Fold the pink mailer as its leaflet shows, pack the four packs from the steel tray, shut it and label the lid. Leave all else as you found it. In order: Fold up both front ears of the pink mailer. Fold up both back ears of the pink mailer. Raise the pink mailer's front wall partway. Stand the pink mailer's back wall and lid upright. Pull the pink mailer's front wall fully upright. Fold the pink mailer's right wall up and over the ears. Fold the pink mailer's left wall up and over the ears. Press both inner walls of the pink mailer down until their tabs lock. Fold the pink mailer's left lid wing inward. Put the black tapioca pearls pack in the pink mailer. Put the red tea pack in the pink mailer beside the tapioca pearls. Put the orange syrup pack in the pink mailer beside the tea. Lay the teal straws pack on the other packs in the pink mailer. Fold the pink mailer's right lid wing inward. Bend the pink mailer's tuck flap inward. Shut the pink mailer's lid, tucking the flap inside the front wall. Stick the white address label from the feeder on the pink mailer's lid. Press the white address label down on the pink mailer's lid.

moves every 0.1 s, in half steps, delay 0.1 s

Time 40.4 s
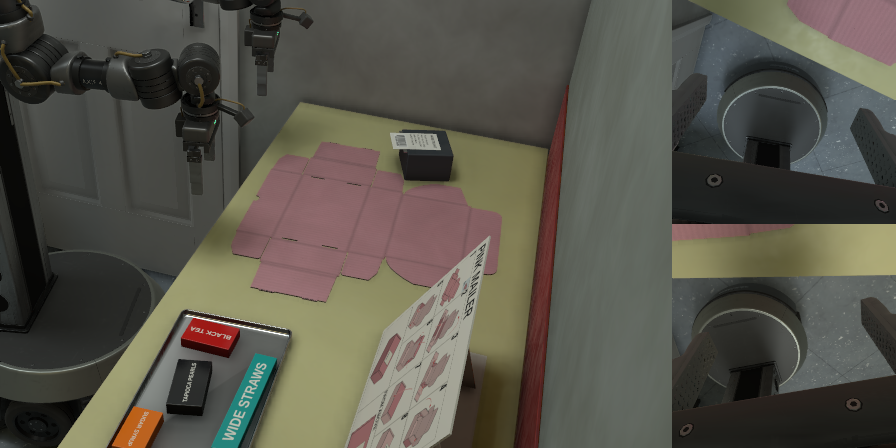C535 R452698569500600500494500400110e377653581 L475688651500600500493500400110e407643687

hold
R502498501
R512494503498500496500
R527488511494502491500
R545480519491502484500
R560470529490502479500e524494480
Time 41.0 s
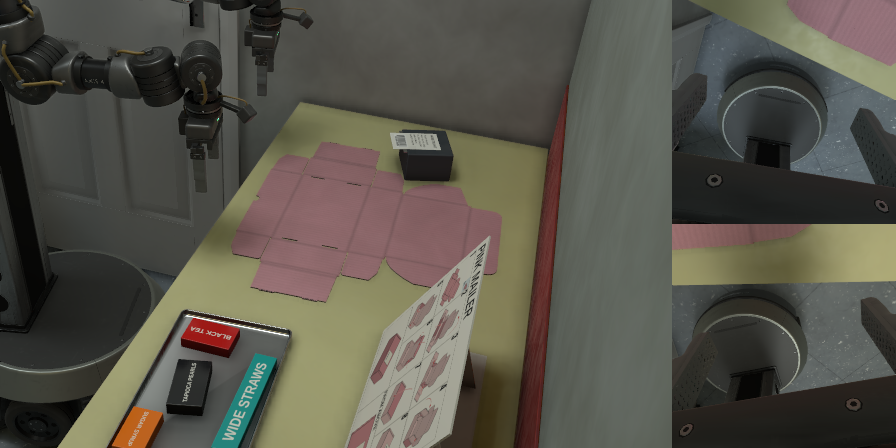C535 R455696570503600498493498400110e378653580 L475688651500600500493500400110e407643687

R567464541491502474500e530492477
R572460554491500470500e531492468
R569462566494500469500e533490462
R556466577500498468500e533486459
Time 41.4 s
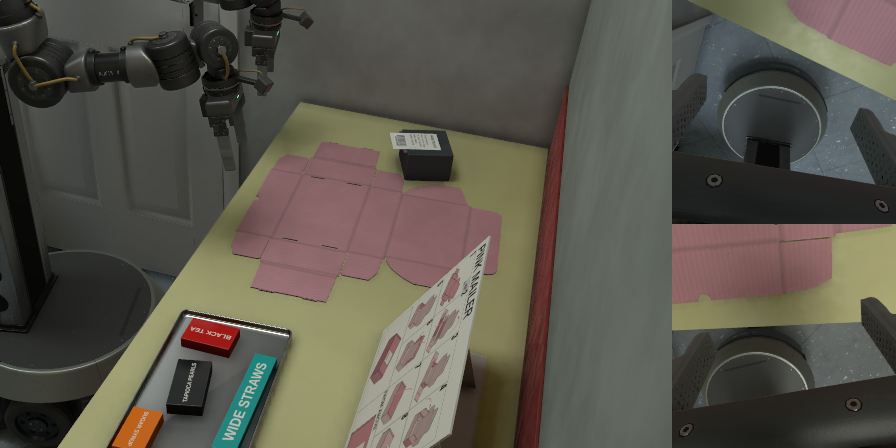C535 R469689578522597490491492401110e384651574 L476688651500600500493500400110e407643687

R541474586504496469500e532484456
R521486590508496474500e532482454
R502500586511494481500e530482455
R480516579513492487500e528480456
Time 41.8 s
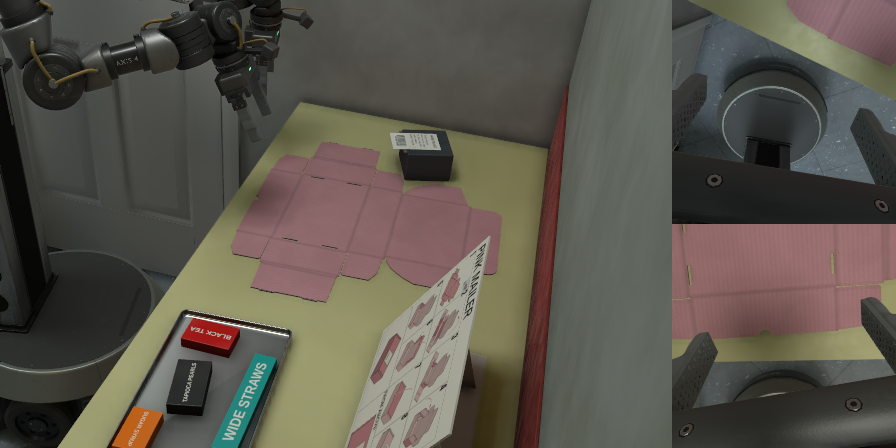C535 R478684599544590493491496400110e393647561 L476688651500600500493500400110e407643687

R462530566513494495500e523480455
R447540549513496502500e522480457
R440546532513496506500e518480459
R438548516508498510500e515482464
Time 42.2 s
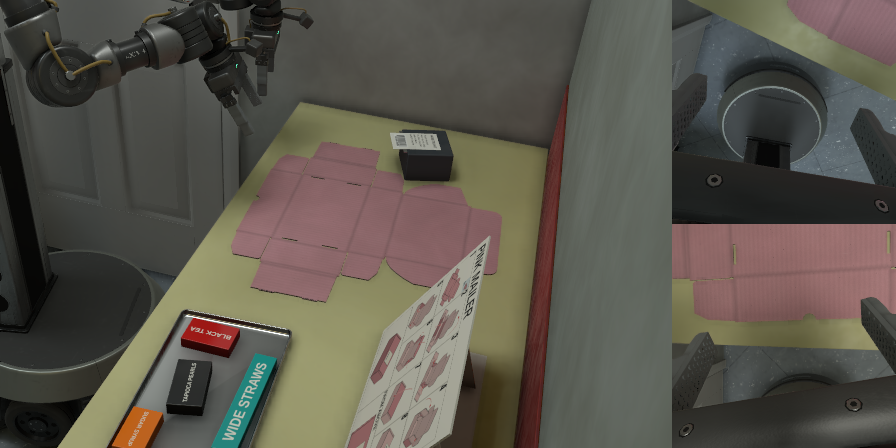C535 R471689610547588501495504400110e398643554 L476688651500600500493500400110e407643687

R439548504507500512500e511484469
R447540496504500512500e508486474
R457530492502500511500e505490482
R473518494e505494489
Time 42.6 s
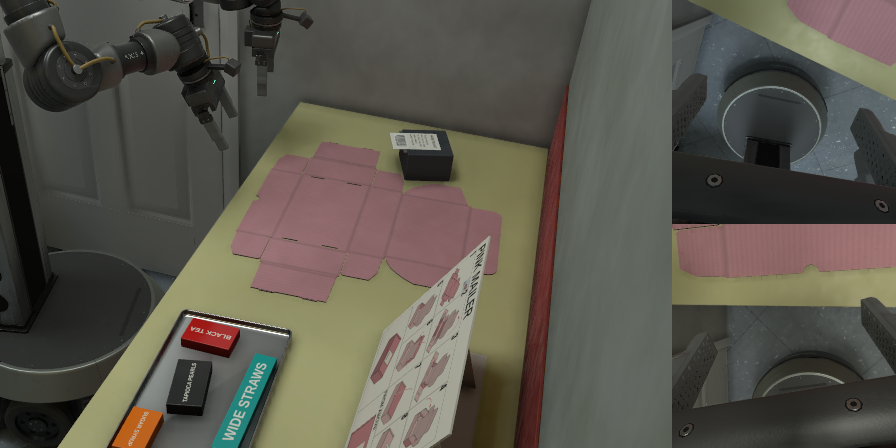C535 R459699612541591506495508400110e400639547 L476688651500600500493500400110e407643687

R488510497501500503500e503498495
hold
R500500500
hold
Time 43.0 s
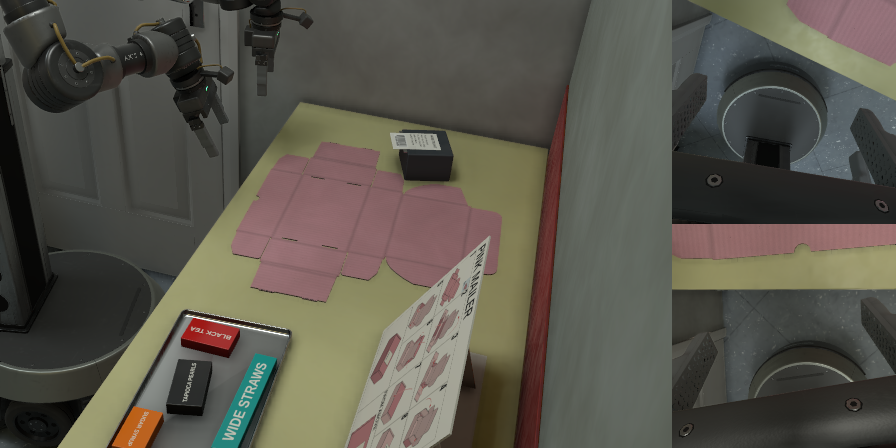C535 R455702611538592506494509401110e401638545 L476688651500600500493500400110e407643687

hold
L501502503
L503508517501498496500
L506520538501496488500
L510530560501494481500
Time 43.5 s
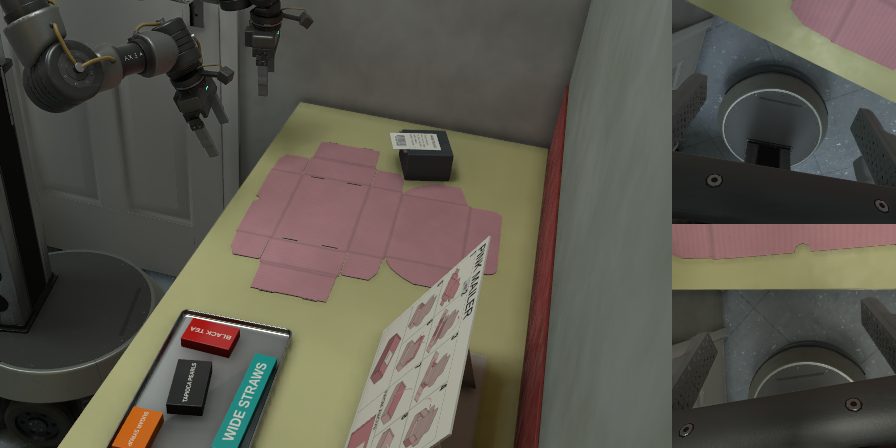C535 R455702611538592506494509401110e401638545 L476689653503600501494501400110e407643688

L506538579501494477500
L501538590499494473500
L490534593496496471500e435528584
L479526587492498473500e434520590
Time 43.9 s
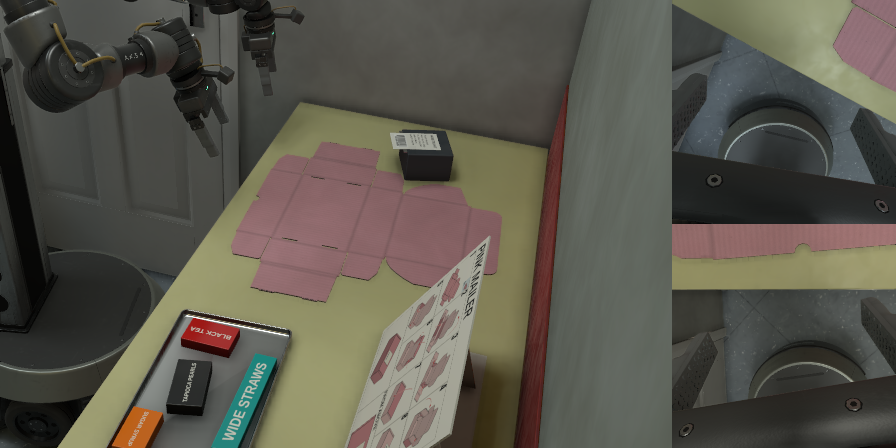C535 R455702611538592506494509401110e401638545 L477698672522598501499501400110e395650704

L462524588488502475500e428516599
L451518576488506482500e433510585
L453510555491506489500e445504567
L460506538493506493500e458498551
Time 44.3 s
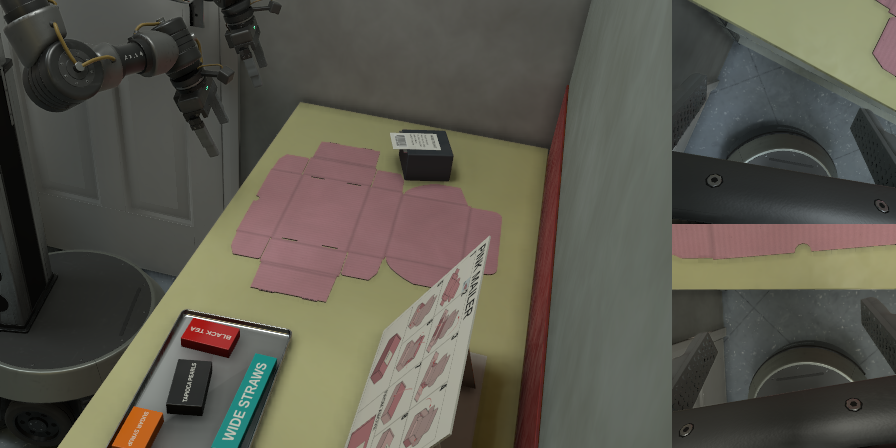C535 R455702611538592506494509401110e401638545 L469701686535593493496494400110e384653719

L473502522495504497500e476498532
L486502510e491498513
hold
hold
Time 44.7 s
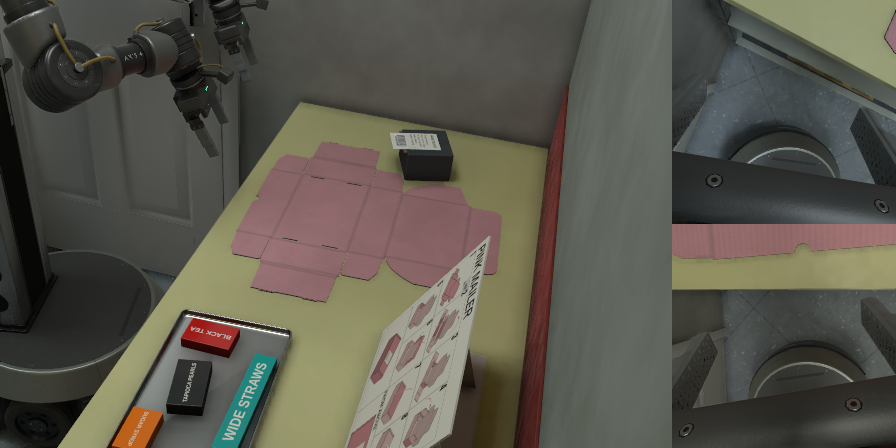C535 R455702611538592506494509401110e401638545 L464702691537592490494491401110e377652727

hold
hold
B499500496
B497500486
B494500473
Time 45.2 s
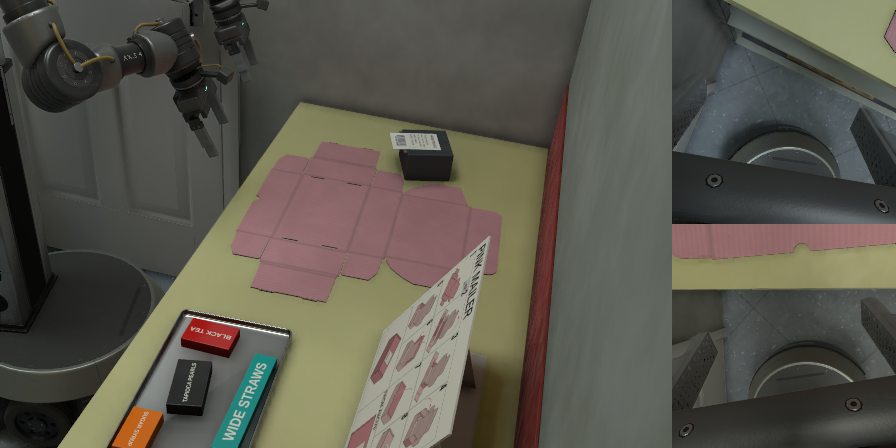C535 R454702609538592505493508401110e399638544 L464702689537592489492491401110e378652726

R497500498 L499498497 B490500460
B487501448
R495498497 B486501439
R498498496500502500500 L498498499 B484501434
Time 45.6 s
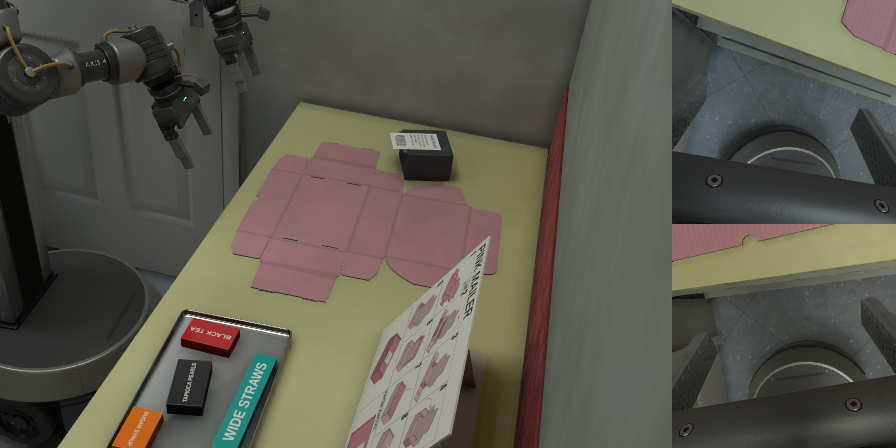C535 R444702596538592500480509402110e385638539 L465702673535592485480491402110e383652723

B483501428
L500500500 B482501426
B482501426
B483501430
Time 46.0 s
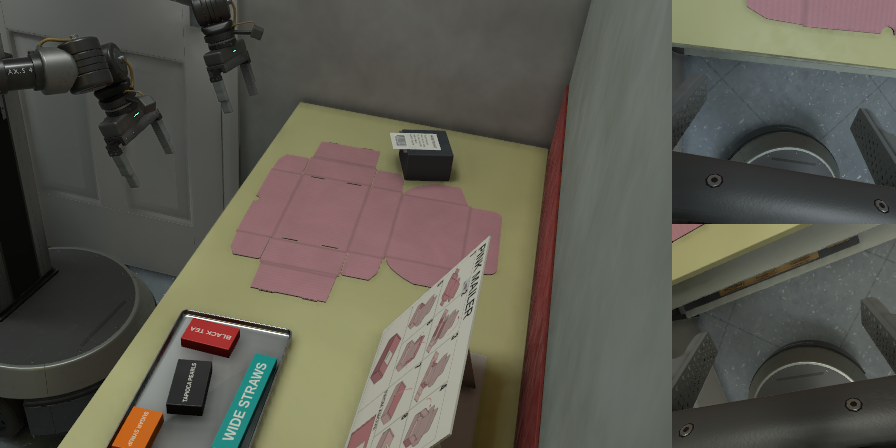C535 R421702574537592491456509411110e346638534 L460702644530592477457491410110e394652711

B485501435
B487501444
B489501455
R503500502 B491500467
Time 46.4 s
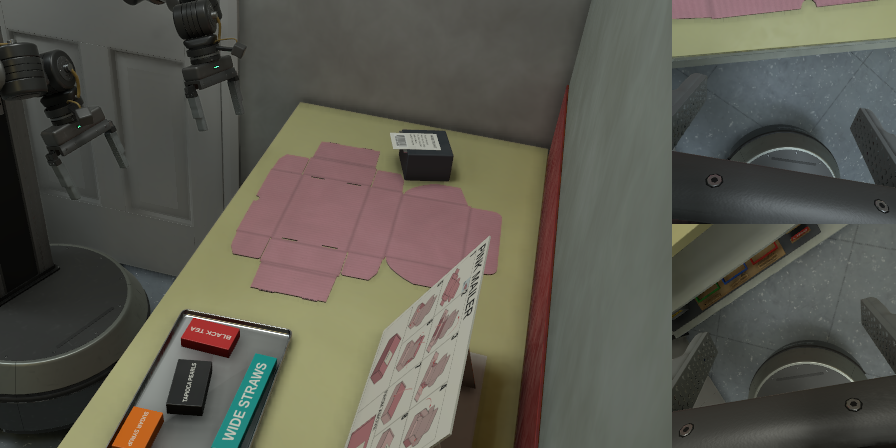C535 R403702563535592485442509419110e325638536 L453702626526592472443492419110e399652704

L501500503 B495500479
L501500503 B499500491
L503502502 B507500496
R504502501 B518500494
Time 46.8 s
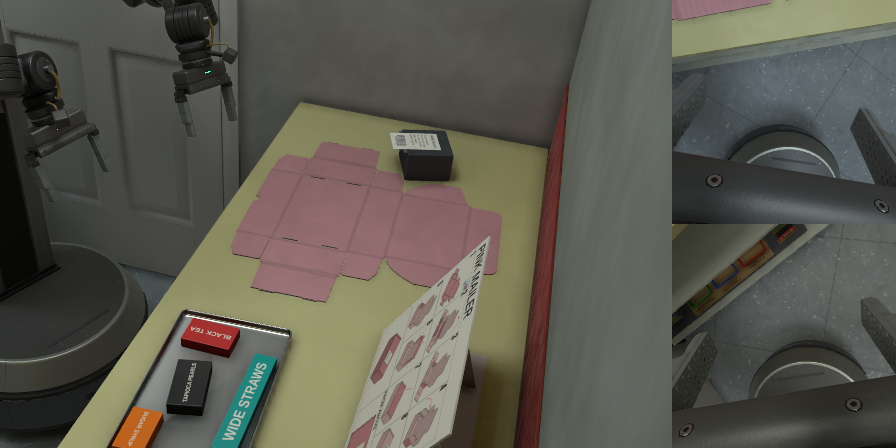C535 R397701560534592483438509422110e315638538 L450701621525592470438492422110e400652700

L504502498 B531500489
R506504495502498501500 B543500485
B553499482
R503504495 B558499479
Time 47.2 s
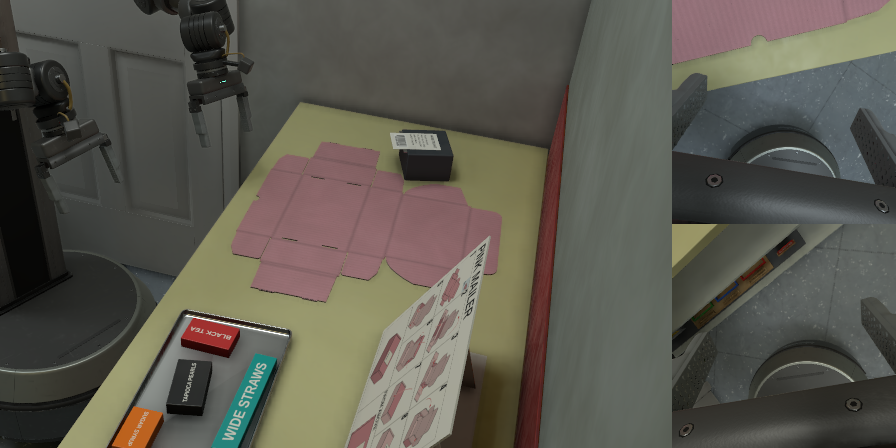C535 R406701549534592482436509424110e322638530 L461701607524592469436491424110e411652690

R499502497 B560499479
B562499479
B560499480
B553499482
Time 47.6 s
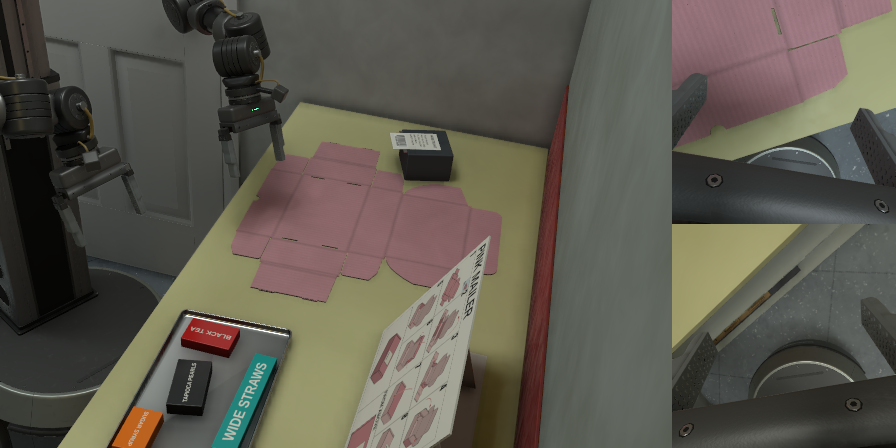C535 R420701526532592480431509428110e334638513 L479702580521592468431491428110e434652667

R500500500 B545499485
B535500489
B523500493
hold
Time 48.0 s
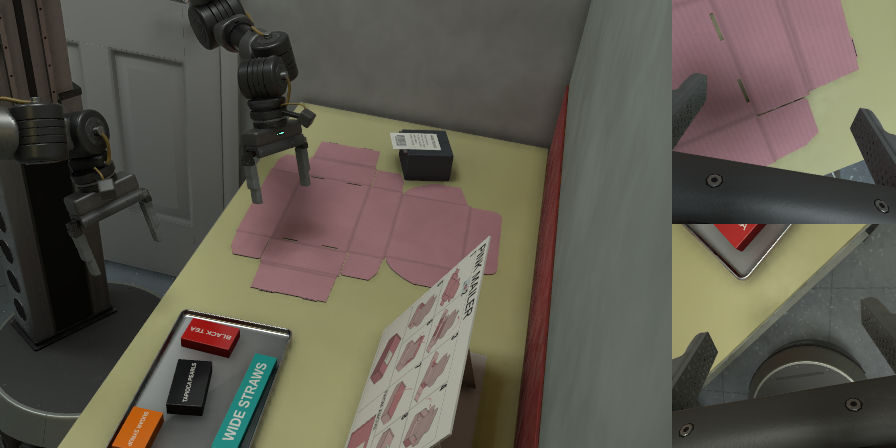C535 R429702510531593479428509431110e344638500 L490702562520593468428492431110e450652649

B502500504
B501500518
B502500532
R506502499 L504502501 B502500544
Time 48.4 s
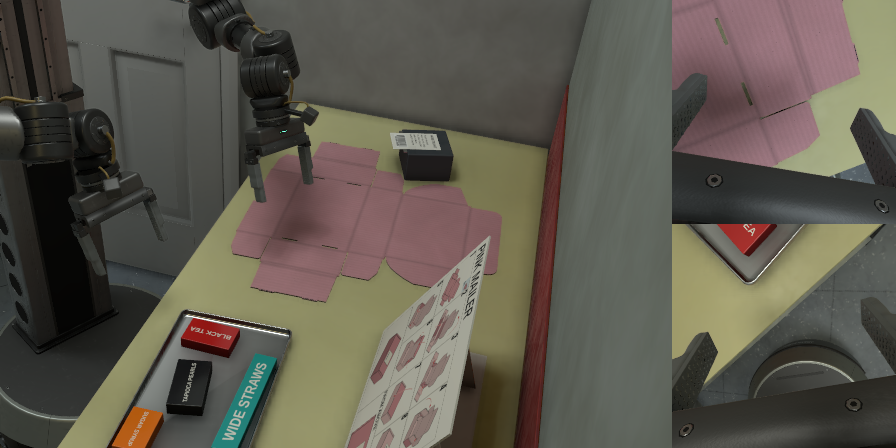C535 R432701511532592480430509429110e347638498 L492701565521592468430492429110e452652648

B504500553
R503500502 B505500561
L501500503 B505500567
B505500573
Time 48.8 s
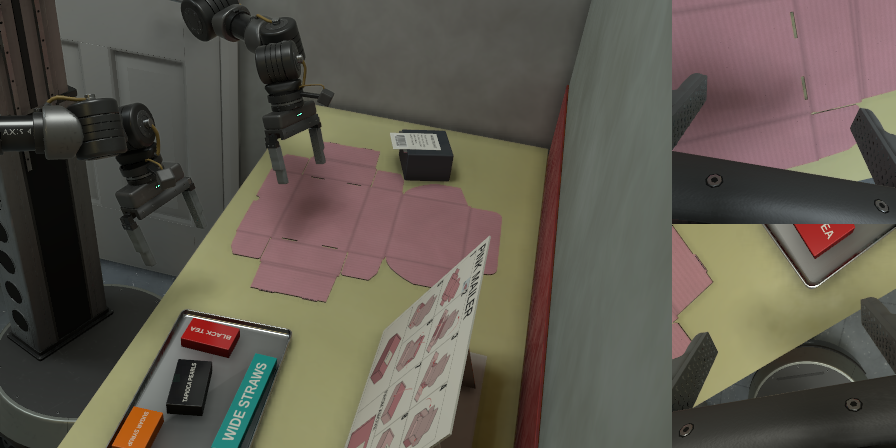C535 R450702522535592485443509418110e366638494 L499702585526592472443491418110e446652659

L499500502 B505500574
B505500575
B505500571
B505500566
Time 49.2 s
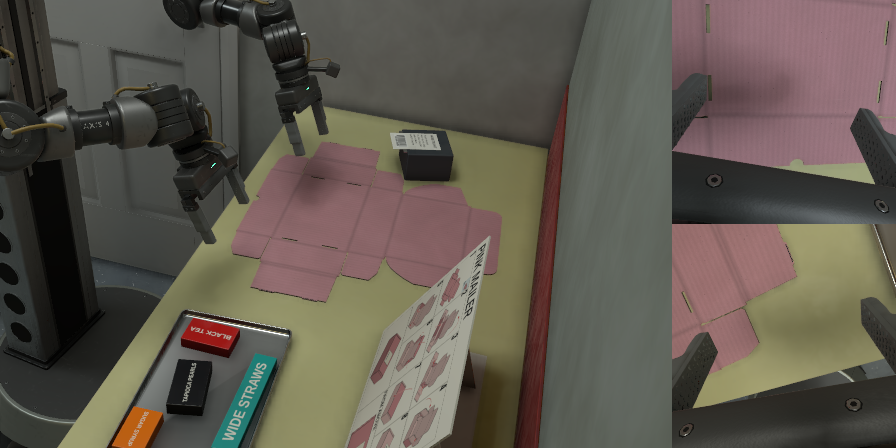C535 R469702541538592494463509408110e394639495 L503702614532592479463491408110e434652674

B504500559
B504500549
B503500539
B502500527
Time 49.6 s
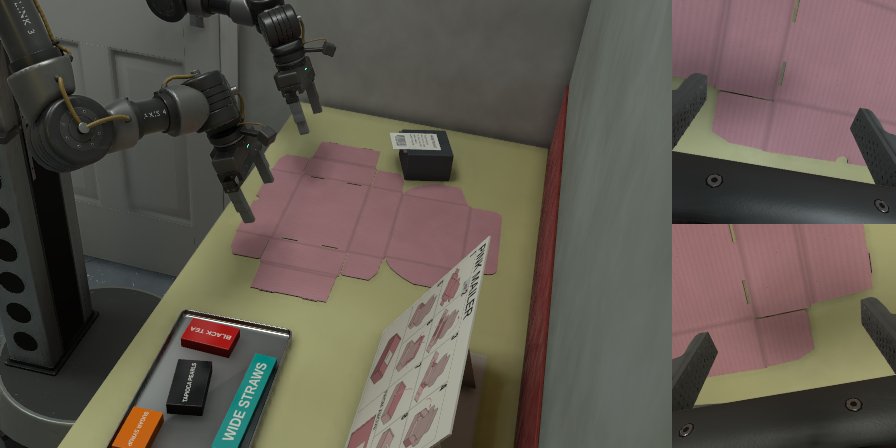C535 R481702557538592500479509403110e416639500 L502702635535592484479491403110e422652683

R498500499 L499498497 B501500514
R498500496 L501498496
R498500496
hold
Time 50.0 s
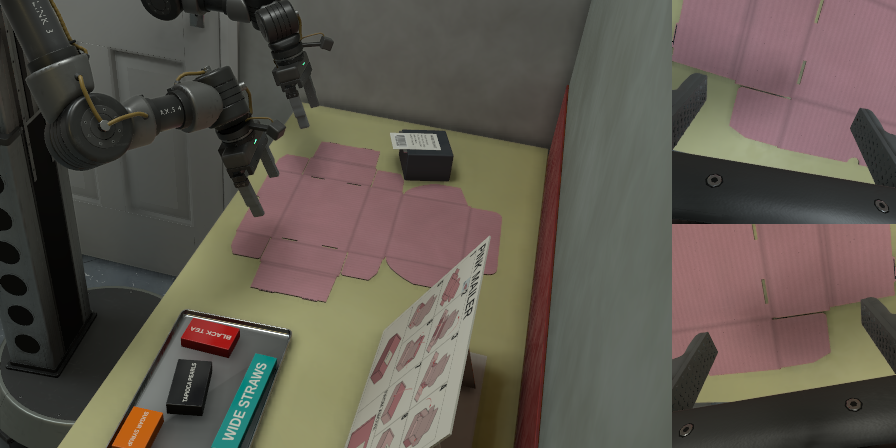C535 R483702561538592502483509402110e422638502 L501702639536592486483491402110e419652685

hold
hold
hold
R500510500e500510500 L500510500e500510500
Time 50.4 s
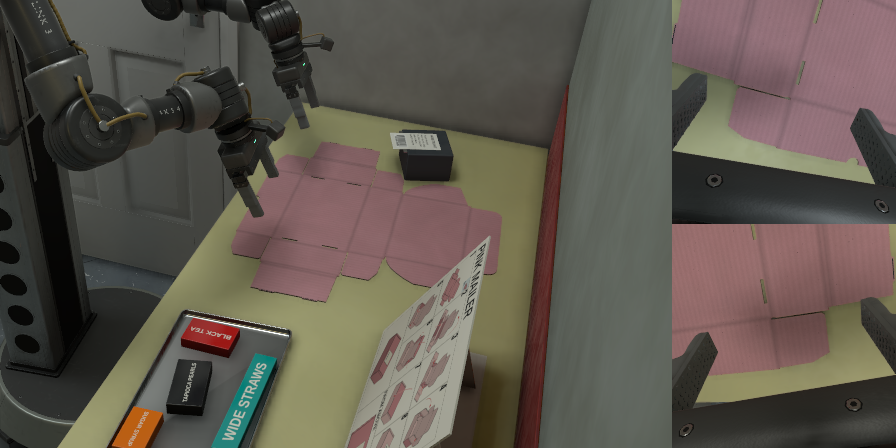C535 R483702561538592502483509402110e422638502 L501702639536592486483491402110e419652685

R500526500e500526500 L500526500e500526500
R500538500e500538500 L500538500e500538500
R500538500e500542500 L500538500e499542497
R500530500e500532500 L500530500e499534497
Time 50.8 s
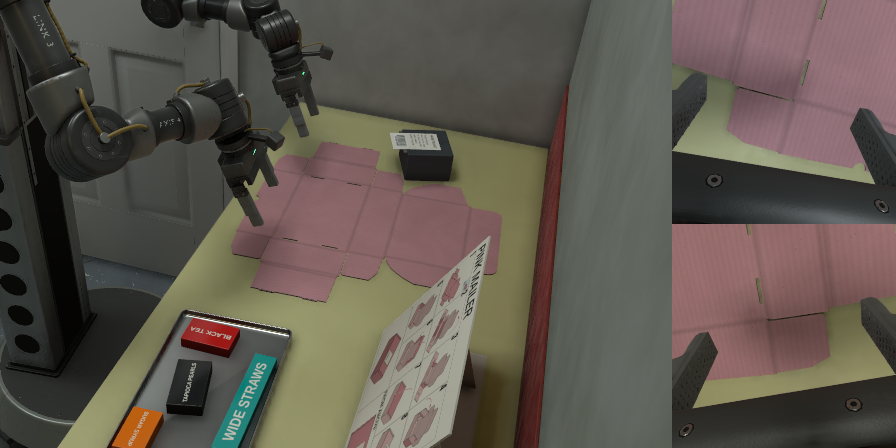C535 R483709561538592502483509402110e422645502 L501709639536592486483491402110e419659685

Re500516500
R500502500
hold
hold
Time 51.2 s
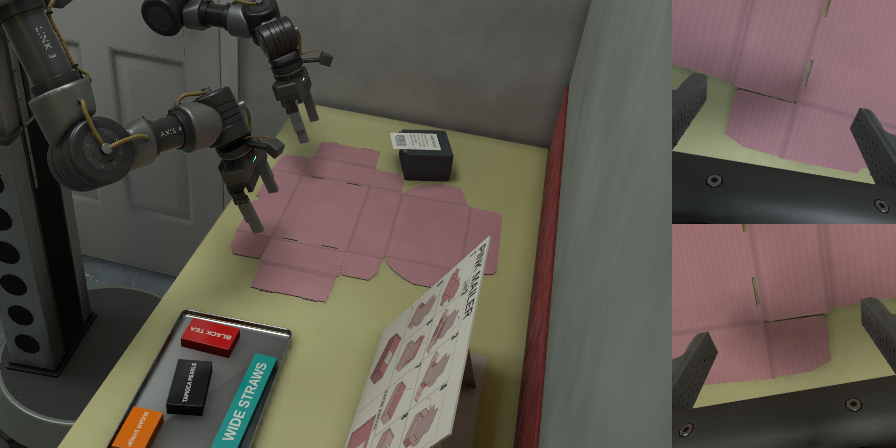C535 R483711561538592502483509402110e422647502 L501710639536592486483491402110e419661685

hold
R490528500500502510460 L491528506503504509460
R480554501500504517500 L482556512506506516500
R474568502501506523500 L478570514507508522500
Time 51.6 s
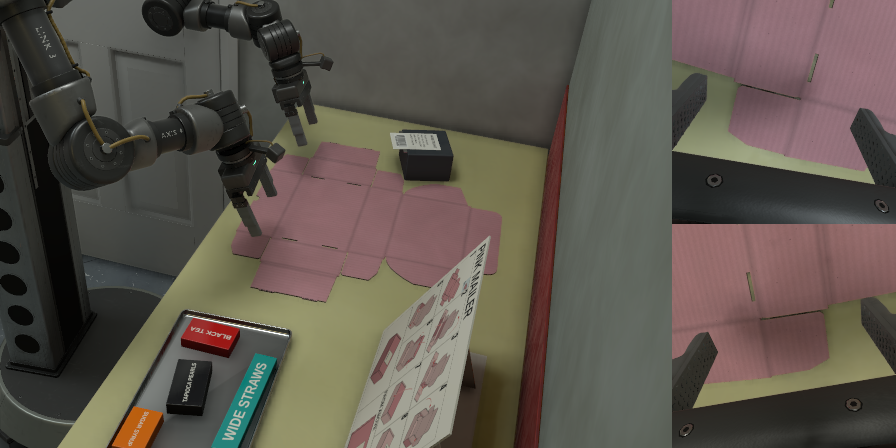C535 R481715561534594501482508402110e422648503 L500715640531594487482492402108e419661684

R476568500501506523500 L480570515509510523500
R482564502500504514500 L486564510
R492554502 L492554504502502504500
R497540501 L495538504
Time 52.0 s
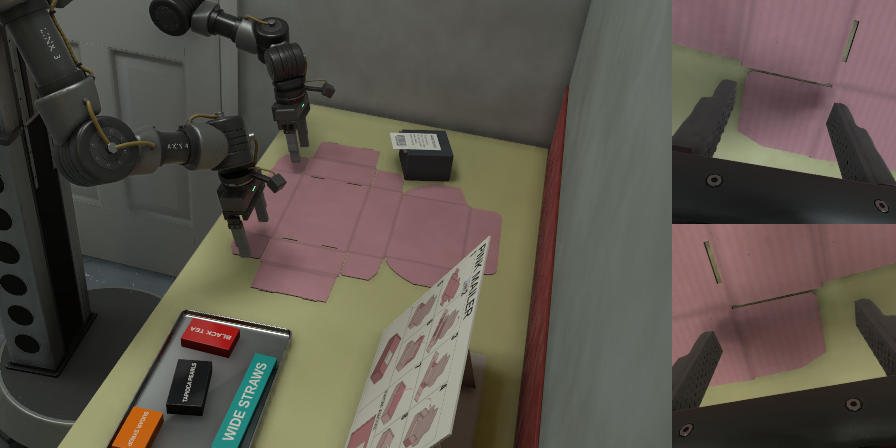C535 R477729561521598500477505403095e421650509 L496729643519598490478494403070e423661684

R498524499 L499524502
R500516500 L500516500
R501512498 L500512500
R501510498 L500510500
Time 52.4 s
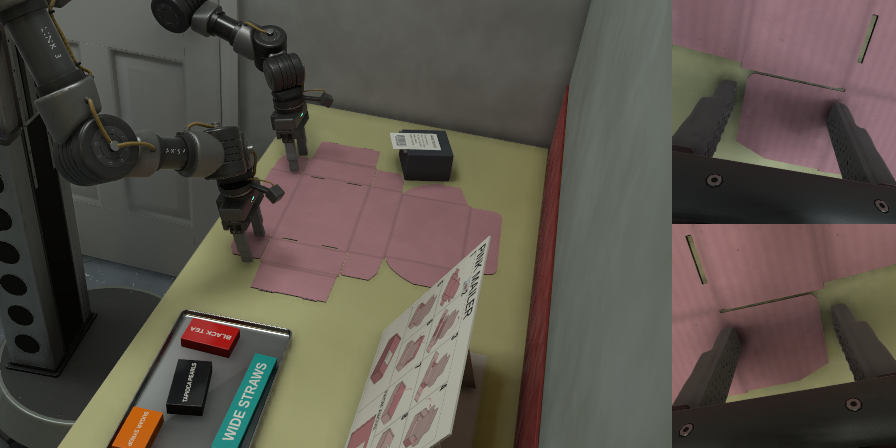C535 R477733561522598500477505403070e422650509 L496734643519598490477495403070e425660686

hold
L500510500
hold
R500510500
R502506504e505496496 L499506497
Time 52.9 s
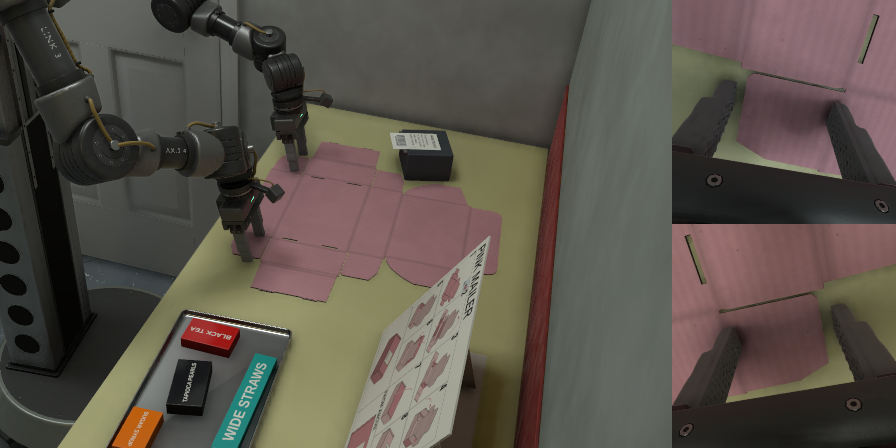C535 R477734561522598499477504403070e422651510 L496734643520598491478496403070e425660686

R502502508 L498502492
R504502512 L496502488
R503502514 L494502484
R493502503 L487502484
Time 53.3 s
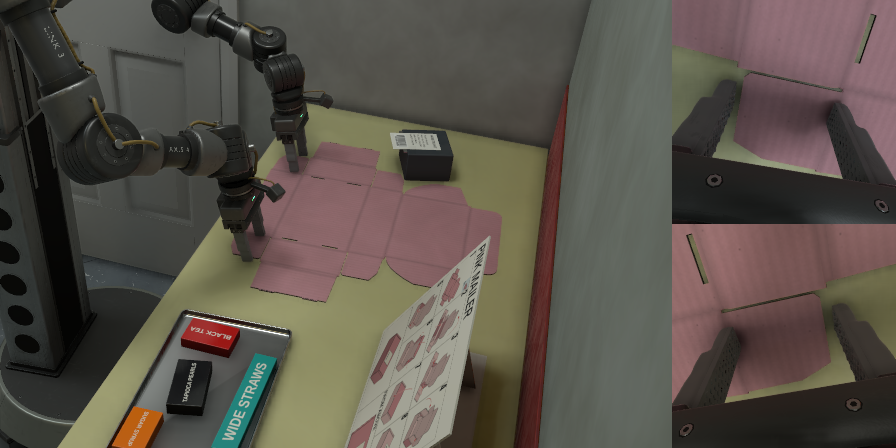C535 R477734562521598499477504403071e423650510 L496734642519598491478496403070e425660686

R483502493504498501500 L477502480
R474502482 L471502475
R469502479 L464502471
R470502480 L466502472496498502500
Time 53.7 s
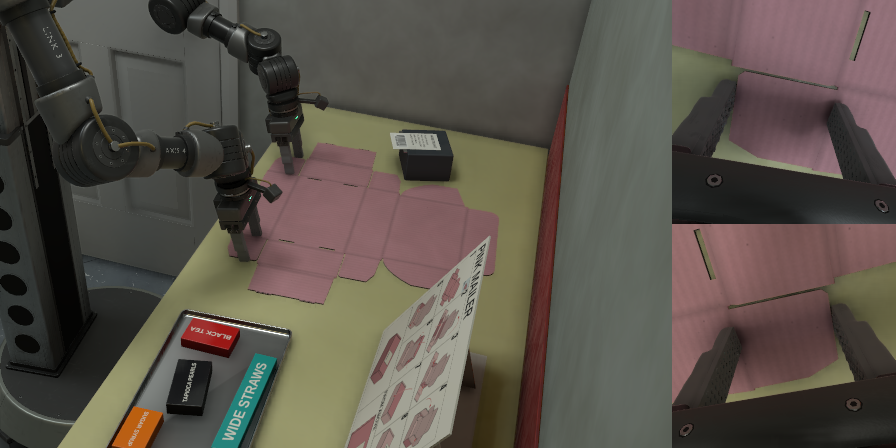C535 R475733561521598500478505403070e421650508 L493734639520598491477496403071e422661686

R475502483 L471502475
R485502490 L482502483
R494502498502500501500
hold
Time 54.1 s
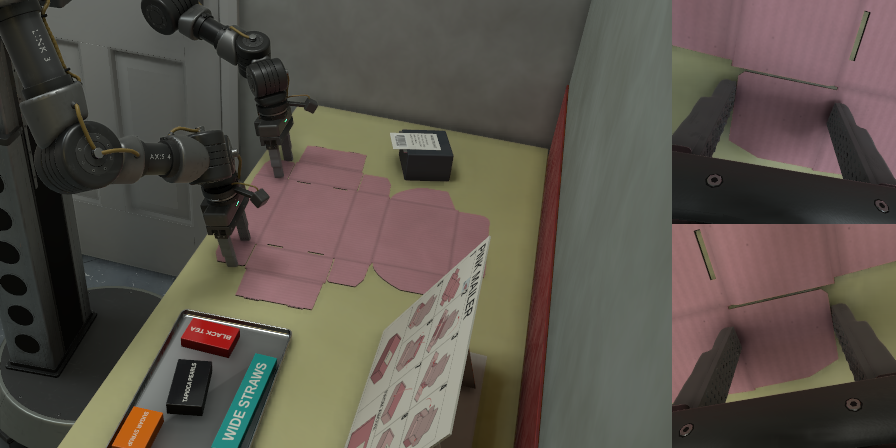C535 R470733557522598500478505403070e417650503 L487734635520598491478495403071e419661685

hold
R499502504
R500502507500498500500 L496502492497498501500
R499498509 L496498492
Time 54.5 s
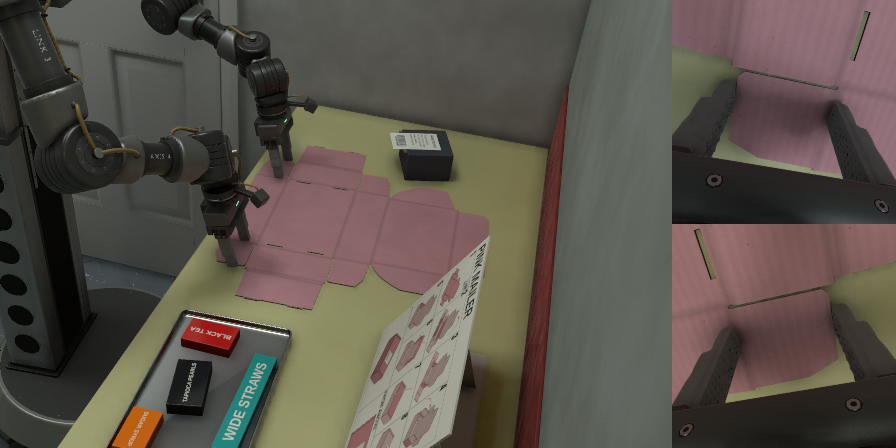C535 R470734557521598500479505402070e417650504 L487734635519598491478495402071e419661685

R500490507503500499500 L494492491
R502474511 L496476488
R503460517 L495462482
R505454525506500499500e506502509 L494454477494500501500
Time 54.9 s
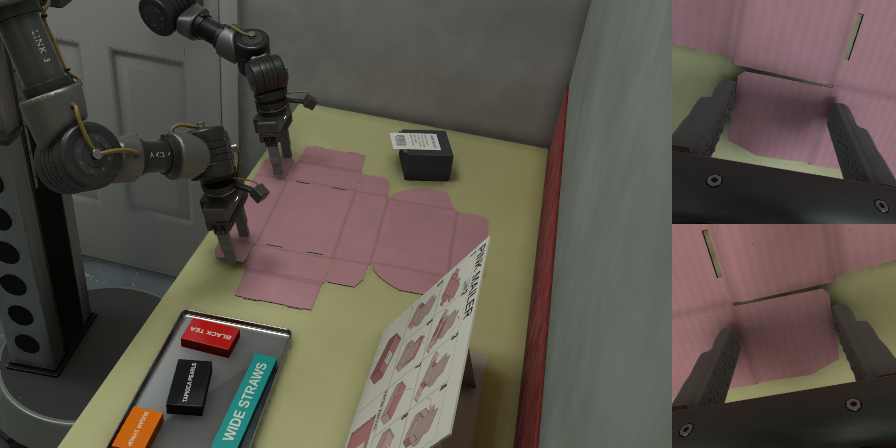C535 R470729557521598499479504402071e416651504 L487729635520598491479495402071e417662683

R506458526508500498500 L495458475
R503478507506500499500 L499480494
R497506483502500501500 L505508518499500502500
R499540477 L507542522500500500500
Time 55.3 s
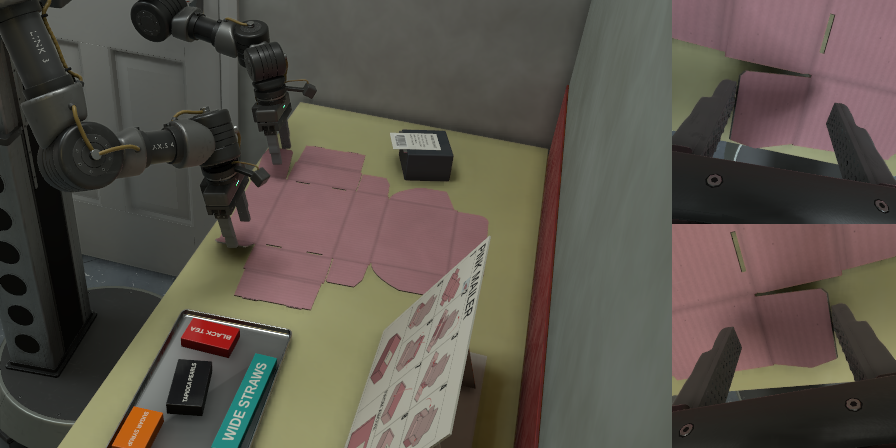C535 R470725558521598501479506402070e416651504 L487725634519598490479494402070e415663679

R503560488 L505562511e532488546
R506544502 L500544500
R505510513 L500510490
R505478518501500498500 L494478481
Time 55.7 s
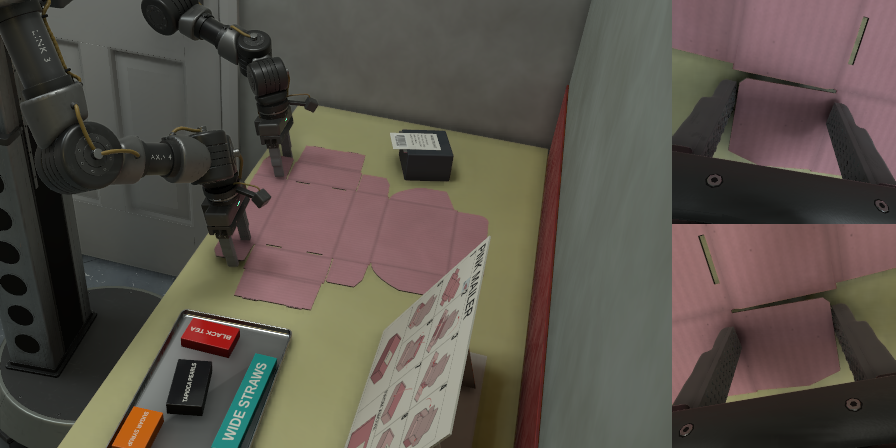C535 R471733557521598501479506402070e417651503 L487733635519598490479494402070e419661685

R505456525504500498500 L492456473497500501500
R508446542512500496500e503502509 L489446459488502504500
R511446556521500495500 L487448445479502505500
R513458574525498495500 L482462430475500505500
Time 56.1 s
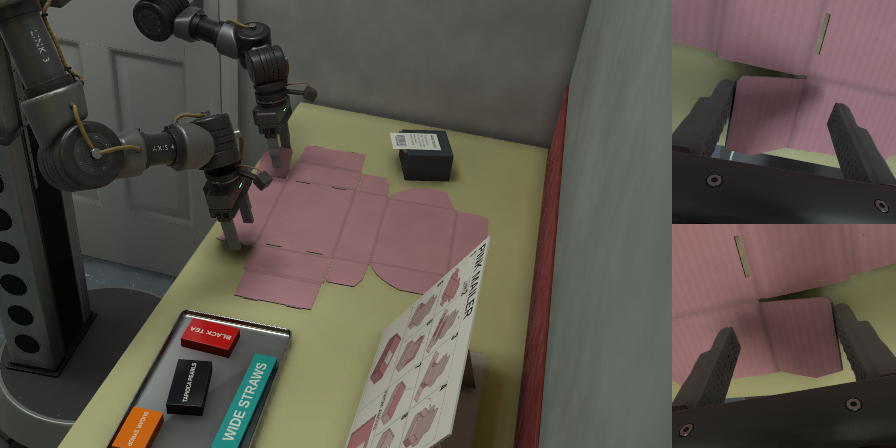C535 R472722563523597507478512403071e417651506 L486722628518597484479488403070e414663673

R514474579526498494484 L480478426475500505485
R517490567526500494500 L487492438475500505500
R515510549525500495470 L495510451475500505470
R512528535523500494500 L497528462477500506500
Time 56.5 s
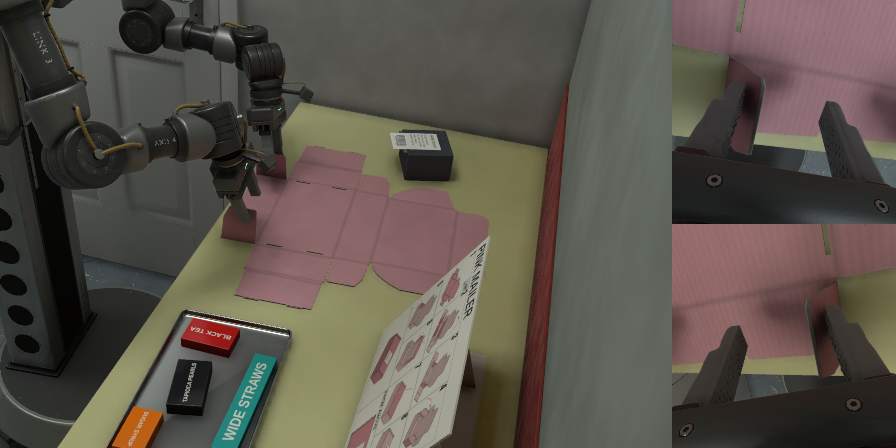C535 R475720576526594522480528406053e417652508 L483720616515594469480472406050e411664663

R511536527523500494500 L499538470478500504500
R508536520518500495500 L499536477481500504500
R503530517512500496500 L497528483486500503500
R501522513507500497500 L496520488
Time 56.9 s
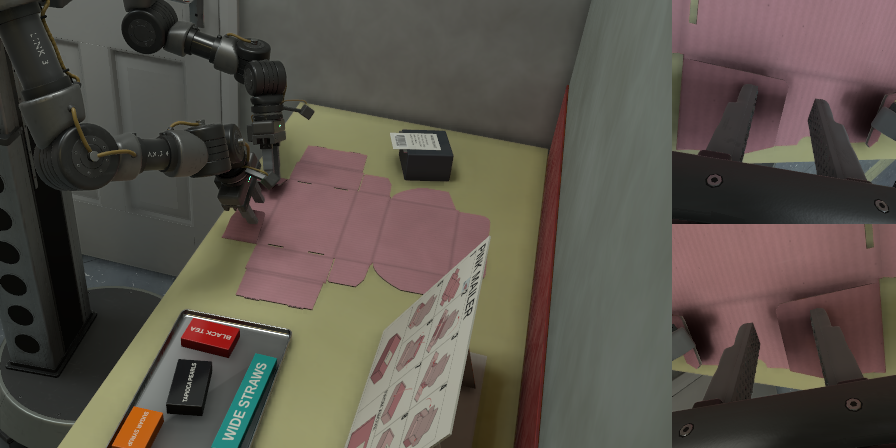C535 R477727582529589535481541411040e414654509 L483727610512589455481458411040e412664663

R500514507e503500502 L496516492
R499508504 L497510498
R501506503502500501500
hold
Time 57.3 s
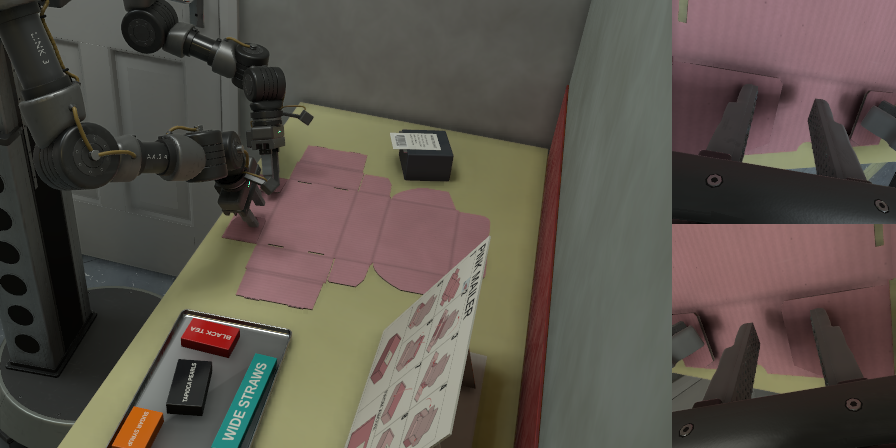C535 R477729583530588537481543412040e414654510 L482729609512588454481457412040e412664663

hold
R498486492491500503500 L502486511510500500500
R496466481479500505500 L506466523521500497500
R494450469475500505500 L510452536525500495500
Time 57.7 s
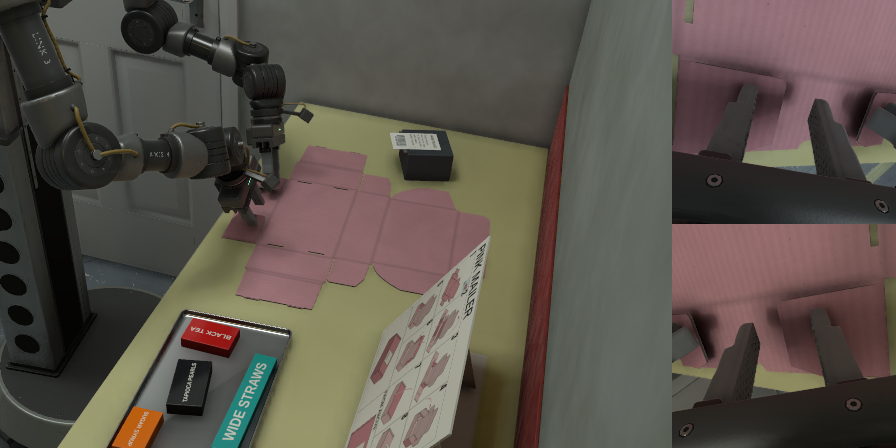C535 R477727582528590533481539410040e415654510 L483727610512590459481461410040e412664663

R489444463477500506500 L506446541523500494500
R487442462477500506500 L504442537522502496500
R493440468478500504530 L504442529522502496530
R515456471483502500500 L523458520514498493500
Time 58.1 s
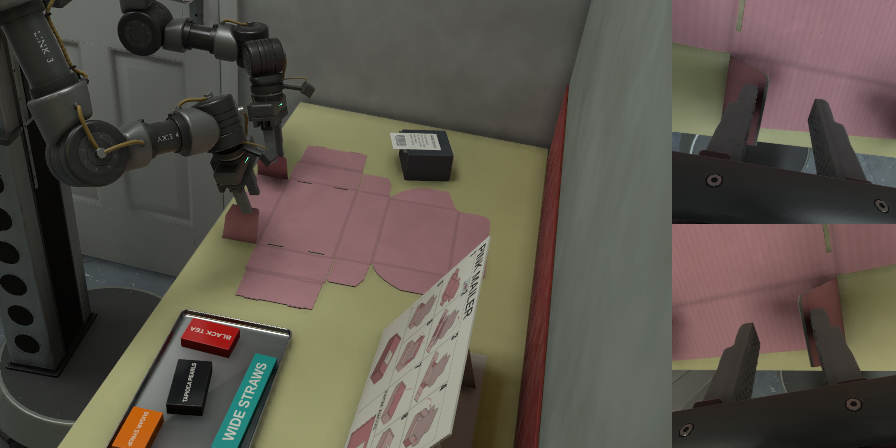C535 R474715575525595517480522405040e418653510 L484715618516595475479478405040e411664659

R537478470489502498500 L545478512507498493500
R560504461492502494500e529478479 L571502510504500491500
R578522454491502489500e529472464 L589522508502500489500
R583530450491502489500 L594532511502498487500
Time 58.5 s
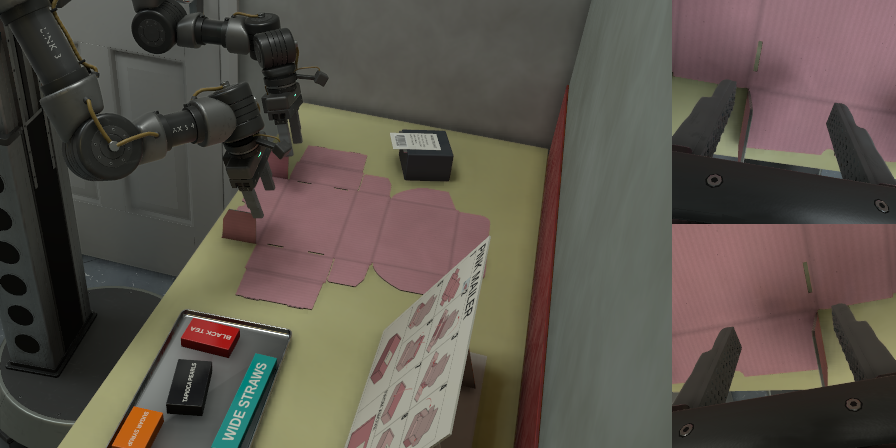C535 R483712567528596509479515403070e424650511 L495712621522596481478485403070e418663662

R583532450492500487500 L596532512501498484500
R581530449492500487500 L594530511501498484500
R582530447492502487500 L597530510503498485500
R584530448492502487500 L597530510503498485500
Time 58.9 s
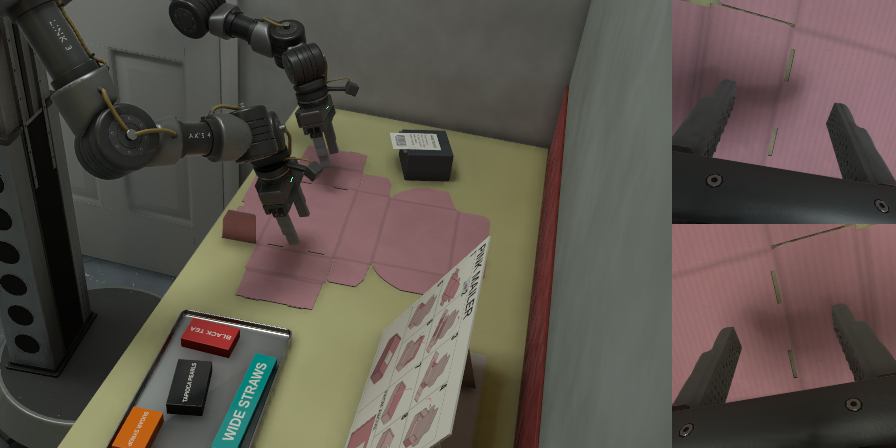C535 R501719557536593502479511403070e430645507 L516719623532593483478489403070e436658676

R583530450492502487500e541476511 L595530509500498486500
R578528454492502487500 L590528510500500486500
R566524460492500490500 L576522509502500487500
R537514477496500492500 L545512504
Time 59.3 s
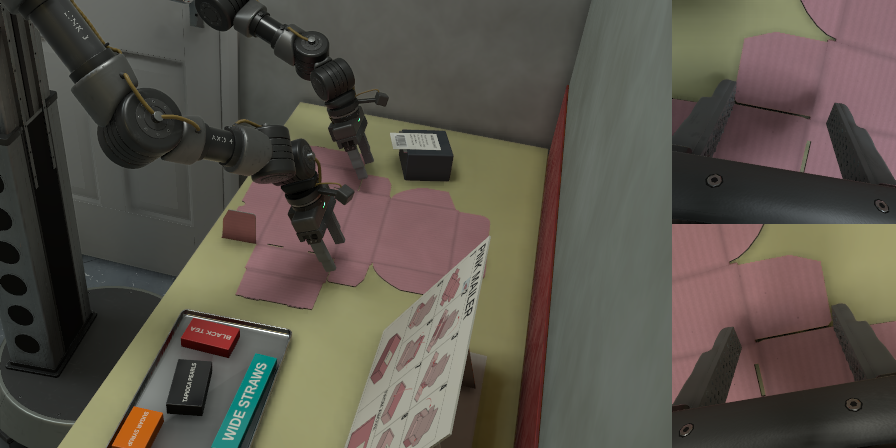C535 R518726546544590496479506403070e439640509 L536726625541590484478493403070e451652674

R514502490
hold
R497498501500500500500
hold
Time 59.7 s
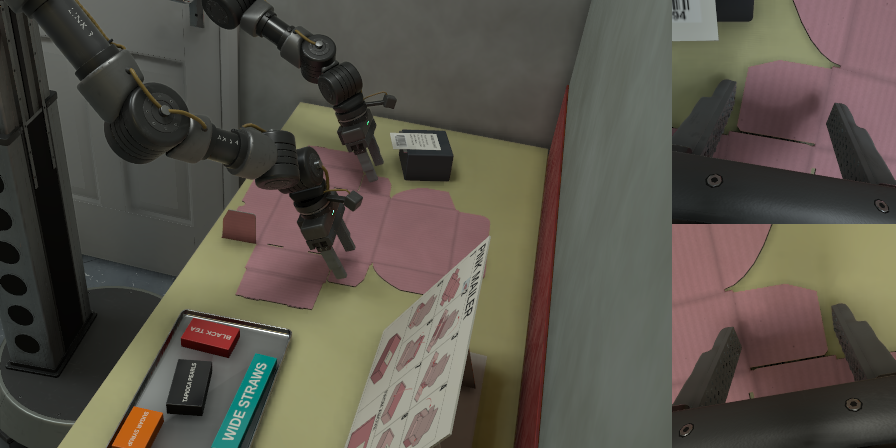C535 R522727544546589495479506402070e441639512 L539727626543589485478494403070e455650672

R500504500 L500504500
R500520500 L500522500
R499536502 L500536500501500498500
R497532501 L500530500
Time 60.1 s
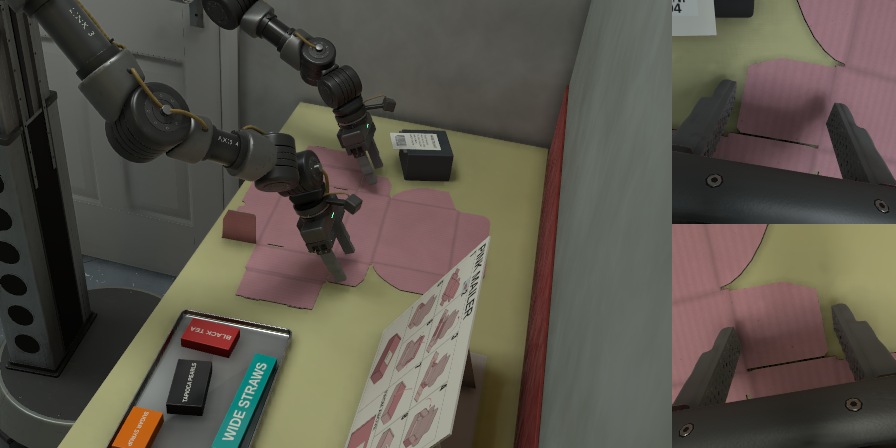C535 R522730544546589495479506402070e441639513 L539730626543589485478494403070e455650671

R499518502 L499518497
R502508508 L498506489
R503502517 L495502482
R502498518 L497498486
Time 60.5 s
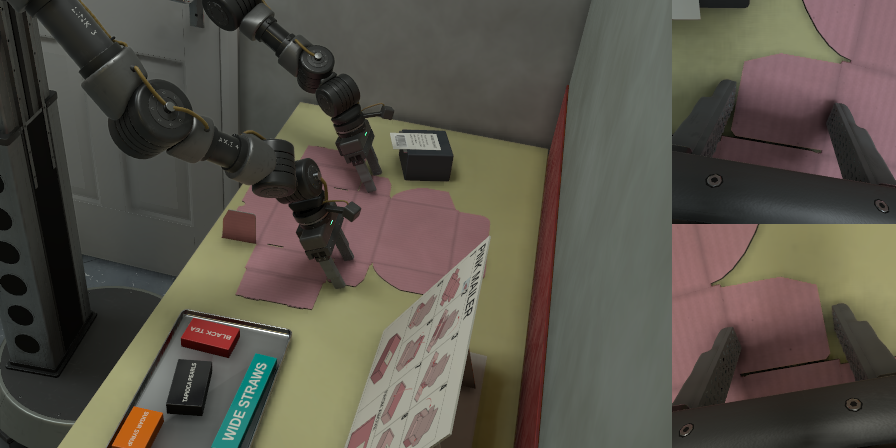C535 R522733545546589494478505402070e441640517 L539733624544589485478495403070e456649668

R504492512 L500490493
R504474515 L498474489
R504458519 L496460485
R504452527506498499500e505490479 L492454476494500501500
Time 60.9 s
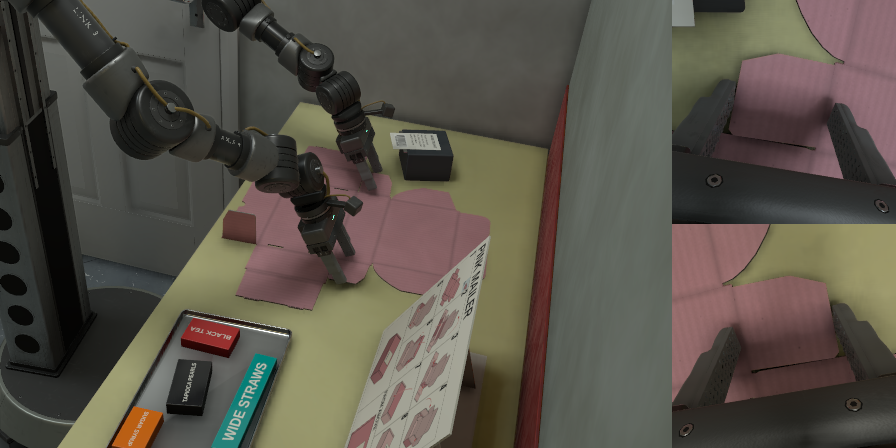C535 R522728546545589494478504403071e441640515 L539728624544589487479496402071e455650669

R504458527508498498500e505490482 L494458474492502502500e496502509
R503478507506498499500 L499480494496502502500
R497508483500498500500 L505510518500502500500
R497542476 L506542523
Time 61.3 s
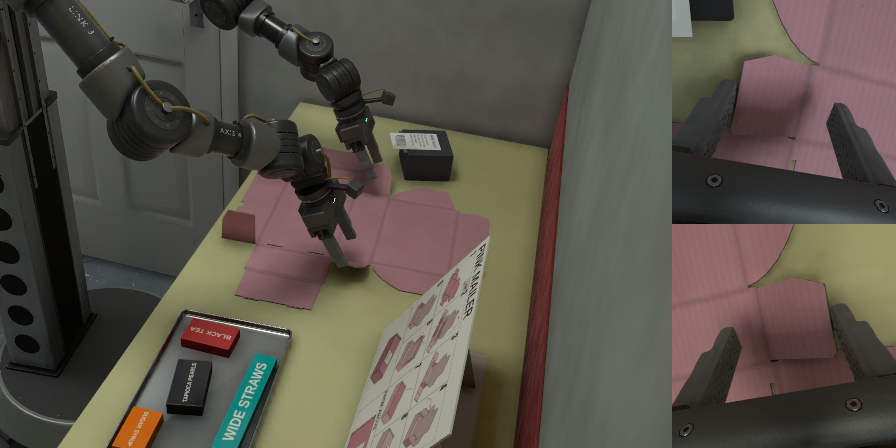C535 R522723548546589496479506402070e442638512 L539723622543589485479494402070e454650671

R498560489 L502562511500500500500
R498540506 L499542494
R503510514 L496508488
R503478517 L497476483
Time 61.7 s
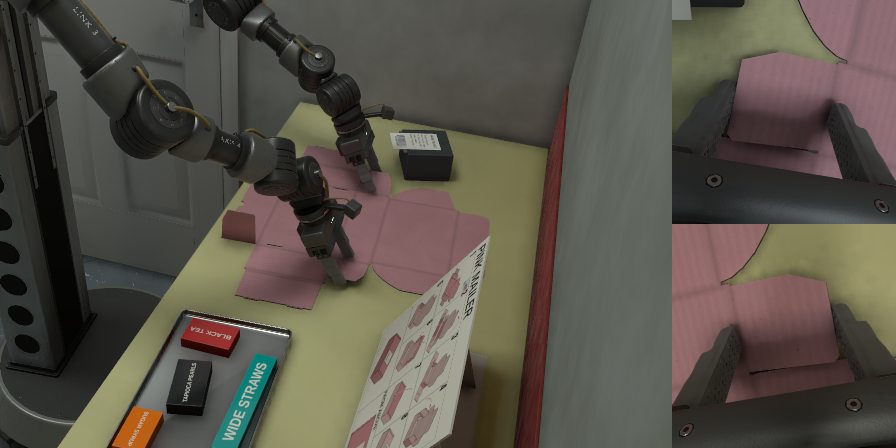C535 R522732546546589495479506402070e442640517 L539733624543589485479494402071e456649668

R504456527504500498500 L492458476496500499500
R508446542512500496500 L489446459489502502500
R512448557519498496500 L487448445481502504500
R514458575525498495500e505498503 L484460428475502505500
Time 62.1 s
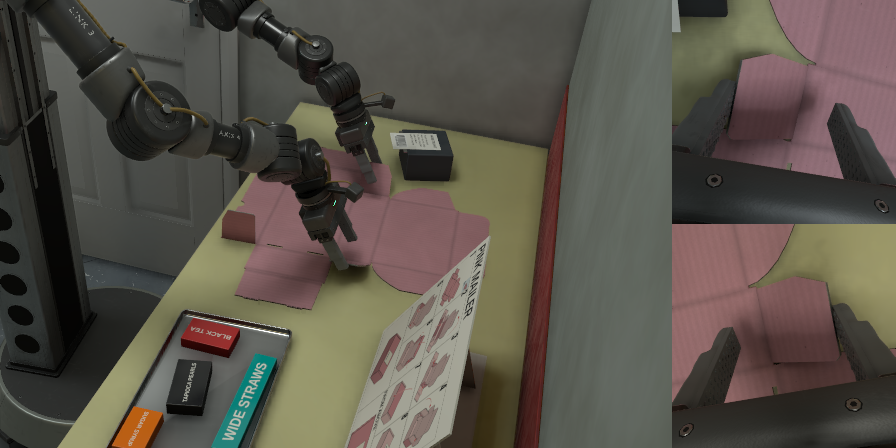C535 R523723550547588497478509403072e441639514 L538723619543588482479491403071e454650669

R519476583528498495484 L484478424474502506484
R522494563526498494500 L491494438476500508500
R521508548526500494470 L496510449474500506472
R512526535525500495500 L497526462475500505500
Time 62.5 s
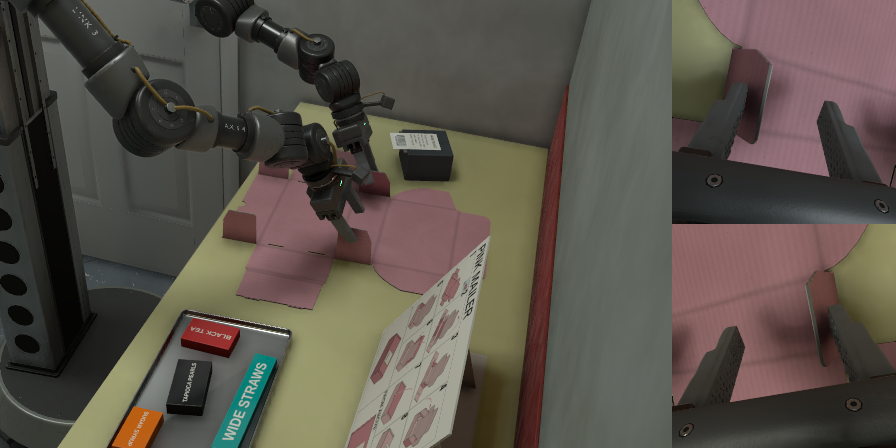C535 R527719565550586514480527406058e442640517 L536719605539586466480472406048e452651664

R507536529523500494500 L496536471478500504500
R504536522518500495500 L496534478483500503500
R503530517512500496500 L495530482488500504500
R502520511 L496522488493500503500
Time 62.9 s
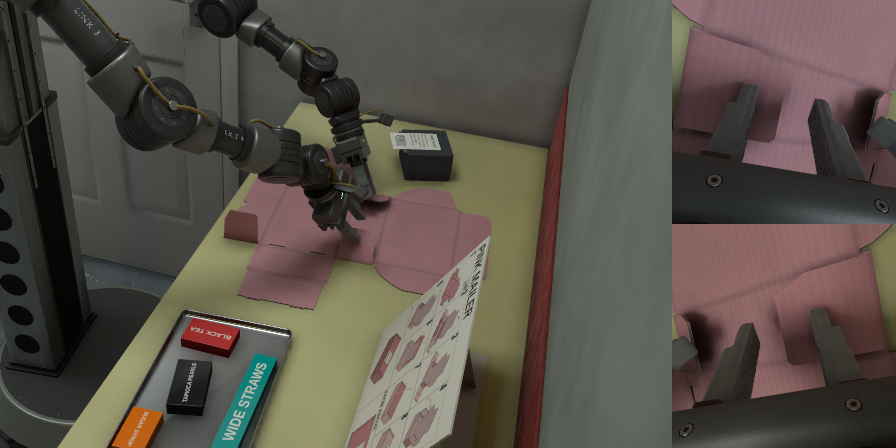C535 R529727571553580527481543412040e442642525 L535727598537580453481457412040e455649658

R500516507 L497514493
R499508504 L498508499
L498506499
hold
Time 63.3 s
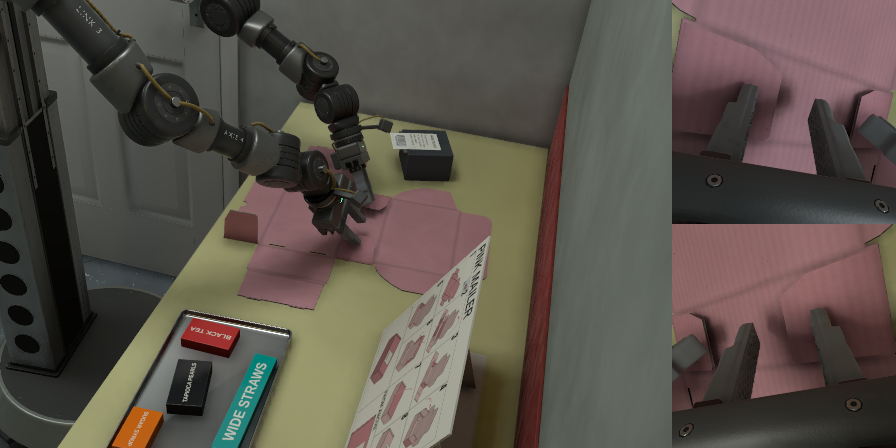C535 R529728572554580527481543412040e442642528 L535728598537580452481456412040e456648657

hold
R501486491491500503500 L505486511511500498500
R500466478481500506500 L511466522522500496500
R498448464477500506500e508482452 L512450535525500495500
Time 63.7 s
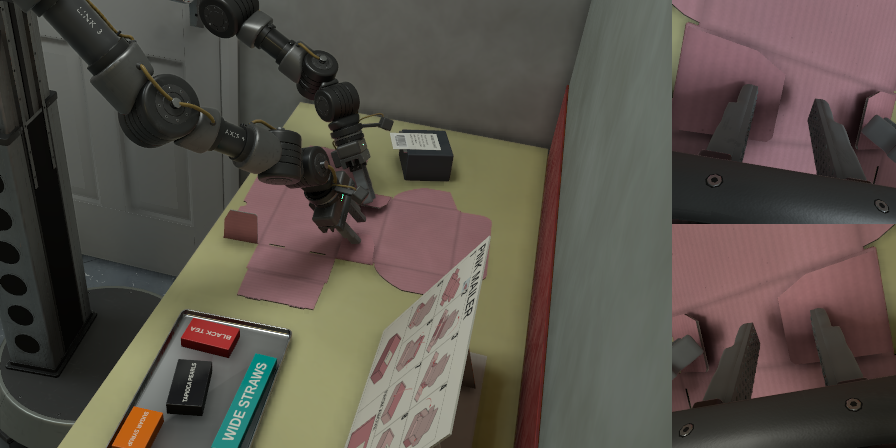C535 R529725570552583521480536409040e443641524 L536725600538583459480464409040e455650659

R493444461477500506500 L509444537522500496500
R489440463477500506500 L506442538523500494500e497504537
R489442473479500505500 L504442529521500495500
R494450484486500503500 L502450518512500496500
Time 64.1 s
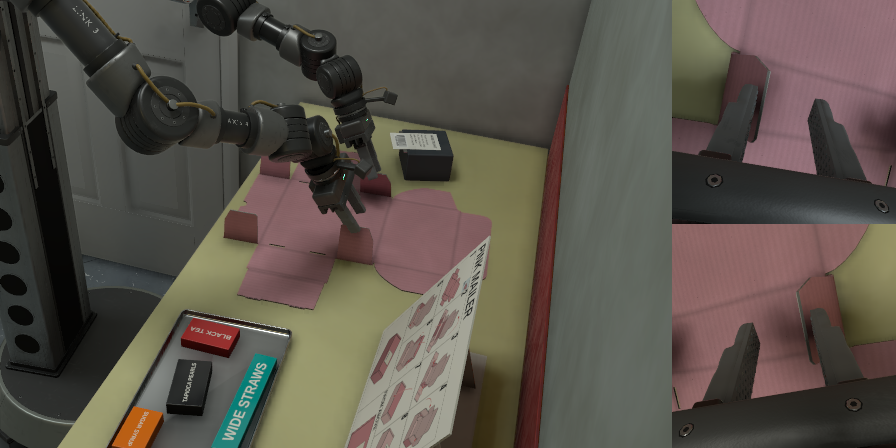C535 R527714563549587509479521405040e444638517 L537714607541587472479479404040e453651664

R494464498493498503540 L494464508504500501460
R478484519492492504540 L461484515504502505500
R456504543487484505540 L424498523504502508500
R439514558483478508540 L401504535504502508500
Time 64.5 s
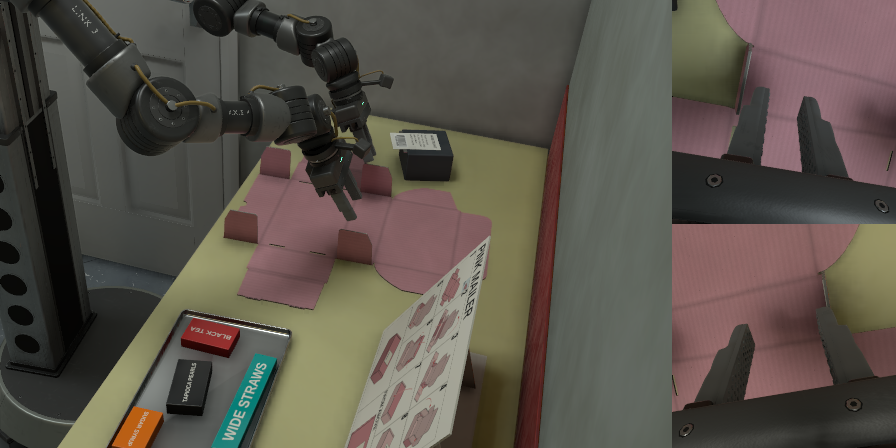C535 R524709564546589504483514402056e444637515 L531708610539589476479484404016e451652667

R436518563482476509540e500508532 L394506539506502509500
R449530550486480507500 L392508538508500510500
R466546532489488505500 L393508536508500510500
R482560516 L391508535507502512500
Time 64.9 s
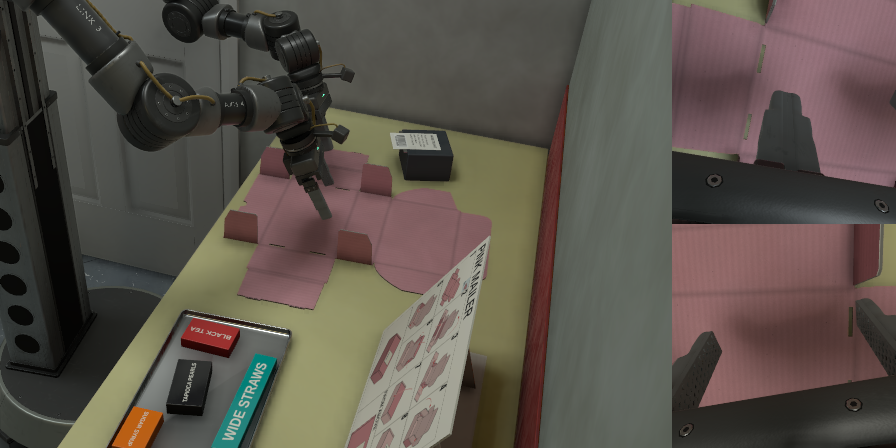C535 R512714576541591500498501400103e444639521 L509709618533592480479487403000e433660672

R491564506499498502500 L391508535507502512500
R496564502 L390508537507502512500
R498560499 L393508536506502509500
R500544500 L404520531506500509500
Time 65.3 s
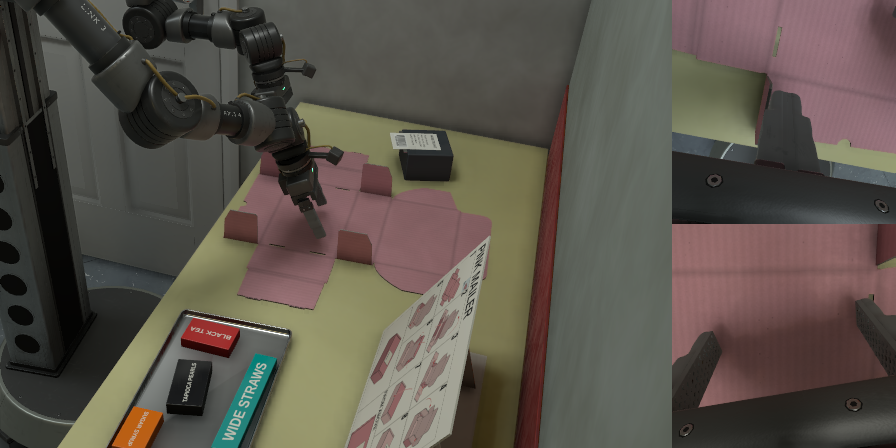C535 R510728577540592499499500400103e443641527 L486710626526595484478489403000e412664670

R500524500 L425532524504500508500e459496550
R502518501 L458548512
R502516501 L487556505
R501522498 L499540504
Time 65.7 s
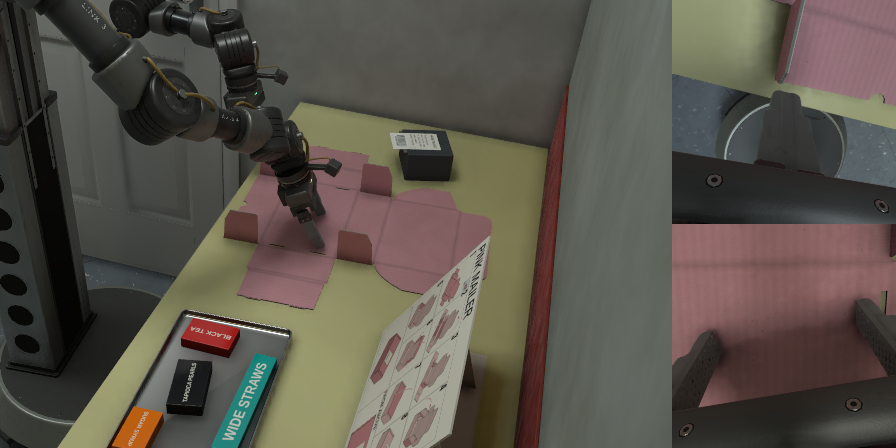C535 R510733577541591500499500400103e442642531 L472717630523596487479491403000e403663681

R501526498500500500500 L503518499
R500528500 L504504498
hold
hold
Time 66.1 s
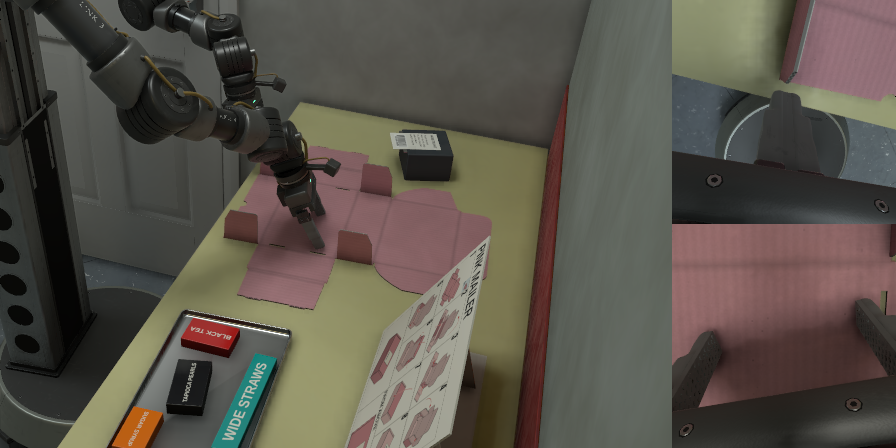C535 R510733577542591500499500400103e442642532 L471721630523596486479491403000e407661689

hold
L506502499
hold
L508502498
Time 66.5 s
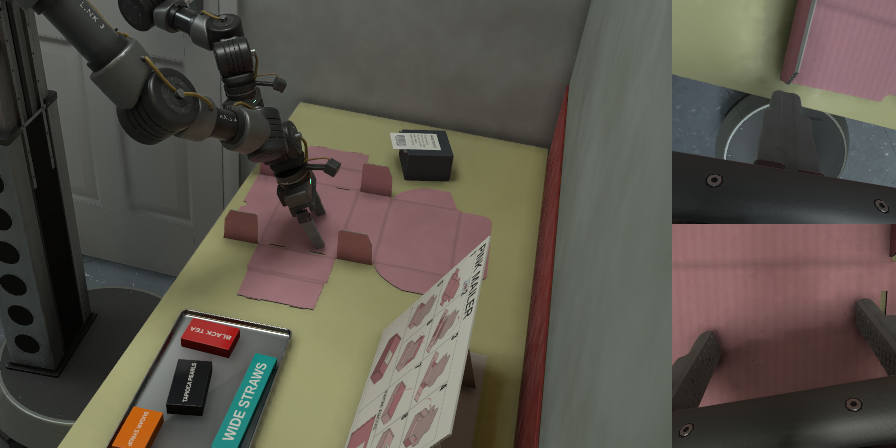C535 R510733577542591500499500400103e442642531 L471721630522596486479491403000e407662689

R501528498 L511504498
hold
hold
hold
L517496497502500501500
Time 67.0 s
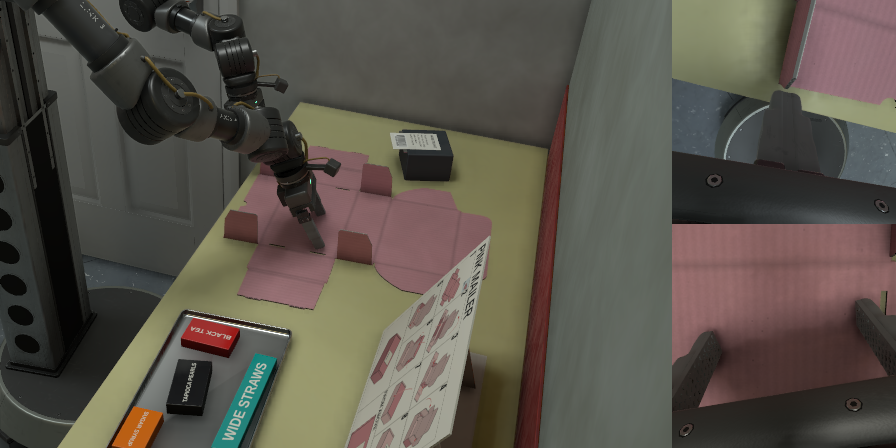C535 R510733577542591500499500400103e442642531 L472721630522596486479491403000e407662688

L533488494
L548476489500502500500
L562468487499500497500
R500528500 L578472481499498494500
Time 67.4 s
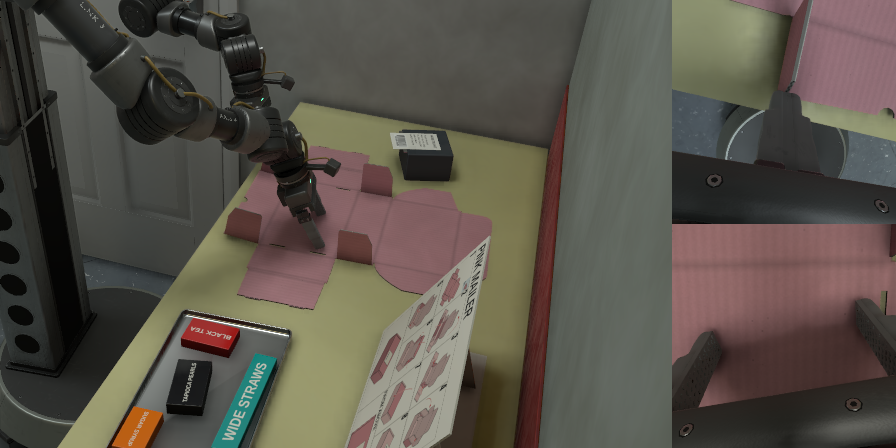C535 R510733578542591500499500400103e442642531 L477718629522597487478491403000e408663681

L585482478498500492500
L586494481497500491500
L582502483497498491500
L571510485497498493500
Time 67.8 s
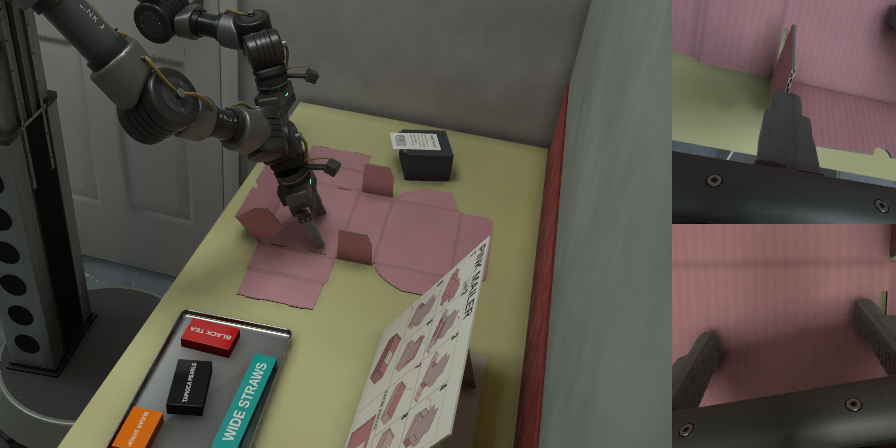C535 R510733578542591499499500400103e442642532 L492713625528595485478491403000e419662676

L561516486499500494500
L548520489499500494500
L533518494
L498502503499500497500e498498518
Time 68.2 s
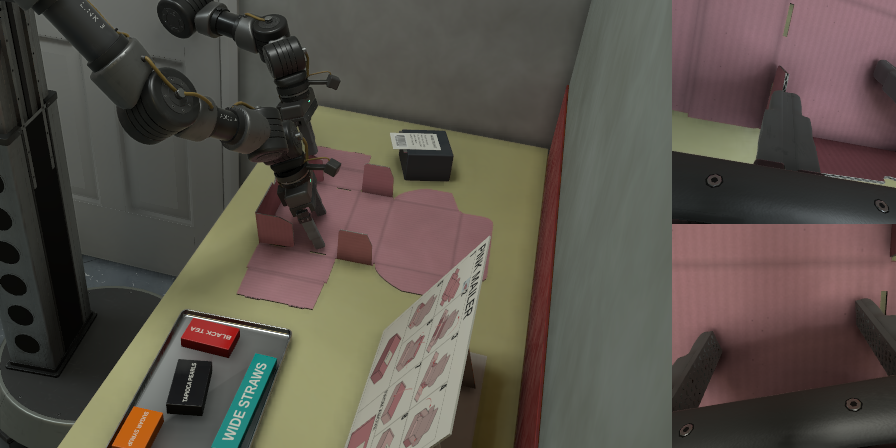C535 R510733578542591499499500400103e442642532 L505716622532593485478492403000e432659679

L463484511e464506521
L437482518499500502500e440514517
Re504498512 L433484517499500504500e432516504
L468468507
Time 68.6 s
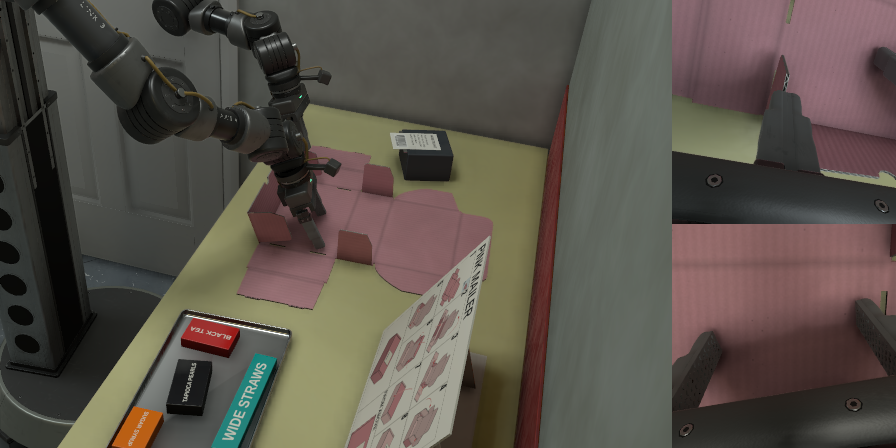C535 R510733578542591499499500400103e442642532 L497713624533593484478491403000e425661682

L514454497
L562472487501500498500
L597502479499500497500
L614516478499500497500
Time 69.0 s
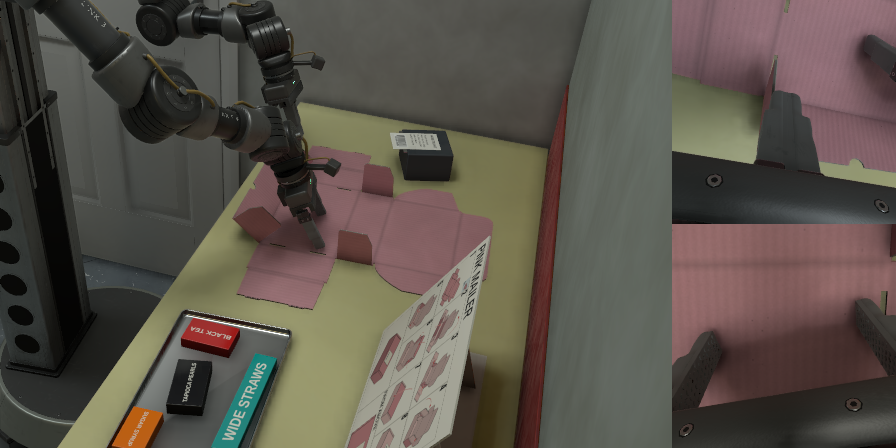C535 R510733578542591499499500400103e443642532 L500705623533593484478491403000e428661674

L617518478499500494500
L612516477499500494500
L613516476499500494500
L612516474499498494500
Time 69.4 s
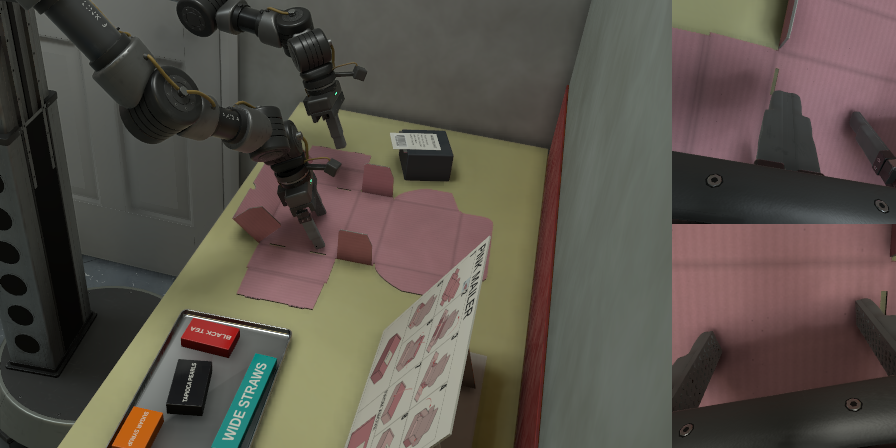C535 R510733578542591499499500400103e443642531 L521709619536592484478492403000e444655674

L613516476497498493500
L609516475
L595514478498500496500
L558510486
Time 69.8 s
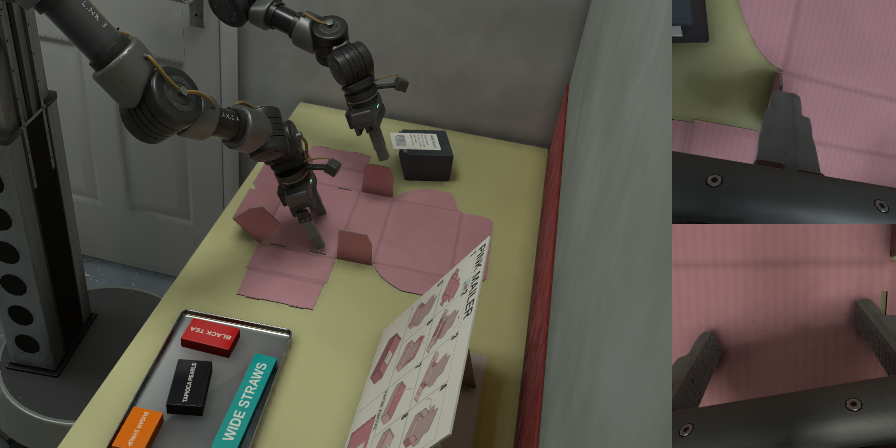C535 R510733578542591499499500400103e443642531 L547712614540590483479491403000e466642662

L523506494
hold
hold
hold
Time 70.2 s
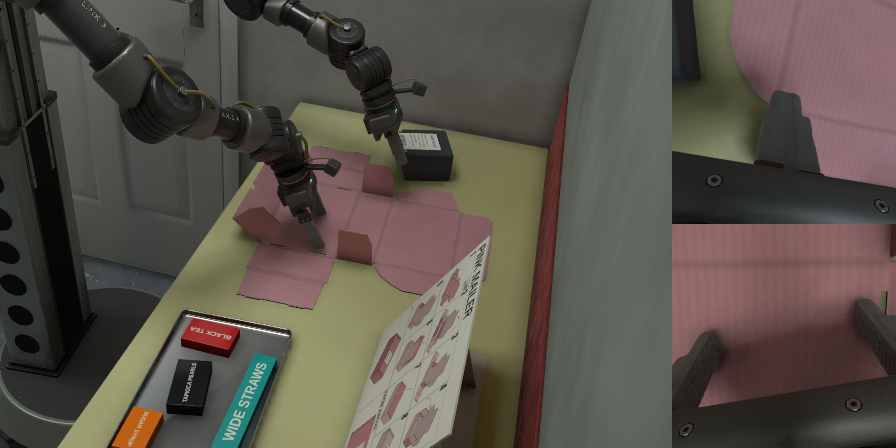C535 R510733578542591499499500400103e443642532 L552712612541590483479491403000e468640660

hold
L504508501
L503510502
hold
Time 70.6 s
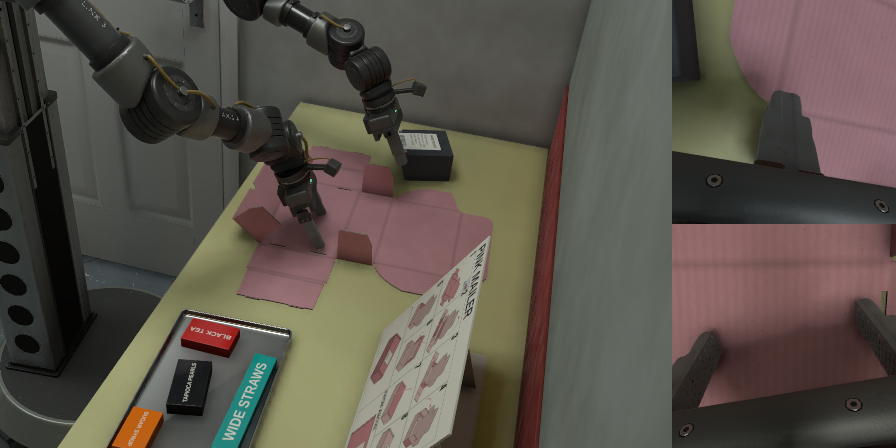C535 R510733578542591499499500400103e443642532 L552712612541590483479491403000e468640660

hold
hold
L508520498500502500500
L512538496
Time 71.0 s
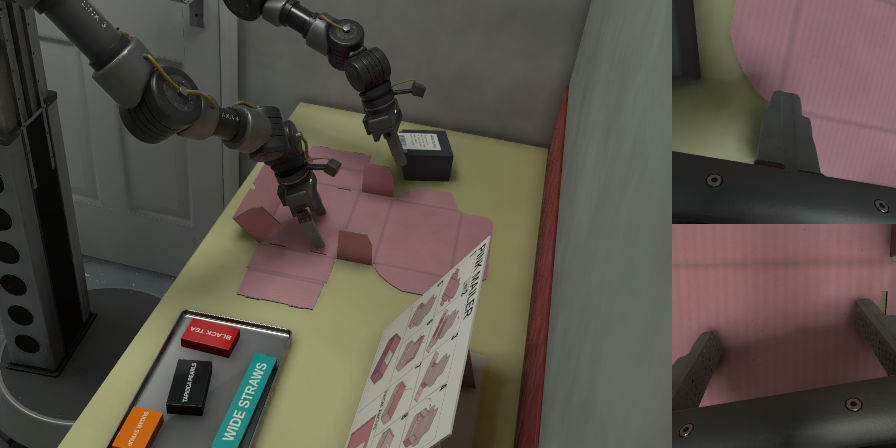C535 R510733578542591499499500400103e443642532 L551713613541590483478491403000e468640660

L515544496
L512538496
L496520502
L479498505
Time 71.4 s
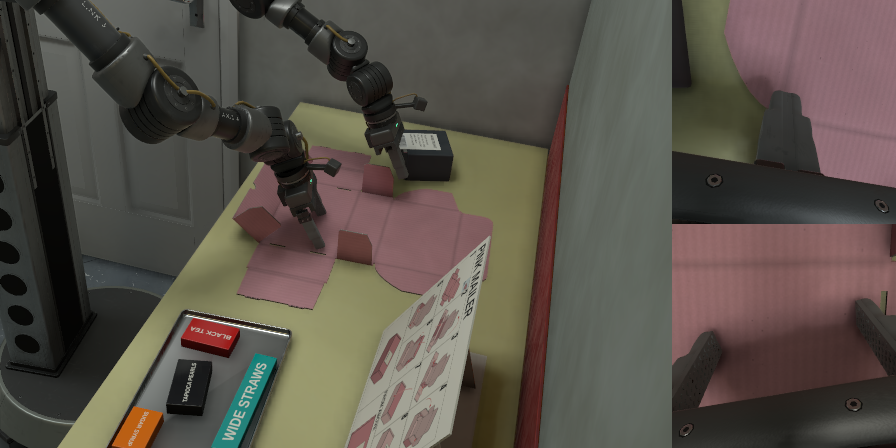C535 R510733578542591499499500400103e443642532 L553721612541589482478491403000e471636654

L466480511e462542559
L457468514
L441468515501502506500
L425482517503502509500
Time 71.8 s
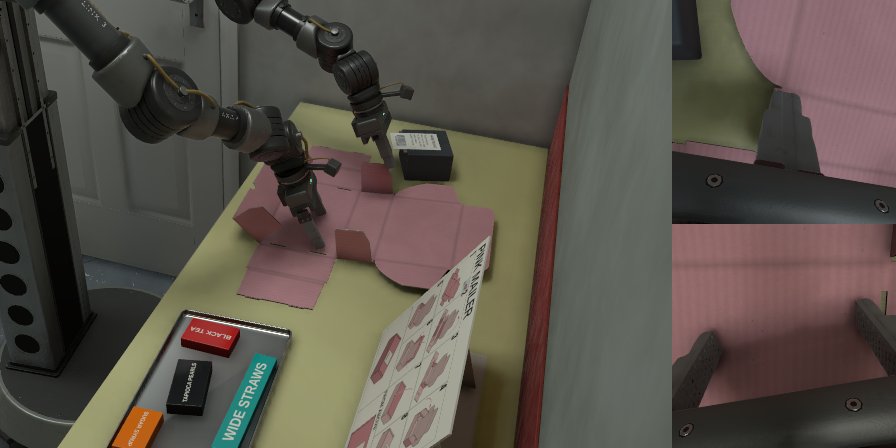C535 R510733578542591499499500400103e443642532 L544714614542589482478491403000e464644664

L418500521504502512500
L416516520503502514500
L429534519504500515500
L439544514505502518500
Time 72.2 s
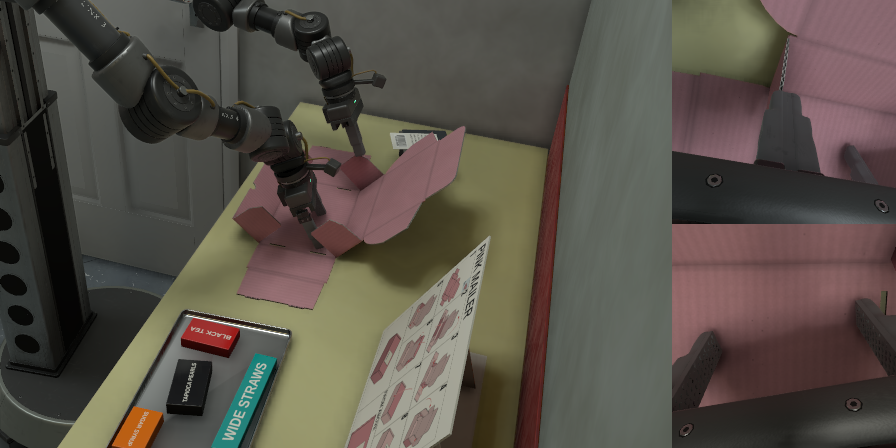C535 R510733578542591499499500400103e443642532 L527711618536592483477491403000e451652672

L452550511505502518500
L460546509503500517500
L479532505502500511500
L493520503
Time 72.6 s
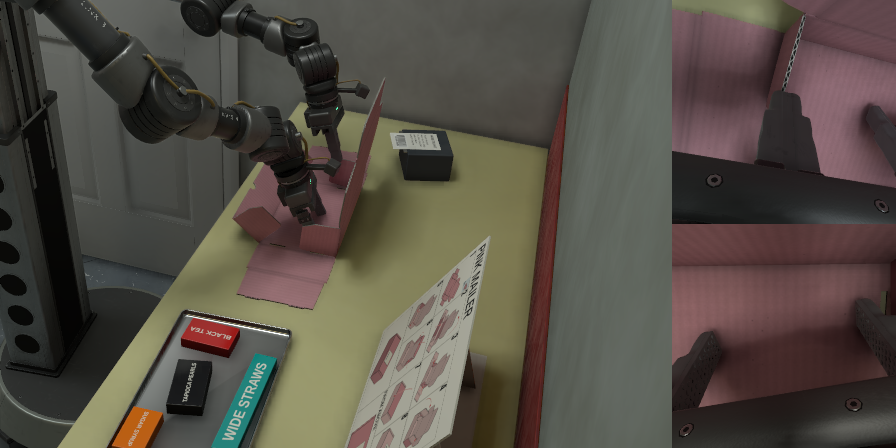C535 R510733578542591499499500400103e443642532 L516718620526595486477492403000e444655672

L499512502500500507500
L499508502500502510500
L500508500
L503506499502500504500
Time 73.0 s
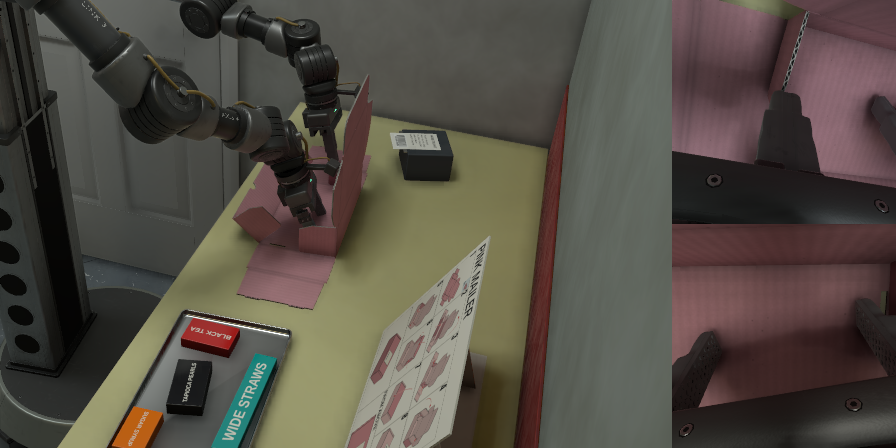C535 R510733578542591499499500400103e443642531 L515718620523596486477491403000e444656671

hold
hold
hold
R498492499501498503460
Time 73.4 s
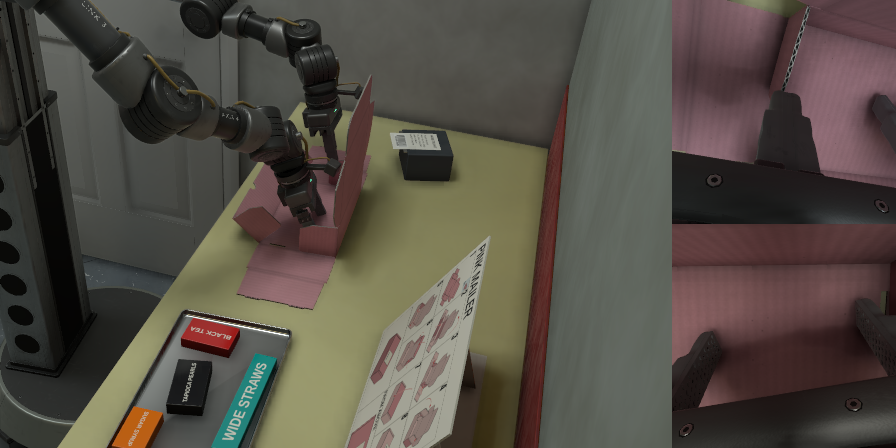C535 R510733578542591499499500400103e443642532 L515718620522597487477492403000e444656670

R498454499501498503460
R504414501500500500460
R498396499500500500460e503488461
R486396495502502501460e494496467
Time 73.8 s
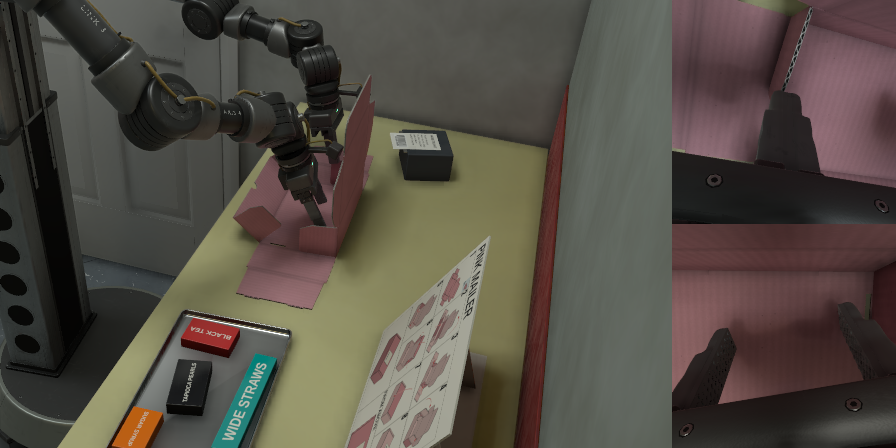C535 R510721578541591500499500400072e443641526 L515719621522597487477492403000e444656670

R472406488502504501460e479510474
R443442478503510499460
R415474469506518499460
R398492465507520500468
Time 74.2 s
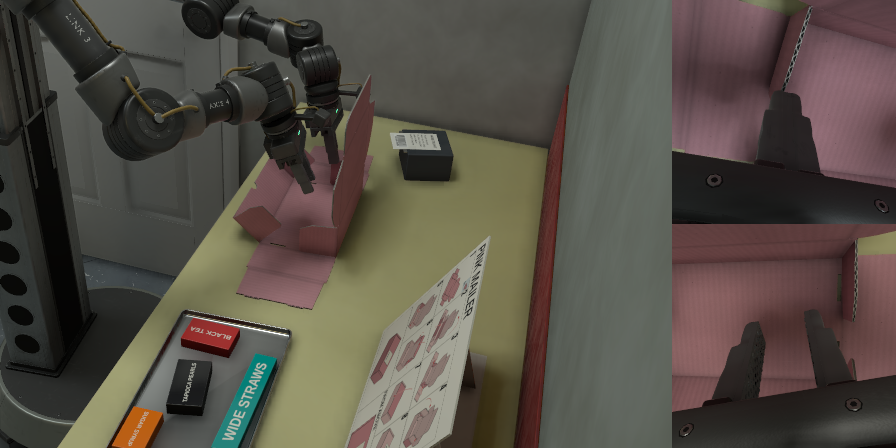C535 R500704575541591500494503400024e438644519 L515719621522597487477492403000e444656670

R398498465506520499500
R404500466506518499500
R418500471506516499500
R452500482503510499500
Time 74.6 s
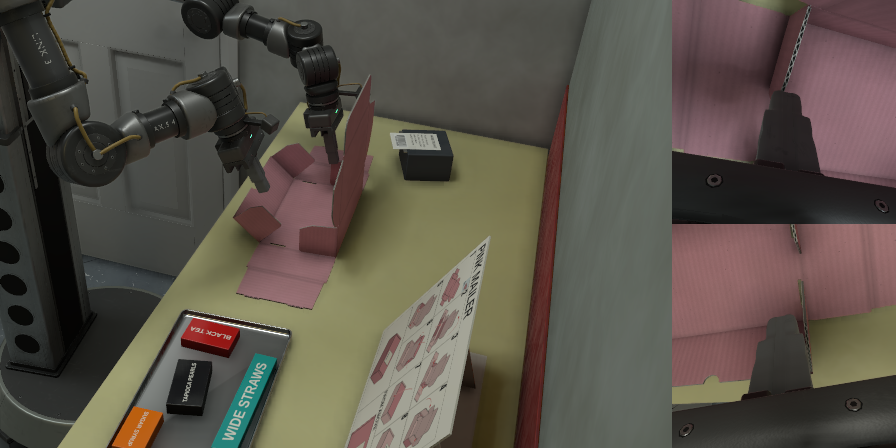C535 R477704567541591499479509403000e412655512 L515719620522597487477492403000e444655670

L500504500
hold
R502502501
hold
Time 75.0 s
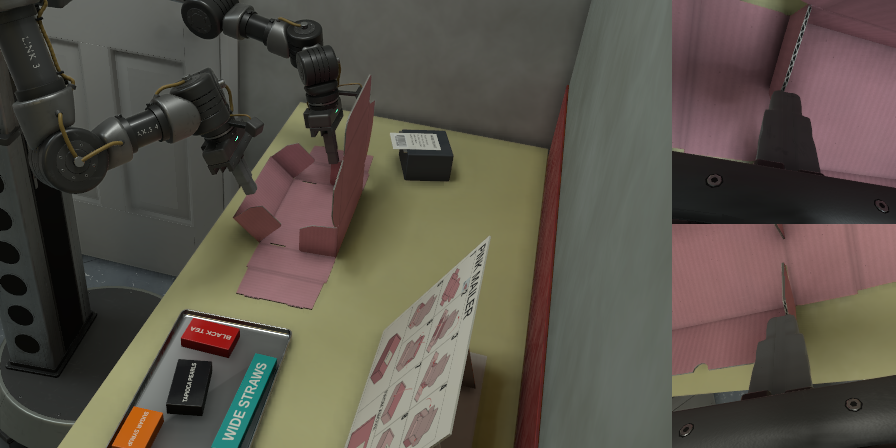C535 R475704566541591499477509403000e410656512 L515719620522597487477492403000e444656670

hold
R503516502
R508530503500502500500e555466455
R508534498
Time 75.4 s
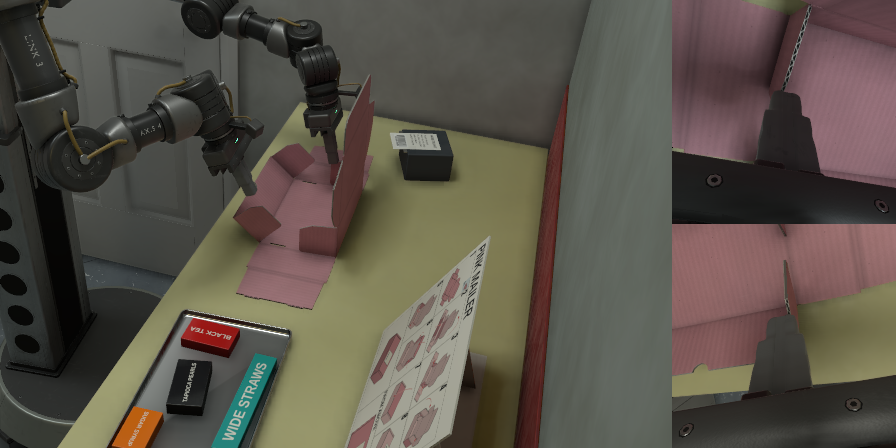C535 R476706567541591498477508403000e412655510 L515719620522597487477492403000e444656670

R509530497
R519520494
R533512491
R542508492502500501500
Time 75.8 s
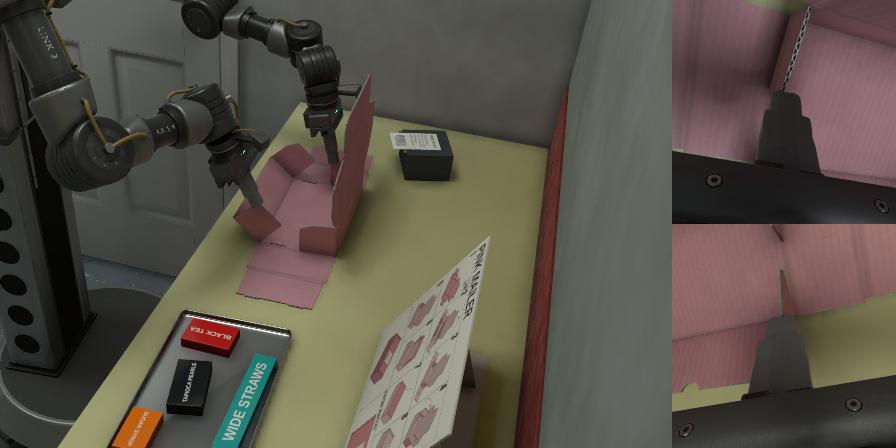C535 R479711566541591498476508403000e421649504 L515719620522597487477492403000e444656670

R546510490502500504500
R547518488502500508500e530488513
R547524488500500510500e533488515
R540528491500498510500e530490516
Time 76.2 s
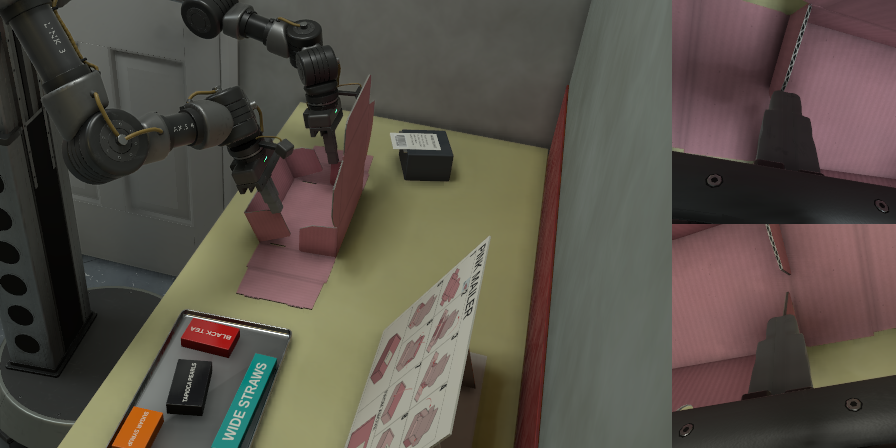C535 R491713563537593499476509403000e428646507 L515719620522597487477492403000e444655670

R532530493502498508500e524492514
R521530495503498507500e519494511
R509526497501498506500e512496508 L500504500499500502500
R499520497 L499506502502502508500
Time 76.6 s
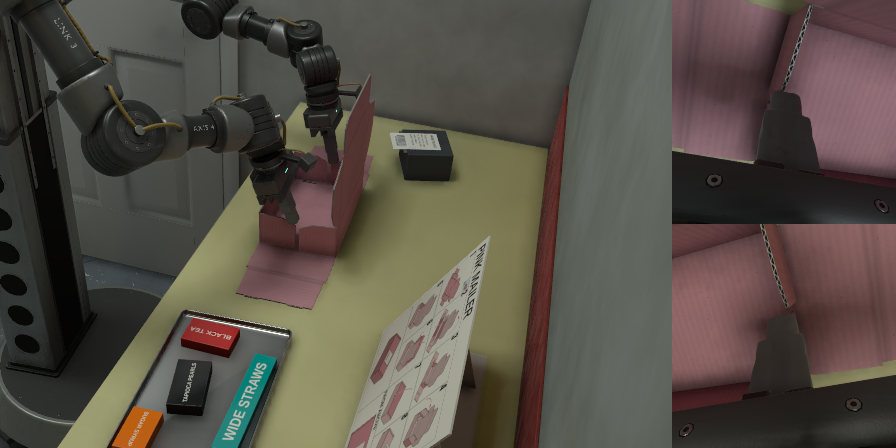C535 R496717562534594500476509403000e432644509 L515719621522597487477492403000e444656670

R497512501501500503500 L495508504503504514500
L496514502502502511500
L496522502
L497530501
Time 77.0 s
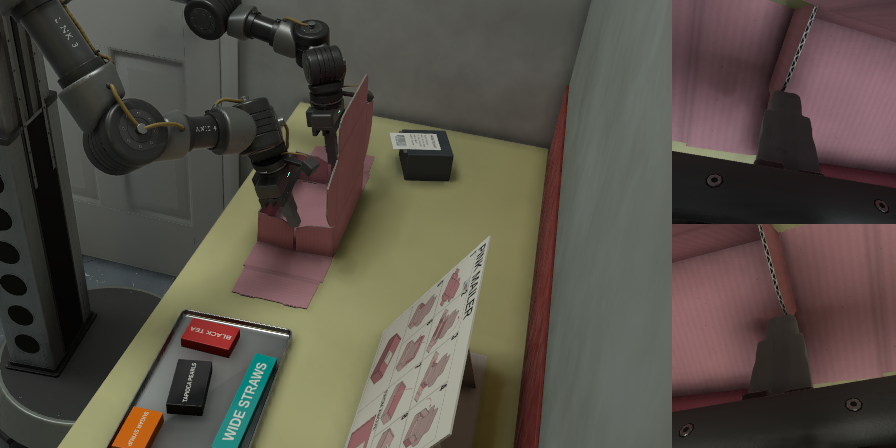C535 R497718562533594501476509403000e433644509 L515719621516598487476491403000e446655667

L496536499
L496538499
hold
hold
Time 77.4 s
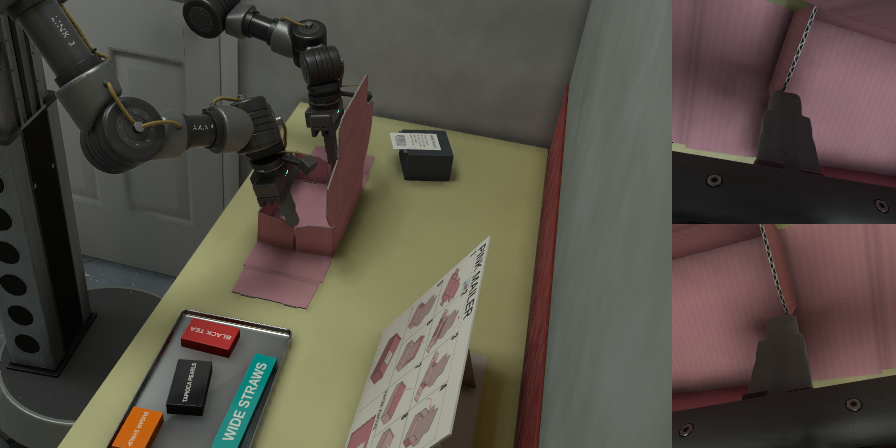C535 R496718562533594501476509403000e433644510 L515719621518598487476492403000e446654668

hold
R499484494
R498462484
R500474454497500505500
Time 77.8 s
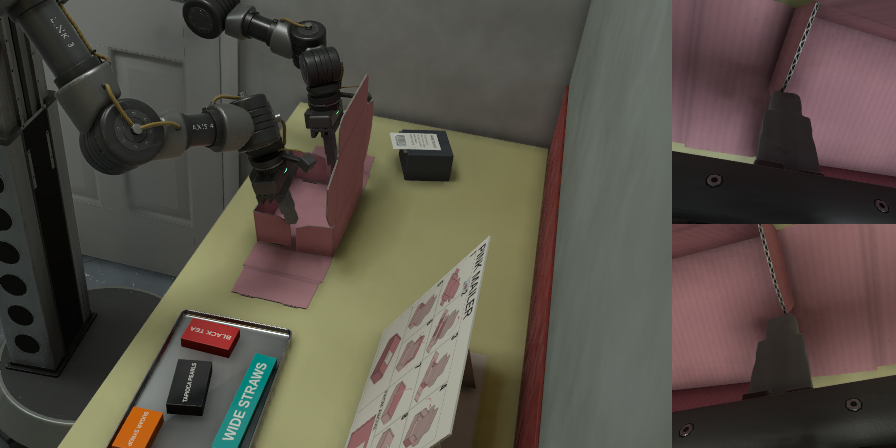C535 R495715561533594501476509403000e433644509 L515720621517598487476492403000e446655668

R498502421494500505500
R498516404492500504500 L497530501
R498522404492500504500e486480447
R498522404494500505500
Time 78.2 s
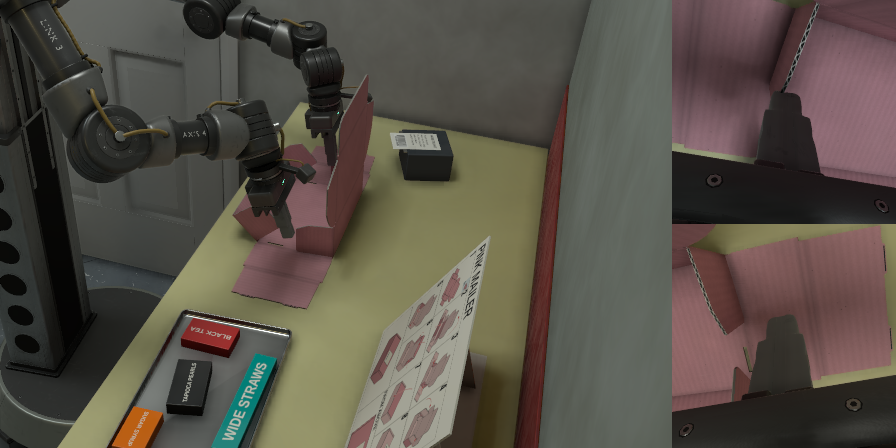C535 R494715544530595496476504403000e430643501 L515720621517598487476492403000e446655668

R498522407494500505500
R495528407492500504500
R496536413492500504500
R499548444495500504500
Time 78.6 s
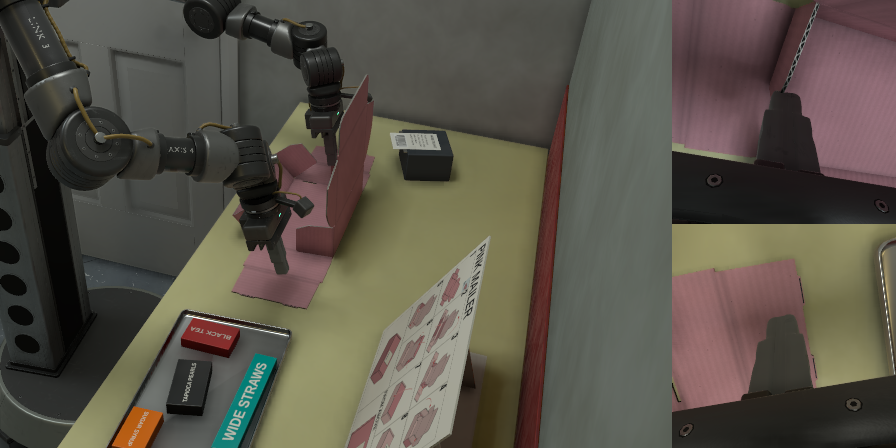C535 R492720524527596491476498403000e426639491 L515720621517598487476492403000e446655668

R504556476
R503538495
hold
R504504501
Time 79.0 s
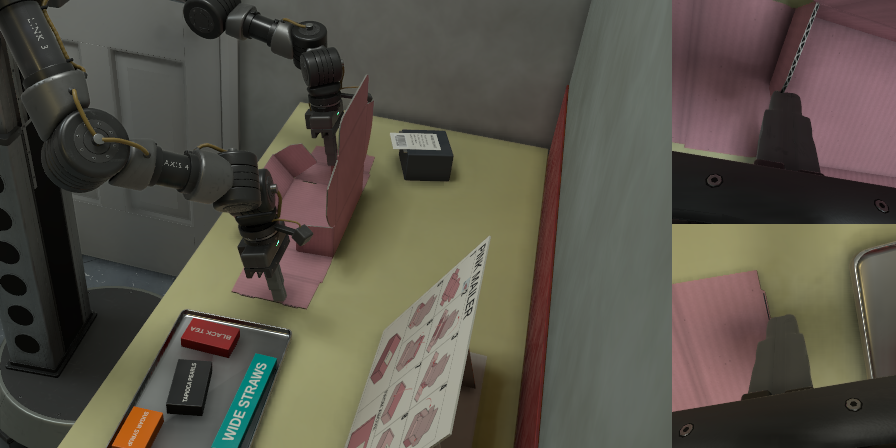C535 R492728518526596490476496403000e425639490 L515720621517598487476492403000e446655668

hold
R504506501
R496520502500502500500
R489536505500506500500
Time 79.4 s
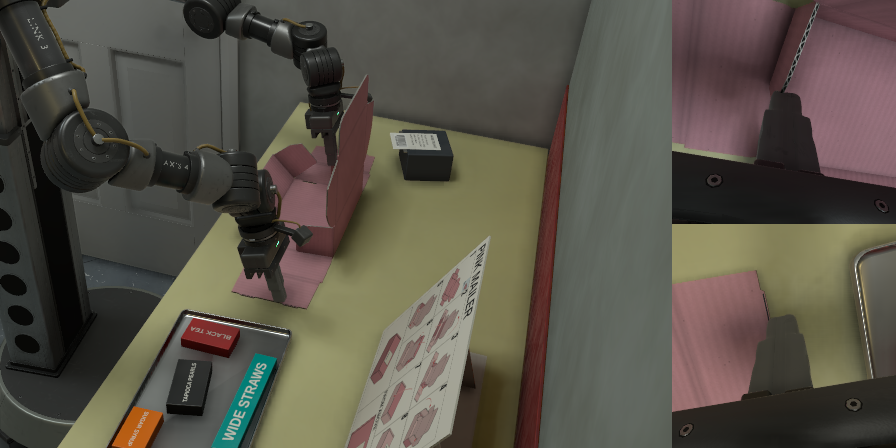C535 R492729518526596490476496403000e424639490 L515720621517598487476492403000e446654668

R495532504e500506507
R502518504
R508508510
R506506516
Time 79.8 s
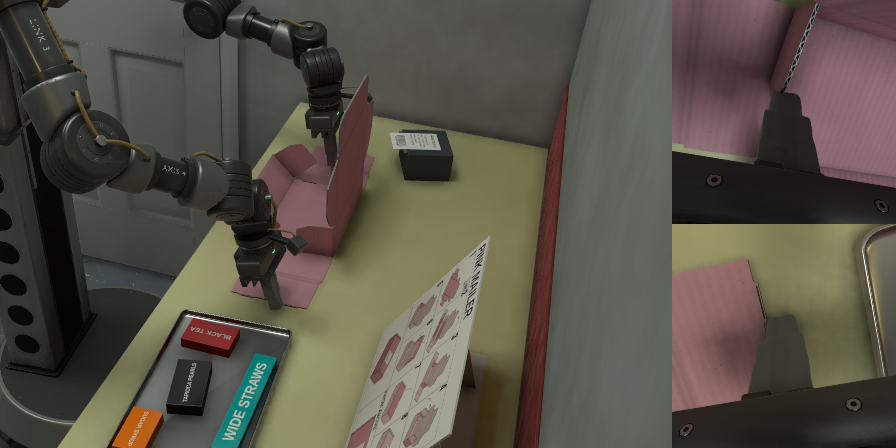C535 R490734519526596489473496404000e424640492 L515720621517598487476492403000e446655668

R508502517
R507498512504498501500
R508486510508500498500
R507474514511500495500 L497530501
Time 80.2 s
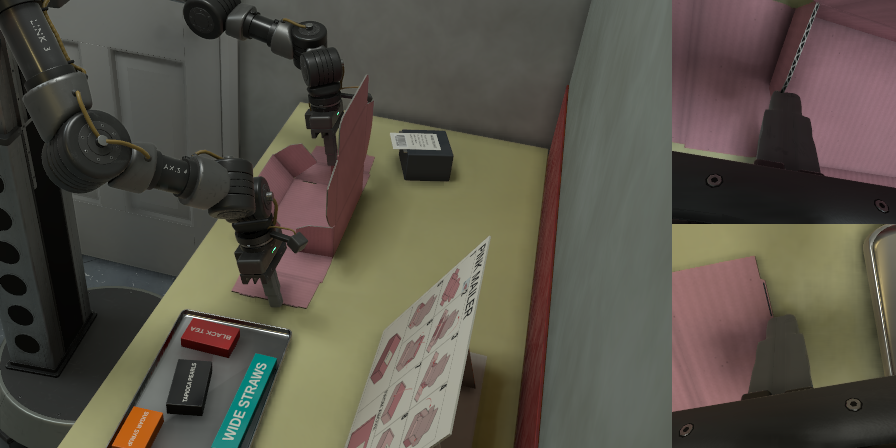C535 R491733520526596490474497404000e424641492 L515720621517598488476492403000e446655668

R510466521513500495500
R512462528516498494500
R516462537517498492500
R517464546517500492500
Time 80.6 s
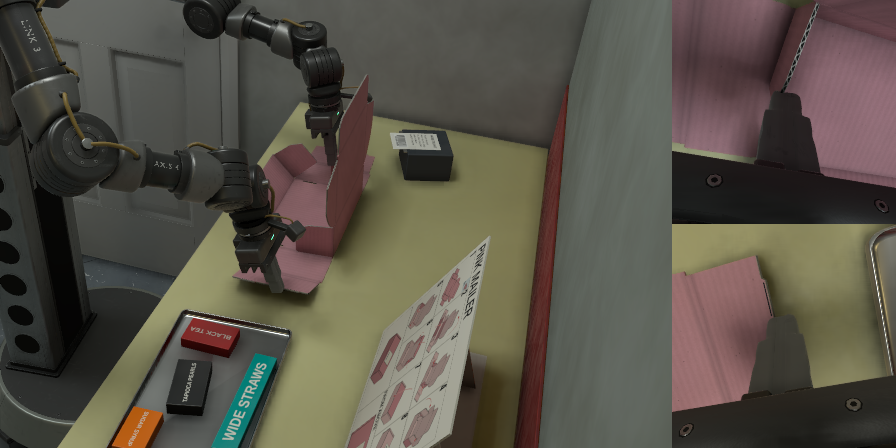C535 R491725523530595498474506404000e422639488 L515720621517598488476492403000e446655668

R520472552513500495500
R522488556
R527504567505498496500
R531522572505500496500e522516542
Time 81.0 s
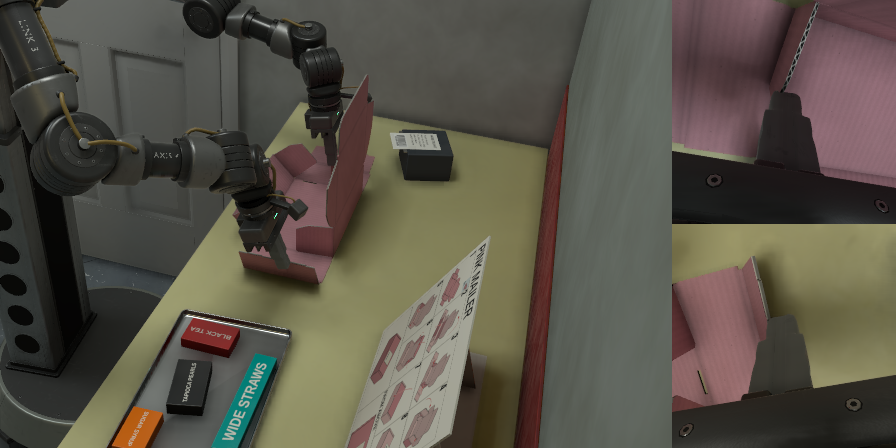C535 R493718531534594503474513404000e422639488 L515720621517598488476492403000e447654668

R523558547503500499500e518516541
R512568508497500501500e505514528
R498566492494500501500e501512523
R498548492493500503500
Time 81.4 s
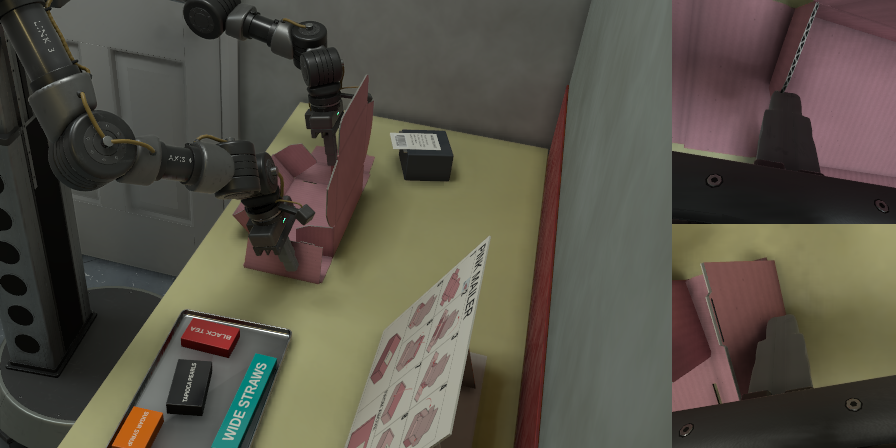C535 R497729538535594503474513404000e425643496 L515720621517598487476492403000e446655668

R503528499
hold
hold
hold
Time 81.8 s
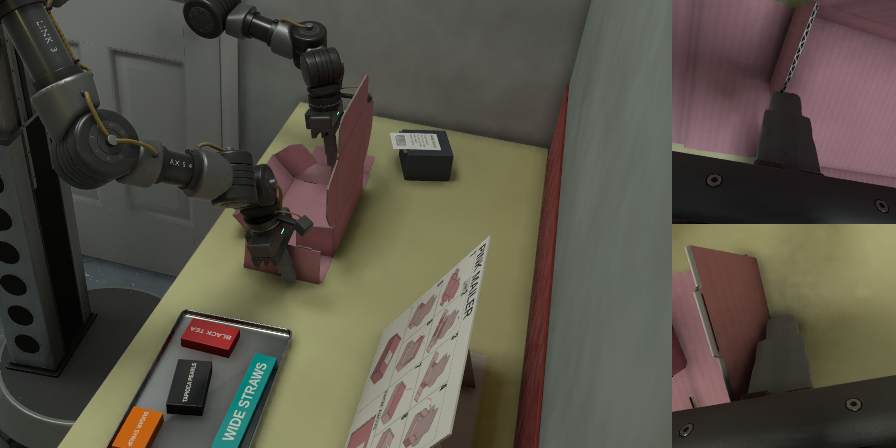C535 R496733537534594501474510404000e426643498 L515720621517598487476492403000e446654668

R501472498
R499436494
R495410494
R487402501e495484468
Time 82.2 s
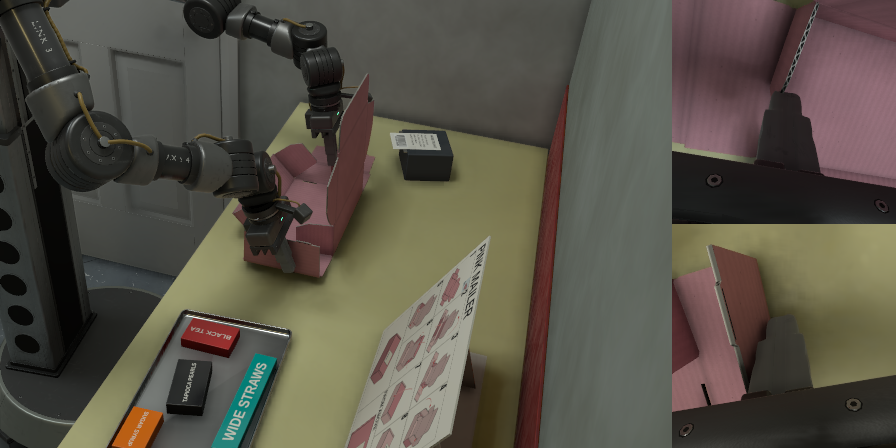C535 R495724537534594501474511404000e424642495 L515720621517598487477492403000e446654668

R480406515e501490484
R476422532498500499500e505500503
R471450553498500496500
R467480567496502495500
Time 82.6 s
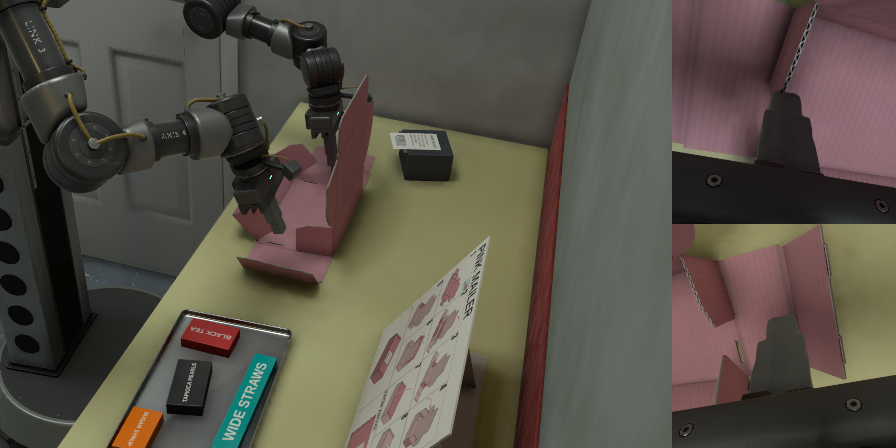C535 R489705542536593501474511404000e424641492 L515720621517598487476492403000e446655668

R463496572495502497500
R463500576496500495500
R465500576496500495500
R469504571498502496500
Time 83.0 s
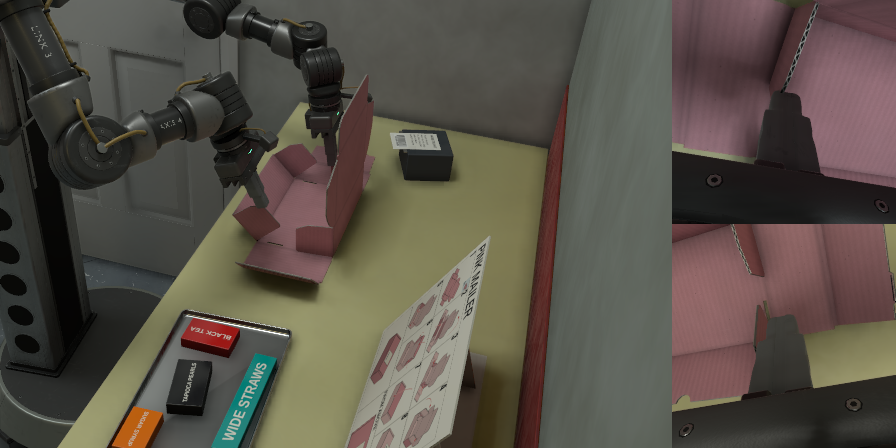C535 R480704558540592498474509404000e422647501 L515720621517598487476492403000e446655668

R483518546
R497532522498500499500
R508534506
R512530496
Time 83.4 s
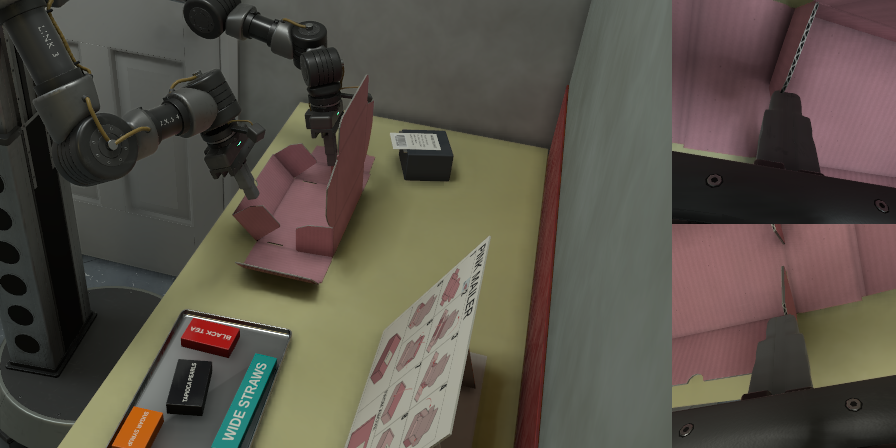C535 R476708567542591496473508404000e423649507 L515720621517598487476492403000e446655668

R523522494
R534514492
R543512490501500503500
R544514489501500506500 L497528501
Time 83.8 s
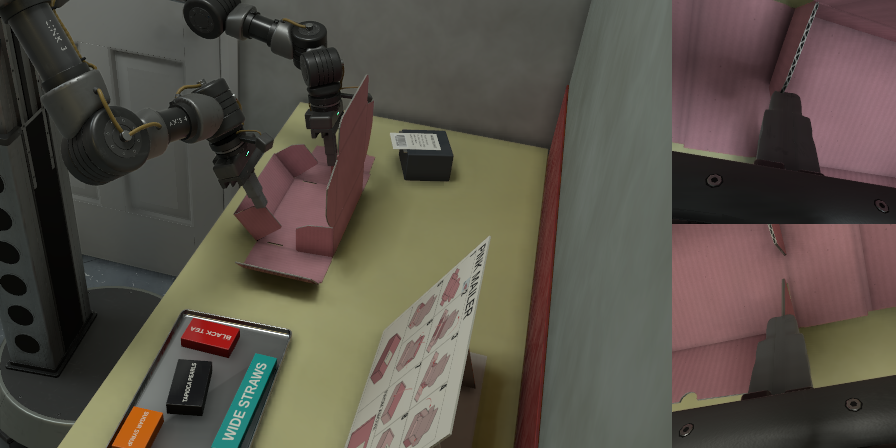C535 R481711566542591497474509404000e428645504 L515720621517598487476492403000e446655668

R544520489503498507500 L500522500501504506500
R543524490503498509500 L503512502501506506500
R537528491502498511500 L507506500
R532530493503498509500 L510502500
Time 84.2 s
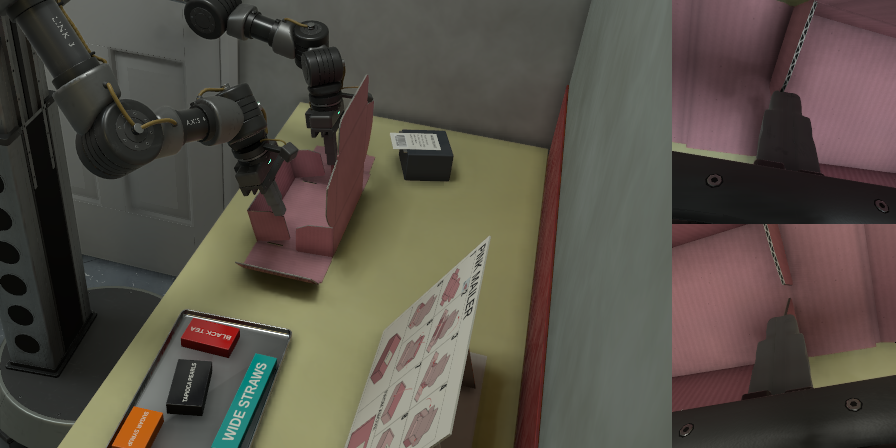C535 R492715563536593499474509404000e434643507 L515719621515598487474492404000e447654667

R522530493502500508500e520490509 L508502498
R512528496501500506500 L503504499
R504518498 L497506501
L494506501
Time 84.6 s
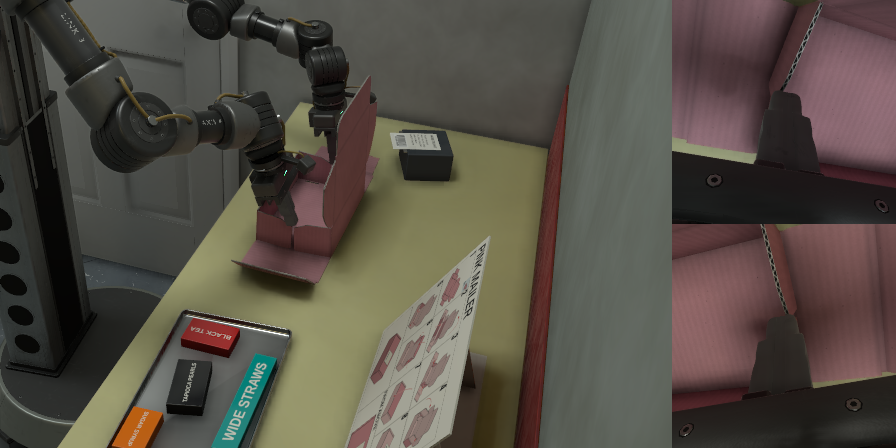C535 R496718562533594500473509404000e437641508 L516719621515598487474492404000e448654666

R493510500 L492506502e500498507
L492508502
hold
L496506502
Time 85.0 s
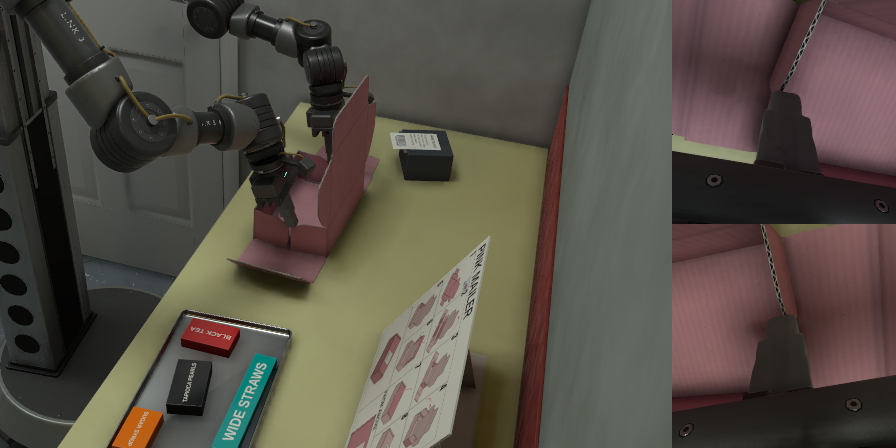C535 R495719562533594500474509404000e437641508 L515719621515598487474492404000e447654667

hold
hold
hold
L499512502
R496500499 L499518502
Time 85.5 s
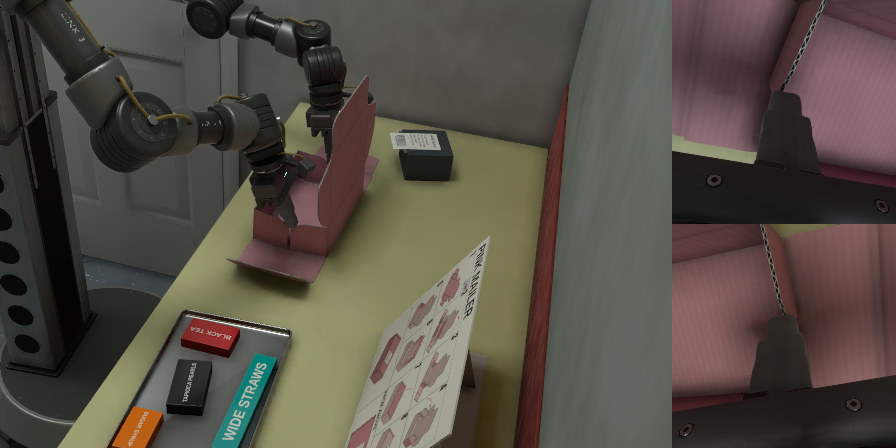C535 R495719562533594500474509404000e437641508 L514720621515598487474491404000e447654667

R497478498 L499522502
R499458487 L499526502
R496466456501502503500
R489490424503504502500
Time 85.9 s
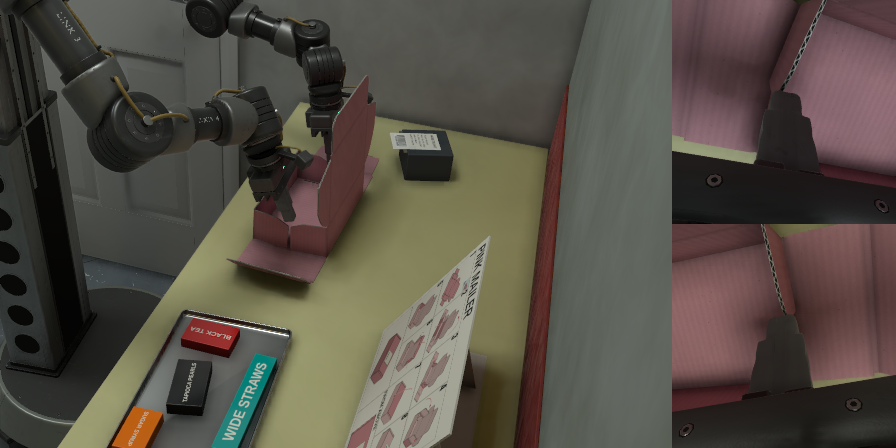C535 R494714561533594500474509404000e436641507 L514720621515598487474492404000e447654668

R487504409505504503500 L497526501
R485508405505502503500e462480424
R485510408503502502500e463476426
R484510409503504502500e459476433
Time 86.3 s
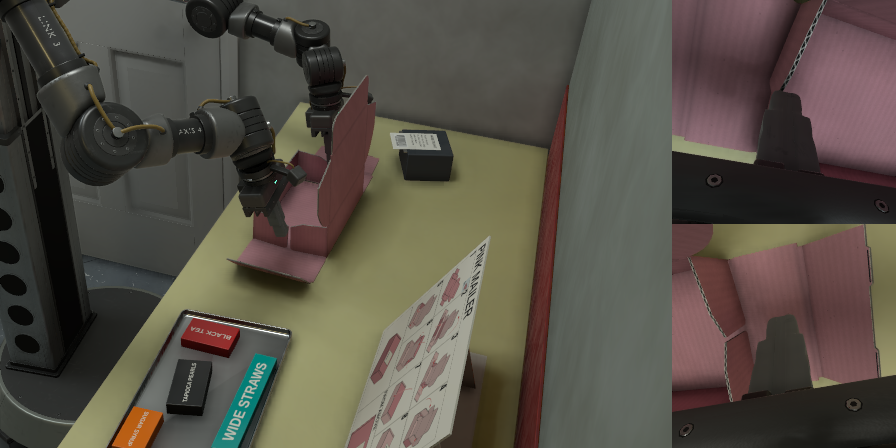C535 R491713543531595502471511405000e429638493 L514720621515598487474492404000e447654668

R487508416504504501500e459478443
R491506428504504501500
R495506458
hold
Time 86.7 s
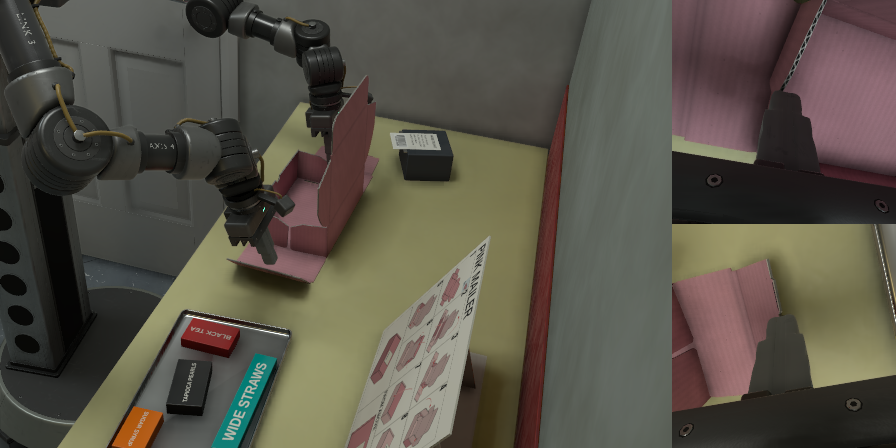C535 R487714525531595504469514406000e421633480 L514720621515598487474492404000e447654668

hold
hold
hold
hold
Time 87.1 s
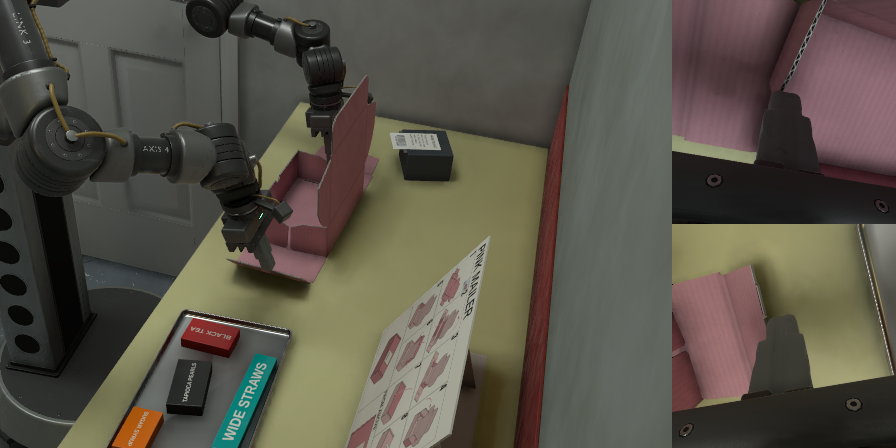C535 R486714523531595504468514406000e420633479 L514720621515598487474492404000e447654668

R506504499
R509506501
hold
hold
hold
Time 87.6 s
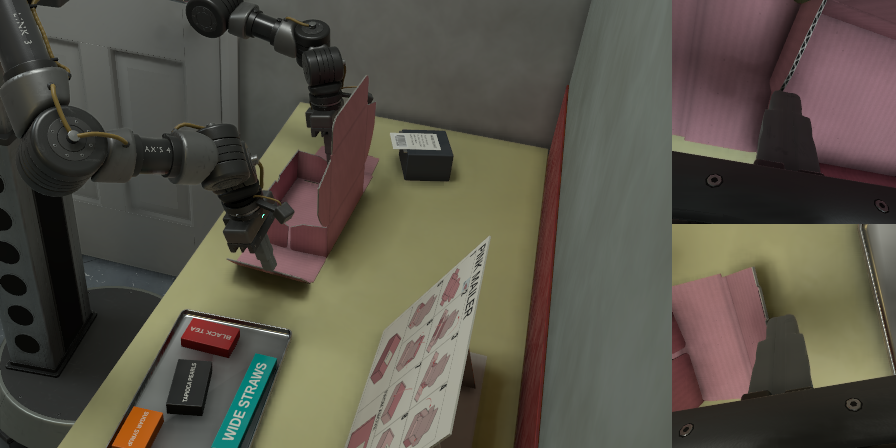C535 R487715524531595504468514406000e420633480 L514720621515598487474492404000e447654668

R504522498
R503542499
R502550501
R502546501
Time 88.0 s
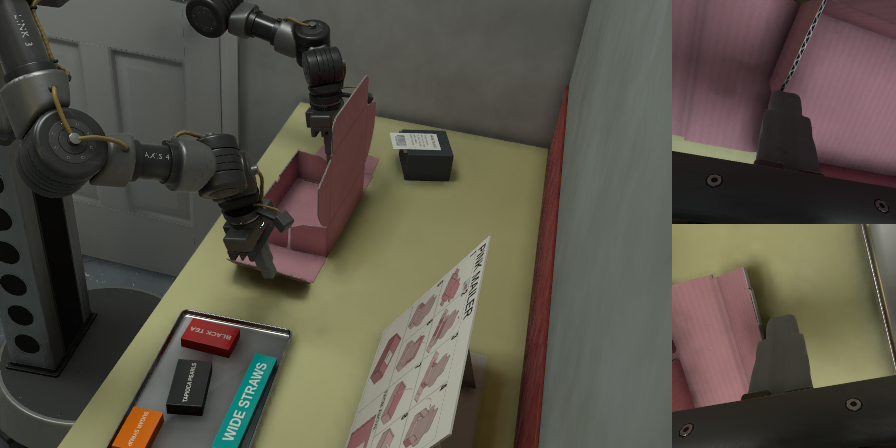C535 R487722523531595504468514406000e419635482 L514720621515598487474492404000e447654668

R506526509498500496500
R511506520497500493500
R512490528
R515482532
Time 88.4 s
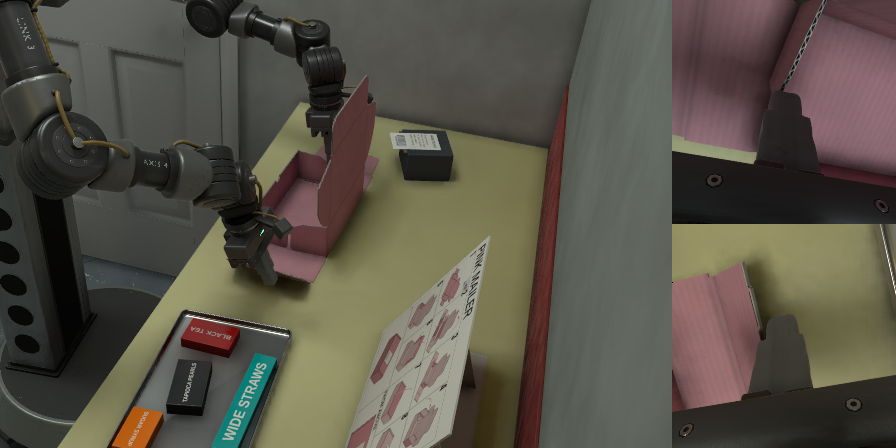C535 R488724527534594503469514406000e419638484 L514720621515598487474492404000e447654668

R515480532
R514482536e520502514
R522492549501500498500e524506526
R528508558502500497500e525514539
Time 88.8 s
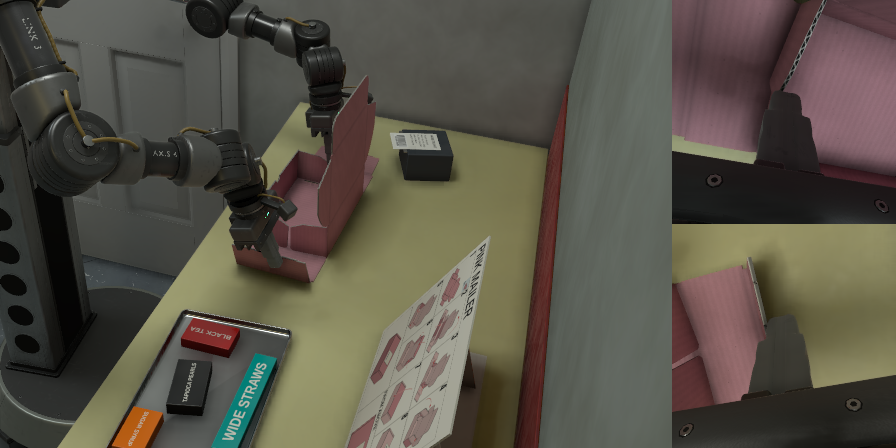C535 R490720534534594503469514406000e422638486 L514720621515598487474492404000e447654668

R518542537499500497500e514518536
R506568509497500501500e504518529
R499566494493500503500e502514526
R500548493493500503500
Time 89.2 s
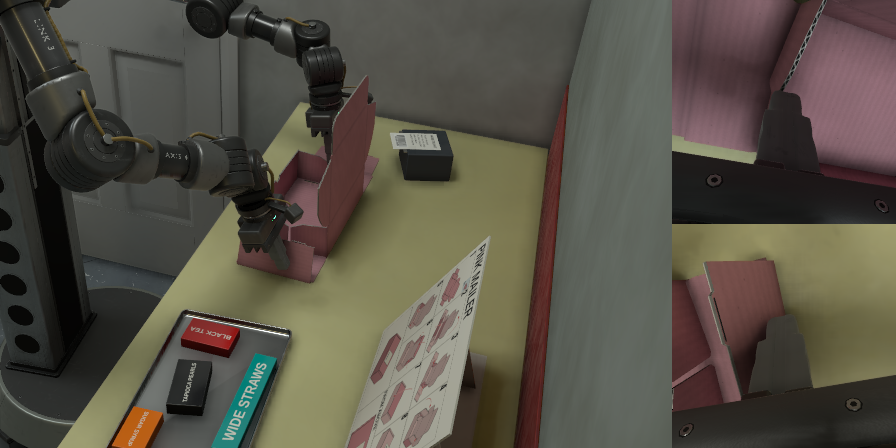C535 R493729539535594502469513406000e425641494 L514720621515598487474492404000e447654667

R503528502496500502500
R505510511
R507484514504500498500
R508466517507500493500 L499526502
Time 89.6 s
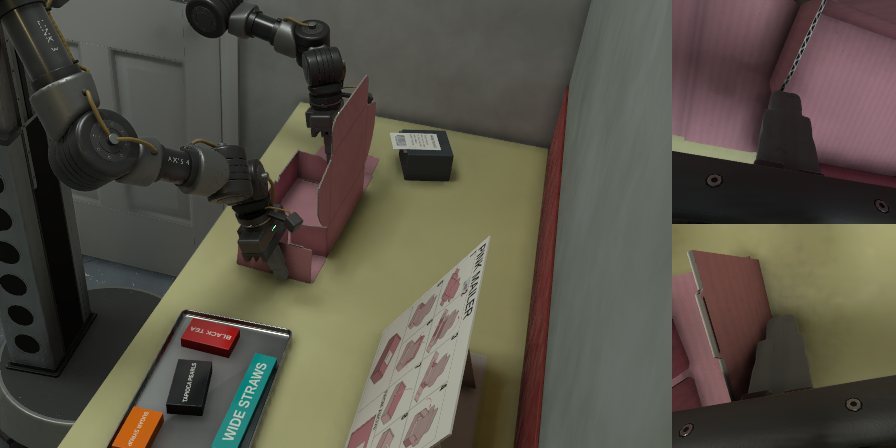C535 R492732539534594498468510406000e426642497 L514720621515598488474492404000e447654668

R512450528510500490500
R516444540512500489500
R520448552513500487500
R523458559515500486500e502500501
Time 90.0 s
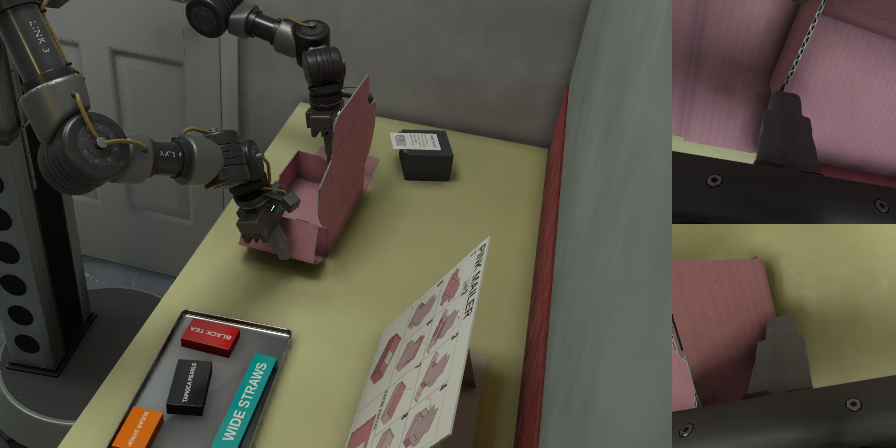C535 R494720544542591504468519407000e423641492 L515720621516598488474492404000e448654668

R525472563512502486500e506504509
R523484559510502490522e508508517
R517492543511500495500
R510500524511498502540
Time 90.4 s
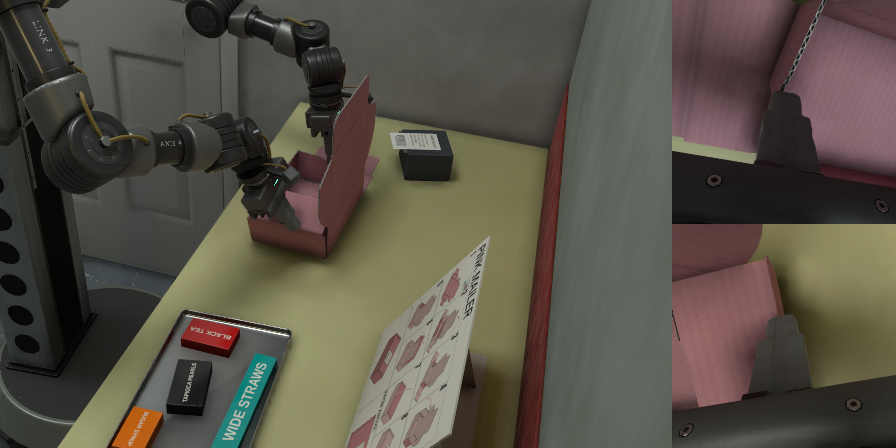C535 R497714554549586509469527409003e424642494 L515720621516598487474492404000e448654668

R507504514509498504534
R507506514506498502530
R511506527505498503500 L496526502
R516508537
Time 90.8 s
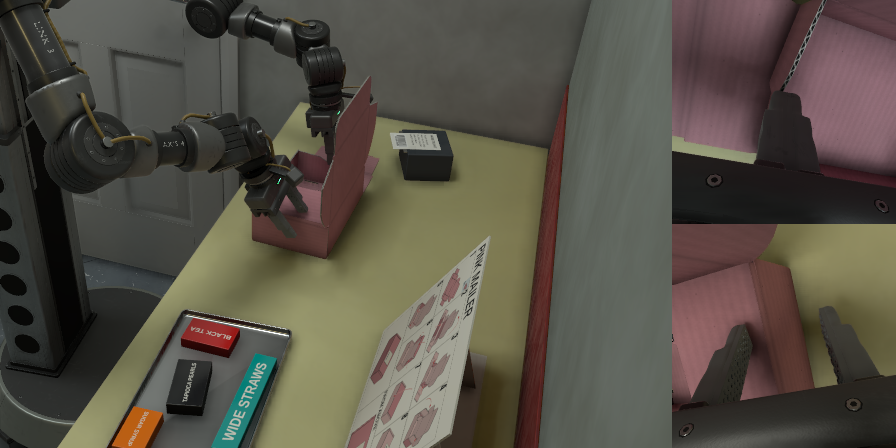C535 R498714557548587514469532410054e424642495 L515720621516598487474492404000e447654668

R514508529501498503500
hold
hold
hold
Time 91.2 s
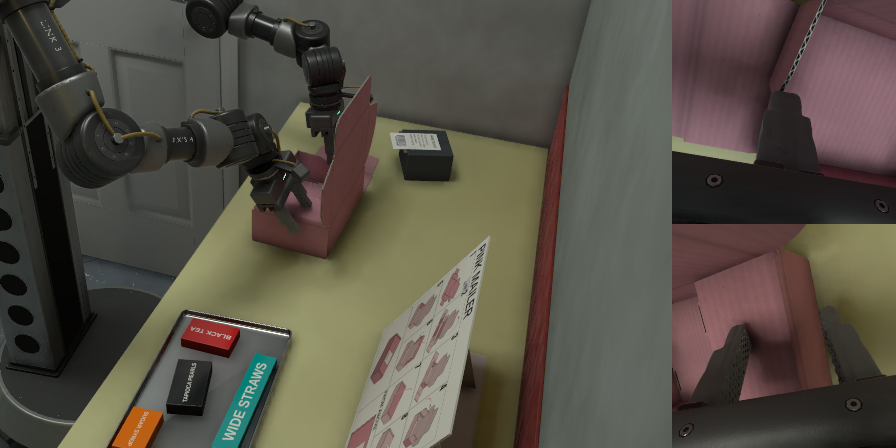C535 R500715562547587516470532410054e427643499 L515720621516598487474492404000e447654668

hold
hold
R509514516496500502494
R511524530488500504492
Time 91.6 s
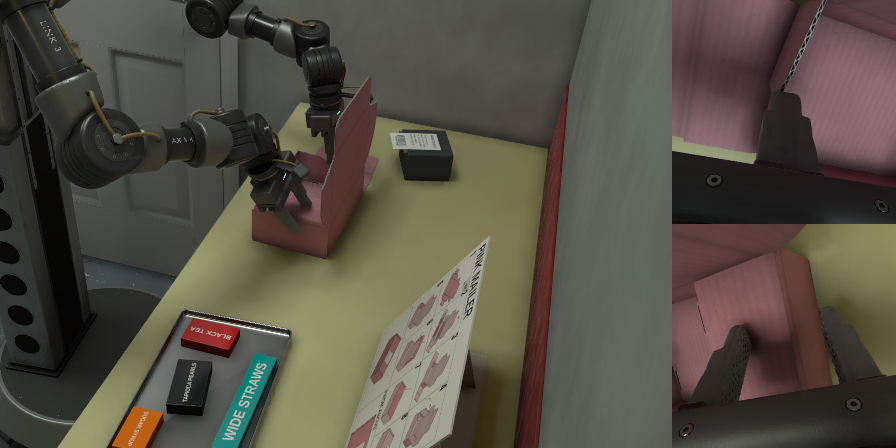C535 R500715562547587515470532410054e427643499 L515720621516598487474492404000e447654668

R509530526478500504500
R504532512471500507494
R499538502469500506500
R497546501472500502492e523498540
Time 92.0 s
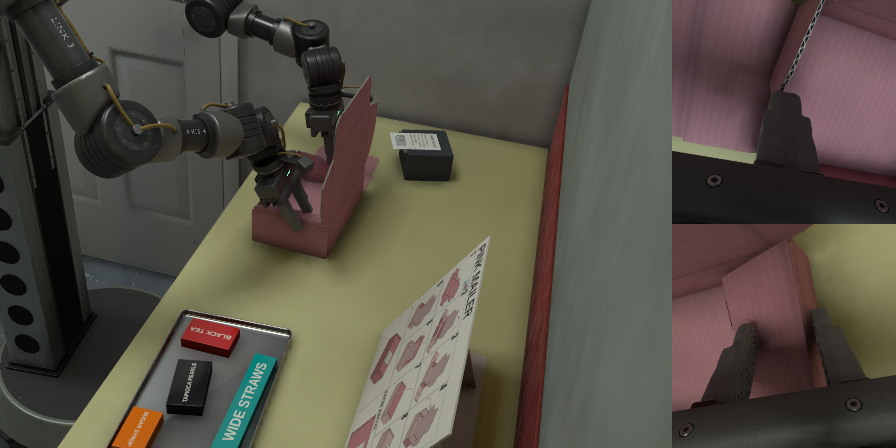C535 R500720565544590497468512406040e432645511 L514720621516598487474492404000e447654668

R496544499476500500500 L498528503
R497542501484500499500
R500540500491500499500
R502540497497500501484
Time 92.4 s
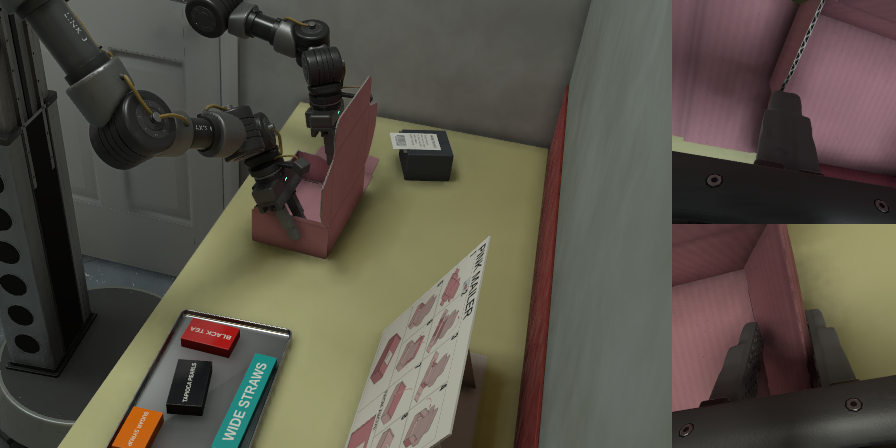C535 R499726564545588485468500405034e435644516 L514720621516598487474492404000e447654668

R500528493
R500524493502498501490
R500522490501498503490
R499520487501500503490
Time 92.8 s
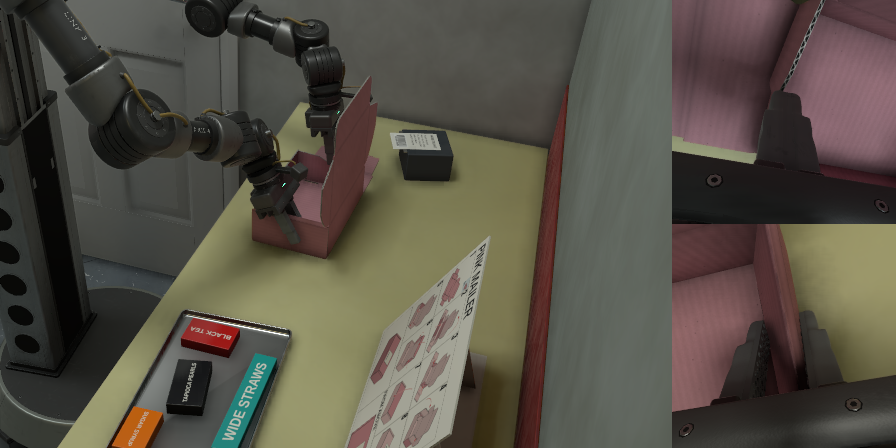C535 R499728563546587485469500405024e435644516 L514720621516598487474491404000e448654668

R497518486501500503490
R497516486501500503490
R499514487499500504490
R498512489498500503490
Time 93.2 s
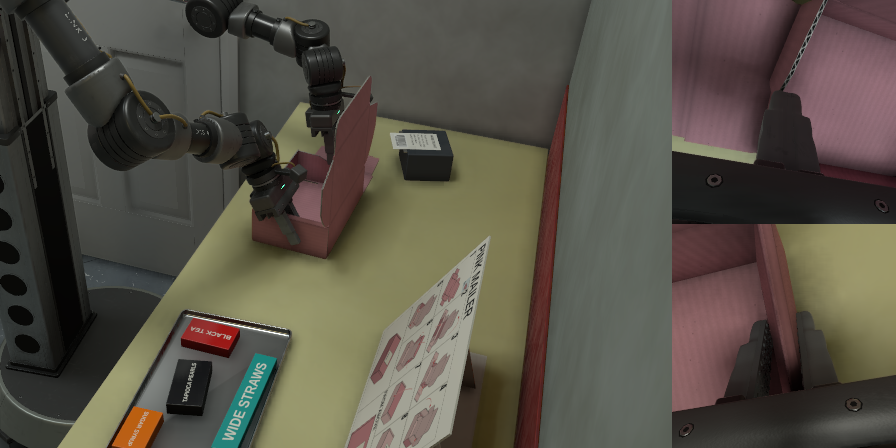C535 R499728563546587485468501405019e435645515 L515720621516598487474491404000e447654668

R500512490499500502490
R500512490501500503491 L497528501
R498510492499500504492
R500510493498500503492
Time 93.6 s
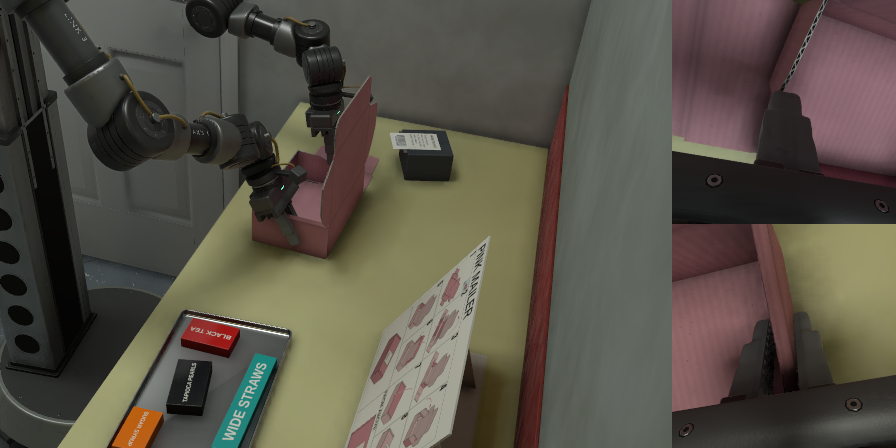C535 R499728562546587485468501405016e435644515 L515720621516598487474491404000e447654668

R500510493499500502492
hold
R500508493501500503493
R501508496501500503494
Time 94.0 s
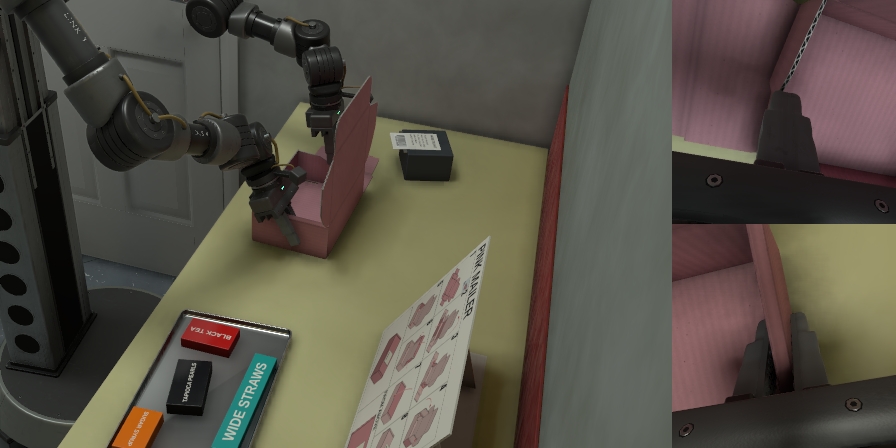C535 R498729562546587485468501405011e435644514 L515720621515598487474492404000e448654668

R501508496499500502495
R501508496499500502495
R502508497499500502495
hold
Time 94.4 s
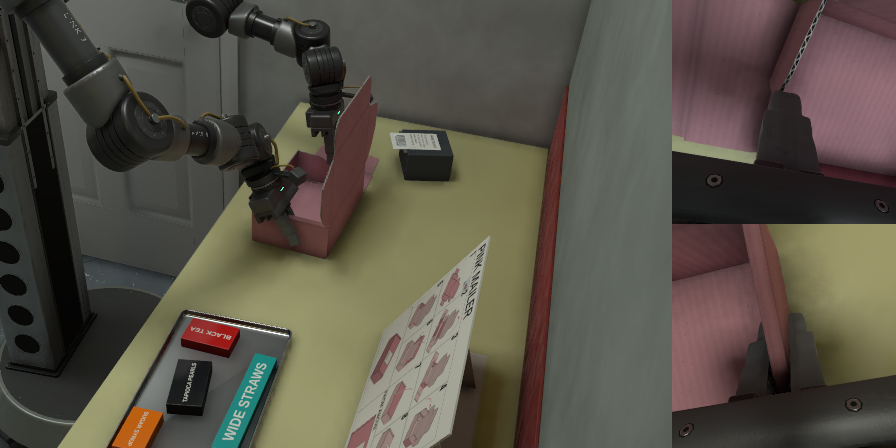C535 R498729562546587485468500405009e435645514 L515720621515598487474492404000e448654668

hold
hold
R501506498
hold
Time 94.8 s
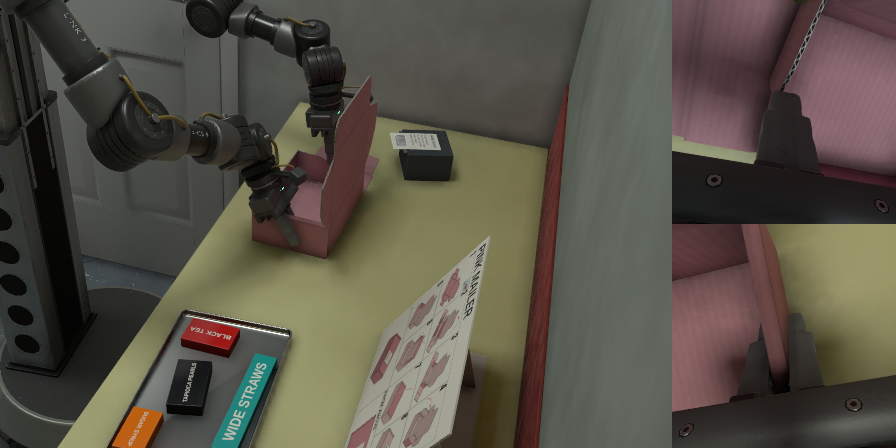C535 R498729561546587485468500405008e435645514 L515720621515598487474492404000e448654668

hold
hold
hold
R503504499
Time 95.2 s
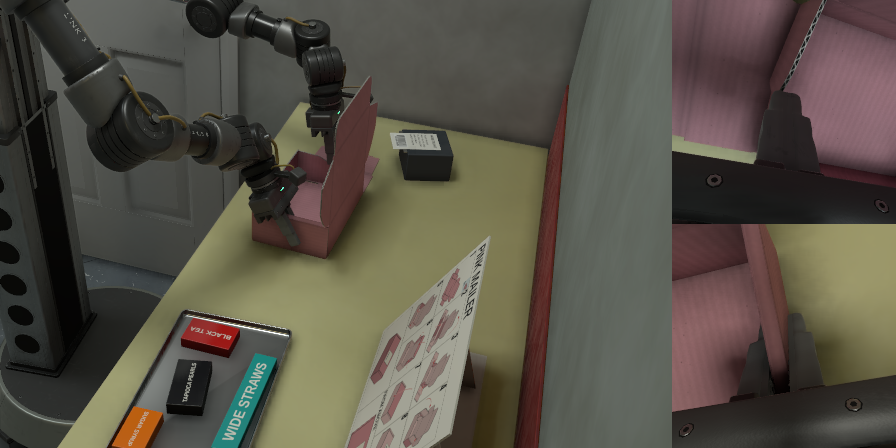C535 R498729561546587485468500405008e435645514 L515720621515598487474492404000e448654668

hold
hold
hold
L497510501
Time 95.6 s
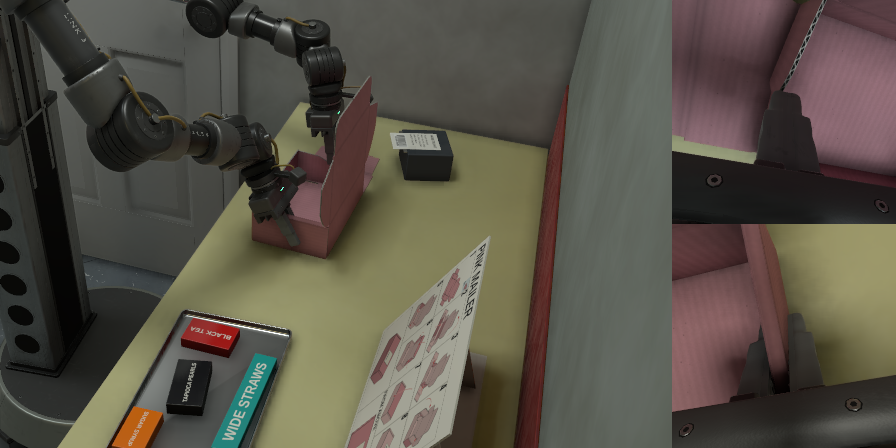C535 R498729561546588484468500405008e435645515 L515720621515598487474492404000e448654668

L497490501
L499464504
R502504497 L504446508
R502506487502498501500 L510466514502498497500
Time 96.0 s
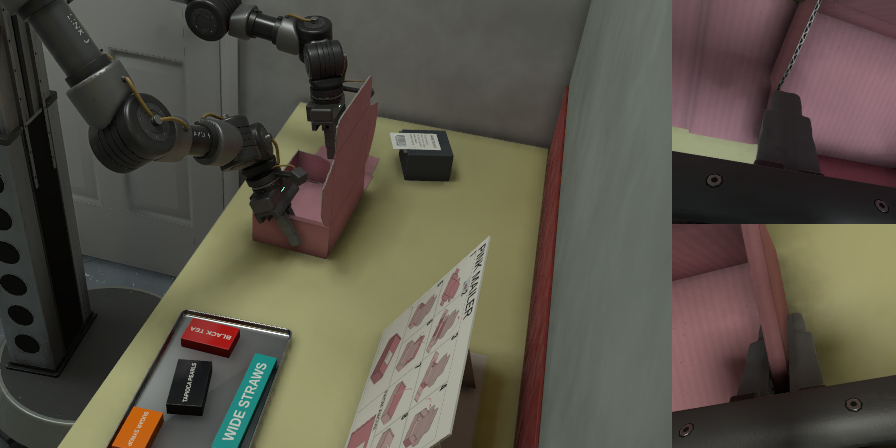C535 R499729561546587484468500405008e434645514 L515714622515598487474491404000e446655665

R506506470502496501500 L519494518505496493500
R512506447501494503500e502486465 L529506522508494491500
R515506432501494503500e502480455 L533508523510492490500
R516506416501492503500 L531512521508490488500
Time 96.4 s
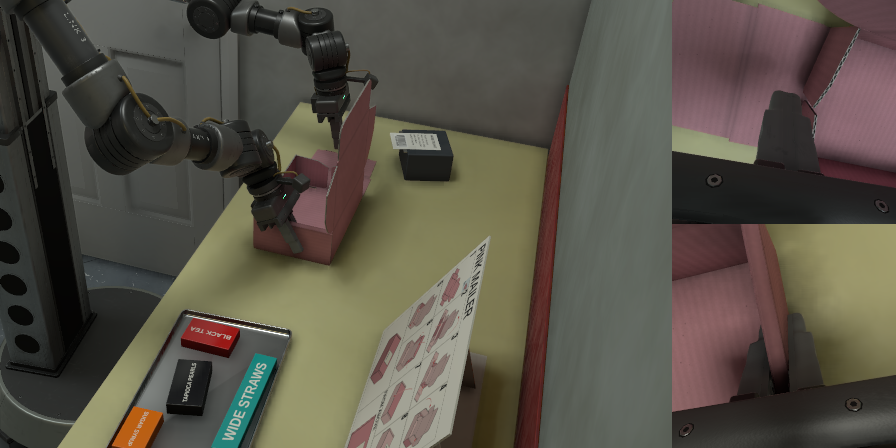C535 R500729554546588487472500404008e435643510 L519712626520598492477497403000e447654667

R517506408501490503500 L526518518508490488500
R516506409502490501500 L520532514506494492500
R516506419502492501500 L513544509503498495500
R515506432501494503500e503480468 L508552506
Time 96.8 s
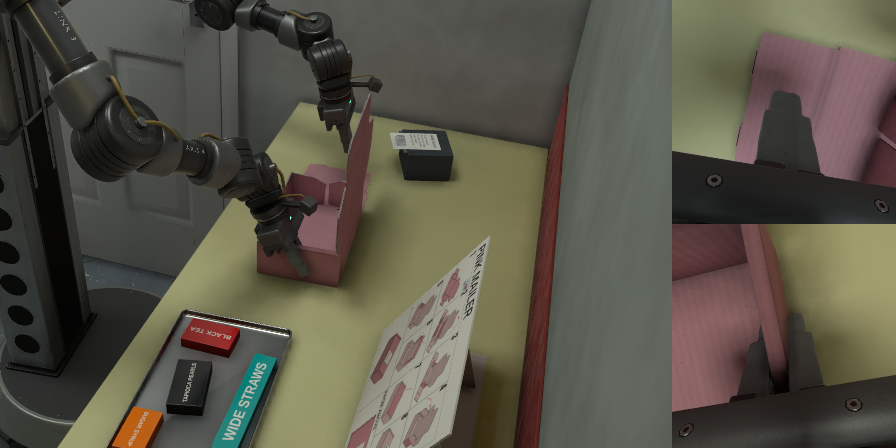C535 R504729537547588491480500402008e433638498 L524718630527596498483503402000e451652674

R509506451499496502500 L503550502
R505506472 L503544499
L501534498
L498520499
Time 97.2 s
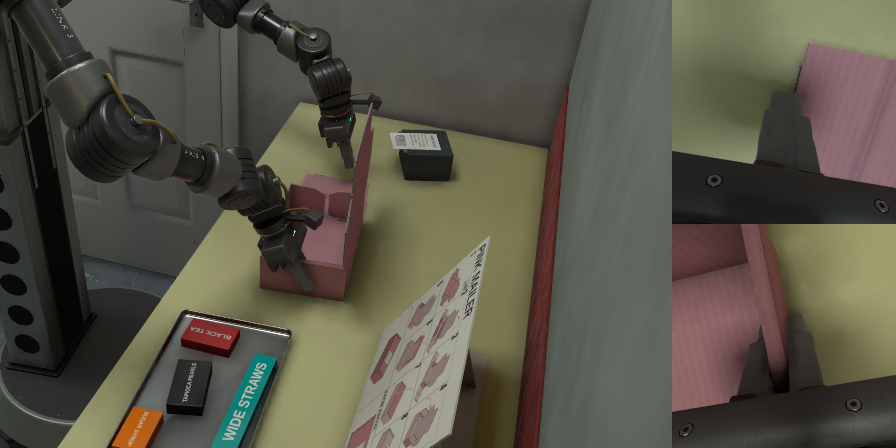C535 R506729529548588491483500401008e433635492 L525728631528596499483504402000e453651675

hold
R499506497
hold
hold
hold
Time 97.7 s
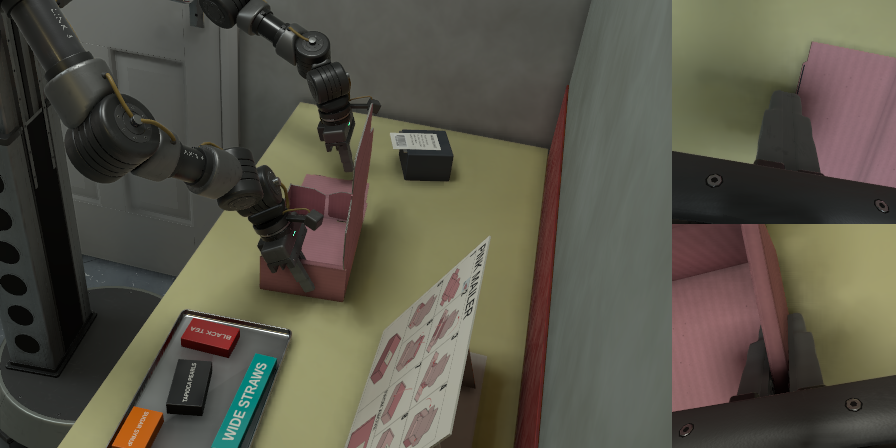C535 R506729528548587491483500401008e433635492 L525729631528596499483504402000e453651675

L499500497
L497496498
hold
hold
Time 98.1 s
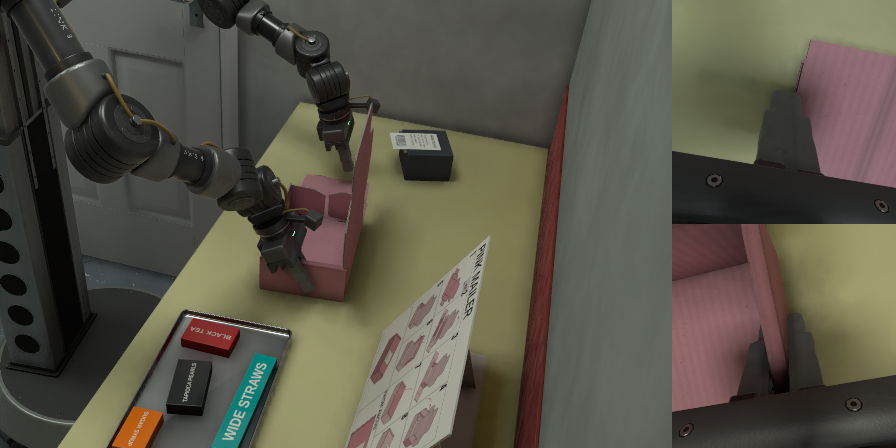C535 R506729528548587491483500401008e433635492 L524729630528596499483504402000e453651675

hold
L500518500
L499532502
L499528502
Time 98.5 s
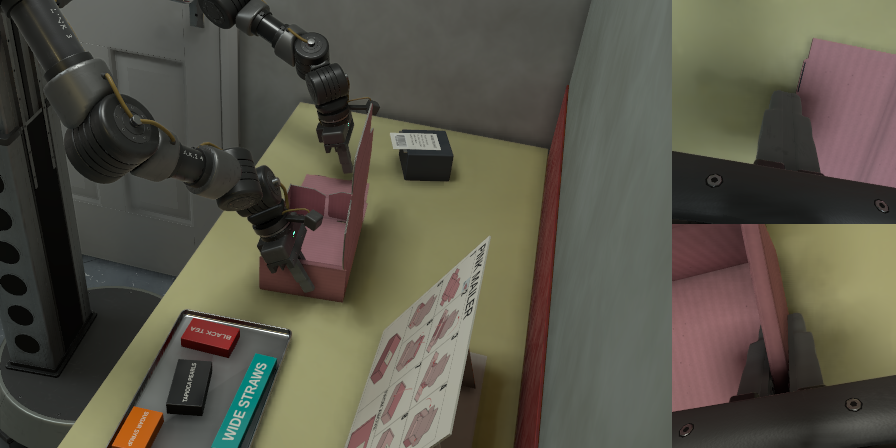C535 R505729528548587491483500402008e433635492 L524732631527596499483504402000e453651674

L501516498
L500508490
L498502484
L499498487
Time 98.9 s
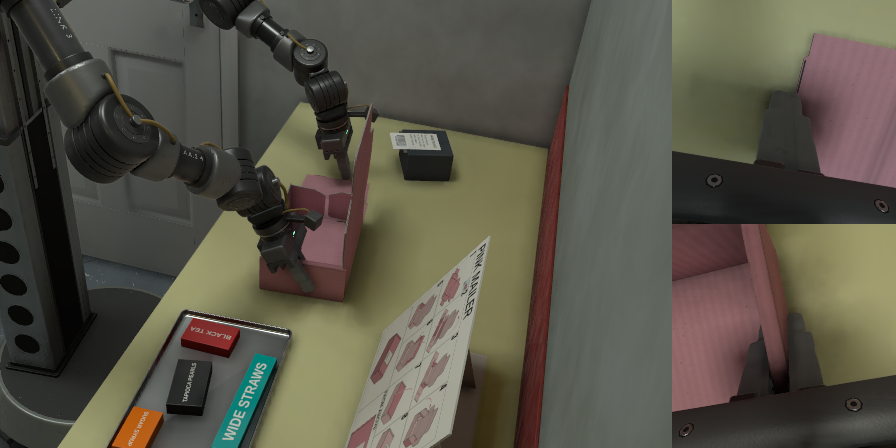C535 R506729528548587491483500402008e433635492 L524734630528596499483504402000e453651673

L498494489496500499500
L498482489491500499500
L499472487488500499500
L498464482486500500500
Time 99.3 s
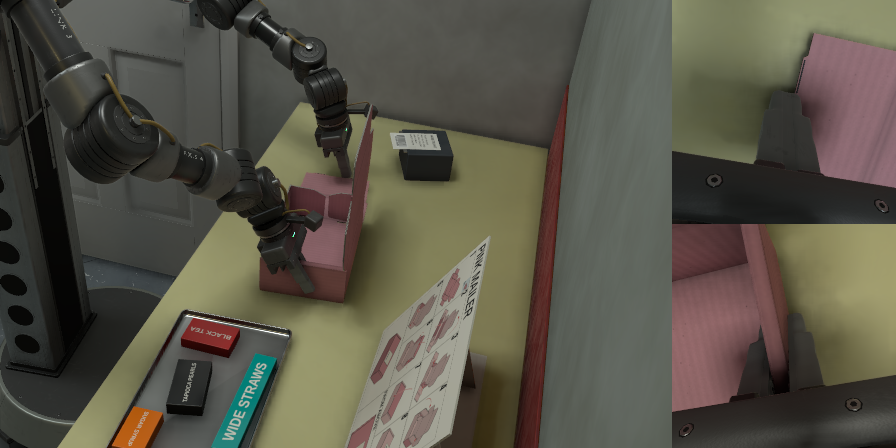C535 R506729527548587491483500401008e433635492 L523732629528596496483501401000e452651674

L496460473483500500500e490504508
L493460464480502501500
L493462457480502501500
L492472451
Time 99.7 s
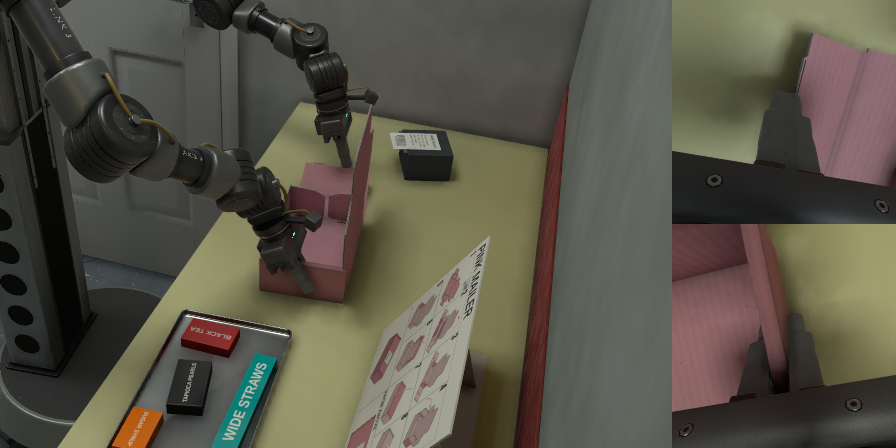C535 R506729527548587491483500402008e433634492 L523723625528595486484490402000e450652676

L493486447
L492502434494500498500
L493518425
L496558449497500501500
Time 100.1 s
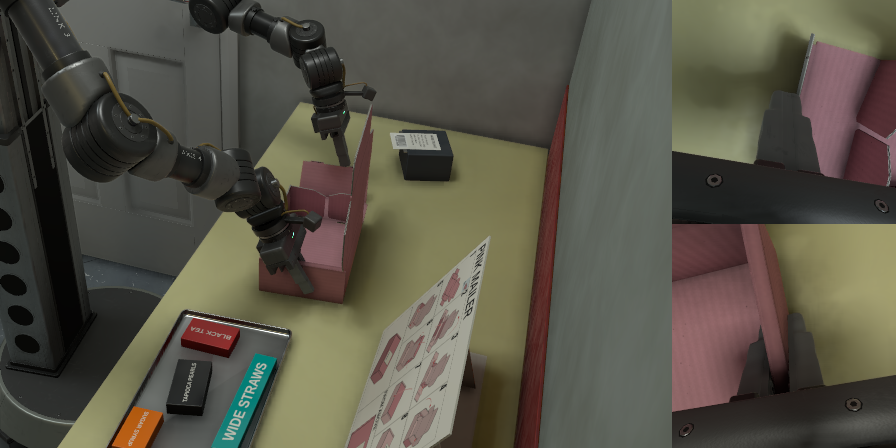C535 R505729527548587491482500402008e433635492 L521717614530593481483486402000e449653672

L501596484503500502500
L510588510507498500500
L506548509506498499500
R499506504 L497524505
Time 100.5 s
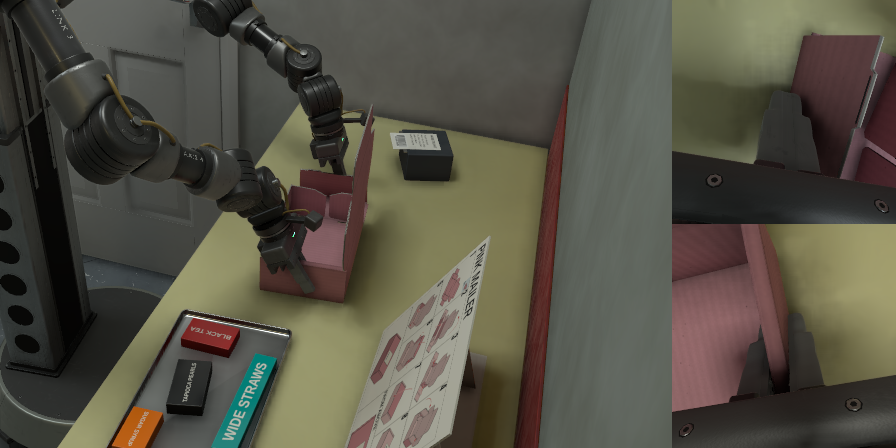C535 R506729528548587491482500402008e433635492 L522731611530594484483488402000e451652667

L497510498503500499500
L499502497
hold
R501506503 L501502496
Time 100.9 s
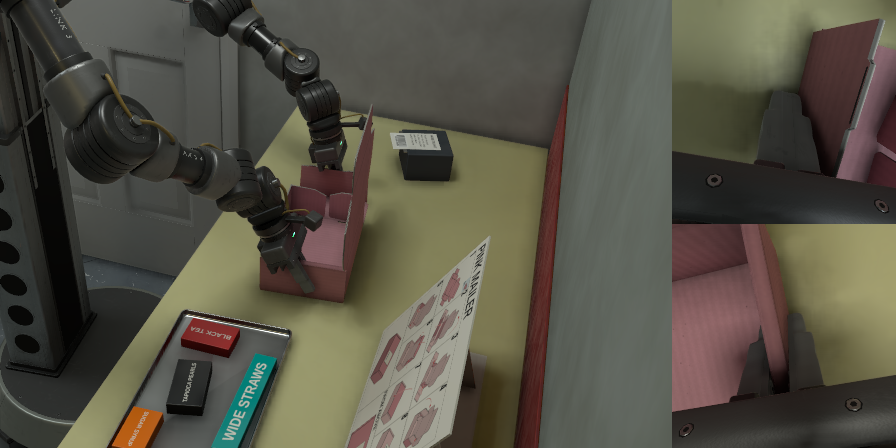C535 R506729528548587491482500402008e433635492 L521733612530594485483490402000e451652666

L500500490
L500494483497502501500
L501478481494502498500
R499506504 L499462480489500498500
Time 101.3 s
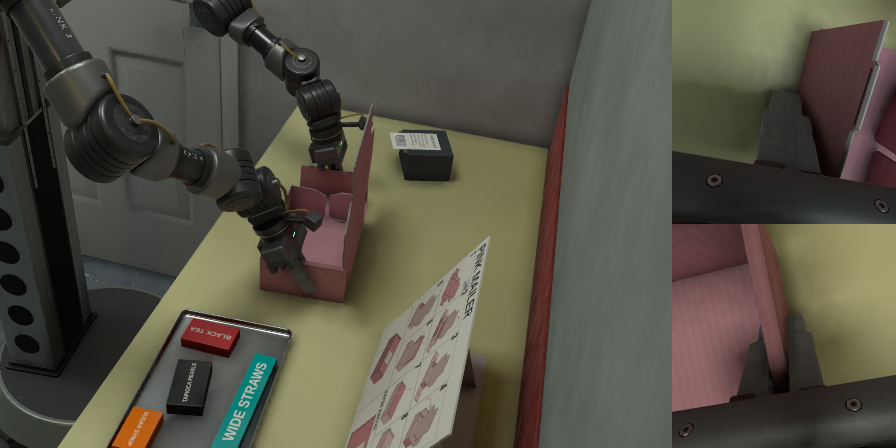C535 R506729527548587491482500402008e433635492 L521732611530594485483490402000e451652666

L495450472486500495500
L494442459485500494500
L491444446482500495500
L491450436480500494500e486506493
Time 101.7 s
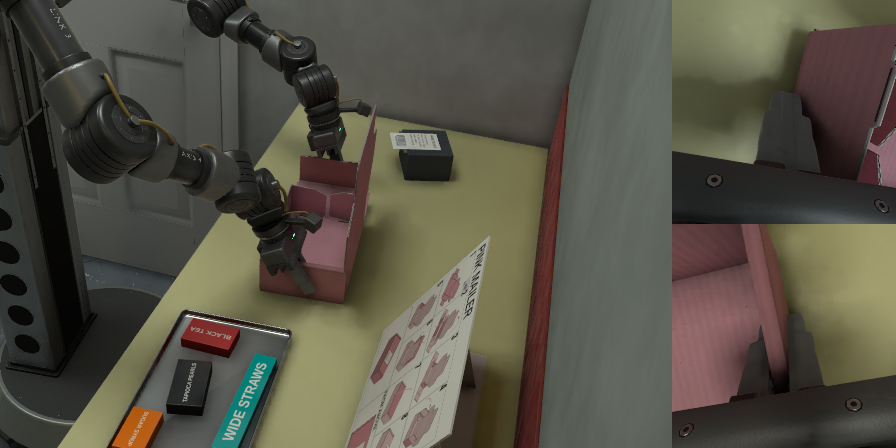C535 R506729527548587491482499402008e433635492 L520720605534591476484481403000e447654668

L489464434483498493500e488506489
L489482442487498494522
R502506508502498504500 L490492457488500499500
L495498475489502505540
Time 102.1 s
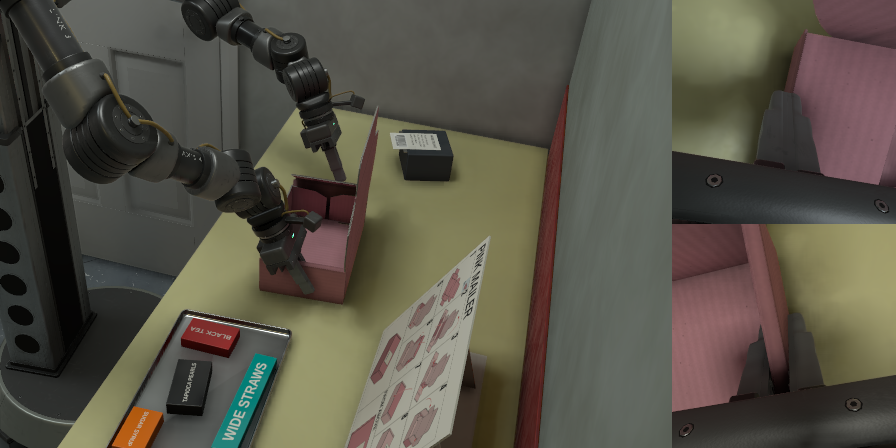C535 R506729527548587491482500402008e433635492 L518714594539587469484473405004e445655666

R502506508 L498500489493502507532
L498502489494502505529
L495504475497502505500
R499506504 L496506463499502504500
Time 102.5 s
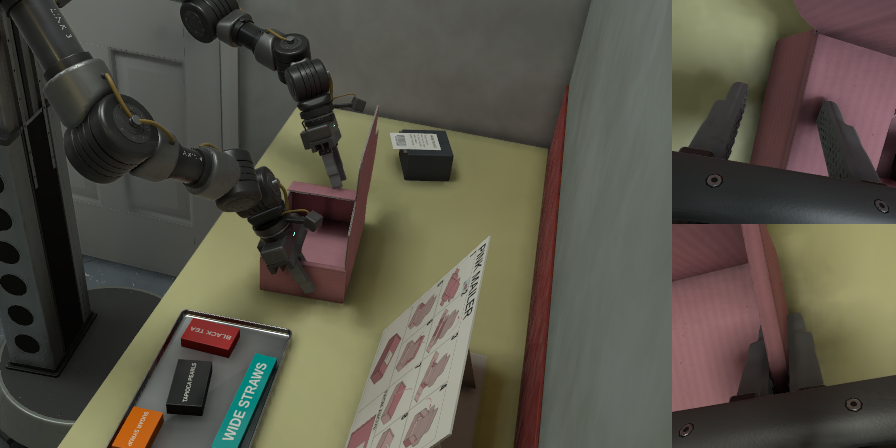C535 R506729527548587491482500402008e433635492 L518714592535587464484467407054e445655664

L496504471
hold
hold
hold
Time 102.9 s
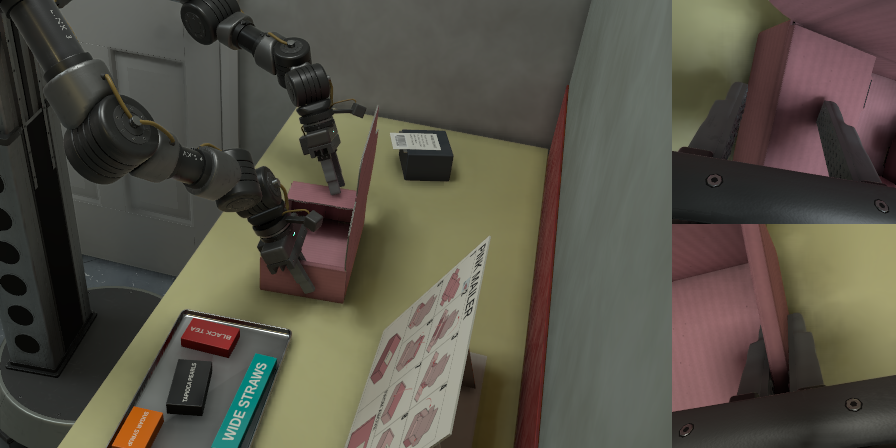C535 R506729528548587491482500402008e433635492 L517714587533587464484467407054e446655660

hold
hold
L499514480507502500494
L498524467514502497492
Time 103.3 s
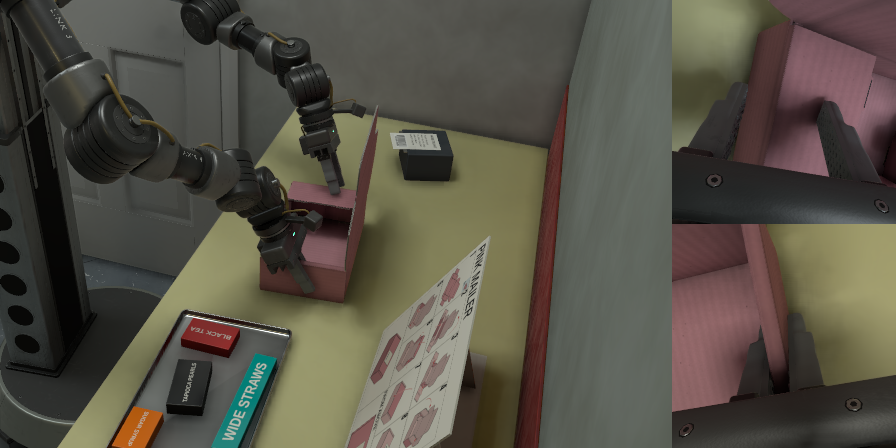C535 R506729528548587491482500402008e433635492 L517715587533587464484468407054e446655660

L498528472522500493500
L497530491528500490494
L494536498527500489500
L493544500522500489493
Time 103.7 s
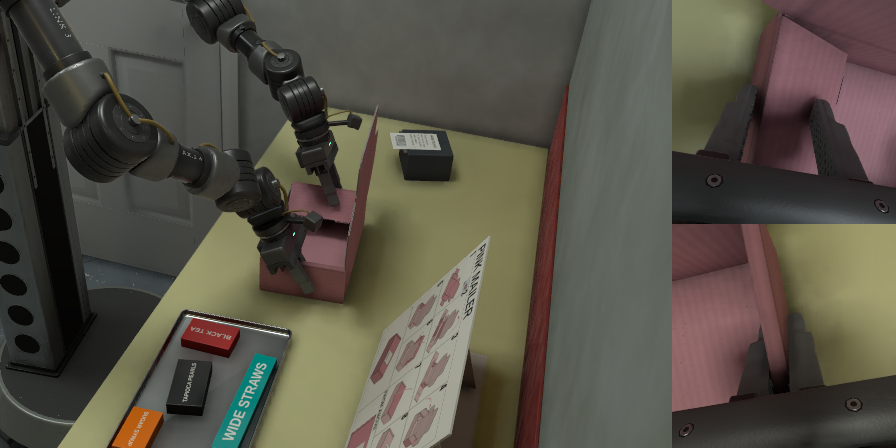C535 R506729527548587491482500402008e433635492 L516720584540590482482489402041e450651654

L498542503517500490500
L496538502511500491500
L497538501505500493500
L498536499501500498483
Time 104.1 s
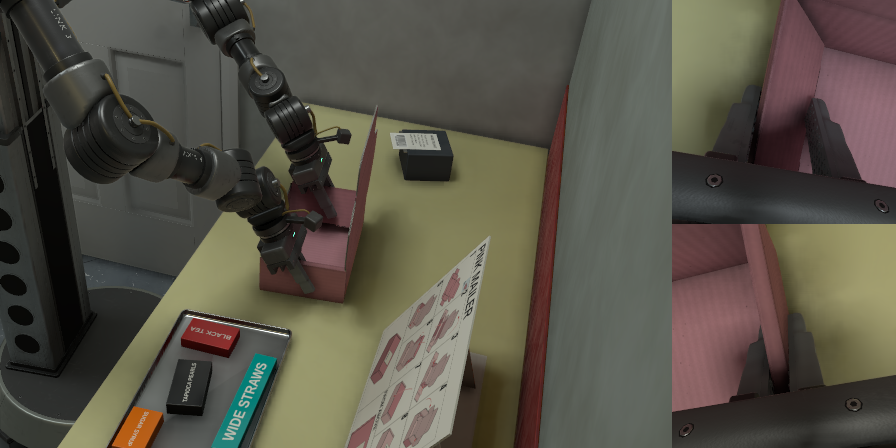C535 R506729528548587491482500402008e433635492 L516726585547588492482500402035e452650651

L501524503
L499520504499502502490
L500518507499500502490
L500516510501500503490
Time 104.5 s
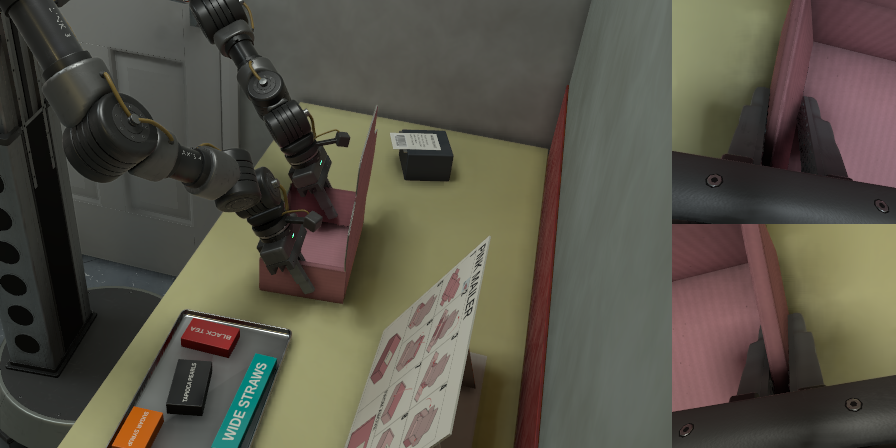C535 R506729527548587491482500402008e433635492 L516728586548588491482500402022e451650651

L500514510501500503490
L500512510499500502490
R501506506 L502512508501500503491
L502510508501498503491
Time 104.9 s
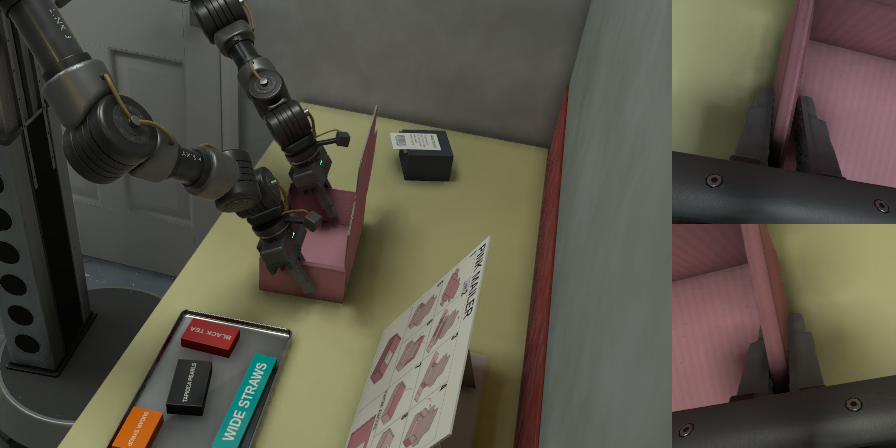C535 R506729527549587491482500402008e433635492 L516728587547588491482500402016e451651652

L501510506502498501492
L499508504502500501493
L501508503501500503493
L501508503499500502494
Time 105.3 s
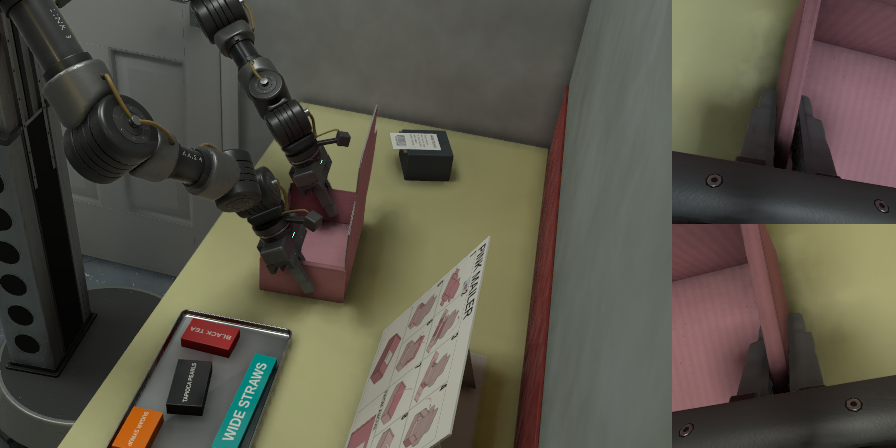C535 R506729528548587491482500402008e433635492 L516729588547588491482500402012e451651652

L500508500500500500494
L500508500502500501495
L499506497502500501495
L499506497
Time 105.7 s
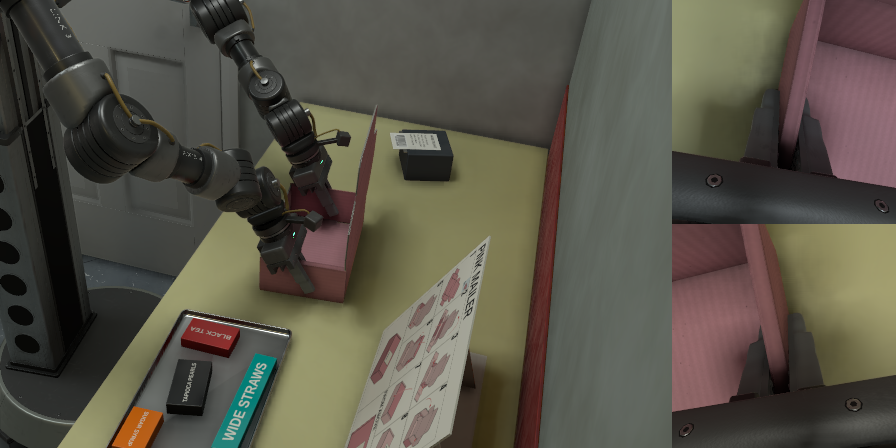C535 R506729528548587491482500402008e433635492 L516729588547588492482500402009e451651653

hold
hold
hold
hold
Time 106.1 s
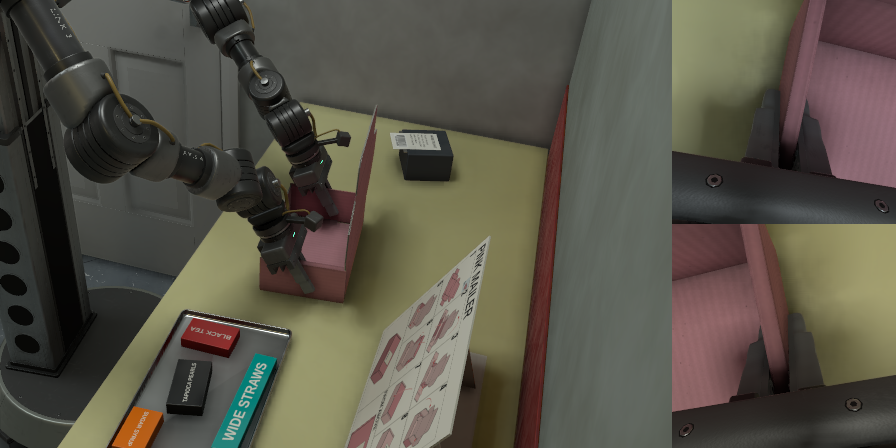C535 R506729528548587491482500402008e433635492 L516729588547588492482500402008e451651653

hold
hold
R501504503501500503508 L501506496499500502508
R501506503 L501506498
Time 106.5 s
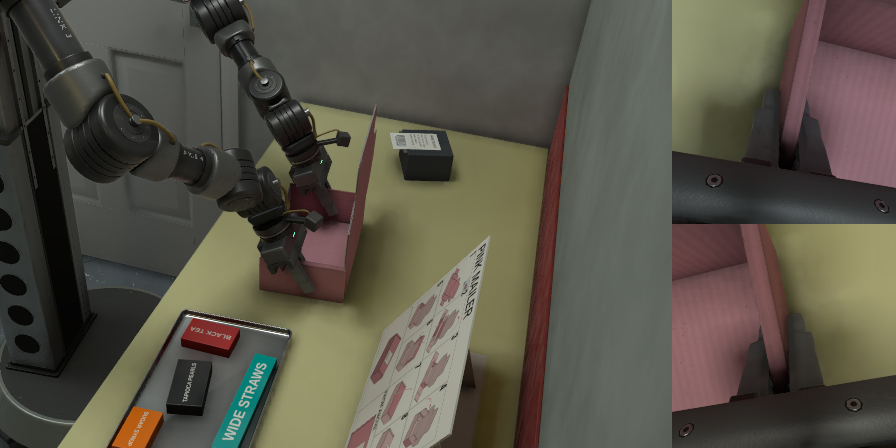C535 R505729528548588491482500402008e433635492 L516729588547588492482501402008e451651652

R502506501 L501508498
L501508498500500500508
R502508501
R502514501502500501508 L501514498
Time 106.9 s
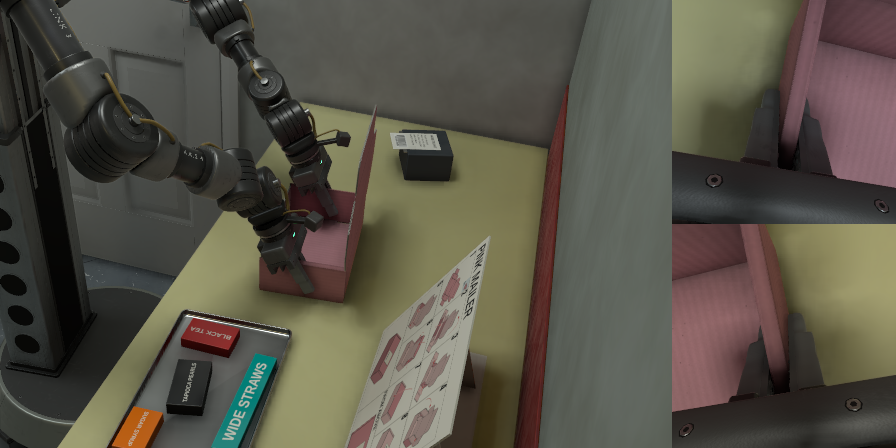C535 R505729528547588491483500402008e433635492 L516729588547588492482500402009e451651652

R502520501 L501522498
R502528501 L502530501
R500536500501500503508 L502536501501500503508
R501538498 L502536501
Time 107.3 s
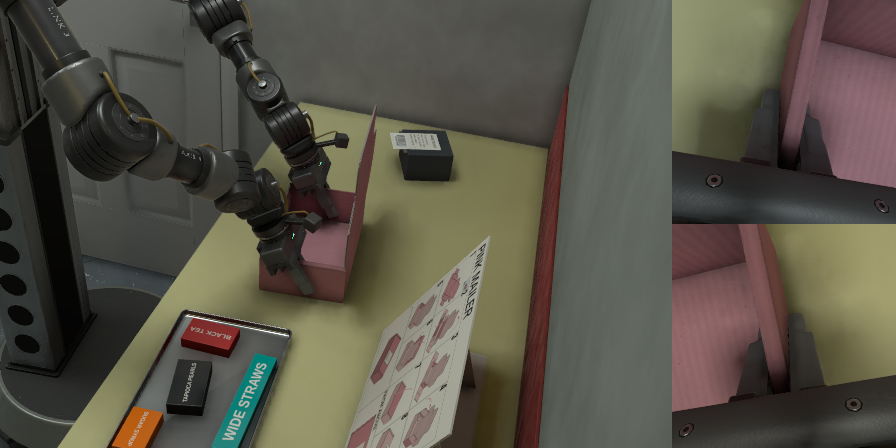C535 R505730528548587491482500402009e433635494 L516730588548587491482500402009e451650651

R501540498 L502538501
R501542498 L502540501
R502544497500498500508 L503544502
R502546497 L503544502
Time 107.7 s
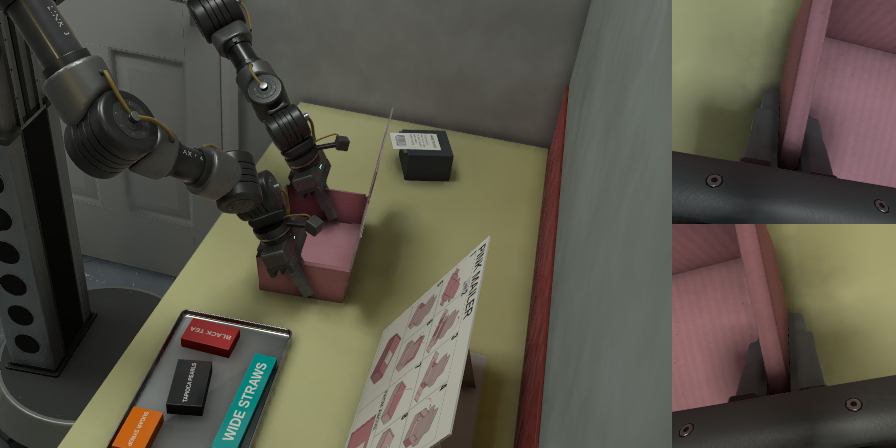C535 R505731528546588492483500402009e434636495 L516731588547588492482500402009e451650649

R502546497
L504544501
hold
hold
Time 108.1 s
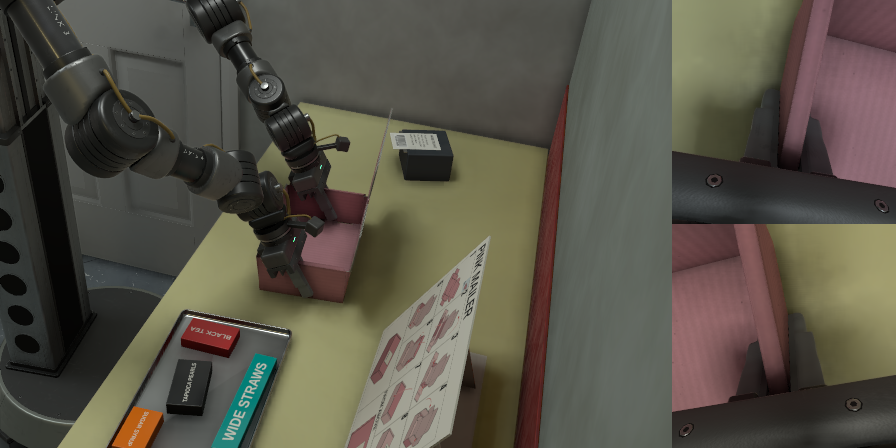C535 R505732528545589492483500402009e434636495 L516732588546588492482500402009e452650649

L506542502
hold
hold
R505546496 L506544502
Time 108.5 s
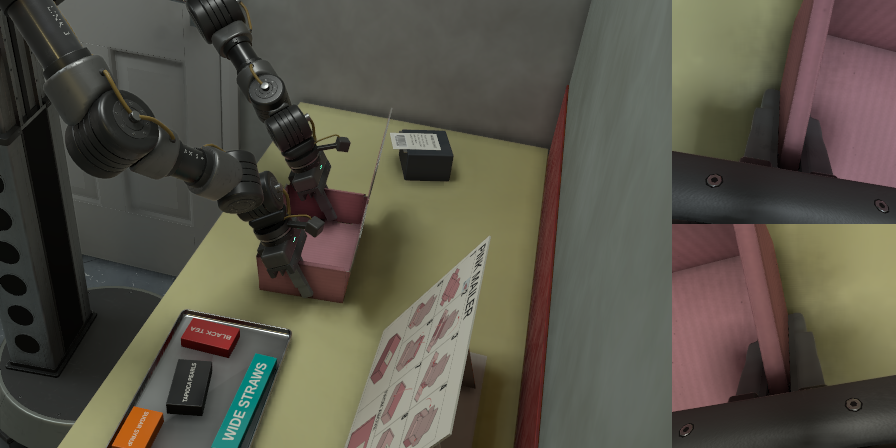C535 R505732528545589492482500402009e434636495 L516732588546589492482500402009e451650649

R505548496 L506546502
hold
hold
hold
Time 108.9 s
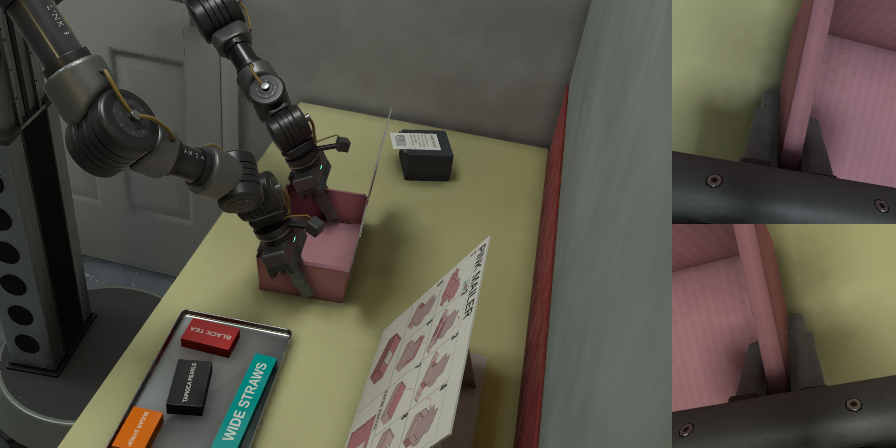C535 R505732528545589492482500402009e434636496 L516732588546589492483500402009e452650648

R505548496
hold
L506546502
R505550496 L506550502
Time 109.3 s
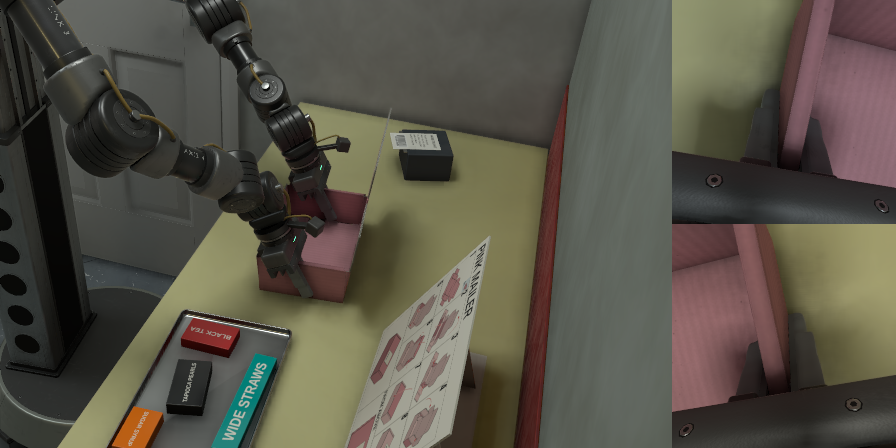C535 R505732528545589492482500402009e434636496 L516732588545589492483500402009e452650648

R505554496 L506554502
hold
hold
hold
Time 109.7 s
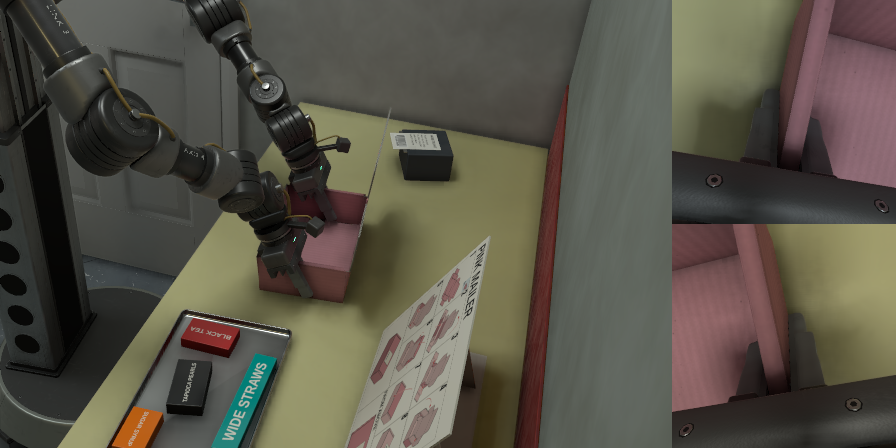C535 R505732528545589492482500402009e435636496 L516732588545589492483500402009e452649647

R505536496500500493506 L506536502498502496506
R505522496 L506520502e498506518
R505514496 L506510502
R505506496 L507504500
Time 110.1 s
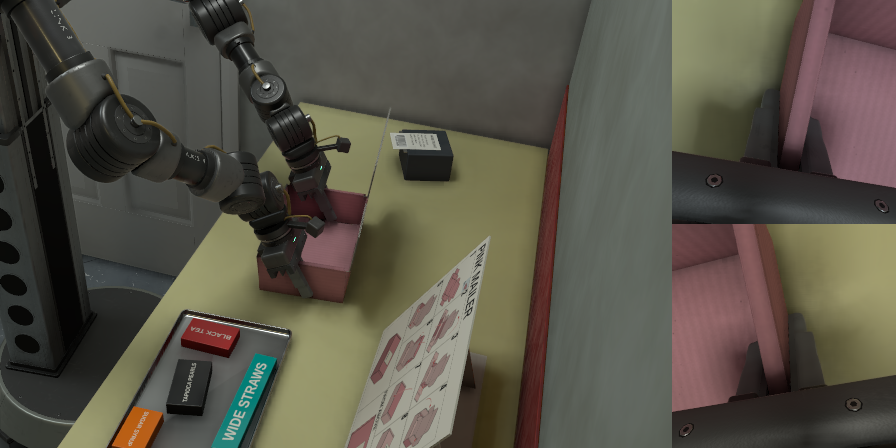C535 R505732528544589492482500402009e433636495 L516732588545589492482500402009e451651650

R507502497 L507500500
R506502499 L507498500
Re504494501 L504500501499500497500
R503504499
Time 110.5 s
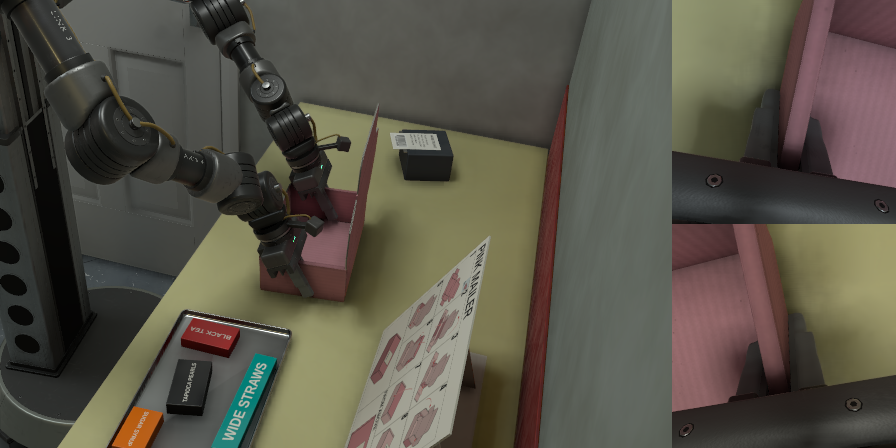C535 R505731528546588492482500402009e433636494 L516732588546588492482500402009e452651652

hold
hold
hold
R501512498498498499508 L502508501500500500508
R502518497 L502516501
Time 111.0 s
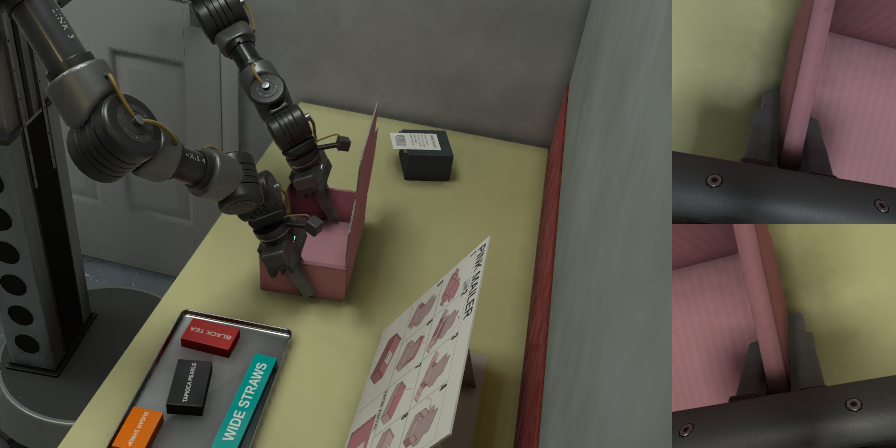C535 R505731528546588492482500402009e434635494 L516732588546588492482500402009e451650652

R502524497 L502522501
R502530497 L502526504
R501534496 L502530504
R501538496 L502534504
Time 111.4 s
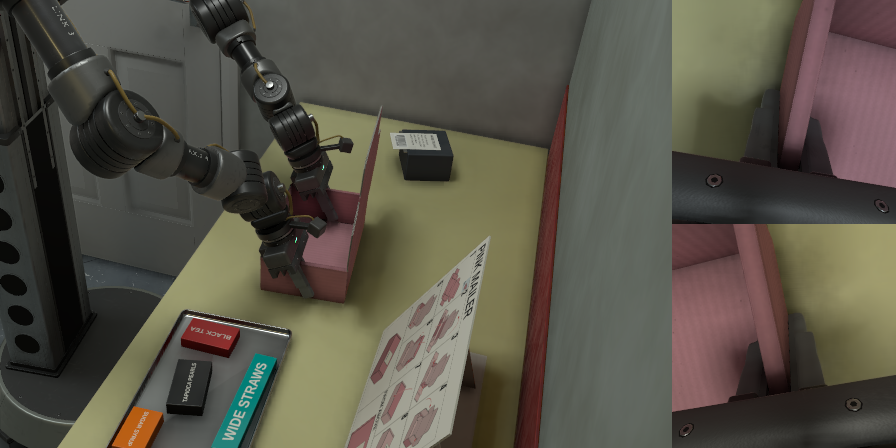C535 R505732528544589492482500402009e435635495 L516732588544589492482500402009e452649649

R501540496 L502536504
R501542496 L502538504
hold
hold
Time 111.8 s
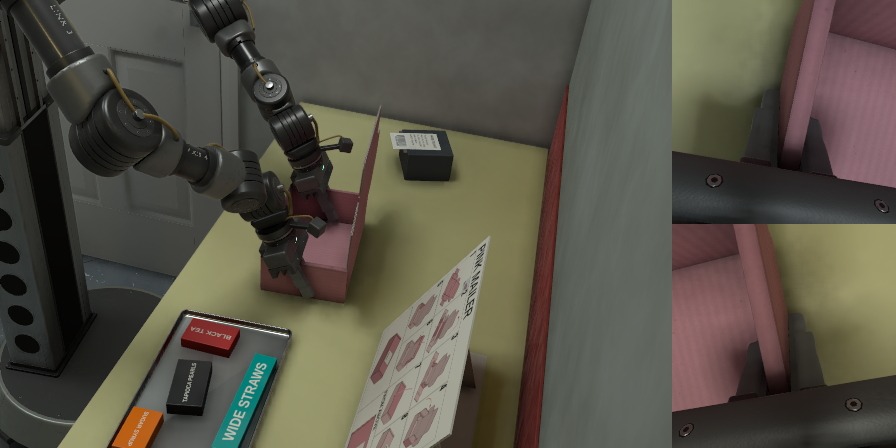C535 R505732528544589492482500402009e435635496 L516732588544589492482500402009e452649648

R501526496500498493510 L502522504500500493517
R501510496500498493506 L502506504
R501500496 L502498504
R501494496 L502492504
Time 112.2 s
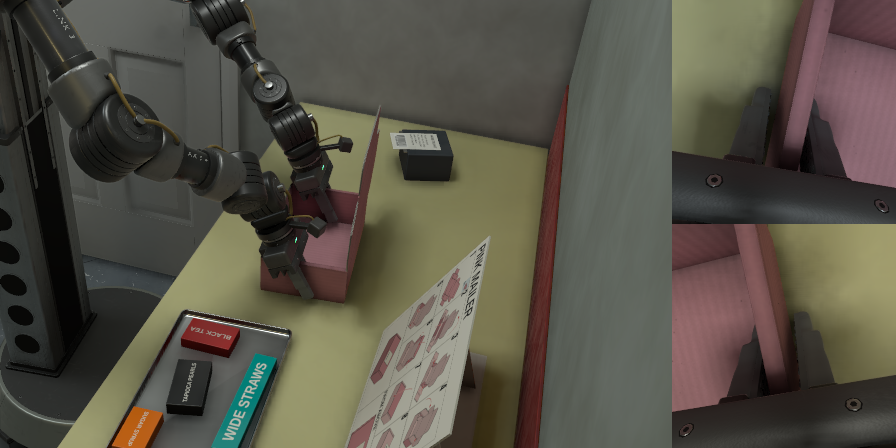C535 R505731528545589492483500402017e434636494 L516732588545589492482500402026e451651651

R501488496 L501490503
R501484498499500494485 L497486501
R503488499499500497500 L490460500
L482430505498500499534
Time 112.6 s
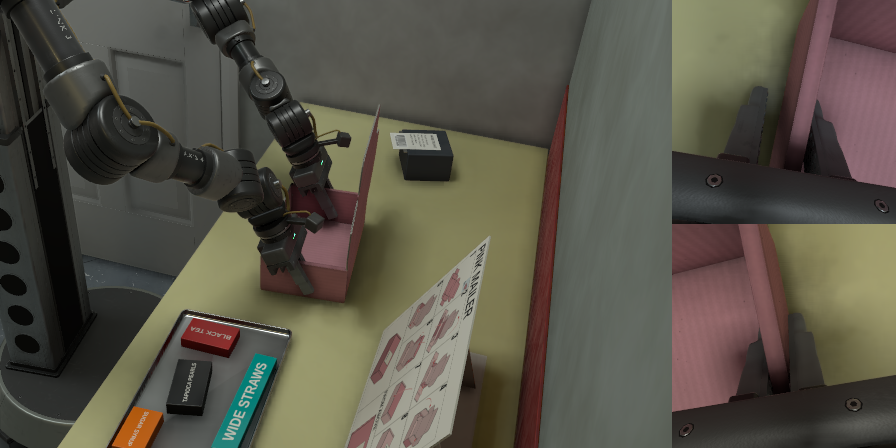C535 R505729527546588491483500402008e433635492 L516727589547588492482500402026e451652655

R500498500 L478410511e496506553
R499498502 L482406519500502500500
L519424540499510494500
R500502500 L555450562496516488500
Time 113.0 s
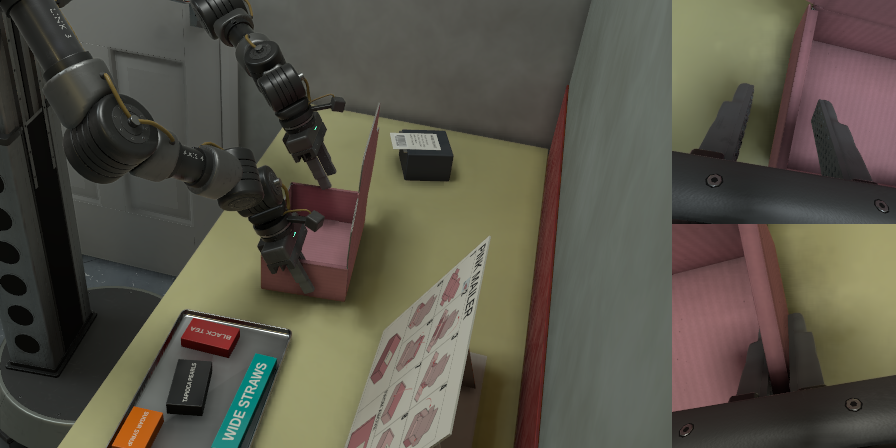C535 R505728527547588491483500402008e433634492 L513709592547588490480499402053e450653663

R500506500 L575462575496518485500
R501510503 L576466576496520485500
L569470569496518485500e516484562
L560474561496514488500e518480556
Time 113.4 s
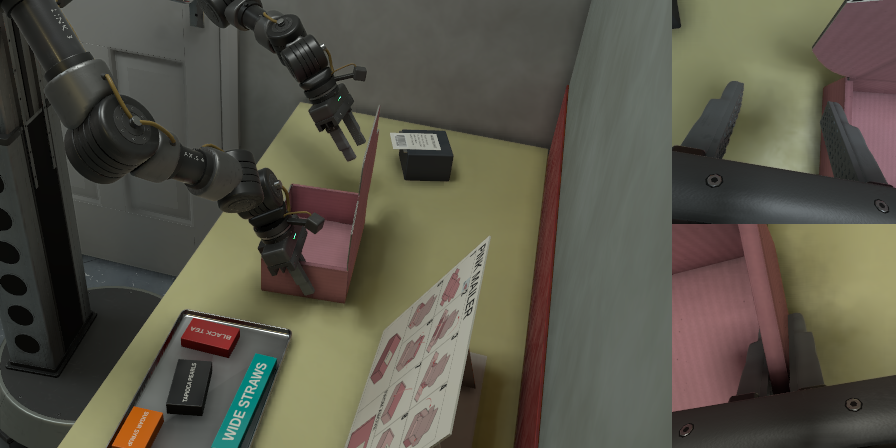C535 R506730527547588492483500401008e433635492 L530700609555581480466500406060e452650681

L536484536498508492500
L511496512499504497500
hold
hold
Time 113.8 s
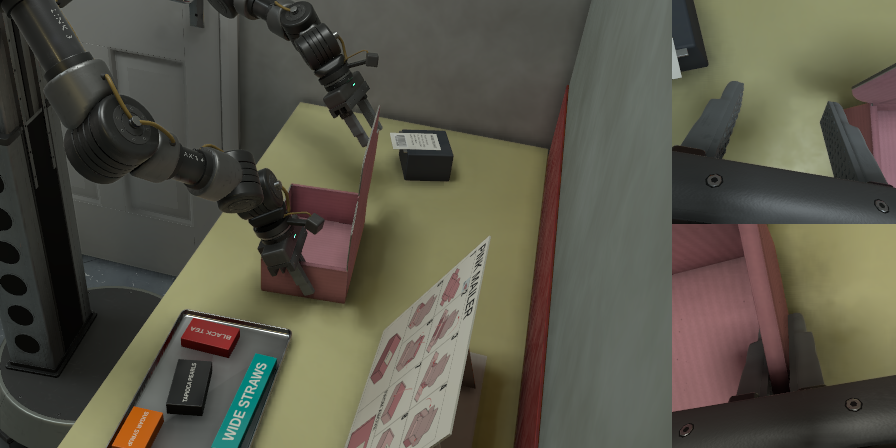C535 R506730527547588492483500402008e433635492 L534698614557579476462500408060e453649685

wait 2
R497500501
R496498499
hold
L499500502
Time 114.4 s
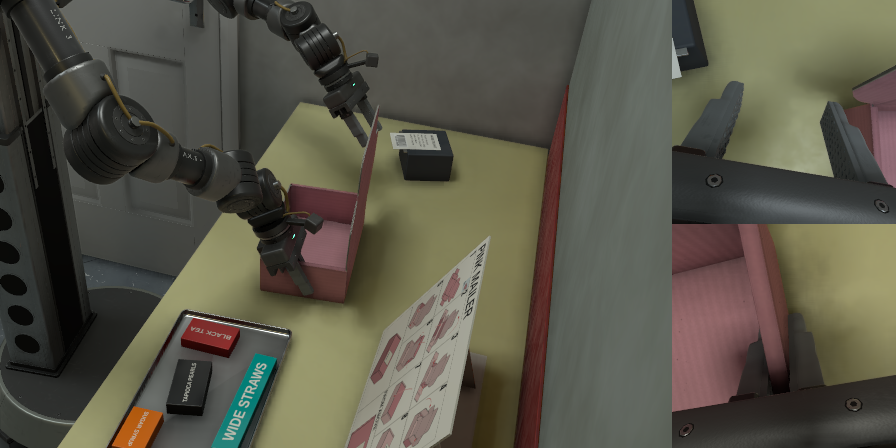C535 R505730527547588492483500402008e432635492 L534698614557579476462500408060e453649685

hold
hold
L514500493
L529500486500498500500
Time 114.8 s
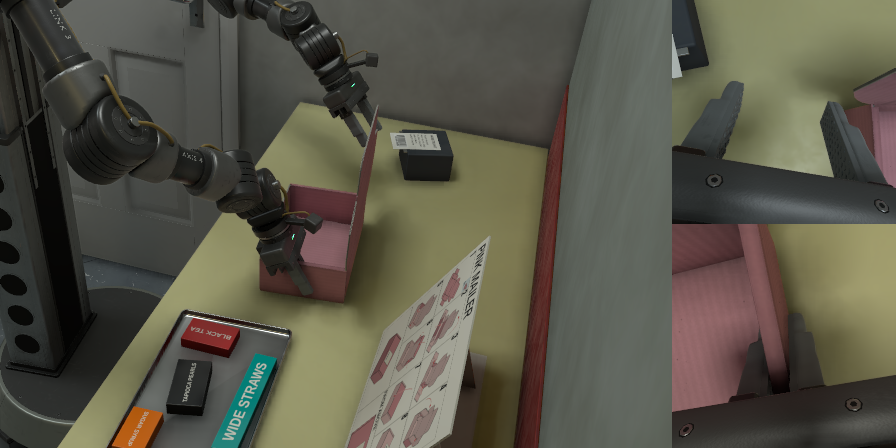C535 R505730527547588492483500401008e432635492 L534698614557579477462500408060e453649685

L534500482
L531500480
L509498480
L485498480
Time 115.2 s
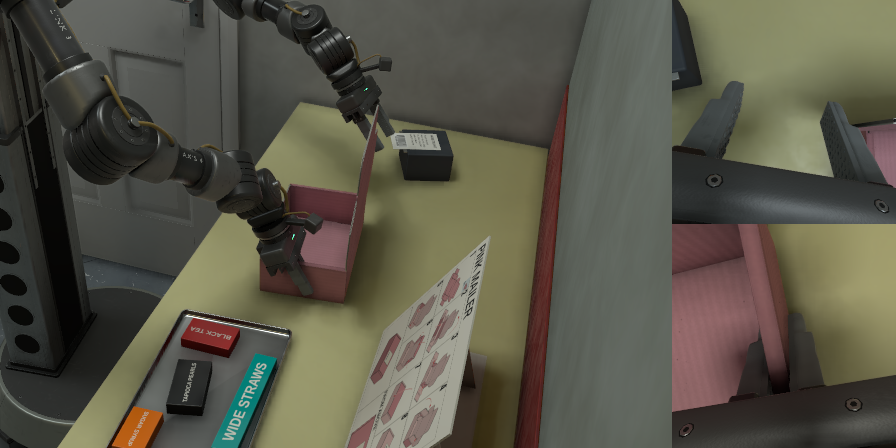C535 R505730527547588492483500401008e432635492 L541698610557579477463500407060e458647679

L470500487
L463498490
L457500488
L453500480
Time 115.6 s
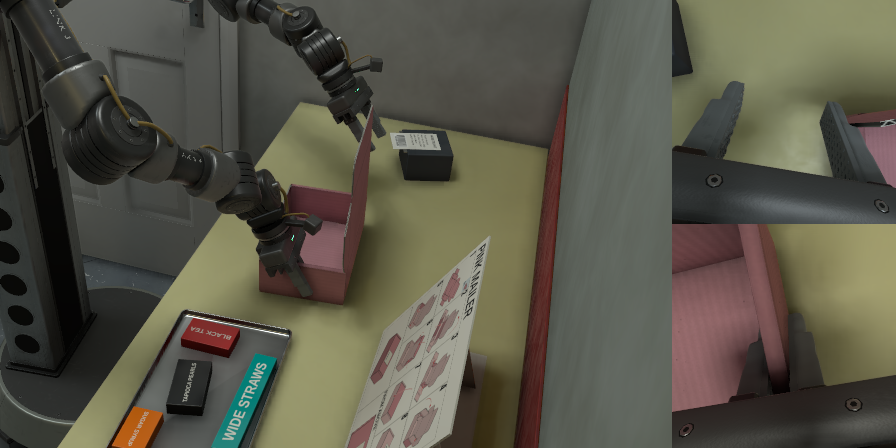C535 R505730526547588491482500402008e432635492 L535698608557579477463500407059e456648679

L448500470
L452498457500498500500
R500498507 L456500444499494494500
L466500433497490491500
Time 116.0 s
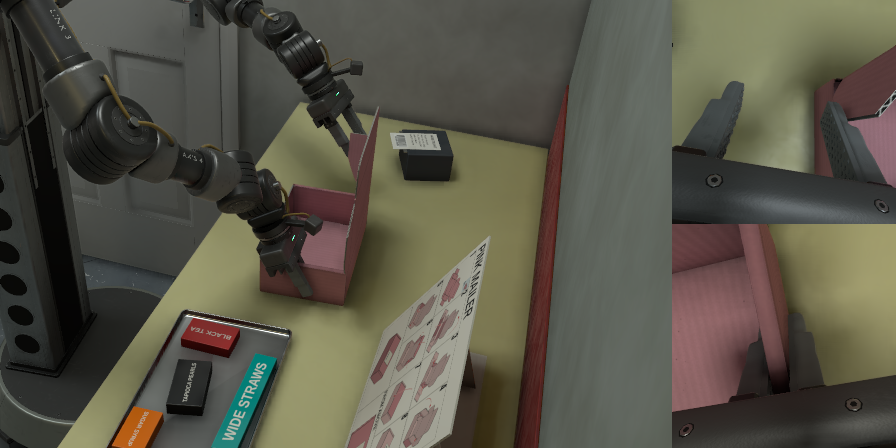C535 R505730526546588490481499402008e432635492 L524698599559578478465500406060e453650678

L485502434496490492500
L505500436497492493500
L526498440e528484437
L540496445499496497500
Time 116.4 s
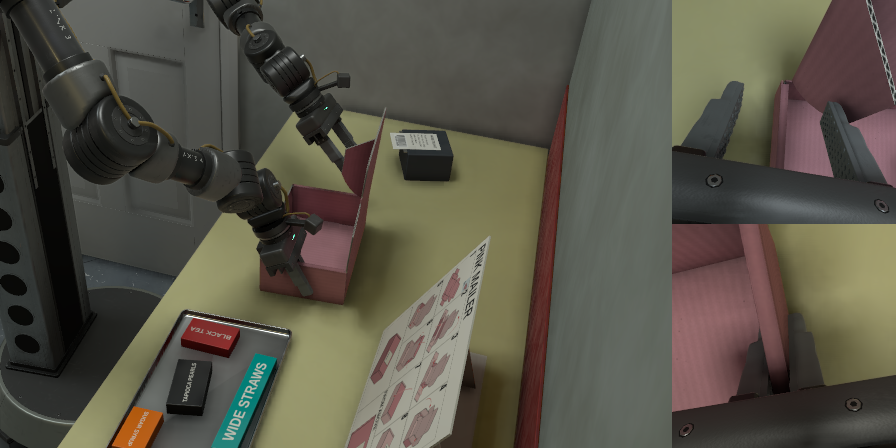C535 R505730527546588491482500402008e432635492 L524698585564575480470500405060e458648666

L552500456
L555504465499498497500
L546506478499498497500
L534506489498498499500
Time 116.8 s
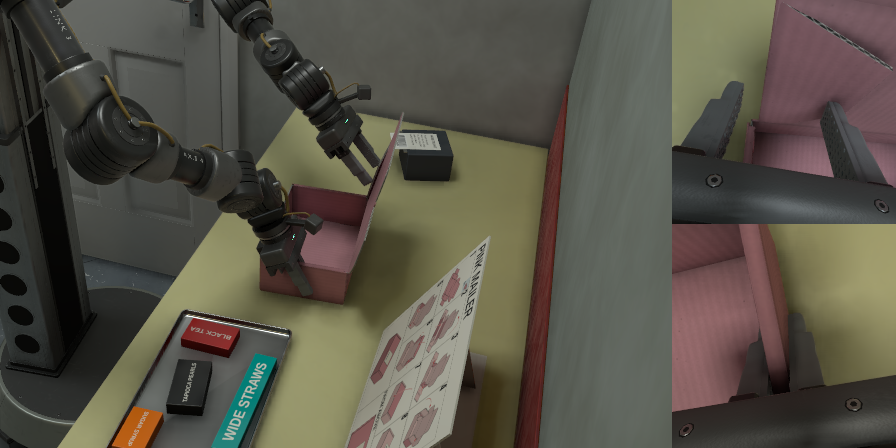C535 R505730527546588491481500402008e432635492 L534698578565574481472501404060e461645656

L519504496
hold
hold
L461490522502500501500
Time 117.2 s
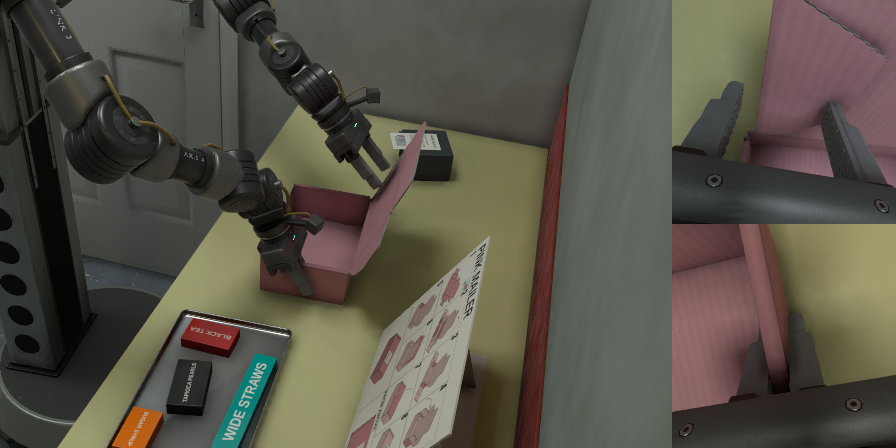C535 R505730527545589491481500402008e433635493 L537699577565573481472500404060e462643652

L424480545501502503500
R498494503 L422478565501504503500e475526597
R499492502499498497517 L446480579502506504500e476516595
R500494500 L482484587503506507500e471514582
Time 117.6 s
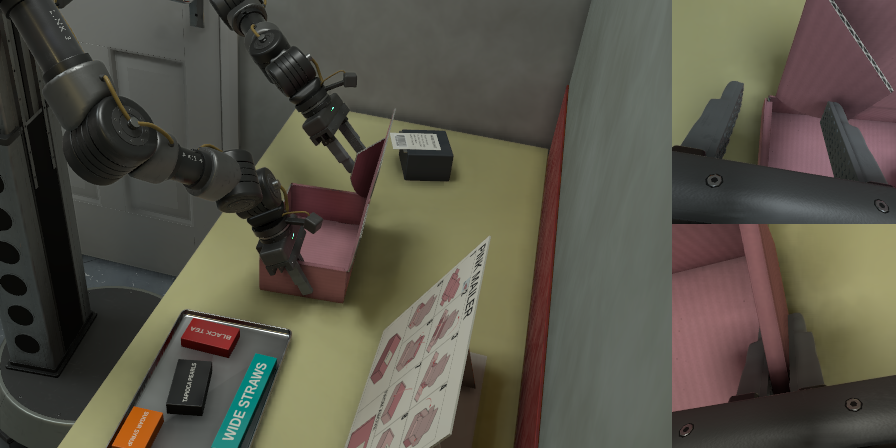C535 R505729527547588492483500402008e432635492 L524695587563575480470500405060e458648666

R501496498 L505486588501506506474
R501498498 L491494581502504504500
R498492499 L458506568502502504500
R489462502e497484476 L428524555504506508500
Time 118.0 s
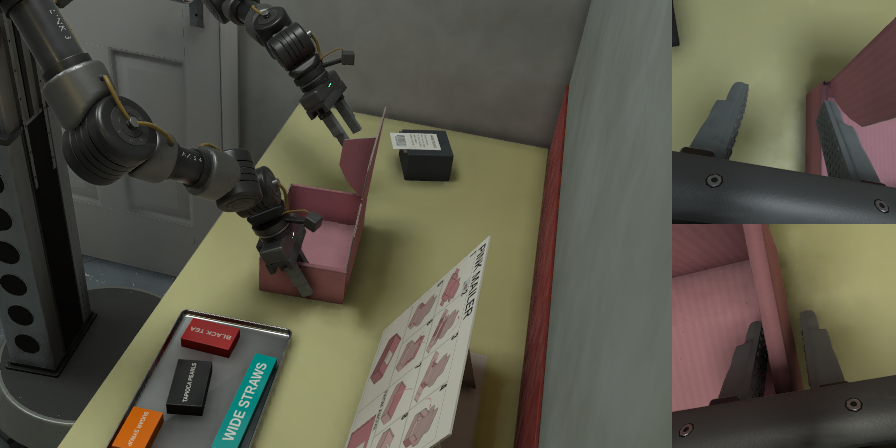C535 R505728527547588492483500401025e432635491 L522693604560577479466500406046e451651682

R476428503500500500540e490472457 L414538548505510513500
R462402496501500503540e481466443 L411542541506510516500
R447400481501498506540e471466436 L423538535507508514500
R430426450502496508540e456462429 L453524519
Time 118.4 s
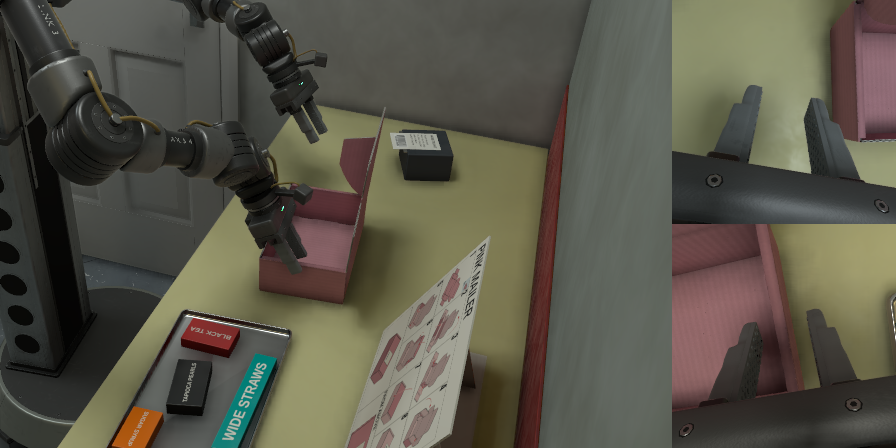C535 R498712527546588492483500401042e430630483 L504700614550583478460500408034e438654692

R412460423501496513540e443456425
R403476407502496516540
R402478406502494518500
R401478408502494518500
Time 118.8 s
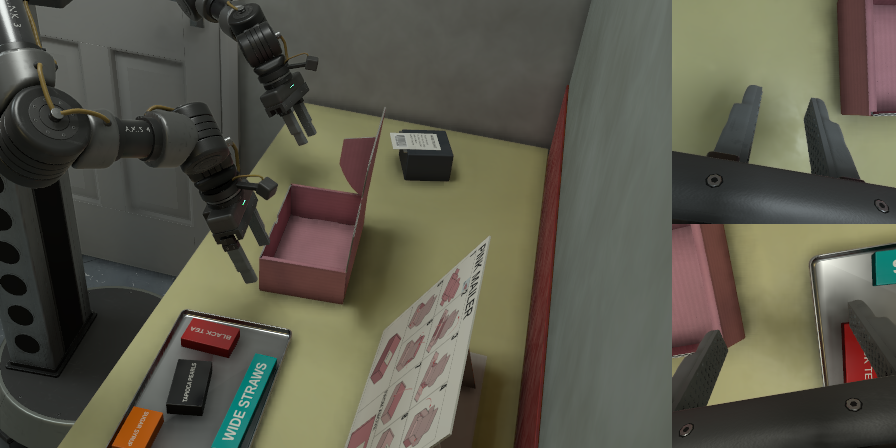C535 R477702508537593495487500401104e414617463 L500702616549585479459500409034e434655694

R399478407502494516500
R401478408502494516500
R401478408500494517500
R402478409502494518500
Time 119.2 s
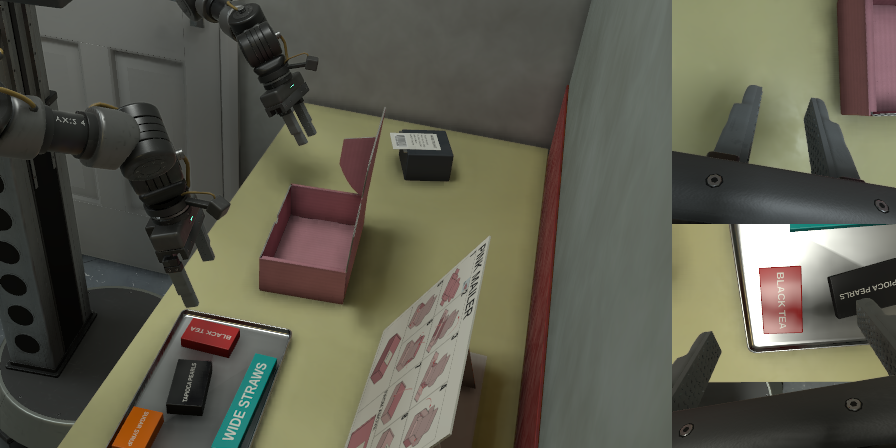C535 R459698490527596497491499400104e400607453 L500702616549585479459500409034e434655694

R404478410503494517500
R412478416503494514500
R421480427501496513500
R454488457500498507500
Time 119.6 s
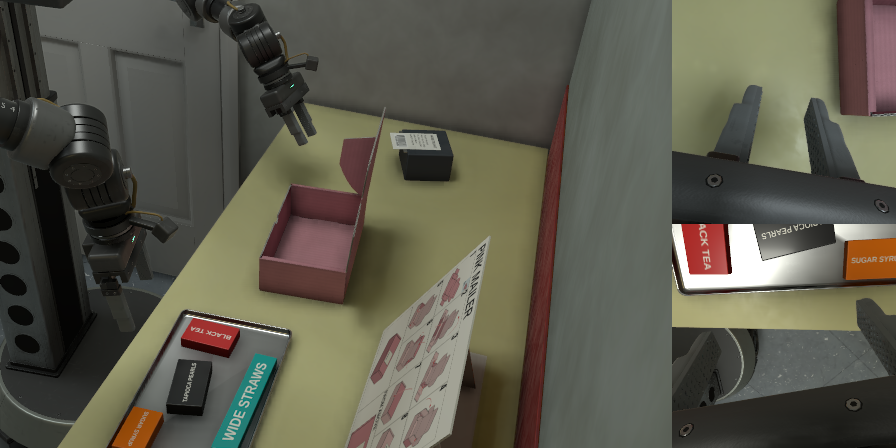C535 R439693472516599500496500400104e384591446 L500702616549585479459500409034e434655694

hold
hold
hold
hold
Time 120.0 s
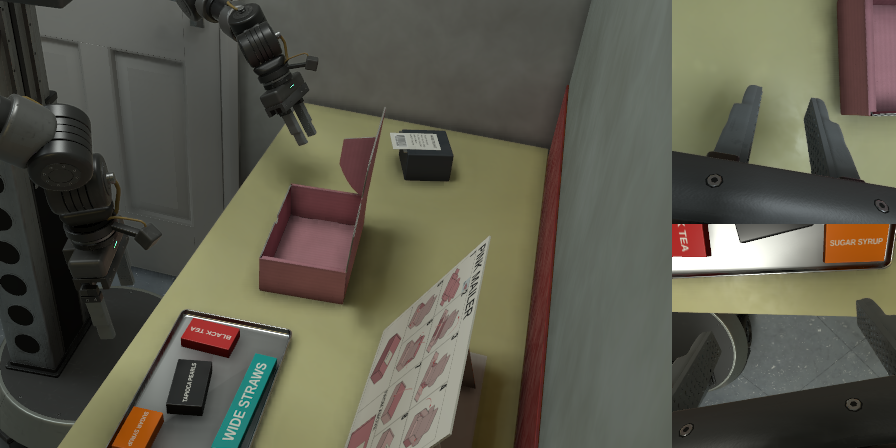C535 R435692468514599500497500400104e380587445 L500702616549585479459500409034e434655694

hold
L497498501
hold
hold
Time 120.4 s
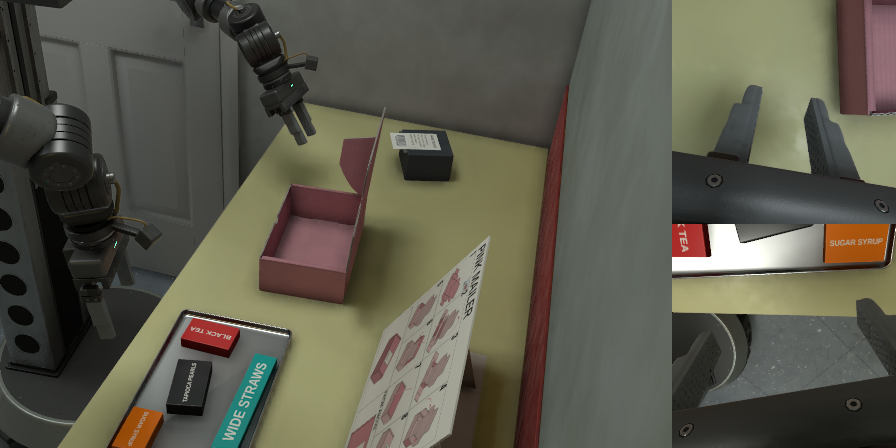C535 R435692468514599500497500400104e380587445 L500702616549585479459500409034e434655694

hold
R509510497500480500473 L500498500
R521522495500462500500
R526528494501452498500
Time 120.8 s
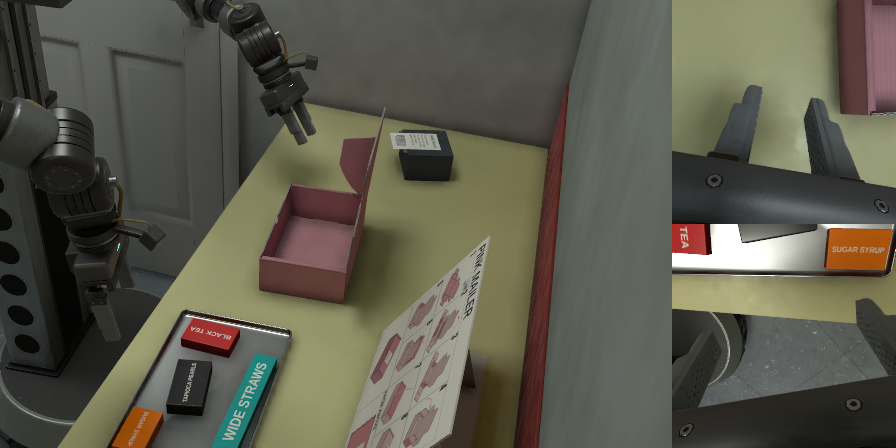C535 R436694468514599501507500400096e381587445 L500702616549585479459500409034e434655694

R530530491501448498500e528520505
R530532491501446498500
R532530493500446500500
R527530492500446500500
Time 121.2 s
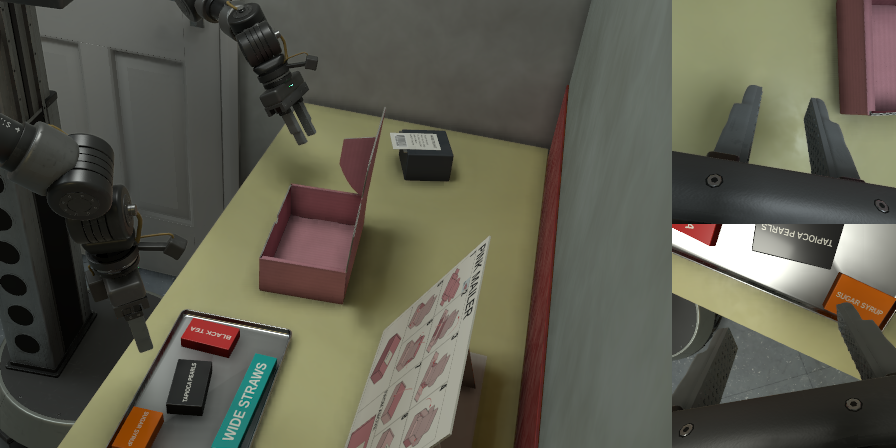C535 R443700466513599507544501410077e387592447 L500702616549585479459500409034e434656694

R529532493501446498500
R529532493501446498500
R527530492499446497500
R528530490499448497500
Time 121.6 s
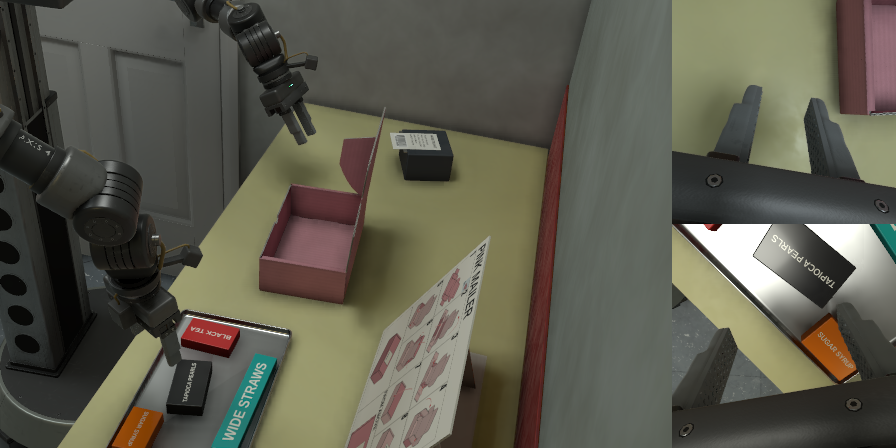C535 R449707464510599513576501435077e394599449 L500702616549585479459500409034e434656694

R527530492500448500500
R530530491500446500500
R527530492500446500500
R527530492499450497500
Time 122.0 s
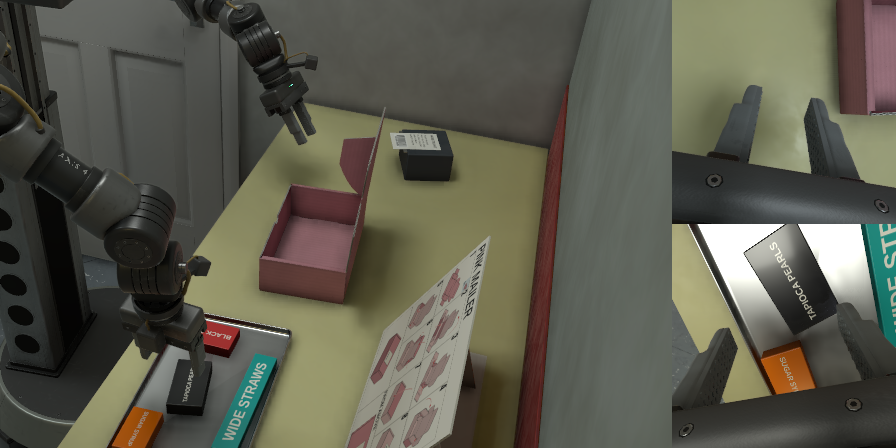C535 R455714462504599517595501470077e404604453 L500702616549585479459500409034e434656694

R523526491499456497500
R511514495500474500500
hold
R500500500
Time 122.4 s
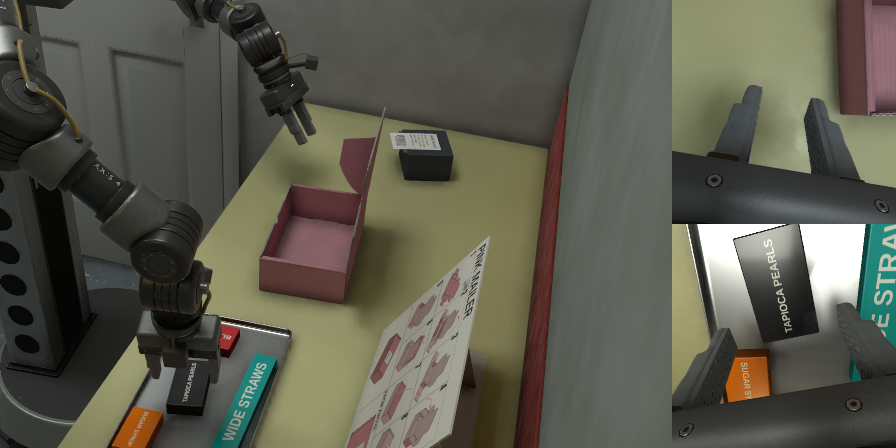C535 R459718461500598518600500496077e414608458 L500702616549585479459500409034e434656694

R500500500498500499500
hold
hold
R499526519500500500497
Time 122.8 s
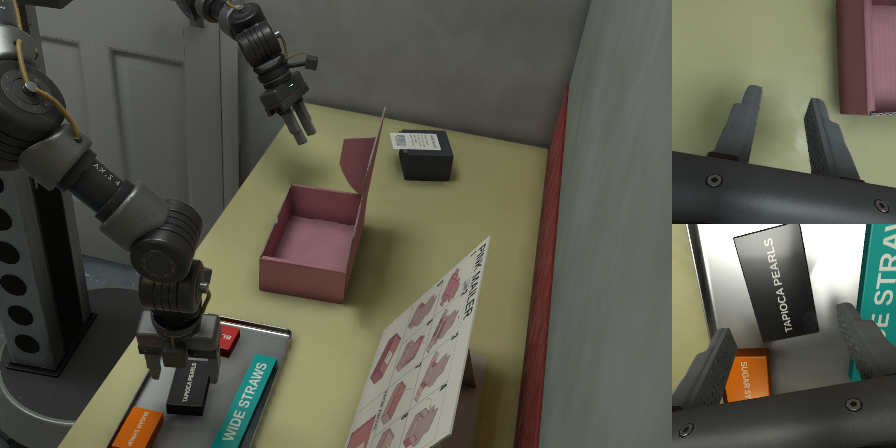C535 R459719461501599517600500496077e414608458 L500702616549585479459500409034e434656694

R500550536
R499560530
R500554514500500500500
R501536506500500500497
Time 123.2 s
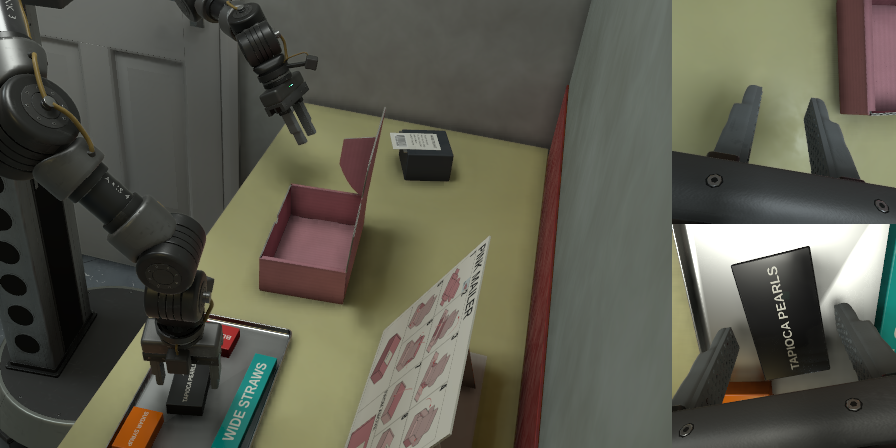C535 R459729466501598517600500496074e416614462 L500702616549585479459500409034e434656694

R499516502
R499504497500500500497
R500500500
R502500501500500500497
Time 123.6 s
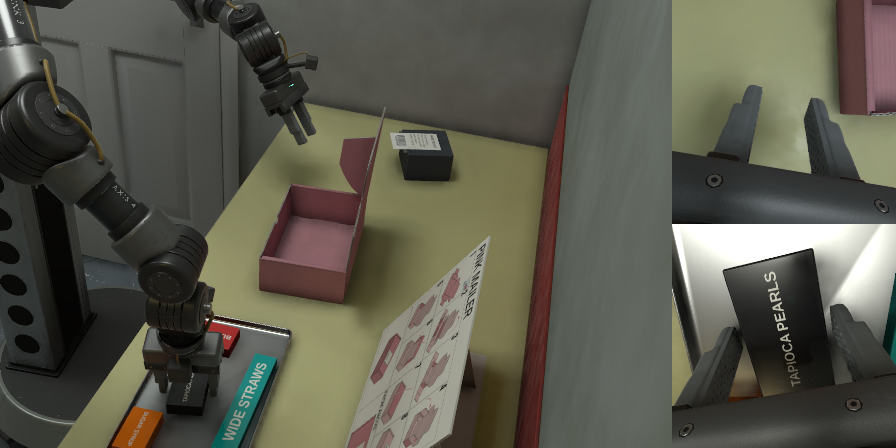C535 R459732467500598518600500496068e418618465 L500702616549585479459500409034e434656694

hold
R500500500500500500497
hold
R500498500498500499497
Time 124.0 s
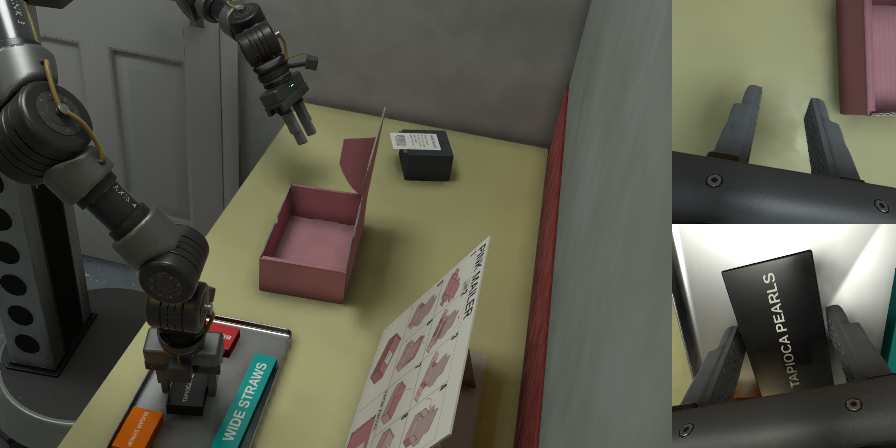C535 R459732467500598518600500496062e418618465 L500702616549585479459500409034e434656694

hold
R500500500500500500497
hold
R500500500500500500497
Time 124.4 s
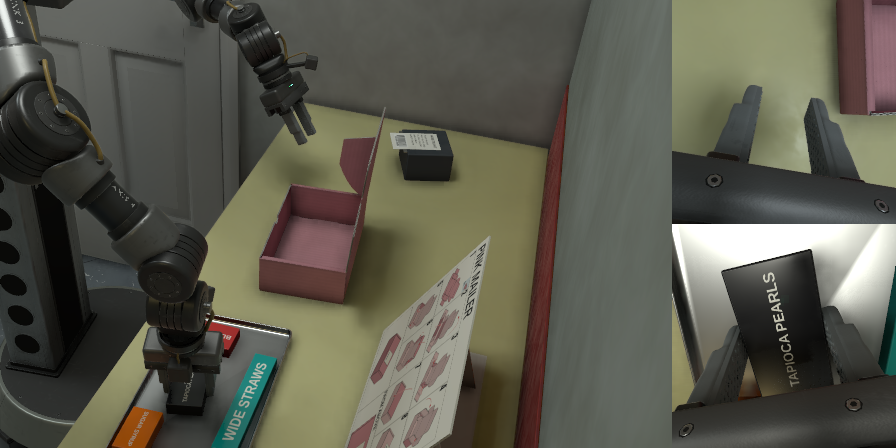C535 R459732467501599517600500496055e418618465 L500702616549585479459500409034e434656694

hold
R499500502500500500497
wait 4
R500468500
R502438504500502500500e480454465
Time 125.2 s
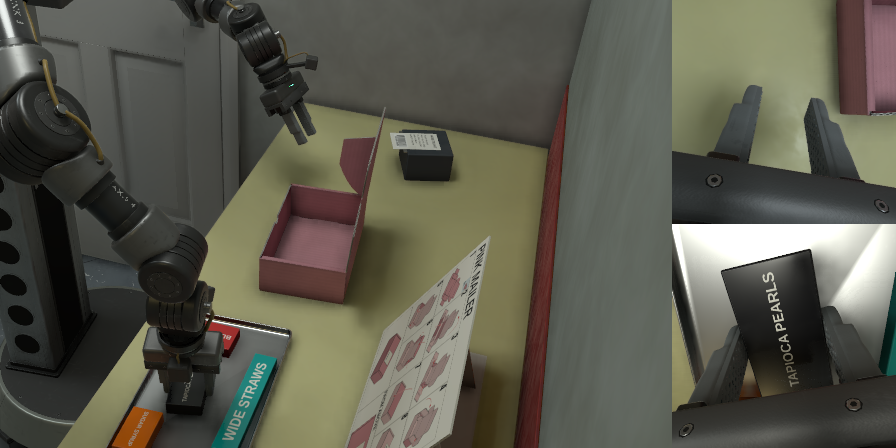C535 R459732467500599517600500496055e418618465 L500702616549585479459500409034e434656694

R508432513500512500500e479452467
R514440529500526500500
R521450543500540500500
R527460552500548500500
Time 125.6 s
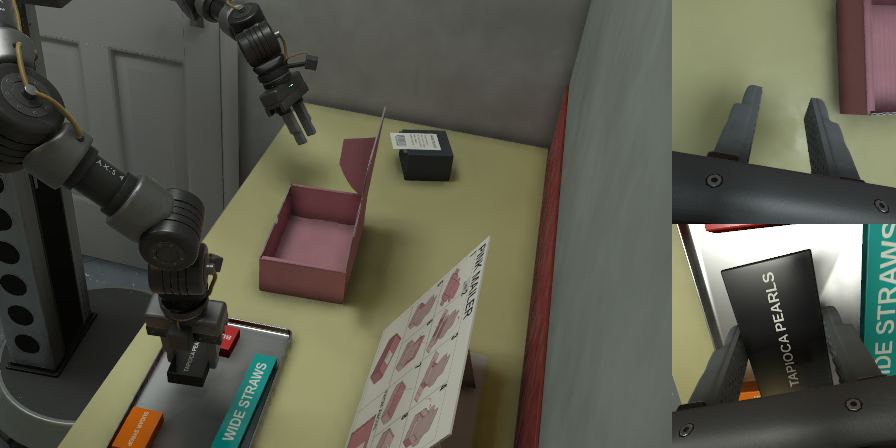C535 R462717472504599516598500478055e412609458 L500702616549585479459500409034e434655694

R528466558502552501500
R529468556503552499500
R535470558501552498500
R537476559500552500500
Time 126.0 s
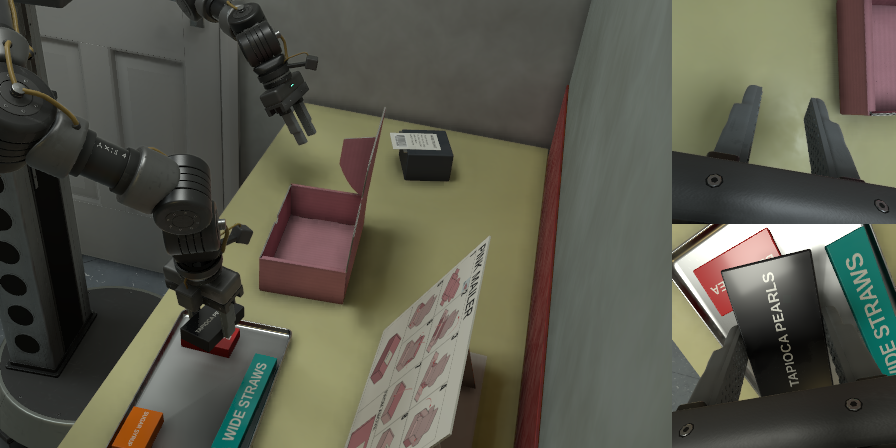C535 R468711483510598515585500447055e412609457 L500702616549585479459500409034e434655694

R540482559502552501500
R539488556502552501500
R543492554500552500500
R545494555500552500500e544520532
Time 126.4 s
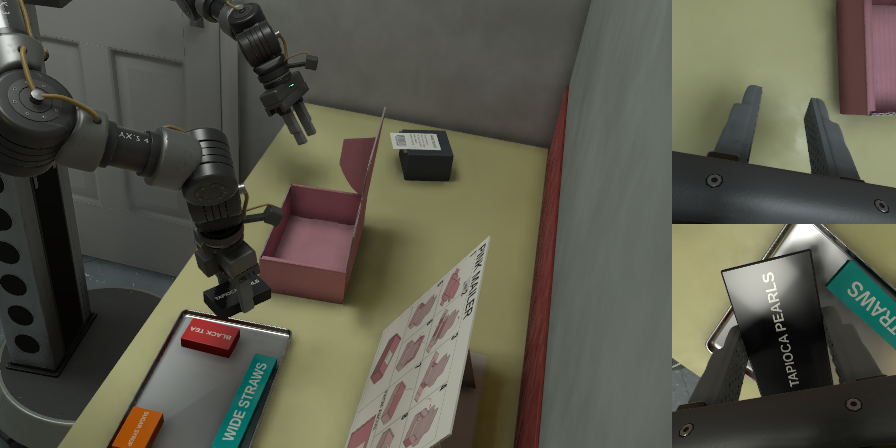C535 R478707497515598509554500416055e418614463 L500702616549585479459500409034e434655694

R545496555500552500500
R547496556500552500500
R545498555500552500500
R545498555500552500500
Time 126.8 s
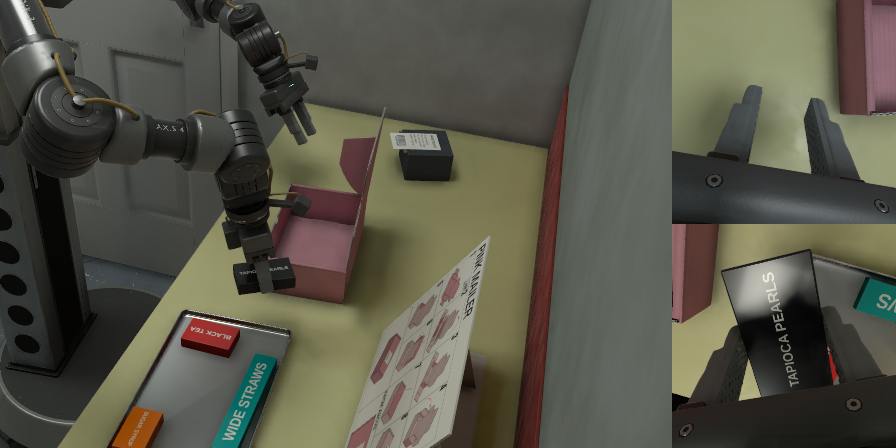C535 R486706508517598504522500402055e426618470 L500702616549585479459500409034e434655694

R542498555500552500500
R540498561500548500500
R540498583500532500500
R538500604500514500500
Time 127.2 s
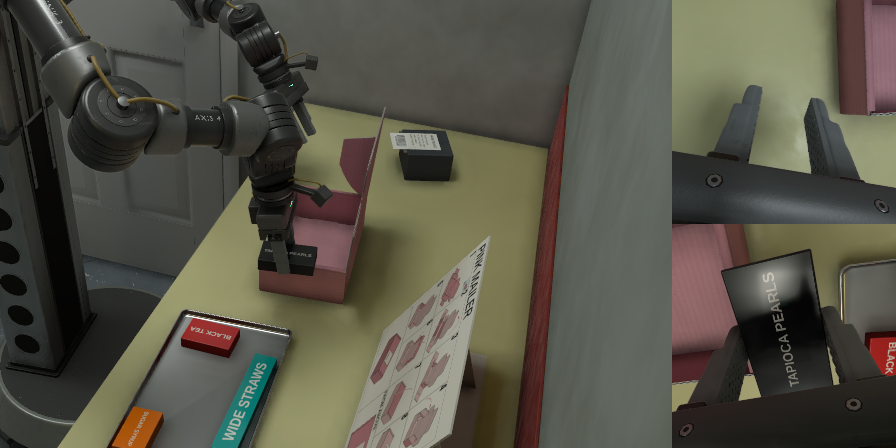C535 R496706521517598498486500401055e436623482 L500702616549585479459500409034e434655694

R535500616e560510589
R530500622e557506594
R530500622e551504600
R530502620
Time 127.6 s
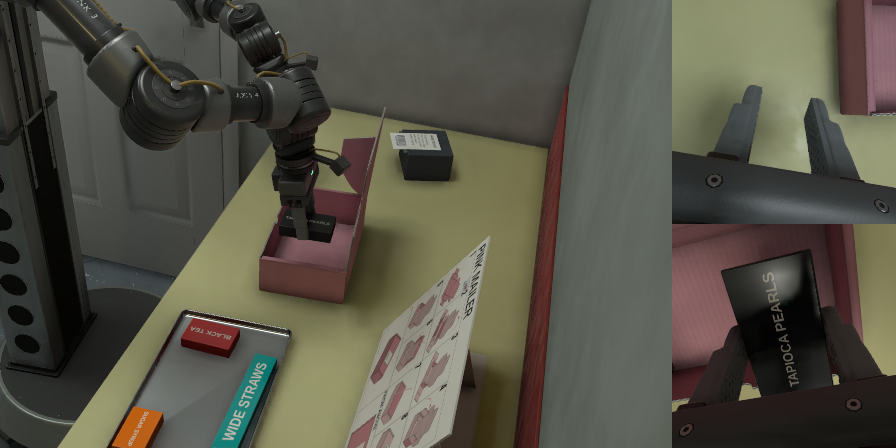C535 R503706546517599497482500402055e449626502 L500702616549585479459500409034e434656694

R528502618
R527504610
R519520583 L500500500
R510536546
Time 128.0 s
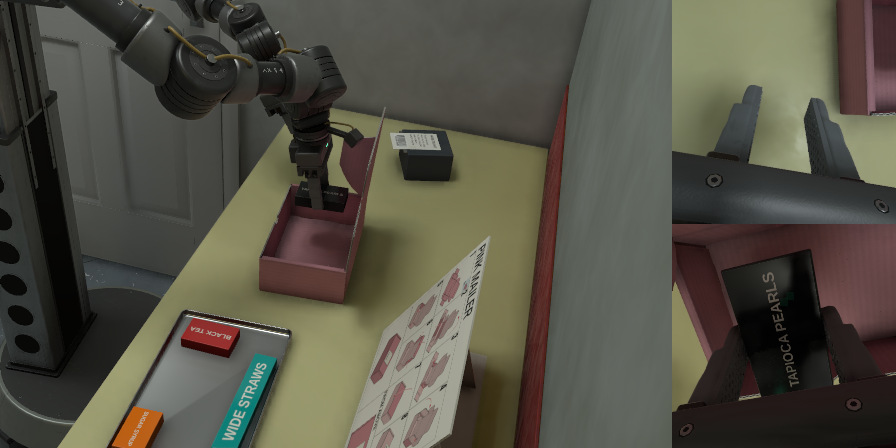C535 R510709572517599497483500402055e458626529 L500702616549585479459500409034e434655694

R503528517
hold
hold
hold
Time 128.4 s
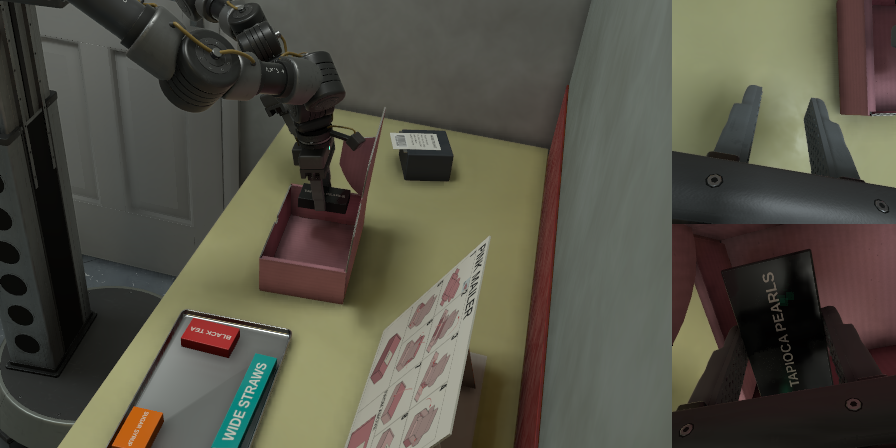C535 R510713575517599497483500402055e458626532 L500702616549585479459500409034e434655694

R500520500500502500500
R498544499
R498556499
R498560499
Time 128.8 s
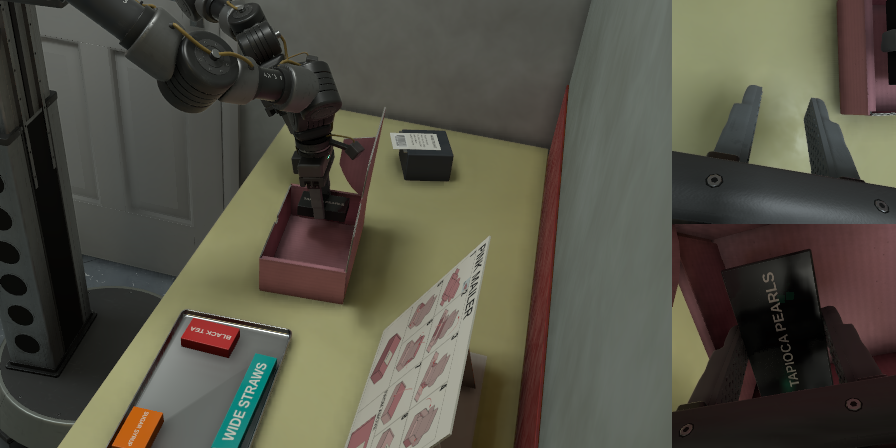C535 R510719574517599497482500402055e457628534 L500702616549585479459500409034e434655694

R500558500
R499550502
R500536500
R501520498498500499503
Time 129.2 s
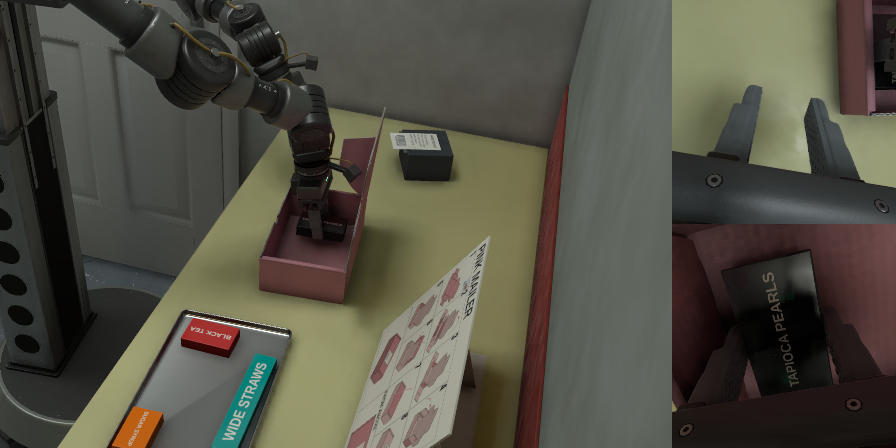C535 R510731574517599497482500402055e455631542 L500702616549585479459500409034e434655694

R500508500
hold
hold
hold
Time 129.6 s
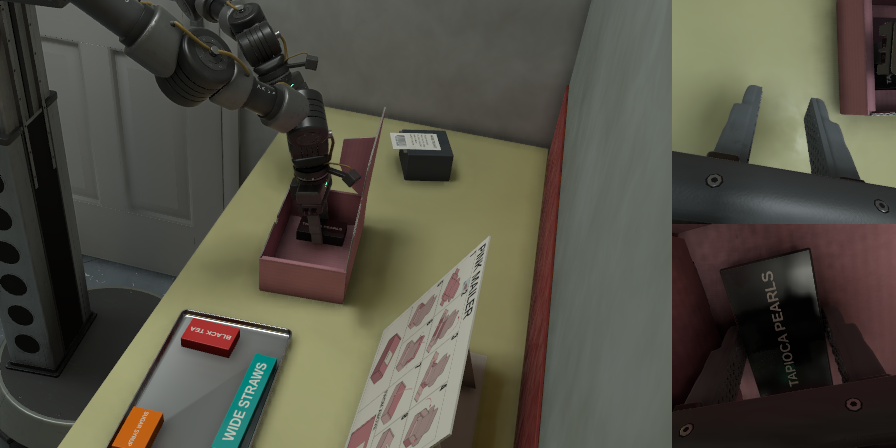C535 R510733574517598496482500402058e454631545 L500702616549585479459500409034e434655694

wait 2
R500474500e508492474
R500444500e514486451
R500416500502500501500e516480441
R497400493502502501518e514476440
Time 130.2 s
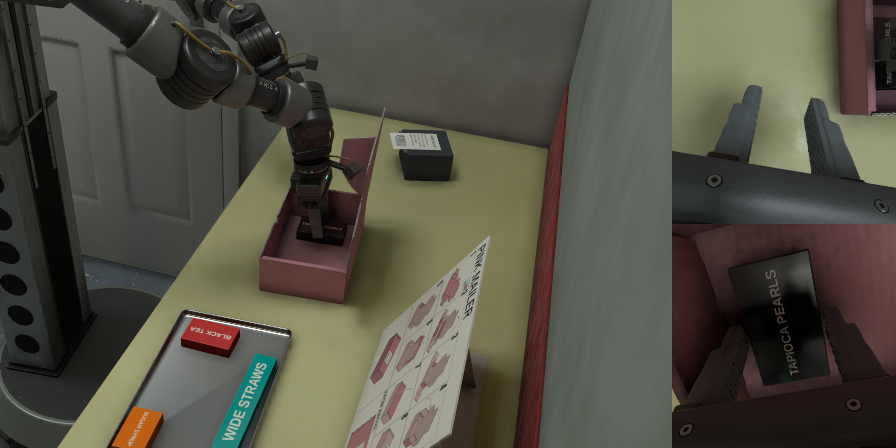C535 R510727574517598496482499402058e456630539 L500702616549585479459500409034e434656694

R493406461
R483430425
R476462394
R471486376
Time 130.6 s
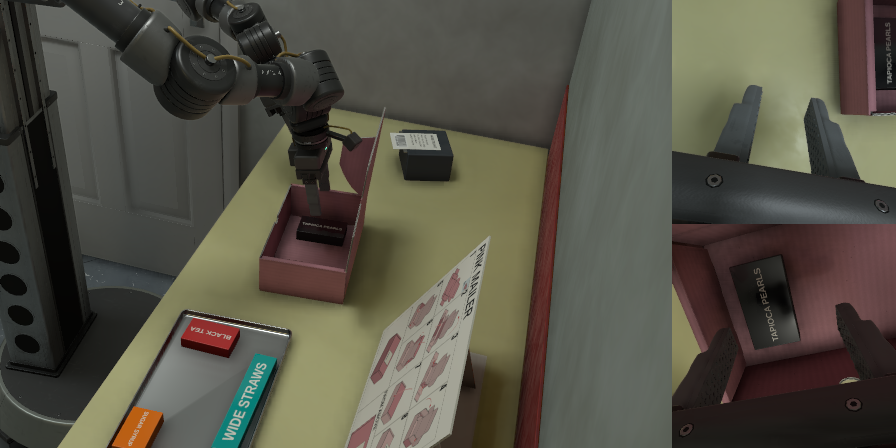C535 R508708567517598497481500402076e456626523 L500702616549585478459500409034e434655694

R466496368
R466498373e453490391
R465498377
R460496381
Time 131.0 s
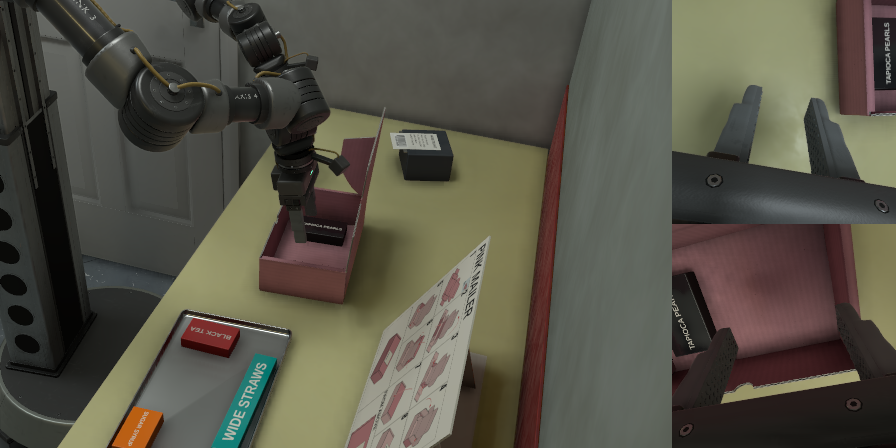C535 R500706536517598497481500402076e444625493 L500702616549585479459500409034e434656694

R434500402
R408504423500504500500
R389510439500506500500
R385516448500506500500
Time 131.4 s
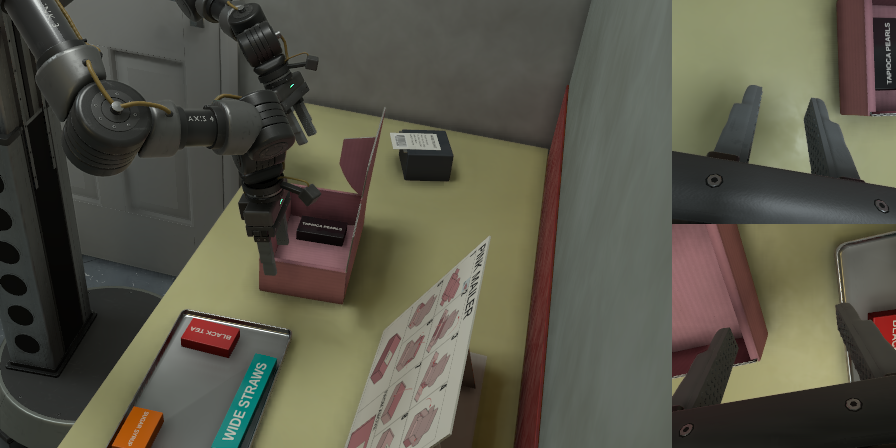C535 R487706518517599497480500402076e432624479 L500702616549585479459500409034e434656694

R394532442500506500500e405490440
R409544431500506500500
R432548429500504500500
R452544439500502500500
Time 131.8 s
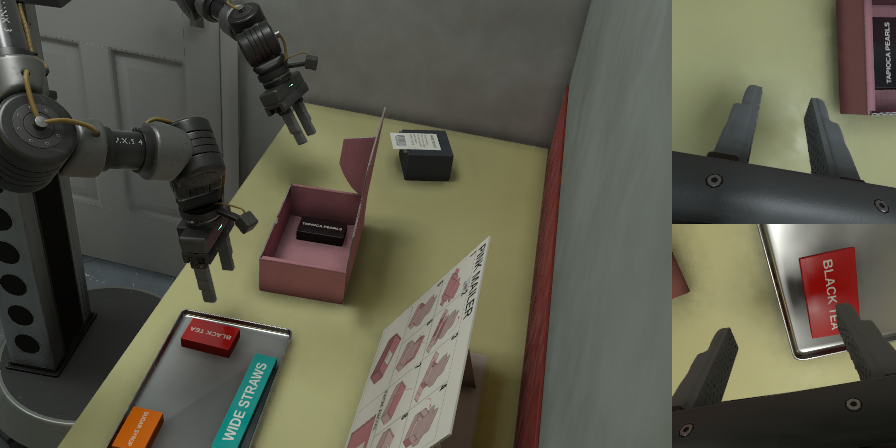C535 R465712504517598496475500403076e411623466 L500702616549585479459500409034e434655694

R477526463500502500500
R493508488
hold
hold
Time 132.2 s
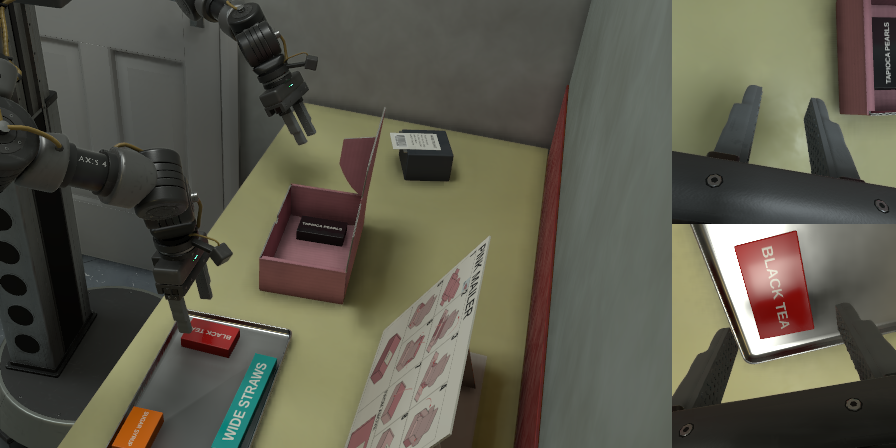C535 R458719496517598496474500403076e403621462 L500702616549585479459500409034e434655694

hold
hold
R518524498500500500497
R535550495
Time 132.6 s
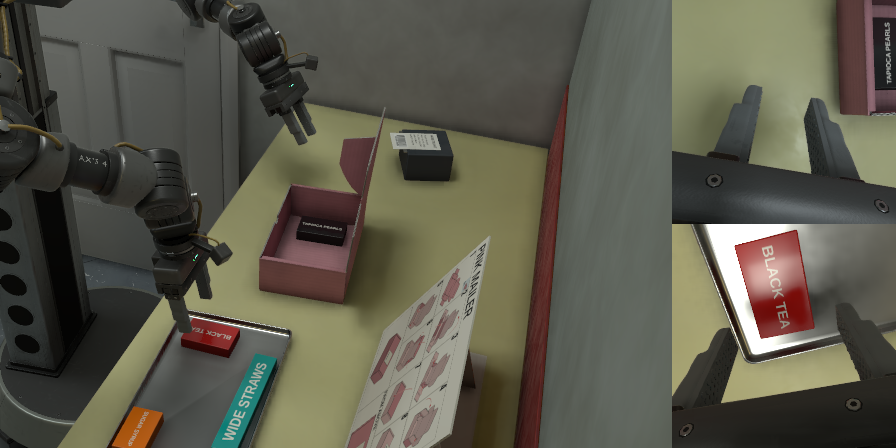C535 R458719496517598495474500403076e403621462 L500702616549585479459500409034e434655694

R529560496
R517554497500502500497
R506536499
R500516500500500500497
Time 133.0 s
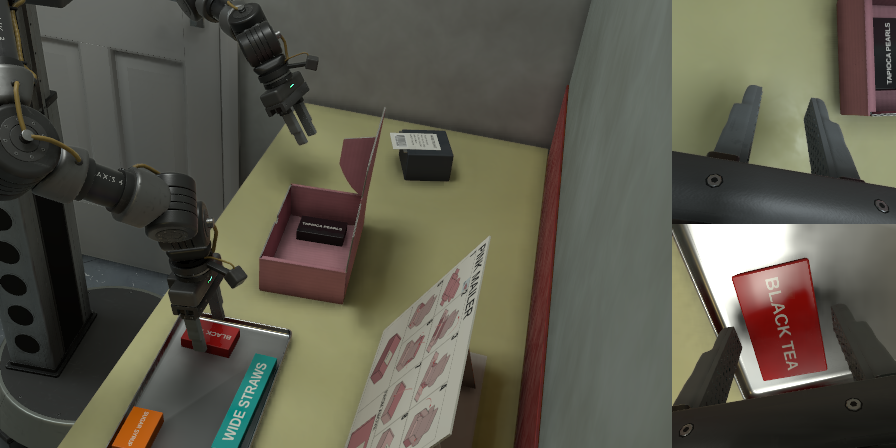C535 R464730495516599496474500404069e407628468 L500702616549585479459500409034e434655694

hold
R500500500498500499497
hold
R500500500500500500497
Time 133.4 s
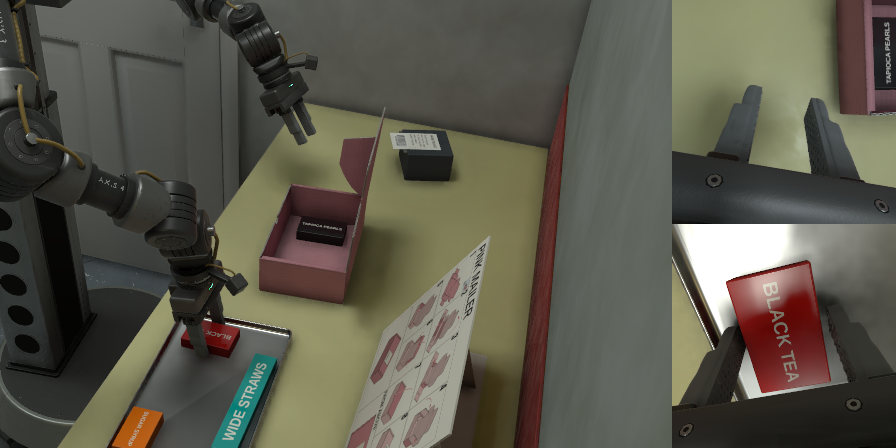C535 R464732495517599495474500404063e407629469 L500702616549585479459500409034e434655694

hold
R499500502500500500497
hold
R500500500500500500497
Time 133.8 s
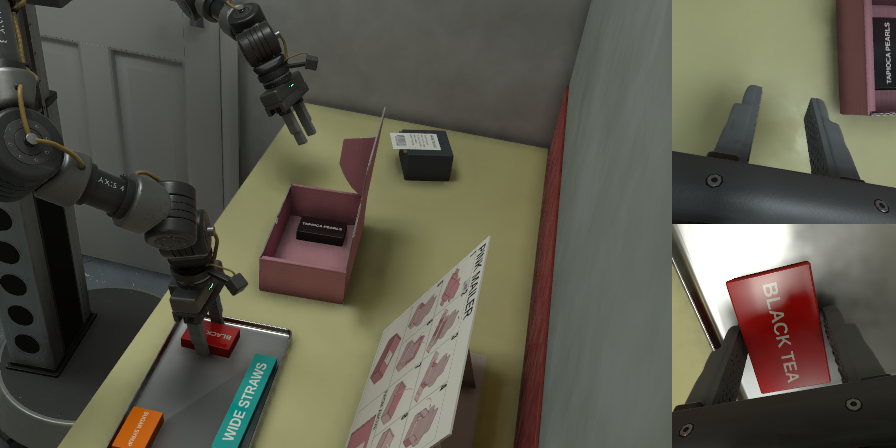C535 R464732495517599495474500404057e407629469 L500702616549585479459500409034e434655694

hold
R500498500500500500497
hold
R500500500500500500497
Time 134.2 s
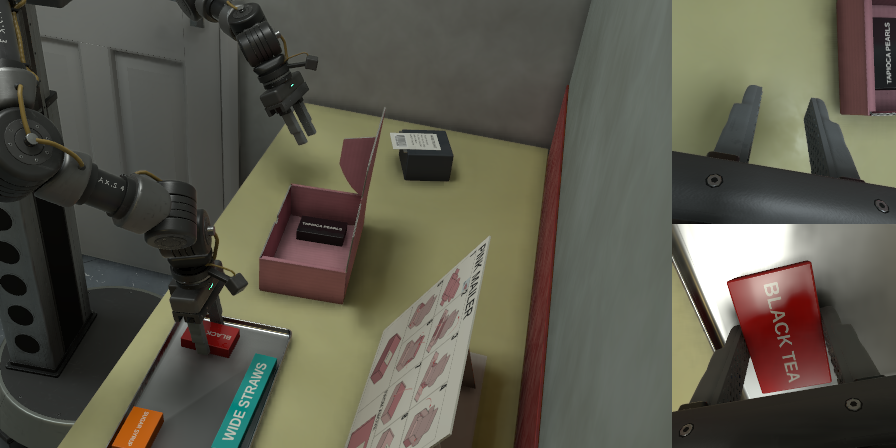C535 R464732495517599495474500404053e407629469 L500702616549585479459500409034e434655694

hold
hold
R500500500500500500497
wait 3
R500466500
R504434505e502468472
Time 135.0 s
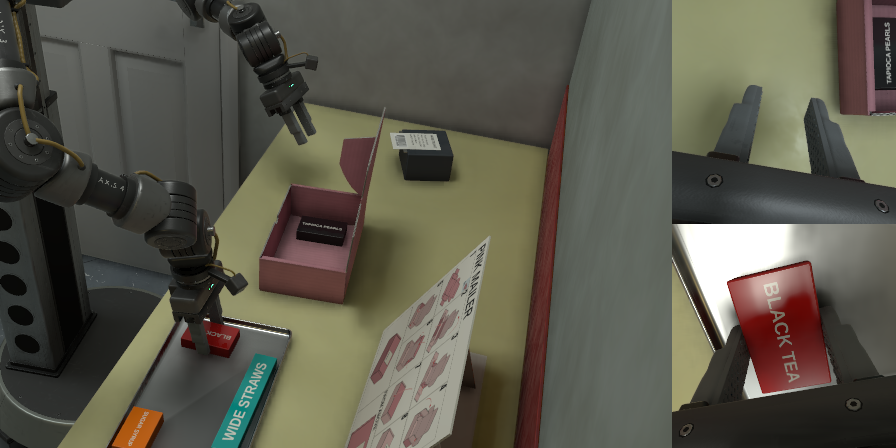C535 R464732495516599495474500404052e407629469 L500702616549585479459500409034e434655694

R514416522500498500500e516466480
R530416542500496500500e534478496
R554424559500496500500e560492519
R577438572500494500500e584502540
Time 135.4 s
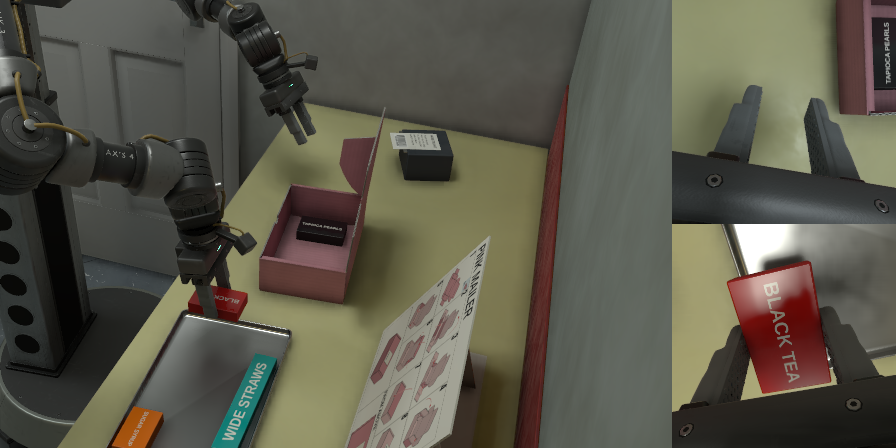C535 R470712503517598496476500403052e414623467 L500702616549585479459500409034e434655694

R597458574500492500500e600504559
R605478569499494502500
R599490579501496503500
R586496595500496500500
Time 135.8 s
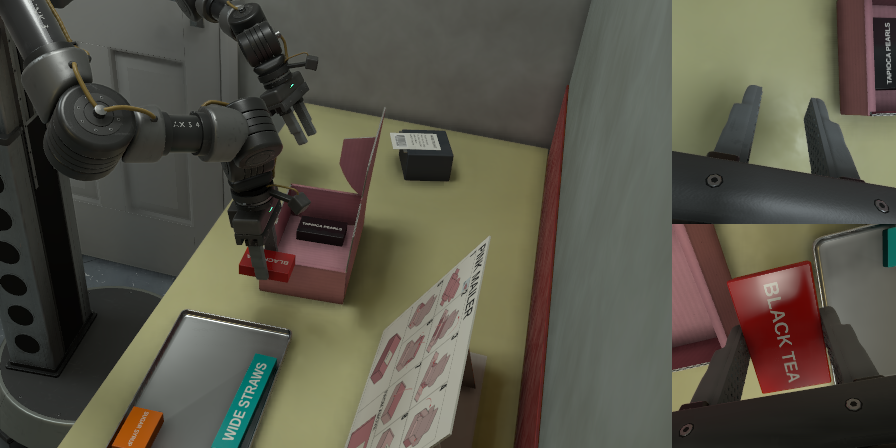C535 R492706519517599497480500402052e435624482 L500702616549585479459500409034e434655694

R561500609
R544500620
R536502624
R532506616
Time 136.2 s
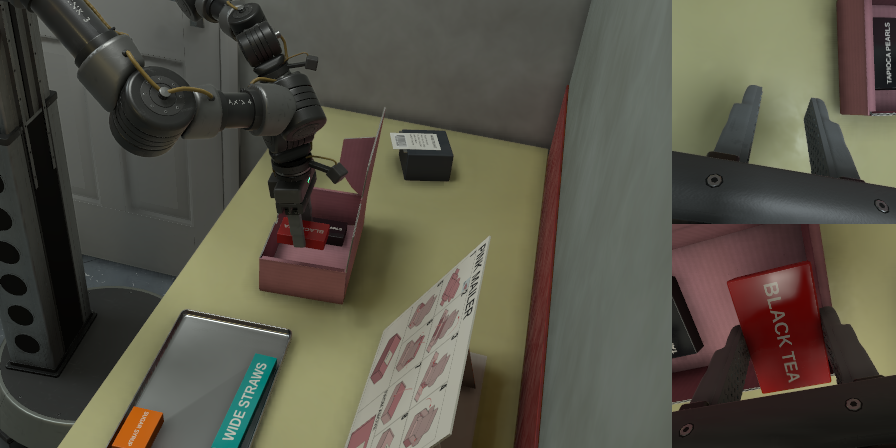C535 R503707544517598497481500402052e449627504 L500702616549585479459500409034e434655694

R522524581
R514538551
R504528519
R501508503
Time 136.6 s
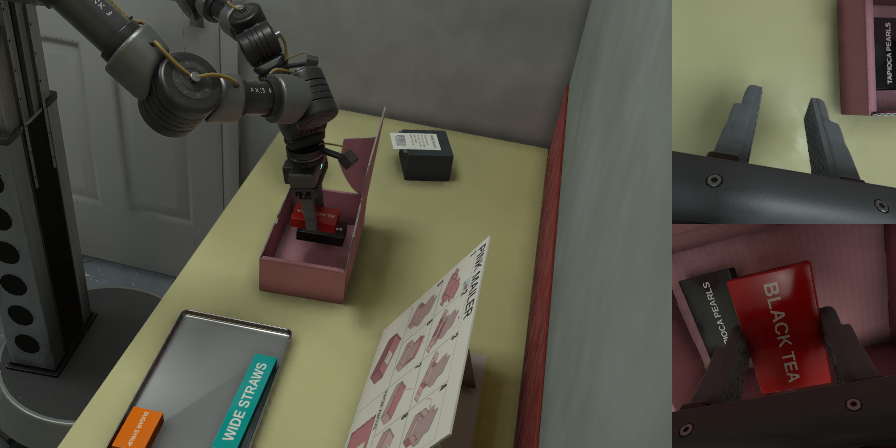C535 R507712557517598496481499402052e453629516 L500702616549585479459500409034e434655694

hold
hold
R500522500e501500503
R499544502500498500500
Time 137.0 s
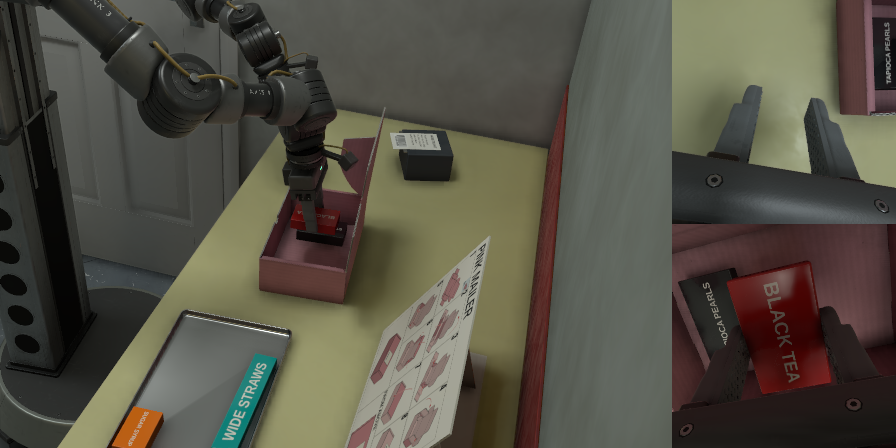C535 R507713557517598496481500402052e453629516 L500702616549585479459500409034e434655694

R498556499
R498560499
R498558499
R500550500
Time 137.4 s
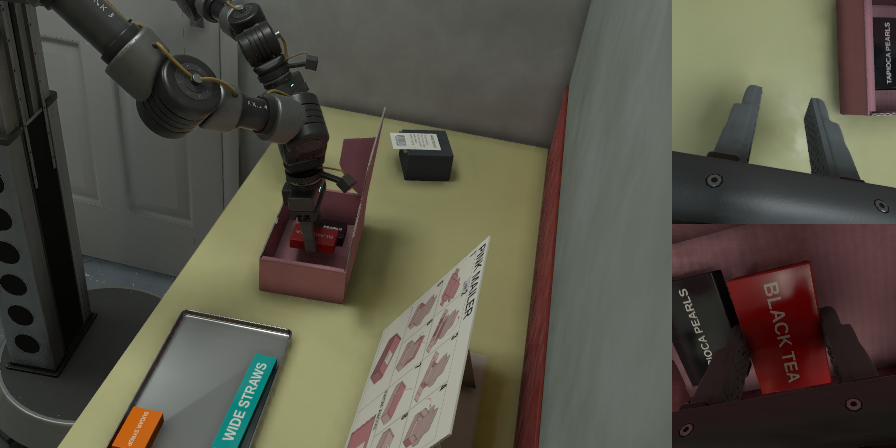C535 R506726557517599497482500402052e452631520 L500702616549585479459500409034e434655694

R500536500
R499522502500500500504
hold
hold
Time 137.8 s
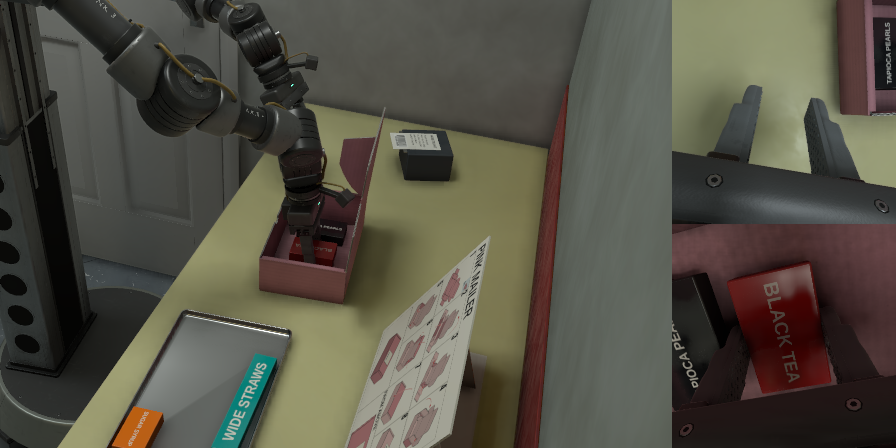C535 R506732557517599497482500402052e451634525 L500702616549585479459500409034e434655694

hold
R500500500
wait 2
R500474500
R500444500
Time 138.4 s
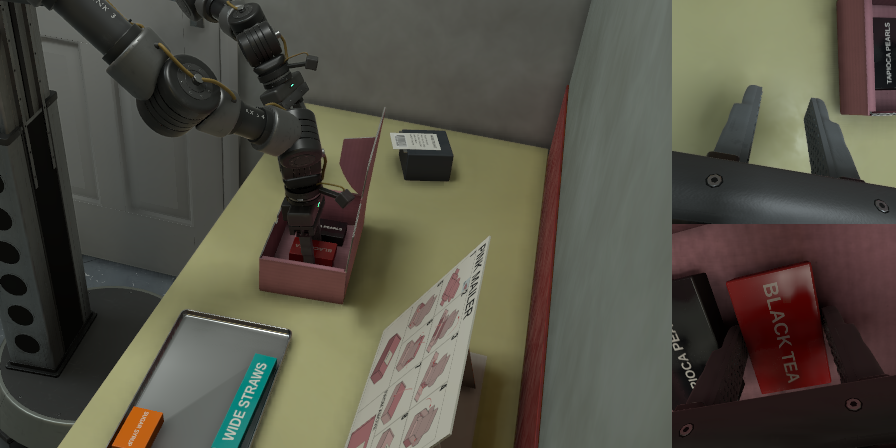C535 R506733557517599497482500402056e451634525 L500702616549585479459500409034e434655694

R501418498e509476455
R497402493502500501513e513470453
R490410464
R481430429
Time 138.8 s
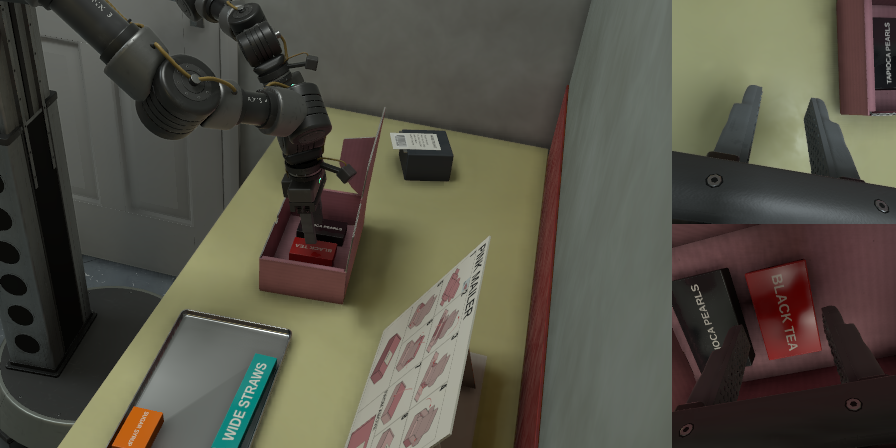C535 R506716556517598497482500402056e452629516 L500702616549585479459500409034e434655694

R474460400
R467482381
R463496373500500500500
R460498378500496500500e442480405
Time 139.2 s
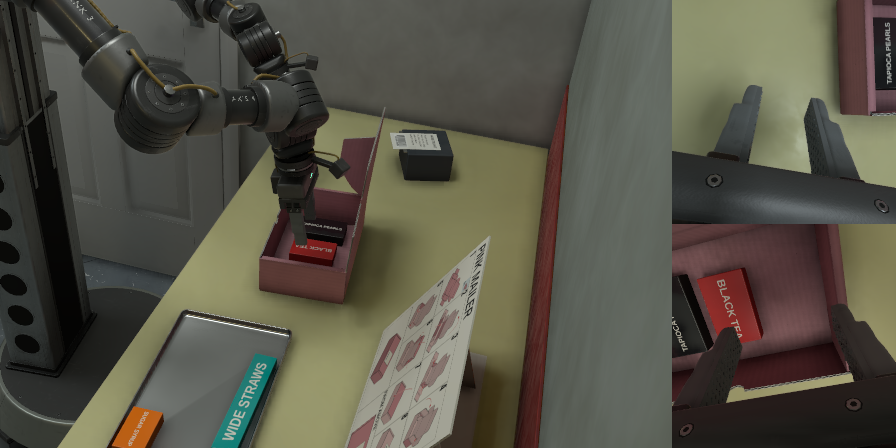C535 R501706537517598497482500402069e446626497 L500702616549585478459500409034e434655694

R451498384500480500500
R444500397500462500500
R437502401500452500500
R433502403500448500500
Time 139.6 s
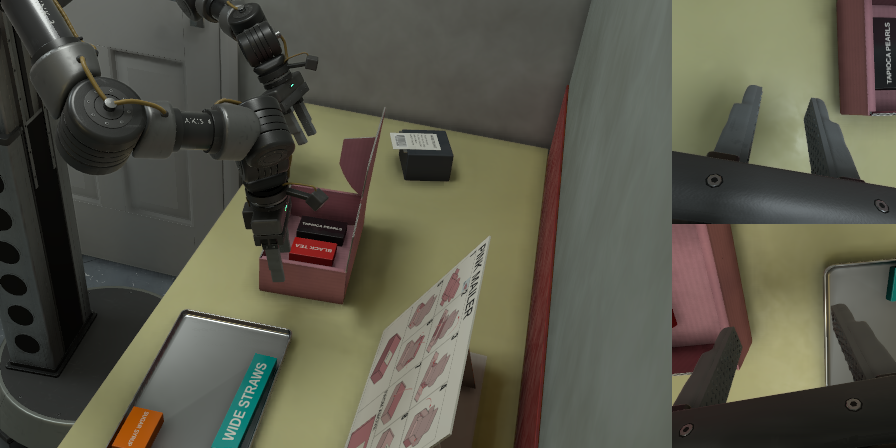C535 R491706512518598500497500400069e431621476 L500702616549585479459500409034e434655694

R431502402500448500500
R430504404500448500500
R432502405500448500500
R430502404500446500500
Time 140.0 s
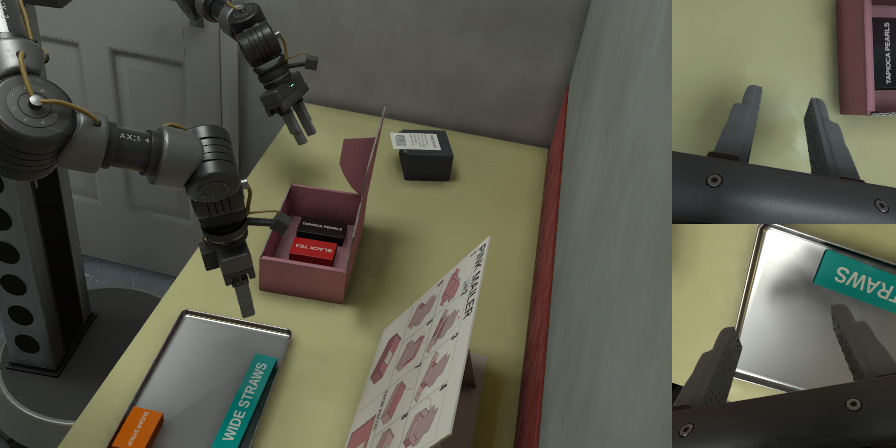C535 R476706490516598506535500406069e414613461 L500702616549585479459500409034e434655694

R433502403500446500500
R431506402500446500500e457458471
R436512403500446500500
R437518401500446500500
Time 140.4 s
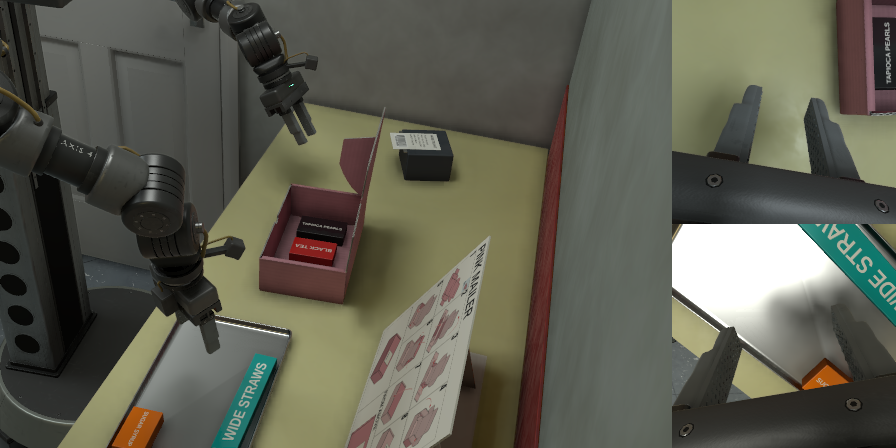C535 R461707469512598512569500428069e402605453 L500702616549585479459500409034e434655694

R438528402500448500500
R441532402498448499500
R450532413498452499500
R462526431499462502500
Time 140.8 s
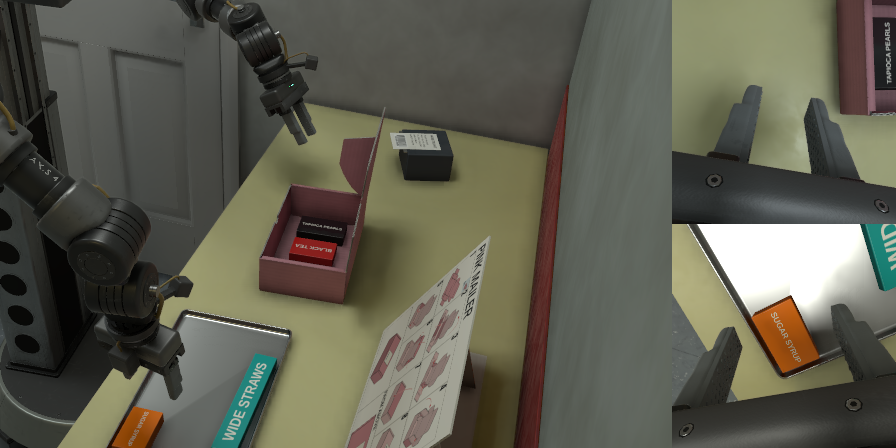C535 R448713448507598517592500460069e399603451 L500702616549585479459500409034e434655694

R479516459499478502500
hold
R500500500498498499500
hold
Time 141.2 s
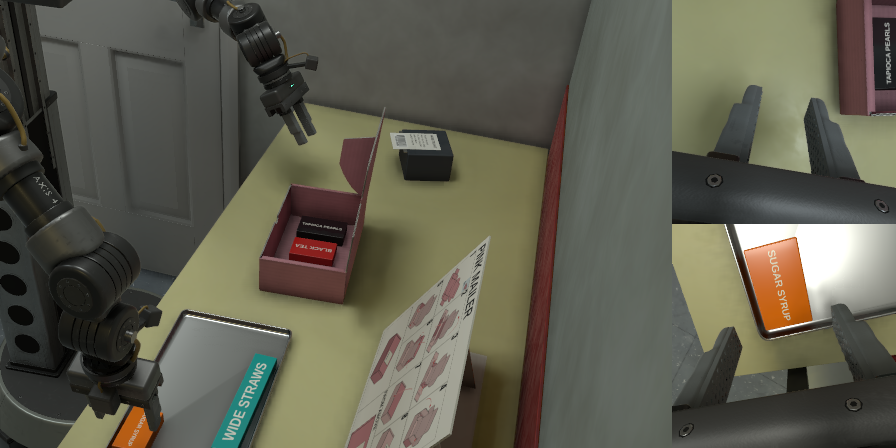C535 R443716438504598517597501477069e403605453 L500702616549585479459500409034e434655694

hold
R502526518500500500497
R505552532
R506560531
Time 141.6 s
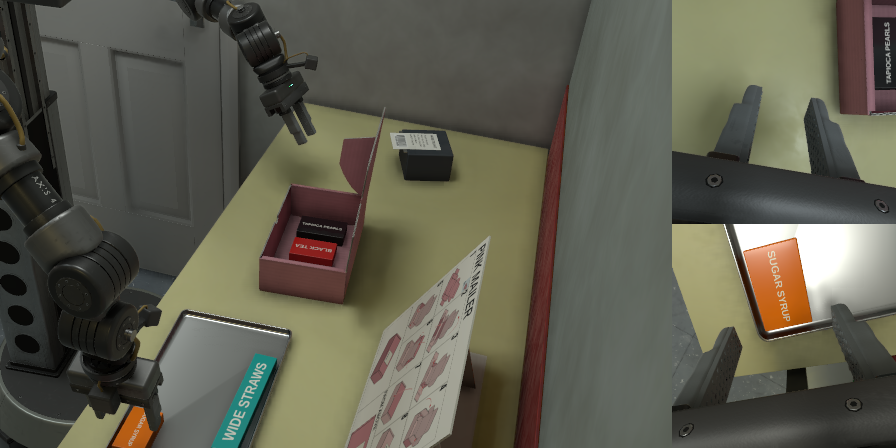C535 R443718439504598517597500478069e403606454 L500702616549585479459500409034e434655694

R503552514500500500497
R501536506500498500497
R499518502
R500506500498500499497
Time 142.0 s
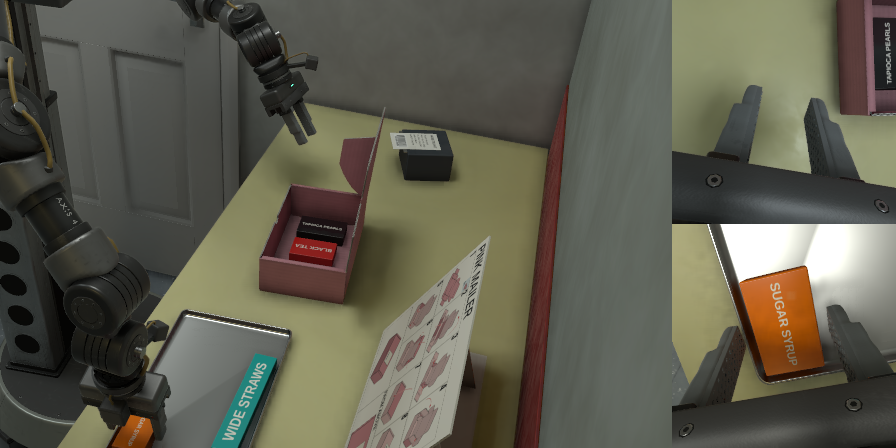C535 R443729443504598517598500478063e408615460 L500702616549585479459500409034e434655694

hold
hold
R500498500500500500497
hold
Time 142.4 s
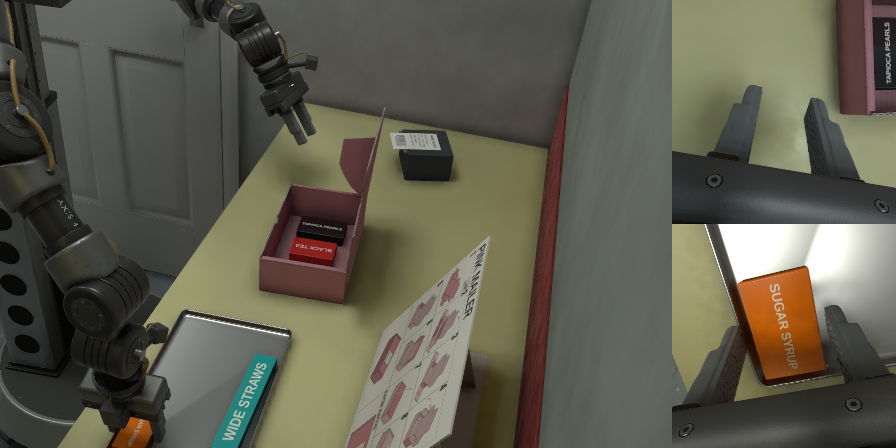C535 R443730443504598517598500478060e408616460 L500702616549585479459500409034e434655694

R500500500500500500497
hold
R500500500500500500497
hold
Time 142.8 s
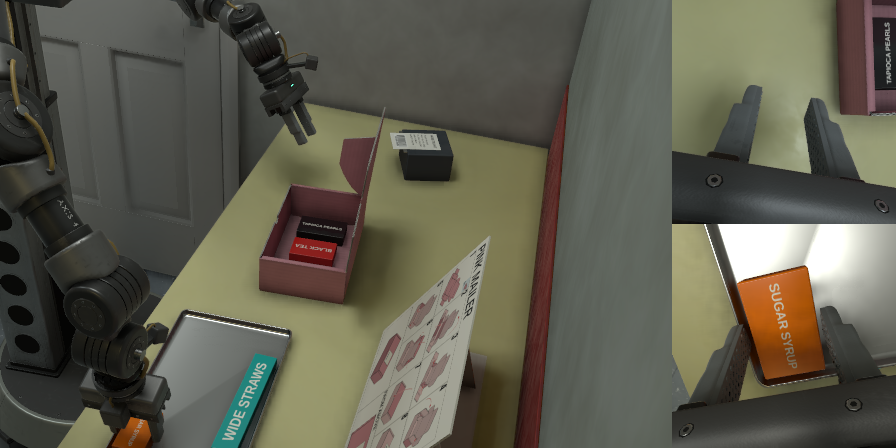C535 R443730443504598517598500478054e408615460 L500702616549585479459500409034e434655694

R500498500500500500497
hold
R500500500500500500497
hold
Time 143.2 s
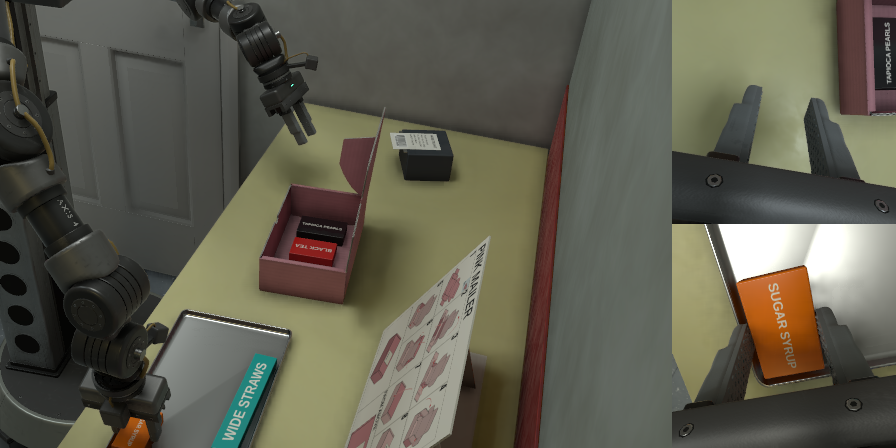C535 R443730443504598517598500478047e408615460 L500702616549585479459500409034e434655694

R499500502500500500497
hold
R500500500
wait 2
R500468500
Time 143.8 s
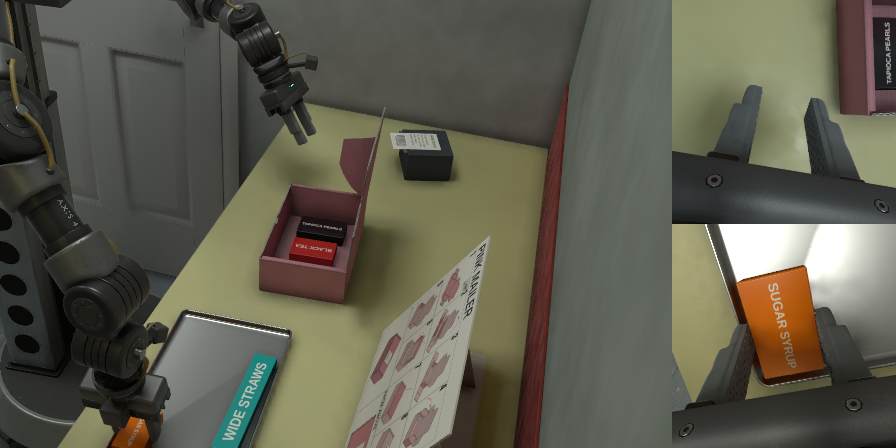C535 R443730443504598517598500478047e408615460 L500702616549585479459500409034e434655694

R504434505500502500500
R516422523500516500500
R529428549502530501500
R544434571502542501500e480462479
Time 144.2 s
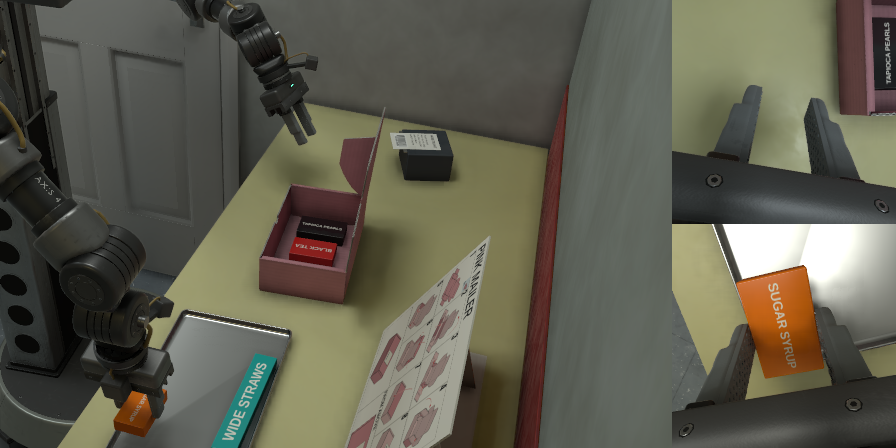C535 R446717447505599516596500470047e402607454 L500702616549585479459500409034e434655694

R555442586500552500500
R561458592500554500500
R563470592502554501500
R566482596502556501500
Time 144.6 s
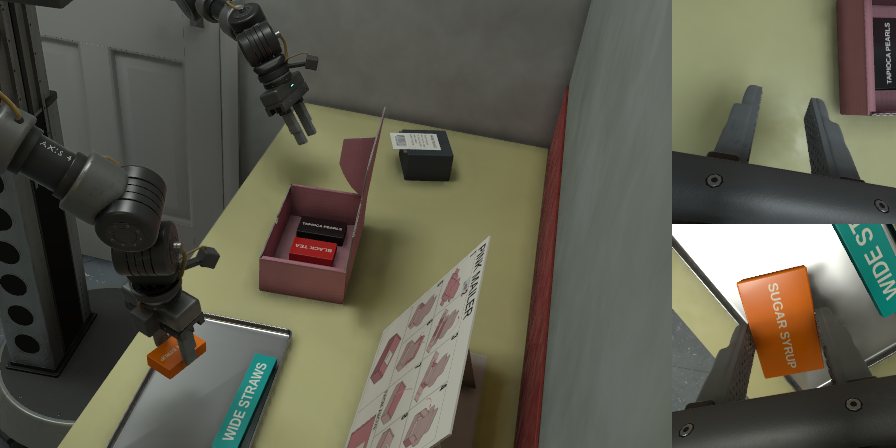C535 R458706465511599513578500437047e399602451 L500702616549585479459500409034e434656694

R567492597500556500500
R571498599501556498500
R572498597501556498500
R569498598502554501500
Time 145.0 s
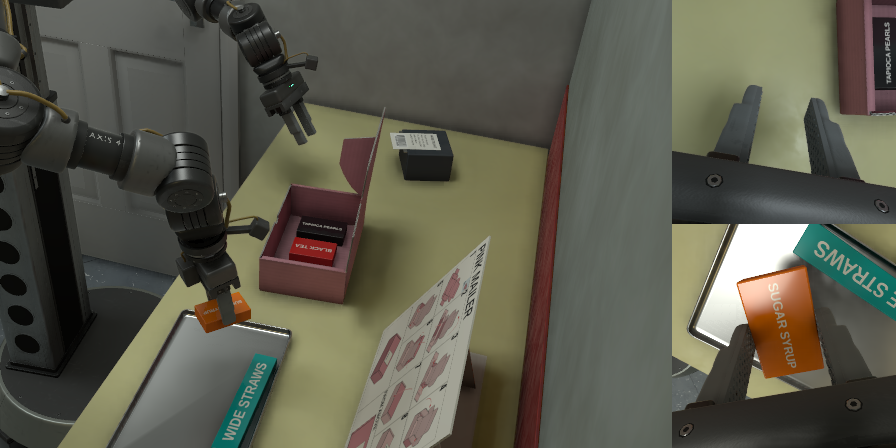C535 R474704489516598507541500409047e412612459 L500702616549585479459500409034e434656694

R569496598502554501500e580536560
R567498597500554500500e582534568
R567498597500554500500e584532576
R566500603500550500500
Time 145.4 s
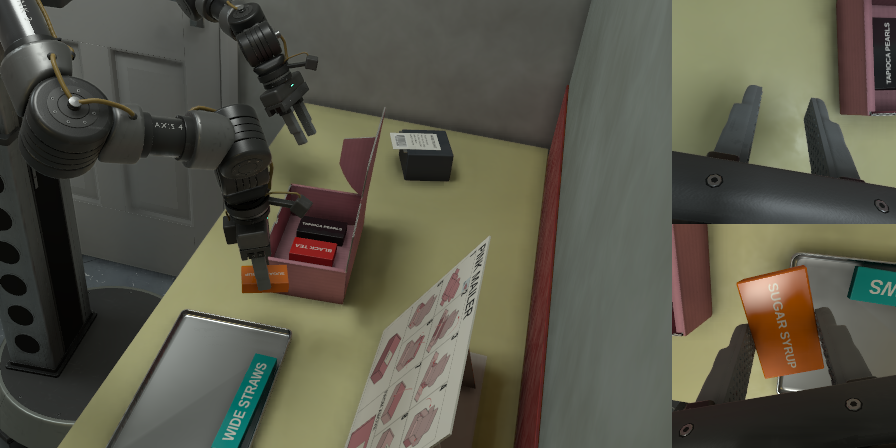C535 R487704507517599501507500400047e425618469 L500702616549585479459500409034e434655694

R562498605500540500500
R551502610500524500500
R544506610
R529524582
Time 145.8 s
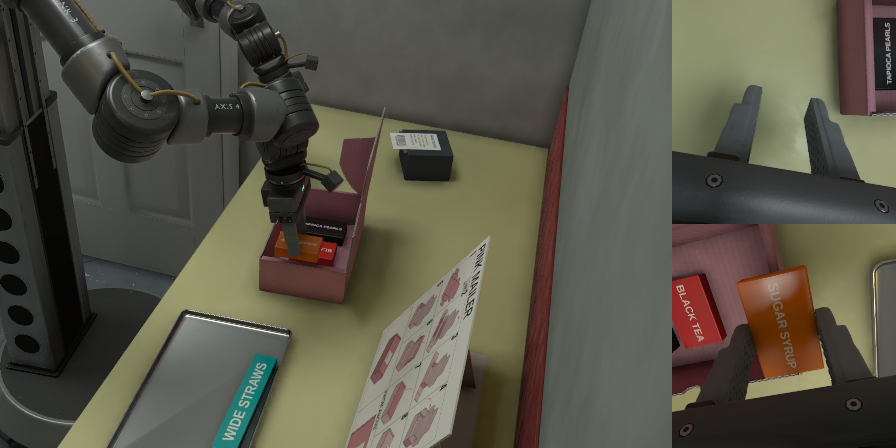C535 R501705533517599497482500402047e445625494 L500702616549585479459500409034e434655694

R517538550
R505530518
hold
hold
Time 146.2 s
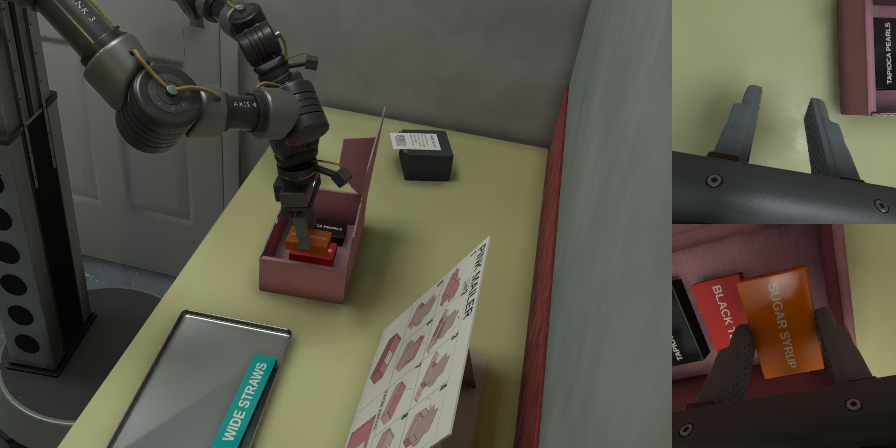C535 R503710540517599497482500402047e448627501 L500702616549585479459500409034e434655694

hold
R500520500
R500544500
R497558501500498500500
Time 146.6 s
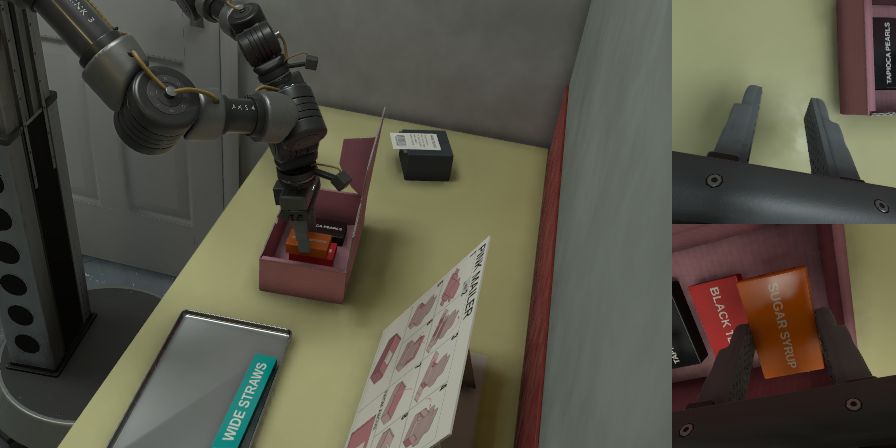C535 R503713540517599497482500402047e447628501 L500702616549585479459500409034e434655694

R500558500
R498556499
R498550499e501510520
R500536500
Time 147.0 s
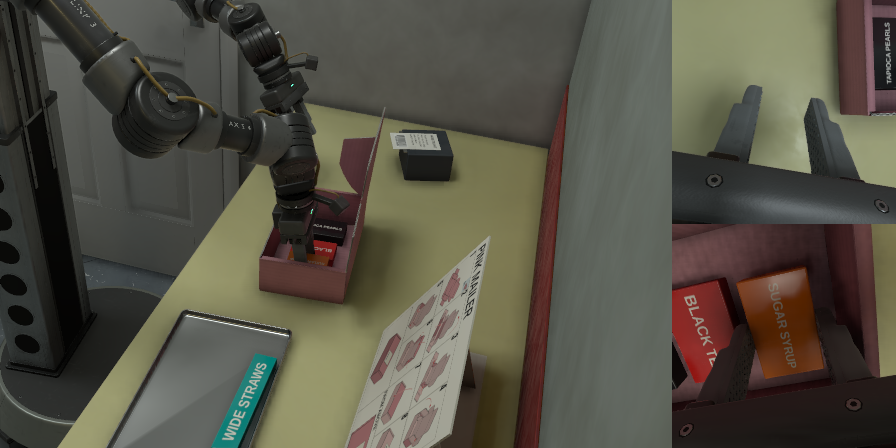C535 R503726540517599497483500402047e446632506 L500702616549585479459500409034e434655694

R501520498498500499504
R500510500
R499502502
hold
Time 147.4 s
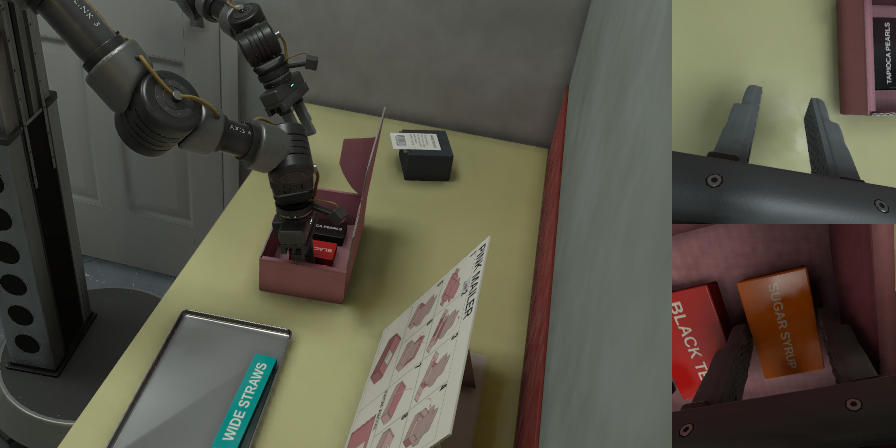C535 R503730540517598497483500401051e446633509 L500702616549585479459500409034e434655694

hold
hold
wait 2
R500476500 L500508478500496500500
R500448500 L501514460500490500500
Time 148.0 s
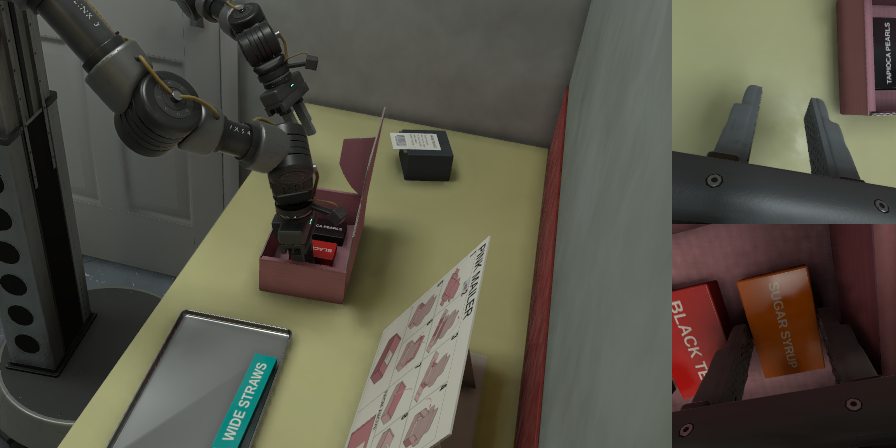C535 R503728540517598497483500402051e446633508 L500703614549585479460500408034e435655693

R501422498 L499516451500488500500
R498408492502500501509 L501516450500488500500
R489416463 L499516451498486499500
R478438429e481470429 L500516454498486499500
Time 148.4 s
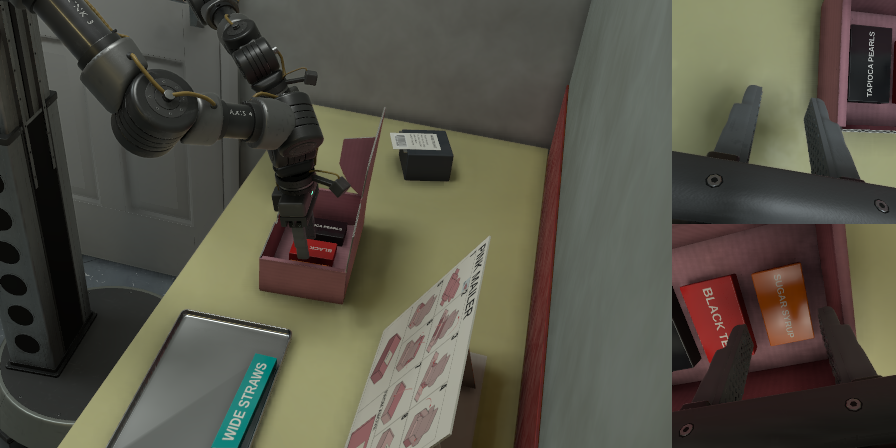C535 R503712539517598498483501401051e446629502 L501706605550585483468500405034e441655686

R469464404499498502500e464472418 L500514454501488498500
R465484391499494502500e453476417 L499514451501488498500
R470498402498476503500e457476432 L499516451500488500500
R476500414497458505500 L499516456498488499500
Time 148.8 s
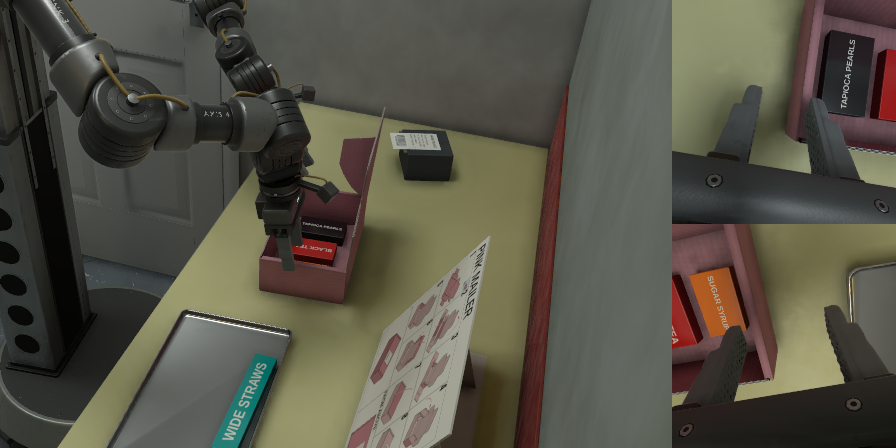C535 R496706518517599497487499401060e439623485 L501710595553584488478501403034e448653676

R480502423495450507500 L499508473498492499500
R480502423495450507500
R481502424495450507500
R481502422495450507500
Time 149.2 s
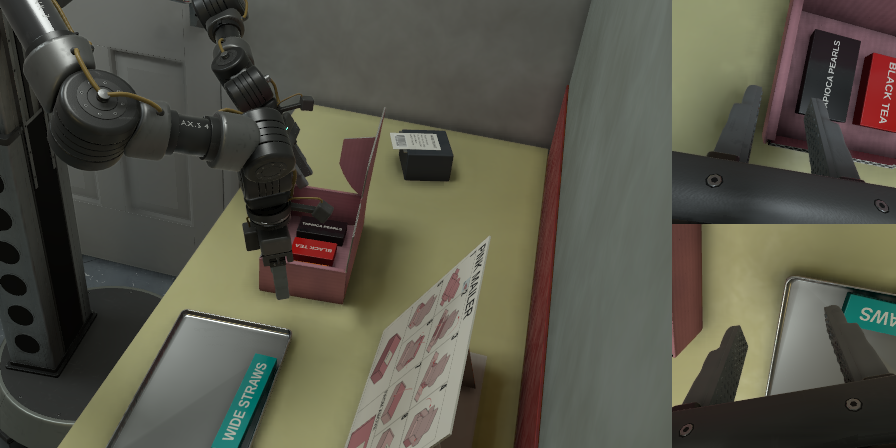C535 R491706499512599500528497404060e432616473 L501711590554584490483500402034e449653668

R481502422497448505500
R480502423497450505500
R481504424495450507500
R480508426495448507500
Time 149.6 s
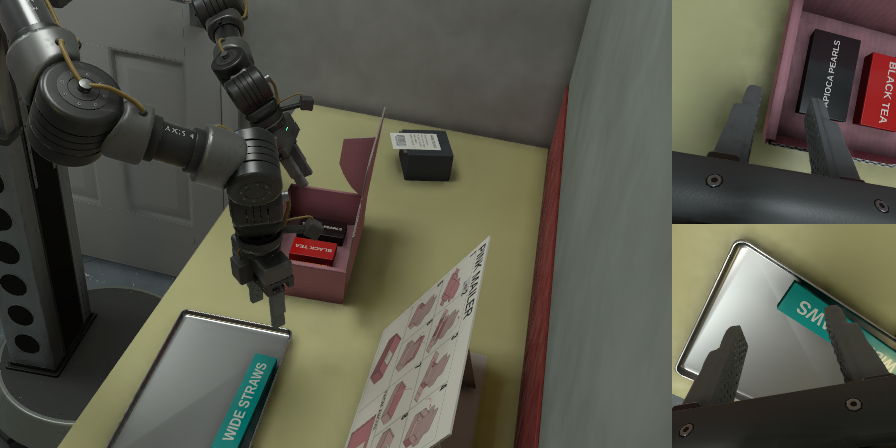C535 R487707482507600501562496422060e429611467 L500711590554584490482500402034e449653668

R480512426495448507500
R481518424495450507500
R481526424495450507500
R481532429497450505500
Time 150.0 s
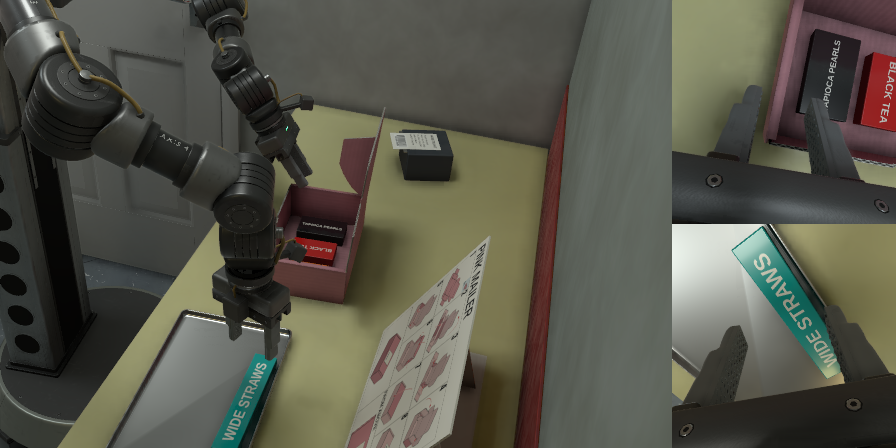C535 R483711465502600500587498451060e430609467 L500711590554584490482500402034e449653668

R482532437497454505500
R487526452495464504500
R494514474496480502500
R498504492
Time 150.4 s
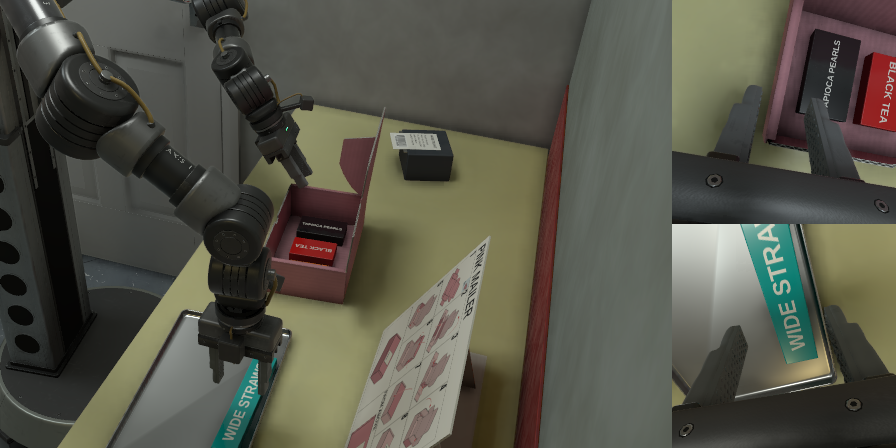C535 R480716455499600498597500474060e433610470 L500711590554584490482500402034e449653668

hold
R500500500500500500500
hold
hold
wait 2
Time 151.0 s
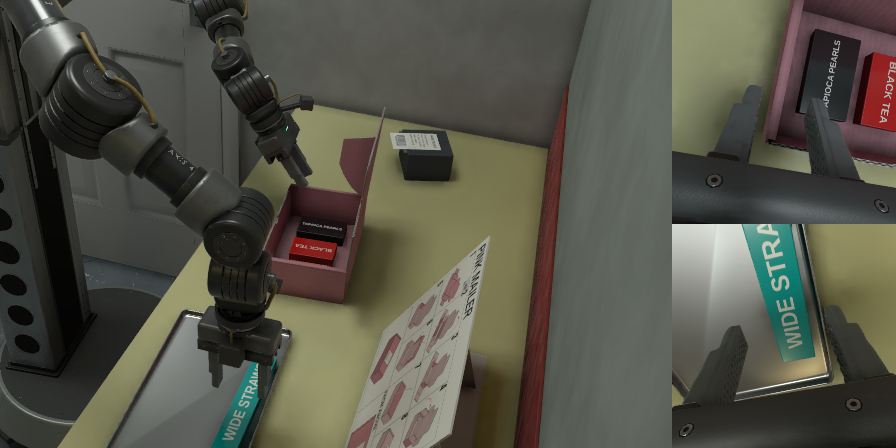C535 R480717455499600498597500475060e434611471 L500711590554584490482500402034e449653668

R505526518500500500497
R509552533
R507562529500500500497
R504554515
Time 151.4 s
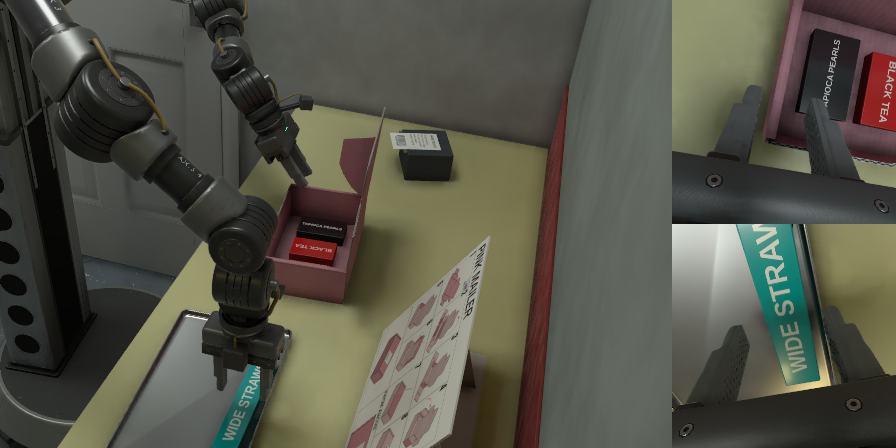C535 R481724459499600499597500475054e437615475 L500711590554584490482500402034e449653668

R501538506498502499497
R500516500
R492508502500500500497
R486504503
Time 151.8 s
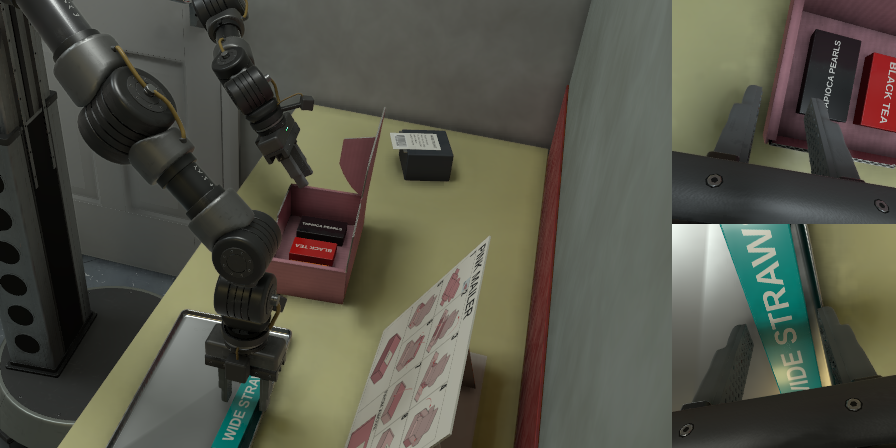C535 R482731460500600498597500474048e441621485 L500711590554584490482500402034e449653668

R489504502
R494506501
R496506502500500500497
R496506502
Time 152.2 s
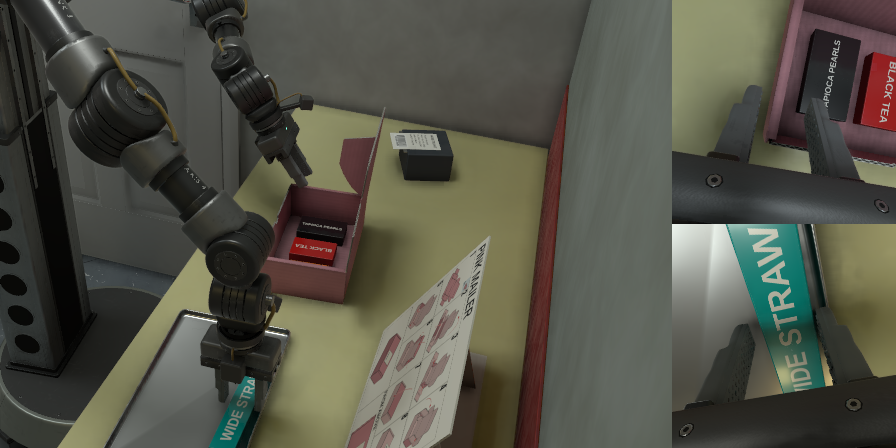C535 R480731460501600498597499474045e438621482 L500711590554584490482500402034e449653668

R496506502501500503497
hold
R496506502501500503497
hold
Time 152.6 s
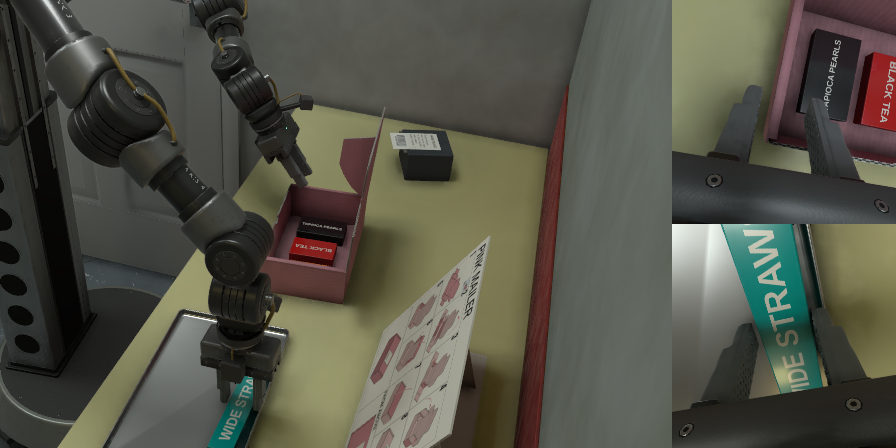C535 R480731460501600498597499474040e438621482 L500711590554584490482500402034e449653668

R496506502501500503497
hold
R494506501501500503497
hold
hold
R494506501501498503497
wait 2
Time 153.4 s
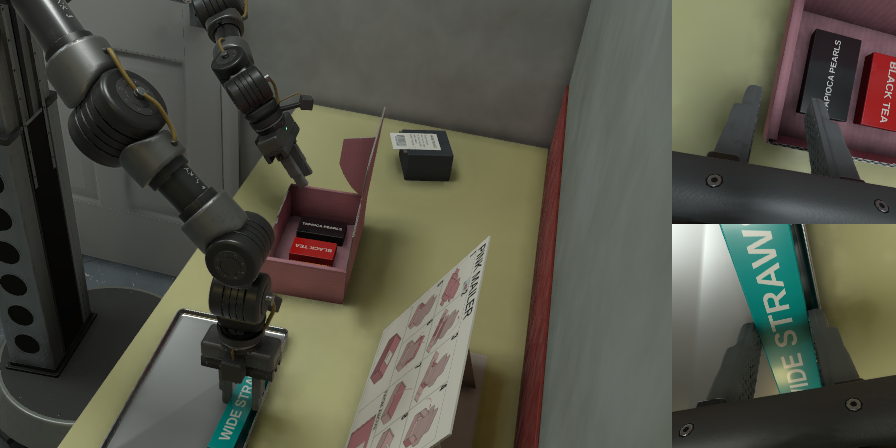C535 R480731460501600498597499475037e438621482 L500711590554584490482500402034e449653668

R495476504 L507516497
R495444507 L512530496500500500496
R505424521e473444436 L511534495
R512422547502498501500e485448454 L504534498
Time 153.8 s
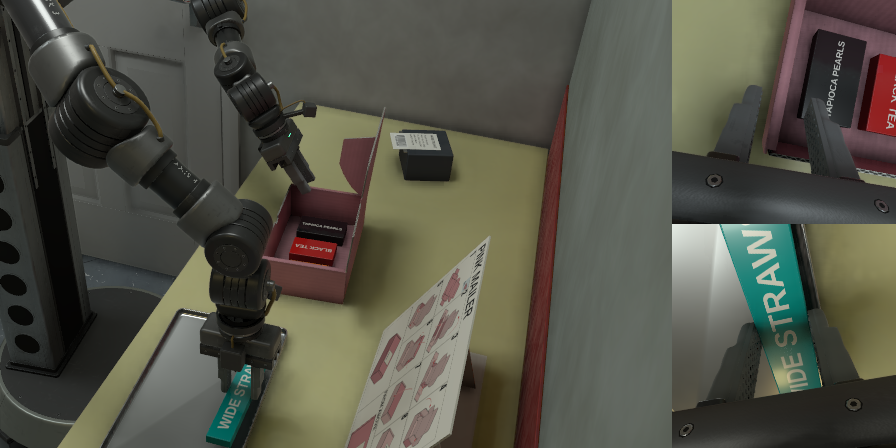C535 R480722462500600498597500475037e433614472 L502716589554584490482500402030e449653666

R521426575500496500500e496460473 L502536501
R528434597500494500500 L502534504500500500470
R535450609500494500500 L501520503
R538466611500494500500 L498506499
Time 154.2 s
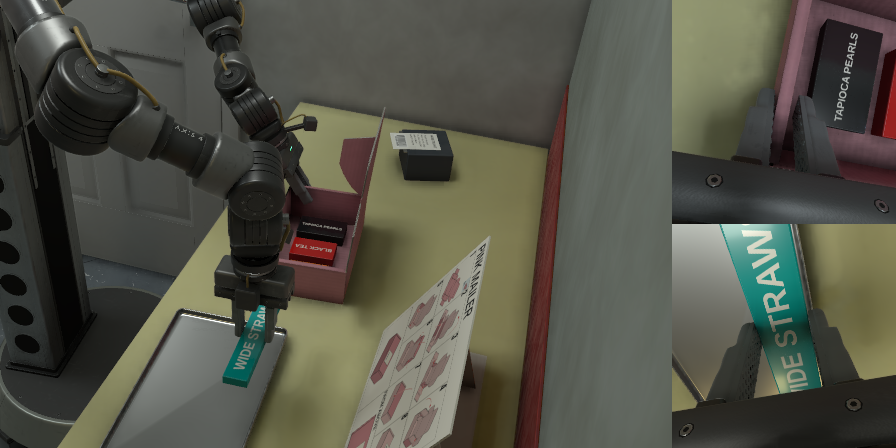C535 R485709479500600498598499478037e433608469 L503723590554584491483500402010e448654664

R539482616
R539492616502496501500
R537498620502496501500
R534500617
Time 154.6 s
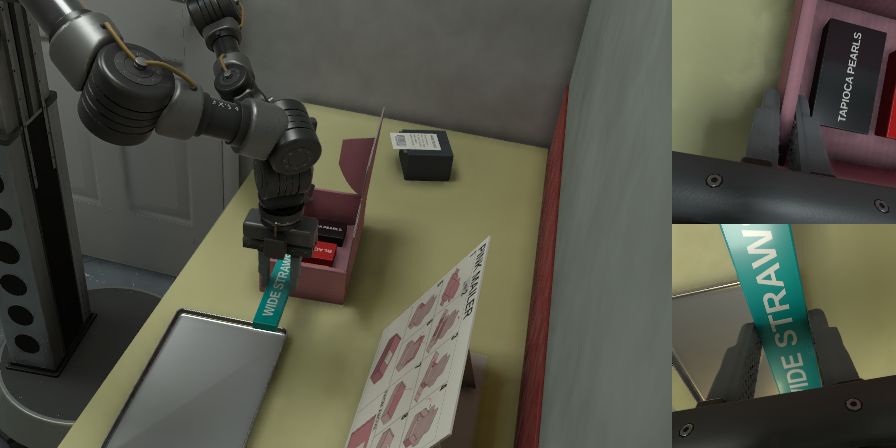C535 R494705507500600498598499482037e446610482 L503723589554584491483500402008e447654664

R531500618
R530502620
R530502620e548506589 L500504500
R531502618 L500506500
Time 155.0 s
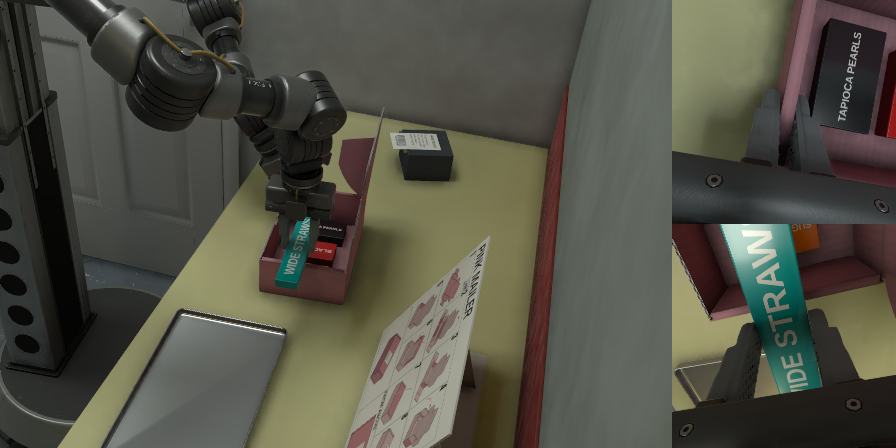C535 R500706532500600498598499482037e457613500 L503723589554584491483500402008e447654664

R531502618 L500508500
R526508607 L500510500
R519524578
R512538542
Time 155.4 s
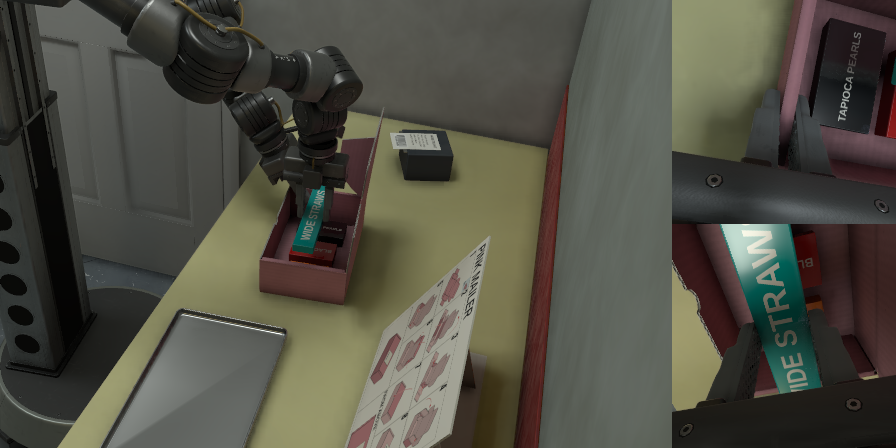C535 R506708555500600498598500482037e464615521 L503723589553584490482500402008e447654663

R505528518501500498500
R502510504
hold
hold
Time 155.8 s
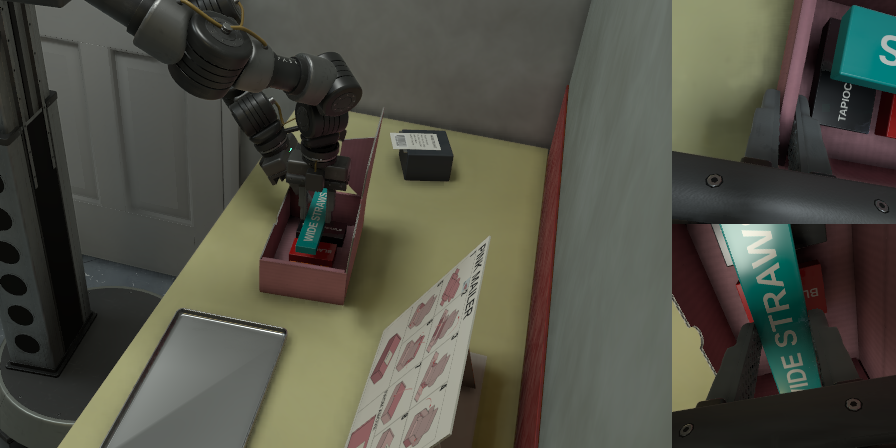C535 R507711557501600498598499482037e463616525 L503723589553584491482500402008e447654663

hold
hold
R501500498
R502500497
hold
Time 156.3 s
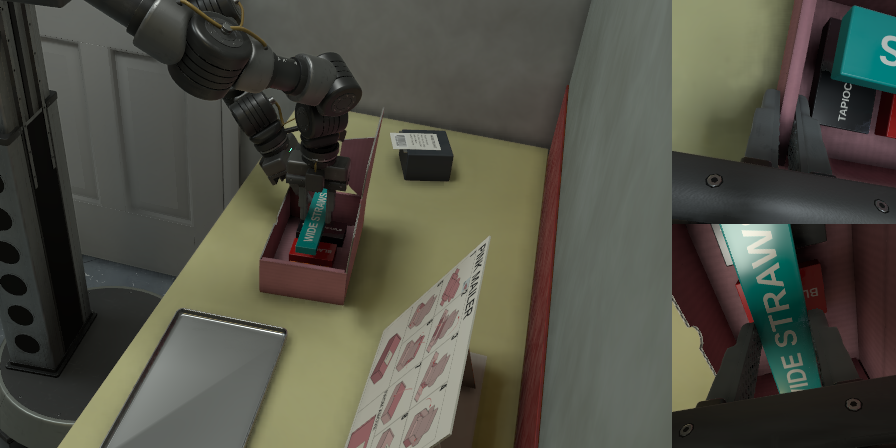C535 R507711557501600498598499482037e463616524 L503723589553584491482500402008e447654663

hold
hold
R502524497
R503548495
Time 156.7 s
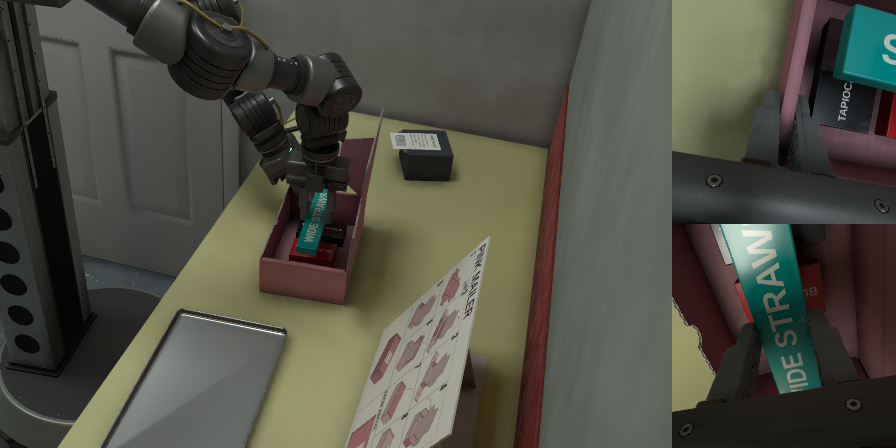C535 R507711557501600498598499482037e463616524 L503723589553584491482500402008e447654663

R502560497
R503558499
R502542501
R502524501498500499504
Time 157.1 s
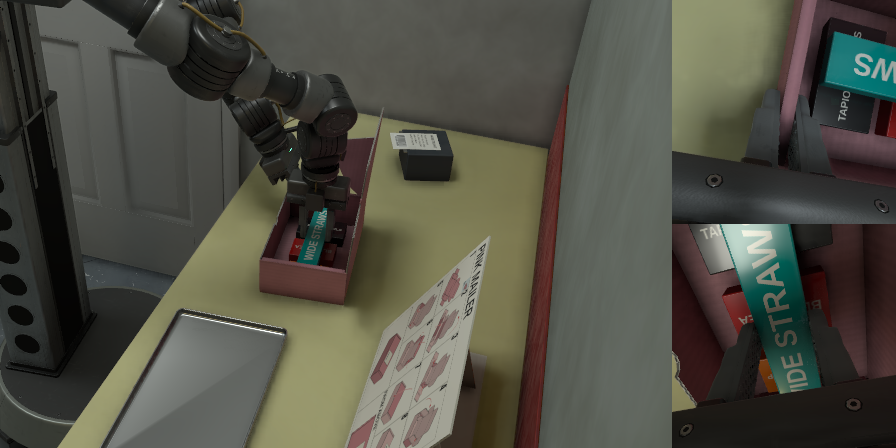C535 R507723556500600498598499482037e462621533 L503723589553584491482500402008e447654663

hold
hold
R501502498
R501502498
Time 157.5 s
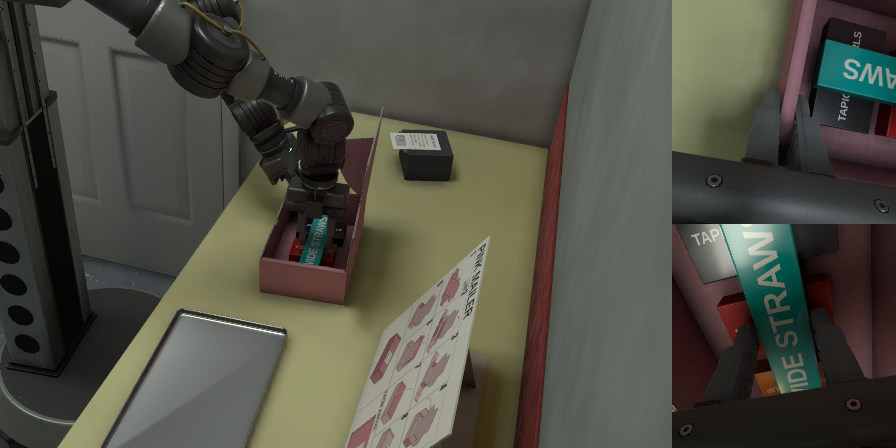C535 R507726557501600498598499482041e461622536 L503723589553584491482500402008e447654663

hold
hold
R501476498
R501448498502500501519
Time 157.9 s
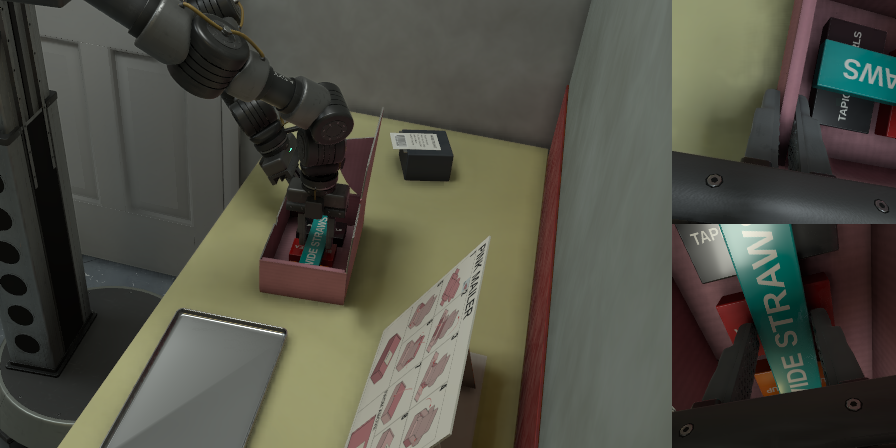C535 R507725556501600497598499482041e461621534 L503723589553584491483500402008e447654663

R500426490503504499500
R497424479505510496500
R493446454510524490500
R488470429516540484500e452504368
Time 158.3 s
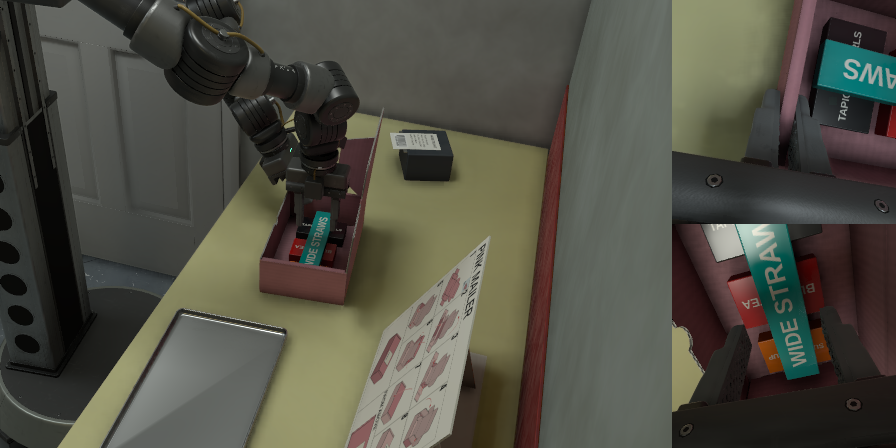C535 R507712554503600499598497479060e462617521 L503723589553584490483500402008e447654663

R485486412520550482500e431510363
R486490411521550480500
R487490409519550479500
R488490412519548479500
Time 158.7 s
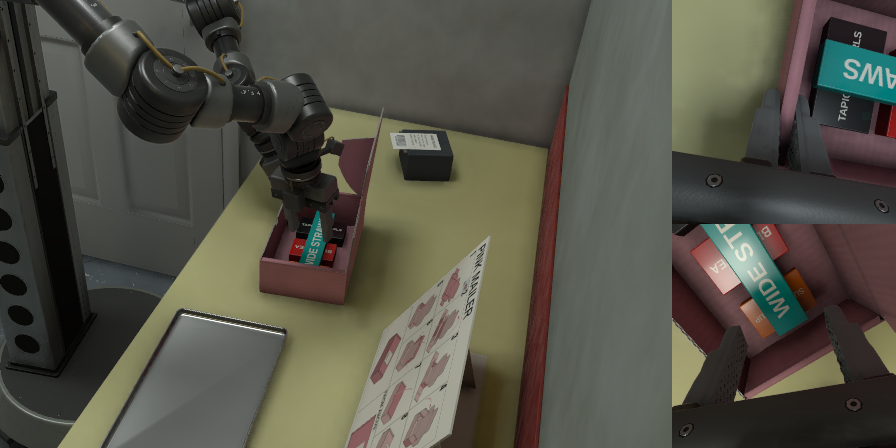C535 R504707537518598508584489447060e448619493 L503723589553584491483500402008e447654663

R487490409519548479500
R487490409519550479500
R494488409519550479500
R506486417517548478500e428496453
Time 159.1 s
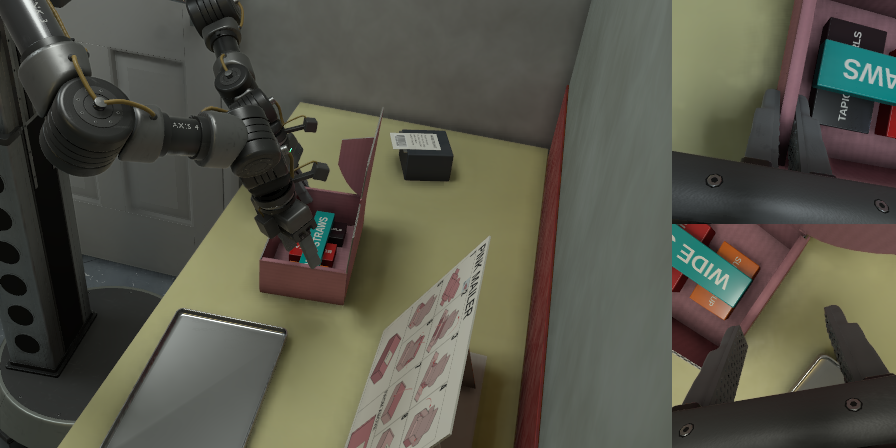C535 R501704518537592512556488418060e428621473 L503723589553584491483500402008e447654663

R531484427517550478500e451496472
R553480437519548479500
R563480446518544481500
R559484456514538483500
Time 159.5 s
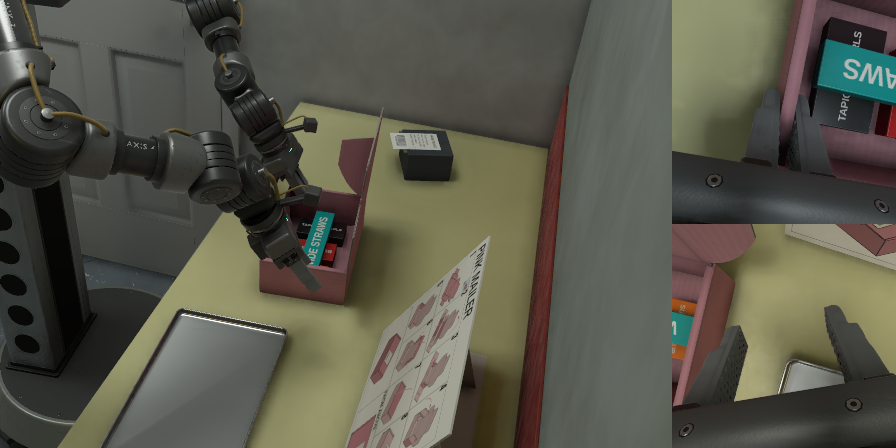C535 R508700500556583506517496402060e417621467 L503723589553584491483500402008e447654663

R539492475507522490500
R514498493502508497500
hold
hold
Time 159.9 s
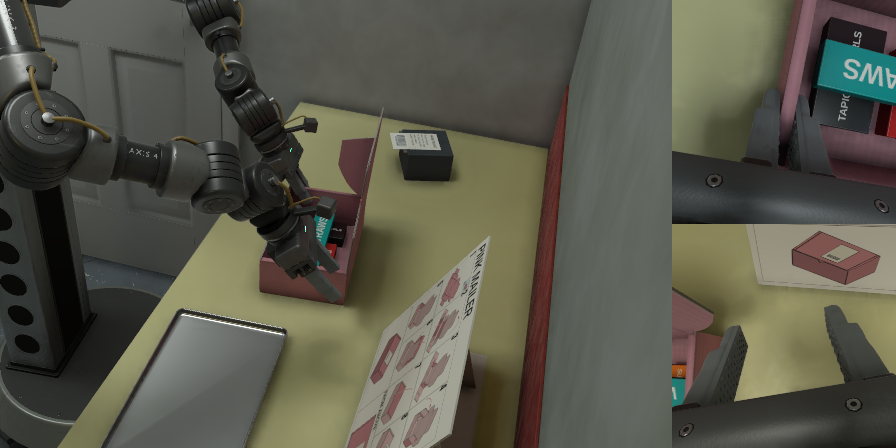C535 R515698495562579502503500400060e417622468 L503723589553584491483500402008e447654663

hold
hold
R516500501
R531500504
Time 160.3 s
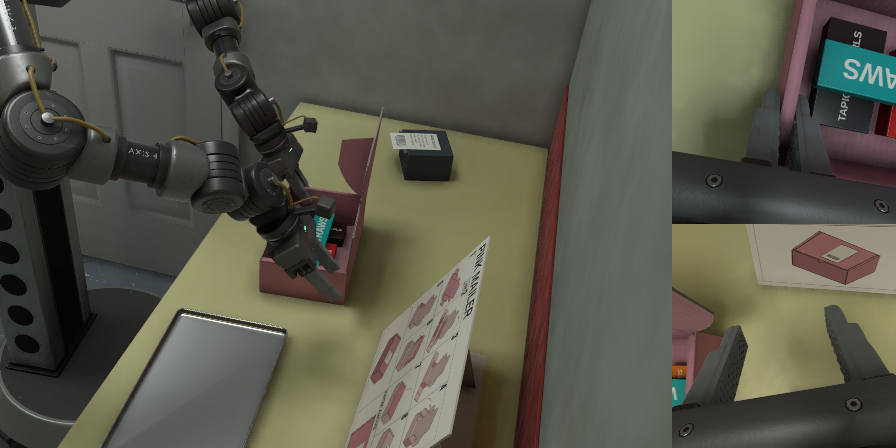C535 R516698495562579502503500400060e418622469 L503723589553584491483500402008e447654663

R538500504
R534500506500498500500
R514500515
R494500523
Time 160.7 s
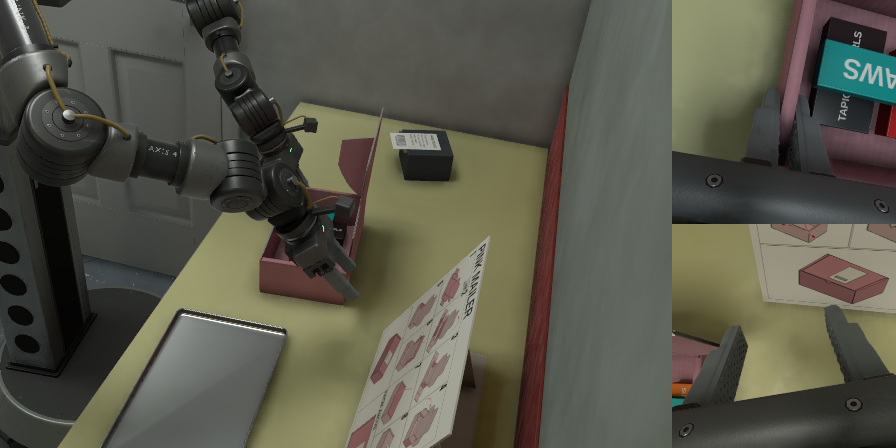C535 R522698497562579503504500400060e423623472 L503723589553584491482500402008e447654663

R480500523
R472498520
R465498527
R464498536
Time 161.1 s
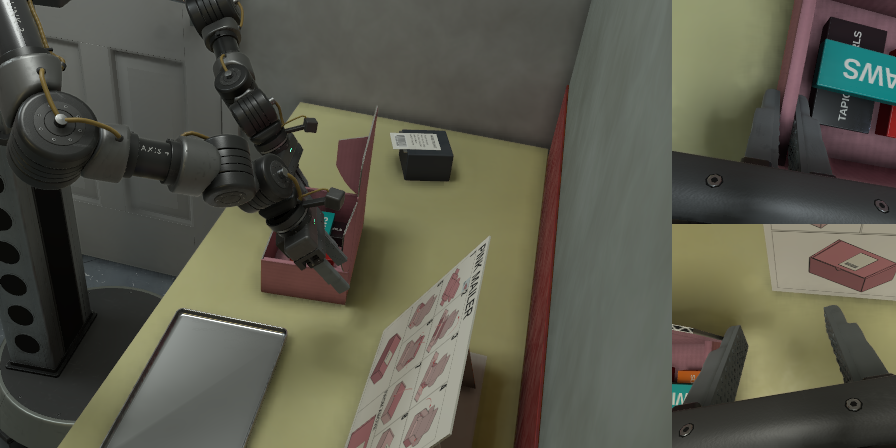C535 R517697500562579502503500400059e420624471 L503723589553584491484500401008e447654663

R467498548e486504495
R472498559500500500500e493508503
R483500568501506496500e496522517
R493502575501512491500e500536529
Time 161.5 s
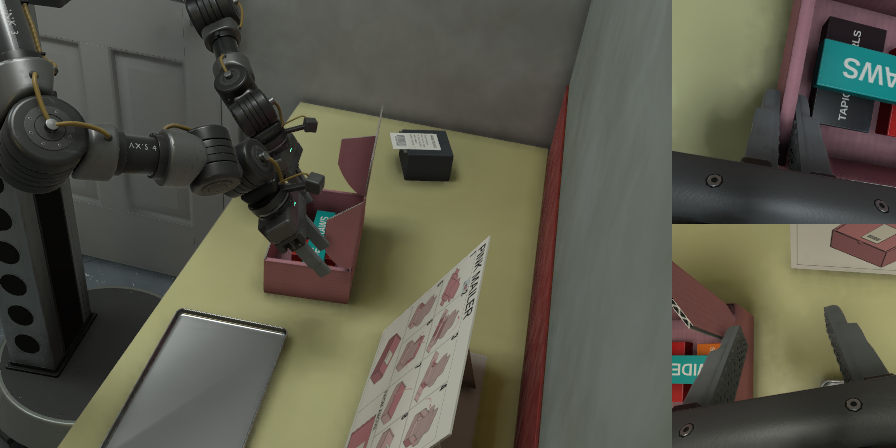C535 R510697510562578501503499400060e417625470 L503723589553584492484500401008e447654663

R508504571501510491500e511536537
R528502562500506493500e525528541
R547502549501504496500e539520546
R559502538499504497500e546514546
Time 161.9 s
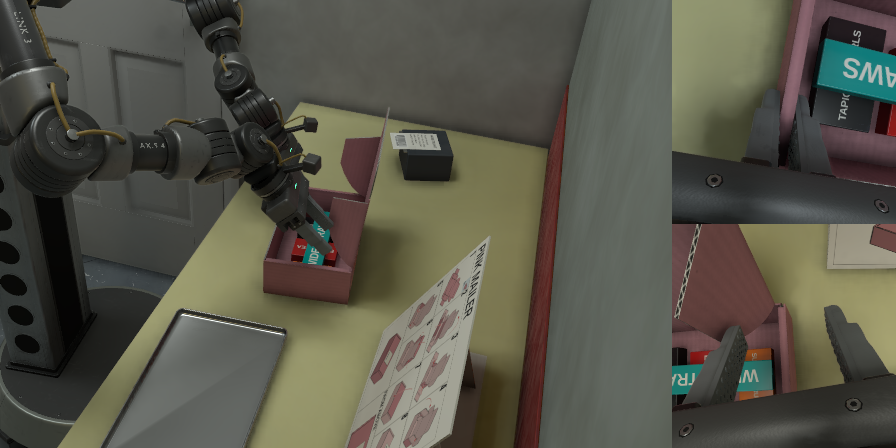C535 R514697525567575497496500400060e421633480 L503723589553584492484500401008e447654663

R566504523499504497500e547508544
R566508513e545504540
R555508504501502498500e536500532
R537508499
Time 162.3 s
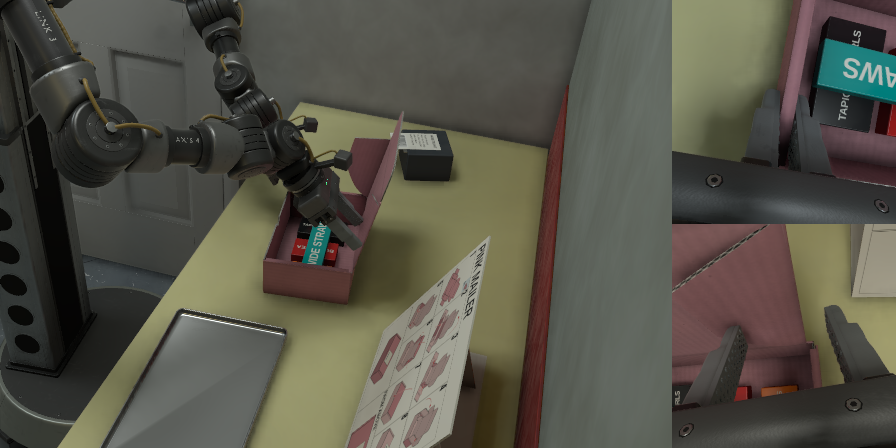C535 R526698529567574496494500400060e429634487 L503723589553584491484500401008e447654663

R519506496
hold
R503504499
hold
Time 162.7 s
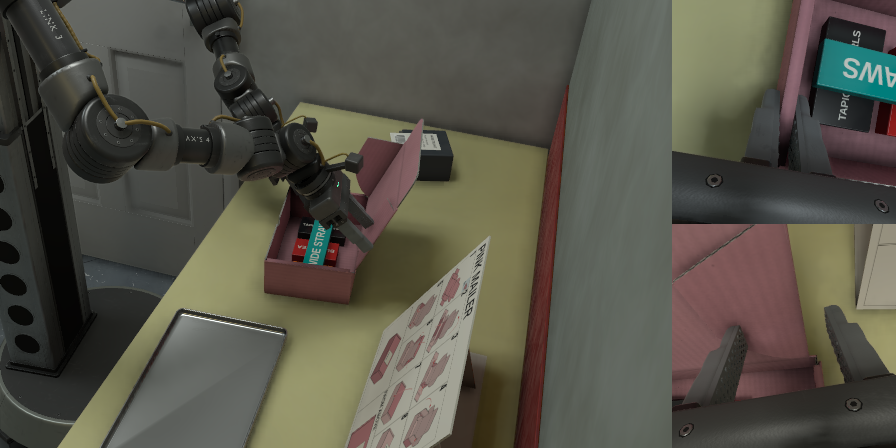C535 R530699529568573496494500400060e432634490 L503723589553584492485500401008e447654663

R494502498
R456488494499500502500
R418478485499498502500
R412476466501496503500
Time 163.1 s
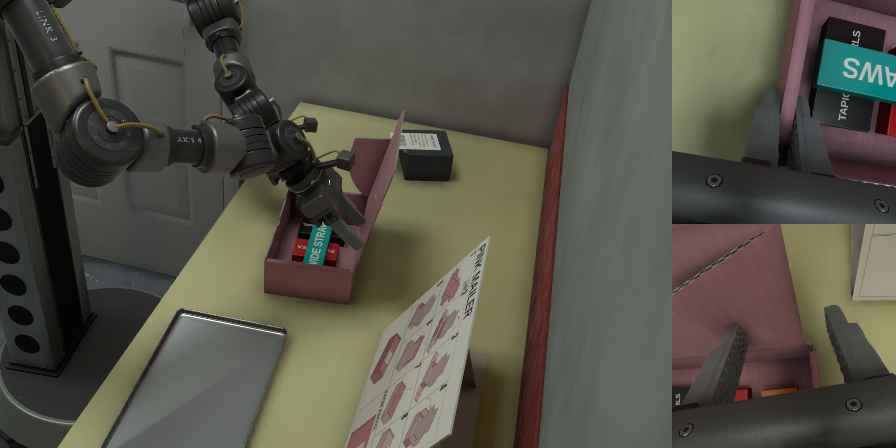C535 R521696528567574496495500400060e426633484 L503723589553584491484500401008e447654663

R425478447501494506500e442470432
R456482426501494506500e459460436
R481480417498490506500e472454445 L499510502500502500500
R492460441493476510500e493448454
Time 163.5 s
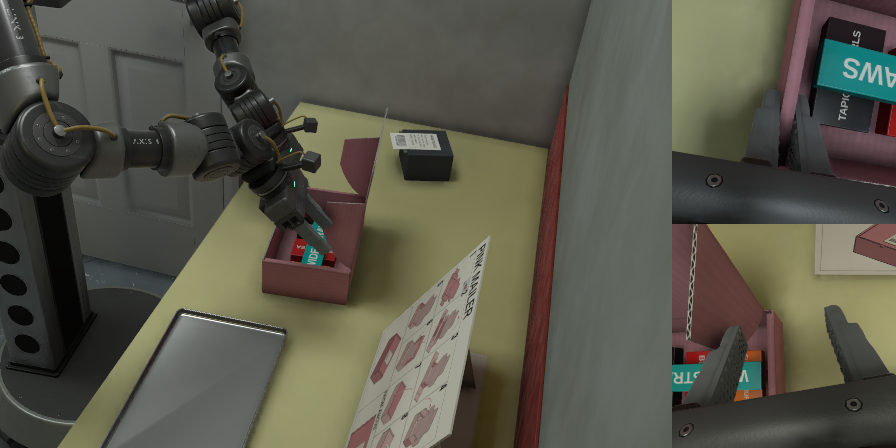C535 R511692516565576499499500400060e418628473 L503723589553584491483500401008e447654663

R494438474489462512500e514440461
R501426496485450514500e536434472
R514424505482444516500
R533428515480440518500
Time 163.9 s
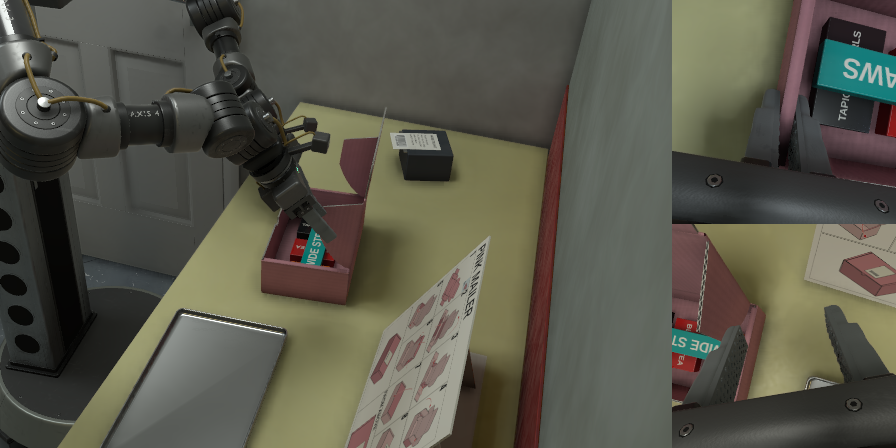C535 R510679510557581511529492405060e419616465 L503723589553584491483500402008e447654663

R550434527480440518500
R560436533480440518500
R559440538479440517480
R553454546480440515500
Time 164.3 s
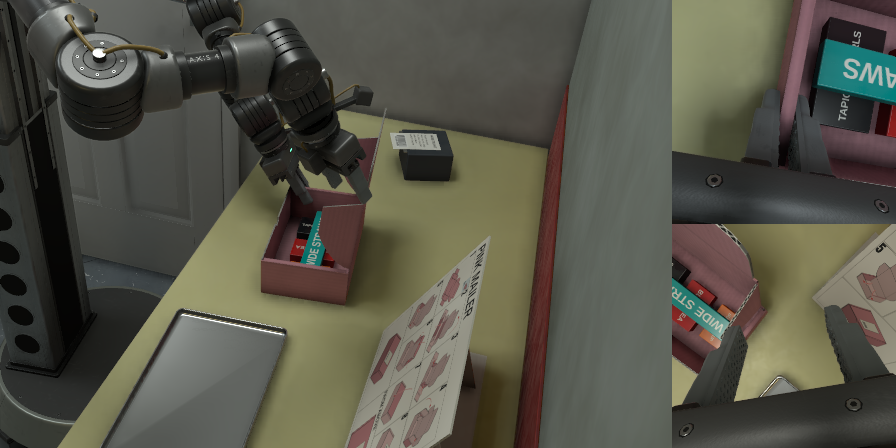C535 R521664516539590520568486428060e438603470 L503723589553584491483500402008e447654663

R543476558480440511500e589438572
R531510572483446500500e565462564
R520536581486452493500
R511548580487460491500
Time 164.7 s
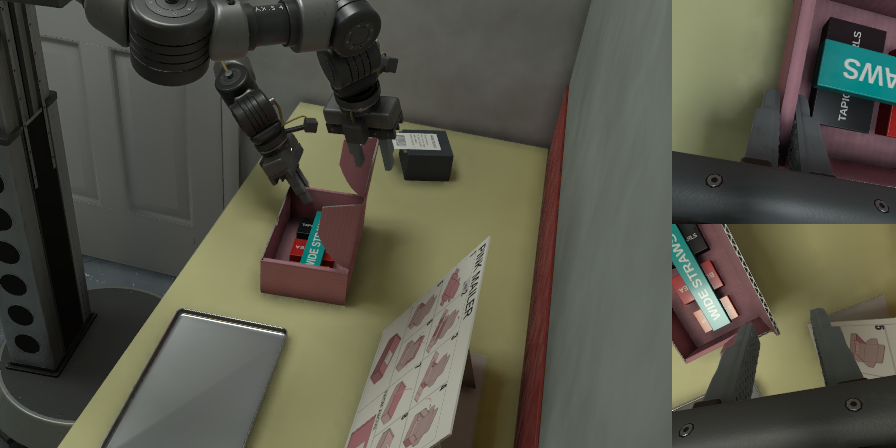C535 R529663531526594521593481470040e459592487 L503723589553584490482500402008e447654663

R506544572490466493460
R503526560496480499500
R497512551498494499500
R491508535495500475500e472546481
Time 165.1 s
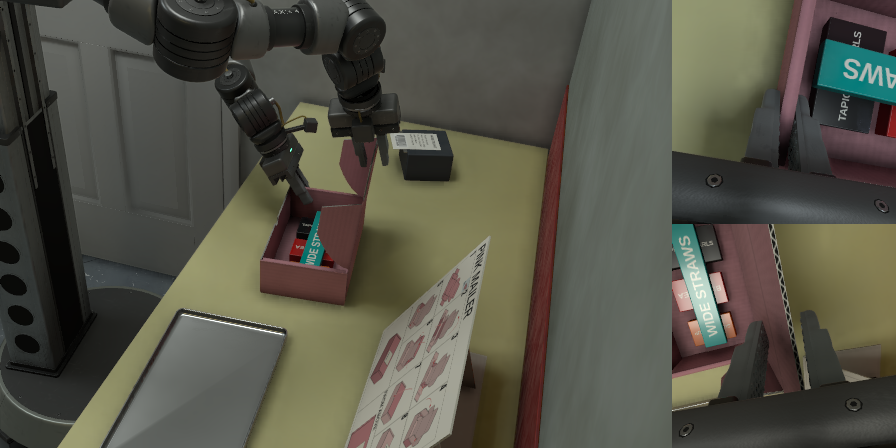C535 R530670545526595520596477486013e463595496 L503723589553584490483500402008e447654663

R486508520493500449500
R497510505494500445500
R512512501497500459500
R516510501499502477500
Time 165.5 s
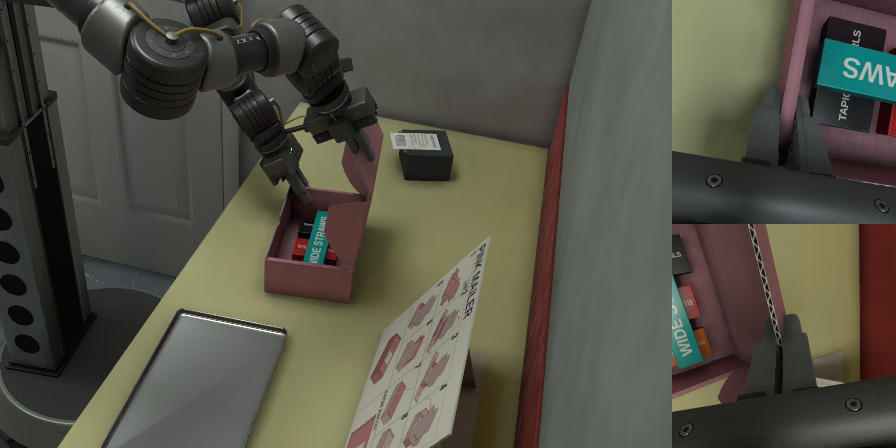C535 R528671547553583517585448489002e454605488 L503723589553584492484500401008e447654663

R511506505500502493540
R503500507503502514540
R495494504506502531540
R487472501507502539540
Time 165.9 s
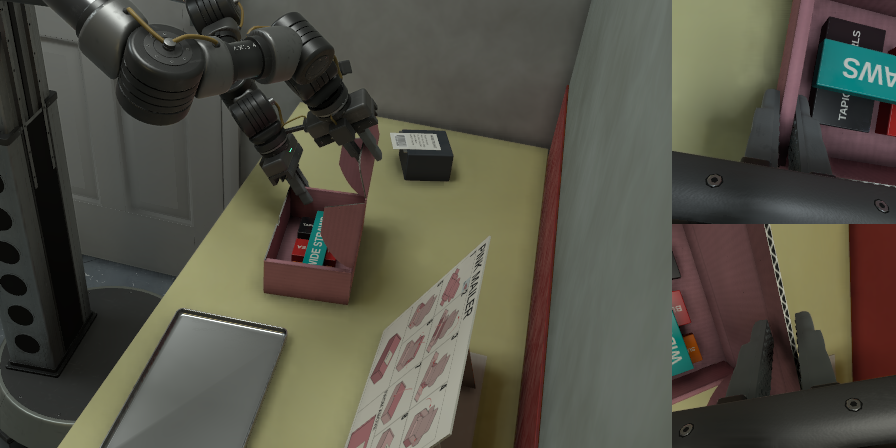C535 R529671548552584517585449488026e453607487 L503723589554584491483500401008e447654663

R480452501507500543540
R487436501506500541536e549416531
R504434501504500534500e550402537
R542450502502500526500e550412561
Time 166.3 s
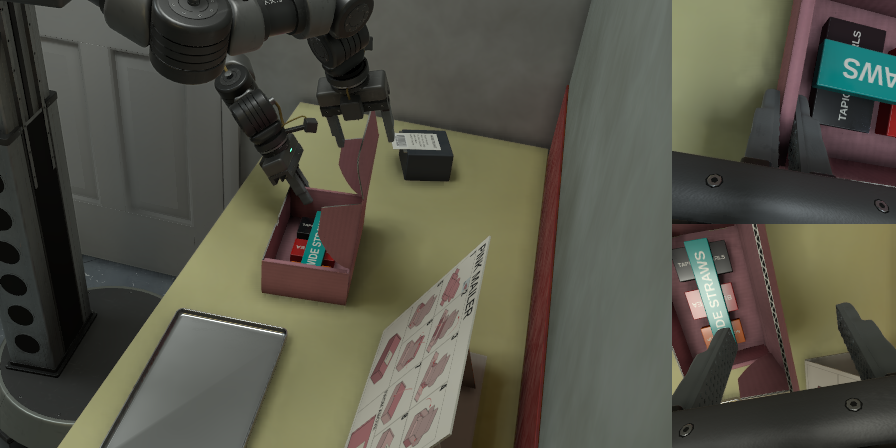C535 R526660548526594521596477486083e462595493 L503723589553584491483500401008e447654663

R572476505502502516500e550440587
R555492504e530466562
hold
R502500497
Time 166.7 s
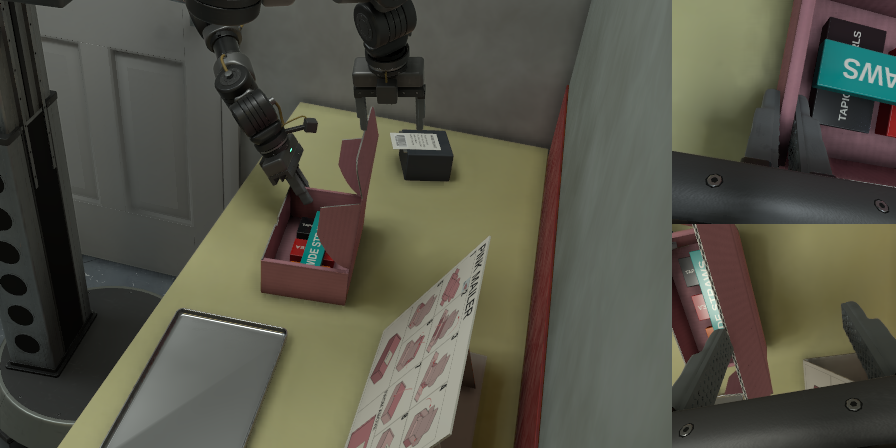C535 R537655549517596522598487485083e471581507 L503723589553584490482500402008e447654663

hold
hold
R501508496500502500500
R498512492500504500500
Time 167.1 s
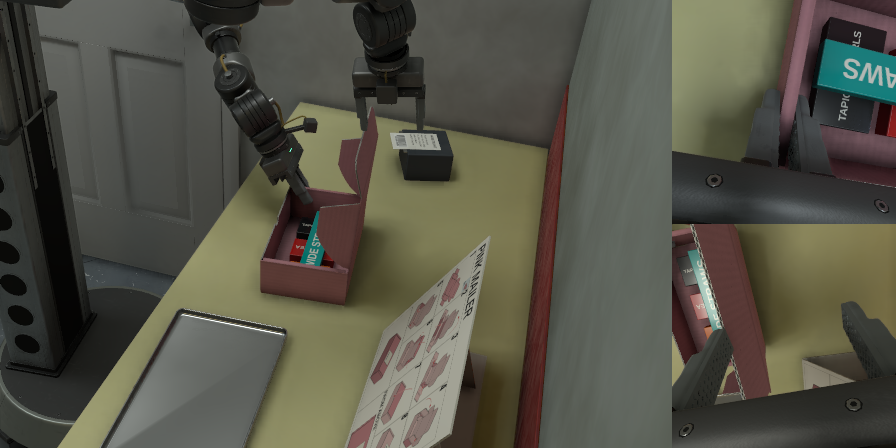C535 R536655549517596522598486485083e471580508 L503723589553584490482500402008e447654663

R498514492500504500500
R502512497
R504510501
R503510502
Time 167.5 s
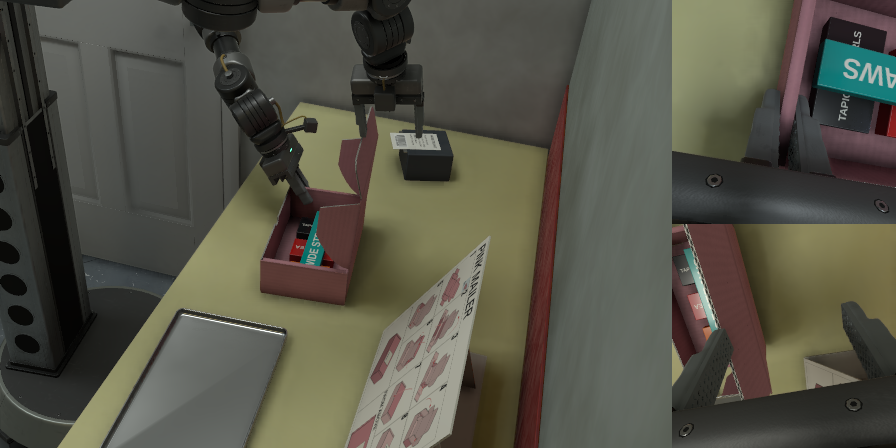C535 R536658547518596522598486483083e471582507 L503723589553584490483500402008e447654663

R493510503
R481514504
R462524506501500503500
R448538508502500508500
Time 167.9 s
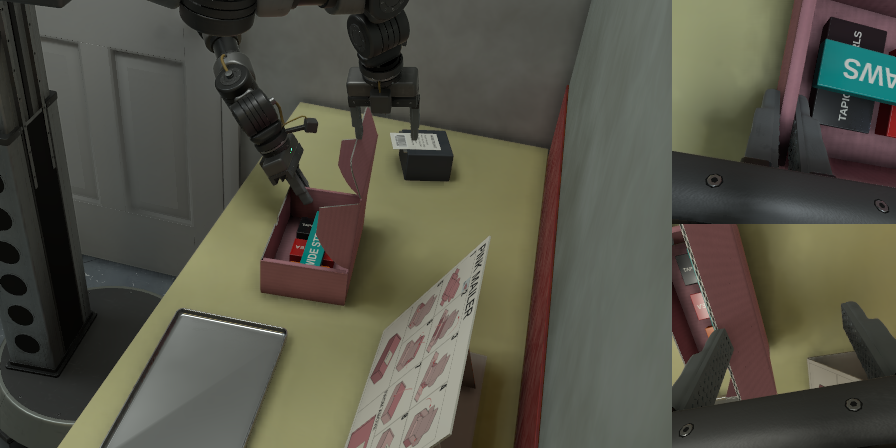C535 R532660548516596522598487483083e469585504 L503723589553584491483500402008e447654663

R448554508503500514500
R458566508503500517500
R478572504502500518500
R492570502503500521496e517514557
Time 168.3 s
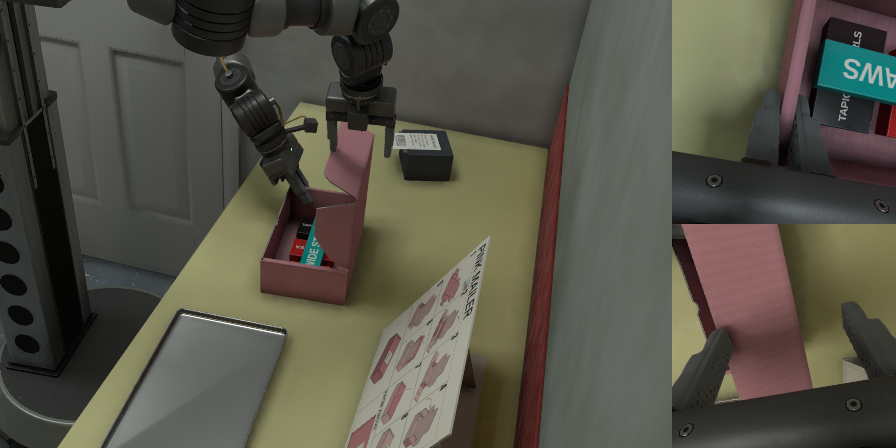C535 R523672550504597524599500483084e469591506 L503723589553584491483500402008e447654663

R497560501504500519500e520506567
R494546501502500516478
R483530503500500510500 L501506503
R475520505501500506500 L501502503
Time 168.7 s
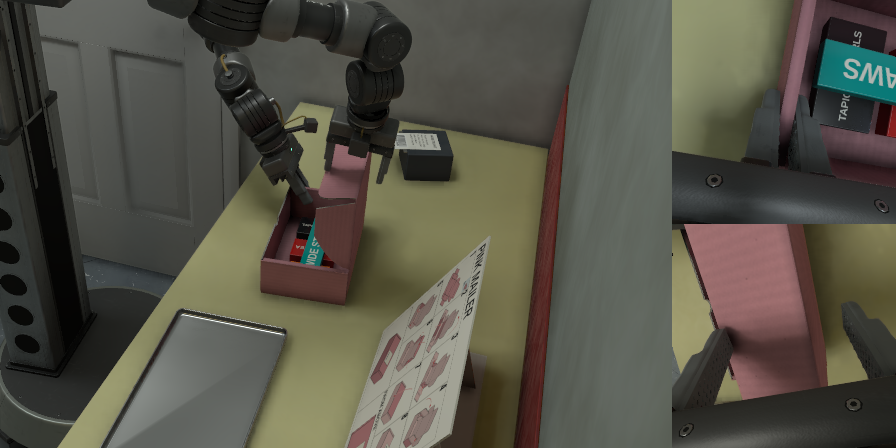C535 R521681550492596526598513483083e472592517 L503723589553584491483500401008e447654663

R481512504
hold
hold
hold
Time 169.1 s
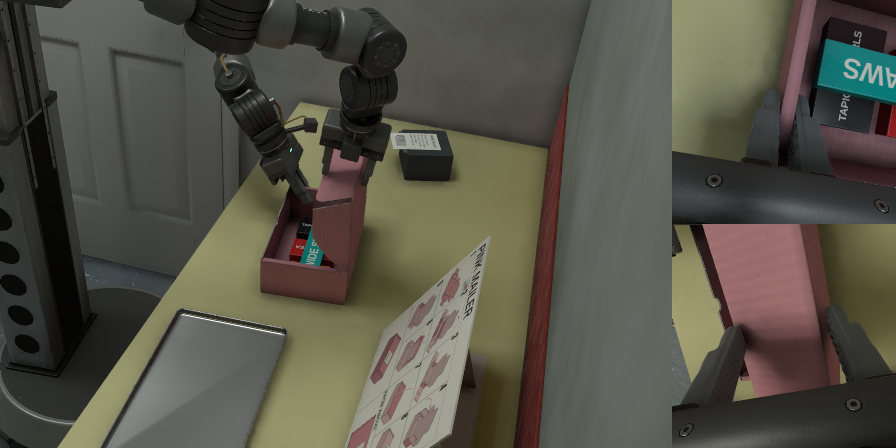C535 R518683551490596527597514483062e471594516 L503723589553584491483500402008e447654663

hold
hold
hold
R482514502500500500500 L500500500500502500507
R464528507501500503500e487514469 L500500500500502500518
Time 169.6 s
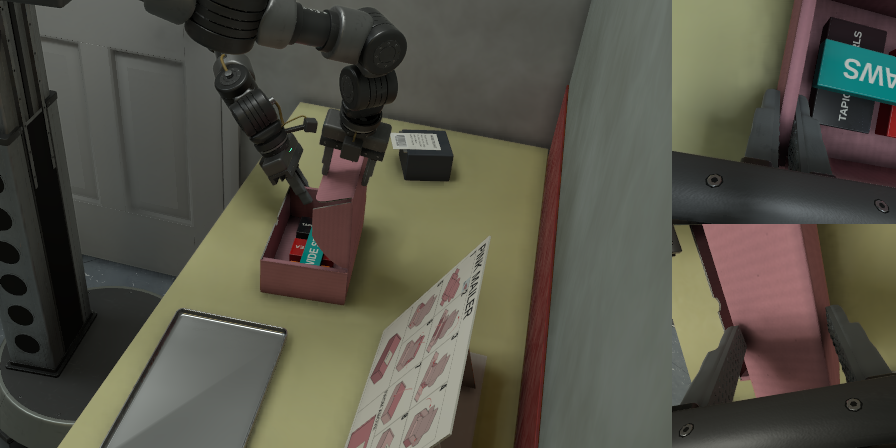C535 R517684551490596526597515483062e470595514 L503723589553584491483500402008e447654663

R461534507501500506500
R464534507500500507500
R472532505500500507500 L502500501
R481528504501500506497 L502498501
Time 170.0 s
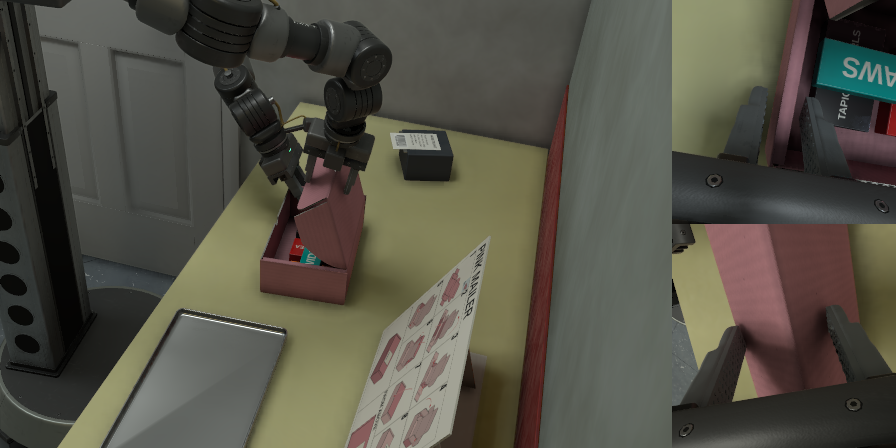C535 R509690553486595527597519483062e469599512 L502723589553584490482500402026e447654664

R486524503 L497476501
R489522502 L491452499500500500534
R490518500 L485440511500504500500
R493518500500500500497 L480444530502508501500
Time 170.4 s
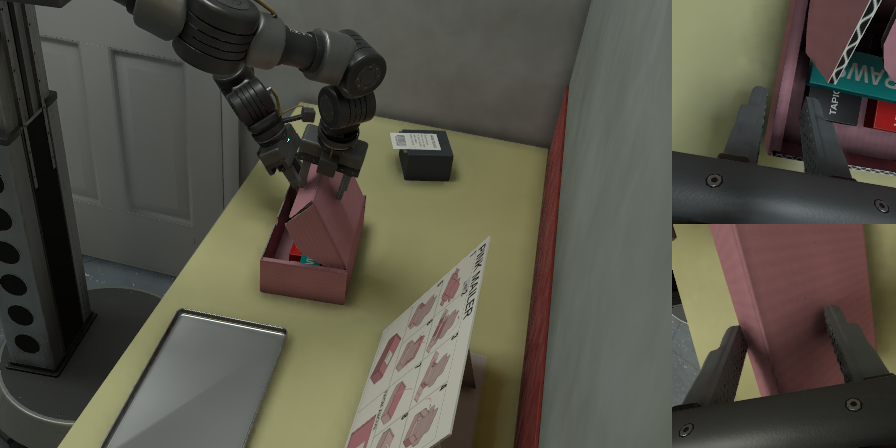C535 R507693553486595527597519483060e468601511 L500714590553584489481500402033e448654668

R493516500499500497500 L475452544501514503500
R490518500497500493497 L472462551501518503500
R484528502497498483500 L469466556502520504500
R476536503495498472497 L470466555502520504500
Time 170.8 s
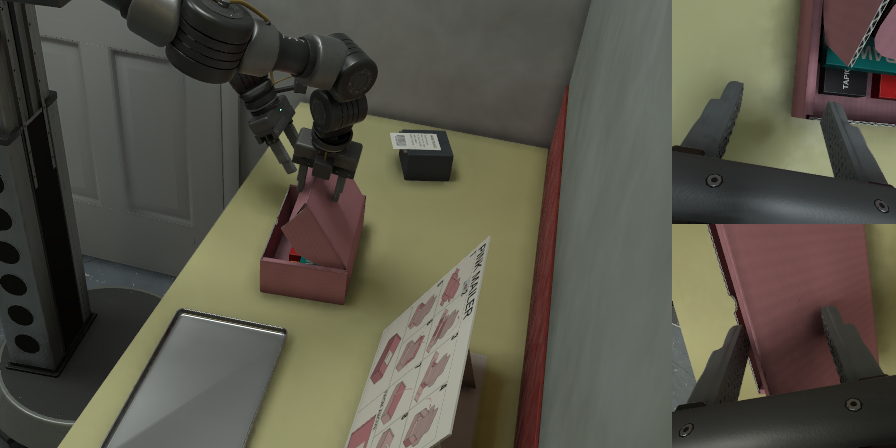C535 R506694553491596526598514483056e466602508 L495705599550585484470500404060e445654679

R474540502495500465500 L472468551502518504500
R476540503495500461497 L477470547502516504500
R479540503494500462500 L485482529501510503500
R481538504495502465497 L495496511
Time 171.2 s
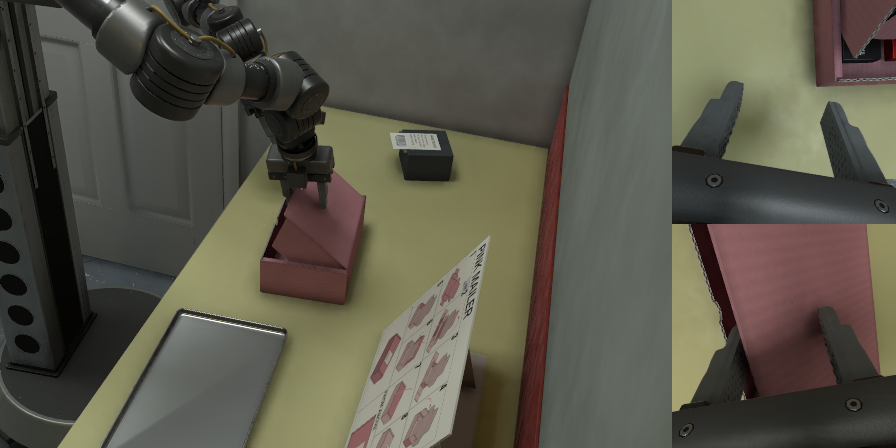C535 R501702554518596521598485484052e456609495 L489698610545587479458500409060e429658689

R486534503494502469500
R489532502496500473497
R493526500498500484500
R493520500499500497497
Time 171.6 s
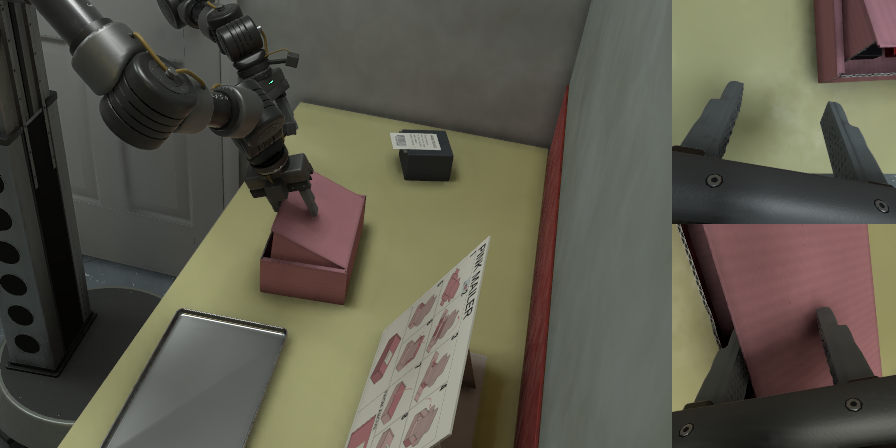C535 R499709555541590518591462484048e446619489 L489698610545587479458500409060e426659689

R496512499499500502500
hold
hold
hold
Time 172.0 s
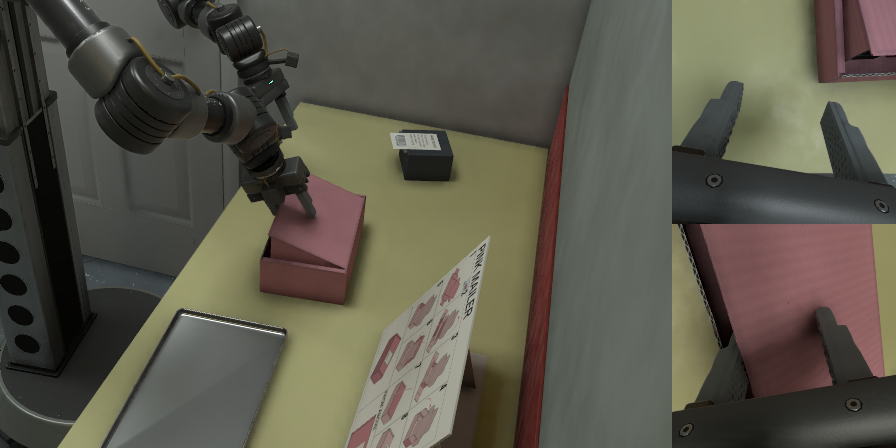C535 R498709555542589517591461485048e446619489 L489698610545587479458500409060e426659689

hold
hold
hold
L501502498
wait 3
R488508499503502514504e513492506
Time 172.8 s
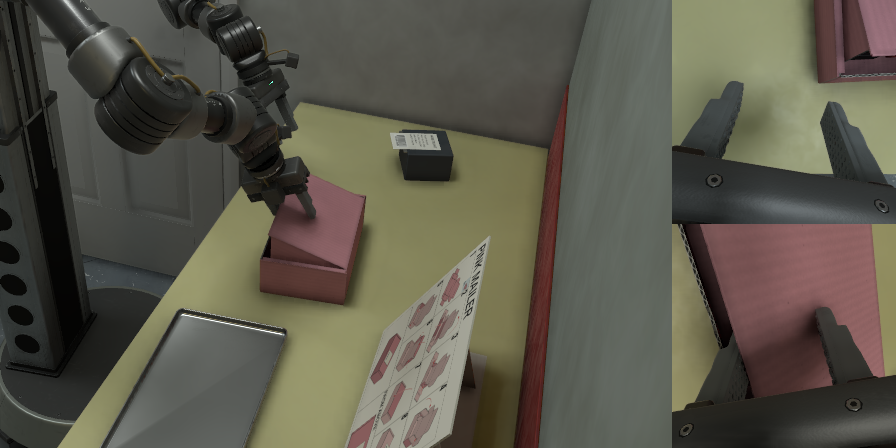C535 R498710555542589517591461485048e446619489 L489699610545587479458500409060e427659689

R481510499505502525514 Le511496505
R478512500505502528500
R479514503506500531520
R484508502505500528500
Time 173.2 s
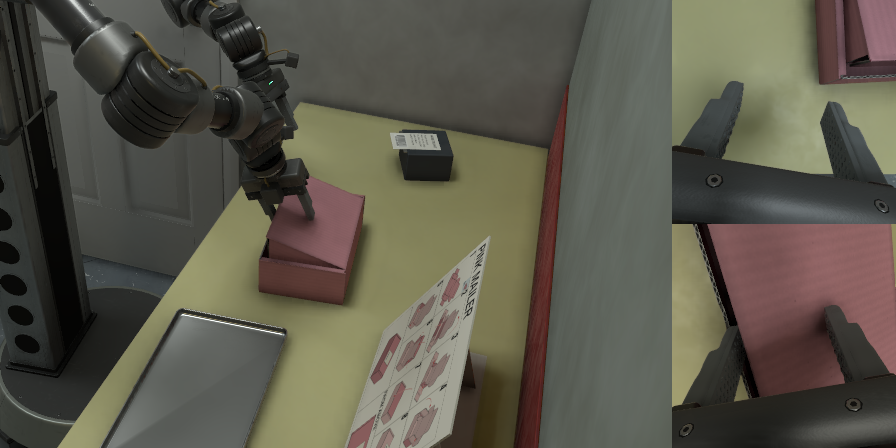C535 R496711555532593519594471483063e448618490 L489699610545587479458500409060e428658690

R487506501505502525503
R487510501504500522500
R492514502502500518500
R494516501501500513500
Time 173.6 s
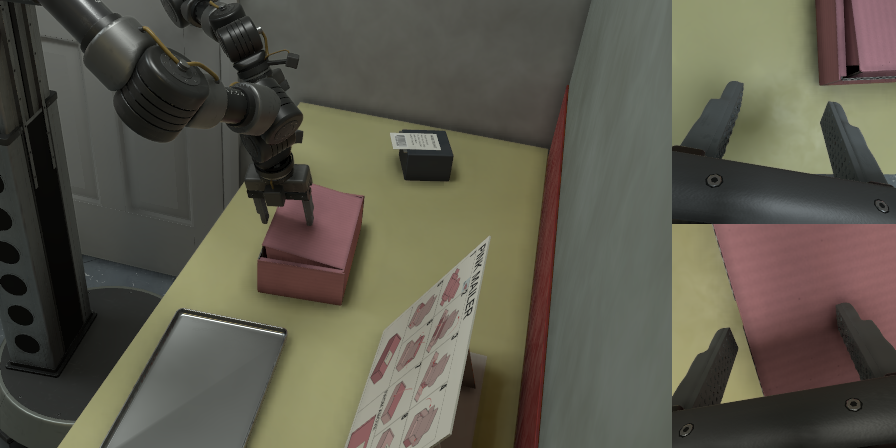C535 R493712555516596522598488482076e451617494 L489699610545587479458500409060e428658690

R497516501502500508500
R497514501
R497512501
hold
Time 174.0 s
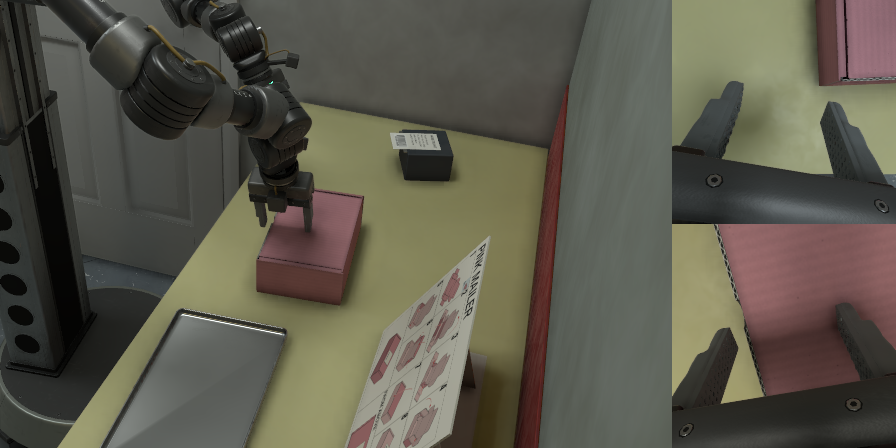C535 R492715555509597523598495482076e452618497 L489699610545587479458500409060e428658690

hold
R495472494 L525504517513512495468
R489442480498502499500 L551510532526522486500
R484444445495508494500 L563514538533528484500
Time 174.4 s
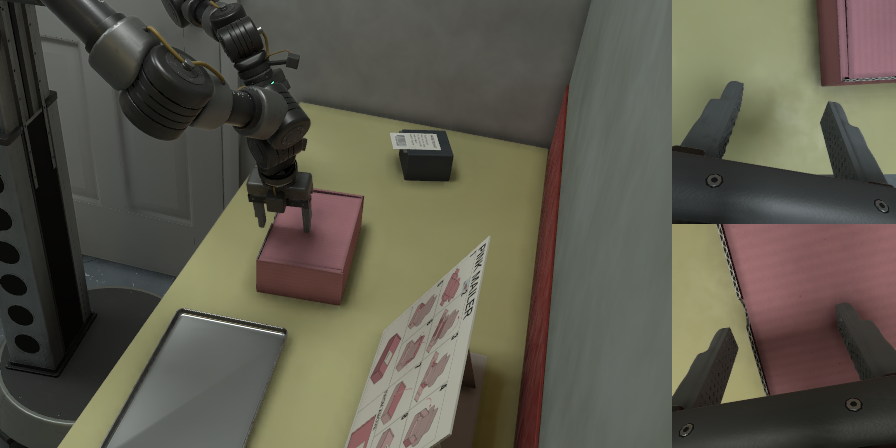C535 R491714555509597523598495482076e452617496 L491699611546587481455504411060e430658690

R471462415490514490500 L566514542535530485500
R462472396488518489500e448472416 L567512541535532485500
R459476397489518488500e444472423 L563512538535530485500
R460476395486516488500 L566512542536530483500
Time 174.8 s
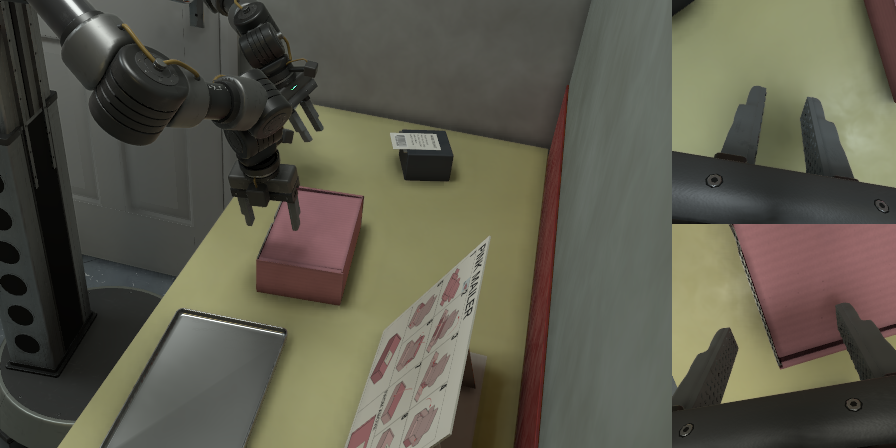C535 R485703536519597514595486472076e441609476 L507702621554584492437534430028e451647697

R462476396486516488500 L568512542536532483500
R462476399488516489500 L568512542535532485500
R461476398488516489500 L567512541535530485500
R463478402488516489500 L565512539533530484500
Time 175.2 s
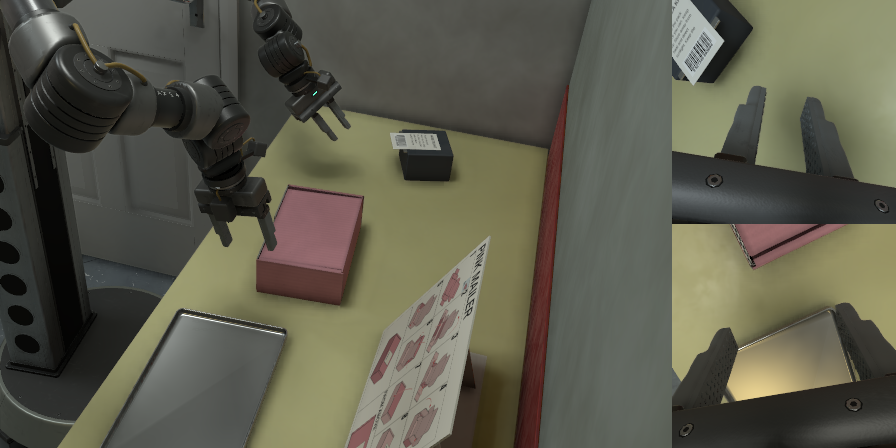C535 R478699516527596503590476464076e430605465 L520705629562578500430555455028e463637699

R466482414491514489500 L565512539533530484500
R481488450495508494500e462480474 L565514539532528485500
R493496486 L563518538528524488500
R502500501 L560528536517514492500
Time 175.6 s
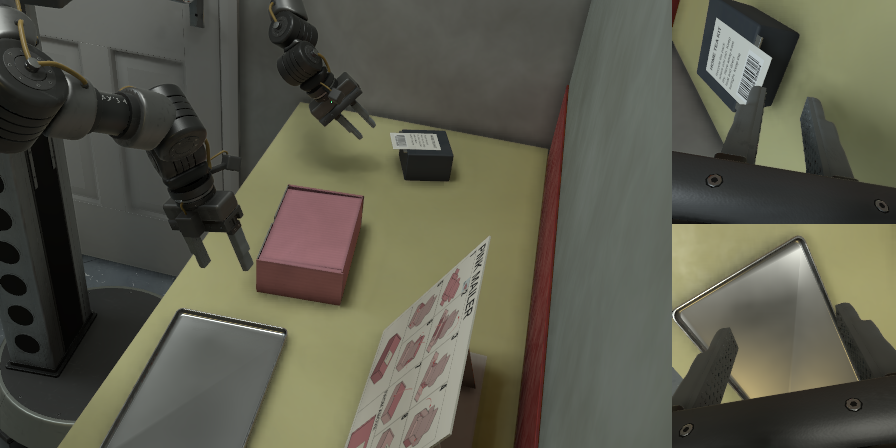C535 R471695499534594494584467457076e416600455 L534708638572570503431571487028e473628698

L553534532
L528522516
L507506505
hold
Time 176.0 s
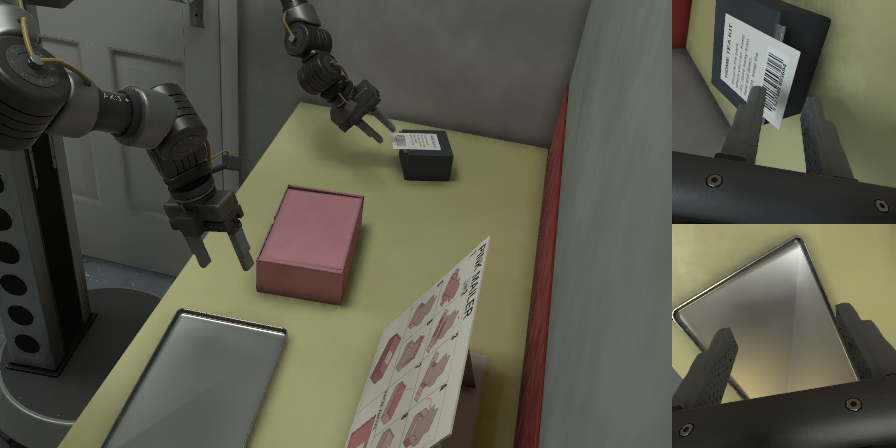C535 R471695499533594493584467458076e417600455 L545714645574567504433574497028e475627694

hold
hold
hold
L506512499500502500500
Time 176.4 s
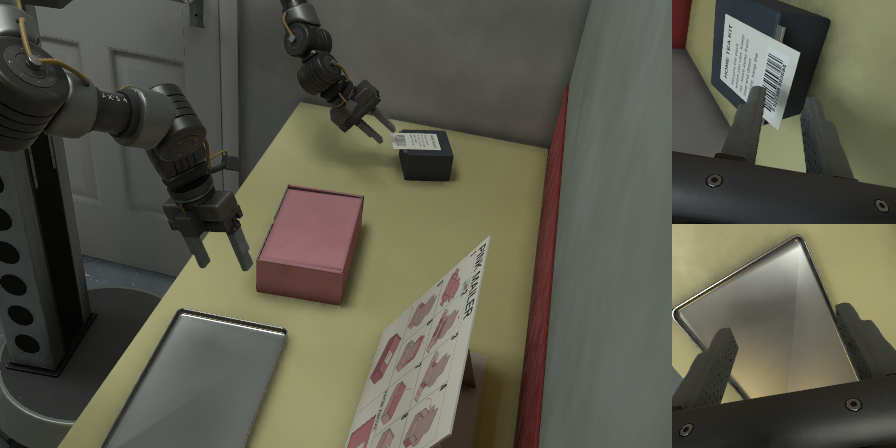C535 R471695499534594494584467458076e417600455 L545714644574567504433574497028e475627694

L512524496
L520522499
L526514501
L529506500
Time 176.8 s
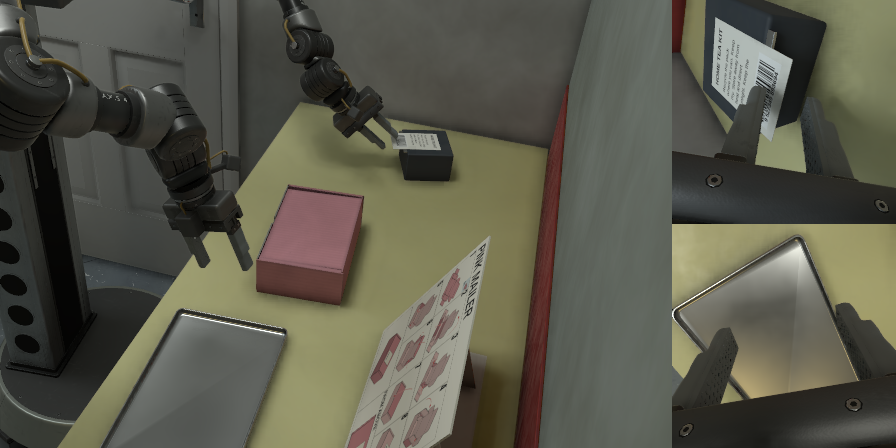C535 R471695499534594494584467458076e417600455 L549718644574567503433574497028e475629689

L525500502
L516488501
L507480500500500500488
L502482501
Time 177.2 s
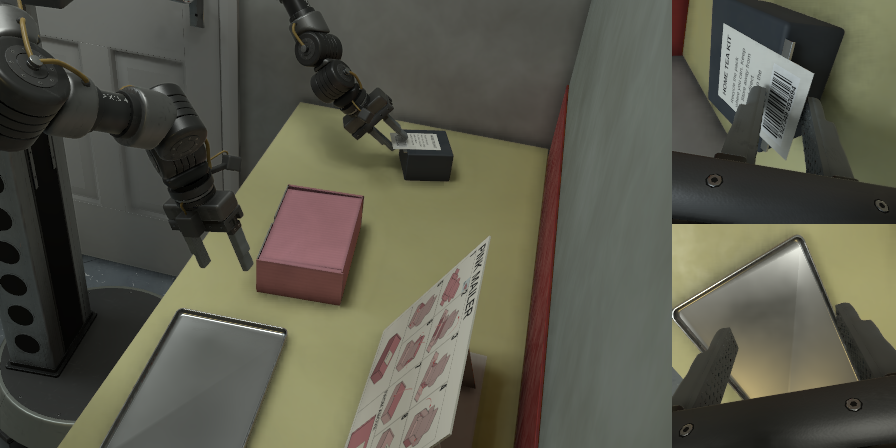C535 R471695499534594494584467458076e417600455 L553717644574567503433574497028e476629688

L497488501
hold
hold
hold
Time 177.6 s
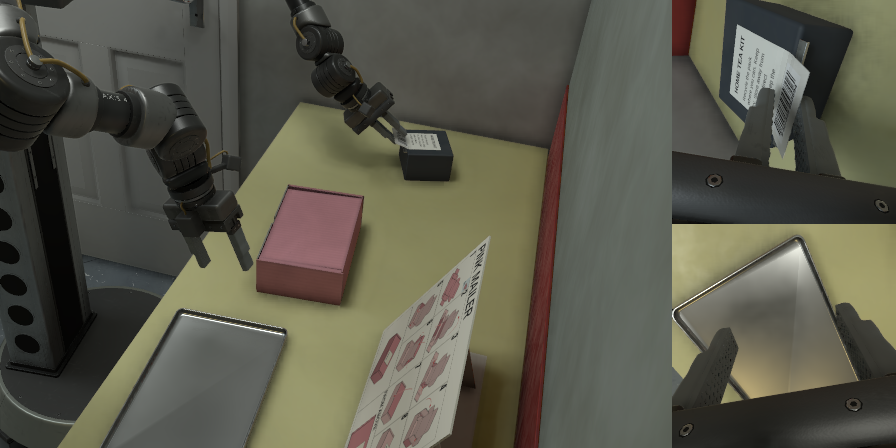C535 R471695499534594494584467458076e417600455 L553715644574567503433574497016e476628690

L500500500500500500484
L500498500
hold
hold
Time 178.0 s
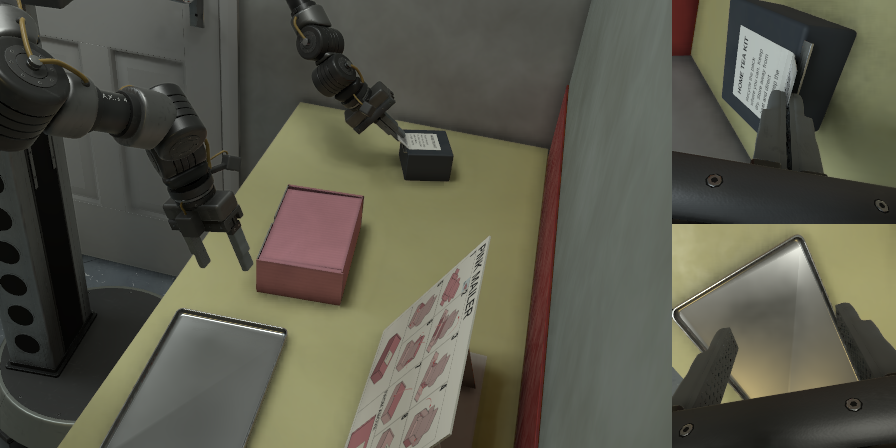C535 R471695499534594494584467458076e417600455 L553714644574567504433574497000e476627690

hold
hold
hold
hold
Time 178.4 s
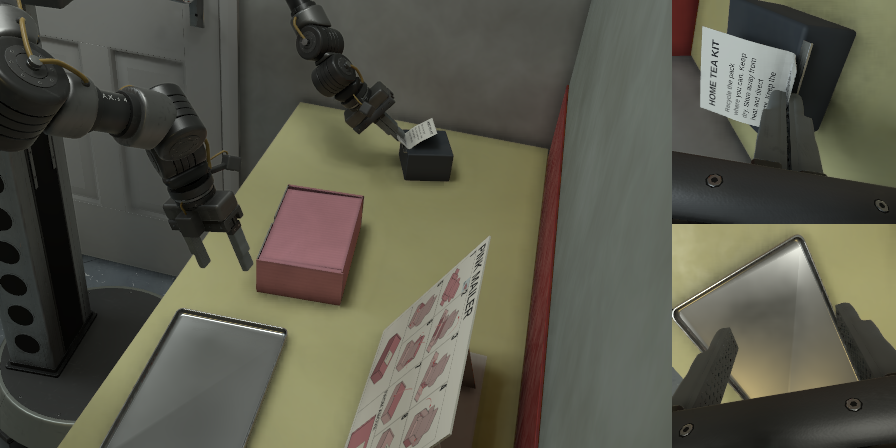C535 R471695499534594494584467458076e417600455 L553714644574567504433575497000e476627690

L497496501
L497486501
L504462501
L507438500e514466529
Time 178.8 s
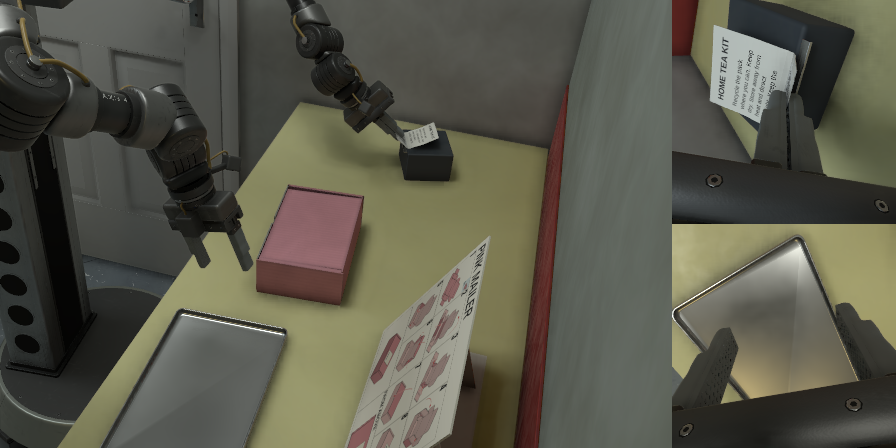C535 R471695499533594494584467458076e417600455 L553712644574567504433574497000e477626692

L507426500
L503428495
L487442469500502500500
L471458439500504500500
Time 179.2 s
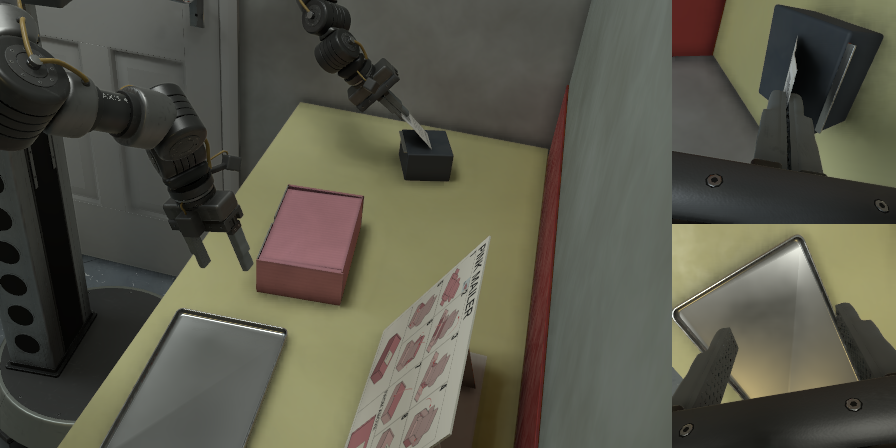C535 R471695499534594494584467457076e417600456 L554699644574567503433574497000e479620698

L458480416500506500500
L450494406500506500500
L446500402500506500500e507516444
L446502402500508500500
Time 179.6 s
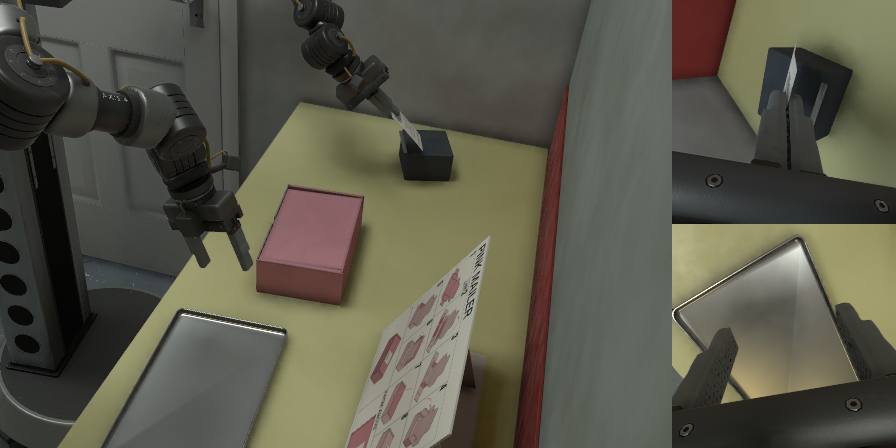C535 R471695499533594494584467458076e417600456 L546693628574567501433574500000e479622692

L446502402500508500500
L446502402500506500500
L446500402500506500500
L447500404500508500500
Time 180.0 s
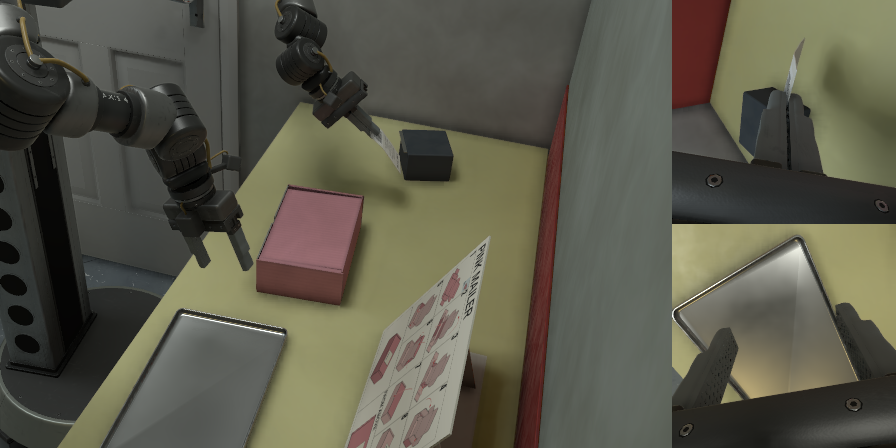C535 R471695499534594493584467458076e417600456 L534693606574567497433574503000e480626678

L446500402500508500500
L446500402500506500500
L446500405500506500500
L446500402500508500500
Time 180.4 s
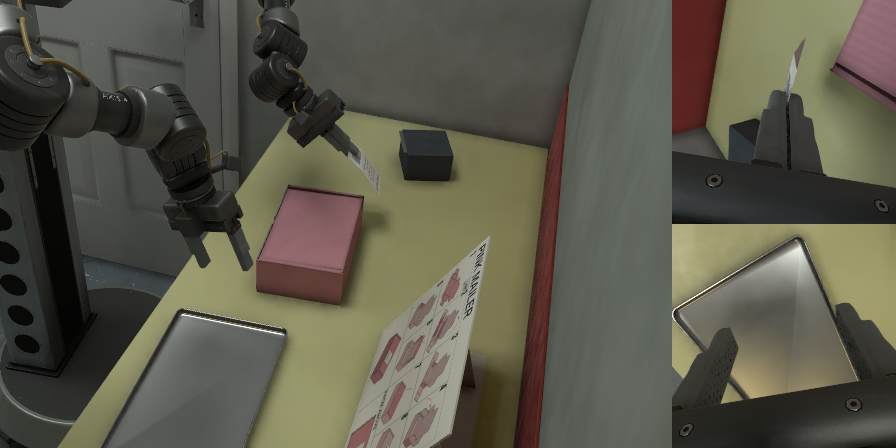C535 R471695499533594494584467458076e417600456 L522693585574567493433574507000e478630662

L446500402500508500500
L446500402500508500500
L447498408500506500500
L451498416500506500500
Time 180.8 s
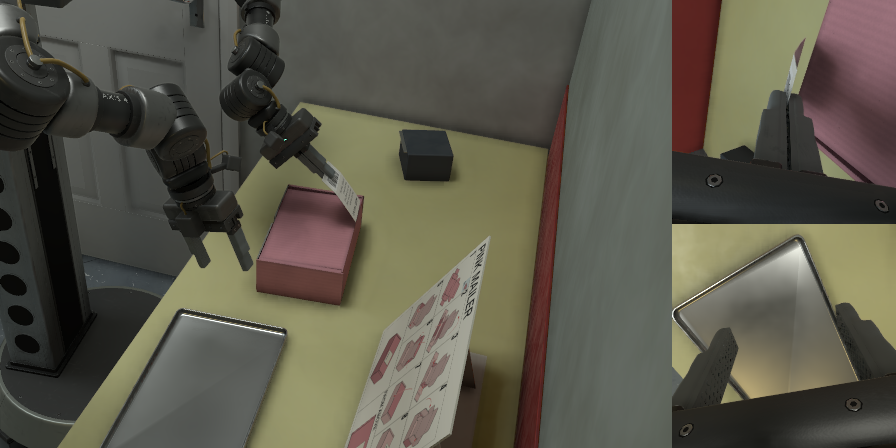C535 R471695499533594494584467458076e417600456 L511693564573567489434574511000e473631643

L471500451
L491500484
hold
hold
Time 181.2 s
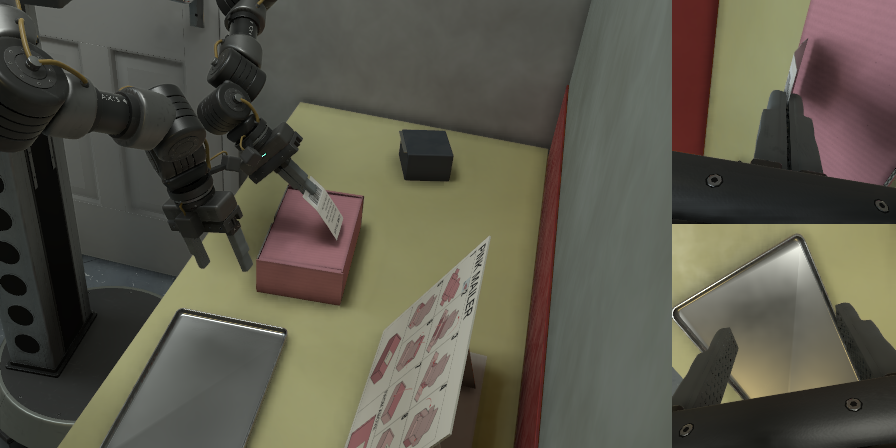C535 R471695499534594494584467457076e417600456 L504693552573567487434574513000e468631632

hold
hold
L500510500
L499520502
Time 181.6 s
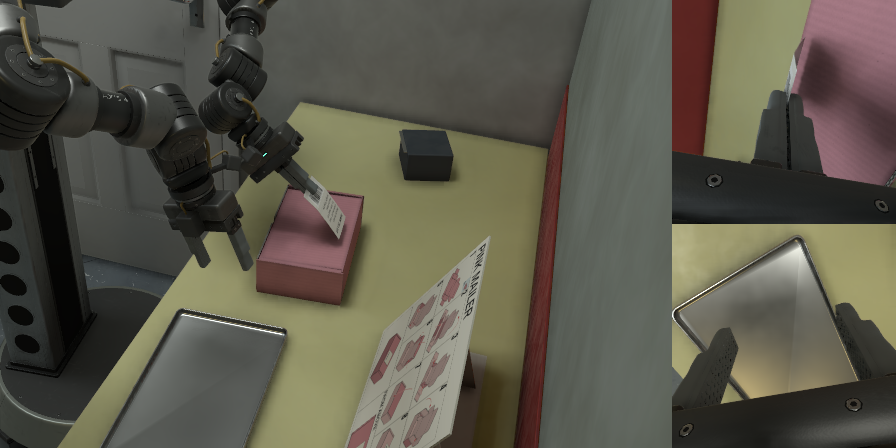C535 R471695499534594494584467458076e417600456 L504693552573567487434574513000e468631633

L493522503497502501500
L488520504
L481524506500500500500
L475530505
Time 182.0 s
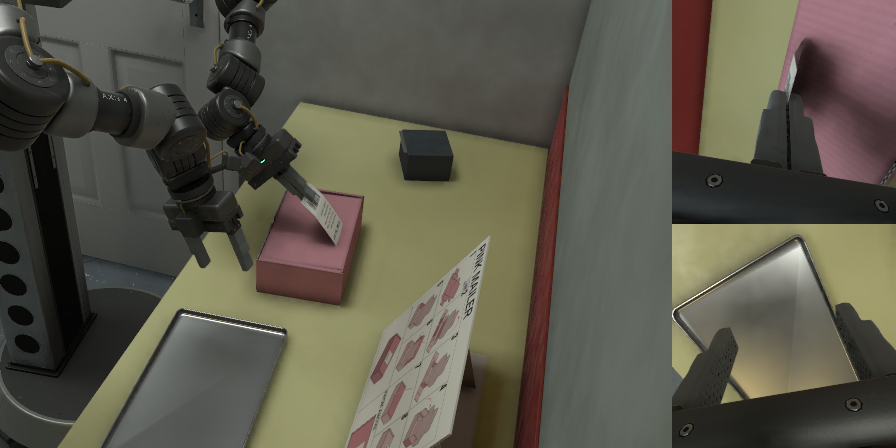C535 R471695499533594494584467458076e417600456 L503698553573567486434574512000e466632632

L473536504
L476538503
L483538503
L491534503
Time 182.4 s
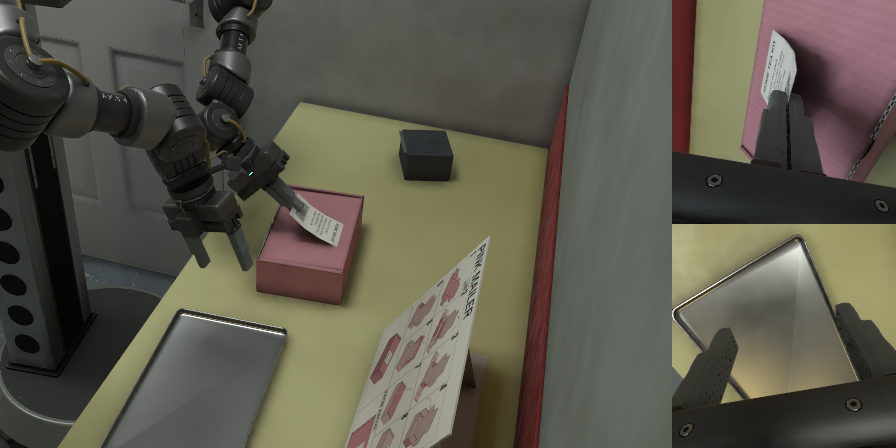C535 R471695499534594494584467457076e417600456 L498705554573567486434574513000e464634631

L493528503
L496522502
hold
L499502502
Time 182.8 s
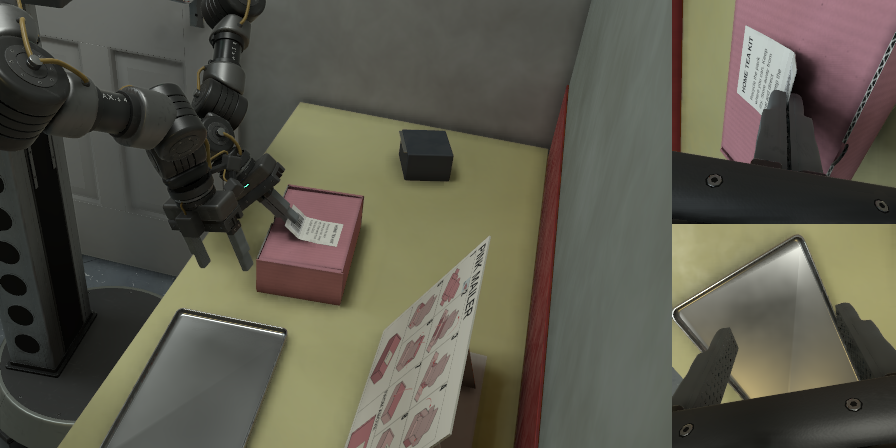C535 R471695499534594494584467458076e417600456 L496712554573567486434574512000e461636629

hold
hold
L500500500
L500500500500500500513
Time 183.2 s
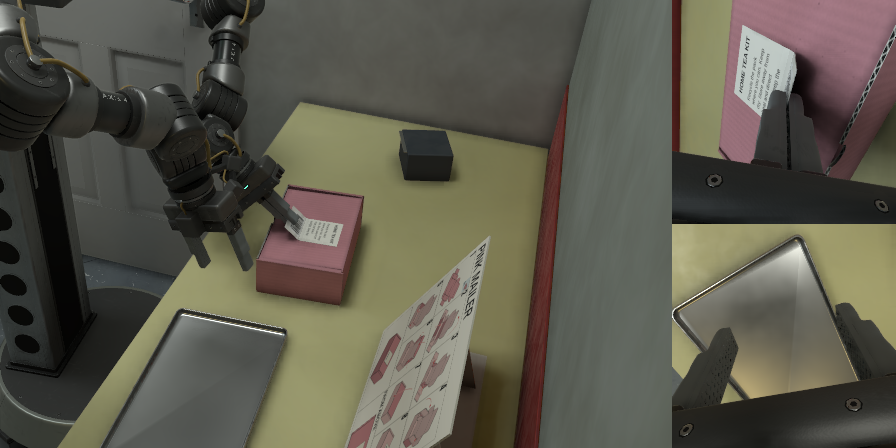C535 R471695499534594494584467457076e417600456 L496712554573567486434574513000e460636629

hold
hold
hold
hold
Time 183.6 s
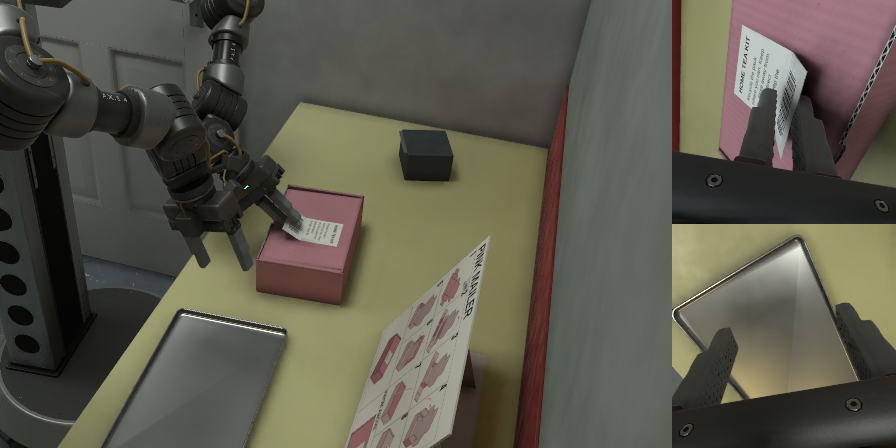C535 R471695499534594494584467458076e417600456 L496712554573567486434574512013e460636629

hold
L497498501
L488488504
L477480506
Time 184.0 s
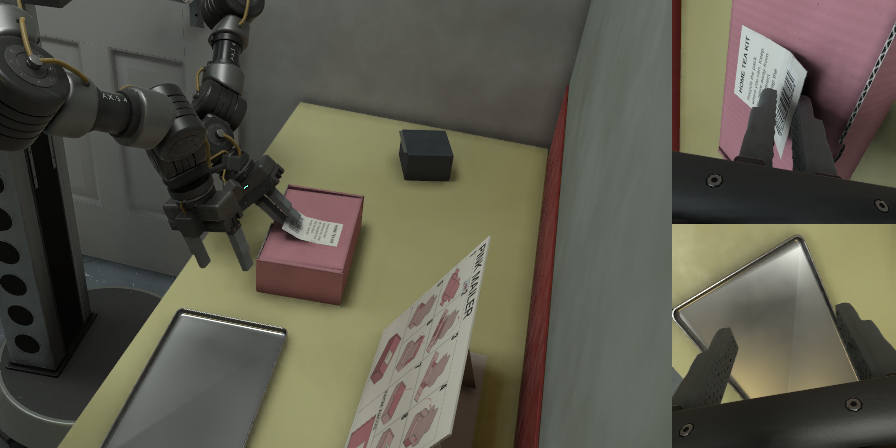C535 R471695499534594494584467458076e417600456 L496712554573567486434574513013e460636629

L471484504
L474492506
L482498505
hold
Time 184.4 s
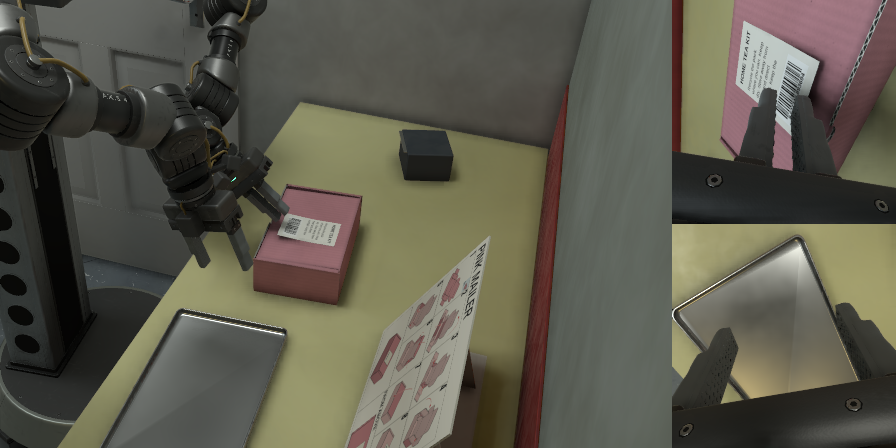C535 R471695499534594494584467458076e417600456 L490709555573567486434574513013e461636631

hold
hold
L507500497502518504500
L512502493505536511500
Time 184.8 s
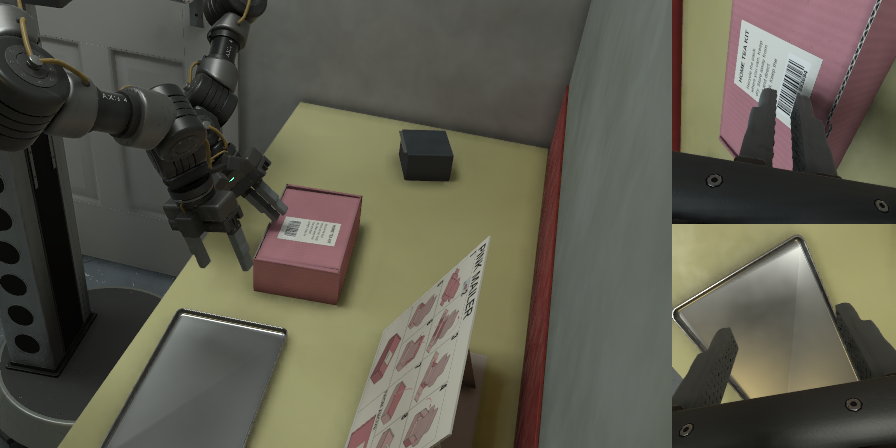C535 R471695499534594494584467457076e417600456 L490709555572567485434574514013e461636631

L516504494507544512500e545478538
L513506495505546511500
L513504495504544512500
L513506495505540511500
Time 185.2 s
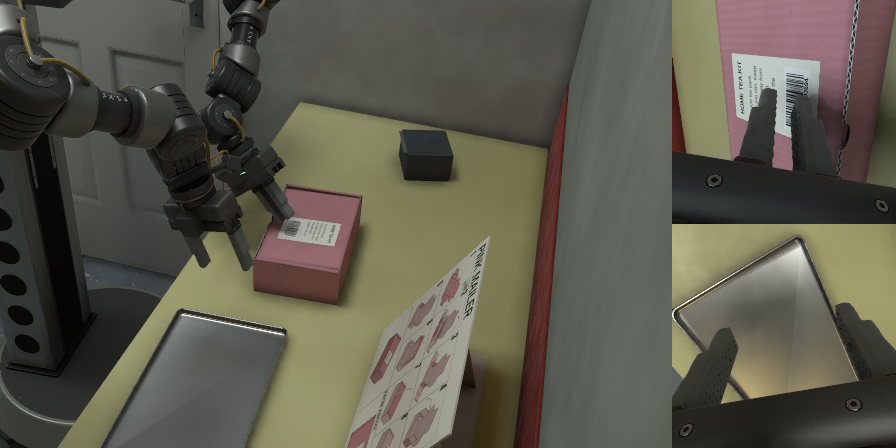C535 R471695499533594494584467458076e417600456 L493710554559574466437568538013e470632638

L518512495503526507500
L519520496501510503500
L512518496
L504514498
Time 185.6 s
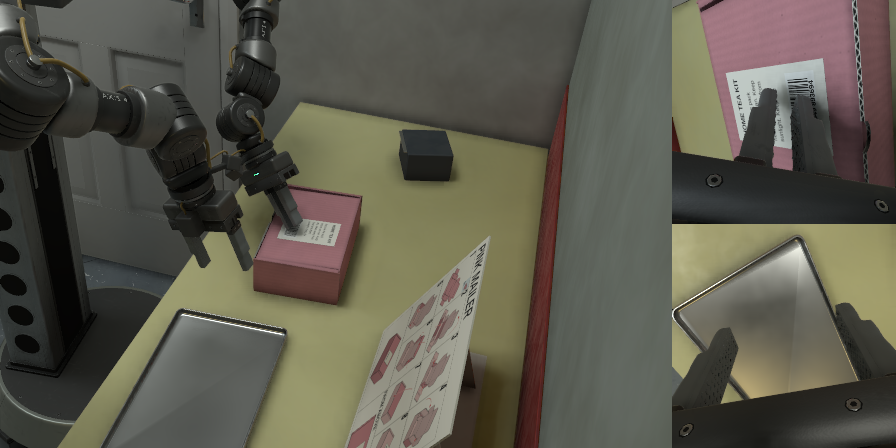C535 R471695499534594494584467458076e417600456 L497713553550576459441564549013e473630641

L502508501
hold
L502500501
L504492501
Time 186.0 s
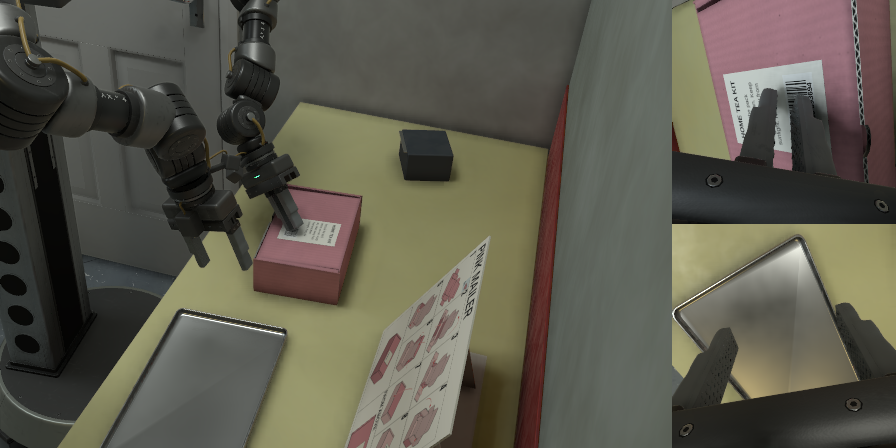C535 R471695499534594493584467458076e417600456 L497714552550576459441565549013e473630640

L524488497
L544488492
L542496492
L531506494
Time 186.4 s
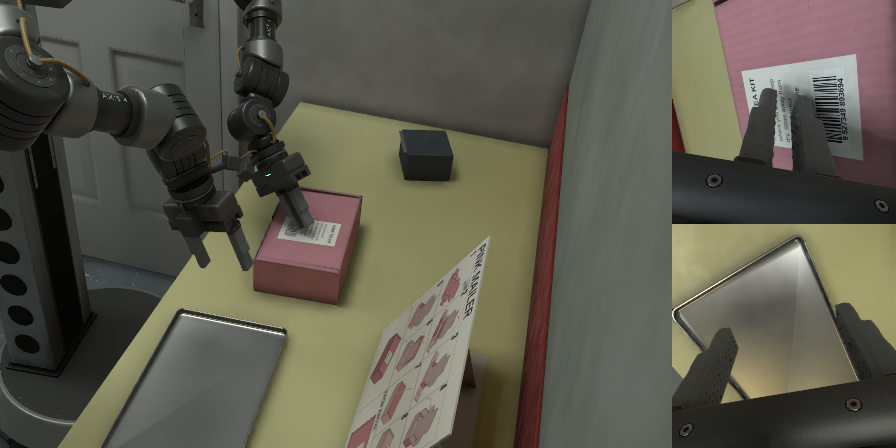C535 R471695499534594494584467458076e417600456 L503712551550576459441564549013e474628639

L514512497
L503512499
L499508502
hold
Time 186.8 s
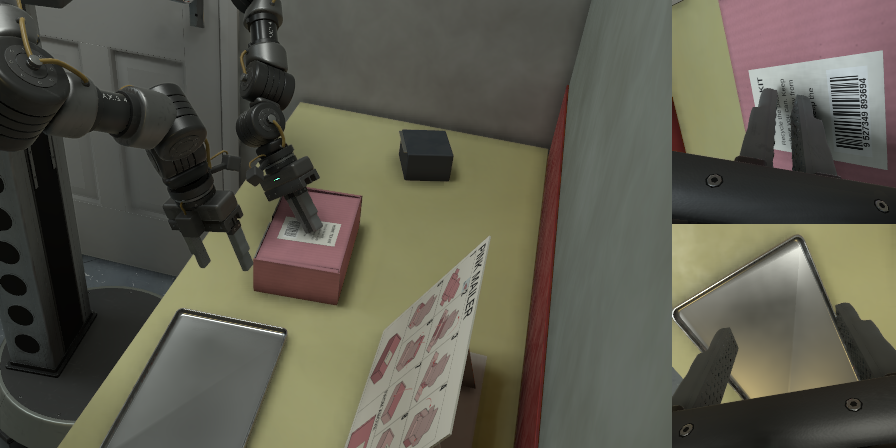C535 R471695499534594494584467458076e417600456 L506713551550576459441565548013e473628637

L500500500
L503492499
L522488496
L542488492
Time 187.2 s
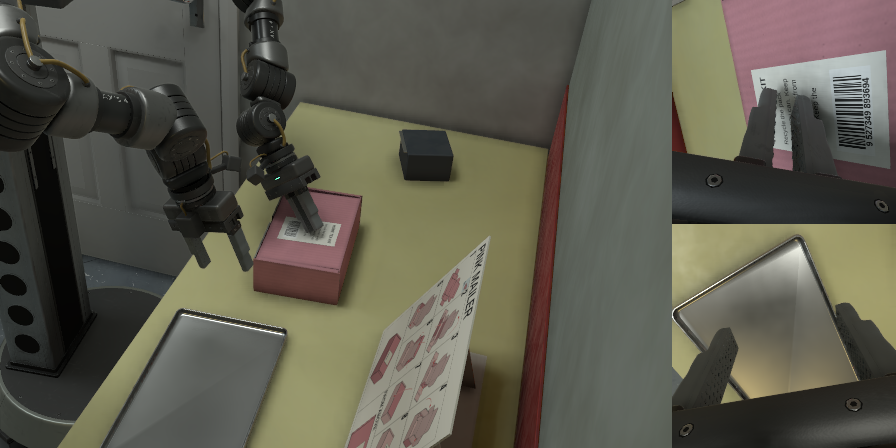C535 R471695499533594494584467457076e417600456 L507713550550577459441564549013e473628637

L542496492
L531506494
L514512497
L503512499
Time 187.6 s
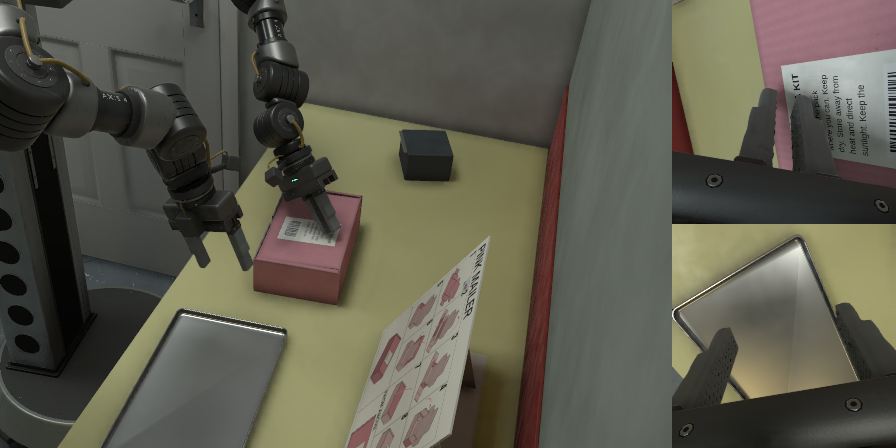C535 R471695499534594494584467458076e417600456 L514712549550577459441564549013e473626634

L499508502
hold
hold
hold
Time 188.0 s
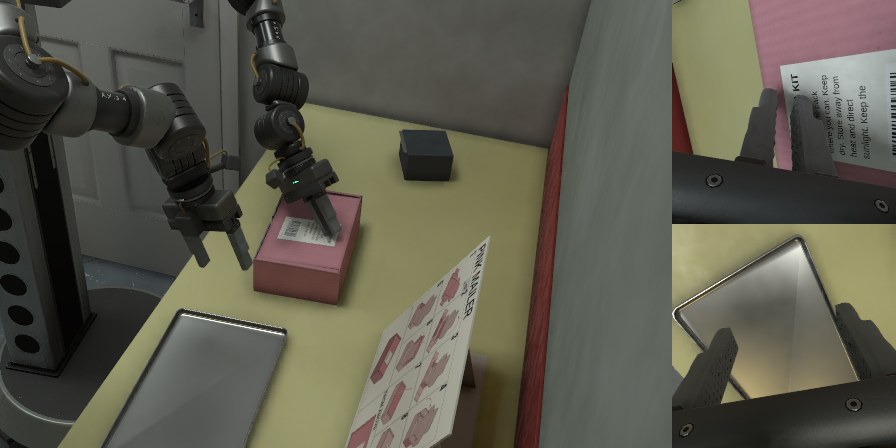C535 R471695499534594493584467458076e417600456 L515713549550576459441565548012e472627633

L498478506502500501540e520484514
L495452518502498501540e537474535
L492446548500492500540e543478568
L485458579500488500540e537490591
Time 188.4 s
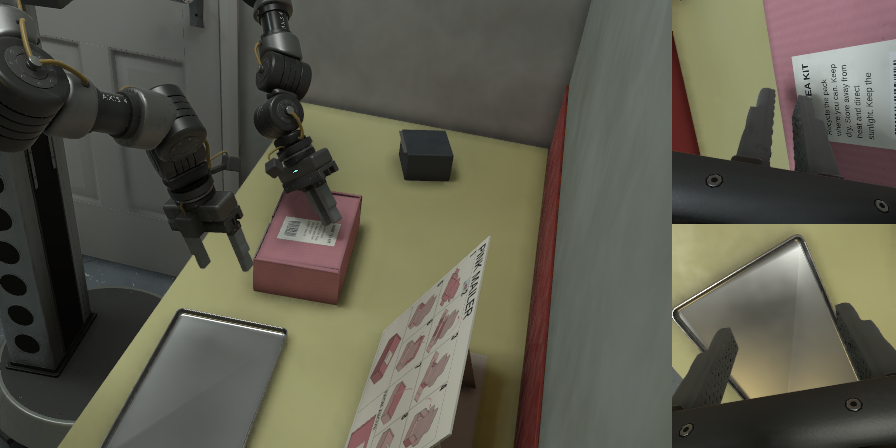C535 R471695499534594494584467457076e417600456 L514707552550577460440564548023e476624637

L481464596500486500540e529496600
L480468600500486500536e520496598
L482470597500486500500e513496594
L481470599500486500500e507498592
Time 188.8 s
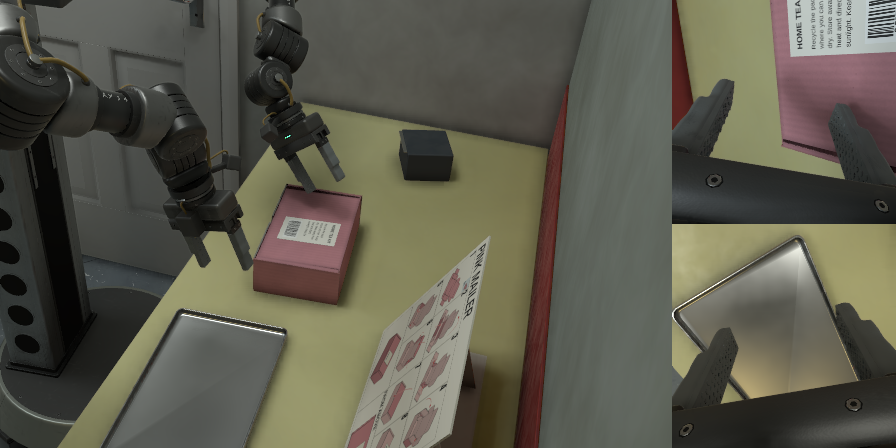C535 R471695499534594494584467458076e417600455 L510699572554577465436564542080e483623656

L479470595500486500500e501498590
L480470597500486500500e495498589
L480472593500486500500e490500583
L484476581500488500500e488500571
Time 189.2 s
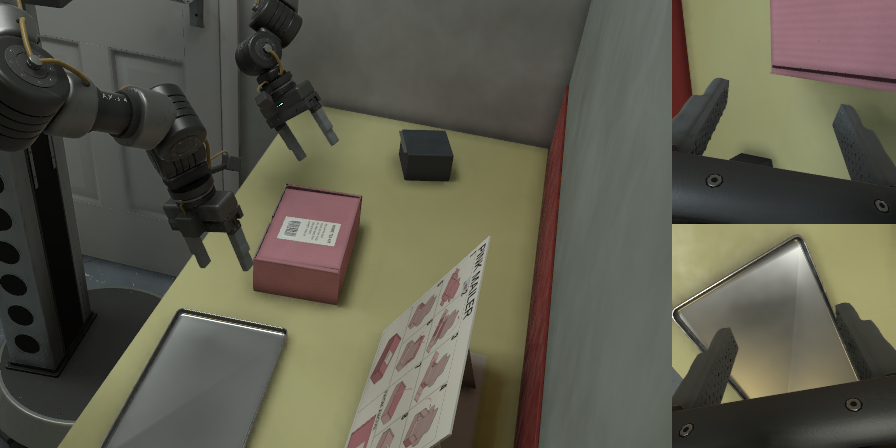C535 R471695499534594494584467457076e417600456 L505693592557577471432564535080e483622676

L491486549500492500500
hold
hold
hold
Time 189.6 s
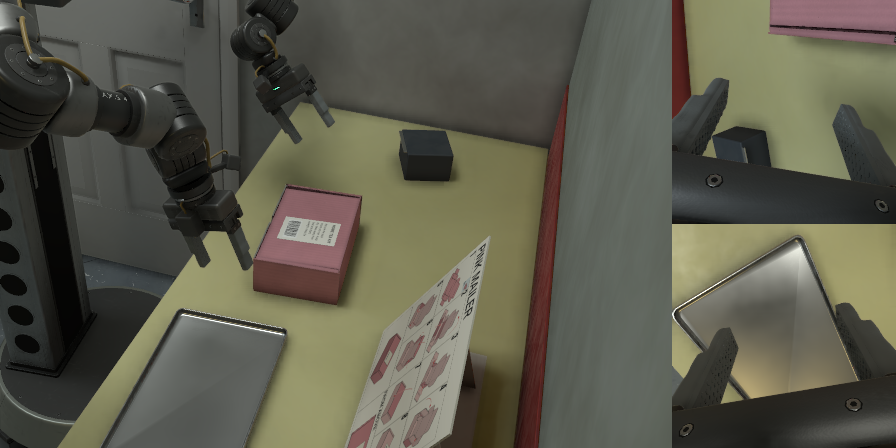C535 R471695499534594493584467458076e417600456 L504690601559577473430564532080e481622686

hold
hold
hold
hold
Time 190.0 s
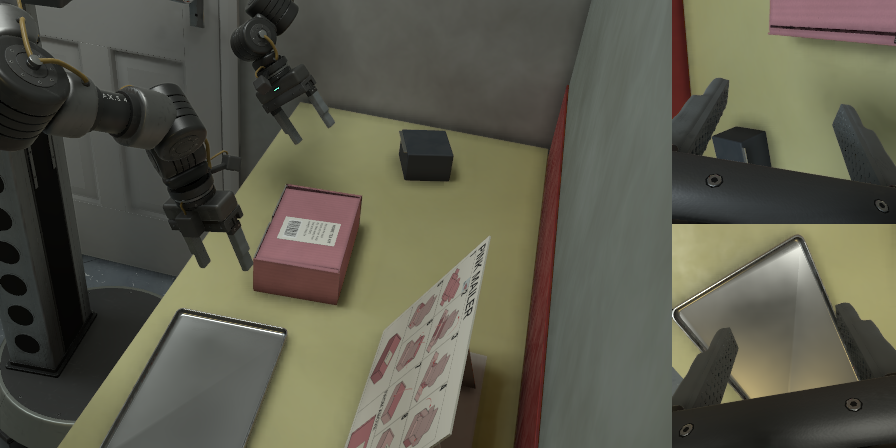C535 R471695499534594493584467458076e417600456 L504690601559577474430564532080e481622686

hold
hold
hold
hold
hold
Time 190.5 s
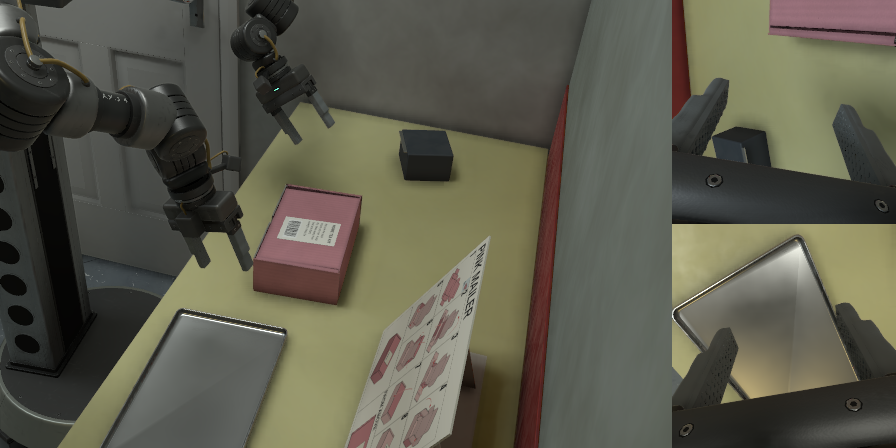C535 R471695499534594494584467458076e417600456 L504690601559577474430564532080e481622686

hold
hold
hold
hold
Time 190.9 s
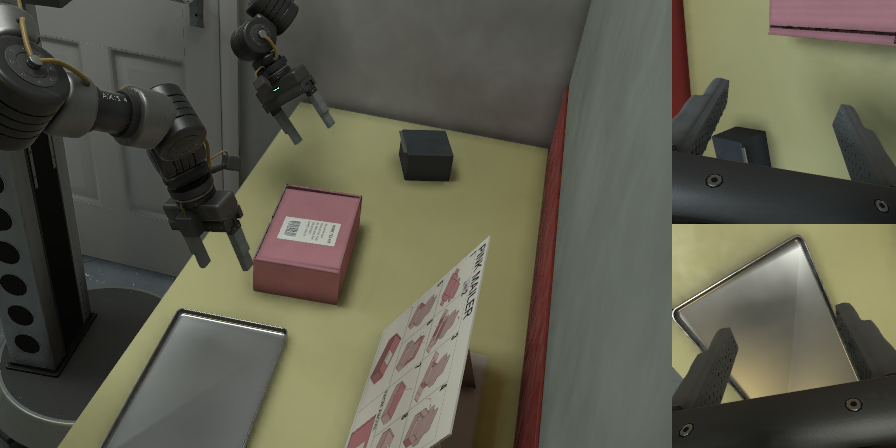C535 R471695499534594494584467458076e417600456 L504690601559577474430564532080e481622686

done
